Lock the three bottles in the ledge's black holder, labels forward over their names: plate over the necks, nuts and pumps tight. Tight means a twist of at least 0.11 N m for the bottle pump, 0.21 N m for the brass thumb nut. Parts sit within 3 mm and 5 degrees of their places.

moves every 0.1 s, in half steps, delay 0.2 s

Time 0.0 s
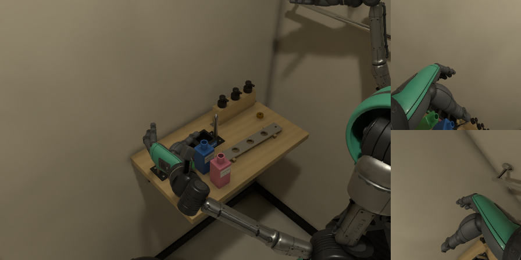C543 R572613519401511490492516598096t515488623i521606624m504606625r487607622l472604602e648680469 L485665425526510596596499473096t515512623i521394624m504394625r487393622l472396602e572689349

hold
B500502500
B500508500
B500517500
B501526500
B501534500
B501541500
B501548499
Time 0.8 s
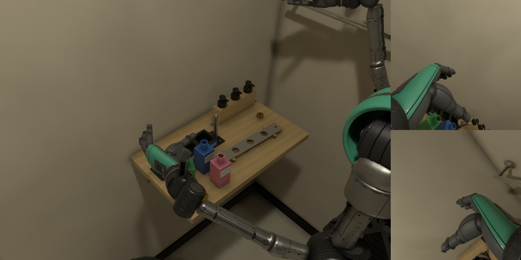C543 R567613515401511490492516598096t515488623i521606624m504606625r487607622l472604602e641680463 L480665421526511596596499474096t515512623i521394624m504394625r487393622l472396602e565689343

L499500498 B502552499
B502556499
B501558500
B501559500
B501558500
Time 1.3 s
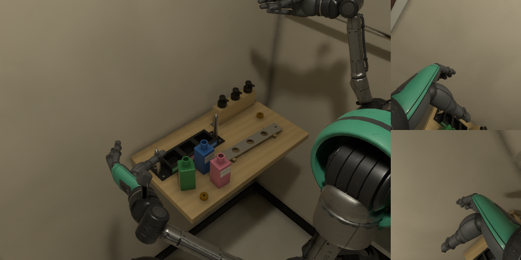C543 R547613499401511490492516598096t515488623i521606624m504606625r487607622l472604602e620680446 L459665405527510596596499473096t515512623i521394624m504394625r487393622l472396602e544689326

R502498499 B502556500
B501553499
B501548499
B501542500
B501535500
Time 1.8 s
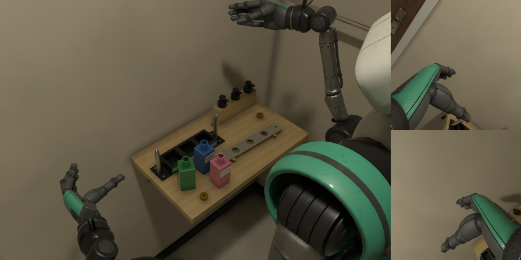C543 R524613481401512490492516598096t515488623i521606624m504606625r487607622l472604602e599680429 L437665387527510596596499473096t515512623i521394624m504394625r487393622l472396602e522689309

B501527500
B500519500
B500510500
hold
hold
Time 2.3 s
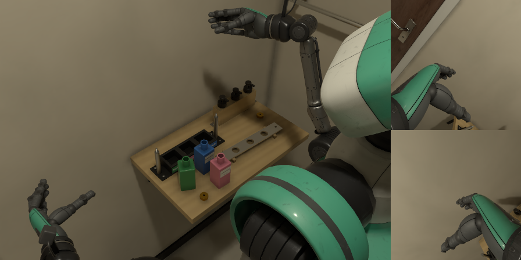C543 R513613472401512490492516598096t515488623i521606624m504606625r487607622l472604602e589680421 L425666378527510596596499473096t515512623i521394624m504394625r487393622l472396602e512689301

hold
hold
hold
hold
hold
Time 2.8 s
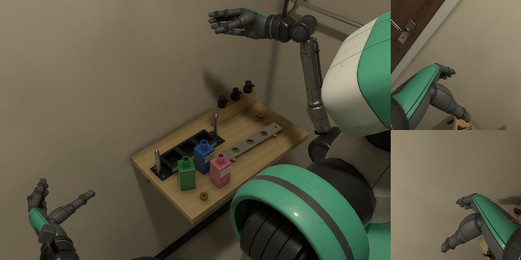C543 R514613472401511490492516598096t515488623i521606624m504606625r487607622l472604602e589680421 L426665379527510596596499473096t515512623i521394624m504394625r487393622l472396602e512689302

hold
hold
E490495
E465483
E431467
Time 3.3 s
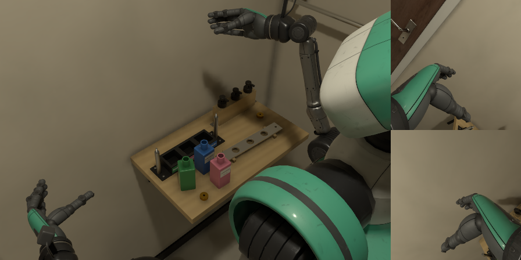C543 R513613472401511490492516598096t515488623i521606624m504606625r487607622l472604602e589680421 L426665378527510596596499473096t515512623i521394624m504394625r487393622l472396602e512689301

E397451
E376440
E371438
E386445
E417460
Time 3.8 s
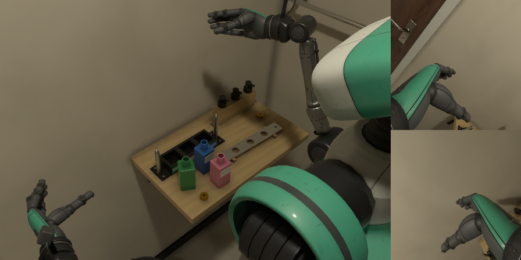C543 R513613472401511490492516598096t515488623i521606624m504606625r487607622l472604602e589680421 L426665378527510596596499473096t515512623i521394624m504394625r487393622l472396602e512689301

hold
hold
hold
hold
hold
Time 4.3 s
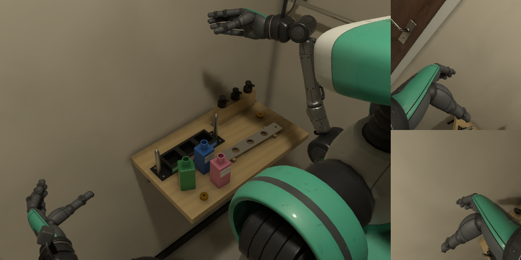C543 R513613472401511490492516598096t515488623i521606624m504606625r487607622l472604602e589680421 L425665378527510596596499473096t515512623i521394624m504394625r487393622l472396602e512689301

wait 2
Lm500501500
Li498500500m500515500r500508501l500501501
Li496500500m500547485r500538496l502520507
Li495500500m501555465r502563471l505552498
Lm502542453r502554450l507563471
Li498500500m502518464r502527451l505542452
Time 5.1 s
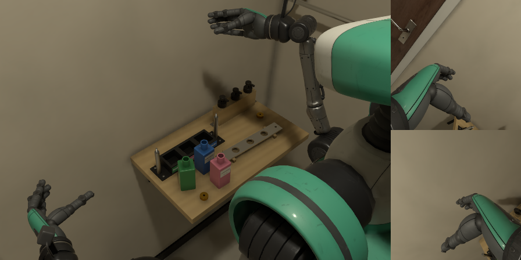C543 R513613472401511490492516598096t515488623i521606624m504606625r487607622l472604602e589680421 L426665378527510596596499473086t515512623i518395624m504427619r487418621l473408607e512689301

Lr501505472
Lm501502494l500500484
Ll501500498
Rm500499500 Lm500500499r500500499l501500498
Ri498500500m500485500r500492501l500499501 Ll500499497
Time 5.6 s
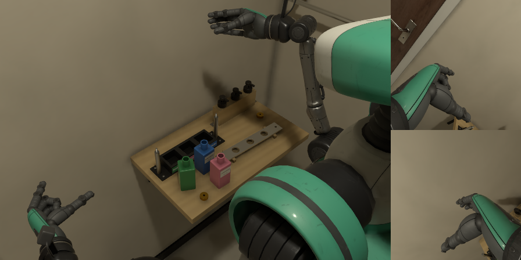C543 R513613472401511490492516598096t515488623i521606624m504606625r487607622l472604602e589680421 L426665378527510596596499473072t515512623i516395624m506457575r490460567l479462563e512689301

Ri496500500m500453485r500462496l502480507
Ri495500500m501445465r502437471l505448498
Rm502458453r502446450l507437471
Ri498500500m502482464r502473451l505458452
Rr501495472
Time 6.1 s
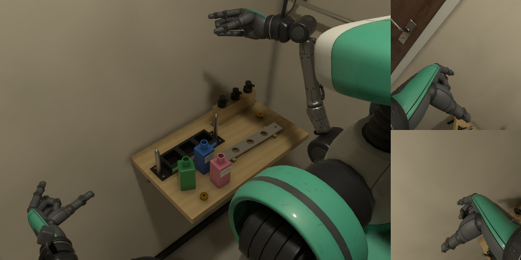C543 R513613472401511490492516598074t515488623i516605624m505549593r489545595l477553600e589680421 L426665378527510596596499473072t515512623i516395624m506456574r490460566l478461560e512689301

Rm501498494l500500482
hold
R501502498505500497500t500505501i500495501r500500499l501500498e513502506 L501496504498500506500t500495501i500505501
R501506498516500496500t500511501i500489501e539504518 L501492511494500515500t500489501i500511501
R500514494532498491500t500512501i500489501e570506531 L502484521487500530500t500488501i500511501
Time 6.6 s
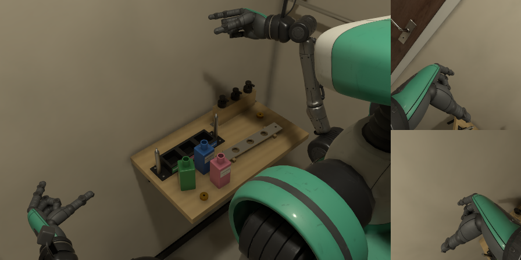C543 R513613472401512491492515599070t515489623i516604624m506543574r490540567l479538561e589680422 L425665378527511596596500473070t515511623i516396624m506456574r490460566l478461560e512689302

R500522492548494485500t500513500i500488500e583506529 L505474533480500548500t500487500i500512500
R500528487563490479500t500512500i500487500e584504520 L506466543474504561500t500488500i500513500
R498530485571488477500t500513500i500487500e585500516 L507462548470508568500t500487500i500513500
R497532482574484474500t500503500i500498500 L506464552467512571500t500497500i500502500
R496532484572480473500t500514499i500489499m500500498r500501498l500501498 L506464552465514571500t500487499i500512499m500500499r500500498l501500499
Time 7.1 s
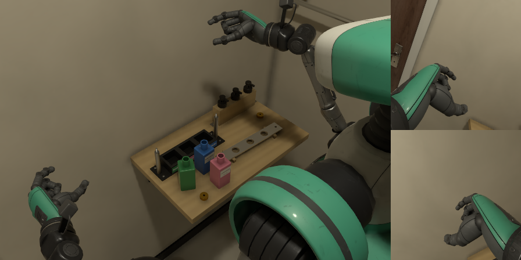C543 R513619470405530494486473595040t515509624i516583625m506543574r490540567l479539560e609681428 L426660387519538591588534467040t515491624i516417625m506456574r490460566l478461560e506687302

R498532485571476473500t500501500i500498500m499500500r500500499l500501500 L507462554463518570500t500499500i500502500m500500501r500500499l501500500
R498534487571474473500t500503500i500495500 L507462554461522568500t500497500i500505500m500500501
R498532485569470470500t500505500i500493500m500500501l500500501 L507462554460526565500t500495500i500507500m499500500
R496532484567468470500t501522496i502478496m501500497r500501498l500500498 L507464554459528563500t501478496i502522495m500500497r500499498l500500498
R496532484564464467500t500501500i500499500m501500500r500500501l500499500 L508464557455530560500t500499500i500501500m500500499r500500501l500501500
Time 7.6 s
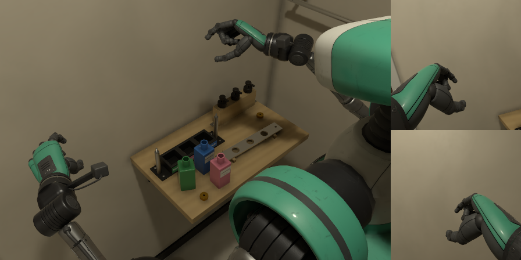C543 R512628466416554502457430557029t515516624i516576625m506543574r490540566l479539560e630671438 L427652400500571571549562438029t515485624i516424625m506456575r490460566l479461559e489678301

R496532486562462466500i499508501m500500501r500500501 L508466557453532555500t500505501i499492501m500500501r500500501l500500501e413424533
R497530489560460466500i498513502 L507466554452532551500m500500502l500500501e422422546
R498532487557458462500e503428538 L506470550453532547500e433424558
R496532484555454462500 L505474541460528538500
R493532481552450459500 L504480530470522525500
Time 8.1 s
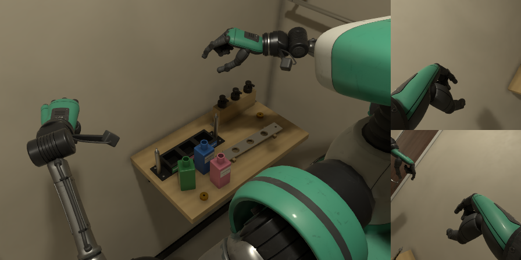C543 R512637462433573513426433499028t515517624i515576625m506543574r490540566l478538560e640649450 L428645412476588540501542409028t515483625i515424625m506457574r490460566l479461560e468659309

R493530481550448458500 L503486518482512513500
R494532479548448458500
R493532481543448459500
R492530483537450459500
R496524486530456463500
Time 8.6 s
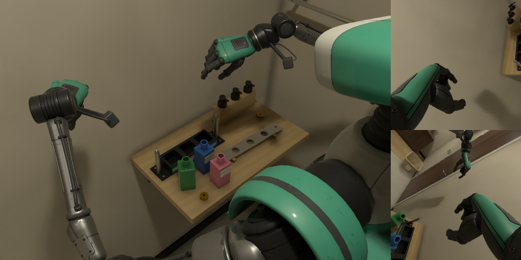C543 R511647459455586522422474444028t515516624i515577625m506543574r490540566l478538560e627643457 L428642416469590529487526404028t515483625i515423625m506457574r490460566l479461560e464653316

R496520491521468473500
R500512494511482482500
R501504496504492493500
hold
R500500500500500500500
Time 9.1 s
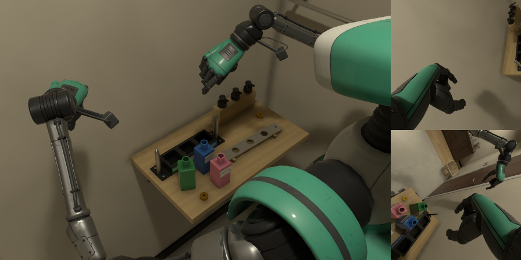C543 R511651457468591527436500424028t515516624i515577625m506543574r490540566l478538560e615640459 L428642416469590530487527405029t515483625i515423625m506457574r490460566l479461560e464653316

hold
L500502500
R500506500 L500508500
R500516500e496526499 L500518500e498514499
R500530500e492546498 L500530500e496528499
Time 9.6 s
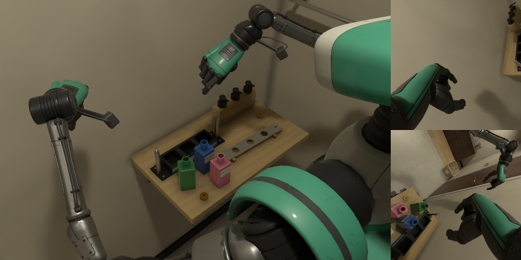C543 R511651457468591527436500424028t515516624i515577625m506543574r490540566l478538560e615640459 L428643416469590530487527405029t515483625i515423625m506457574r490460566l479461560e464653316

R500544500e490562499 L499544502e494542500
R499550502e494564500 L499548502e494546498
R499556502e496566501 L499556502e497550497
R500550500e495560503 L500552500500502500500e496548499
R501548498e495556503 L500548500e496546499
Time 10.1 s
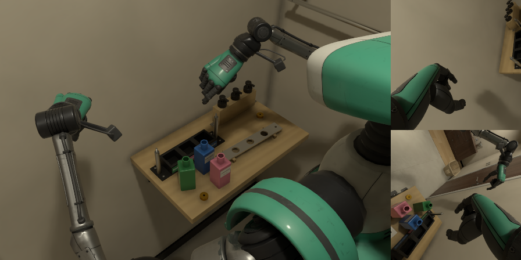C543 R511663457468591527436500424028t515516624i515577625m506543574r490540566l478538560e614654458 L428654416469590529487527404029t515483625i515423625m506457574r490460566l479461560e463663315

R501542498e494552505 L501540498e494544500
R500542500e493552504 L500542500e494544500
R500542500e494552505 L500544500e494544500
R498544499e494552505 L500542500498500499500e494544500
R500544500e494552507 L500542500e494544500
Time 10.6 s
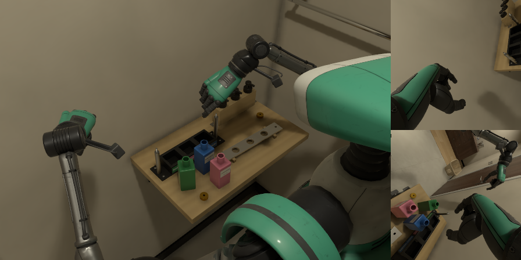C543 R511675457468591527435500424028t515516624i515577625m506543574r490540566l478538560e613668459 L428666416469590530486527405029t515483625i515423625m506457574r490460566l479461560e462675315

R500542500e494552507 L500542500e492546500
R500544500498500499500e494554507 L500546500e492548498
R500542500e493552508 L500542500e492546498
R500542500e493552508 L500542500e492546498
R500540500e493552508 L500542500e492546498
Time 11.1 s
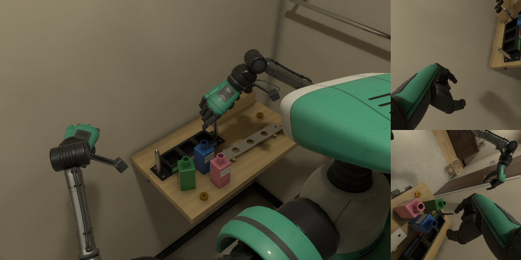C543 R510686457468591527435500424028t515516624i515577625m506543574r490540566l478538560e611682461 L428678416469591529486526404029t515483625i515423625m506457574r490460566l479461560e460686315

R501542498e493554508 L502542501e492546498
R501540498e493554508 L502540499e492546498
R502536499e491552510 L501534498502500501500e490544497
R502526499502500501500e488548513 L501524498e487538500
Re491532510 L501512498e489522501
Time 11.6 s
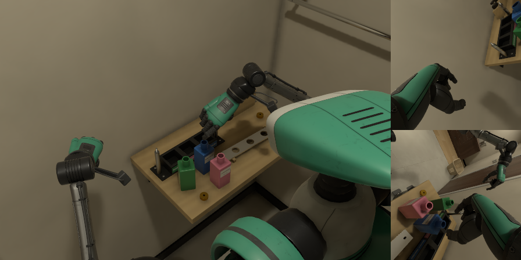C543 R511696457468591527435500424028t515516624i515577625m506543574r490540566l478538560e610695463 L428688416469591529486526404029t515483625i515423625m506457574r490460566l479461560e458698314

L502502499e496506499
hold
hold
hold
hold
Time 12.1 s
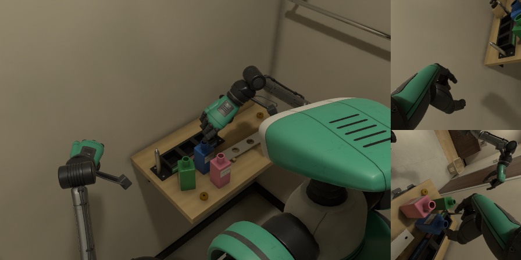C543 R511697456467590528435500424028t515516624i515577625m506543574r490540566l478538560e609699464 L428689416469590530486527405029t515483625i515423625m506457574r490460566l479461560e456700314

R494512505
R491524508 L500500500
R486540511502498501500
R481548513t500503500i500497500
R481550515t500509500i500492500
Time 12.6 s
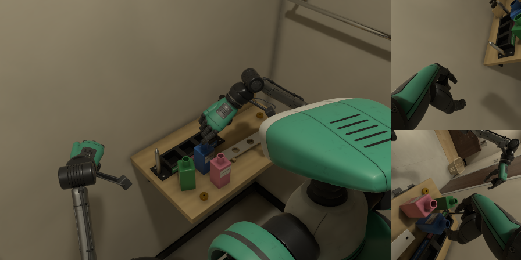C543 R509702458467590528436500423028t515516624i515577625m506543574r490540566l478538560e609700463 L428689416469590530486527405029t515483625i515423625m506457574r490460566l479461560e456700314

R483546514t500512500i500488500
R488534511t500511500i501488500
R492522506500502500500t500502499i500497499
R497510503t500506498i501493498m500500498r500500498l501501498
R500504500500500500500t501511497i502489497m500500497r500500497
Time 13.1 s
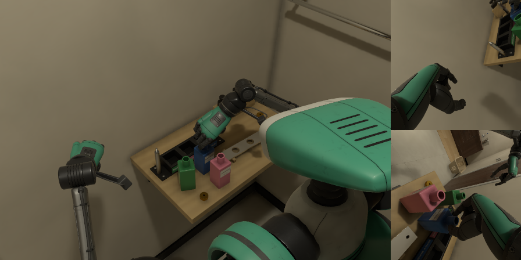C543 R505711461467590528436501423011t515528624i515565625m506543574r490540566l478538560e608704462 L428689416469590530486527405029t515483625i515423625m506457574r490460566l479461560e456700314

R500502500t501512497i502488497l501501497
Rm500500497r500500497l501500497
Rm500500497r500500497
Rm500500497r500500497l500500498
Rm500500497r500500497l500500498
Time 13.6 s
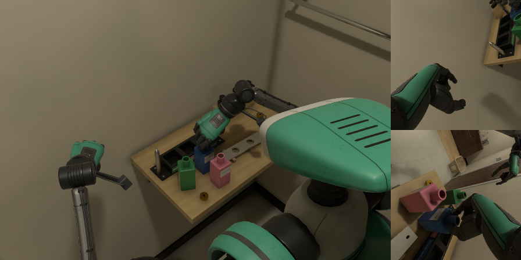C543 R505712461467590528436500423009t515529623i516563625m506543570r490540562l479539556e608704462 L428689416469590530486527405029t515483625i515423625m506457574r490460566l479461560e456700314

R500496500
R499488502m500500497r500501497l500501498
R500472508
R501452517m500500497l500501498
R500442534
R499442552m500501498r500501499l500501499
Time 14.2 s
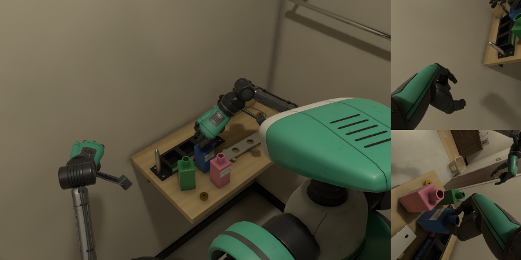C543 R505708462467590528436501423009t515530623i516563625m506543566r490541558l479540553e607702463 L428689416469590530486527405029t515483625i515423625m506457574r490460566l479461560e456700314

R500454569
R501468582
R500484584500502500500m500501499r499501499l500501499
R499500575
R500510554
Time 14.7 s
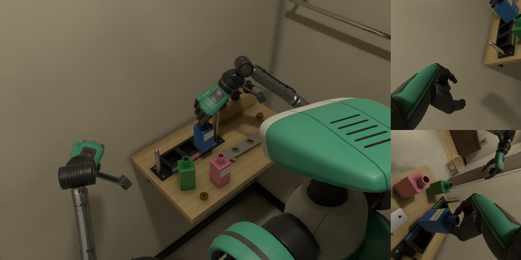C543 R505697478467590528436500423009t515530623i516563625m506544563r490542557l478541551e601695466 L428689416469590530486527405029t515483625i515423625m506457574r490460566l479461560e457700314

R500512534
R500508515
hold
hold
hold
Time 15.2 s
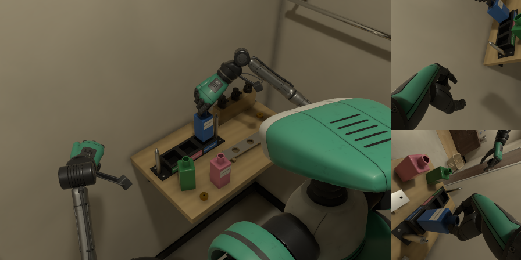C543 R505699488468590528435500424010t515530623i516563625m506545563r490542556l478542551e600694466 L428689416469590530486527405029t515483625i515423625m506457574r490460566l479461560e457700314

R502504499
R502510499
R502522499
R501532498
R501540498
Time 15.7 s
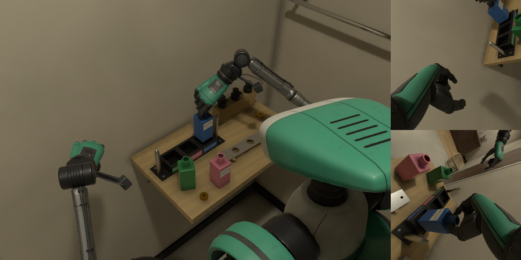C543 R505700488468590528435500424010t515530623i516563625m506545563r490542556l478542551e601695465 L428689416469590530486527405029t515483625i515423625m506457574r490460566l479461560e457700314

R500540500t502511498r500501500
R499532502
R499522502t502508498i501492498
R500512500t500503499i500497499
Rt499499500i500501500r500499500
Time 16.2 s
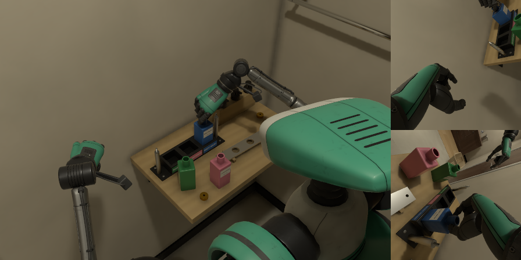C543 R505710488468590528435500424010t516530624i516563625m506545563r490543556l478542551e603699464 L428689416469590530486527405029t515483625i515423625m506457574r490460566l479461560e457700314

Rt499499500i500501500
Rt499498500i500502500
Rt500498500i500502500
Rt500494500i500506500m500499502r500500501l500499501
Rt500493500i500508500m500499505r500499502l501497503
Rt500493500i499507500m500499506r500499506l501497506
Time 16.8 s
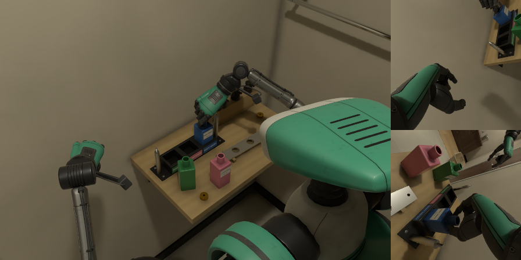C543 R505711488468590528435500424015t515526624i516567625m506545563r490542556l478542551e603699464 L428689416469590530486527405029t515483625i515423625m506457574r490460566l479461560e457700314

Ri499505500m500500506r500499505l501499504
Rm500500506l500500502
R503490497m500500505r500500502l500500502 L511502503499504502500
R508480494500502500500r500500502 L529504507498510501500
R517462486498506501500r500500502 L557506513495522503500
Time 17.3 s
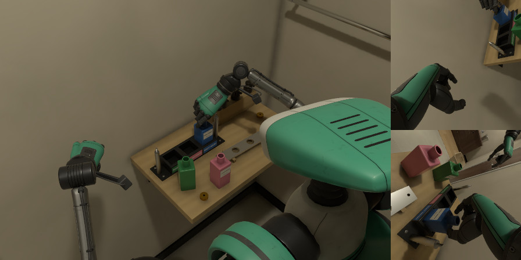C543 R505710488468590528435500424025t515519624i515575625m506544572r490541562l478539556e603699464 L429689416469590530486527405029t515483625i515423625m506457574r490460566l479461560e457700314

R528448477495514503500m500500501r500500502l501500502 L580508520493532504500
R538438463491526508500r500500502 L599510525492538506500
R547432454486538511500 L607512528492542506500
R551430447483546514500r500500501l500500501 L608512528492544506500
R554430445481550513500 L610514529492544506500
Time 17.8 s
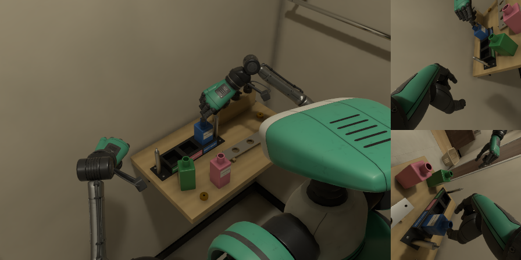C543 R513698481468590529423493436026t515519624i515575625m506544574r490541565l479539559e612698464 L449692421474591532460520411029t515483625i515423625m506457574r490460566l479461560e456701319

R551436447481550513500 L608514528494544507500
R548442452482546511500 L608512528496544507500
R537454461486536511500 L608512528496544507500
R525468472489526507500 L608512528496544507500
R513484485 L608514528496544507500
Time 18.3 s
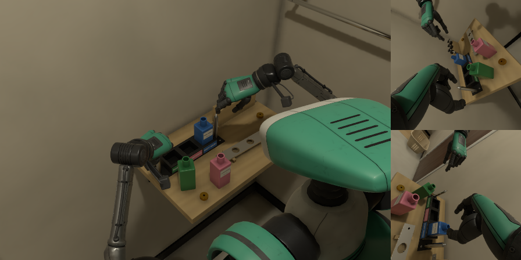C543 R525682468469591529407477473026t515519624i515575625m507544574r490541566l479539560e627695462 L476695429481591536428512432029t515483625i515423625m506457574r490460566l479461560e457703332

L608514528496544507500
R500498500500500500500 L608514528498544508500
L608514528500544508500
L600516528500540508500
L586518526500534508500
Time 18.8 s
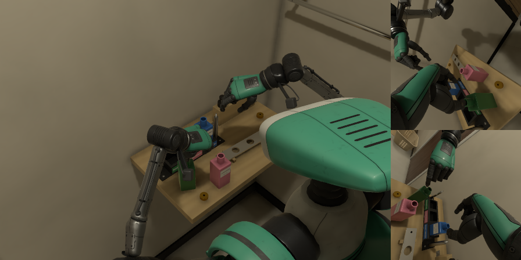C543 R526680466469591528406475479026t515519624i515575625m507544574r490541566l479539560e629694462 L504699436489591539407504464029t515483625i515423625m506457574r490460566l479461560e462704349

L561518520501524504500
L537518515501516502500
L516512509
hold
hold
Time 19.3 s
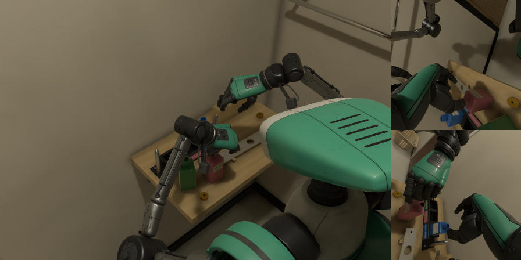C543 R527680467469591528406475479026t515519624i515575625m507544574r490541566l479539560e629694462 L518703441492591541402500483029t515483625i515423625m506457574r490460566l479461560e467705359

hold
hold
L489500507
L478502516
L464506529
L458510537502500501500
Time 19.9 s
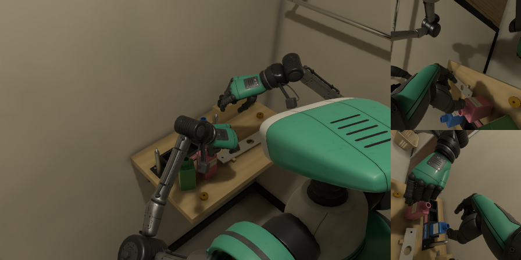C543 R527680466469591528406475479026t515519624i515575625m507544574r490541566l479539560e629694462 L516703442493591541402500483029t515483625i515423625m506457574r490460566l479461560e467704359

L456518541
L463526539t500495500i500503500
L478532531t500489500i500508500
L489534524t500486500i500512500
L498528514502502501500t500492500i500512500
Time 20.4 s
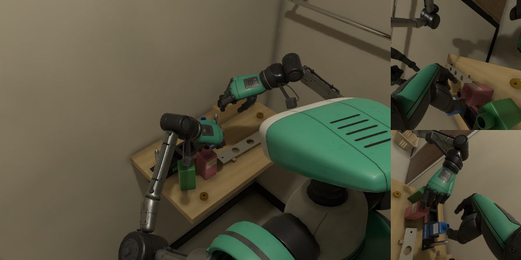C543 R526680467469591528406475479026t515519624i515575625m507544574r490541566l479539560e629694462 L507709452493591542402500483023t515479625i515426625m506457574r490460566l479461560e467704361

L500518508t500495500i500505500
L499508504t500499499
L499504502500498500500t500494498i500504499m500500499r500500499l500500499
Lm500500497r500500497l501500497
Li501506499
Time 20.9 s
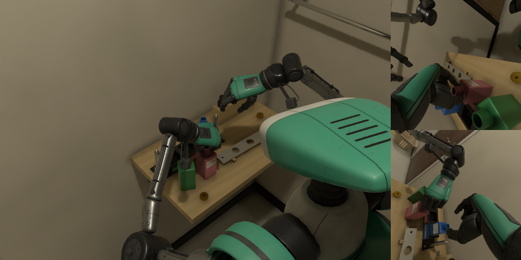C543 R527680466469591528406475479026t515519624i515575625m507544574r490541566l479539560e629694462 L507713454493590543401500483010t515470624i515435626m506457574r490460566l478461559e468705361

Lt500495499i501506498m500500497r500500497
Li501506498m500500497r500500497l500500498
Lt501494499m500500497l500500498
R507500504 L498492499t501493499i501506499m500500497r500500497l500500498
R517500513501502498500 L498480501m500500497l501499498
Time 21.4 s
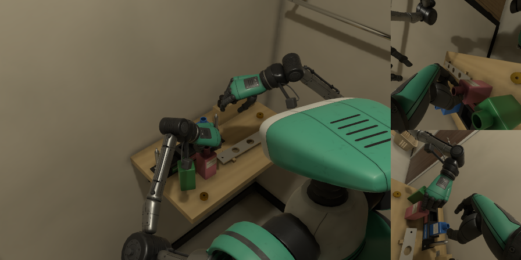C543 R527680466469591528406475479026t515519624i515575625m507544574r490541566l479539560e629694462 L507713454493590542402500483009t515470624i515436625m506456570r490460561l479461555e468705361

R532498526501502496500 L493462510i501507498m500500497r500499498
R547498539504502495500 L485442523t500493498m500500497r500499498l500499498
R550500542504502495500 L470434543500498500500t500492498i500508498
R542500533 L456442564i501508498m500499498r500499498
R525500520501500496500 L447464574500498500500t501490497i501510497m500499498l500499499
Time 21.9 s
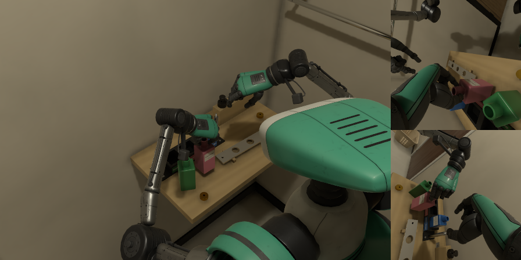C543 R535680473473591530405478480026t515519624i515575625m506544574r490541566l479539560e636692460 L503703459492590542402500482008t515469625i515436625m506456565r490459558l479460553e468699367

R512500510 L446488576500498500500t501489497i502511497l500499499
L454504562t501488496i502512496r499499499l500499499
L471510539t501487496
L486510519t501488496
L496506507502498501500r500499499
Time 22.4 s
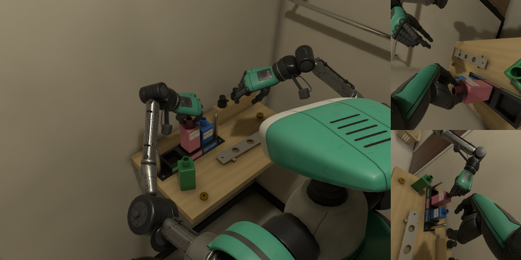C543 R538681476474592531404480479026t515519624i515575625m507544574r490541566l479539560e639691459 L492700474493591541402501481008t515469624i516437625m506455563r490458557l478458551e473688378

hold
hold
hold
L500502500
L499508502
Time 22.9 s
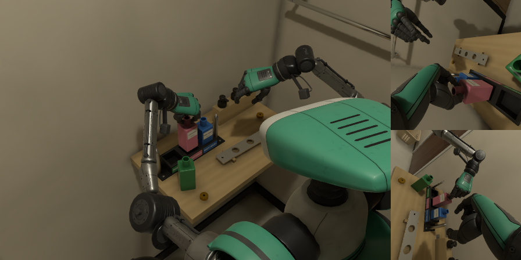C543 R538680476474592531404480479026t515519624i515575625m506544574r490541566l479539560e639691459 L491701475492590542402500480008t516469624i516437625m506455563r490457556l478458551e473688378

L499520504
L499532504
L500540500
L501542498
L501532496
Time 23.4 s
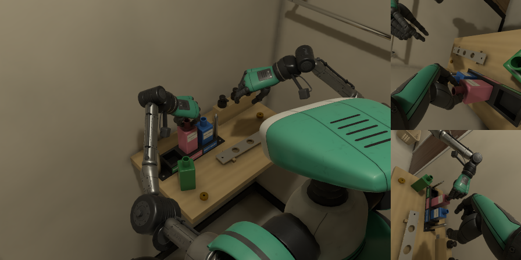C543 R538680476474592531404480479026t515519624i515575625m506544574r490541566l479539560e639691459 L491707476492590542402500480008t515469624i516437625m506455563r490457556l478458551e474691377

L501522498t501491498i501509498
L501510498t500497499i500503499
L500506500499502502500t500501500i500499500
Lt500501500i500499500
L502500501t500502500i500498500
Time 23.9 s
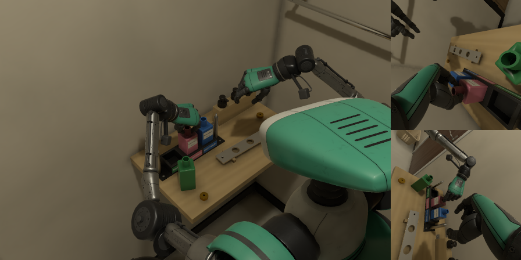C543 R538680476474592531404480479026t515519624i515575625m506544574r490541566l479539560e639691459 L491712476492590542402500481010t515470624i515436625m506455563r490457556l478458551e474694376

Lt500502500i500498500
Lt500507500i500494500m500500502r500501501l500501501
Lt500510500i500491500m500501505r500503503l500500503
Lm500500506r500502506l500501504
Lm500500506l501503504
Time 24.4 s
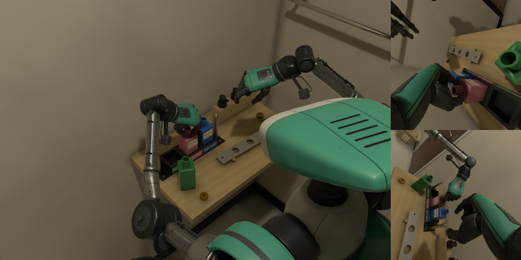C543 R538680476474592531404480479026t515519624i515575625m506544574r490541566l479539560e639691459 L491712476492590542402500481019t515477624i515429625m506456565r490459557l478459552e474694376

Rt500498500i500502500 Lm500500506r500500503l501502504
L500490494r500500502l501501504
L502478488m500501503r500500502
L498464470501496498500r500500502
L494454450499492498500r500500502l500500501
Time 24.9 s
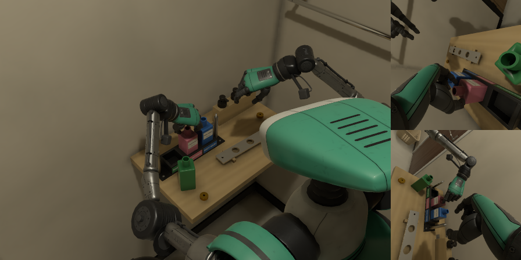C543 R538680476474592531404480479028t515517624i515577625m506544574r490541566l479539560e639691459 L492710475492590542402500481026t515482624i515425625m506456573r490460563l479461558e474694376

R492502491502494501500 L484452426499486498500r500500502
R480506482502486499500 L478454408499482498500
R462516468503474497500 L471462395497478495500
R445526454506462493500 L468464392495476494500
R430532440509452492500 L468466392495474494500
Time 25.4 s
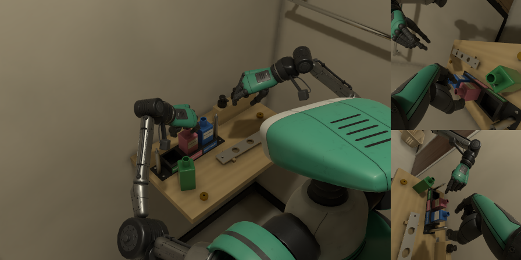C543 R535682473472591529406481471028t515517624i515577625m506544574r490541566l479539560e635693460 L488699456488591540405502469026t515482624i515425625m506457574r490460566l478461559e464698362

R424534433511446493500 L470466391497474495500
R420536432510444495500 L470466391497476495500e468500405
R420536432510444495500 L468466390497476495500
R420536432511444497500 L468466392497476495500
R421536430513444498500 L468466392499474496500
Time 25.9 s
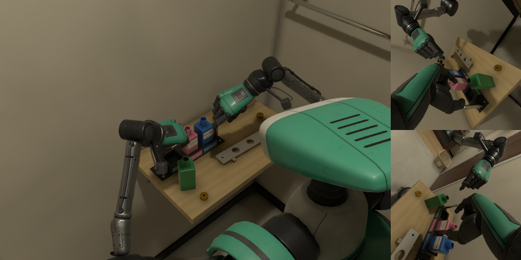C543 R515691457466591523428491431029t515517624i515577625m506544574r490541566l479539560e613698464 L480691429484592536414505449026t515482624i515425625m506457574r490460566l478461559e456699339

R427536436513448498500 L469466395499476496500
R434536447511456499500 L472468400499476496500
R448532464508468500500 L478474418497482497500
R467526478506480500500 L484482441498486499500
R484516491 L491490468498492499500
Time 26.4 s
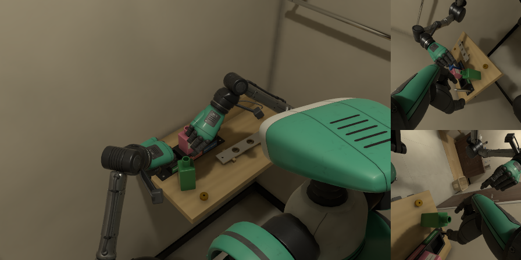C543 R497700442460590516462500407029t515517624i515577625m506544574r490541566l479539560e593700462 L472683404479592532426507433026t515482624i515425625m506457574r490460566l478461559e455696315

R496506499500498500500
hold
L500498500
R500500500
R498502499
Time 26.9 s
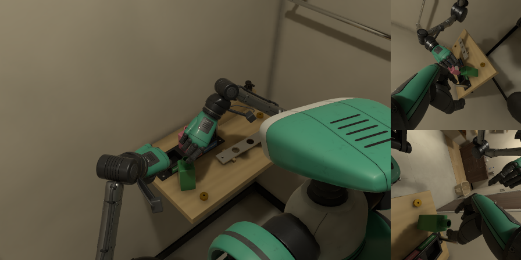C543 R495702441459590516466501406029t515517624i515577625m506544574r490541566l479539560e591700461 L471682400479593531429507430026t515482624i515425625m506457574r490460566l478461559e455695311

R498506501
R493514504
R488524505
R486532504t500504500i500497500
R486534504t500510500i500491500
R486530506499500502500t500512500i500489500
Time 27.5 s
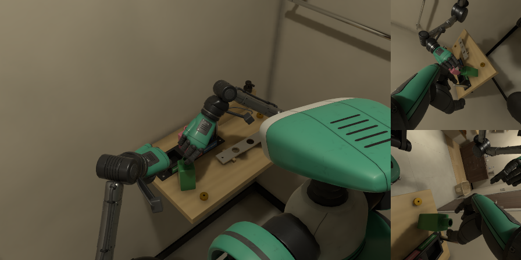C543 R494705442459590516466501406028t515517624i515577625m506544574r490541566l479539560e590702460 L471682400479593531429507430026t515482624i515425625m506457574r490460566l478461559e455695311

R490522505t500511500i500489500
R493514502t500501500i500498500
Rt500505499i501494499m500500498r500500498l500500498
R500504500t501510497i502490497m500500497r500500497l501500497
Rt501511497i502489497m500500497
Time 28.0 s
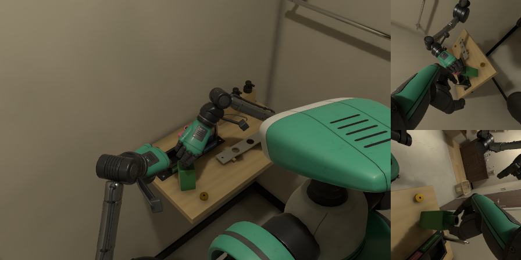C543 R491711443459590515466501406012t515528624i515566625m507544574r490541566l479539560e590704459 L471682400479593531429507430026t515482624i515425625m506457574r490460566l478461559e455695311

Rm500500497r500500497l501501497
Rm500500497r500500497
R500500500m500500497l500500498
Rt501510498m500500497r500500497l500500498
R500492500i501490497m500500497l500500498 L493500494
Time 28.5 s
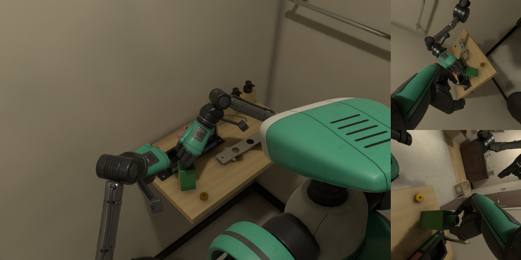C543 R491712443459590516466500406009t515530624i516564625m507544569r490541561l479540555e590704459 L471682400479593531429507430026t515482624i515425625m506457574r490460566l478461559e455695311

R500482500500502500500m500500497r500501497l500501498 L481500486498500501500
R498470501500514500500t501511497i501489497m500500497l500501498 L464498473497500503500
R495462503500528500500m500500497r500501498 L453496463494498505500
R492462506502544501500 L453498461494498505500
R491468510502558501500m500501498r499501499l500501499 L464498468496498505500
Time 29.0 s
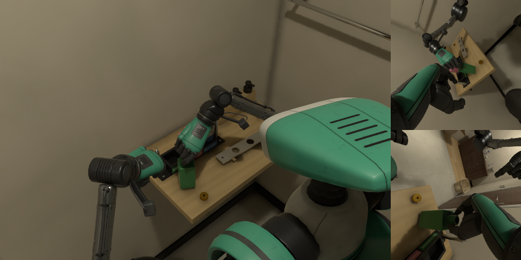C543 R490707444460590519457500410009t515530624i515564625m507544564r490541557l478541552e589702460 L465681395477593529429504430026t515482624i515425625m506457574r490460566l478461559e456694307

R490474512500568500500 L479498481
R490476512500572500500
R488476511502572501500
R486476512502572501500
R486476512499572502500 L500500500
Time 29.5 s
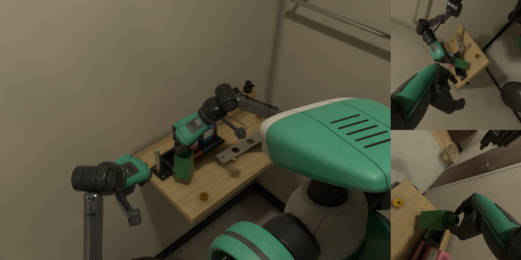C543 R489700447477590538415501447009t515530624i515564625m507545562r490542556l478542551e588699461 L459681391475593527429502429026t515482624i515425625m506457574r490460566l478461559e456693304

R485482514499572502500
R484488518502572501500
R483492522502572501500
R480496523502572501500e441472482
R480498523500572500500e446456486
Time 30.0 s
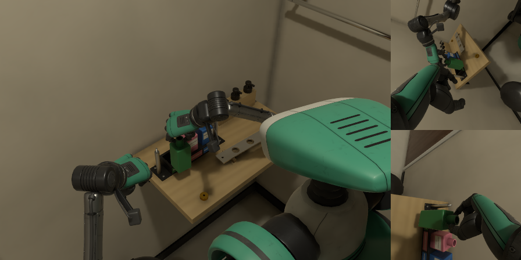C543 R486696452502590544400499507009t515530624i515564625m507545562r490542556l478542551e576694459 L459681391475593527429501429026t515482624i515425625m506457574r490460566l478461559e456693304

R482500526500572500500e448434491
R483498528500574500500e453422490
R483500528502574501500e451420483
R483498528502572501500e448422472
R483498528502570501500e445430461
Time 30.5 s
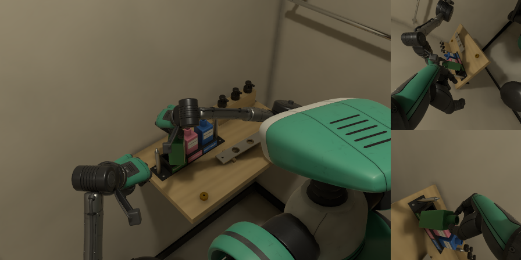C543 R482696458528590534424500565009t515530624i515564625m507545562r490542556l478542551e563679455 L459681391474593527429501429026t515482624i515425625m506457574r490460566l478461559e456693304

R483498528500570500500e444432450
R484502526500566500500e446444442
R486504525501558502500e449456441
R492508519501542502500e462476453
R497510511501526502500e478488468
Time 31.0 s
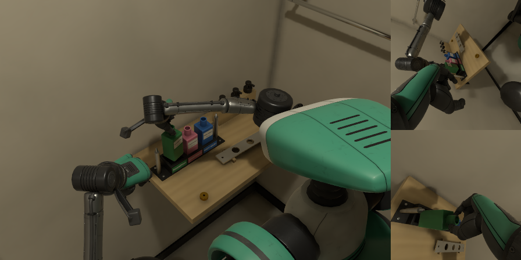C543 R478697464542590513472500596009t515530624i515564625m507545562r490542556l478542551e549663443 L459681391475593527429501429026t515482624i515425625m506457574r490460566l478461559e456694304

R500508506500512500500
hold
hold
hold
R498504499
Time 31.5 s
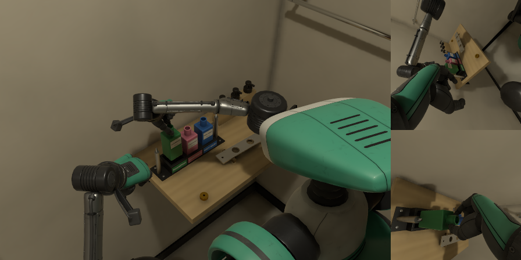C543 R478699465543590508484499599009t515530624i515564625m507545562r490542556l478542551e546662438 L459681391475593527429501429026t515482624i515425625m506457574r490460566l478461559e456693304

R498510499e502500501
R499522498500498500500e503498503
R501532498
R502538501
R502544501
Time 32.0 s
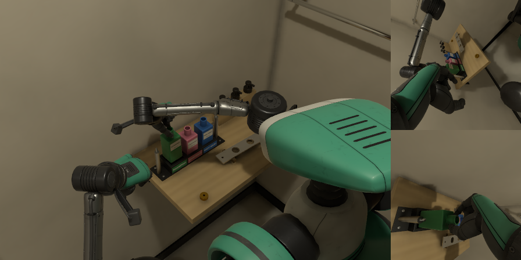C543 R477703465543590508483499598009t515530624i515564625m507545562r490542556l478542551e546662439 L459681391475593527429502429026t515482624i515425625m506457574r490460566l478461559e456693304

R500534500
R501524498t501508498i501491498
R500512500t500503499i500497499
R502506501502502501500t500499500i500501500
Rt500499500i500501500
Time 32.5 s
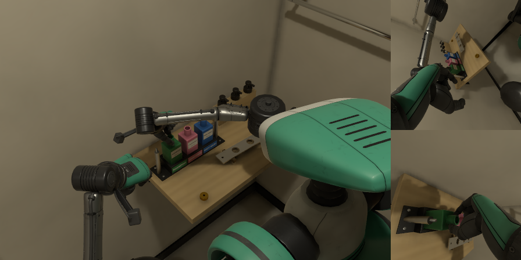C543 R477710465543590508483499598010t515530624i515564625m507545562r490542556l478542551e547666439 L459681391475593527429502429026t515482624i515425625m506457574r490460566l478461559e456693304

Rt500498500i500502500
Rt500498500i500502500
Rt500493500i500506500m500499502r500499501l500499501
Rt500491500i500508500m500499506r501497503l500500503
Rm500500507r500499506l500499503
Rm500500506r500499505l501498506
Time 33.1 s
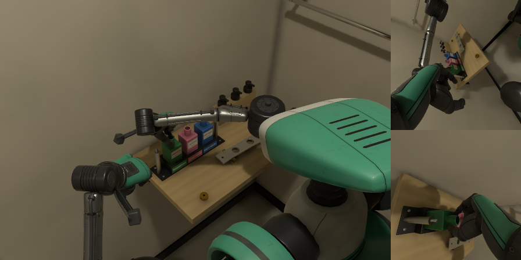C543 R477711465543590509483498599017t514525624i515569625m507544563r490542557l478541551e546666439 L459681391475593527429502429026t515482624i515425625m506457574r490460566l478461559e456694304

R500498500m499500506 L502500501t500502500i500498500
R496490499r500500502l500500503 L508504509501496498500t500508500i500492500
R492478498m500499503r500500502l500500502 L516512522502490492500
R501464502497498503500r500500502 L533522543503482484500
R516456509494496507500t501498500i500502500m500500501r500500502 L548534562504472478500
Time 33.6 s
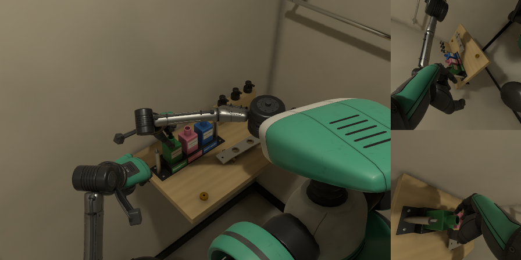C543 R477710465543590509483499599025t514519624i515575625m506544573r490540563l478540558e546666438 L460682392475593527431502428032t515486624i515420625m506457574r490460566l478461559e456694304

R545458524492494512500t501492500i500508500r500500502l501500501e563476575 L561540577506466475500
R573464536489492516500i500508500e599464596 L565544582507462471500
R597470546488490519500t500494500e630454604 L567546585507460471500
R608474545485490521500e641466592 L568546585505458470500
R610482543485490521500e649486576 L568546585505458470500
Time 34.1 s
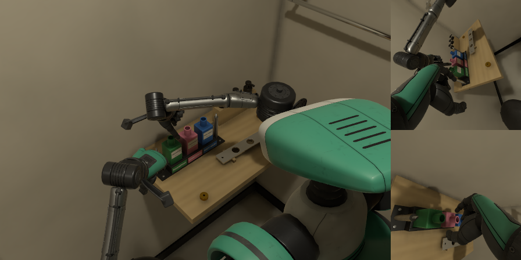C543 R486700470535594506478502598036t515512624i515582625m506544574r490540566l479539560e564658456 L473692409488596525454517413038t515490624i515417625m506457574r490460566l478461559e457700312

R610486545485488521500 L567548585503460470500e521550577
R609488547487488521500 L564544586500460471500e529548584
R612498546487488521500 L567550585498458470500
R610496545487488521500 L566546587498458472500
R610500545487488521500 L567548585496458472500
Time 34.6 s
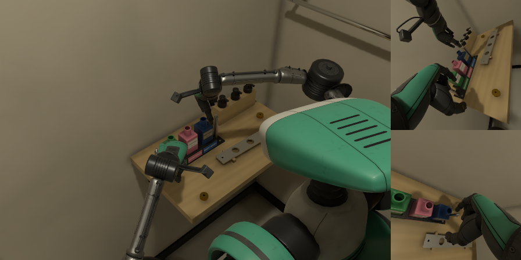C543 R513697481516599498467507594038t515511624i515583625m506544574r490540566l479539560e602659470 L490704430504597524493524403038t515490624i515417625m506457574r490460566l478461559e462712332

R610502545489488522500 L567548585494460471500
R607508547491488522500 L567548585492460471500
R604520544491490522500 L565548584492458472500
R598536542491490522500 L565548584489458474500e563510582
R593552538491488522500 L562550579488462476500e549494573
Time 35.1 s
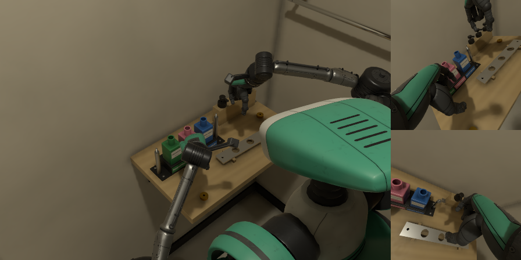C543 R539698493498600490456508589038t515511624i515583625m506544574r490540566l479539560e638666463 L508716451520595523531516406038t515490624i515417625m506457574r490460566l478461559e477720354

R587566537491488522500 L555548573490468478500e546492562
R585572536493488523500 L542542554494476484500e541500544
R583574535493490523500 L528532533497484489500
R576572531493490523500 L512518514
R563566525496492520500 L505508506
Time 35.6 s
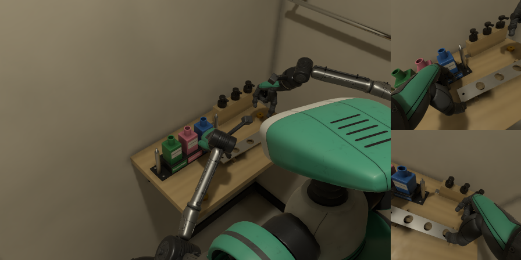C543 R561713502480596482445504584038t515511624i515583625m506544574r490540566l479539560e660669447 L522727468530593522557501418038t515490624i515417625m506457574r490460566l478461559e488720367

R543554517498494514500
R524538509500496508500
R508520502
R502508501
hold
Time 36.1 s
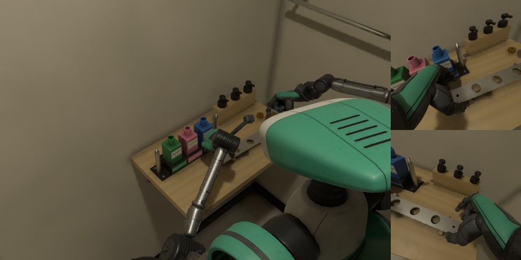C543 R572726506469592477440500580038t515511624i515583625m506544574r490540566l479539560e664668443 L523729469531592522559500419038t515490624i515417625m506457574r490460566l478461559e489720368

L501498498
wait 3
R499498498
hold
R499498498
hold
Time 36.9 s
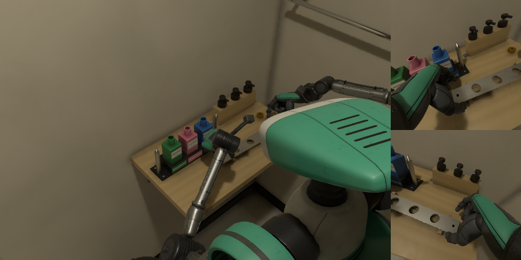C543 R572727506469592477440500580038t515511624i515583625m506544574r490540566l479539560e664668443 L523728469531592522559500419038t515490624i515417625m506457574r490460566l478461559e489720368

hold
hold
R500508500 L500508500
R500520500t500504500i500497500 L499518502t500496500i500503500
R500534500499500502500t500509500i500491500 L498532501498500499500t500491500i500509500
R500540500t500503500i500498500 L498538501t500498500i500502500
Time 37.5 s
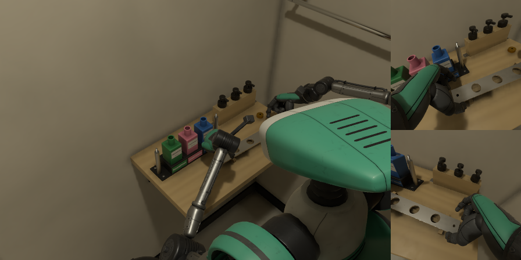C543 R572728506469592477440500580037t515511624i515582625m506544574r490540566l479539560e664668443 L523730469531592522559500419037t515489624i515417625m506457574r490460566l478461559e489721367

R500536500500502500500t500507500i500493500m500500499r500500499l500500499 L500536500t500493500i500506500m500500499r500500499l500500499
R500526500t500502500i500497500m500500501r500500501l500499500 L500524500t500498500m499500500r500500501l501500500
R502512501t500503500i500496500m500500501r500500501 L500512500t500497500
Rt500501500 Lt500501500i500499500m500500501r500500501
R500502500t501507499i501493499m500500498r500501498l500501499 Lt500495499i500505499m501500500r500500499
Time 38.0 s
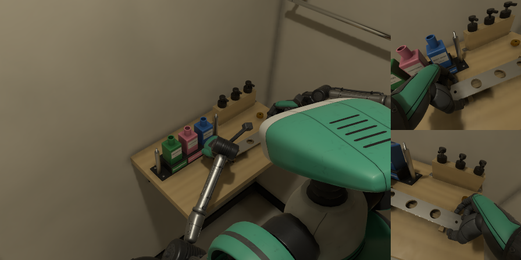C543 R572736506468592477441500580026t515518624i515575625m506544574r490540566l479539560e663669444 L522737470532592522559499419026t515482624i515425625m506457574r490460566l479461559e490723365

Rt501513498i502487498m500500497r500500497l501500497 Lt501489498i501511498m501500497r500500497l500500498
Rt501515497i502485497m500500497r500500497l501501497 Lt501484497i502516497l500500497
Rt500516497i501485497m500500497r500500497 Lm500500497r500500497
Ri501485497m500500497r500500497l501500497 Lt501485497i502515497m500500497r500500497l501500497
Rm500500497r500500497l500500498 Li501515497m500500497r500500497
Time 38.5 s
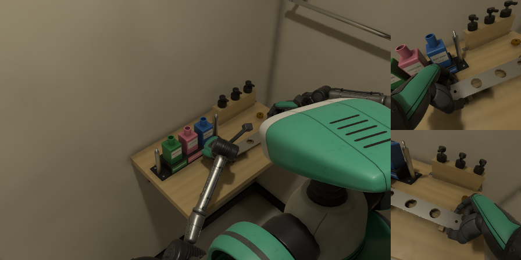C543 R572736506468592477441500580024t515519624i516573625m506544571r490540563l479539557e663669444 L522738470532592522559499419024t515481624i516427625m507457571r490460563l479461557e490723365

Rt501516497m500500497r500500497l500500498 Lm500500497r500500497l501499498
R502500501m500500497r500500497l500500498 Lm500500497r500500497l500500498
hold
Rm500500497r500501497l500501498 Lm500500497r500499497l500500498
hold
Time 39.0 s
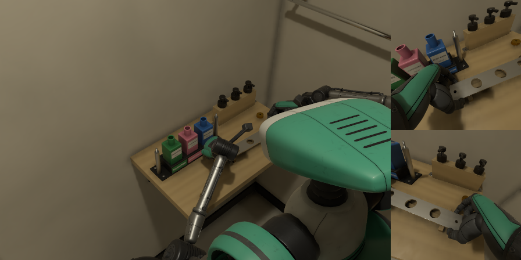C543 R572736506468592477441500580024t515520624i515573625m506544566r490540559l479539553e663669444 L523737470532592522559499419024t515480624i515427625m507457566r490460559l479461553e490723365

hold
R501490498m500501498r500501499l500501499 L501488498m500499498r499499499l500499499
R501474498500498500500 L499474498
R496446499 L494446498500498500500
R490424499t501515497r499501499 L490424497m500499499r500498499l500499499
R484404499 L485404493e481462528
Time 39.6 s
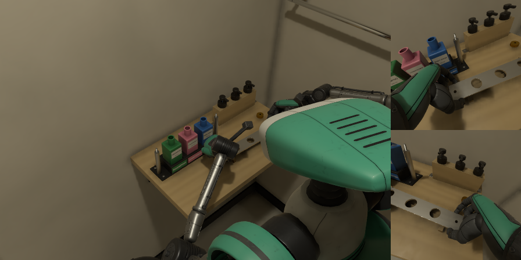C543 R572731506469592477440500580024t515520624i515573625m506545563r490542557l478541551e664669443 L522733469531592522559499419024t515480624i515427625m507456563r490459557l478459552e489722366

R478394498500498500500 L481394492500498500500e458440529
R473390498500496500500 L475390493e439418530
R468396497 L471396491500498500500e431408521
R454414493 L456416487e432416503
R434436489499498502500 L438438484500496500500e440438484
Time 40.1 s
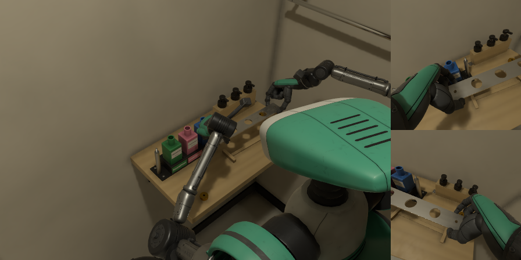C543 R566706506469592477439499579024t516520624i515573625m506545563r490542556l478541551e662667445 L517707468531592523560499420025t515480624i515427625m507455562r490457556l478459551e479706373

R413464484500496500500 L416466479e450470466
R397484482500496500500 L400484478499498498500
R387496481 L390496476499498498500e467510450
R385500480500498500500e426498553 L388500475e471512450
R387502479500498500500e423494548 L391504474500496500500
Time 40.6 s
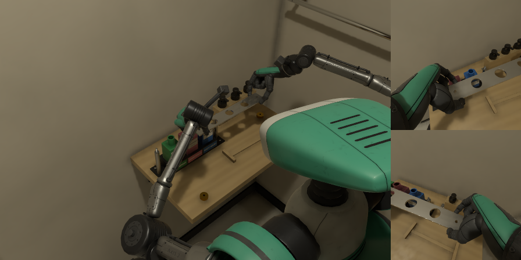C543 R545697502470592476437500578024t515520624i515573625m506545563r490542556l478541551e650668457 L496699463531592523562498422025t515480624i515427625m507455562r490457556l478459551e467698365

R394506479 L394508477
R405522482500498500500 L406522478
R420530487 L422530483499498502500
R447534490501498502500 L448534486
R470526495 L471526493
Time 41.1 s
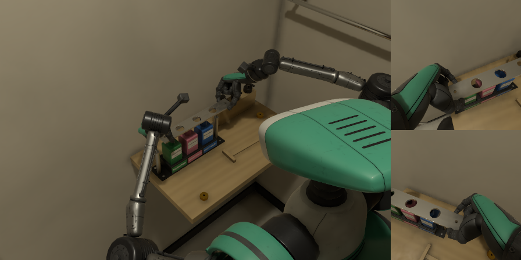C543 R519701497471592475436501576024t515520624i515573625m506545563r490542556l478541551e631669467 L471703458531592523564498423025t515480624i515427625m507455562r490457556l478459551e461701354

R490516497 L489514497
R498506499500500500500
hold
hold
hold
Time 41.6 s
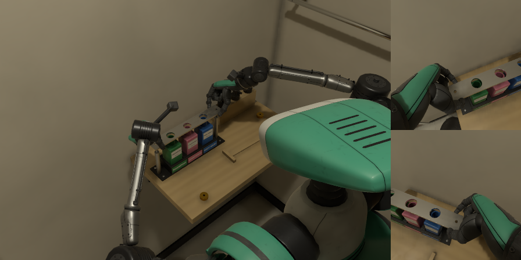C543 R515705497470592475435500576024t516520624i515573625m506545563r490542556l478541551e628670468 L467707457530592524564499423025t515480624i515427625m507455562r490457556l478459551e461702351

hold
hold
R502496499 L502498499t500485497
hold
L501498498
R502498501
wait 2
R500502500 L500500500
R500504500 L500504500
R500508500 L500510500
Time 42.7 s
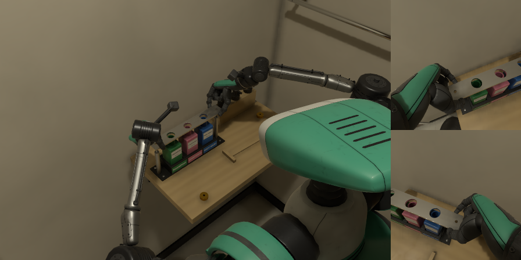C543 R515705497470592475435500576024t516520624i515573625m506545563r490542556l478541551e628670468 L468706457530592524564499423025t515480624i515427625m507455562r490457556l478459551e461702351

R500512500 L498514499
R500518500 L500518500501500498500
R502522501 L500522500
R502524501 L501524498
R502522501 L501522498
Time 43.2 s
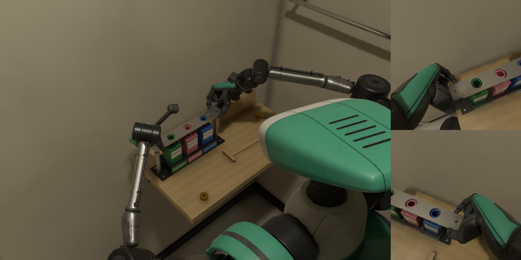C543 R515708497470592475435500576024t516520624i515573625m506545563r490542556l478541551e628671467 L468710457531592524564498423025t515480624i515427625m507455562r490457556l478459551e461704350

R500516500t499515497r500501500 L501518498
R500512500 L500512500
hold
hold
hold
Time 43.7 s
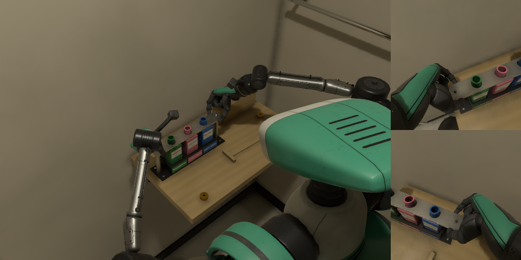C543 R515713497470592475435500576024t515520624i515573625m506545563r490543556l478541551e628672467 L468715457531592524564498423025t515480624i515427625m507455562r490457556l478459551e462706349

Rt500511498i501488498 Lt500489498i501511498
Rt500504500i500496500 Lt500496500i500504500
Rt500499500i500501500 Lt500501500i500499500
hold
R500492500t500499500i500501500 L500492500t500501500i500499500
R500482500t500499500i500501500 L498482499t500501500i500499500
R502464501t500496500i500505500m500500501 L499466498t500505500i500495500m500500501
R504452501t500490500i500510500m500499505r500498504l500499504 L499452496t500510500i500490500m500501505r500500503l501502503
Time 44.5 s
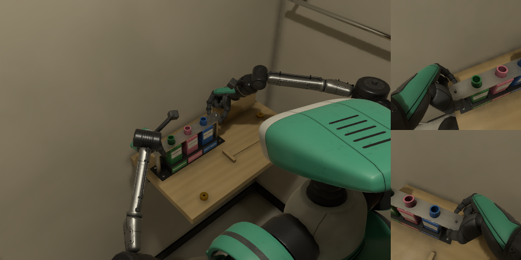C543 R515711497470592475435500576028t515517624i515575625m506545563r490543556l478541551e628672467 L468713457531592524564498423028t515483624i515425625m507455562r490457556l478459551e462705349

R506446502t500486500i500514500m500500506r500499504l500499503 L497444495t500513500i500486500m500501506r500501504l500502505
R505446504m500500506r500498507l501498506e502478499 L495444494t500510500m500500506r500502507l500501504
R505456504m500500506l501499504 L493456494m500500506r500501504l500501505
R505468506m500499505r500499505l501499504 L495468496m500500505r500500503
R503486503r500500502 Lt500501500m500501504r500500502l501500504
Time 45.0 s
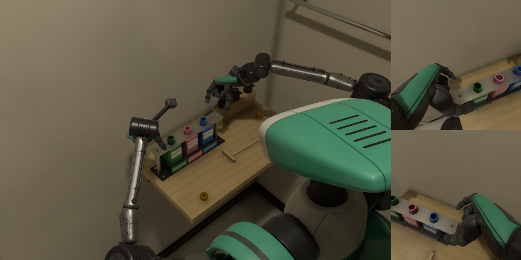C543 R516699498470592475435499576049t515503624i515590625m506544570r490541563l479539557e628668467 L467701456531592524564498423048t515496624i515410625m507456570r490459562l478461556e460700352

Rr500500502l500500502 L500494500r500500502l501500502
Rm500500501
R501498498 Lr500501501
Lr500501501
hold
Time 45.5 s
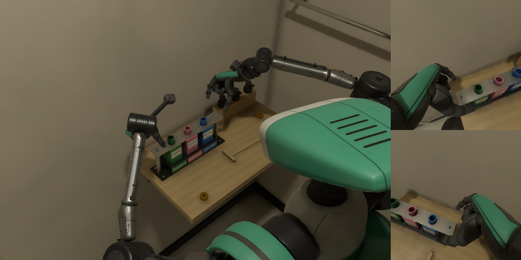C543 R517698498470592475435500576049t515503624i515590625m506543574r490540566l478539560e628667467 L466699456531592524564498423049t515497624i515410625m507457574r490459565l479461559e460699352

R502500501502498501500t500504500i500497500 L502500499500498500500t500496500i500504500
R512500508508492502500t500509500i500491500 L511500491499494502500t500491500i500509500r500500501
R531500515515482505500t500513500i500488500 L525500480499488502500t500487500i500513500
R556498529527466508500t500512500i500489500 L548498464499478502500t500488500i500511500
R577498542537450509500t500504500i500496500l501500499 L569498452497470503500t500496500i500504500r500500499e500508492
R593498551545440509500t500499500i500499500l501500500 L582500441497464503500t500501500i500501500r500501500e504506501
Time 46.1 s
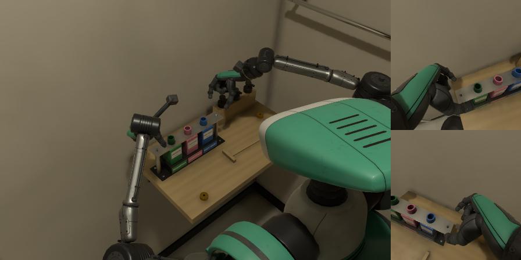C543 R520698500470593479429493570034t515512624i515580625m506543574r490540566l478539560e634669465 L469699453529592525568499427034t515487624i515420625m507457574r490460566l479461559e460700351

R599500553548436506500t500502500i500498500 L585502438497460503500i500501500r500501500
R595508551549436502500t500504500i500494500m500500499r500500499l500500499 L583512439498458501500t501495500i501507500r500500499
R588520549550434500500t500501500i500498500m500501500r500500501l499500500 L577526444498458501500t500498500i500501500r500499500e508496521
R577544542551432497500t500503500i500497500m500501500r501500500l500500501 L564550452500458500500t500497500i500502500e494480513
R565566534550432492500t500501500i500502500m500500501r500500501l500500501 L554570460500458500500i500497500r500500501e483458509
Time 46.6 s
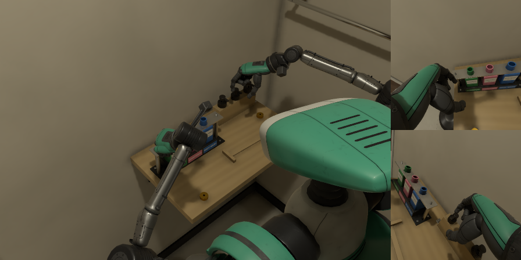C543 R543699513471596501406471518026t515517624i515574625m506543574r490540566l479539559e646671459 L489701439517593532588500453027t515483624i515427625m507457574r490460565l479461559e462703353

R555588527550434488500t500501500i500501500l501500500 L546590466501458498500e479444515
R546594526550436486500 L540592470502460499500e484432526
R541598523546442485500 L534592477502464499500e497450532
R533588522538450484500 L528580483503470497500e509472534
R520566516527464487500 L519560491502480499500e512492524
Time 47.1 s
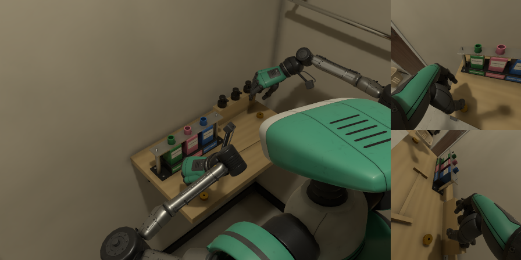C543 R558717523471592525412485454026t515518624i515575625m506544575r490540566l479539560e644675460 L501720430504592538599501487027t515482624i515424625m507457574r490460566l479461559e459690358

R509544511517480493500 L509540497501488498500e510506516
R503520505507492496500 L504520499e507508506
hold
hold
hold
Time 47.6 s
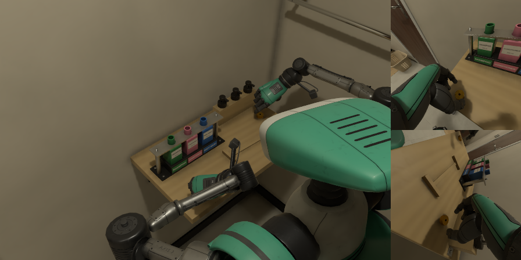C543 R562730526471589534424500435026t515518624i515575625m506544575r490540566l479539560e641677462 L504732428500592540600500501027t515482624i515424625m507457574r490460566l479461559e461690362

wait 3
R498500499
hold
hold
R500498500
hold
hold
R500506500 L498506499
R500516500t500503500i500497500 L498514499t500497500i500502500
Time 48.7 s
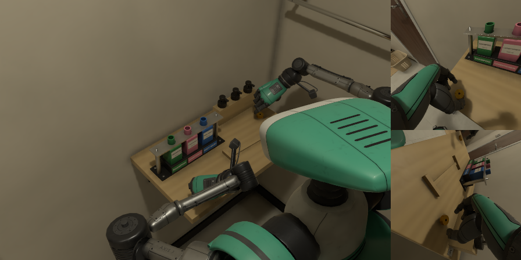C543 R562730526471589534424500435026t515518624i515575625m506544575r490540566l479539560e640677462 L504732429500592540600500501027t515482624i515424625m507457574r490460566l479461559e461690362

R500526500502500501500t500508500i500491500 L498526499t500492500i500508500
R500532500t500512500i500488500 L501532498t500488500i500512500
R501528498t500502500i500498500 L501528498t500492500i500508500
R501518498t500506499i500494499m500500498r500500498l500500499 L501518498500502500500t500496499i500504499r500500499
R502510501t500501499i500497499m500500499r500500499 L500510500t501492498i501508498m500500497r500500497l500499498
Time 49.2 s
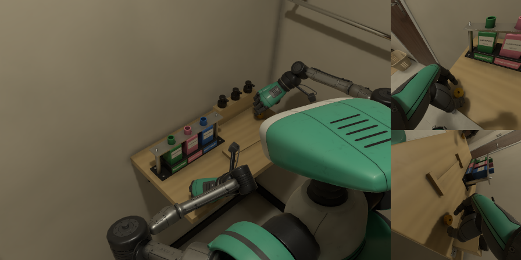C543 R561735526471589535424501435013t515527624i515566626m506543575r490540566l479539560e640679462 L504737428500592539600500501014t515474624i515433625m507457574r490460566l479461559e461693360

Rt501507499i501491499m500500498r500500499 L500506500500500500500t501488497i502512497l501500497
R500502500i501492498m500500497r500500497l501500497 Lt500490498i501509498m500500497r500500497l501500497
Rt501508499i501491498 Lt500489497i501510497m500500497r500500497l501500497
Rt501509498i501490497m500500497r500500497 Lm500500497r500500497
Rt501511497i501489497m500500497r500500497l500500498 Lm500500497r500500497l500500498
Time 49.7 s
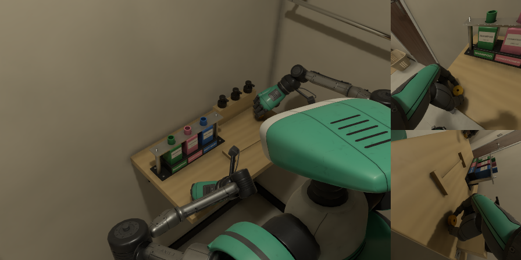C543 R561737526471589535424501435012t515527624i515565625m506544571r490540564l479539557e640679462 L504739428500592540600500500012t515472624i516435625m507457571r490460563l479461556e461693360

Rt501512497i502488497m500500497l500500498 Lm500500497r500500497l500500498
R500494500t501512497m500500497r500500497l500501498 L500494500
R500482500m500500497r500501497l501501498 L498482501500498500500m500500497r500499497l500499498
R493462496t501510497i501489497m500500497l500501498 L493458504500496500500t501491498i501509498m500500497e495478509
R484438491t501506498i501493498m500500497r500501498l500501498 L486432511500492500500t501495499i501505499e492446521
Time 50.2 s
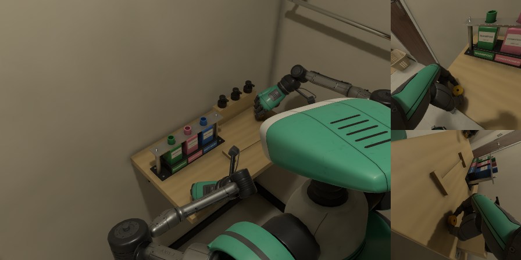C543 R562737526471589535424501435012t515528624i515565625m506544567r490540560l479540554e640679462 L504738428500592540600500500012t515472624i515434625m507456566r491460559l479461553e461693360

R474420482500502500500t501505499i501495499m500501498r500501499 L478410516500486500500t501497499i501504499m500499499r499498500l500499500e491410529
R463408476m500501500r499502500l500501500 L470400524500480500500t501495499i501505499m500499501e496390528
R456406472500504500500t501507499i501494498 L462400528500476500500t501493499i501507499m500499500l500499500e500390521
R451408469t501508498i501492498r500501500 L457406533500474500500t501491498i501508498r500499499l500499499e504404514
R446420463498504499500t501510498i501490497m500500499r500501499l500500499 L446424540500474500500t501491498i501509498e508416509
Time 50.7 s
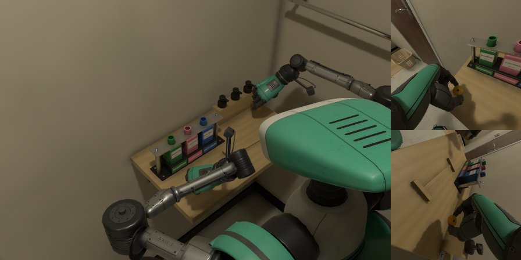C543 R556719523471589536423501436013t515527624i516565626m507545564r490542558l478541552e641675462 L498719432495592540599500512013t515473624i516434625m507456564r490458557l478459552e460672366

R437436458t500511497i501489497 L435446549500474500500t501490498i501511497m500500499e514418508
R424460452500504500500t500512497i501488497r500500498e476488512 L423470556498474499500t501489497e518424510
R415480448500504500500r500500499e471492512 L414486564500474500500t501488497i501512497e522446517
R409492441499504502500t501512497i502487496e466496515 L414496564500476500500t501487497e521478519
R408500439499504502500e460502515 L423506556500480500500e518502524
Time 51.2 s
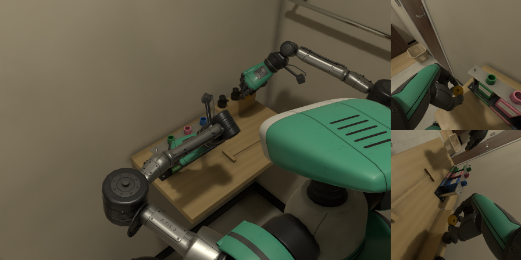C543 R540703513473589537421501439012t515528624i515565625m507545563r490543556l478541551e636671464 L482705444487592537594500534012t515472624i515434625m507455563r490457556l478458551e464653369

R413502443e458500515 L442510541499486502500
R425504450500502500500 L463512525501490502500
R446506463500502500500 L484510512
R468508476 L494506505
R484508489
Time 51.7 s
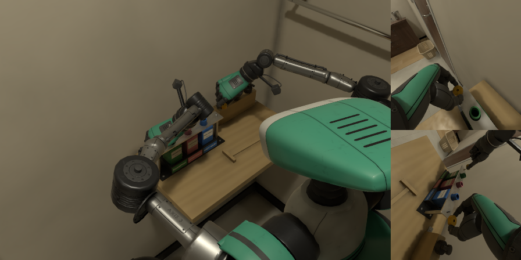C543 R519704499474589537419501441012t515527624i515564625m507545563r490543556l478541551e626672468 L467706455481592534588500547012t515471624i515434625m507455563r490457556l478458551e467654373

hold
hold
hold
hold
hold
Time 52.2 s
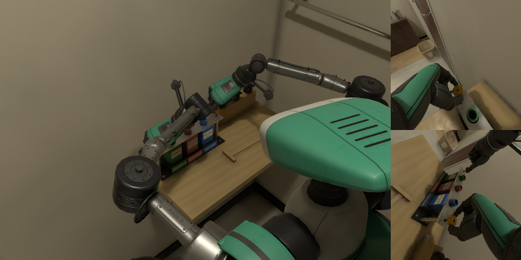C543 R516705497474589537419501441012t515527624i515564625m507545563r490543556l478541551e624672468 L466707456481592535588500547012t515471624i515434625m507455563r490457556l478458551e467655373

R501500498
R501502498502502501500 L501502498
R501506498 L501506498
R500510500 L499508498t501488497i502513496
R500512500 L498510499
R500512500 L500512500
R500510500 L500512500
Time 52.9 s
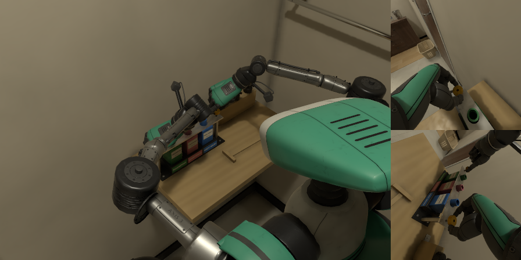C543 R516707497474589538418501442012t515527624i515564625m507545563r490543556l478541551e625673468 L466708455481592535588500547012t515472624i515435625m507455563r490457556l478458551e467655373

R501508498 L501506498
L501502498
R500502500
hold
hold
R500500500t500509498i501491498 L500500500498500499500t500490498i501509498
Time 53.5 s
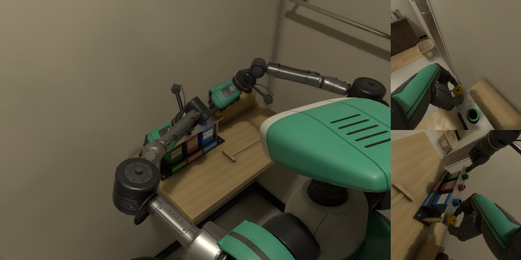C543 R516709497474589538418501442012t515527624i515564625m507545563r490543556l478541551e625673468 L466710455481592535588500547012t515472624i515435625m507455563r490457556l478458551e467656373

Rt500503499i500497499 L500498500t500497499i501503499
R500498500499496496500t500499500i500501500 L500496500497500497500t500501500i500499500
R499498502496490493500t500499500i500501500 L500496500495498496500t500501500i500499500
R497496503492484485500t500498500i500501500 L499496502490496493500t500502500i500498500
R499496504487476480500t500498500i500502500 L499496502484496489500t500502500i500498500
R496498505481462471500t500497500i500503500 L498496506475494484500t500503500i500497500
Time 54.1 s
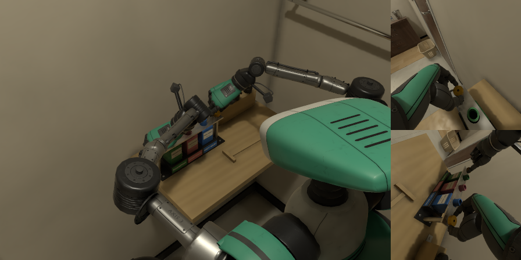C543 R516709497476590535421503439015t515526624i515566625m507545563r490543556l478541551e621673469 L466710455483593532588500548015t515474625i515433625m507455563r490457556l478458551e468656374

R496498507475452465500t500503500i500497500m500499511r500497510l501498508 L496498505470490481500t500496500i500502500m499501511r500503510l501503508
R494498507472450467500t500505500i500495500 L498500508468490480500t500494500i500504500
R496498505471454471500 L496502505470492483500
R499500504478464477500t500502500i501498499 L497502503476494489500t500499500i500502500
R502500501486476485500t500504499i501493498r500501500 L499502502485496494500t501495499i501504499r500499500
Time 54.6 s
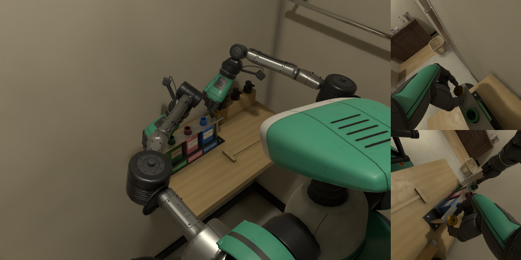C543 R516709498491599511449505414013t515527624i515567626m507543573r490540565l479539558e594670469 L466709456496600509584499554013t515473625i515433625m506457572r490460565l479461558e476658383

R502502501493506494500t501509498i502489497m500500497r500500497l500500498 L500502500492514498500t501490497i501509498m500500497r500500497l500499498
R502502501499550498500i501490498e564506517 L500502500498552499500t501486496i501512497l501500497e464480468
R502500501501586498500t501507498i501493498m500500497r500500497l501500497 L500500500502586501500m500500497r500500497l501500497
R502500501500602500500t501508498i501491498m500500497r500500497 L501500498502600501500i502512497m500500497r500500497l501500498
R502500501499604502500t502509498i502490497m500500497r500500497l501501498e619504508 L501500498500604500500t501487497m500500497r500500497l500500498
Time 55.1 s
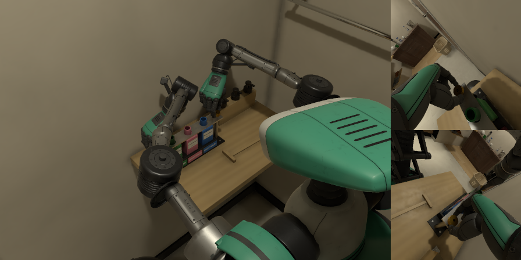C543 R516709498500600501443501418012t515528624i515565625m507544572r490540564l479539557e595670470 L466710456500600499593500536011t515471624i515434625m506456571r490460564l479461557e473656380

R502500501499604502500t502510498i501488497m500500497r500500497l500500498 L500500500501602498500m500500497r500500497l500500498e440486422
R502500501501604502500t502511497i501487496m500500497r500500497l500500498 L500500500501602498500m500500497r500500497l500500498
R502500499501606502500m500500497l500500498 L501500498501602498500
R501500498501604502500i502487497m500500497r500501497l500501498 L501500498502604499500t500487496m500500497r500499497l500499498e456514424
R501502498499604502500t502511497m500500497l500501498 L500500500502604499500
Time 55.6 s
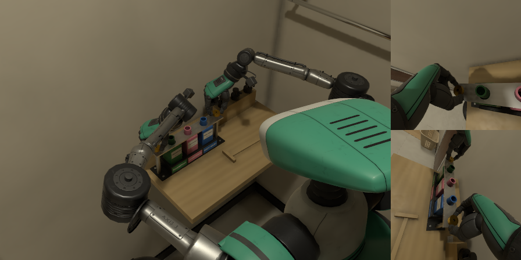C543 R516709498501600502400501492011t515528624i515565625m507544567r490540559l479540554e618669470 L466710456500600499587499451011t516471624i515434625m506456567r490460559l479461554e459654361

R501500498499604502500 L500500500502602499500
R501500498501604502500e480480503 L500500500501602498500m500499498r499499499l500499499
R500500500502586501500t503511497m500501499r500501499l500501499 L500500500502584499500
R500500500502548501500 L500498500502548499500
Lr500498499l500499499
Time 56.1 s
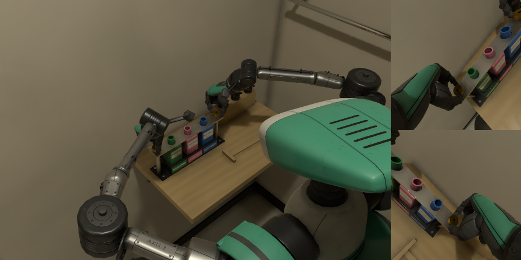C543 R516709498500600501431499572011t514528624i515565626m507544564r490541557l479541552e618664470 L466710456500600499517499402011t515471624i515434625m506456563r490459557l479459552e452660349

R501500498500502500500t502508499i501492498r499502499
R501500498t502504500i501495499r499501500
Rt502504499m500500501l500500501
Rt501501500i500501500m499499503r500500501
Rt501490502i500511501m499498521r500500502
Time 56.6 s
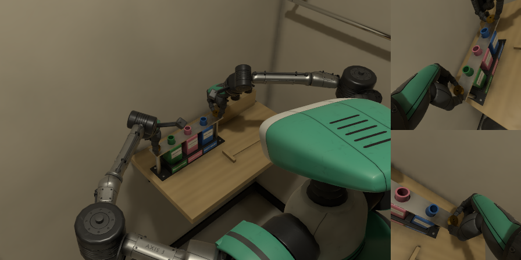C543 R516709498500600501441499581013t515527624i515565626m507545563r490542556l478542551e616664470 L466710456501600500505500400011t515471624i515434625m506455563r490457556l478458551e452661348

Rt500475502i502525502m498518550r500500503l500500501
Rt500468500i504530501m499552557r500499503l501497503
Rt499471497i507524499m500559540r500498507l501497505
Rt500482497i506517497m502545513l501498506
Ri505509498r500499505
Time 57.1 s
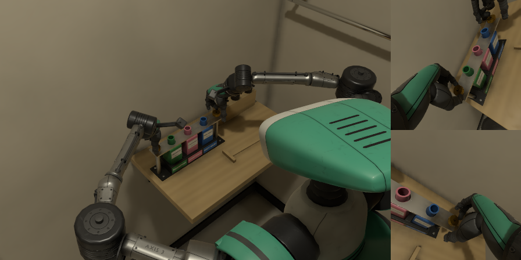C543 R516708497500600501441499581078t516497625i519597627m505583625r490541561l478539555e616664470 L466710456501600500505500400011t515471624i515434625m506455563r490457556l478458551e452661348

Rt500497499m501509499
Rl500500501 Lt500488497
Lt500492499i501506499m500501503
Lt500506502i501492502m499504518r500500501l500500501
Lt500523502i503475502m498482550r500500503l501501502
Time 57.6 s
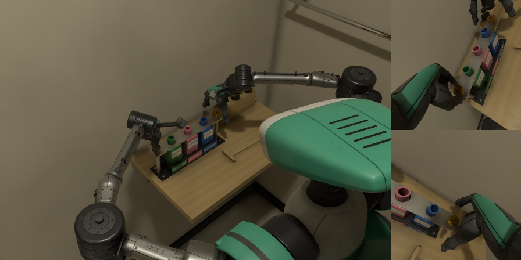C543 R516709498500600501441499581096t515488623i524604625m507606626r490540566l478539559e616664470 L466710456501600500505500400012t515471624i515434625m506456563r490457556l478458551e452661348

Ri500502499 Lt499533500i506465500m498447558r500501504l501501503
Lt500534497i505476499m499440542r500502505l501502507
Li506486498m502458514l500501504
Li503492498m502480500r500500502
Lt500504499m502490499r500500502l500500502
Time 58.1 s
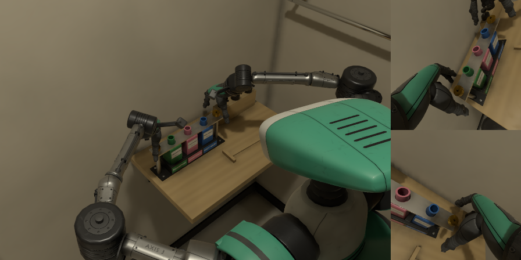C543 R516709498500600501441499581096t515488623i524602626m507606626r490540566l478539559e616664470 L466710456501600500505499400092t515508624i522399626m505403626r490459562l479460557e452661348

Lr500500502
Lm500497500r500500502
Rt500507502i500499500m500497500 Lt500493502i500503501m500503500r500501503l501501501
R500498500500494500500t500513502i500494500m500492500 L501498498500494500500t500488501i500509501m500509500
R502496499500488500500t500515501i500492500m500489500 L501498498500488500500i500512501m500512500
R502496499500482500500t500511500i500494499m500489500 L501496498500482500500t500489500i500510500m500512500e502486501
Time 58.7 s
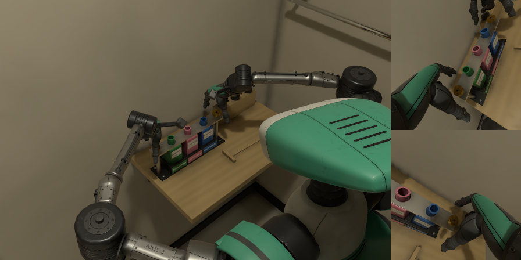C543 R516709498500600501441499581096t515491624i524599626m507605626r490540566l478539559e617664470 L466710456501600499505499400096t515509624i523396625m506395625r490460565l479461559e452661348

R502496499500480500500t500508499i500492499m500489500 L501498498500480500500t500489500i500510500m500512500
R500498500500478500500t500510500i500491500m500488500 L500496500499478502500t500487500i500510500m500512500
R500498500500474500500t500513500i500490500m500488500 L500498500499474502500t500488500i500510500m500512500
R500498500500472500500t500512500i500489500m500488500 L502496501500472500500t500489500i500510500m500512500
R500498500500470500500t500509500i500490500m500488500 L502498501500470500500t500490500i500511500m500512500
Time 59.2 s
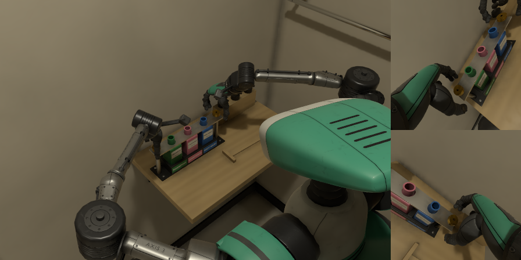C543 R516708497500600501428499570061t515510625i523586626m506586626r490540566l478539559e619665469 L466710455500600499521499402060t515490624i523415626m506415625r490460566l479461559e453658349

R500498500500466500500t500499500i500496500m500499500 L502498501500466500500t500492500i500510500m500505500
R500498500499464502500t500503499i500498499m500497499r500500499 L500500500500464500500t500498500m500505500
R502498501499462502500t500500499i500497500m500497500r500500501e507500498 L500500500500460500500t500502500i500502500m500501500e510484522
R502500501500458500500t500504500i500495500m500494500 L500500500500458500500t501497499i500503499m500504499r500500499
R502500501500456500500t500503500r500500501 L502498501500456500500t500498500i501501500m500501500r500499500
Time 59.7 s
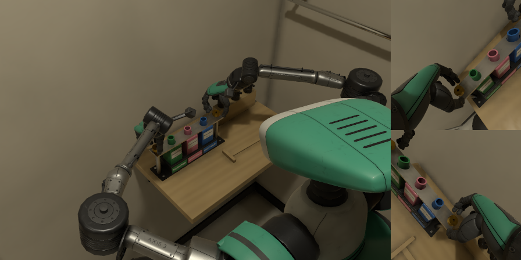C543 R516708498500600501411499546042t515519624i523576625m506576625r490540565l478539559e621666469 L466709456501600500548499412036t515479625i523428626m506428625r490460566l479461559e454656352

R500500500500452500500t500505500i500498499m500498499r500500499 L501500498498454499500t500497500i500502500m500502500
R500500500500450500500t500501500i500499500r500500499 L500500500498450501500t500500501i500499500m500499500r500500501
R500500500500448500500t500501500i500498500m500498500 L500500500499448502500
R500500500500444500500t500505499i500496500m500496500r500500498l501501499 L502500501500446500500m500499500e527488543
R500500500500442500500t500499500i501500500m500501500r500500501l501500500 L502500501500442500500t500500499
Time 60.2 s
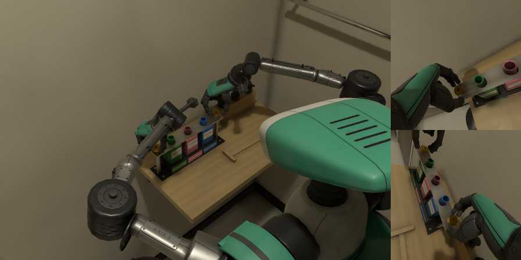C543 R516708498500600501400500507033t515523624i523571625m506571625r490540566l478539559e619668470 L466709456500600499579499439033t515477625i523430625m506429625r490460566l479461559e458654360

R500498500500440500500i500501500m500502500r500500501 L500498500500440500500
R500500500500438500500i500502500l500500501 L500500500498438499500
R500500500500436500500e441500503 L499500502498436499500
R500502500501436498500 L501500502499436502500
R499500502500436500500 L502502501499436502500
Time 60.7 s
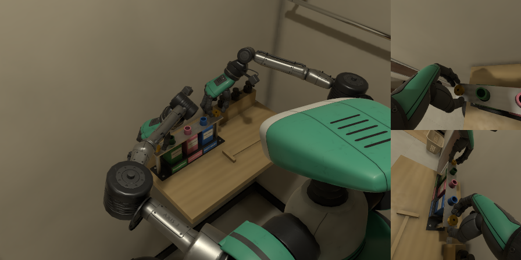C543 R517708498500600501410500457033t515523624i524571625m506571625r490540566l479539560e608671471 L466709456501600500599499486034t515477624i523429625m506429625r490460567l479461559e466654372

R498502499500436500500 L500500500500438500500e543510546
R498500499500440500500 L498502499500442500500
R498500499502446499500t500503500i500498500m500498500 L498500499500448500500t500499500i500502500m500503500
R500500500502458499500t500505500i500495500m500496500 L501500498498460499500t500496500i500505500m500505500
R501500498501470498500m500495500 L501500498498470499500m500505500
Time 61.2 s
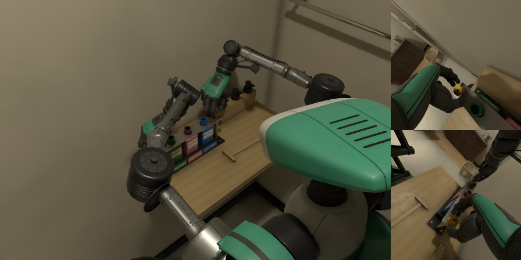C543 R516709498499600500445500417034t515522624i524571625m506571625r490540566l479539560e589670469 L466710456500600500592500539034t515477624i523429625m506429625r490460567l479461559e476657383

R502500499500482500500t500504500i500495500m500495500 L502502501500482500500i500505500m500505500
R500500500500496500500t500503500i500496500m500496500 L502502501500496500500t500497500i500504500m500504500
R500502500500536500500t500501500i500499500m500499500e554502514 L500500500500538500500i501500500m500501500
R502502501501578498500t500504499i500498499m500499499r500500499l500500499 L500500500502578501500t500497501i500499500
R504500499500604500500t500509498i499496499m500497499r500500497l500500497 L502498499502604501500t499500500i500502499m500502499r500500499e426468426
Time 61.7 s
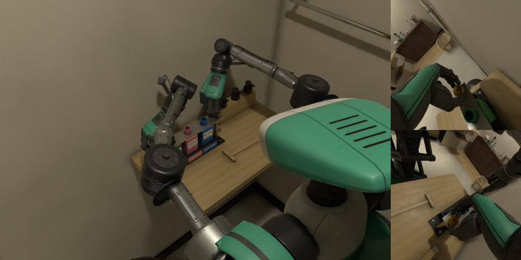C543 R516709498499600500460500408023t516527624i524565626m506565625r490540566l479539560e586669468 L467710456501600499584500554023t515473624i524435626m506435626r490460567l479461559e478658384

R502498499501612502500t501512497i499493498m500494498l501500497 L503500497500610500500t500495499i499505499m500505499r500500498l500500499
R502498499501614502500t502510497r500500497e619494500 L501498498500612500500t500490497i499507499m500507498r500500497l500500497
R501498498499614502500t502511497i499492498m499492497r500500497l501501497 L501498498501612498500t501489497i499508499r500500497
R501498498499610502500 L502498499502608499500t500491498i499506499m500505498r500500497l501500497
R501498498501606502500r500500497 L502500499502604499500t500492498i499505498m500504498r500500497l501499497e456510422
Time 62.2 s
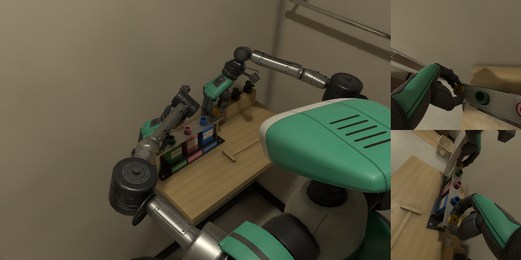C543 R516709498501600502403502474021t515529624i524565625m507565625r490540563l479539557e615669470 L466710456500600499594500467021t515472624i524436626m506436625r490460564l479461557e461653365

R501498498501604502500t502511497m500494498r500500497l500500498 L502498499500602500500t500491498i499506498m500505498r500500497
R501498498501602502500e498476499 L501498498500602500500t501490497i499507498m500506498r500500497l500500498
R501498498501602502500t503511497r500501497l500500498 L501498498501602498500r500500497l500500498
R501498498500600500500 L501498498501600498500
R500498500500600500500 L501498498501598498500r500499498l500499498
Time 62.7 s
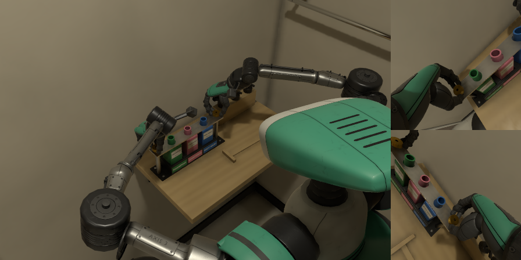C543 R516709498501600501420500560020t515529624i524564625m506564625r490540559l479540553e620664469 L466710456500600499532499405021t515471624i524435626m506436625r490460560l479461554e453658349

R500498500500598500500i498493498r500501499l500501499e427486505 L501498498501596498500
R500498500502600501500 L501498498501598498500
R500498500500604500500 L501498498499604498500t500491498r499499499l500499499
R500498500500608500500t502512497r499501499l500501499e398496491 L500498500499608498500e539520587
R501498498501606498500e396494484 L501498498499606498500
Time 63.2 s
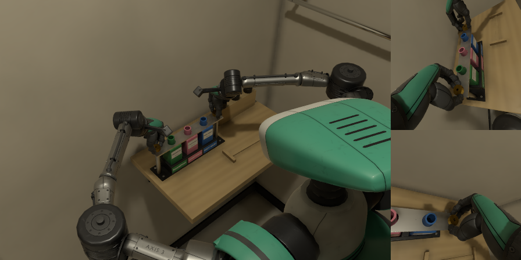C543 R516709498500600501493499600020t516528624i524564625m506564625r490541557l478541551e602662470 L466710456499600500450500413021t516471624i524435626m506435626r491459557l479460551e454668355

R501498498501600498500e407476476 L501498498501600498500m500507497r500499499l500499500
R501498498498576499500e427474478 L501500498501576498500
R501496498500540500500 L502498499500540500500t499495499i499506498m500505498r500499499
Lr500499499
R501498498500502500500 Lt500494498
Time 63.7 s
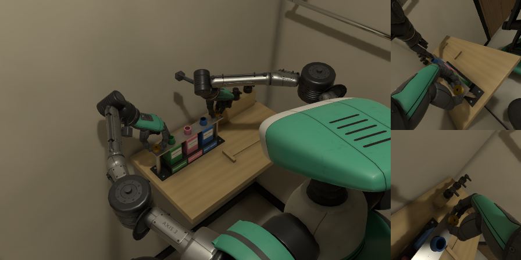C543 R516709498500600501566500575020t515528624i524564625m506563625r490542556l478542551e583658466 L466710456501600500403501474021t515471624i524435626m506436625r490458556l478458551e467668375

Li499504499
Lt501492498i499505499
Lt501491498m500505498
Lt501492498
Lt501494499m500504499
R501496498
Lm500504498
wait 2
R501496498500498500500t501506498i499497499m500498499e496490499 L499496498t500497499i500502499m500502499
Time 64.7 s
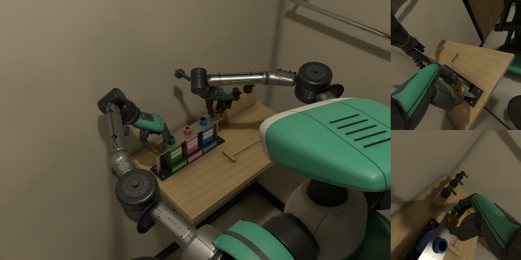C543 R516709497500600501568500574020t515528624i524564625m506564625r490542556l478542551e583658466 L466710456501600500403501476021t515472624i524436626m506436625r490457556l478458551e467668376

R501494498500494500500t500499500i500499500m500499500e502484499 L499494498500494500500t500501500i500501500m500500501
R501494498500474500500i500501500m500501500e520474502 L501494498500474500500i500499500m500499500
R501494498500450500500t500499500i500502500m500502500 L501496498500448500500t500502500i500499500m500499500
R501496498500420500500t500498500i500502500m500502500 L499496496500418500500t500502500i500498500m500498500
R501498498500398500500t500498500i500503500m500503500 L501496496500398500500t500503500i500497500m500497500e440492394
R502498499500390500500t500497500i500503500m500504500 L502498499500390500500t500503500i499495499m500495499r500501504l500502503
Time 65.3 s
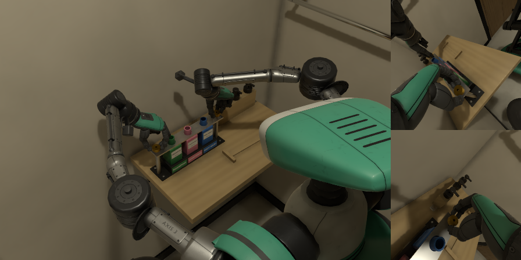C543 R516709497500600501548499588025t516526624i524566625m506566625r490542556l478542551e591654467 L466710456500600499411500454025t515474624i524434626m507434626r490457556l478458551e459669365

R504498499500392500500i500503500 L504498499501392498500i499495499m500496499l500501503
R502498501500398500500i500502500r500498502l500499501 L504498499502396499500i500498500m500498500r500502507l501502506e483458447
R502498501500400500500m500501500r500498506l501498505 L504498501502400499500l500500504
R502498501499402502500i500501500m500501500r500499505l500498504 L502500501500402500500r500500504l500500503
R502500501498402501500r500500504l501498504e554518495 L502500501500402500500r500500502l500500502e507478511
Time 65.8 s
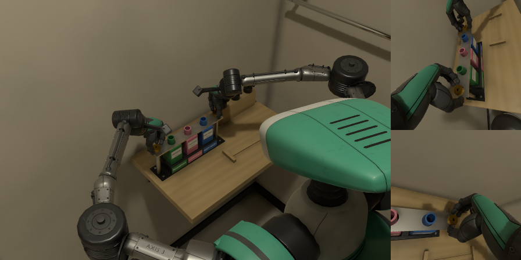C543 R516708497501600501460499592032t515523624i524570626m506570625r490541557l478541551e614657469 L466710455500600499483499402034t515477624i524428625m507428625r490459561l478460555e452660348

R501502502498402501500l501499504 L502498501500400500500r500500502
R499498502499402502500r500500502l501500504 L501498502500400500500
R501500502499402502500r500500502 L501500502500400500500r500500502l500500501
R499500504498400501500r500500502l500500502 L501502502500398500500
R499502504498398499500r500500502 L499500502498396499500l501501501e547488581
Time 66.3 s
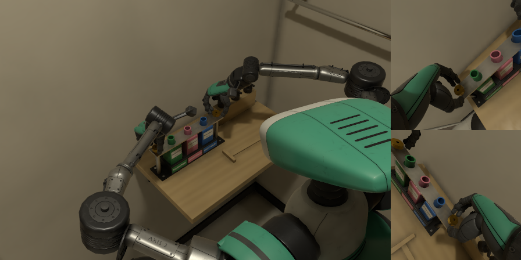C543 R517708497501600502405500530033t515523624i524571626m506571625r490540563l479539558e621662469 L466709456501600500562499422033t515477624i524429626m507429626r490459565l478460558e456656356

R498502501498394499500r500500502 L500500500496392499500e560482587
R500502500500388500500 L500500500496388501500
R500500500500386500500t500504500i500494500m500495500 L502502501498386501500t500496500i500506500m500506500
R498502499500386500500 L502504501498386499500e579524584
R498502499500404500500i500494500m500495500 L502502499498404499500t500496500i500506500m500506500
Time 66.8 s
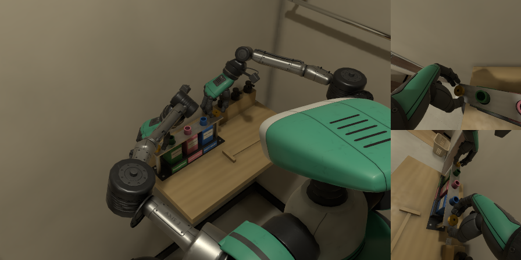C543 R517709498500600501418501442033t515523624i524571626m506571625r490540565l478539560e602667470 L466709456500600500600500502033t515477624i524429626m507429626r490459566l479461559e470655376

R499502498501440498500t499503501i500499500m501500500 L503502497498440499500t500496501i500504500m500504500
R502502499501492498500t499500500i500498500m500499500 L503502497498492499500t501500500i500501500m500502500
R502500499501550498500t500504499i499496499m500498499r500500499l500500499e572500517 L502502499500552500500t501495499i499503499m500503498r500500499l500500499
R504500501502592499500t501508497i499494498m500495498r500500497l501500497 L502500499500594500500t501490497i499505498m499505497r500500497l500500497e433474438
R504498499500610500500t501509497 L503500497500610500500t500488496i499506498m499506497
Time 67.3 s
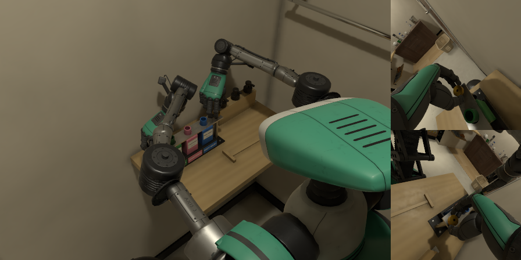C543 R516709498499600500455500411024t515527625i524566626m506566625r490540566l478539560e590667469 L466710456500600499587500549024t515474625i524435626m507435626r490459566l479461559e476657383

R502498499501614502500t501508498i499494498m500495498r500500497l501501497 L503498497500612500500t500488497i499507498m500507498r500500497e432476415
R502498499501616502500t501509498m499494498r500500497l501501497 L501498498500612500500t499489497r500500497l501499498
R502496499501612502500i499494498 L501498498501610498500l501499498
R501498498501606502500t502508498r500500497l500500498 L501498498501604498500t498489497r500500497l501499498e450510416
R500498500501602502500i499493498r500501497l500500498 L501498496502600499500r500500497l500500498
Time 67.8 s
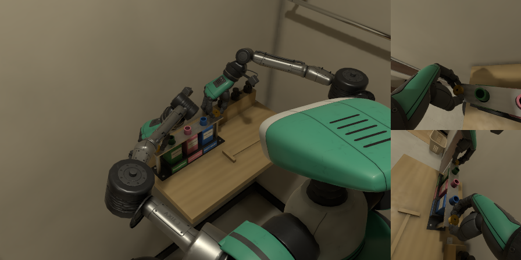C543 R517709497501600501401501484021t514529623i524565625m506566625r490540561l479540555e617665470 L466711456500600499591500458020t516471624i524436625m506436625r490459562l479460556e460653363

R501498498501600502500l500500498e512472495 L501498496502598499500
R502498499501598502500 L501498498501598498500r500499497l500500498
R501498498500598500500r500501498l500501498 L499498498501598498500
R500498500500598500500e451478504 L499498498501598498500e489532480
R501498498500598500500 L499498498502598499500r499499498l500499499
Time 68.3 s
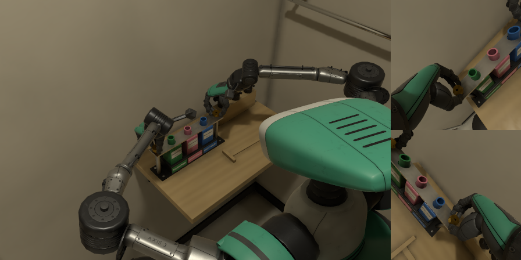C543 R516709497500600501424499565020t515529623i524565625m506565625r490541558l479540553e619659469 L467711456500600499527499404020t515471624i524436625m506435625r490459558l479460553e452659349

R501496498502598501500t501508498r500501499l500501499 L499498498502598499500
R501498498500600500500e413486499 L498498499501600498500
R501498498500604500500 L498498499500604500500
R501498498501608498500 L498498499501608498500
R500498500501604498500e403504483 L498498499501604498500e558504601
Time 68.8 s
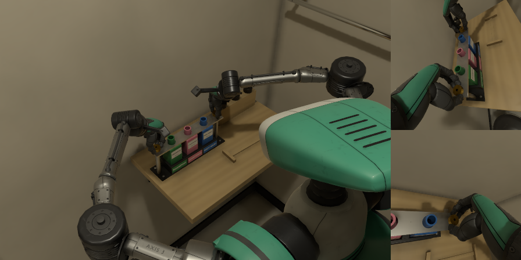C543 R516709497500600501499499600020t515529623i524564625m506564625r490542556l478542551e600655469 L466711456500600499445499416020t515471624i524436625m506435625r490458556l478459551e454668356

R501498498501596498500t500507499i498495499m500496499e413492476 L498498499499596498500t499491498i499506499m500506498r500499500l500499500
R502496499502564501500t500503499i499498499m500498499e441482480 L500496500500564500500t499496499i500503499m500503499
R502494499502526501500t501500500i500501500m500501500 L501496498498526499500t500501500i500500499m500499500r500501500l500501500
R502494499500484500500t500499500i501501500e515474498 L501494498498484499500t500501500i500499500r500501500l500501500
R501494498500454500500t500499500i501502500m500502500 L501494498498454499500t500502500i500498500m500498500
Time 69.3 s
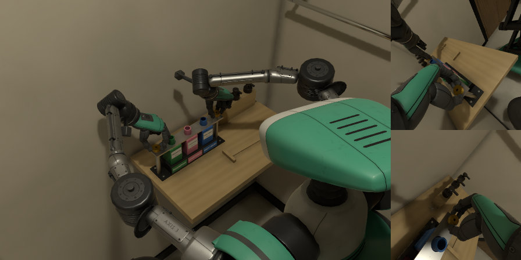C543 R516710497500600501567499574022t515528624i524564625m506564625r490542556l478542551e583654465 L466710456501600500403501475021t515472624i524436625m507435625r490457556l478458551e466668375

R502496499500424500500t500498500i500502500m500503500 L501496496500424500500t500502500i500498500m500498500
R501498498500400500500t500498500i500503500m500503500 L501496498500402500500t500504500i499496500m500496500e439494396
R502498499500390500500 L502498499500390500500t500503500i499496500
R502496499500392500500t500498500i500503500m500502500r500500503l500498504 L504496499500390500500i500498500
R502498499500396500500i499502500m500502500r500499503l500499503 L504498499501396498500i500499500m500499500r500501504l500500503e481460444
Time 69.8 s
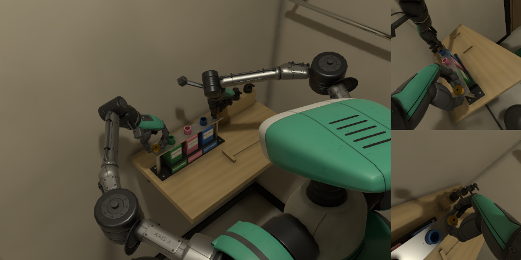C543 R516709497500600501517499599028t515525624i525568625m506568625r490542556l478542551e600651468 L466710456500600499431499427029t515475624i524431625m507431626r490458556l478459551e454667356

R500498500500400500500t500498500i499502500r500498507l501498506 L502498501502400499500t500501500l501501503
R501500502500402500500m501501500r500499504l501500503 L502500501500402500500i500499500r500501507l501501506
R501500502498402501500l500500503 L502500501500400500500e506476508
R501500502498400501500r500500502l500500502 L501498502500400500500r500500504l501501504
R501498502499400502500e523518499 L501500502500400500500r500500502
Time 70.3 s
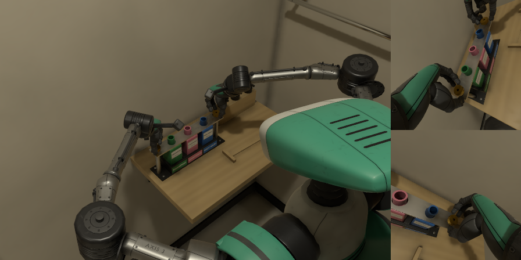C543 R517708497502600502434500575032t515523624i524571625m506570625r490541562l479540556e619656468 L466710455500600499512499401033t515477624i524429625m507429626r490460562l478460556e453658349

R499498502499402502500r500500502 L499498502500400500500r500500502
R499498502499402502500r500500502l500500501e476536510 L500500500500398500500l500500501
R499502502498396499500 L499500502498394501500
R499502502498390499500 L499502502498390501500e559486589
R498502501498386501500r500500501l501500501 L499502502498386499500
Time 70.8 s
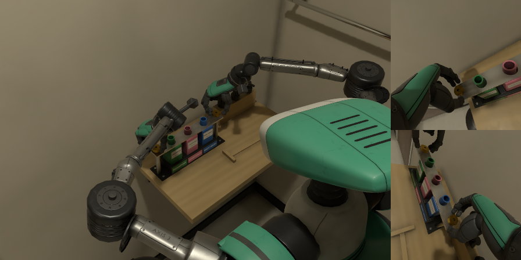C543 R517708497501600502400501499033t515523624i524571625m507570625r490541565l478540559e617663470 L467710456501600501584500445033t515477624i524429625m507429626r490460566l479461559e460654363

R498502499499384502500t500504500i500496500m500496500 L500500500498384499500t500496500i500505500m500506499e574508589
R498502499500386500500 L502502499496384499500
R498500499500402500500i500496500m500496500 L502502499496400499500i500505500m500506500
R499500498501436498500t500503500i500496500m500496500 L503504497498436499500t500497500i500504500m500503500
R501502498501484498500i500496500m500496500 L503502497500486500500t500498500i500502500m500501500
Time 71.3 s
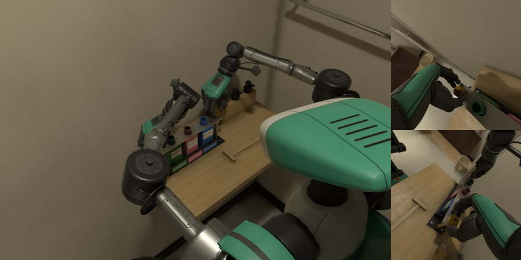C543 R516709498499600500444500417026t515526624i524567625m507567625r490541566l479540560e589667468 L466710456500600500592500538026t515474624i524433625m507434625r490460566l479461559e477657384

R502500499503544497500t500501500i499500500m499500500 L502500499500546500500t501494499i499503499m499503498r500500498l500500498e467484471
R504500501502590499500t500506499i499499499m500499499r500500499l500500499 L502498499500590500500t501491498i499504499m499505498r500500497l501500497
R506498500502610501500t501511497i499497498m500497498r500500497l500500497e641500517 L503500497500610500500t500493498i499503499m500504498e423470423
R502498499499614502500t501511497i500495498m500495498 L503498497500612500500t498491498i500505499m500506499r500500497l501499497
R501498498499614502500i500493499m500493498r500500497 L501498496500614500500t498491497m500506498r500500497e435488412
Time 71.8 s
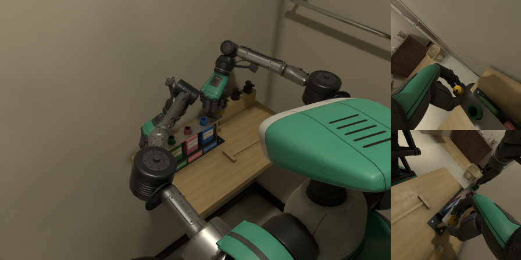C543 R516710498500600501428501430023t515528624i523566625m506566625r490541565l479540559e602668470 L466710456500600500598500517022t517472624i523436625m506435625r490460564l479461557e469654376

R501498498501612502500i499493499r500500497l501501498 L501498496500612500500t498489497i499507498m500507498l500500498
R501498498501606502500l501501498 L499498496501606498500t498489497i499506498r500500497l500500498e450504416
R501498498502602501500t502509498r499500497l500501498e538468491 L499500498501600498500l500500498
R501498498502598501500r499500497l500500498 L499498498501598498500t497490497r500499497l500499498
R501498498502598501500 L499498496502598499500
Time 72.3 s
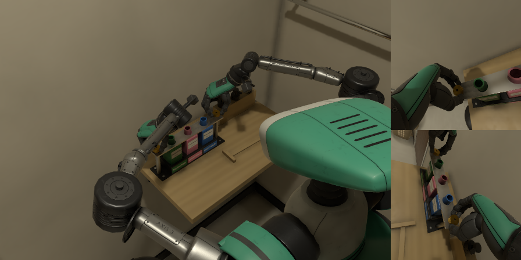C543 R516710497500600501402500518021t515529623i524565625m507565625r491541561l479540555e621663469 L467711456500600499572499431021t517471624i524436625m506435625r490460560l479460554e456654356

R501498498500598500500r500501497l500500498 L499500496502598499500
R501498498500598500500e451476504 L497498497502598501500r500499499l500499499
R501498498502598501500 L496498499500598500500
R501498498502598499500r500501499l500501498 L496498499501598498500
R501498498501600498500 L496498499501600498500r499499499l500499499
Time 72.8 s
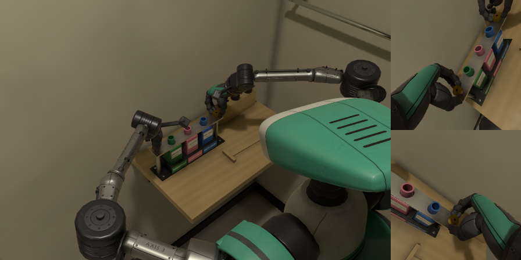C543 R516709497500600500448500585021t515529624i524565625m507565625r490541557l478541552e614657469 L467711456500600499496499400021t515471624i524436625m506435626r490459557l478459552e452662349

R500498500501606498500e404490494 L496498499501604498500e523532561
R500498500500608500500t501508498i499495498r500501499 L496498499501608498500
R501498498500604500500t500505499i499496499m499496499 L498498501501606498500
R501500498501596498500t500506499e411496477 L498500501501598498500
R501498498501568498500 L500498500501570498500
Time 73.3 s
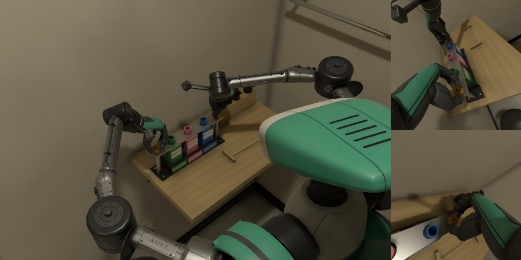C543 R516709497500600500534500594021t516529624i524565625m507565625r490542556l478542551e591656468 L466711456500600499420500440021t515471624i524436625m506435626r490458556l478458551e459669365

R501496498501532498500t500507498e470488487 L501498498500534500500
R502498499500508500500m500496498
R501498498
Rt501509498i499495499m500496498
R501498498t500506499i500497499m500497499 Lt499493498i499504499m500504498
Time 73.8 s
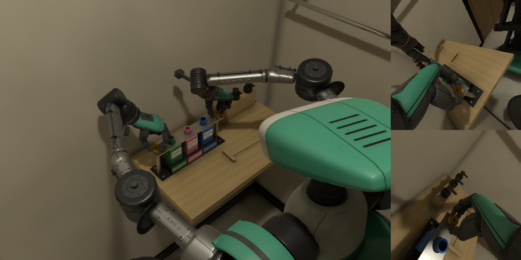C543 R516709497501600500568499574021t515528624i523565625m506564625r490543556l478542551e582655465 L466710456500600500403500476021t515471624i524436625m506435625r490458556l478458551e467668376

R501496498500498500500t500501500i500499500m500499500 L500496500500498500500t500498500i500501500m500501500
R501494498500490500500t500499500i500501500m500501500e509482498 L501496498500490500500t500501500i500499500m500499500
R502494501500468500500t500498500i500502500m500502500e529472502 L501496498500470500500t500501500i500499500m500499500
R502494501500442500500t500498500i500502500m500502500 L501496498500444500500t500502500i500498500m500498500e449500433
R502496499500414500500t500497500i500503500m500503500 L501496498500414500500t500502500i500497500m500498500
R502498499500396500500t500497500i500503500m500503500 L501496498500394500500t500503500i500497500m500497500
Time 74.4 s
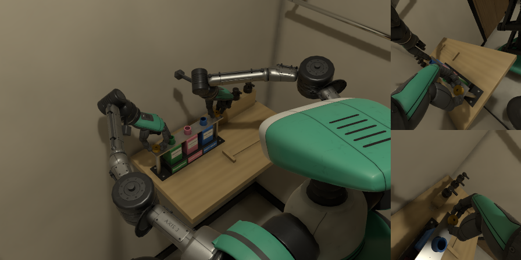C543 R516709497501600500557499582025t516526624i524567625m506566625r490543556l478542551e587651466 L466710456500600499407500463024t515473624i524434625m506433626r490458556l478458551e462669369

R502500499500390500500i500503500m500503500r500499502l500499502 L502498499502390499500t500501500e455478405
R502498501500394500500m500503500r500499504l500499503 L504496499502394499500t500501500i500498500
R502498501499398502500r500497505l501498506 L504498499502398499500t500501500m500498500r500500503l501502503
R502498501499402502500r500499506l500499504 L504498501501400498500r500501504l501503504
R502498501499402502500l500500502 L502500501500402500500t500502501i499499500r500500505l500501504
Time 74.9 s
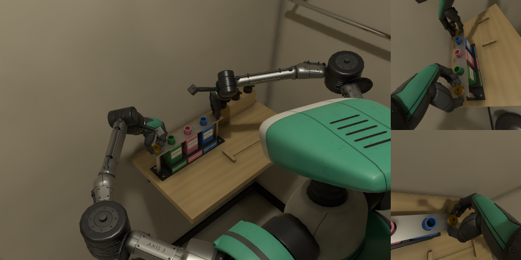C543 R516709497501600501473499596032t515523624i524571625m506570625r490542558l478541553e610653469 L466710455500600499469499405030t515475624i524430625m506430626r490458556l478458551e452662349

R502500501498400499500r500500504l500500502e549520496 L502500501500400500500r500500504l500501502e509474517
R501500502498400501500 L499500502500400500500r500500504l500500502
R499498504499402502500r500500502 L499498502500400500500r500500502
R499500504499404502500l501500502 L499498502500400500500r500500502l501500502
R499500502499400502500r500500501e470542510 L501498502500396500500r500500502e541484579
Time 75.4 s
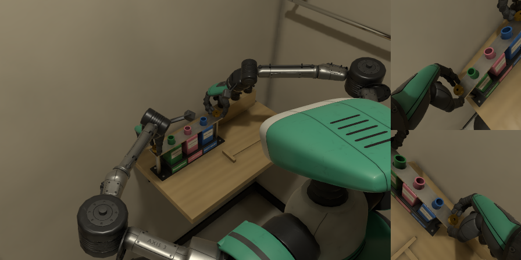C543 R517709497501600501409501542033t515523624i524571625m506571625r490540565l478540557e621658468 L466710456501600500551499414034t515477625i523429625m506429626r490459563l478460556e455656354

R499502502498394499500 L499500502498392499500l500500502
R499502502498388499500l500499501 L499502502496388501500r500501501l500500502e566484593
R498500501498384499500t500501500i500498500m500499500 L500504500496384499500t500497500i500502500m500503500r500501501
R498500499499384502500t500504500i500495500m500495500 L502500501498384499500t500493500i500505500m500506500
R498502499500388500500i500495500 L502502499498388499500
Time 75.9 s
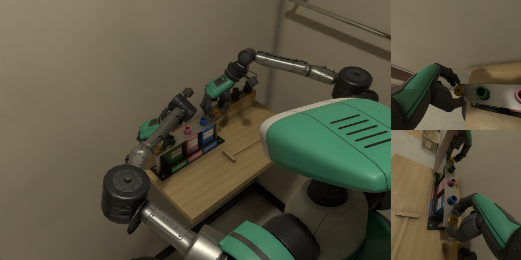C543 R517709498501600501411501455033t515523624i524571625m506571625r490540566l479539559e606666471 L466710456500600500599500488034t515477625i523429625m506429626r490459565l478460559e467653373

R499502498500414500500t499504500i500495500m500495500 L503502497496414499500t500495500i500505500m500506500
R501502498501452498500t499504500i500499500m500496500 L503504497498452499500t501497499i500501500m500502499
R502502499503510497500t500501500i500499500m501500500 L501502498498512499500t501492498i500502499m500504498r500500498l501500499e494492492
R502500501503566497500t500505499i499497499m500498499r500500499l500501499e592500521 L502500499500566500500t501487496i499504498m500505497r500500497l501500497
R504500499500602500500t501510497i499494498m500496498r500500497l501500497 L501498498500600500500m500506497
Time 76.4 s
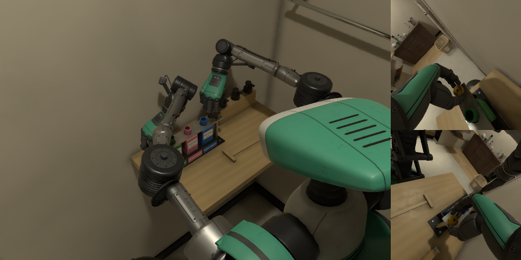C543 R516709498499600500460500408024t515527624i524566626m506565625r490540566l479539560e586667468 L466710456501600500584500554023t515472625i524434626m506434626r490459566l478460559e479658385

R504498499499614502500t501512497i499493498m500494498 L501498496502612501500t500487497i499505499m500507498r500500497e425474417
R502498499499614502500t502511497i499492498m500493497r500500497l501501497 L501498496500614500500r500500497l501499498
R501498498502614501500r500500497l501501497e596476493 L501498496500614500500t499488497l501499498
R501498498502610501500r500500497 L501498498500608500500r500500497l500500498
R501498498501604502500m499493498r500500497l500500498 L499498498502604499500l500500498e453510419
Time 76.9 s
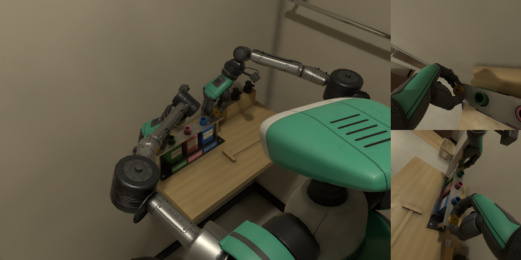C543 R517710497501600501405501470020t514530624i524564625m506565625r490540563l479540556e615666470 L467711456500600499596500471021t516470625i523435625m507434626r490460561l479460555e462653366

R501498498501600502500r500500497l500500498 L499500498502600499500
R501498498501600502500 L499498498502598499500t498488496r500499497l500499498
R501498498502600501500t503510498r500501498l500501498 L499500498500598500500
R501498498502598501500 L499498498500598500500e484528468
R501498498502598501500e451478504 L499498498501598498500
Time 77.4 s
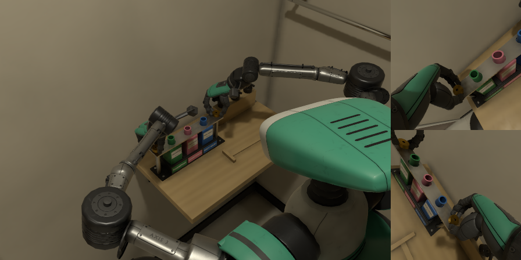C543 R516710497501600501417500555020t515530624i524565625m506565625r491540559l479540553e620660469 L467711456500600499539499408021t516470624i523435625m507434626r490459558l478459552e453657350

R501498498502598501500r499501499l500501499 L498498499501598498500t498489497m499508497r500499499l500499499
R501498498502600499500 L498498499502598499500
R500500500501602498500e407486497 L498498499502602499500
R500498500501606498500t501510497r500501499 L498498501501608498500
R500498500502606499500 L498498501501608498500
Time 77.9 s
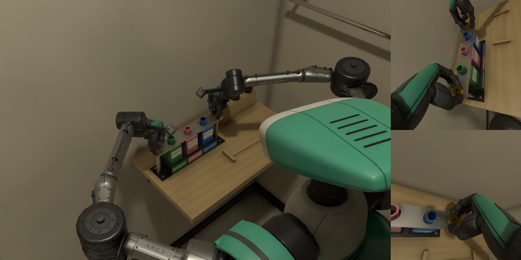C543 R516709497500600501486499599020t516529624i524565625m506564625r490541557l478542551e603656469 L466711455500600499457499410021t515470624i523435625m506434626r490458556l478458551e453666353

R501500498502602499500e405506482 L498498501501602498500
R501498498500588500500t501508498i499495499m500497499e417490477 L500498500501588498500t498492498i500504499m500505498r500499500
R501496498500552500500t500502500i500499500m500499500e451480481 L500496500500554500500t499498500i500501500m500502500r500499500
R501494498500512500500t500499500i500501500m500501500e488476490 L502496501500516500500t500501500i500499500m500499500r500501500
R502494499500474500500t500499500i500502500m500501500e518476501 L501494498498476499500t500501500i500498500r500501500
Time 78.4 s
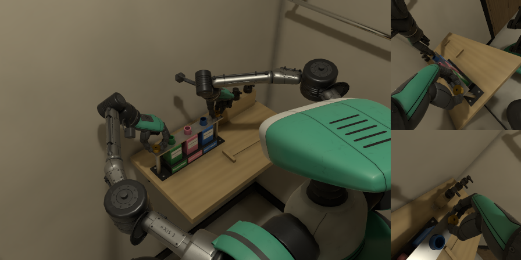C543 R516710497500600500565500576021t516529624i524565626m506564625r490542556l478542551e583654465 L466711456501600500404501472021t515471624i524435625m506434626r490458556l478458551e466668374

R501496498500446500500t500498500i500502500m500502500 L501496498498446499500t500502500i500498500m500498500e452502438
R502498501500416500500t500498500i500502500m500503500 L501498498500416500500t500502500i500497500m500497500
R502498501500396500500t500496500i500504500m500505500r500499502l500499501 L502498499500396500500t500504500i500496500m500496500
R502496499500390500500r500499504l500498504 L502496499500390500500i500498500r500500501l500500501e455476405
R503496497500394500500t499497500i499503500l500499503 L504494499502392499500t500503500r500500503l500502503
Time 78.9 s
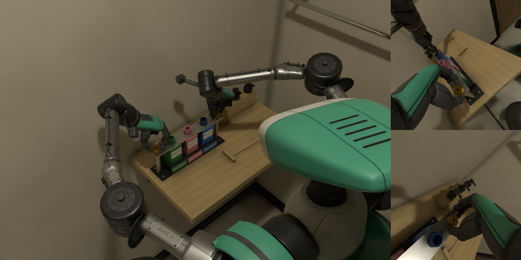C543 R516709497501600500530499595027t516526624i525568626m506567625r490542556l478542551e596651468 L466710456500600499422499437028t516474625i524431625m506431626r490458556l478458551e456668359

R502498499499398502500m501501500r500499506l501499505 L504496499502396499500r500501503l500501503
R500500500499400502500e579520501 L502498499501400498500r500501507l501502505
R499500502499402502500r500499505l501499504 L502498501500402500500l500500503
R501498502499400502500r500500502 L501500502500402500500l500500503
R501498502499400502500r500500502l500500502 L501498502500400500500r500500502l500500502e516478532
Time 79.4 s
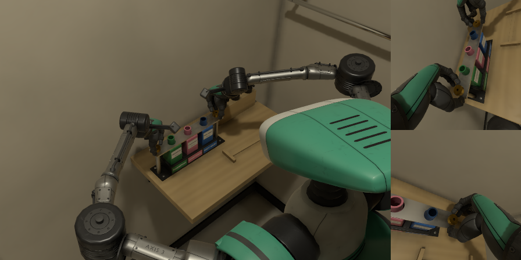C543 R516709497501600501444500583033t515523624i524571626m506571625r490540564l479540557e617655469 L466710455501600499501499400033t515477625i524430625m506429626r490460562l478460555e452658348

R501498502499402502500l500500501 L499498502500400500500r500500502
R499498502499404502500 L499498502500400500500i500499500l501501502
R499500502498400499500e474544509 L499502502498396499500l501501502
R499502504498394499500 L499502502498392501500
R499504502498388499500 L501502502498388501500e564486592
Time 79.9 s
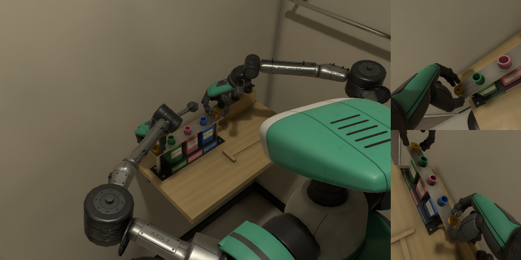C543 R517709497501600502401500512034t515523624i524571626m507571625r490540566l479539559e619662469 L466710456501600500576500435033t515477625i524429625m506429626r490460566l478460559e458654360

R499502502499384502500t500501500i500498500m500499500 L502502501498386499500t500498500i500501500m500502500
R498500499499384502500t500505500i500494500m500495500 L502500501498384499500t500494500i500505500m500506500
R498502499500388500500i500494500 L501502498496386499500e581528585
R498500499501412498500t500505500i500494500m500495500 L502502499496410499500t499495500i500505500m500506499
R501500498501446498500t500504500m499500500 L502502499498448499500t500498499i500501500m500502499
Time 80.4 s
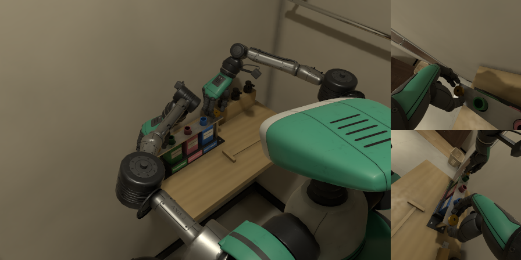C543 R517709498499600501434500425028t515525624i524568626m507568625r490540566l479539559e593667469 L466710456500600500597500526027t516474625i524431625m506432626r490460566l479461560e475656381

R502502499501504498500t500503499i500497499m500499499 L502502499500506500500t501494498i500502499m500503498r500500499l500500499
R502502501502562499500t500507498i499495498m500497498r500500498l500500498e585502521 L501500498500562500500t502489497i499504499m500505498r500500497l500500497
R504500501502600499500t501513497i499494498m500494498r500500497 L501500498500598500500t502488497m500506498l501500497
R502498499500612500500t502511497i499493498l501500497 L501498496502612501500t500488497i499504499r500500497e426468419
R501498498499614502500r500500497 L501500498502614501500i500505499m500506498r500500497l501499497
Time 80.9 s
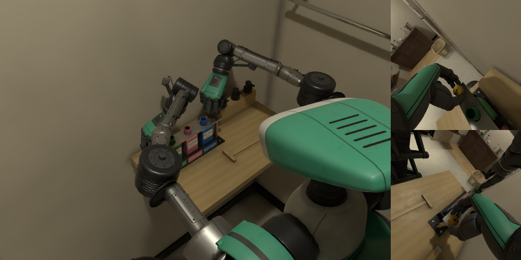C543 R516710498500600501438501422022t515529624i524565625m506566625r490540565l479539558e598667470 L466710456500600499595500531021t516471624i523435625m506435625r490460564l479461558e472655379

R501498498501614502500r500500497l501501497e600478494 L501500498500612500500
R501498498501610502500m500494498r500500497 L501498498501608498500r500500497
R501498498501604502500r500500497l500500498 L499498498501604498500r499500497l500500498
R501500498501600502500r500500497l500500498 L499500498501600498500e461516428
R501498498502600501500 L501500498502598501500t498489497i499505498r500499497l500500498
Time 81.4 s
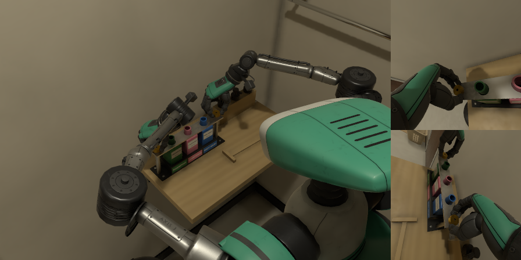C543 R517710497501600501400501505021t514529624i524565625m506566625r490540561l479540555e620663469 L467711456500600499580499440020t516470624i524435625m506435625r491460560l479460554e457653358

R501498498502600501500e485474500 L501500498502598499500
R501498498502598501500t503509498r499501498l500501498 L498500499501598498500
R501498498502598501500 L498498499501598498500r499499499l500499499
R500500500500598500500e432484505 L498498499501596498500
R500500500500598500500r500502499l500501499 L498500499501596498500
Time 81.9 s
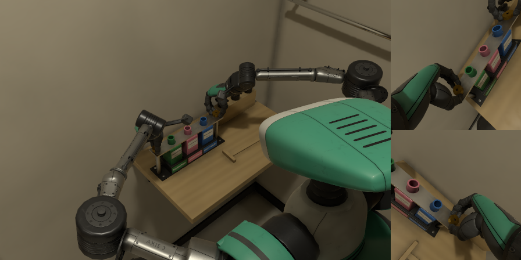C543 R516710497500600501438499579021t515530624i524565625m506566625r490540557l479540552e616658469 L466711456500600499507499400020t515470624i524435625m506435625r491459557l479460552e452660348

R500498500502602499500e413482497 L498498499501600498500r500498499l500499499
R501498498502606499500 L500498500501606498500
R500498500501608498500 L500500500501608498500
R500500500500602500500e405502482 L499500502501604498500
R501500498501590498500e420492476 L500498500500592500500
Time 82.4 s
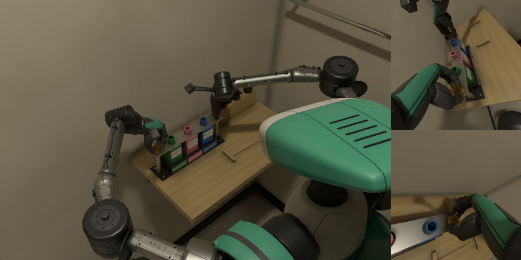C543 R516710497500600501522499598021t516529624i524565625m506565625r490542556l478542551e594656468 L466711456500600499428499430020t515470624i524435625m506435625r490457556l478458551e457669361

R502498499502556499500 L502498501500558500500
R501498498501524498500 L502498501500524500500
R502498499500504500500 L502498499
hold
Lt499493498i499504499m500505498
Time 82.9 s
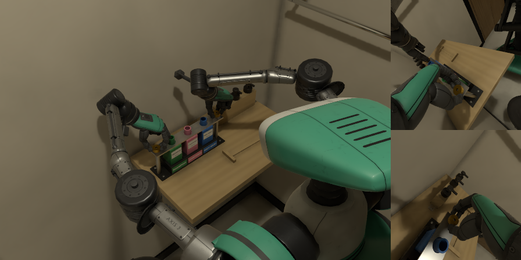C543 R516710497501600500568499574021t516529624i524564625m506565625r490542556l478542551e582655465 L466711456501600500403501476020t515470624i524435625m506435625r490457556l478458550e467668376

Rt500505499i499497499m500498499 Lt499497499i500502499m500502499
R501496498500498500500t500501500i500501500m500500501 L501496498t500499500i501500500m500501500
R500494500500484500500t500499500m500501500 L501496498500484500500t500501500i500499500m500499500
R502494501500462500500t500498500i500501500m500502500e533486508 L501496498500462500500t500501500i500498500m500498500
R502496499500434500500t500498500i500502500m500502499 L501496498500432500500t500501500i499497500m500497500e441500418
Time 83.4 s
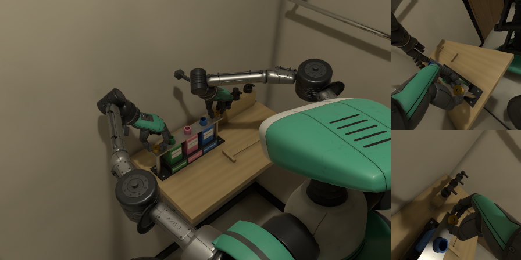C543 R516710497501600500565499576023t516528624i524566626m506566625r490542556l478542551e583655465 L466710456501600500404501473023t515472624i524434625m506434625r490457556l478458550e466668375

R502496499500408500500t500498500i500503500m500503500 L501496498500408500500t500502500i500497500m500497500
R502498499500392500500t500497500i500504500m500503500 L502496499500392500500t500503500i500497500m500497500
R502496499499390502500t499497500r500498503l500499501e603502510 L504498499500390500500e462470411
R502498499499394502500m500502500r500498506l500498505 L504496499502394501500t500503500r500501502l500501501
R502498501499400502500r500498506l500498504 L502498501502400501500r500502506l501502505
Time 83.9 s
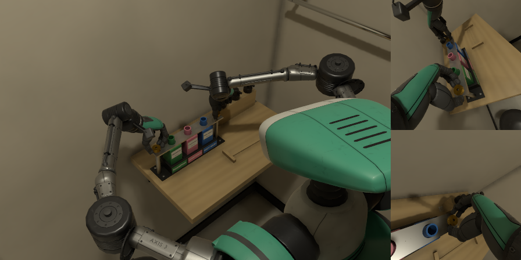C543 R516709497501600501494499600031t516524624i524570625m506569625r490542557l478541551e603653469 L466710456500600498450499413030t515475624i524430625m506430625r490457556l478458550e453666353

R500500500500402500500r500500503l501499506e576518498 L502498501502402499500r500502504l500502504
R499500502500402500500r500500502 L502500501501402498500i500499501r500502506l501501506
R501500502498400501500r500500502l501500504 L502498501500400500500r500501505e512478524
R501498502498400501500l500500502 L501498502500400500500m501499500r500501505l501500504
R501498502499402502500r500500502 L501498502500400500500r500500502l500500502
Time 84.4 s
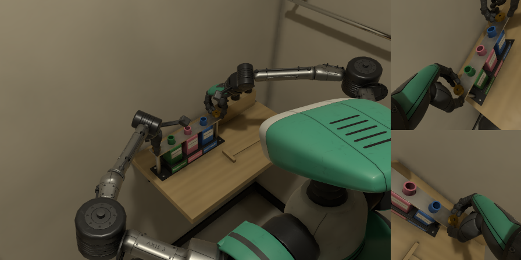C543 R517709497502600502420500560033t516523624i524570625m506571625r490540563l479539558e620657468 L467710455501600499532499405033t515477624i524429626m506430625r490460563l479461557e453656350

R499498502499402502500r500500502 L499500502500400500500r500500501
R499500502498398501500 L498500501498394499500e545484580
R499502502498392499500 L499502502498390499500e557482588
R498502501500388500500 L501500502498386501500
R498500501500384500500t499503500i499496500m500497500 L502502501496384501500t500497500i500505500m500503500e574508593
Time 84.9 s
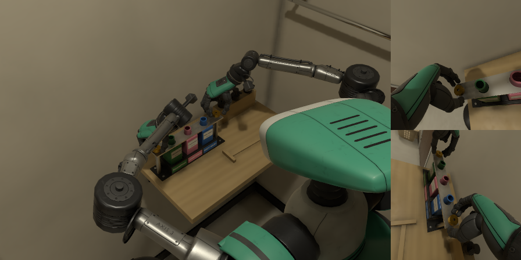C543 R517709497501600501403501477033t516523624i524570625m506571625r490540566l478539559e615664470 L466710456501600501594499465033t515477624i524429626m507429625r490460566l478461559e462653366

R498502499500386500500t499505500i499494500m500496500 L502502499496386499500t500495500i500506500m500505500
R498500499500394500500m500496500 L501502498498394499500i500506500m500505500
R499502498500424500500t500504500i500496500m500496500 L502502499498424499500t500496500i500504500m500505500
R501502498501466498500t500501500i500498499m500501500 L502504499498466499500t500499500m500501500
R504502499501528496500t501505499i500497499m500499500r500500499 L502502499500528500500t501495499i499503499m499502499r500500499e480486482
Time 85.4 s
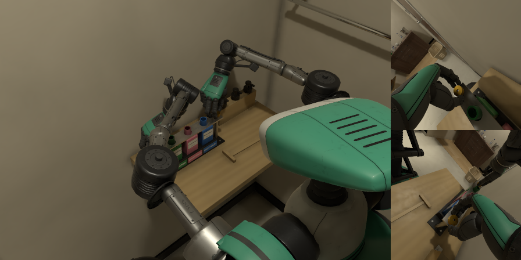C543 R516710498498600500457500410024t515527624i524566626m506566625r490540566l478539559e586667468 L466710456500600500586500551024t515473624i524435626m507434625r490460566l478461559e479658385

R504500501501580498500t501510497i499495498m500497498r500500497l501500497 L502500499500580500500t501490497i499505498m499504498r500500497l500500498
R504498499500608500500t501513496i499494498m500495498e640500521 L503498497500608500500t501488497i499506498m500506498l501500497
R502498499502614501500t502511497r500500497 L501498496500612500500t499489497m500505498r500500497
R501498498502614501500i499492498m500494498r500500497l501500498 L501498496501612498500t499489497i499507498m500506498r500500497l501499498e433482411
R501498498501612502500l500500498 L501498496501612498500l501499498
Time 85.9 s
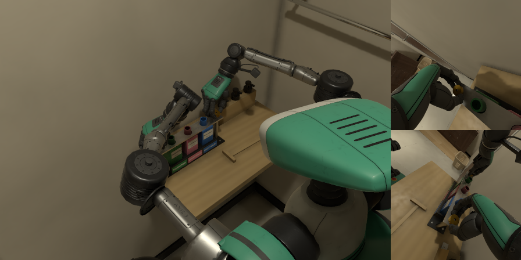C543 R517710498501600501414501449021t514530624i524566625m506566624r490540563l479539557e607667471 L467711456500600499600500494021t516471624i524436625m506435625r490460563l479461557e467653373

R501498498501608502500r500500497l500500498 L501498498500608500500t498489497r500500497l500500498
R501498498501602502500r500500497l500500498e543468490 L501498498502602501500l500500498e456514424
R501498498501600502500 L499498498502600499500r500499497l500500498
R501498498501598502500m499495499r500501498l500501498 L499498498502600499500
R501498498500598500500 L499498498501598498500t497490497l500499498
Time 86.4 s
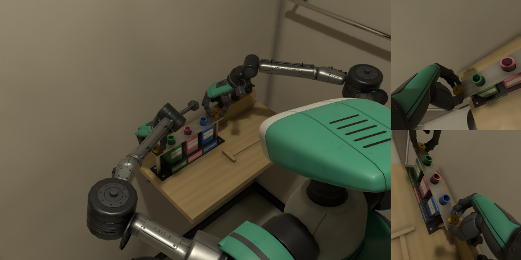C543 R516710497501600501407500537021t515529624i524565625m507566624r490540559l479539553e621661469 L467711456500600499557499418020t516471624i524436625m506435625r490460559l479460553e455654354

R501498498500598500500 L499498498501598498500r499499498e487530475
R501498498502600501500t502508498m500496498r499501499l500501499 L498498499502598499500
R500498500502600501500t503509498m500495498e426480503 L500498500502598499500
R500498500500598500500t504511497r500501499l500501499 L501498498502600499500t496490498i499509498r500498499l500499499
R500498500500602500500r500501499e407486495 L501498498501604498500
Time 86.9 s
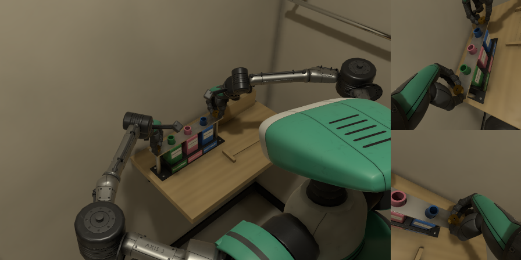C543 R516710497500600501467499594020t514530624i524565625m506565624r490541557l478541552e611657469 L466711456500600499476499403020t517470624i524435626m506436625r490458556l478459551e452663349

R500498500500608500500r500502499 L498498499500608500500t494490497i499507498
R500498500501606498500e398498484 L500500500500608500500
R501498498501600498500e406496478 L500500500502602501500
R501498498500580500500t509511497e425488478 L498498501502580501500
R498498499500544500500 L500498500500544500500t497491497
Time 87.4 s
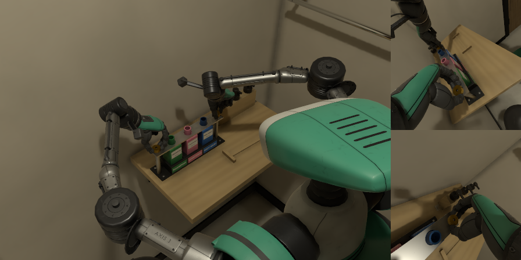C543 R516710497501600501552499586019t510530623i525564625m506564624r490543556l478542551e588655467 L466711456500600500409500458020t515471624i524436625m506435625r490457556l478458551e462669369

Lt496489497m501503499
Lt498489497
hold
R500498500t507509498i498494498m500498499 Lt500491497i499506498
R500496500t502503500i499498500m500499500 Lt500496499i500502499m500502499
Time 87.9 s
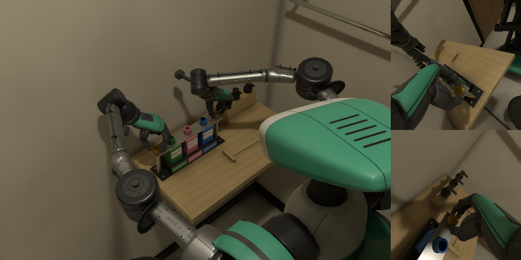C543 R516710497501600500567499574020t513529623i524565625m506564624r490543556l478542551e582654465 L466711456501600500403501476021t512472624i524436625m506436625r490457556l478458551e467668376

R500494500500496500500t500499500i500501500m500501500 L499496498499496502500t501500500i500499500m499500500
R500494500500478500500t500499500 L499496498499478502500t500501500i500498500m499499500
R500496500500454500500t500499500i500502500m500502500 L499496498500454500500t500502500i500498500m500499500
R501498498499426502500t500498500i500502500m500503500 L499496498500426500500t500502500i500498500m500498500e441500418
R502498499500406500500t500495500i500506500m500505500r500499501l500500501 L501496498500406500500t501505500i500494500m500496499r500501501l500500501
R502498499500394500500t501494500m500505500r500498504l501498503e598494513 L502498499500394500500t502505500i499494500m500493500r500502504l500502503e450478402
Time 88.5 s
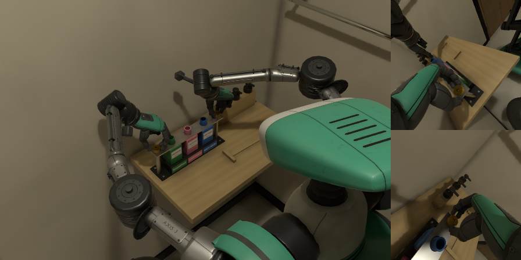C543 R516709497501600501550499586025t512527624i524567625m506566624r490543556l478542551e590653467 L466710456500600499410500457025t512474624i524434625m506433625r490457556l478458551e460669366

R502500499500392500500t502496500i500504500m500504501r500499503l501498505 L504500499502392501500i499495500l501503504
R502500499498396499500m500503501r500499506l500499503 L504500499502394501500r500502506l501501503
R502500501498398501500t502501501i499499500m500500501r500499507l500499506e585516501 L504500499502398499500t501499500i500501500m501500500r500501507l501501506
R502502501499400502500t501507500i499493500m500494500 L502500501502402499500t501493500i500507500m500507500
R502500501499402502500t501506500i500494500m500495500 L502500501501402498500t501489500i500511500m500511500e509454505
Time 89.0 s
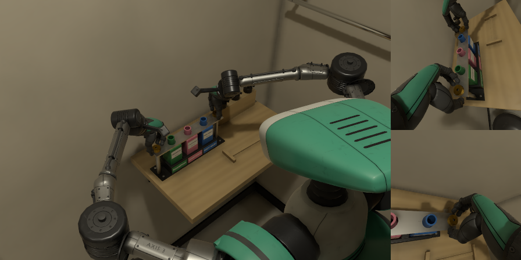C543 R516709497501600501464499593036t514521624i524572625m506572625r490541561l478540555e612654469 L466710455500600499477499403037t514479624i524427625m506426625r490460561l478460555e452661349

R502502501499416502500t501511498i500495499m500495498r500500499l501500500 L501500502500416500500t501498500i500501500m500501500
R499500502499440502500t500503500i500499500m501500500r500500501l501500500 L501500502500438500500t501490497i499504498m500504498r500500499l500500499
R500504500499464502500t500499500 L498502499500464500500t502480493i498509497m500509496r500500497l500500497
R500502500500482500500t500508498i499494499m500496499r500500499l500500499 L499500498500482500500t503472490i498513496m499513495l501500497
Rt502520493i499488496m499489496r500500497l500500498 L498498499500492500500r500500497
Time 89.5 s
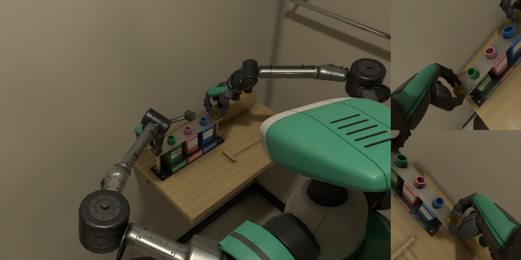C543 R517709497500600502413499549024t515529624i524567625m506567625r490540566l479539559e621658468 L467711456501600499544499410022t515471623i523434624m506433624r490460565l479461559e454654352

R500500500498498499500t503528489i498485495m499486494l501500497 Lt503474490i499513496m499513495r500500497l501499498
R500500500498498499500r500500497 L498498499500496500500t504474490i499514496l501499498
R500498500500496500500i498485496m500487495r500500497l501501497 Lr500500497l500500498
R500498500500510500500r500500497 L500500500500510500500t504473489r500500497l500500498
R500498500500536500500i498485495r500500497l500500498 L500500500500536500500
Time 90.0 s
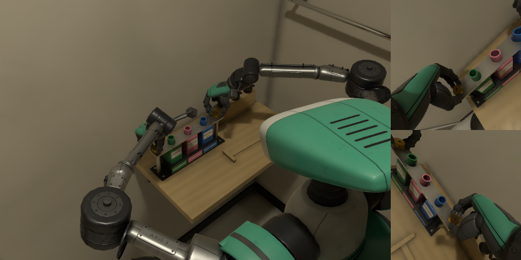C543 R517710497501600501410500543019t516531623i524565625m506565624r490540563l479539557e621659468 L467711456501600500550500413019t515469623i524436625m505435624r490460561l479460555e455654352

R500500500500558500500t502526490r500500497l500500498e485482500 L498500499500556500500r500499498l500499498e490512478
R498500499500566500500 L498498499500566500500
R500498500502554501500t506527490r500501498l500501498 L500498500500556500500
R501498502502534501500t509527489i497488496m499485494 L502500501500534500500t496474490i497516495m501510496r499499499l500499499
R503498503500520500500t512527489r499501498 L504500501500518500500
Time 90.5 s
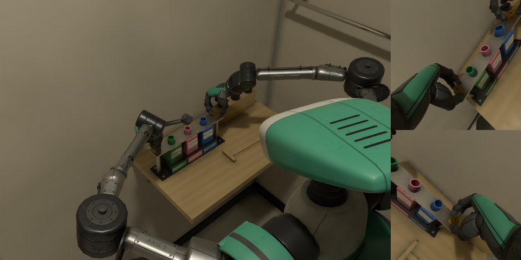C543 R516710497500600501432499573018t509531623i525563624m507566625r491540559l479540553e618656469 L466711455500600499515499401018t521468623i525434625m504437624r490459558l479459552e453657348

R503498503500514500500 L506498502500514500500t492475490m502508497r500499499
R503500503500512500500t513528489m498485494r499501499l500501499 L504498501500512500500
R504500501500512500500 L504500501500512500500t491475489r500499499
R504498501498512499500 L506500502500512500500
R503498503498512499500t513528489r500502499 L506500500500514500500t489475489
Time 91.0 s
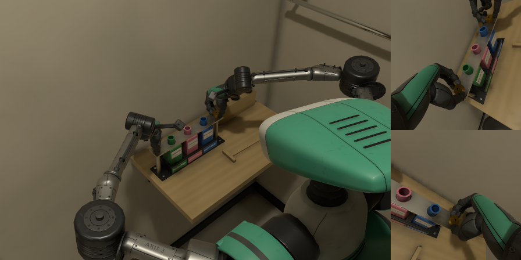C543 R516710497500600502443499582019t510531623i525563625m507566625r490541557l478541551e616655469 L466711455500600500500500400018t523468623i524433625m505437624r490458557l478458551e452659348

R503500503500512500500 L506500500500514500500
R504500501500512500500t514528489 L506500500501512498500
R504498501500512500500 L506500502498512499500t489474489
R503500503500514500500 L500500500498512499500
Rt514527489i496486495 L498500501500510500500i498512495m500512495
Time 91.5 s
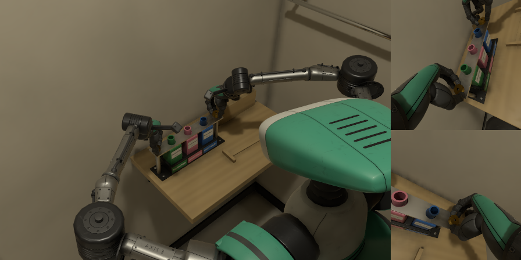C543 R516710497500600502451499587019t511531623i525564625m507566625r490543556l478541551e614655469 L467711455501600500490500400018t518468623i524436625m506434625r490458556l478458551e452660348

R502500501498506499500
Rm499491496
Lt491474489i499511496
hold
R496500499500502500500 L498498501500502500500
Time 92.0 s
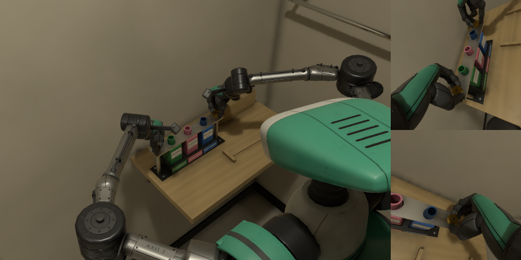C543 R517710497500600501456499590018t515531624i524566625m505563624r490543556l478541551e613655469 L467711455501600500485500401018t518469623i523437624m506434625r490458556l478458551e452661348

R496500499500506500500i497483494e490490499 L496498501500506500500
R496500499500510500500 L496500501500510500500
R496498499500512500500 L496500501500512500500
R496500499500512500500 L496500501499514502500
R496500499500514500500 L496500501499514502500t490474489i498510497e502498507
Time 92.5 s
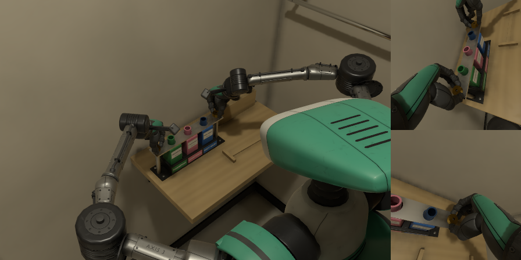C543 R517710497500600501461499592018t514531624i524566625m505563624r490543556l478541551e612654469 L467711455501600500480500402018t518469623i524437624m506434625r490458556l478458551e452662349

R496500499500514500500 L496500501500512500500
L496500501500508500500
hold
Rt505527488m501489496 Lt489474489
hold
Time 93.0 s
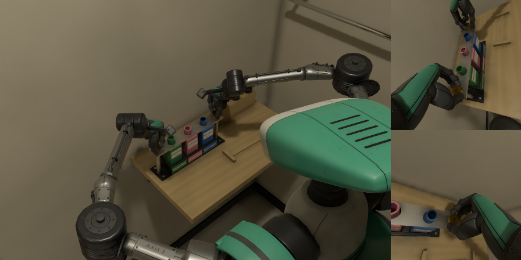C543 R516710497500600501467499595018t519531624i524565625m505564624r490543556l478541551e610653469 L467711455501600500473500404018t518469624i523437624m506434625r490458556l478458551e452662349

hold
Rt504527488
hold
R498502501
Rt503527489
Lt490474489i499507498
Lt491475489i500505498m500514494
hold
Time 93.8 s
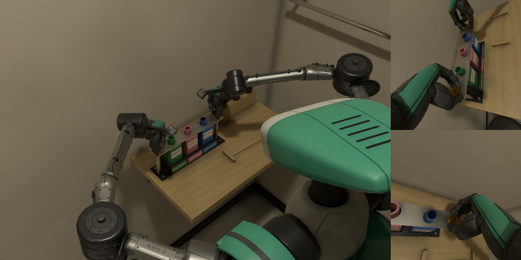C543 R517710497500600502468499595018t519531623i524565625m506564625r490543556l478541551e610653469 L468711455501600499473500404016t515468623i524441623m507433625r490458556l478458551e452662349

Rt502527489
R498502501500504500500 L489500503500502500500
R498502501500508500500 L489500503500508500500
R498502501498512499500 L489500503499510502500
R498502501498512499500 L489500503501512502500
R498502501500512500500 L488500505501512502500
R498502501500512500500 L488498505500512500500i499503499
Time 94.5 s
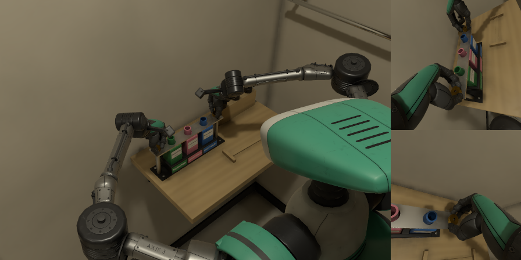C543 R516710497500600501474499596019t517531623i524565625m506565625r490543556l478541551e608653469 L468711455501600499467500406016t515468623i524441623m507433625r490458556l478458551e452663350

R497502503500510500500 L488498505500510500500
hold
hold
R499502502
Lt496475489
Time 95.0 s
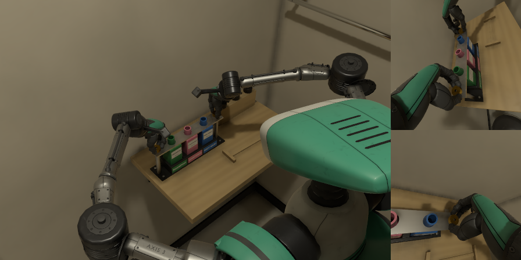C543 R516710497500600502479498598019t515531623i524564625m506565625r490543556l478541551e607653469 L467711455501600500460500408018t512468623i524439624m507433625r490458556l478458551e452664351

R499502502498502499500 L493500504t497481493i499504499m499512496
R499502502498506499500 L495500503499496502500t498493498i500501500m500504499
R499502502500510500500 L498498501499492502500t500501500i500499500m500499500
R499502502500514500500 Lt500501500i500499500m500499500
R499502502500514500500 Lt500501500i500498500m500498500
R499502502500514500500 Lt499502500i500498500m500498500
R501502502500512500500 Lt500507500i500494501m500495500r500501501l500501501
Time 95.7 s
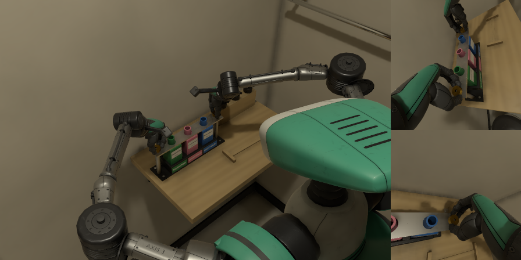C543 R516710497500600501487499599019t514531624i524564625m506565625r490543556l478541551e605653469 L467711455500600500463500407022t512471624i524437624m507431626r490458556l478458551e452663350

Lt501509500i500489501m500495500r500503503
Lt502507501i499488501m499497500r500502506l501502505
Li499495501m499500500l501501504
Lt502501500l501502504
Li500502500r500500502l500501504
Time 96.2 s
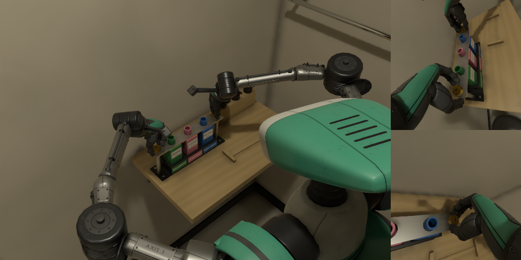C543 R516710497500600501491499600019t513531623i524563625m506565625r490543556l478541551e604653469 L467711455500600500464500407040t514480624i524425625m506426626r490460561l479460555e452663350

Rt509528488 Lt501500500r500500502
R501500502500504500500 Lr500500502
R501500502500508500500 Lr500500502
R501502502500510500500 Lr500500502
R501502502500512500500 L500500500
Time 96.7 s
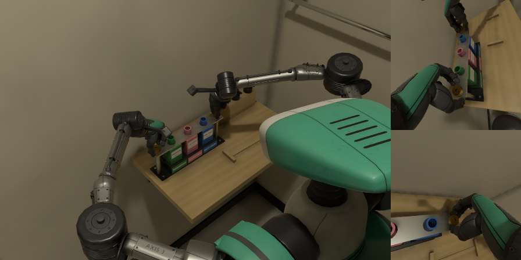C543 R516710497500600501493499600019t513530623i524563625m506565625r490543556l478541551e603653469 L467711455500600499464500407038t515480624i524427625m506426625r490460564l478461559e452663350

R502500501500514500500t511529488
R502500501498514499500 Ll500500501
R503502503498514499500
R504502501
Rt504527489i497488496m499486494
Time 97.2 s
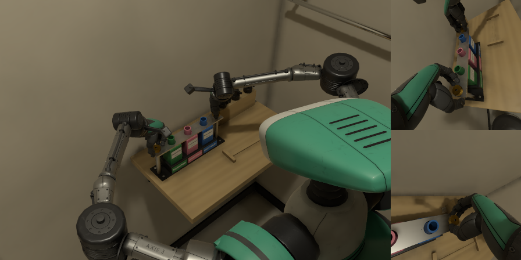C543 R515710497500600501503499600018t519531623i524562624m507566625r490543556l478541551e600653469 L467711455500600499464500407038t515480624i524427625m506426625r490460566l478461560e452663350

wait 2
Rt503527489
R504500501t501514495i498494498m500493497
R504500501500496500500t501500500i501500500m500499500e501490498
R502500501t501499500i500501500m500501500e504496499
Rt501499500i500502500m500502500e504496499
R502500499500500500500t500499500i499502500m500502500
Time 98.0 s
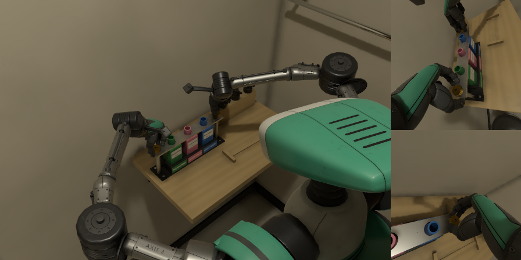C543 R515710497500600501502499600021t519529624i525563625m506566625r490543556l478541551e601652468 L467711455500600499464500407038t515480624i524427625m506426625r490460566l478461560e452663350

Rt500498500i500502500m500503500
R500500500t498492500i500508500m500507500r500498504l500500502
Rt497492500i500510500m500505500r500499503l500499503
Ri500507500r500498507l501498506
R501494498i500502500r500500504l501498505 L500494500
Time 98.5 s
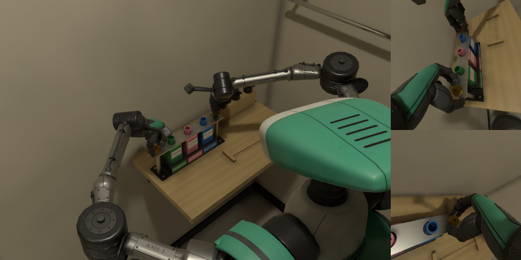C543 R516710497500600501502499600035t518522624i524572625m506573625r490542558l478541553e601652468 L467711455500600499464500407038t515480624i524427625m506426625r490460566l478461560e452663350

R501482498t499499500r500500504l500500503 L500484500
R501470502500494500500r500500502l500500502 L498470493502500501500
R502462509500484500500r500500502l500500502 L489456480505500504500
R506462516500470500500t499495501i500505501m500505501 L478452462508500507500
R510472524500454500500r500499501 L464458439511500512500e484484422
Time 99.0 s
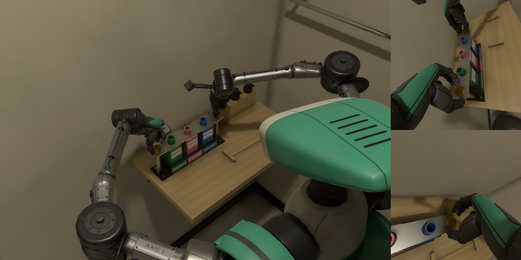C543 R516705498500600501497499600039t516520624i524574625m506573625r490541564l478539558e602651468 L466706454499600501464501407038t515480624i524427625m506426625r490460566l478461560e452662348

R511486533500440500500r500499501 L453468419516500515500e483492397
R513496539500430500500m500502500 L446476409518500518500e488502380
R513498541500426500500r500500501 L445480406520500518500e496512380
R515502542500424500500r500500501 L445482404520500518500e506514381
R513502541499424502500 L445482406520500518500
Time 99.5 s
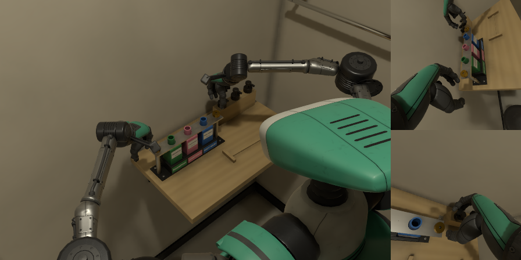C543 R518701506501600501448500586049t515515625i524578626m506579626r490540565l478539559e615653468 L454697435486598515463509407038t515480624i524427625m506426625r490460566l478461560e449661323

R515502542499424502500 L447482411518500518500
R513502541499424502500 L454484424514500515500
R514502544500424500500 L467490444510500509500
R513504541500428500500e464518508 L477494466507500506500
R510510536500434500500e455514505 L490498484
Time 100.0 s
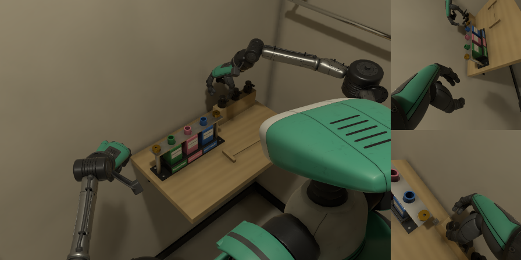C543 R522702517501600500407500536049t515515625i524578626m506579626r490540566l478539559e618660469 L442693415473592529462518409038t515480624i524427625m506426625r490460566l478461560e454665298

R507514527502448501500
R505516518502466501500
R503516509500482500500
R503508503500492500500
hold
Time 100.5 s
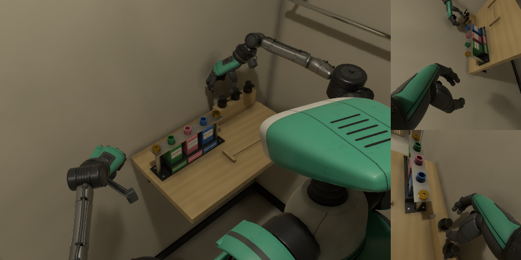C543 R523705523500600500400500498049t515515625i524578626m506579626r490540566l478539559e609663470 L440693413472591530461518410038t515480624i524427625m506426625r490460566l478461560e455665296

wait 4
R500498500
hold
R502498501
hold
hold
hold
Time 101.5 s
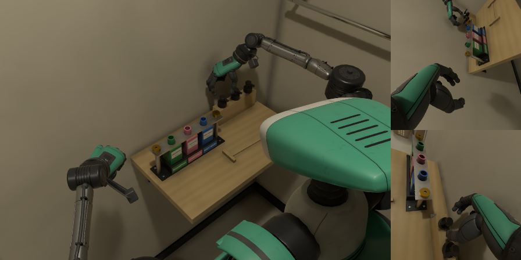C543 R524705523500600501400500497049t515515625i524579626m506579626r490540566l478539559e608664470 L440693413472591530461518410038t515480624i524427625m506426625r490460566l478461560e455665296

R498508499
R499518498
R499532498
R501540498t500504500i500496500m500497500
R500546500t500509500i500490500m500491500
R502542501t500502500i500497500m500497500
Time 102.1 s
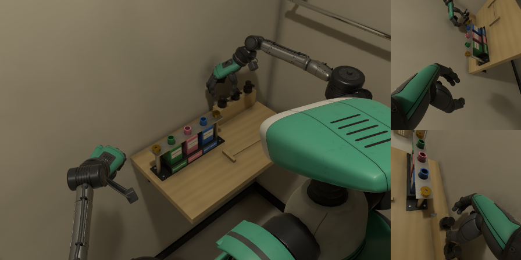C543 R523710523500600500400500497049t515515625i524578626m506579626r490540566l478539559e609666470 L440693413472591530461518410038t515480624i524427625m506426625r490460566l478461560e455665296

R502534501500502500500t500507499i499496499m500496499r500500499
R500522500t500502500i500496500m500497500r500499500
R500510500t500505500i500494500m500495500r500499500
Rt500504500i500496500m500495500r500500501
Rt500505499m500499499r500501500
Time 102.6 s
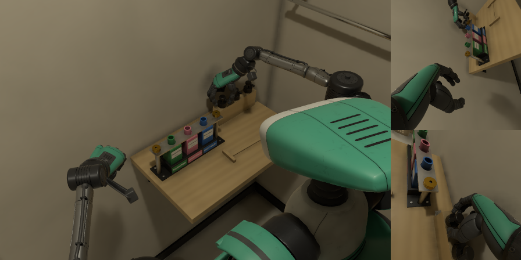C543 R523718523500600500400500498033t515522625i524570626m506571625r490540566l478539559e609669470 L440693413472591530461518410038t515480624i524427625m506426625r490460566l478461560e455665296

Rt501510497i499496498m500497498r500501498l501500498
Rt501516496i499493498m500494498r500500497
Rr500500497l501500497
R501500498i499491498m500493498r500500497
Rt502515497m500492498r500500497l501500498
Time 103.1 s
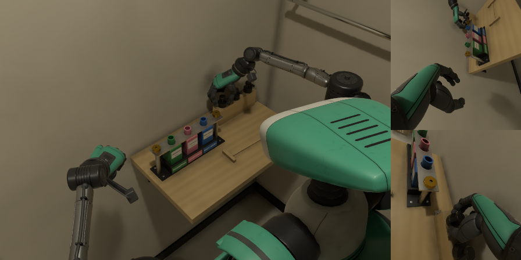C543 R523718523500600500400500498029t515525624i524568625m506570625r490540564l479539558e609669470 L440693413472591530461518410038t515480624i524427625m506426625r490460566l478461560e455665296

Rt502515496r500500497l500500498
R500492500t502516496r500500497l500500498
R500478500l500500498
R500452500m500492497r500501497l500501498
R499426498l500501498e498466499
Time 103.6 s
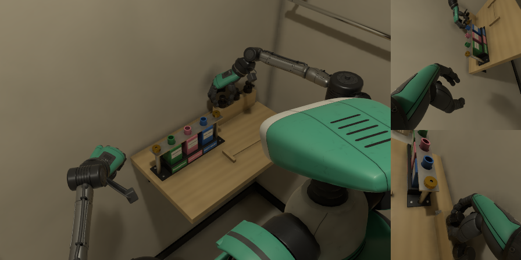C543 R523718523500600500400500498028t515525624i524568625m506569625r490540560l479540554e609669470 L440693413472591530461518410038t515480624i524427625m506426625r490460566l478461560e455665296

R493410489
R482406476r499501498l500501499
R468414459
R455422443500498500500
R445436427r500502499l500501499e487468496
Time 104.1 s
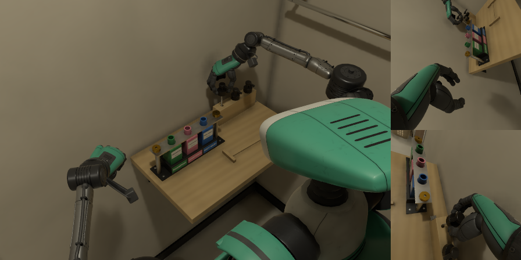C543 R521699520500600501400500498028t515525624i524568625m506569625r490541557l478541552e608660470 L440693413472591530461518410038t515480624i524427625m506426625r490460566l478461560e455665296

R438446421e483468495
R433462415e476470495
R431476410
R429492408
R428496407
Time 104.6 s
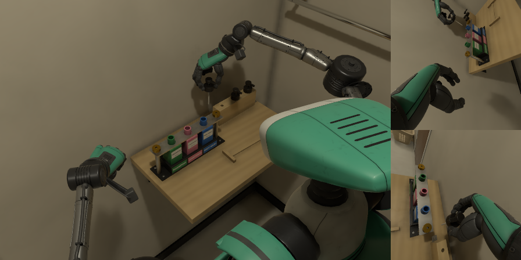C543 R506685501500600501400501497028t515525624i524568625m506569625r490543556l478542551e604653469 L440693413472591530461518410038t515480624i524427625m506426625r490460566l478461560e455665296

R428498407e456486493
R428498407e451482490
R431500410e448478486
R435502416
R447506432
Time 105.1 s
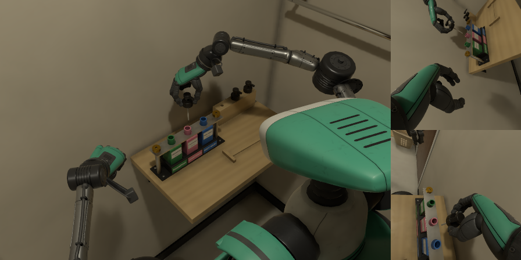C543 R488684478501600501400501497028t515525624i524568625m506569625r490543556l478542551e593649467 L440693413472591530461518410038t515480624i524427625m506426625r490460566l478461560e455665296

R464506454
R482504476
R495502490
hold
hold
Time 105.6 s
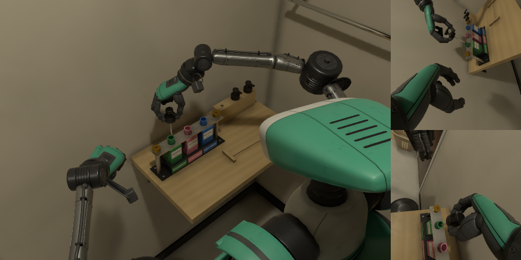C543 R478686465500600501400500497028t515525624i524568625m506569625r490543556l478542551e586648464 L440693413472591530461518410038t515480624i524427625m506426625r490460566l478461560e455665296

hold
R499502502498500499500
R499508502
R499520502
R499534502498502499500
R499548502
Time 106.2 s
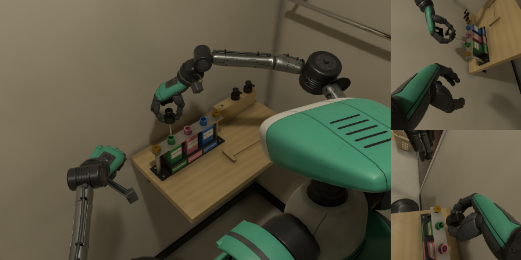C543 R478687465500600500400500497028t515525624i524568625m506569625r490543556l478542551e586649465 L440693413472591530461518410038t515480624i524427625m506426625r490460566l478461560e455665296

R499558502e503516505
R500562500
R500558500
R501546498
R502536499
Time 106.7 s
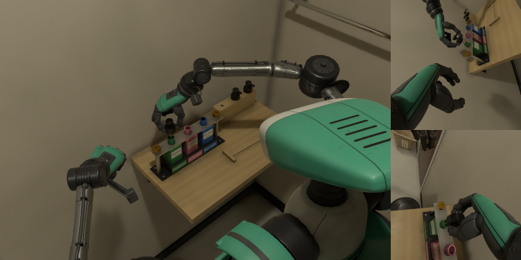C543 R478700465501600499400501498028t515525624i524568625m506569625r490543556l478542551e586654466 L440693413472591530461518410038t515480624i524427625m506426625r490460566l478461560e455666296

R502524499
R500514500
R500506500
hold
hold
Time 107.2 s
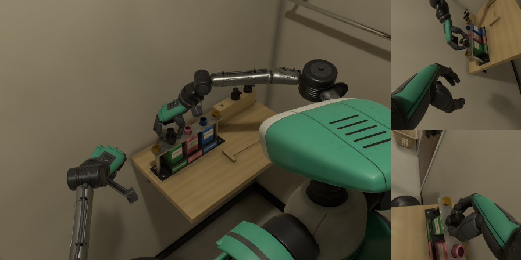C543 R478707465501600499400501498028t515525624i524568625m506569625r490543556l478542551e586657467 L440693413472591530461518410038t515480624i524427625m506426625r490460566l478461560e455666296

hold
R500500500502536499500t502514497i499493499m500495499
R500498500502572499500t502511498i499495499m500496499
R501498498504596501500t501509498m500497499e484434478
R501498498502602501500t501507498i499496499
R500498500502606501500t501506499i499497499m500498499
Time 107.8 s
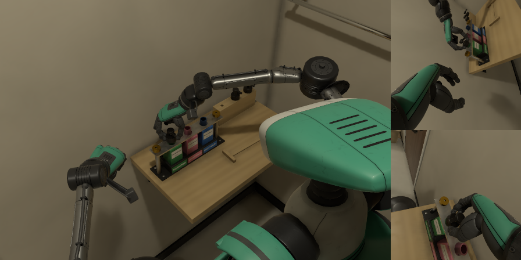C543 R478707465501600500404501528029t515525624i524568626m506569625r490543556l478542551e585649465 L440693413472591530461518410038t515480624i524427625m506426625r490460566l478461560e455666296

R498500499501608498500r500500501l501499501e428468455
R498498499501610498500t501508498i499495499m500496499
R498498499501610498500t502512498i499494499m500495499
R498500499502610499500t502514497i499493499m500494499e411512440
R499498498502610499500t502513497r500500499
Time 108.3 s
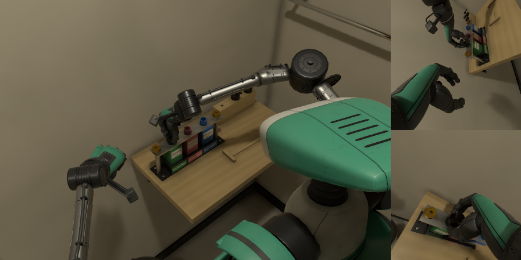C543 R478707465500600500465500594030t515524624i524568625m506569625r490543557l478541551e568643454 L440693413472591530461518410038t515480624i524427625m506426625r490460566l478461560e455665296

R499498498501606498500i499494499l500500499e413558441
R499498498500602500500t501510498i499495499m500496499e419588444
R501500498498578499500t501505499i500497499m500498499
R503500497499542498500t501500500i500499500m500499500r500500501l500500501
R503482497499492498500t501499500i500501500m500501500e507498506
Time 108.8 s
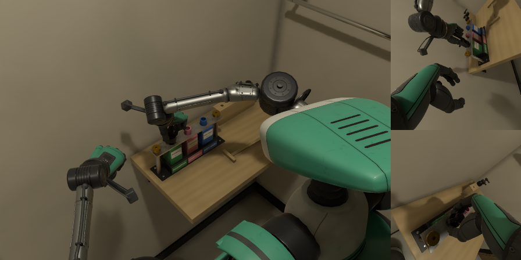C543 R477707465500600500552500586029t514525624i524568626m506569626r490543556l478541551e548656440 L440693413472591530461518410038t515480624i524427625m506426625r490460566l478461560e455665296

R502450499500446500500t501498500i500502500m500501500e543474551
R501432502499412502500t500498500i500502500m500502500e572450572
R502442501499394502500t500496500i500506500m500504500r500499501l501500501
R502468499498386499500t500495500i499507500m500506500r500498503l501498503
R502484499498382499500r500498504l500499502
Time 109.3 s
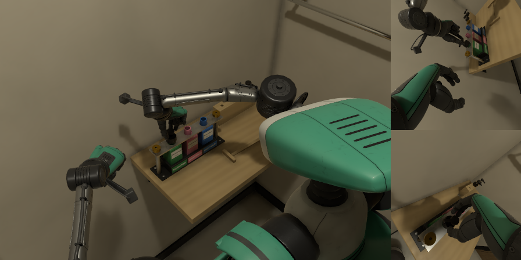C543 R478698465501600500523499597034t515522624i524570626m506571626r490543557l478541552e559650450 L440693413472591530461518410038t515480624i524427625m506426625r490460566l478461560e455666296

R502496501498380501500r500499507l501497503
R502500501498382501500l500499505
R502500501498384501500r500500504
R500500500498384501500r500500502e556536529
R499502502498386501500
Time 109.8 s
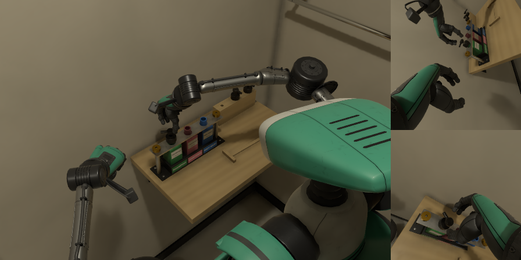C543 R478695465501600501429500570044t515518624i523577626m507577626r490541565l479538557e581654464 L440693413472591530461518410038t515480624i524427625m506426625r490460566l478461560e455666296

R499500502498390501500l501500501
R499502502498392501500
R498500501498390501500
R499504502498390501500
R498508499498396501500e417512463
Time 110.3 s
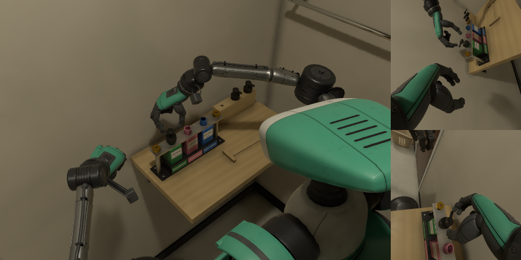C543 R478695466501600501402501481044t515517624i523577626m507577626r490540566l479539559e582664466 L440693413472591530461518410038t515480624i524427625m506426625r490460566l478461560e455666296

R498516501499402502500e405496449
R498530499499426502500
R501556498500460500500
R502560501t500505500i500494500m500494500
R503542503
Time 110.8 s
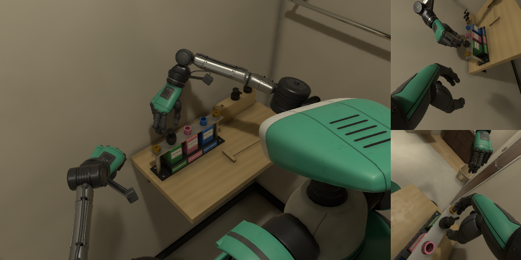C543 R478699465500600499444499417044t515517624i523577626m507577626r490540566l479539560e563667457 L440693413472591530461518410038t515480624i524427625m506426625r490460566l478461560e455666296

R501518502502502501500i500493500m500494500
R500506500502504501500t500504500m500496500
R500502500500506500500t500501500m500499499
R502500501500508500500t500507499i500495499m500496499r500500499l500500499
R502500501500528500500t501514497i499492498m500493498r500500497l500500497
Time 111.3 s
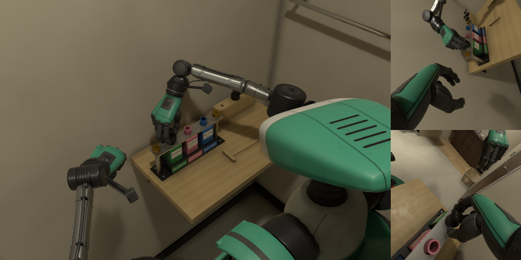C543 R478707466500600500444500417032t515522624i523570626m506570626r490540566l479539560e565670457 L440693413472591530461518410038t515480624i524427625m506426625r490460566l478461560e455666296

R502500501500562500500t501510498i499494498m500495498l501500497
R502500501500590500500t502510497i499494498m500495498r500500497e593500546
R502500499500604500500t502510498r500500497l501501497
R502500499500608500500t502511497i499493498
R501500496500606500500t502514497i499492498m499493498r500500497
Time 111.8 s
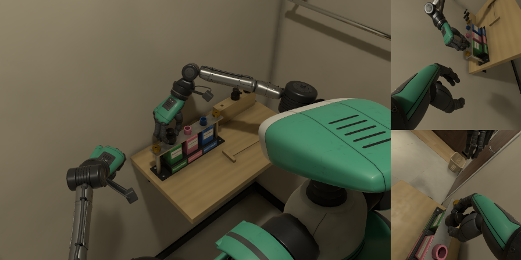C543 R478707466501600500413501450029t515524624i524568625m507568625r490540563l480539556e580670466 L440693413472591530461518410038t515480624i524427625m506426625r490460566l478461560e455665296

R501500496502604501500t502517496i499490498m499492498r500500497l500500498
R501500496502608501500l500500498e494476498
R501500498502612499500t502518496i499490498m500492498r499501497
R499502498501616498500t502515496l500501499
R498502499502616499500t502513497i499492498m500493498l500501499
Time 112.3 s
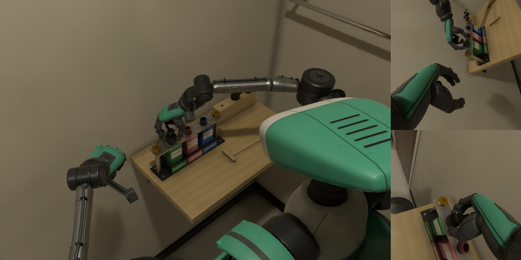C543 R478707465500600500408500540028t515525624i524568625m506568625r491540559l479540553e584663467 L440693413472591530461518410038t515480624i524427625m506426625r490460566l478461560e455666296

R498502499502616499500t502511497i499493498m500494498r500501498l500501499e415482458
R499502498501616498500t502509499i499494499m500496499l500501499e406476445
R499500498501616496500t502508499i499495499r500501499
R499500498501602496500t502505499i499497499m500498499
R501500498501562496500t500502500i500499500m500499500
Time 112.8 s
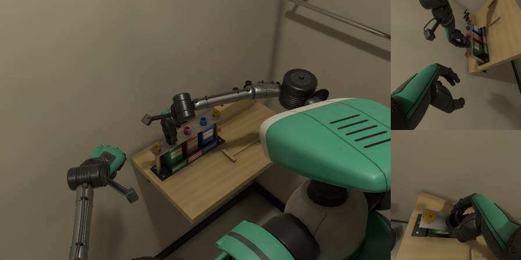C543 R478707465499600499483501599029t514524624i524568625m506568625r490542556l478541551e564659456 L440693413472591530461518410038t515480624i524427625m506426625r490460566l478461560e455665296

R501490498501514498500t500500499i500501500m500501500r500499500l500499501
R502460499501468498500t500499500i500501500m500501500
R502436499500436500500t500498500i500502500m500502500e554458535
R502434501500414500500t500497500i500502500m500502500
R502458501498406499500t501495500i500507500m500506500r500498502l501499502
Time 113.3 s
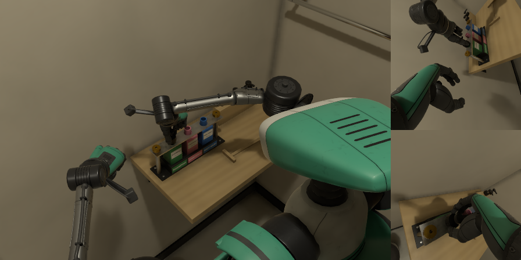C543 R478703465501600500505500600032t514523624i524569625m506569625r490541556l478541552e563656455 L440693413472591530461518410038t515480624i524427625m506426625r490460566l478461560e455665296

R502478501498402499500m500506500r500499506l501499505
R502498501498402501500e571518540
R502512501498400501500
R502526501499408502500r500500502l500500502
R502550501499428502500r500500502l500500502
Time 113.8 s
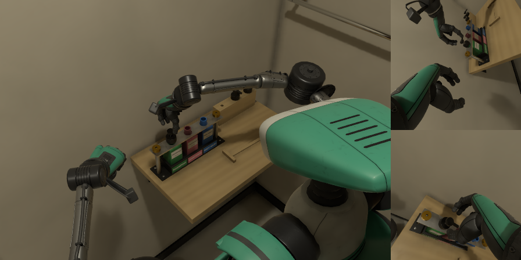C543 R478696465501600501430500572043t515518624i524576625m506576625r490540562l479539556e580657465 L440693413472591530461518410038t515480624i524427625m506426625r490460566l478461560e455665296

R500564500498454501500t500505500i499496500m500496500r500500504l500500503e522538511
R499552502498478501500i499495500m500495500
R499526502i500495500m500495500
R501508498500502500500t500504500i500495500m500495500
R501504498500504500500
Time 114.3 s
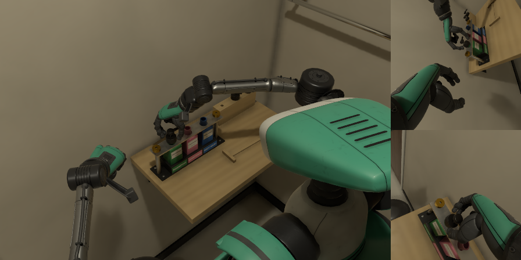C543 R478707466500600501406500533036t515522624i523573625m506573625r490540566l478539560e586665467 L440693413472591530461518410038t515480624i524427625m506426625r490460566l478461560e455665296

R500502500500508500500t500501500i500498500m500499500
R500502500500520500500t501513497i499494498m500494497r500500498l501500498
R501500498501550498500t502524493i499488497m500489496r500500497
R501500498501578498500t503525492i498488496m500488495l501500497
R499500498501598498500i498487497m499488496r500500497e442478476
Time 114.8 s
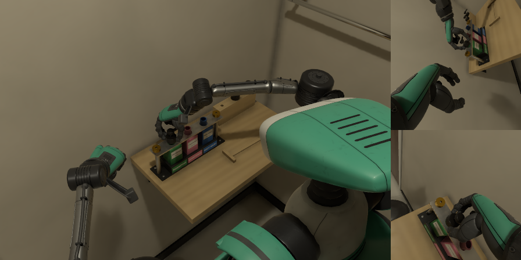C543 R478708465500600500410500543029t514524624i524569625m506569625r490540565l479539559e584664467 L440693413472591530461518410038t515480624i524427625m506426625r490460566l478461560e455665296

R498500499502606501500t503522494r500500497l500500498
R498500499502610499500t503521494i499488497m499489497r500500497l500500498
R500500500502610499500t503519494i499489497m500491497r500500497l500500498e410490444
R500500500501610498500t503516496i499491498m500493498r500500497l500501498
R500500500502608499500t503513497i499493498m500494498l500501498
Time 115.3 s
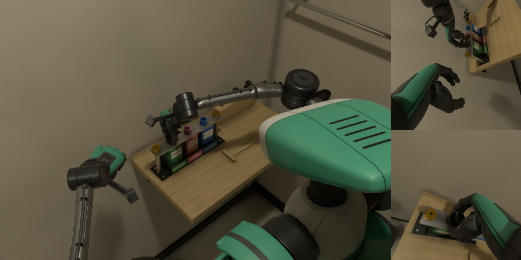C543 R478708465500600500473500596028t514525624i524568625m506568625r490540561l479540555e566661458 L440693413472591530461518410038t515480624i524427625m506426625r490460566l478461560e455666296

R499500498501606498500t502511498i499494499m500495499r500501498l500501498
R499500498501596498500t502510498m500496499r500501498l500501498
R501500498501562498500i499495499l500501498
Rt502510498r499501499
hold
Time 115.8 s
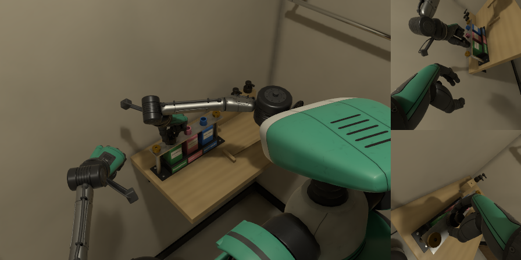C543 R478708465501600499557500582029t514524624i524569625m506568625r490541557l478541552e547664440 L440693413472591530461518410038t515480624i524427625m506426625r490460566l478461560e455665296

Rr499501499
Rr500502499
Rt501509498r500501499
R500498500t501504499i500498499m500498499
R500494500499496502500t500499500i500501500m500501500r500499501
R500470500499472502500t500499500
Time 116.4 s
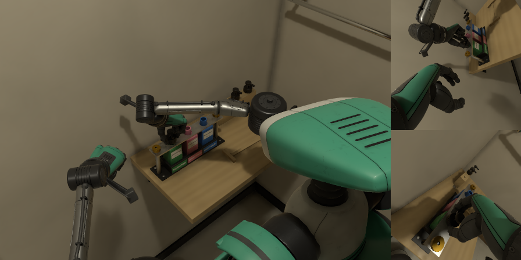C543 R478708465501600500561500580029t515524624i523569625m506568625r490542556l478542551e547664439 L440693413472591530461518410038t515480624i524427625m506426625r490460566l478461560e455665296

R499440502499440502500t500498500i500502500m500502500e550450555
R502432501500410500500t500498500i500502500m500502500e572432567
R504448501500396500500t500494500i500506500m500507500r500500502l500499503e587448572
R504470499500390500500r500499506e594474570
R502490501498388501500l501498506e593508567
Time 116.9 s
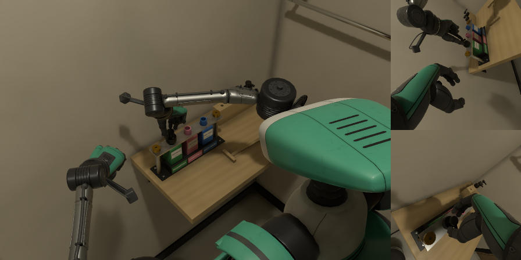C543 R478698465501600500519500598035t515522624i524572625m506571625r490541557l478542551e560653452 L440693413472591530461518410038t515480624i524427625m506426625r490460566l478461560e455665296

R502498501498386501500r500499503e591518559
R502504501498388501500r500500502l500500503
R502498501499388502500r500500502l500500502
R500500500499388502500l500500502
R499500502498386501500r500500502
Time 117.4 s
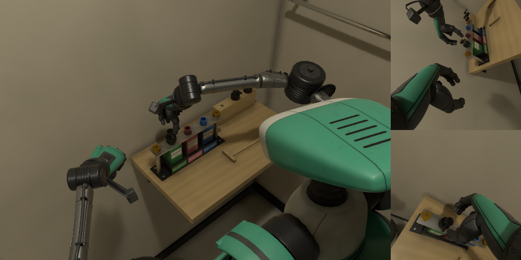C543 R478695465501600500430500571044t515517624i524576625m506577625r490540563l478540558e581657465 L440693413472591530461518410038t515480624i524427625m506426625r490460566l478461560e455665296

R499500504498388501500r500500502
R498502506498388501500e484534497
R499502504498388501500
R498508501498386501500
R498520499499388502500
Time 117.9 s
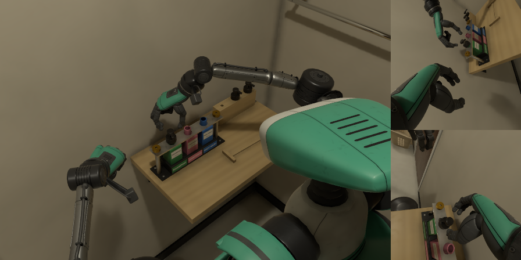C543 R478695466501600501402501482045t515517624i524576625m506577625r490540566l478539559e581666466 L440693413472591530461518410038t515480624i524427625m506426625r490460566l478461560e455665296

R499542498499406502500
R501564498500434500500t500501500i500498500m500498500e436508462
R502558501500464500500t500505500i500495500m500495500
R501534502502486501500i500495500
R499512502502498501500i500495500m500495500
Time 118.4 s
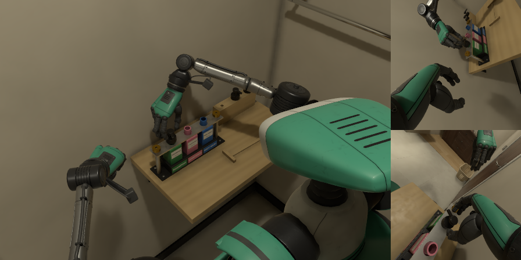C543 R478705466500600499443500418043t515517624i524576625m506576625r490540566l478539559e564669457 L440693413472591530461518410038t515480624i524427625m506426625r490460566l478461560e455665296

R500504500502504501500t500503500i500496500m500495500
R500500500500506500500t500503500
R502500501500512500500t500503500
R502500501501538498500t501507499i500496499m500497499r500500499
R502500501501572498500t502518496i499490498m500491497r500500497l501500498
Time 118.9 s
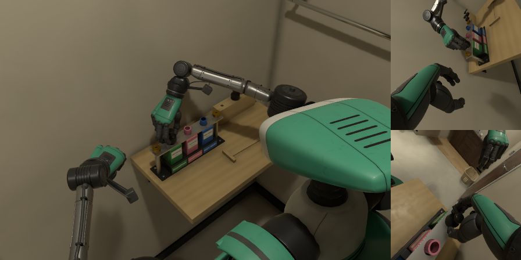C543 R478708466500600500443500418032t515523624i524570626m506569625r490540566l478539559e565671458 L440693413472591530461518410038t515480624i524427625m506426625r490460566l478461560e455665296

R502500501500598500500t503525492i498486496m500488495e596498548
R502500499501608502500t502521494i498488497m500490496r500500497l501500497
R502500499501608502500t502519495m500490497r500500497
R501500496500606500500t502516496i499490497m500492497l500500498
R501500496500608500500t502513497i499491498m500493498r500500497l500500498e511474503
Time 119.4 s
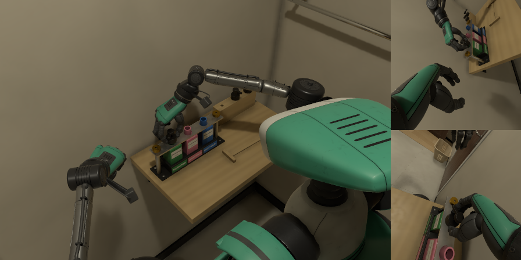C543 R478708466501600501403501474028t515525624i524569625m506567625r490540563l479540557e584669467 L440693413472591530461518410038t515480624i524427625m506426625r490460566l478461560e455665296

R501500498500612500500t502510498i499493499m500494499l500500498
R499500498502616501500t502508499i499494499m500495499r500501497l500501498
R499500498502616499500t502507499r500501497l500501498
R499500498501618498500t502506499i499495499m500497499l500501498
R499500498501618498500t502505499i499496499r500501499l500501499e408482452
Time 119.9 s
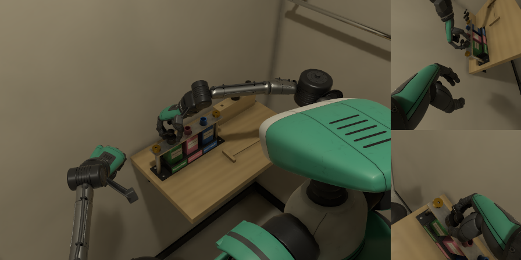C543 R478708466500600500423500564029t514524624i524568626m506567625r490540559l479540554e580663465 L440693413472591530461518410038t515480624i524427625m506426625r490460566l478461560e455666296

R497500497501618498500t502504499i500497499m500498499r500501501
R497500497503616497500t502503499r500501502l500499502e400492428
R499502498501612496500t502505499r500500503
R499500498501606498500t503509498i499496499m500497499r499500501
R497500497501592498500t502508499l500501500
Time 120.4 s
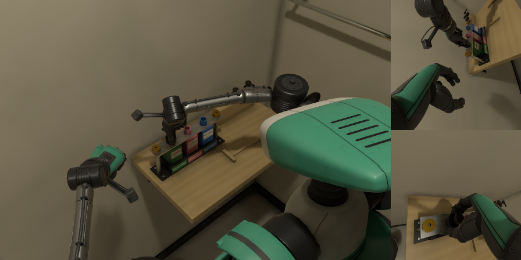C543 R478708466500600500513500599030t514522624i524568625m506567625r490542559l478541553e557661451 L441693413472591530461518410038t515480624i524427625m506426625r490460566l478461560e455665296

R499500498501558498500t501502500i500499500m500499500r500500499l500501499
R499500498501526498500t501499500i500501500m500501500
Rt501497500i500501500m500501500
Rt501497500i500502500m500502500
Rt501497500i500503500m500502500
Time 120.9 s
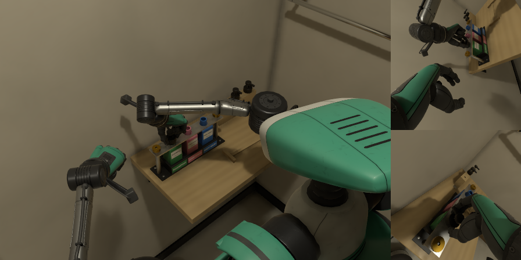C543 R478708465500600500562500579032t513522624i524569625m506569625r490541559l478541553e547664439 L440693413472591530461518410038t515480624i524427625m506426625r490460566l478461560e455665296

Rt501495500i500506500m500507500r500500501l500499501
Rt501497500r500499503l500500502
Ri500504500r500498503
R502498501r500498503l500500502
R502486501500494500500r500499503
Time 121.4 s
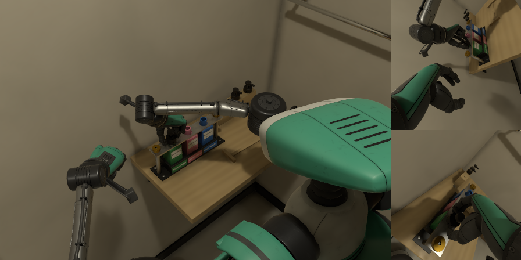C543 R478708465501600500562500579043t515517624i524575625m506576626r490541561l478541555e546664439 L440693413472591530461518410038t515480624i524427625m506426625r490460566l478461560e455665296

R500450500500478500500l501498503
R500424500499454502500r500501503l501499503e538450541
R502434501499420502500l501500502e566440566
R504466501500396500500l500500502e589454579
R504490501498384499500e600474578
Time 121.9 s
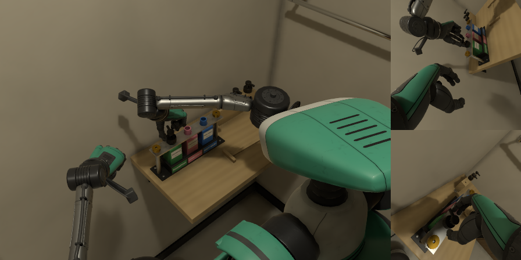C543 R477698465500600500543500590045t515517624i524576625m506576626r490540565l479539558e554656446 L440693413472591530461518410038t515480624i524427625m506426625r490460566l478461560e455666296

R502498501498382499500e598502571
R502498499498380499500
R502500499498380501500
R500500500498382501500
R499500502499382502500e560534528
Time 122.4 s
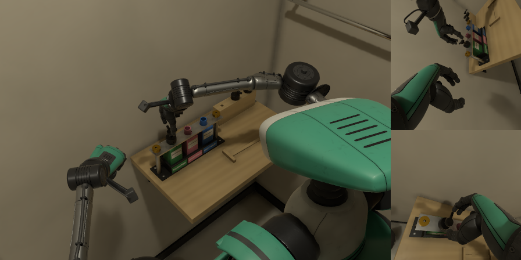C543 R478696465501600501447500585045t515517624i524576625m506576626r490540566l478539560e577656463 L440693413472591530461518410038t515480624i524427625m506426625r490460566l478461560e455665296

R499500502499384502500
R499500504497386503500
R499500504498388501500
R497502503498386501500
R498510501498384501500
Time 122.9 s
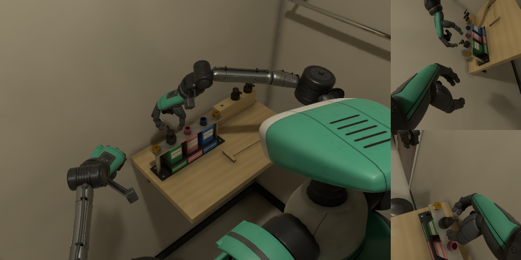C543 R478695466501600501400501500045t515517624i524576625m506576626r490540566l478539560e584665467 L440693413472591530461518410038t515480624i524427625m506426625r490460566l478461560e455666296

R498524499498386501500
R499548498499408502500e417504456
R499564498500436500500t500503500i500497500m500497500e439504461
R502552501502468501500t500505500i500495500m500495500e466508480
R502530501i500495500m500495500
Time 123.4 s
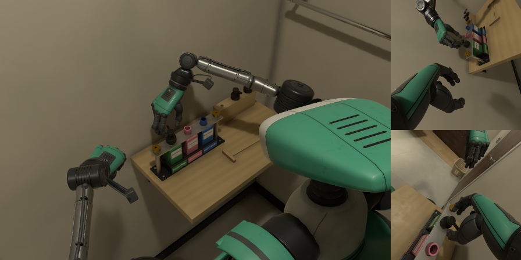C543 R478702466500600500438500422044t515517624i524576625m506576626r490540566l478539560e566669458 L440693413472591530461518410038t515480624i524427625m506426625r490460566l478461560e455665296

R501508502t500504500i500495500m500495500
R502504501500504500500t500503500i500496500m500496500
R500502500500506500500t500503500
R500500500501514498500t500499500i500499500
R500500500501542498500t501510498i499495499m500494498r500500499l501500499
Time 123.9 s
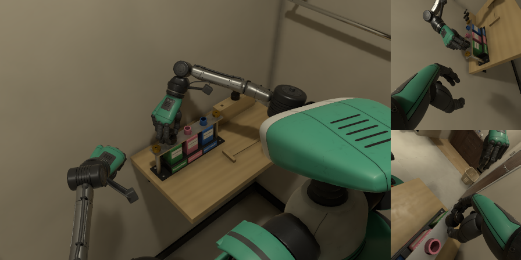C543 R478708466500600500444500417032t515522624i524569625m506569626r490540566l478539560e565671458 L440693413472591530461518410038t515480624i524427625m506426625r490460566l478461560e455665296

R502500501500574500500t502521494i498489497m499489496r500500497l501500497
R504500501502596501500t503527492i498487496m499488495e596498548
R504500499500604500500t503523494r500500497l501500497
R502500499499606502500m500489496r500500497l501500497
R501500496499606502500i499487497
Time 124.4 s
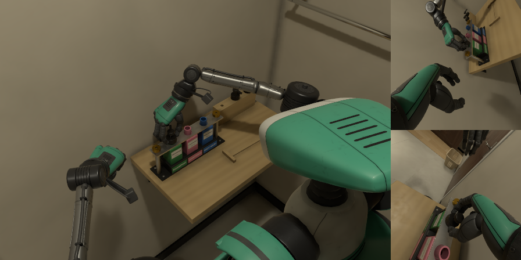C543 R478708466501600501410501457028t514525624i524568625m506567625r490540563l479539557e581670466 L440693413472591530461518410038t515480624i524427625m506426625r490460566l478461560e455665296

R501500496502604501500t503528491i498484496m500486495r500500497l500500498
R501500498502602501500t504529490r500500497l500500498e489458495
R499500498500604500500l500500498
R499500498501608498500t504528490i498484495r499501498l500501498
R499500498501610498500
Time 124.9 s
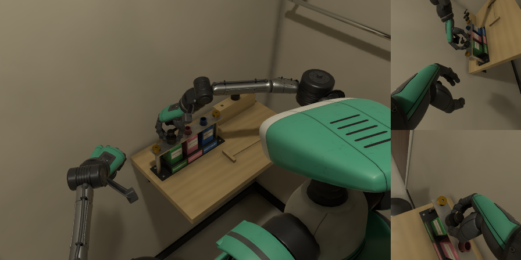C543 R478708466500600500410500544027t514525624i524568625m506567625r491540559l479539553e584662467 L440693413472591530461518410038t515480624i524427625m506426625r490460566l478461560e455665296

R499500498502610499500t504526491i498485495m500487495e416480458
R498500499502610499500t504525492r500501499l500501499
R498500499503608497500t504525492i497486496m500488495
R496500499501608498500
R496500499501606498500t504524493i498488497m500489496r500501499l500501499
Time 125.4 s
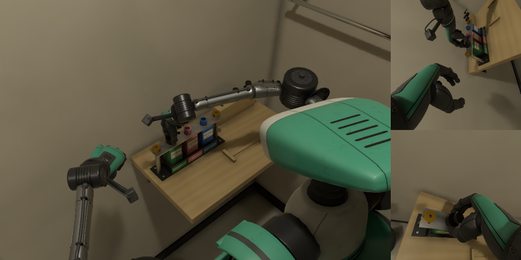C543 R478708466499600500483500598027t514525624i524567625m506567625r490541557l479541552e565659457 L440693413472591530461518410038t515480624i524427625m506426625r490460566l478461560e455665296

R499500498501580498500t506524493e432508436
R501500498501544498500t509524493r500502499
R501498498501518498500t511523494
R501498498500512500500
R501500498500510500500t511521494i498489497m499489496
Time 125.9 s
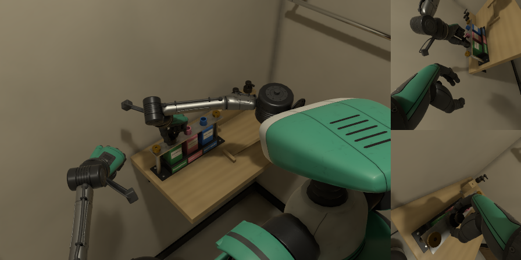C543 R478708465500600500545500589027t509525623i524567625m506568625r490543556l478542551e551661445 L440693413472591530461518410038t515480624i524427625m506426625r490460566l478461560e455665296

R500500500500512500500t511521494
R498500499501512498500t511520494i498489497
R498500499500512500500t511521494
R500500500500510500500
R500500500500510500500t511523493i497488496m500488495
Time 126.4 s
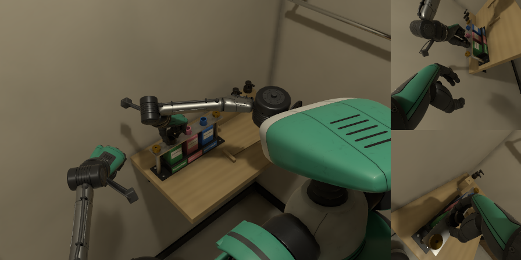C543 R478708465501600500553500585028t511525624i525567625m506568625r490543556l478542550e549662442 L440693413472591530461518410038t515480624i524427625m506426625r490460566l478461560e455665296

R500500500500512500500
R500498500500512500500
Rt512524492i497487496
Rt512525492m500487495
Rt512526492
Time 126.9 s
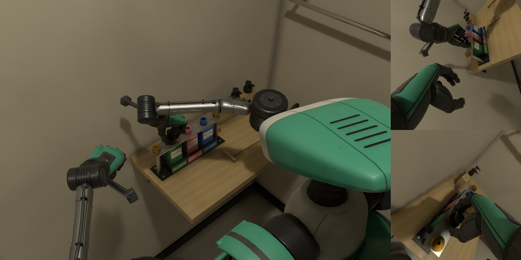C543 R478709465500600500560500580027t512525624i525567625m506568625r490543556l478542550e547663440 L440693413472591530461518410038t515480624i524427625m506426625r490460566l478461560e455665296

Ri497486496
hold
R500498500500504500500t512524492i497487496
R500498500500508500500
R501498498500512500500t513523493i497488496m499488496
R501498498500514500500
R501500498500514500500
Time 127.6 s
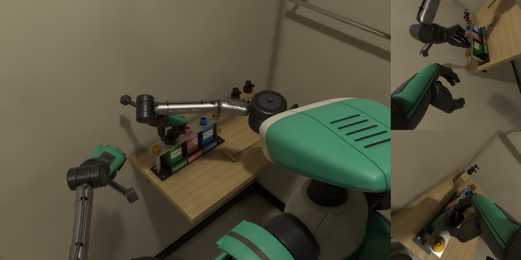C543 R478708465500600500563500578027t513525624i524567625m506568625r490543556l478542550e546663439 L440693413472591530461518410038t515480624i524427625m506426625r490460566l478461560e455665296

R501498498500512500500
R501498498500510500500
R501498498500508500500
hold
hold
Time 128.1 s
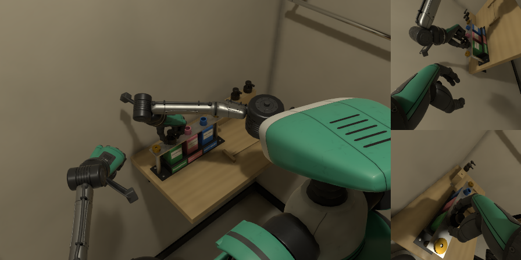C543 R478709466500600500569500573027t514525624i524566625m506568626r490543556l478542550e544663435 L440693413472591530461518410038t515480624i524427625m506426625r490460566l478461560e455665296

R501498498500498500500t510519494i497490497m500489496
R501498498500496500500t505508498i499496499m500495498
R500498500500496500500t500499500i500501500m500501500
Rt500499500
Rt500498500i500502500m500501500
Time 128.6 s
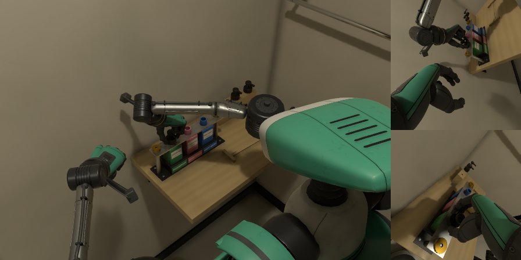C543 R477708465501600500567500575029t514524624i524567625m506569626r490543556l478542550e545663436 L440693413472591530461518410038t515480624i524427625m506426625r490460566l478461560e455665296

R502500499t500498500i500502500m500502500
Rt500496500i500504500m500505500
Rt501494500i500507500m500507500r500499502l500499501
Rt501496500i499506500m500505499r500498506l501498505
Rr500498504l501497505
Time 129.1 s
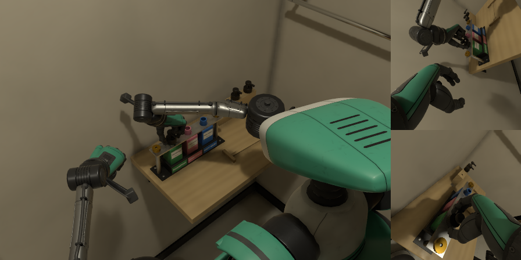C543 R478708465500600500567500574039t514519624i525572625m506575626r490543556l478542551e545663436 L440693413472591530461518410038t515480624i524427625m506426625r490460566l478461560e455665296

Rr500498507l501498506
R500490500
R500476500m500499500r500499504l500500503e497482495
R505458506500496500500e507466504
R511444514500490500500t501498500i500502500m500501500r500500501l500500501e518460518
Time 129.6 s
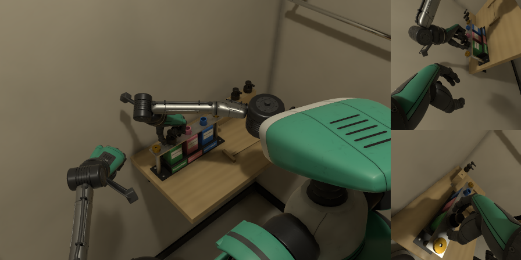C543 R478707465501600500567500574044t514517624i524576625m506577625r490540565l479539558e545662436 L440693413472591530461518410038t515480624i524427625m506426625r490460566l478461560e455665296

R526448531500472500500i500503500m500502500l500500501e550458557
R543466551500454500500e584460588
R562486571500438500500
R572500582498428499500
R577506586498422499500
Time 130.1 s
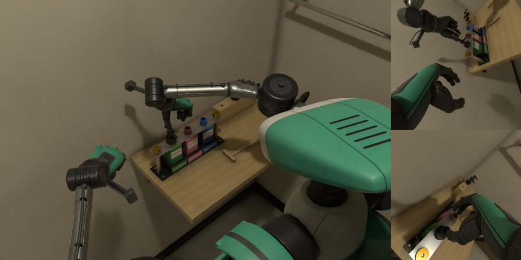C543 R485697475500600501542499591048t515515624i524579625m506578625r490540565l478539559e560652451 L440693413472591530461518410038t515480624i524427625m506426625r490460566l478461560e455665296

R577508584499420502500
R577508584499422502500e649510555
R577508584500422500500e642514536
R576506587500422500500e634520521
R574506587500420500500
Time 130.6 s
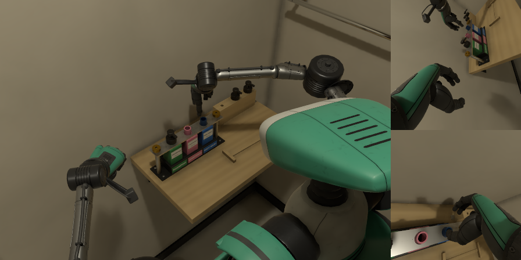C543 R504699496500600500476500597048t515515624i524579625m506578625r490540565l478539559e596654468 L440693413472591530461518410038t515480624i524427625m506426625r490460566l478461560e455665296

R577510586498420499500
R576508587498420499500
R576508587499422502500
R572508586501424502500
R568512579501428502500
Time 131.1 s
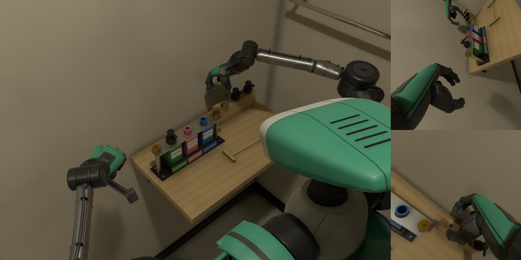C543 R523701518501600500420501559048t515515624i524579625m506578625r490540565l478539559e619661469 L440693413472591530461518410038t515480624i524427625m506426625r490460566l478461560e455665296

R560514572502434501500
R547518554500448500500
R528518531502466501500e472504504
R515514513502482501500
hold
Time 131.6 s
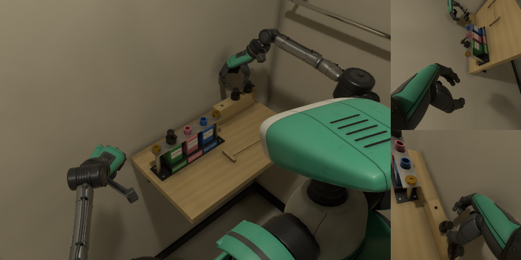C543 R536705534500600500401500514048t515515624i524579625m506578625r490540565l478539559e614666470 L440693413472591530461518410038t515480624i524427625m506426625r490460566l478461560e455665296

R502502501
R500500500
hold
R500500500
R500508500
R500518500499502498500
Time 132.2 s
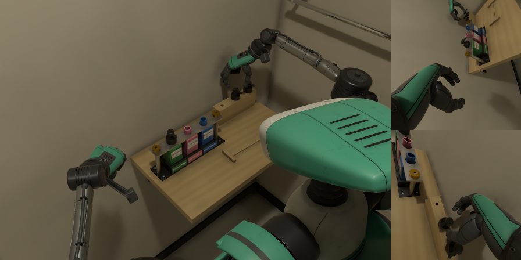C543 R537706534500600501401499511048t515515624i524579625m506578625r490540565l478539559e614666470 L440693413472591530461518410038t515480624i524427625m506426625r490460566l478461560e455665296

R500532500
R500540500t500503500i500497500m500497500
R500546500t500509500i500491500m500492500
R500540500t500511500i500488500m500489500
R501532498t500504500i500499500m500499500
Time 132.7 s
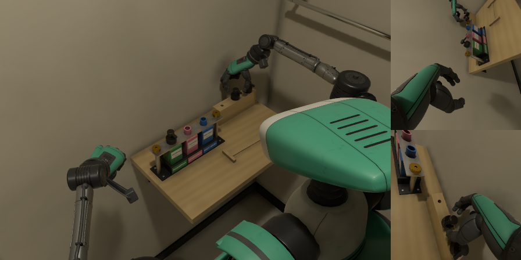C543 R537714534501600500401501512042t515518624i524576625m506575625r490540565l478539559e614669470 L440693413472591530461518410038t515480624i524427625m506426625r490460566l478461560e455665296

R501518498t500499500i500499500m500499500
R502512501t500499500i500499500m500499500
Rt500507499i500494499m500494499r500500499l500500499
R500500500t501514497i499492498m500492498r500500497l501500497
Rt500499500i500501500m500501500r500500501l501500500
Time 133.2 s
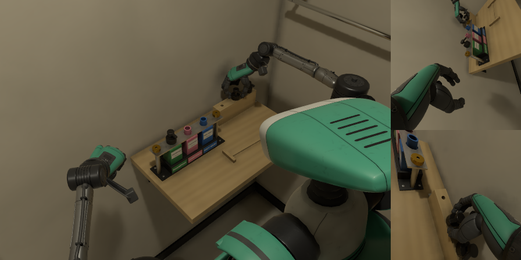C543 R537719534501600500401501512031t515523624i524569625m506569625r490540565l478539559e614671470 L440693413472591530461518410038t515480624i524427625m506426625r490460566l478461560e455665296

Rt500505500i499498500m500498500r500500501
Rt501511498i499494499m500495499r499501499l500501499
Rt501516496i499491498m500492497r500500497l500500497
R500490500
R500474500t501516496i499491498m500491497r500500497l501501498
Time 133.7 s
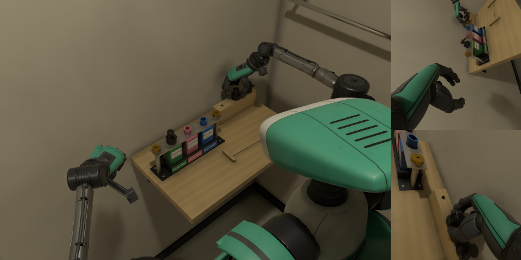C543 R537719534501600500401501512029t515525624i524569625m506568625r490540563l479539557e614671470 L440693413472591530461518410038t515480624i524427625m506426625r490460566l478461560e455665296

R500448500m500492498r500500497l501501498
R499424498l501501498
R491410489r500500497l500500498e499460498
R480408475
R465414456500498500500r500501498l500500498
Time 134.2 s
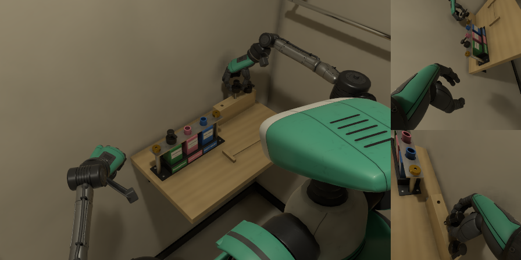C543 R536705534500600500401500512028t515525624i524568625m506568625r491540560l479540554e613666470 L440693413472591530461518410038t515480624i524427625m506426625r490460566l478461560e455665296

R452424438
R443436426500498500500
R439448419r499501499l500501499
R433464415498496499500e488482498
R431480410e484482499
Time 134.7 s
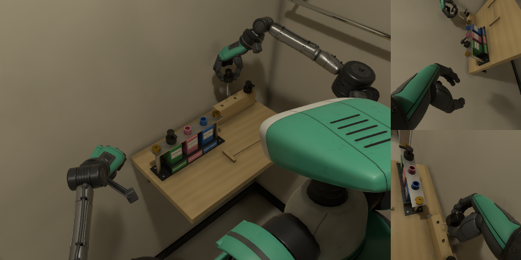C543 R525687518501600501401501511028t515525624i524568625m506568625r490541557l479540552e613659470 L440693413472591530461518410038t515480624i524427625m506426625r490460566l478461560e455665296

R427492409r500501499l500501499e477486499
R426494407500498500500e478488498
R428502405e469490499
R428502407500498500500e465490498
R430498412499498502500e461488497
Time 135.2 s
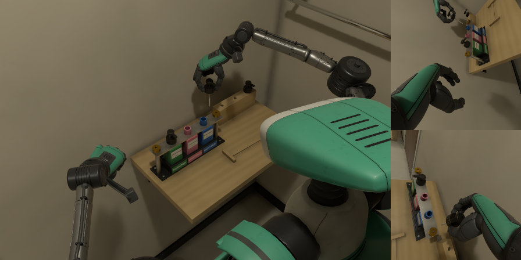C543 R507685495501600500400501509028t515525624i524568625m506568625r490542556l478542551e607656469 L440693413472591530461518410038t515480624i524427625m506426625r490460566l478461560e455665296

R435504416e459492496
R449504435500498500500e464494495
R466506454e474496496
R482504478
hold
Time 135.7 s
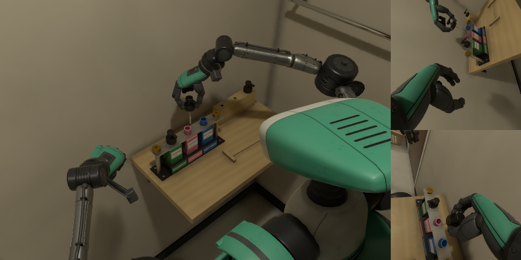C543 R492686477501600500400501508028t515525624i524568625m506568625r490542556l478542551e598654468 L440693413472591530461518410038t515480624i524427625m506426625r490460566l478461560e455666296

hold
hold
hold
R500502500498498501500
R500508500
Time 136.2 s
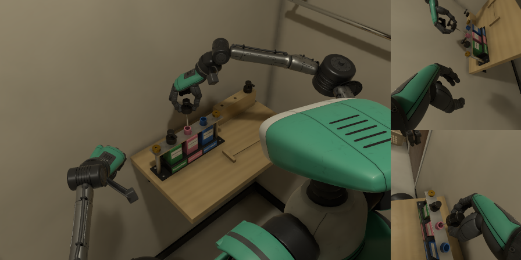C543 R491686476501600500400501507028t515525624i524568625m506568625r490542556l478542551e597653468 L440693413472591530461518410038t515480624i524427625m506426625r490460566l478461560e455666296

R502522501
R502534501
R502550501
R500558500
R500562500
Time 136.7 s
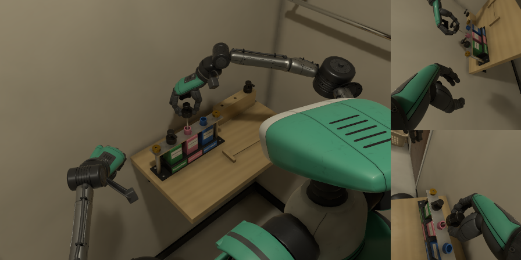C543 R491692476501600499400501507028t515525624i524568625m506568625r490542556l478542551e598657469 L440693413472591530461518410038t515480624i524427625m506426625r490460566l478461560e455666296

R501556498e508516502
R500548500
R500534500
R500524500
R500514500
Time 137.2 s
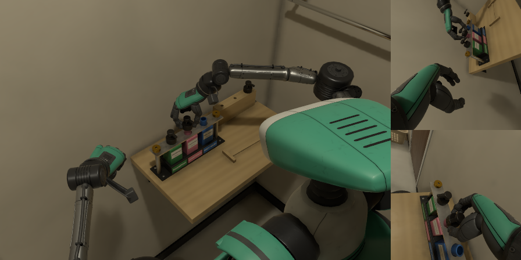C543 R491706476501600499400501507028t515525624i524568625m506568625r490542556l478542551e599661470 L440693413472591530461518410038t515480624i524427625m506426625r490460566l478461560e455665296

hold
hold
R501502498
hold
hold
R501500498502538501500t501514497i499493499r500501499
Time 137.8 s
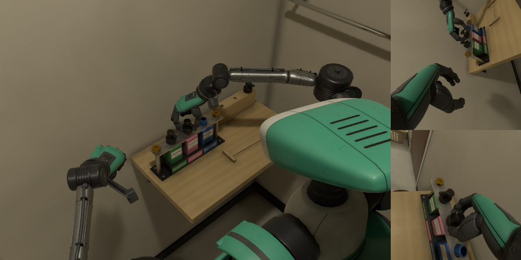C543 R491707476500600499400500507028t515525624i524568625m506568625r490542556l478542551e599662470 L440693413472591530461518410038t515480624i524427625m506426625r490460566l478461560e455665296

R502496499502576501500t501512497i499494499m500494498
R501496496502600501500t501511498
R501498498502606501500t501510498i499495499m500495498e460460488
R499498498502610501500t502508498
R499498498501610498500t502508499i500496499m500496499
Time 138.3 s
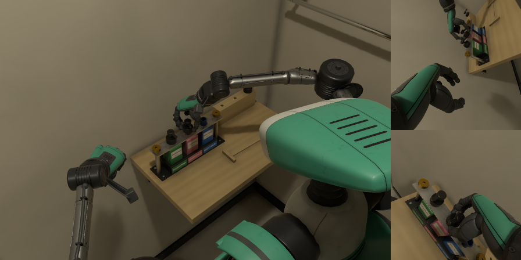C543 R491707476500600500421500562029t514525624i524568625m506568625r490543555l478542550e597656469 L440693413472591530461518410038t515480624i524427625m506426625r490460566l478461560e455665296

R499498498501610498500t502507499e406486472
R499498498501610498500t502508499m500495499
R499498498501610498500i499496499e400496458
R499498498501610498500t502507498r500500501l500500501
R499498498501610498500t502506499m500496499
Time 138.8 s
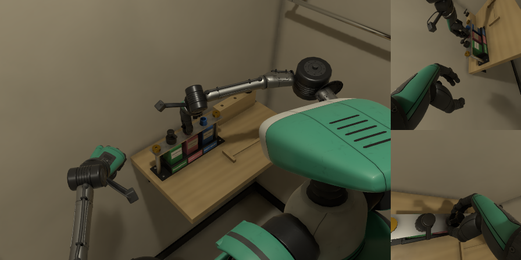C543 R491707476499600500504500600029t515524624i524568625m506568625r490543555l478542550e576653462 L440693413472591530461518410038t515480624i524427625m506426625r490460566l478461560e455666296

R499498498501608498500t502505499i499497500m500497499e408520439
R499496498501576498500t500502500i500499500m500499500
R499494498t499500500i500501500m500501500r500500499l500500499
R501470498500478500500t500499500m500501500
R501440498499434502500t500498500i500501500m500501500e557452532
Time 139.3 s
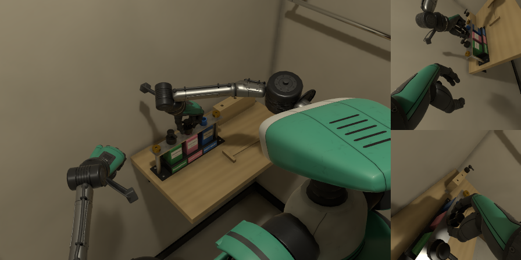C543 R491707476500600500568500573031t515524624i524570626m506570626r490543556l478542551e558656451 L440693413472591530461518410038t515480624i524427625m506426625r490460566l478461560e455665296

R502432499499402502500t500497500i500502500m500501500e587442545
R504448499500386500500t500494500i500506500m500506500r500498502l501498502e600456549
R504472501500378500500r500498506l501497503e608478549
R502490501500376500500r500500505l501499504e609502547
R502498501499376502500r500499504l500499503e603520541
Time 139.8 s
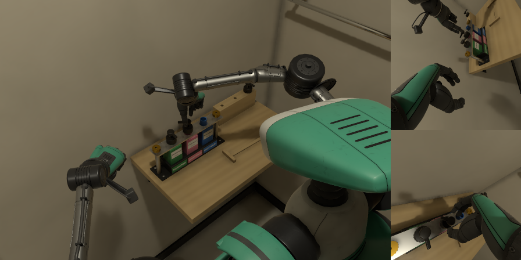C543 R491695476500600500494500600041t515519624i524575626m506575626r490541558l478540552e578646461 L440693413472591530461518410038t515480624i524427625m506426625r490460566l478461560e455666296

R502500501499376502500r500500502l500500506
R501498502499382502500r500500502
R501500502499388502500r500500502e549538517
R501502502499392502500
R499500504498392501500r499500502
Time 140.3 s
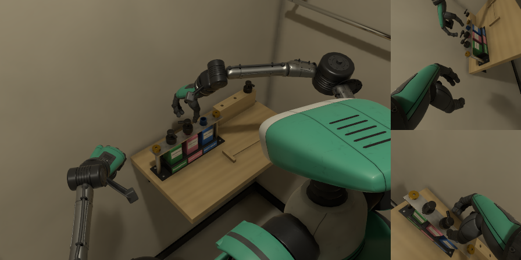C543 R492695476501600501411500545044t515517624i524576626m506576626r490541563l478539559e598653469 L440693413472591530461518410038t515480624i524427625m506426625r490460566l478461560e455666296

R499502504498392501500
R497502503498386501500r500500502
R499504502499380502500
R500512500500380500500r500499501
R498522499500390500500
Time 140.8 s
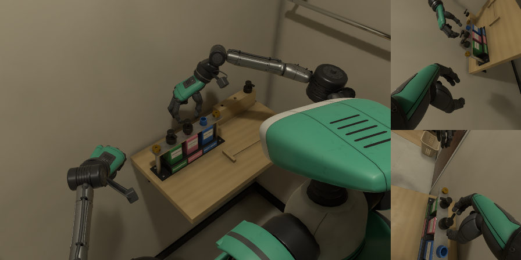C543 R492695477500600501412500452044t515517624i524576626m506576626r490541565l478539559e590664468 L440693413472591530461518410038t515480624i524427625m506426625r490460566l478461560e455665296

R499546498500430500500
R501562498500470500500t500503500i500496500m500496500
R504556501t500505500i500494500m500494500
R502530501
R500510500t500505500i500495500m500495500
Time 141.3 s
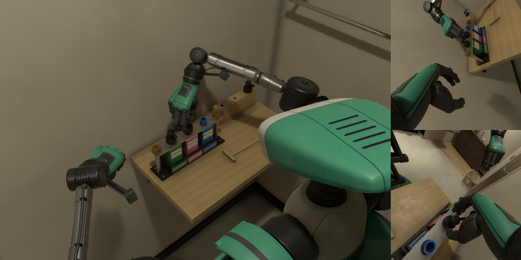C543 R491706477499600500448499414039t515519624i524573626m506573626r490540566l478539559e574669463 L440693413472591530461518410038t515480624i524427625m506426625r490460566l478461560e455666296

R500502500500504500500t500504500
R500500500500508500500i499497499m500497499
R500500500500516500500t501512497i499494498m500493497r500501498l501500499
R500500500500544500500t502521494i498490497m500490496r500500497l501500497
R502500501500578500500t502519495i499492498m500491497e588500533
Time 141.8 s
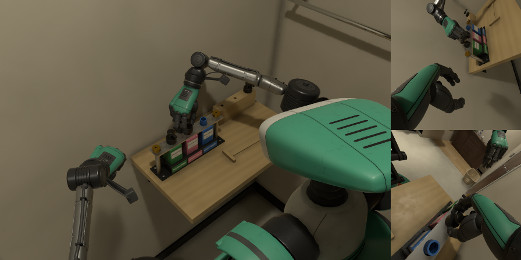C543 R491707476499600500444499417030t514523624i524568625m506569625r490540566l478539559e576670464 L440693413472591530461518410038t515480624i524427625m506426625r490460566l478461560e455665296

R502500499500600500500i499491498r500500497
R503500497500608500500t502516496r500500497l501500498
R501500496500610500500t502515496i499492498l501501498
R501500498500608500500t502513497i499493499m500493498r500500497l500501498e546462506
R501500498500604500500t502512497i499494499l500500498
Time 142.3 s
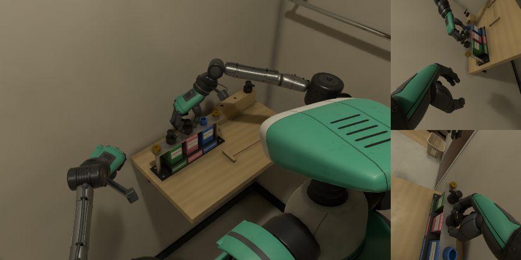C543 R492707476500600501401500484028t514524624i524567625m506568625r490540561l479540555e597668470 L440693413472591530461518410038t515480624i524427625m506426625r490460566l478461560e455665296

R501500496500602500500t502511498i499495499m500494499r500501497l500500498e496484499
R501502496500606500500l500501498
R499502498501612498500t503509498i499495499m500495498r500501498l500501498
R499502498501614498500t503508498i499496499m500495498r500501498
R499502496501614498500t502507499m500496499l500501499e409482477
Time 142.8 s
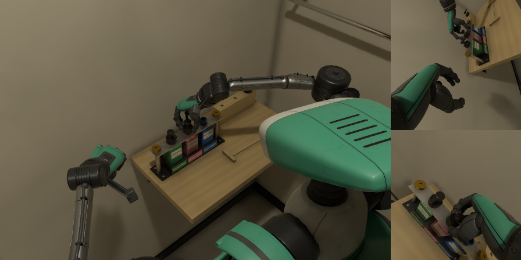C543 R491707477499600500427499568029t514524624i524568625m506568626r490541558l478541552e595663470 L440693414472591530461518410038t515480624i524427625m506426625r490460566l478461560e455665296

R497502495501616498500t502507499r500501499e403474467
R497500497499616496500t502509498i499495499m500495499
R497500497499588496500t501505499i500498499m500497499
R499500496501546496500t500500499i500501500m500500499l500499500
R501500496501514498500t500499500m500501500r500499500
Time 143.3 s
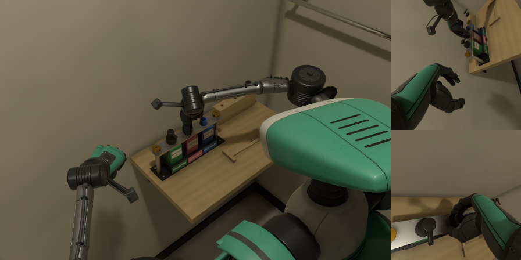C543 R491707476499600500511500599030t515524624i524568625m506569625r490542557l478542551e574660462 L440693413472591530461518410038t515480624i524427625m506426625r490460566l478461560e455665296

Rt500498500i500502500m500502500
R501500498t500497500i500502500m500502500
Rt500496500i500503500m500503500
Rt500496500i500506500m500506500r500500504l501499502
Rr500499505l501499505
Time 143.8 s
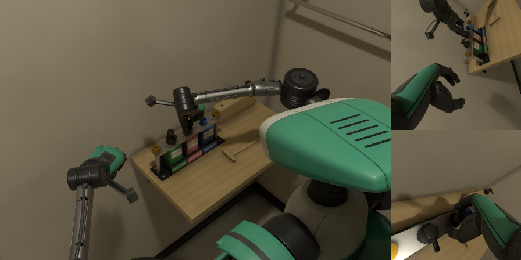C543 R491707476500600500517500598036t514520624i524571625m506572625r490541557l478541551e572660461 L440693413472591530461518410038t515480624i524427625m506426625r490460566l478461560e455665296

Rm500503500r499501507
Rr499500508
Rr499500508l500500502
Rr500500506l500500502
Rr500500502
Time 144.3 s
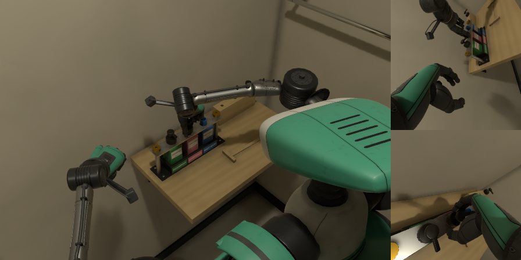C543 R491707476500600500518500598044t514518624i524577625m506577625r490541567l478540557e572660461 L440693413472591530461518410038t515480624i524427625m506426625r490460566l478461560e455665296

R500478500500478500500r500500499l500500502
R502446501499444502500e554468520
R502430501499410502500r500500498
R504442501499392502500r500500498l501499501
R504466501500384500500
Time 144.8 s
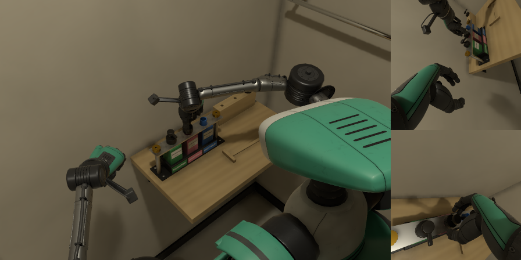C543 R491699476500600500484500599044t514518624i524577625m506577625r490541568l478540559e580655464 L440693413472591530461518410038t515480624i524427625m506426625r490460566l478461560e455665296

R501486502500382500500e585520523
R500496500499382502500e568524516
R500500500499384502500
R501498502499388502500
R501500502499388502500
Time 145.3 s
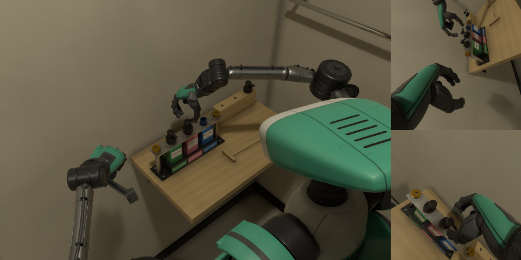C543 R492695476500600501408500539044t514518624i524577625m506577625r490540566l479539560e598660470 L440693413472591530461518410038t515480624i524427625m506426625r490460566l478461560e455665296

R499500502498386501500
R498502501498384501500
R498506501499382502500
R498514499501384502500e391498467
R499528498502396501500e386492455
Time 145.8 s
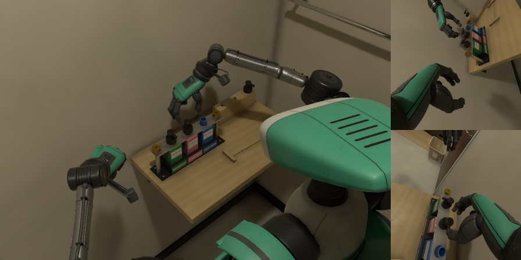C543 R492695477500600500416500445044t514518624i524577625m506577625r490540566l479539560e587667468 L440693413472591530461518410038t515480624i524427625m506426625r490460566l478461560e455665296

R499552498502420501500e404500457
R501562498500446500500t501504500i500496500m500495500
R501548502i500495500
R501524502i500495500m500495500
Rt500503500i500495500m500495500
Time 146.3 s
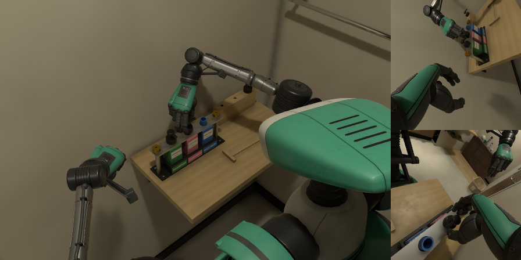C543 R491706476499600499464499407038t515520624i524574625m506573625r490540566l479539560e567668459 L440693413472591530461518410038t515480624i524427625m506426625r490460566l478461560e455665296

R501502498502504499500t500503500
R500500500502508501500
R500500500500524500500m500498499
R501500502500554500500t501513497i499493498m500493497r500500498l500500498
R502500501500584500500t502521494i498490497m500490496r500500497l501500497e607516547
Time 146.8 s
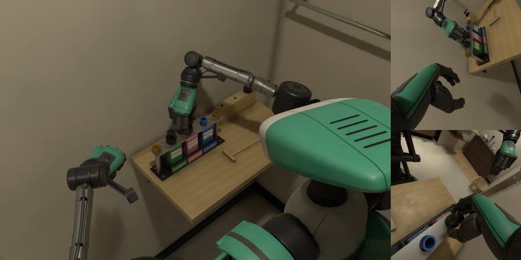C543 R491707477499600500457500410032t515522624i524569625m506569625r490540566l479539560e570670461 L440693413472591530461518410038t515480624i524427625m506426625r490460566l478461560e455665296

R504500499500604500500
R503498497498612499500t502521494i498490497m499490497r500500497l501501497
R501498496498612501500t502523493i499488497r500500497
R501498496499610502500t503522494l500500498e567472512
R501500496499606502500t503520495i499490498m500491497r500500497l500500498
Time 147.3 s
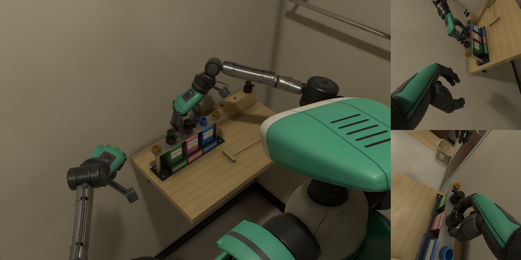C543 R491707477501600500404501473028t514525624i523568625m506567625r490540562l479540556e595671470 L440693413472591530461518410038t515480624i524427625m506426625r490460566l478461560e455665296

R501500496500606500500t503518495l500500498e512482502
R499500496500608500500t503516496i499492498m500493498r500501497l500501498
R497500495501612498500t503512497i499493498m500494498r500501497l500501498
R497500495501614498500t503511498l500501498
R497500495501616498500t503510498i499494499m500495499r500501498
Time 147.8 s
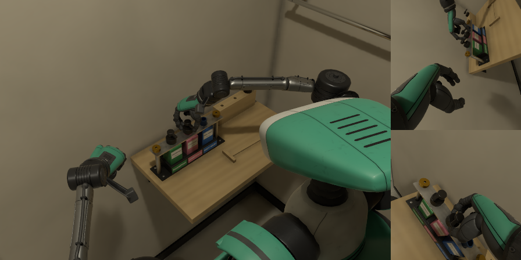C543 R492707477499600499421500561029t514525624i524568625m506568625r490541558l478540553e597666470 L440693413472591530461518410038t515480624i524427625m506426625r490460566l478461560e455665296

R497500495501616498500l500501499e406482474
R497500495502608499500t502509498i499495499
R497498497502570499500t501503499i500498499m500498499e435486474
R499492498501524498500t500499500i500500499m500500499r500499501l500499501
R501464498501470498500t500498500i500501500m500501500
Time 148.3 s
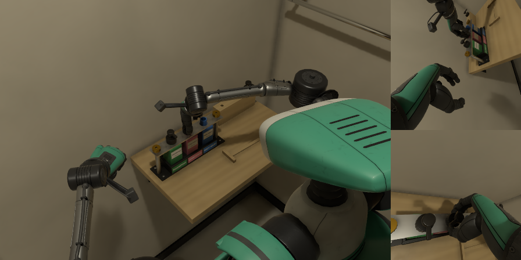C543 R491708476499600500497500600030t514524624i523569625m506569625r490542557l478542551e578663464 L440693413472591530461518410038t515480624i524427625m506426625r490460566l478461560e455666296

R501438498500432500500t500498500i500502500m500501500
R502432501500404500500t500497500i500502500m500502500e579478524
R504454501500392500500t501495500i500505500m500506500r500500503l501500502
R504474501500386500500r500500504l501498503
R501494502500384500500i500503500m501504500r500499504l501499505
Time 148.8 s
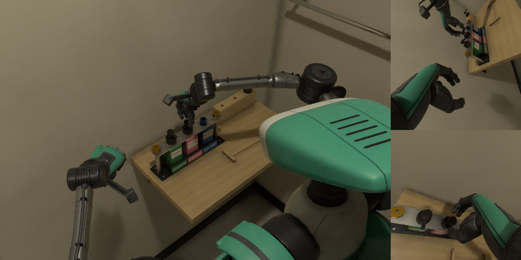C543 R491696476500600500443500582037t514521624i524573625m506572625r490541558l478541552e590659468 L440693413472591530461518410038t515480624i524427625m506426625r490460566l478461560e455665296

R501508502499386502500i500502500r500498503
R501520502499390502500r500499503l500500503e515534505
R499544502499412502500e504536501
R499564502499438502500t500502500i500498500m500498500r500501503l500500502e494538500
R500558500498466501500t500504500i500496500m500495500
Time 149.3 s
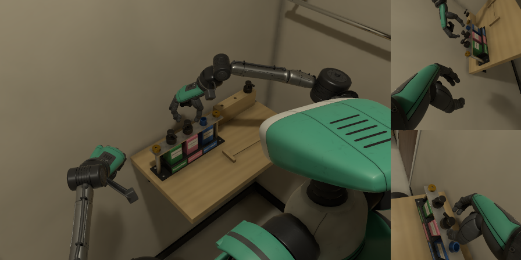C543 R492699476500600501400500503043t515518624i524576625m507576625r490539564l478539558e598667470 L440693413472591530461518410038t515480624i524427625m506426625r490460566l478461560e455665296

R500532500
R500512500t500503500i500496500m500495500
R501504498500504500500t500503500i500496500m500496500
R501502498500508500500i500496500
R500500500500514500500t500499500
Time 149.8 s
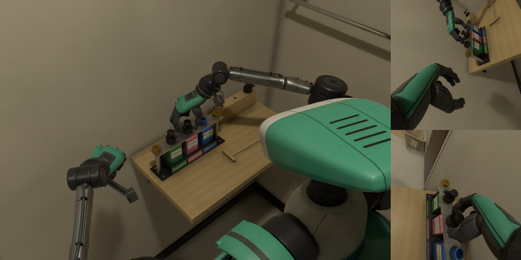C543 R491707476499600500401499489033t515522624i524571625m506570625r490540566l478539559e598672470 L440693413472591530461518410038t515480624i524427625m506426625r490460566l478461560e455665296

R502500501501542498500t501508499i500498500m500496499r500501499
R502500499501576498500t502518496i499493498m499491497r500500497l501500498
R501500496501602498500t503528492i498489497m499487495
R499500498500612500500t503526491i498488496m499486494r500500497l501500497
R499500498500618500500t503525492i499487496m500484494r500500497
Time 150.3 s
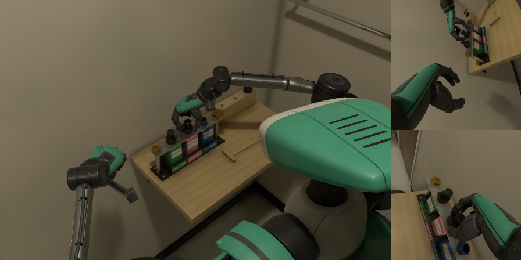C543 R492708476500600500406500535028t515526624i523568625m506569625r490540564l479539558e599669470 L440693413472591530461518410038t515480624i524427625m506426625r490460566l478461560e455666296

R498500499500618500500t502523493i499488497m500485495r500500497l500500498
R499500498501618498500t502521494i499489498m500486496r500500497l500500498
R499500498501618498500t502518495i499492498m499489496r500500497l500500498
R499500498501620498500t501514496i499494498m499491497l500501498e394490458
R499500498499620498500t501510498i499495499m500492498r500501498l500501498e395470448
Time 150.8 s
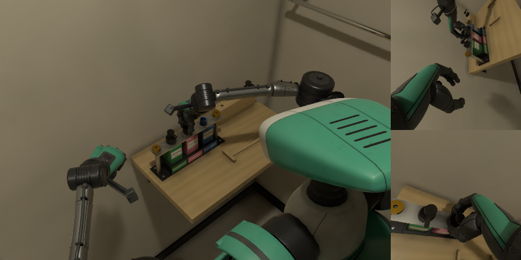C543 R491708476499600500480500598028t515525624i524568625m506569625r491540559l479540554e582667466 L440693413472591530461518410038t515480624i524427625m506426625r490460566l478461560e455665296

R501500498499618496500t501508498i499497499m500493498l500501498e398450436
R501500496499614498500t501507499m500495499e407448428
R499498496501578498500t500503500i500499500m500498500l500500501
R499498498500536500500t499500500i501500500m499500500r500499501e467486471
Rt500499500i500501500m500500499
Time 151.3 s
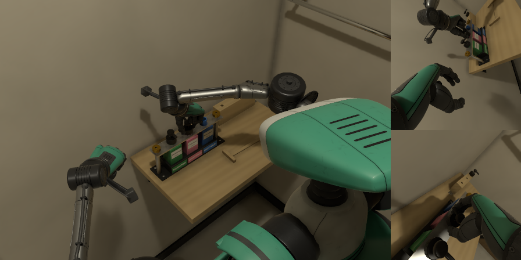C543 R491708476499600500567500575030t515525624i524569625m506570626r491541557l478541552e559658452 L440693413472591530461518410038t515480624i524427625m506426625r490460566l478461560e455665296

Rt500498499m500501499
R501498496498500499500t500498500i499502500m500502500
Rt500495500i500505500m500505500r500500501
Rt500495501i500507500m500505500r500500503l501499502
R500500500r500500503l501498503
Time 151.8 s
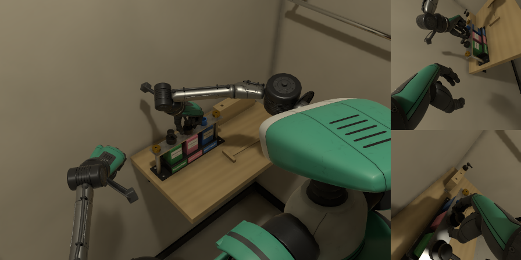C543 R491708476499600500569501572036t514522624i524572625m506573626r491540559l478541553e558657451 L440693413472591530461518410038t515480624i524427625m506426625r490460566l478461560e455666296

Ri500502500m500501500l501498503
Rt501499500r499500502l500499503
R500490500500496500500r499500502
R500454500500480500500r500500502e516460503
R502426501500458500500r500500502l500500501e533434510
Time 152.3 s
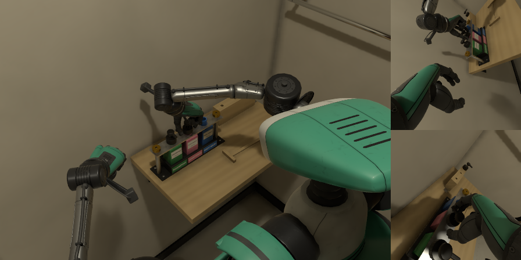C543 R491708476500600500569501573044t515518624i524577625m506577625r490540563l479538558e558657451 L440693413472591530461518410038t515480624i524427625m506426625r490460566l478461560e455666296

R504432499502426501500r500500502l500500501e560434528
R504466499500402500500e587460545
R502488501500388500500r500501501l500501501e599482553
R502496501499386502500r500501501e603500552
R502498499499386502500
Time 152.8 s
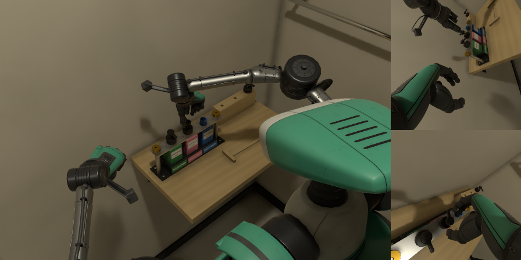C543 R491696476500600500510500599044t515517624i524577625m506577625r490540565l478539559e574645459 L440693413472591530461518410038t515480624i524427625m506426625r490460566l478461560e455666296

R502500501499386502500
R502500501500384500500
R501500502499386502500e570534523
R501500502499390502500
R499500504499394502500
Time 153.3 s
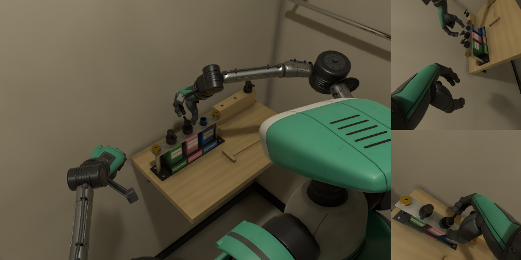C543 R492696476501600501422500562044t515517624i524577625m506577625r490540566l478539560e596651468 L440693413472591530461518410038t515480624i524427625m506426625r490460566l478461560e455665296

R499500504499396502500
R499500504498396501500
R499508502498392501500e454540499
R499518502500388500500e428534491
R498540499499404502500e427534486
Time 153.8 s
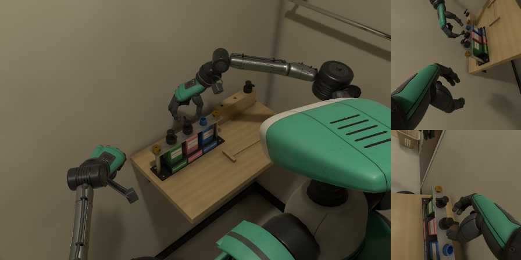C543 R492696476500600500403500476044t515517624i524577625m506577625r490540566l478539560e595661469 L440693413472591530461518410038t515480624i524427625m506426625r490460566l478461560e455665296

R498562499499430502500t500501500i500499500m500499500e441536487
R500560500500460500500t500505500i500495500m500495500
R502538501m500495500
Rt500505500i500496500m500495500
R500504500502502501500t500504500i500496500m500495500
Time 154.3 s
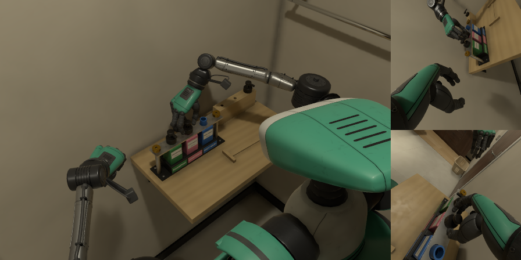C543 R491707477500600499429499430037t515521624i524573625m506573625r490540566l478539560e583669467 L440693413472591530461518410038t515480624i524427625m506426625r490460566l478461560e455665296

R500502500502506501500t500502500i500499500m500499500
R500502500500510500500t501511497i499495499m500494498r500500499l501500499
R502500501500536500500t502523493i499490498m500490496r500500497l501500497
R502500501500572500500t502527491i498487497m499487495
R502498499500594500500t502525492i499489497r500500497e581476516
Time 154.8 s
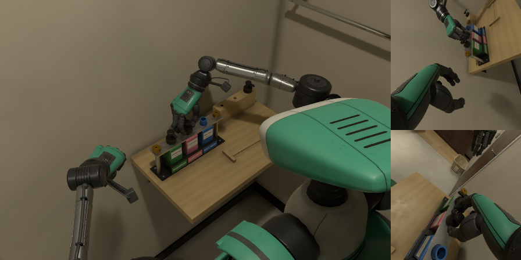C543 R491708477500600500422500438029t516525624i524569625m506569625r490540565l479539558e587669468 L440693413472591530461518410038t515480624i524427625m506426625r490460566l478461560e455665296

R501498496500600500500t502524493i498488497m499487496r500500497l500500498
R499500496500600500500t503527491i498486496m500485495l500500498
R499500498499598502500t503528490r500500497l501501498
R501500498498600501500r500500497l501501498
R501500498498606499500l500501498e476482495
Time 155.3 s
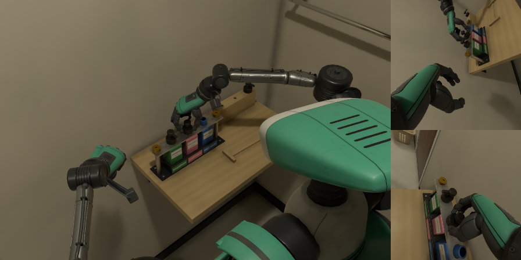C543 R491708476500600501401499516027t515526624i523568625m506568625r490540561l479540555e600661470 L440693413472591530461518410038t515480624i524427625m506426625r490460566l478461560e455665296

R499500498499614498500m500485494r500501497l500500498
R497500497501618498500
R499500498501620498500t504528490l500501498e407484476
R499500498501622498500e398480465
R499500498499622498500r499501499e392482455
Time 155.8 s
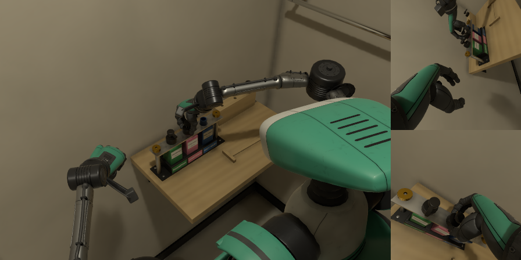C543 R491708476499600500457499590027t514526624i524568625m506569625r490541557l479541552e588657467 L440693413472591530461518410038t515480624i524427625m506426625r490460566l478461560e455665296

R499500498499620498500
R501500498499616498500
R499500496499582496500
R501498496499544498500
R501498496499518498500
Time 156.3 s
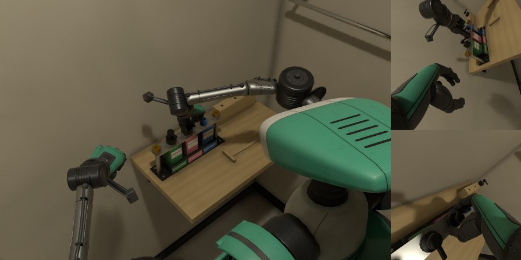C543 R491708477499600501548500588027t512526624i524568625m506569625r490542556l478541551e565658456 L440693413472591530461518410038t515480624i524427625m506426625r490460566l478461560e455665296

R501498496498512499500t509527490r500501500
R501498496498510499500
R501498496498512499500t509526491
R501500496498512499500e490492491
R501498496498512499500
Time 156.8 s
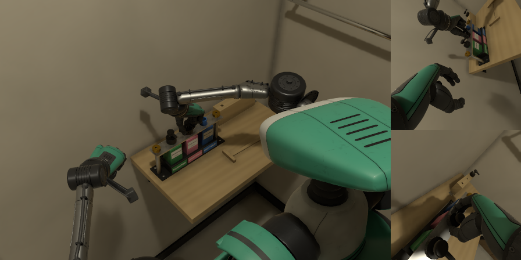C543 R491708476499600500558500582027t512526624i524568625m506569625r490542556l478541551e562659454 L440693413472591530461518410038t515480624i524427625m506426625r490460566l478461560e455665296

R501498496500510500500
R501498498500510500500
R501498498498512499500t509526492m499485495e490496491
R501498496498512499500
hold
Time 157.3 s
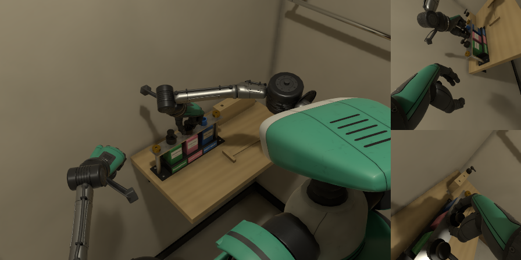C543 R491709476500600500564500576027t513526624i524568625m506569625r490543556l478541551e560657452 L440693413472591530461518410038t515480624i524427625m506426625r490460566l478461560e455665296

Rt510525492i498488497m500486495
Rt510523492m500487495
Rt510522493i497489497
Rt510521494i497489497m499488496
R501498498500504500500
R501498498500508500500t510522493i497488497m499487496
R501498498500512500500
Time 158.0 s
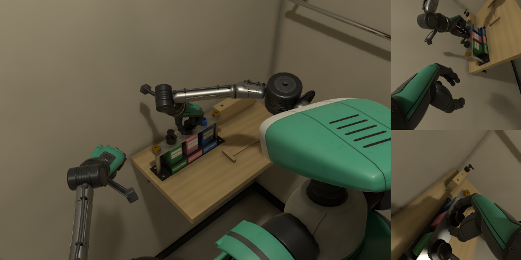C543 R491708476500600500567500575027t513526624i524568625m506569625r490543556l478541551e559657452 L440693413472591530461518410038t515480624i524427625m506426625r490460566l478461560e455666296

R501498498498514499500
R501500498498514499500
R501500498500514500500t512522493m500487495
R501498496500512500500
hold
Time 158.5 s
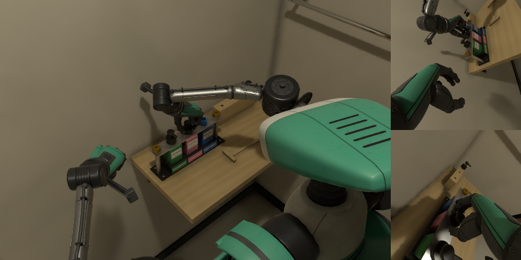C543 R491708476500600500573500568027t512526624i524568625m506569626r490543556l478541551e556658450 L440693413472591530461518410038t515480624i524427625m506426625r490460566l478461560e455666296

hold
Rt514522493
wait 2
R501500496500506500500
R501500496500510500500
R501500496500514500500e491500489
R501498496498514501500
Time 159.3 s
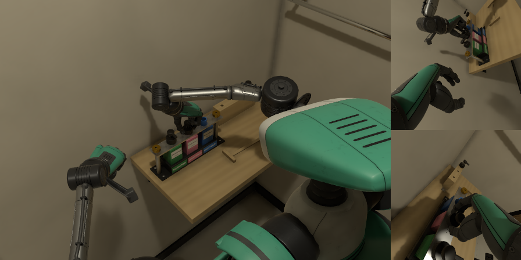C543 R491708476500600500575500566027t513526624i524568625m506570626r490543556l478541551e555658449 L440693414472591530461518410038t515480624i524427625m506426625r490460566l478461560e455666296

R501498496498514499500e488496486
R501500496498514499500
R502498494500510500500t505521493i497488496m499485494
hold
Rt500520493m499484494
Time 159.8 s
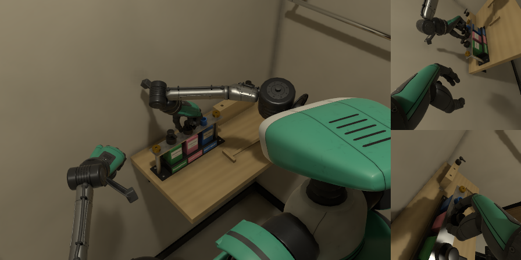C543 R491709477500600500581500558025t521528624i524567625m506570626r490543556l478541551e553658446 L440693414472591530461518410038t515480624i524427625m506426625r490460566l478461560e455665296

Rt495515495
hold
Rt497508497i499495498m500491497
R502498492498496499500t500501500i500499500m500499500
R502498494498494499500t501500500i500501500m500501500
Rt500499500i500502500m500501500
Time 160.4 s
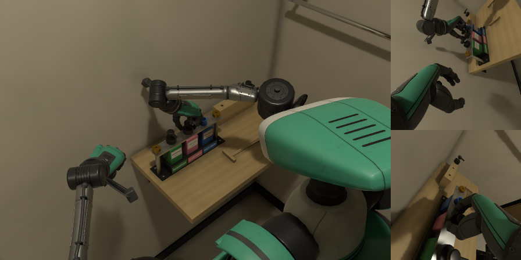C543 R491709477500600500581500558022t526531623i523565624m505569625r490543556l478541551e553658447 L440693414472591530461518410038t515480624i524427625m506426625r490460566l478461560e455665296

Rt500498500i500502500m500502500
Rt499497500i499502500m500502500
Rt495490501i499507500m500507500r500498502l500499502
Rt492488501i499509500m501506500r500499504l500498505
Rt492491501i500508500m501503500l500499504
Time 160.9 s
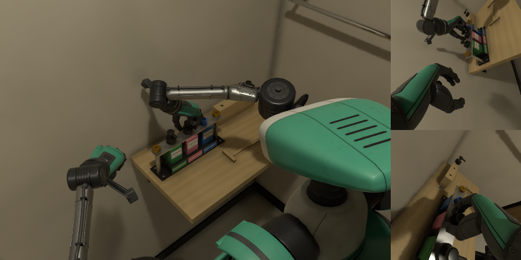C543 R491708477500600499580501560031t525527623i523571625m505574626r490542557l478541551e554658447 L440693413472591530461518410038t515480624i524427625m506426625r490460566l478461560e455665296

Rt494496501i501502501r500499506
Rt496499500r500499505l501499503
R500496500m500499500r500499505
R500486500i500499500r500500502l501499503
R502470501500498500500r500500501e501478496
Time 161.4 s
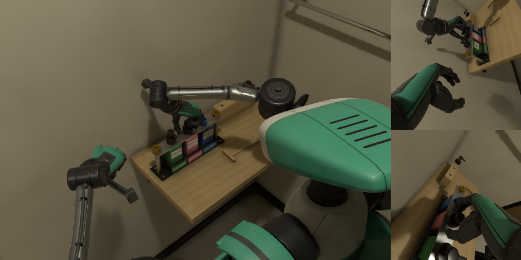C543 R491708477500600499580501559044t516518624i524577626m506577626r490540565l479539557e554658447 L440693413472591530461518410038t515480624i524427625m506426625r490460566l478461560e455665296

R507452506500492500500r500500501e511468503
R516442517502484501500t499497500i500502500m500502500l500500501e526460516
R532456539500466500500e559460541
R549474559500446500500e592458561
R566492574500432500500
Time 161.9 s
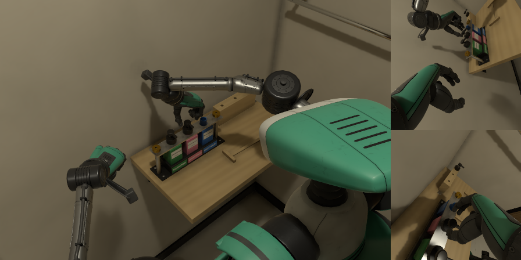C543 R494698480500600500573500569047t515516624i524578626m506578626r490540566l479539559e559650450 L440693413472591530461518410038t515480624i524427625m506426625r490460566l478461560e455665296

R574502581500424500500
R577506586500420500500
R575508585500418500500
R575508585500420500500e641514530
R575508585500420500500e633518517
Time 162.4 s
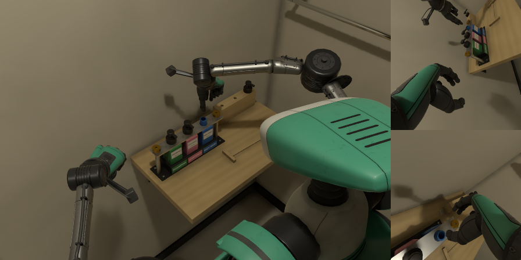C543 R511698501500600500516500599048t515515624i524578626m506578626r490540566l478539559e592647466 L440693413472591530461518410038t515480624i524427625m506426625r490460566l478461560e455665296

R575506585500420500500e625528506
R577504586500420500500e609534499
R577508586500420500500e587538495
R574508587499420502500e564538494
R573508584499422502500e537530496
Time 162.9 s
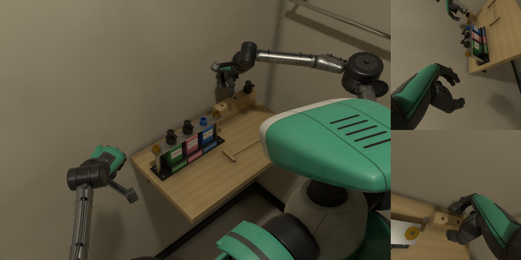C543 R530700522501600500449500586048t515515624i524578626m506578626r490540566l478539559e621654468 L440693413472591530461518410038t515480624i524427625m506426625r490460566l478461560e455666296

R570510581500424500500
R565508576502428501500
R559516568502434501500
R543518551502452501500
R524518530502470501500
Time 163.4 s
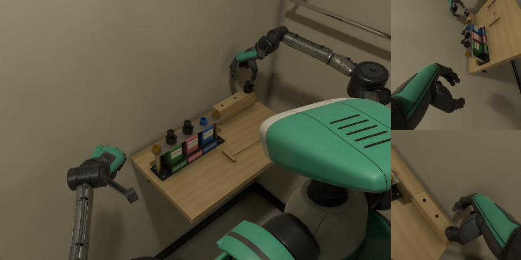C543 R547703541500600500408500539048t515515624i524578626m506578626r490540566l478539559e621661469 L440693413472591530461518410038t515480624i524427625m506426625r490460566l478461560e455665296

R512512514501486498500
R505504504501494498500
hold
hold
R502500501
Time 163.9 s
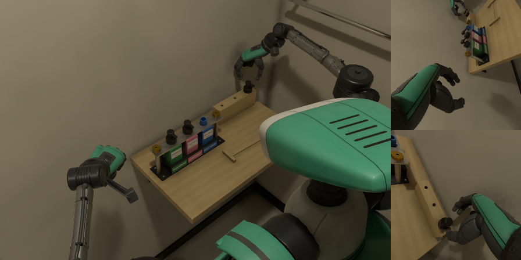C543 R550705545501600500403500525048t515515624i524578626m506578626r490540566l478539559e614663470 L440693413472591530461518410038t515480624i524427625m506426625r490460566l478461560e455665296

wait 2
R500506500
R501514498499500502500
R501528498
R502540499t500502500i500498500m500498500
R500546500t500508500i500492500m500492500
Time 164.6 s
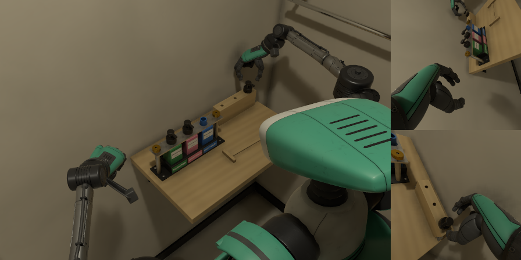C543 R550707545500600500403500525048t515515624i524578626m506578626r490540566l478539559e615665470 L440693413472591530461518410038t515480624i524427625m506426625r490460566l478461560e455665296

R500544500t500508500i500492500m500492500
R500534500502502501500i500497499m500498499r500500499
R500524500t500499500i500498500m500498500r500501500
R500512500t500503500i500496500m500496500r500501500
R501506498r500500501
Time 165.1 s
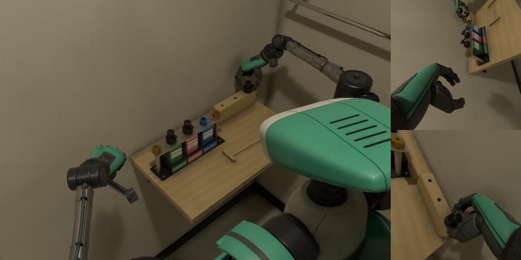C543 R550717546500600501403499526034t515522624i524571625m506572625r490540566l478539559e616669470 L440693413472591530461518410038t515480624i524427625m506426625r490460566l478461560e455665296

Rt500504500m500496500
Rt500504499m500498499r500500499
Rt501511497i499494498m500496498r500500497l500501498
Rt502517496i499491498m500493497l501500497
Rr500500497l501501497
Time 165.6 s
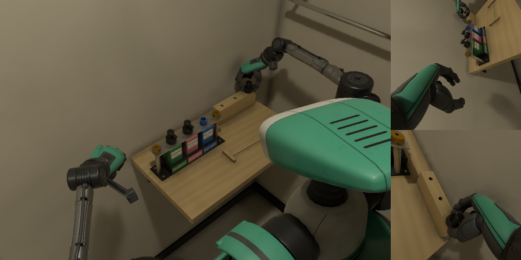C543 R550719545500600501403499526030t515523624i524568626m506568625r490541565l478539559e617669470 L440693413472591530461518410038t515480624i524427625m506426625r490460566l478461560e455665296

R500492500t501517496i499491498m500492498r500500497l501501497
R500478500r500500497
R500458500i498490497r500500497l500500498e495478503
R498432499r500500497l500500498e493468502
R494412492e496462501
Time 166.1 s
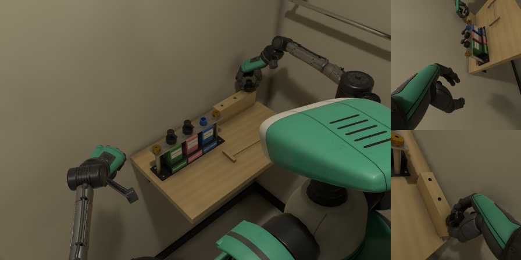C543 R550715546500600501403499526028t515524624i524568625m507567625r490540561l479540555e616667470 L440693413472591530461518410038t515480624i524427625m506426625r490460566l478461560e455665296

R485408481t502517496i499491498r500501497l500501498e502466499
R471410464e512462495
R458424446498500499500
R445428431r499501499l500501499
R438444421
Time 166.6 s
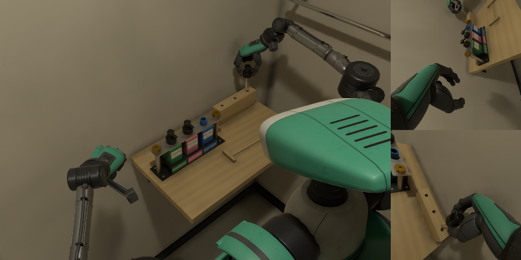C543 R545694539500600501403499526028t515524624i524568625m506567625r490541557l478541552e618658469 L440693413472591530461518410038t515480624i524427625m506426625r490460566l478461560e455665296

R435458416
R432474413r500501499e507484496
R429486410e501484498
R428496407e490484499
R426498405498500499500e484486499
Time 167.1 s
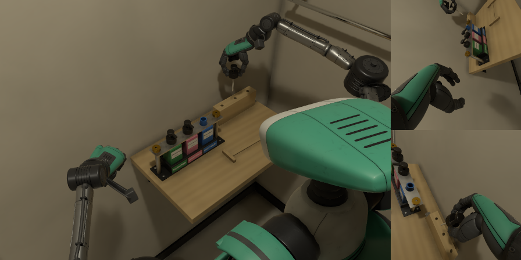C543 R529684518500600501403500526028t515524624i524568625m506567625r490542556l478542551e620654468 L440693413472591530461518410038t515480624i524427625m506426625r490460566l478461560e455665296

R426498407e477484499
R427500409e468486501
R433500415e466484500
R446506428e471488500
R461506449
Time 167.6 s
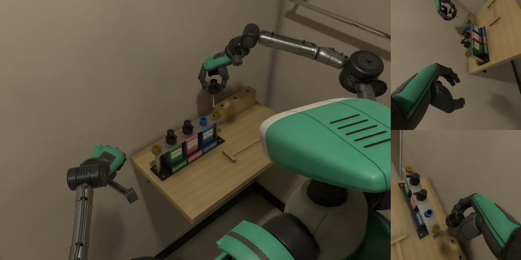C543 R511685495501600500404501526028t515524624i524568625m506567625r490543556l478542551e614650468 L440693413472591530461518410038t515480624i524427625m506426625r490460566l478461560e455665296

R478506470
R491500489
hold
hold
R500504500500502500500
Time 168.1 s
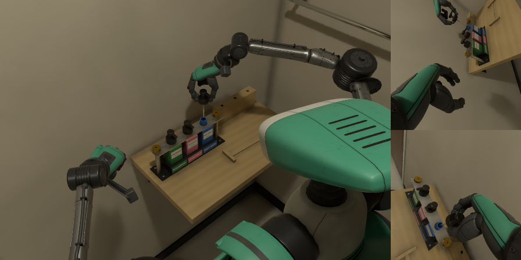C543 R505686488500600500404500526028t515524624i524568625m506567625r490543556l478542551e611649468 L440693413472591530461518410038t515480624i524427625m506426625r490460566l478461560e455666296

R500510500
R500522500
R500532500
R500548500499502502500
R502558501
R502564501
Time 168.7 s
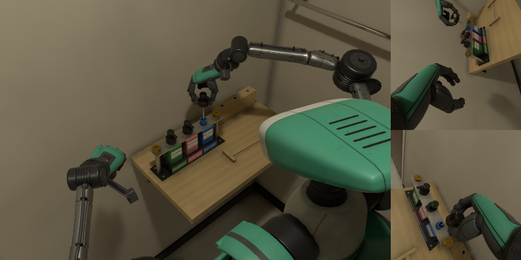C543 R505691488500600500404500527028t515524624i524568625m506567625r490543556l478542551e611651468 L440693413472591530461518410038t515480624i524427625m506426625r490460566l478461560e455666296

R502560501e503516503
R501550498e499508502
R501534498
R501526498
R499512502
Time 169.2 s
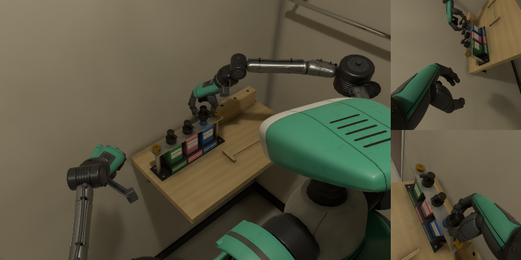C543 R505705488500600500404500528028t515524624i524568625m506567625r490543556l478542551e612655469 L440693413472591530461518410038t515480624i524427625m506426625r490460566l478461560e455666296

R500506500
hold
hold
R500502500
hold
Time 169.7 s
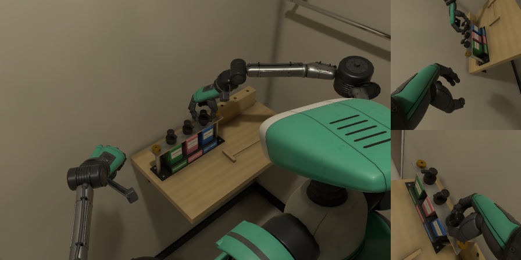C543 R505707488499600500404499528028t515524624i524568625m506567625r490543556l478542551e612656469 L440693413472591530461518410038t515480624i524427625m506426625r490460566l478461560e455666296

R501500498501518498500t501508499i499495499m500496499
R502498499501554498500t500501500i500500501m500499500
R503498497501584498500t500501500i500499500e480488498
R501498496501602498500i500499500m500499500
R499500498501614498500
R499498498502618499500
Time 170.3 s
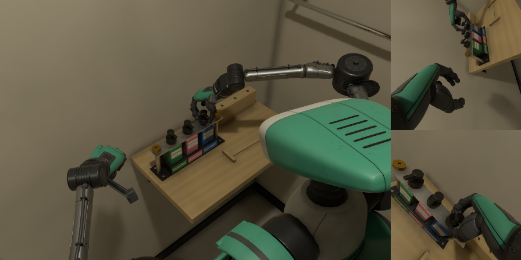C543 R505707488500600500429500570031t514523624i524569626m507569626r490543556l478542551e608653469 L440693413472591530461518410038t515480624i524427625m506426625r490460566l478461560e455666296

R499498498502620499500e399478482
R499500498502620499500i500498499m500497499e389480473
R498498499501620498500t502503499e385488466
R498500499501620498500i499497499m500496499
R499500498501612498500t502500499i499501499m500500499e401504456
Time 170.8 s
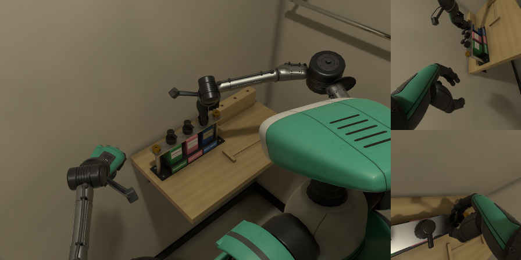C543 R505707488500600500523500597031t514523624i524569626m507569626r490543556l478542551e584649464 L440693413472591530461518410038t515480624i524427625m506426625r490460566l478461560e455665296

R499496498500572500500t501494500i499508500m500508499r500499502l500499501
R501488498500524500500t501493500i500509500m499509499r500499504l500500503
R502464499500470500500m499508499l500499504
R502438501500432500500t500499500i500502500m500503500r500499507e559454513
R502436501500404500500m500500501r500499505l501497504e586450519
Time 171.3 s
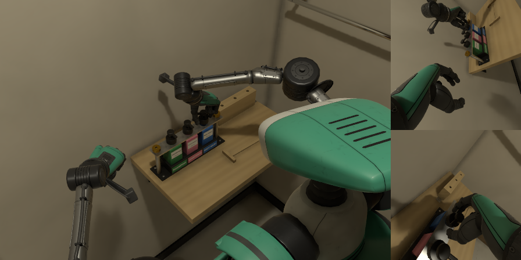C543 R504705487500600500562500578045t516516624i524577625m506576624r490542560l478541554e573648459 L440693413472591530461518410038t515480624i524427625m506426625r490460566l478461560e455665296

R504454499500392500500r500499505l501498503e601466524
R502476499500386500500r500500502l501499503
R502488501500384500500
R502500501500384500500l500500502e598526523
R502500501498386501500l500500501
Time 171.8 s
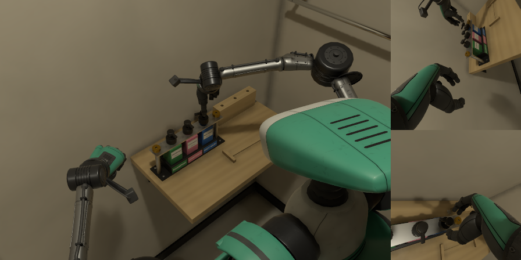C543 R505695487501600501476499597045t516517624i523577625m506577625r490540566l479539559e597642465 L440693413472591530461518410038t515480624i524427625m506426625r490460566l478461560e455665296

R502500501498388501500
R501500502499390502500
R499502504499392502500e524538509
R499502504498394501500
R499500504498392501500e471554512
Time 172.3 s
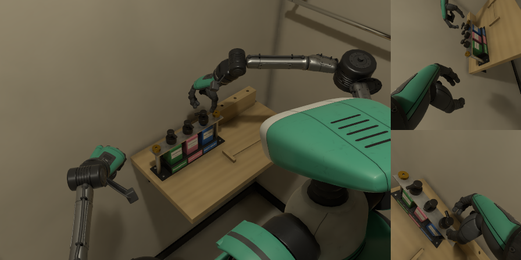C543 R505695488501600502406500535045t516517624i523577625m506577625r490540566l479539559e612652468 L440693413472591530461518410038t515480624i524427625m506426625r490460566l478461560e455665296

R499502502498388501500
R499502502498384499500
R498500499500384500500
R499506498499388502500
R498514499500396500500e370494465
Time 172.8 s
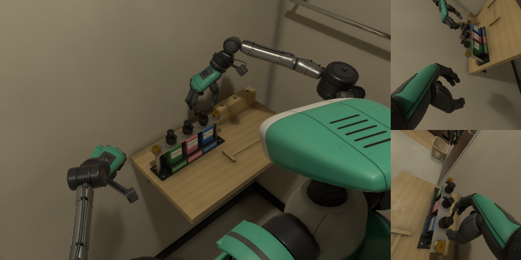C543 R505695488500600501418501443045t516517624i523577625m506577625r490540566l479539559e597662470 L440693413472591530461518410038t515480624i524427625m506426625r490460566l478461560e455666296

R498528499501416498500e383492459
R499548498501452498500e433508474
R502564499501482498500t499504500i500496500m500495500e481526494
R504548501i500495500
R501522502t500504500i500495500m500495500
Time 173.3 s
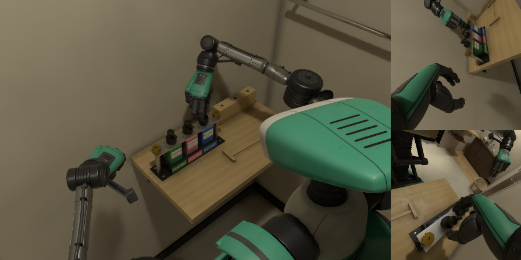C543 R505704488499600500463500407043t515518624i523576625m506576625r490540566l479539559e576664464 L440693413472591530461518410038t515480624i524427625m506426625r490460566l478461560e455665296

R500506500500502500500t500503500i500495500m500495500
R501502498500506500500t500503500i500496500
R500500500500508500500t500503500
R502500501500522500500t500503500m500499500
R501500502501556498500t501508498i500496499m500495498l500500499
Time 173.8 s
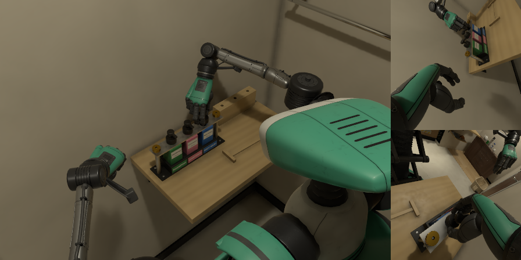C543 R505707488499600500461500408032t515522624i523569625m506569626r490540566l479539559e578665465 L440693413472591530461518410038t515480624i524427625m506426625r490460566l478461560e455665296

R502500501500588500500t502519495i499490497m500490496r500500497l501500498e617498533
R504500501500608500500t503525493i498487497m500487495l501500497
R504498499499612502500t502522494i498488497r500500497
R502498499501608502500r500500497l501501497
R501498498501604502500t502518495i499489497m500490497e570466498
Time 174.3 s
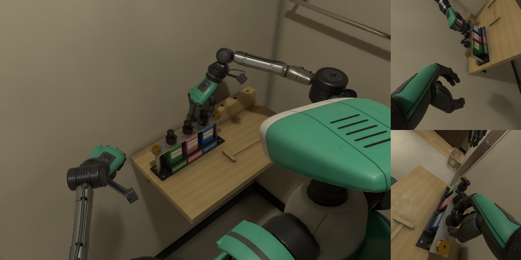C543 R505707488501600501410501456028t515525624i524568625m506568625r490540563l479539557e602665470 L440693413472591530461518410038t515480624i524427625m506426625r490460566l478461560e455665296

R501498498500600500500t502515496i499491498m500491497r500500497l500500498
R501500496500598500500t502513497i499493498m500492498r500500497l500500498
R501500496500598500500t502510498i499494499m500493498l500500498
R501500498502600501500t502509498m500494498r500501497l500501498e481462494
R501500498500604500500t502507499i499495499m500495499
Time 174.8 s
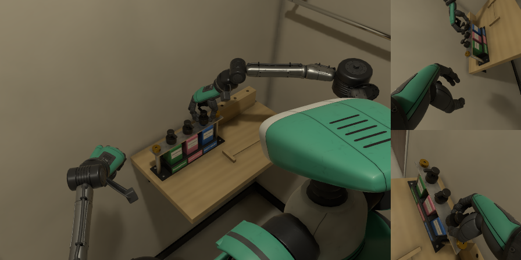C543 R505707488500600500409500541028t515525624i524568625m506568625r490540559l479540553e612656469 L440693413472591530461518410038t515480624i524427625m506426625r490460566l478461560e455665296

R499500498501610498500t501506499l500501499
R499500498501614498500r500501499l500501499e411470490
R499500498502616499500t501505499i499496499m500496499
R499500498502602499500t501503499i499498499m500497499
R499500498501562498500t500501500i500499500m500499500
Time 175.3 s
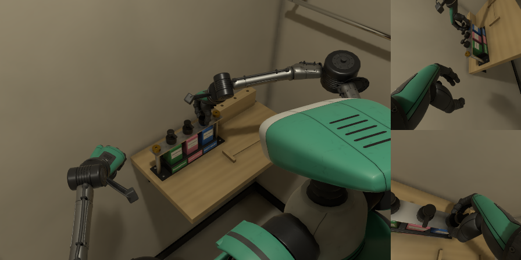C543 R505707488499600500479500598029t515524624i524568625m506568626r490542557l478541551e596649467 L440693413472591530461518410038t515480624i524427625m506426625r490460566l478461560e455666296

Rt500499500i500501500m500501500r500499500l500499501
R501500498499504498500i500502500m500502500
Rt501498500i500502500m500502500
Rt501497500i500503500m500503500
Rt500495500i500506500m500508500r500499502l501500502
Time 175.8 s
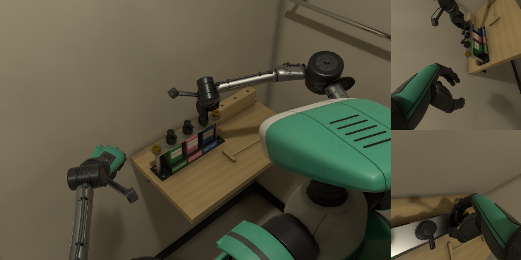C543 R505707487500600500506500600033t515522624i524571625m506570626r490541557l478540552e588649466 L440693413472591530461518410038t515480624i524427625m506426625r490460566l478461560e455666296

Rt500496500m500506499r500499506l500500503
R502498501l500499503
R502492501l501498503
R502458501r500500502l501498503e501480496
R500424500500494500500r500500502e513466491
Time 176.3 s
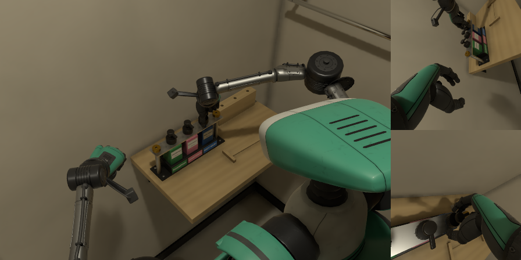C543 R505707487500600500506500600044t515518624i524576625m507577625r491540562l478539556e589649466 L440693413472591530461518410038t515480624i524427625m506426625r490460566l478461560e455666296

R500426500500456500500r500500502l500500502e544472501
R502464499500414500500e577502515
R501484502499388502500r500500502e597518518
R503498503499384502500l500501501e587530516
R502500501499384502500
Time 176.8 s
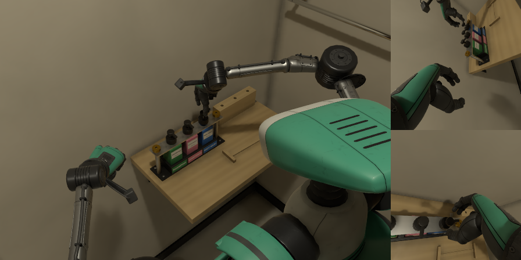C543 R505695487501600500459500591044t515517624i524577625m507577625r491540565l479538558e601646467 L440693413472591530461518410038t515480624i524427625m506426625r490460566l478461560e455665296

R500500500499388502500
R500500500499390502500
R499500502499392502500
R499500502499390502500
R499502502500386500500
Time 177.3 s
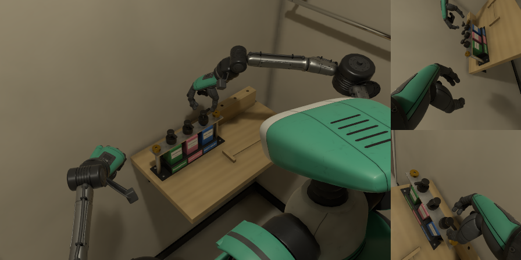C543 R505695488501600501402501518045t515517624i524577625m507577625r491540566l479539559e611656469 L440693413472591530461518410038t515480624i524427625m506426625r490460566l478461560e455665296

R498500501500384500500
R498502499498384501500
R499506498498388501500
R498514499500394500500e370496465
R498528499502414501500e384494461
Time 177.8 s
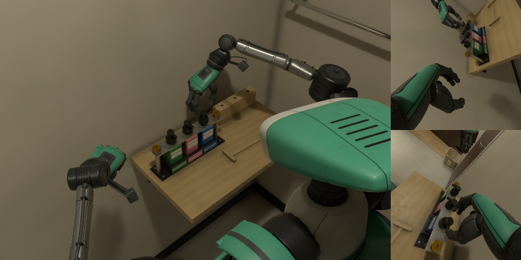C543 R505695488500600500430500428045t515517624i524577625m507577625r491540566l479539559e591663469 L440693413472591530461518410038t515480624i524427625m506426625r490460566l478461560e455665296

R500550500502450499500e435510474
R502560499t500504500i499496500m500496500e483522495
R504548501t500505500i499495500e504522501
R501522502m500496500e504510501
R500508500500502500500t500504500i500495500m500496500
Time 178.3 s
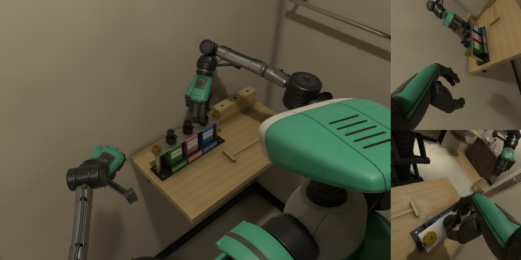C543 R505706488500600500464500407039t515520624i524574625m506574625r491540566l479539559e576665464 L440693413472591530461518410038t515480624i524427625m506426625r490460566l478461560e455666296

R501504498500506500500t500503500m500496500
R501500498500508500500t500501500i500499500m500499500
R502498501500522500500t501509498i500496499m500497499r499501499
R501500502500556500500t502521494i499491497m499492497r500500497l500500498
R502500501500588500500t503530490i498485496m499486495l501500497e616502532
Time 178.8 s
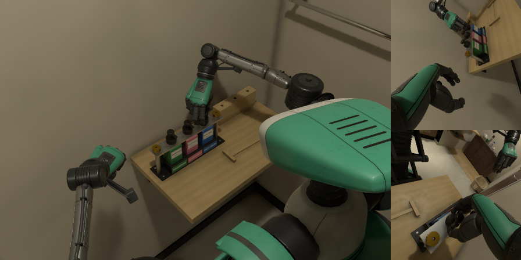C543 R505707488500600500457500410032t515523624i524570625m506570625r490540566l479539559e579666465 L440693413472591530461518410038t515480624i524427625m506426625r490460566l478461560e455666296

R502498499502608501500t503527491r500500497
R502498499501612502500t503527491i498484496r500500497l501501497
R501498498501612502500t503525492i498485496m500488496r500500497
R501498498499608502500t502522493i498486497m500489497r500500497l500500498e570466498
R501498498499602502500t502520494i499489497m500491497r500500497l500500498
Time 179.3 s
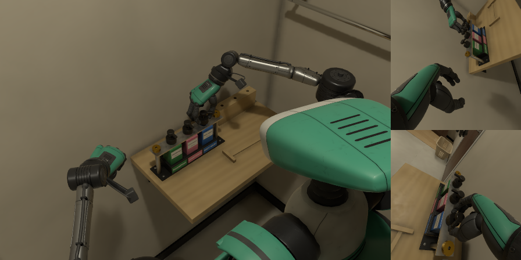C543 R505708488501600501403501474027t515526624i524569625m506569624r490540561l479540555e606665470 L440693413472591530461518410038t515480624i524427625m506426625r490460566l478461560e455665296

R501498498499598502500t501516496i499491498m500493498l500500498
R501500498500600500500t501513497i499492498m501494498r500501498l500501498
R501500498501604498500t501511497i499493498m501495498e474466496
R498500499501608498500t501511498m500495499r499501498l500501499
R498500499501612498500t501510498m500495499r499501499l500501499
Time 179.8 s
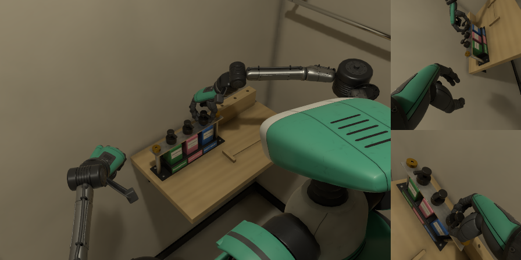C543 R505708488500600500418500558029t515526624i524569625m506569625r491540558l479541552e611656469 L440693413472591530461518410038t515480624i524427625m506426625r490460566l478461560e455665296

R498500499501616498500t501514496i498491498m500493498e409476490
R499500498501618498500t502515496r500502499
R499498498502594499500t501508498i499496499m500497499r500501500
R501498498501550498500t500499500i501500500m499500500r500499500
R502480501499494498500t500499500i501501500m500501500e505484497
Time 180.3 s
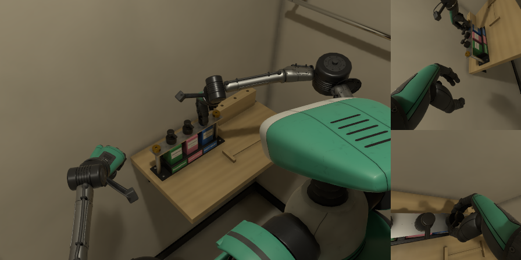C543 R505708488499600501498499600029t515525624i524569625m506569625r490542556l478542551e591652467 L440693413472591530461518410038t515480624i524427625m506426625r490460566l478461560e455665296

R502450501499446498500t500498500i500502500m500502500r500499500
R502432499500410500500t500498500i500502500m500503500
R502440499500390500500t500495500i500505500m500505500r500500502l500499502
R502464501500382500500t500495500i500505500m500505500r500499504l501498503e585518509
R501486502498382499500t500496500i499504500l501498506e563524506
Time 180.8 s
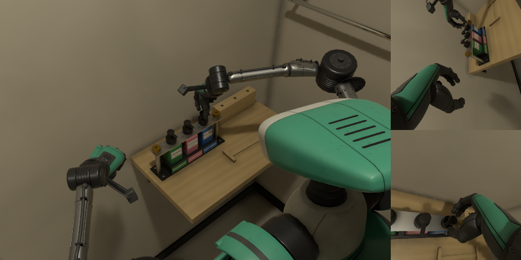C543 R505697487500600501454500589036t515522624i525572625m506573625r490541557l478541552e602650468 L440693413472591530461518410038t515480624i524427625m506426625r490460566l478461560e455666296

R499500502498386501500r500500506l500500504e540530506
R499514502498390501500l500500502
R499522502499394504500l500500502
R500544500499414504500r500500502
R500564500499438502500t500502500i500498500m500498500r500500502l500499503
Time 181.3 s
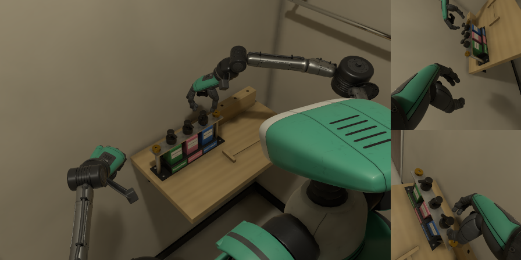C543 R505697488501600501401501511043t515518624i524576625m506576625r490540564l478540557e611658470 L440693413472591530461518410038t515480624i524427625m506426625r490460566l478461560e455666296

R500556500500466500500t500505500i500496500m500496500
R500532500i500496500m500496500
R501510498t500504500i500496500m500496500
R501502498500504500500t500503500i500496500m500496500
R502500501500508500500t500503500i500496500m500496500
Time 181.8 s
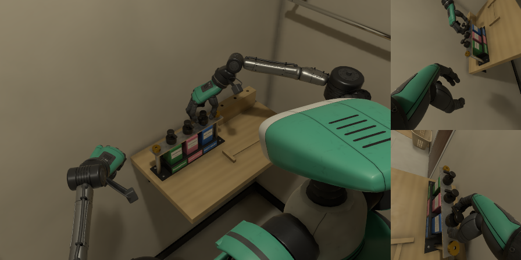C543 R505707488500600501402500482035t515522624i524572625m506572625r490540566l478539560e608665471 L440693413472591530461518410038t515480624i524427625m506426625r490460566l478461560e455666296

R500500500500514500500t501505500i500498500m500498500r500500499l501500499e509488498
R500500500500540500500t502516496i499493498m500494498r500500497l501501498
R502500499500570500500t503527491i498488496m500489495l501500497
R502502499500590500500m500488495r500500497l501500497
R501500498500596500500t502524493i499487497m500487496r500500497l501500497
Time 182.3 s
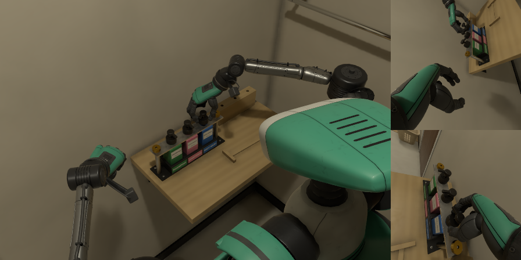C543 R505708488500600501400500509029t515526624i524569625m506570625r490540564l479539558e611662470 L440693413472591530461518410038t515480624i524427625m506426625r490460566l478461560e455666296

R499500498500600500500t502523493r500500497
R498500499500602500500t502522493i499488497m499488496r500500497l500500498e461470497
R498500499500604500500t502519495i498490498m499490497r500500497l500500498
R500500500500606500500t502516496i498492498m499492497l500500498
R498500499501606498500t502513497i499493499m500493498r500501497l500501498e410482488
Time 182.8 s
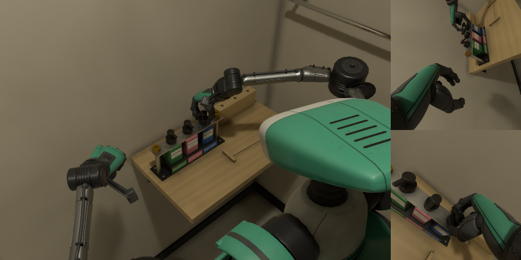C543 R505708488500600500442499581028t514526624i524568625m506570625r490540560l479539554e606655469 L440693413472591530461518410038t515480624i524427625m506426625r490460566l478461560e455665296

R498500499501604498500t502512497i499494499m500494498
R500500500501604498500t502511498l500501499
R501502498500604500500i499495499r499501499l500501499e406504474
R501502498498604499500t502510498e406498466
R501502498501600498500t501508498i499496499m500496499r500501499e409486456
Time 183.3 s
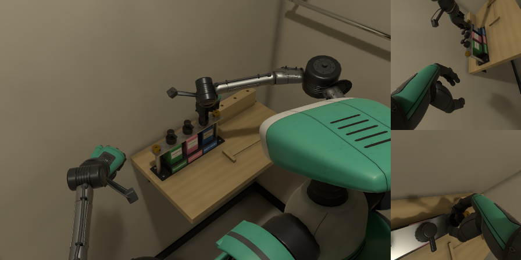C543 R505708488500600500528500596029t515525624i524569625m506569625r490541557l479541552e583653465 L440693413472591530461518410038t515480624i524427625m506426625r490460566l478461560e455665296

R500500500501568498500t500503500i500499500m500499500r501500500e434478462
R500500500500532500500t499500500i500501500m500501500
Rt500499500i500501500m500501500l500499501
Rt500498500i500502500m500502500
Ri500503500m500502500
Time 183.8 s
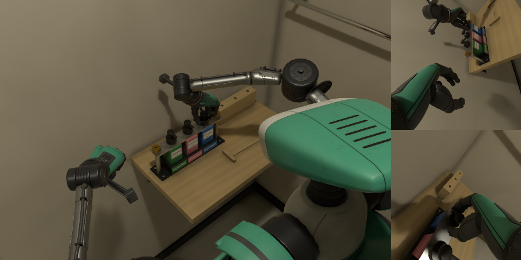C543 R505708488500600500570500571032t514523624i524570625m506571625r491541557l478541552e570650458 L440693413472591530461518410038t515480624i524427625m506426625r490460566l478461560e455665296

Rt500495500i500505500m500505500r500499501
Rt500495500i500505500r499499504l501499504
Rl501499503
R500498500r499500506
R500474500500488500500r500500505l500500502
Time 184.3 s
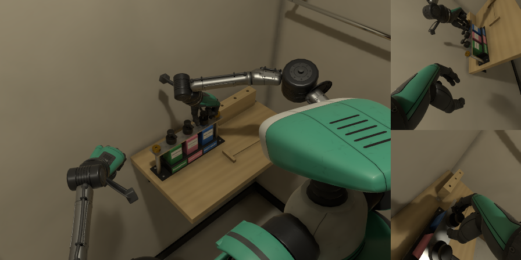C543 R505708488500600500570500571043t514518624i524576625m506576625r490540560l479539555e570651458 L440693413472591530461518410038t515480624i524427625m506426625r490460566l478461560e455665296

R500434500500470500500e529460502
R502424501500442500500r500500502l500500502e552450509
R504446501500412500500r500500502l500500502e580456520
R504482499500392500500e598478529
R501490502499384502500l501500502e612494531
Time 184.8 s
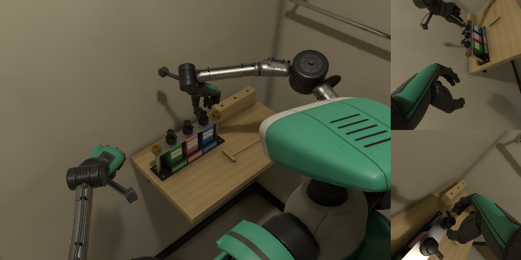C543 R505697488501600500539500592044t514517624i524576625m506576625r490540565l478539558e580643460 L440693413472591530461518410038t515480624i524427625m506426625r490460566l478461560e455666296

R502498501499384502500e606514530
R500500500500384500500
R501500498500384500500e589532518
R500502500498384501500
R501500502498386501500
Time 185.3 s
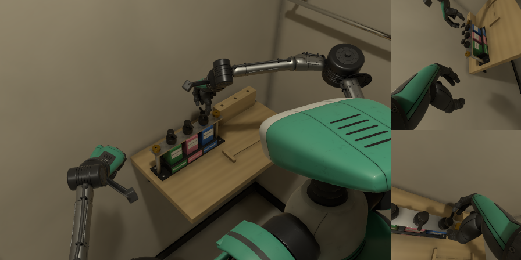C543 R505696488501600501443500582044t514517624i524576625m506576625r490540566l479539559e604646467 L440693413472591530461518410038t515480624i524427625m506426625r490460566l478461560e455665296

R501500504499392502500e531538509
R499500502499398502500
R498500501498398501500e480552511
R499504502498394501500
R499512502498388501500
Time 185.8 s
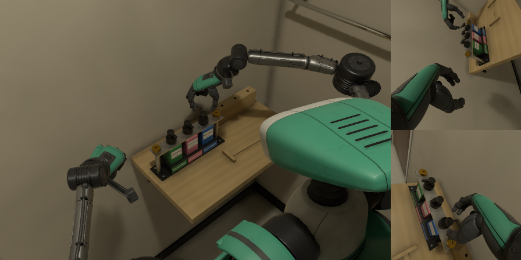C543 R505695488501600502400501503044t514517624i524576625m506576625r490540566l479539559e610656469 L440693413472591530461518410038t515480624i524427625m506426625r490460566l478461560e455665296

R498524499499392502500
R499550498500412500500
R501564498500440500500t501504500i500496500m500497500
R500552500500470500500t501506500i500495500m500495500
R502528501i500495500e490504499
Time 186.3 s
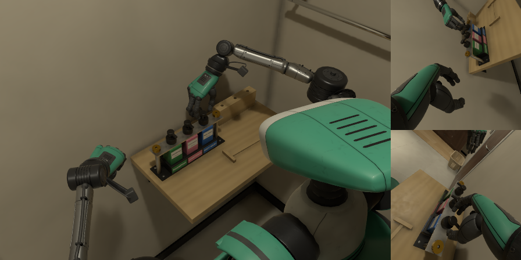C543 R505704488500600500428500431043t515518625i524576625m506576625r490540566l479539559e593666469 L440693413472591530461518410038t515480624i524427625m506426625r490460566l478461560e455665296

Rt500505500i500495500m500495500
R500502500500504500500i500498500m500499500
R500500500500508500500t501513497i499493498m500494498r500500498l500500498
R500500500500518500500t502524493i498489497m499489496r500500497
R500500500500544500500t502522493l501500497
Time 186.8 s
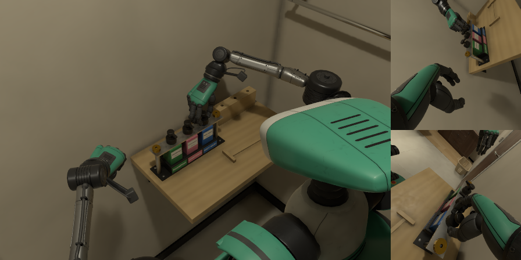C543 R505708488500600500430500429031t515524624i524569625m506570625r490540566l479539559e592667469 L440693413472591530461518410038t515480624i524427625m506426625r490460566l478461560e455665296

R502500501500572500500t502521494i499489498r500500497
R502500501502594501500t502519494r500500497l501501497
R501500498500602500500t501518495i499490498m500491498r500500497e573470501
R501500498500602500500r500500497l500500498
R501500498500600500500t502519494m500491497r500500497l500500498
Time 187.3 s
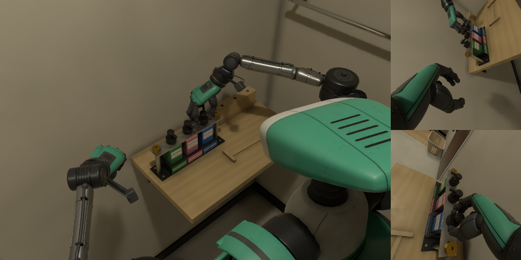C543 R505708488500600501401500483028t515525624i524568625m505569625r490540561l479540555e608664470 L440693413472591530461518410038t515480624i524427625m506426625r490460566l478461560e455665296

R501500498500600500500t503528491i498486496m500486495l500500498
R500500500500602500500t504529489i498485495r500501498
R500500500500604500500t504530489i498484495m500484494r500501498l500501499e464464495
R500500500500606500500l500501499
R500500500501606498500
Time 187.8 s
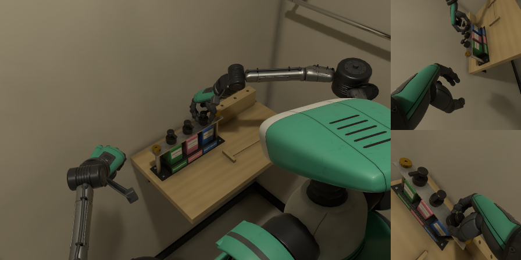C543 R505708488500600501423500564027t515526624i524568625m506569625r491541558l479540552e609656469 L440693413472591530461518410038t515480624i524427625m506426625r490460566l478461560e455666296

R500500500501606498500m500485495r499501499l500501499
R500500500499606498500t504528490i497485496m500486495e405484484
R500500500499608498500t504527491i497486496r499501499
R500500500499608498500t504526491m499487495r500501499
R501500498501602498500t503524493i498487497m499488496r500502499
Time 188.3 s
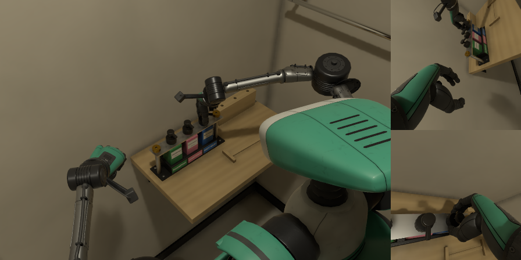C543 R505708488499600500504500600028t515526624i524568625m506569625r490542557l478542551e590651466 L440693413472591530461518410038t515480624i524427625m506426625r490460566l478461560e455665296

R501500498501572498500t504523493i498488497e434508476
R501500498501538498500t506522494i498489497m500489496
R502500499498516499500t508521494i498490497
R502500499498512499500t508520495m500490497
R502500499500510500500t508519495i498491498
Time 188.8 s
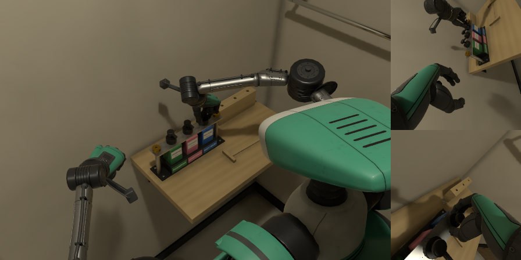C543 R504708488500600500554500584027t512526624i524567625m506569625r490543556l478542551e576653462 L440693413472591530461518410038t515480624i524427625m506426625r490460566l478461560e455665296

R502500499500510500500t508521494i498490497m500489496e491494495
R502500499500510500500e492488493
R502500499500512500500t508522493i497489497e488490492
R501500498500512500500t509524493m499488496
R501500498498512499500t509525493i497488497
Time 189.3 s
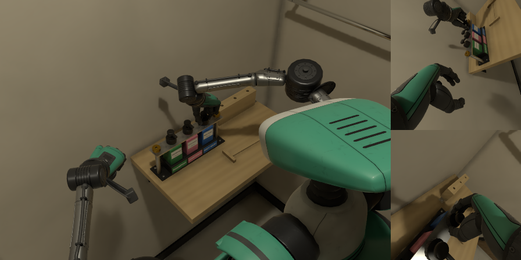C543 R505708488500600501561499579027t512525624i525567625m506569625r490543556l478542551e574652461 L440693413472591530461518410038t515480624i524427625m506426625r490460566l478461560e455666296

R502500499498510499500t510525492e492494493
R502500499500510500500i497487496
R502500499500508500500t511524493i497488497m500488496
Rt512523493m500489496
Rt512522493
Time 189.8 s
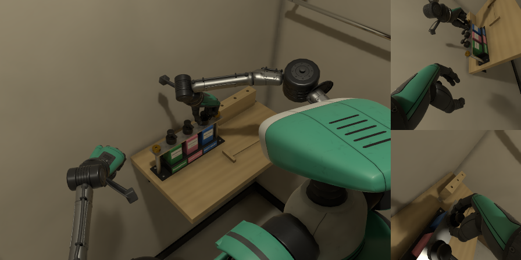C543 R504708488500600500567499574027t511526624i525567625m506569625r490543556l478542551e571651459 L440693413472591530461518410038t515480624i524427625m506426625r490460566l478461560e455665296

Rt513521494i497490497
Rt513520495m500490497
R502500499500504500500t513519495m500491497
R502500499500508500500t513518495e495494494
R502498499500512500500t512518495i497491497e490490491
R502498499500514500500t512520494
R501498498500514500500e490496491
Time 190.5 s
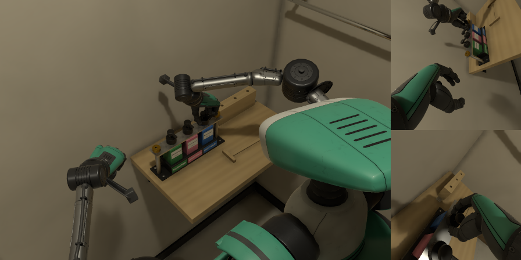C543 R505708488500600500569499572028t513525624i525567625m506569625r490543556l478542551e571650458 L440693413472591530461518410038t515480624i524427625m506426625r490460566l478461560e455665296

R502500499498514501500t513522493i497489497m499489496
R502498499500512500500t514524492i497488496m499487495
Rt514526491i497487496
R503498497500504500500
hold
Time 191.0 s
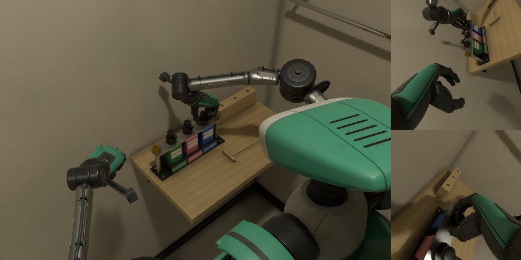C543 R504708488500600501575499566027t513526624i525567625m506569625r490543556l478542551e568650457 L440693413472591530461518410038t515480624i524427625m506426625r490460566l478461560e455665296

hold
R502498499500498500500t509515496i498493498m500493497
R502498499500496500500t501501500i500499500m500499500
Rt500499500i500501500m500501500
R502500499498500499500t500499500i500502500m500502500
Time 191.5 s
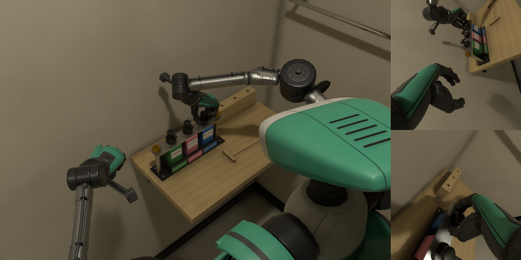C543 R504708488500600500573500568028t513525624i525567625m506569625r490543556l478542551e569650457 L440693413472591530461518410038t515480624i524427625m506426625r490460566l478461560e455665296

R501500498t501499500i499502500m500502500
Rt501498500i500502500m500503500
Rt501493500i499507500m500506500r500499502l500499502
Rt502494500i499508500m500505500r500500504l500498505
Ri499505500m500503500r500499504l500499504
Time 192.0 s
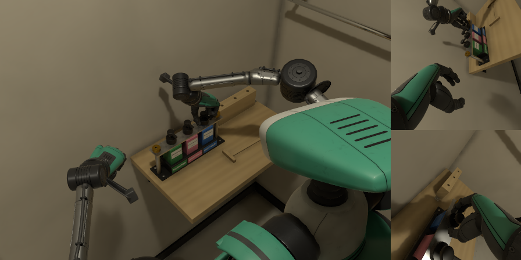C543 R505708488500600500573500568037t513521624i525572625m506573625r490543556l478541551e569650457 L440693413472591530461518410038t515480624i524427625m506426625r490460566l478461560e455665296

R500496500t501499500r500498506
R500486500r500498505l501498503
R502470501r500499504l501498503
R506450500503494503500l501499504e517464499
R515434500507488506500r500500502l500500502e532442497
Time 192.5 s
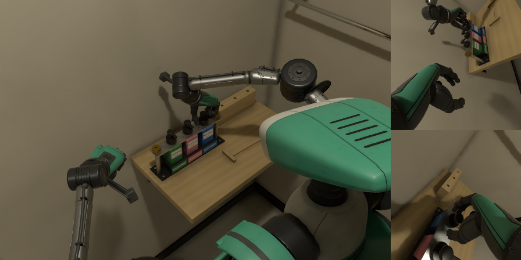C543 R505706488500600500573500568045t515517624i524577625m506576625r490541564l479538557e569649457 L440693413472591530461518410038t515480624i524427625m506426625r490460566l478461560e455665296

R534428500514474510500l500501501e571428507
R551436497521458513500
R566440497529446515500
R575450493535438515500
R576456491538438511500
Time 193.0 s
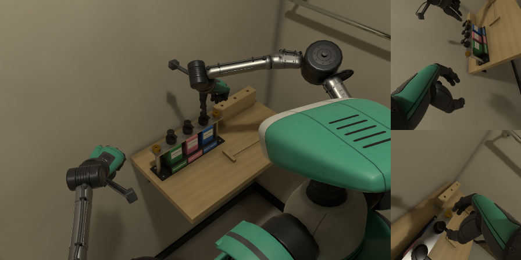C543 R513690488490599513553494585045t515517624i524577625m506576625r490541566l479539559e590634460 L440693413472591530461518410038t515480624i524427625m506426625r490460566l478461560e455665296

R567460491537444509500
R550470492528458504500
R533480495520470502500
R516490496
hold
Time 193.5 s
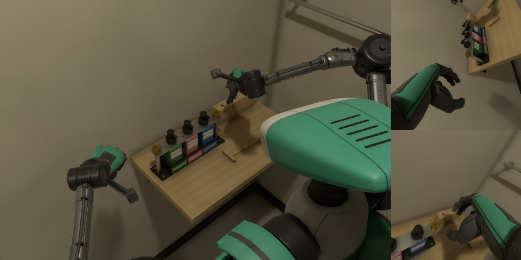C543 R528680487473591532514471595045t515517624i524577625m506576625r490541566l479539559e621635461 L440693413472591530461518410038t515480624i524427625m506426625r490460566l478461560e455665296

R500500500500500500500
hold
hold
hold
hold
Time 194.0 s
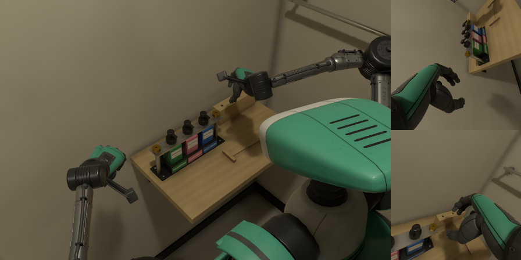C543 R528680487472590533512470594045t515517624i524577625m506576625r490541566l479539559e623636461 L440693413472591530461518410038t515480624i524427625m506426625r490460566l478461560e455665296

hold
hold
hold
hold
hold
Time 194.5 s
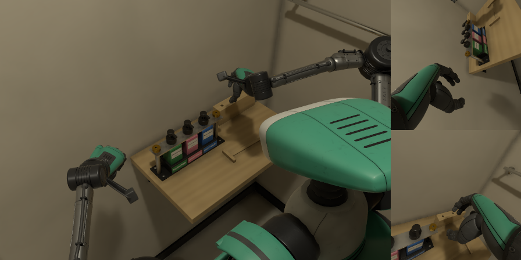C543 R528680487472590533513470594045t515517624i524577625m506576625r490541566l479539559e623636461 L440693413472591530461518410038t515480624i524427625m506426625r490460566l478461560e455665296

hold
hold
hold
hold
hold
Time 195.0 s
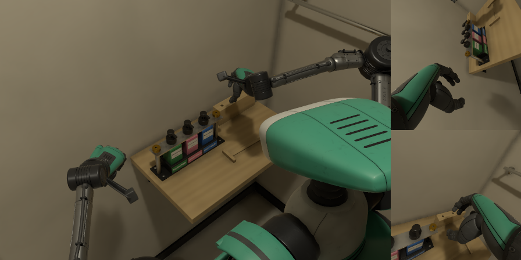C543 R528680487472590533513470594045t515517624i524577625m506576625r490541566l479539559e623636461 L440693413472591530461518410038t515480624i524427625m506426625r490460566l478461560e455665296

done
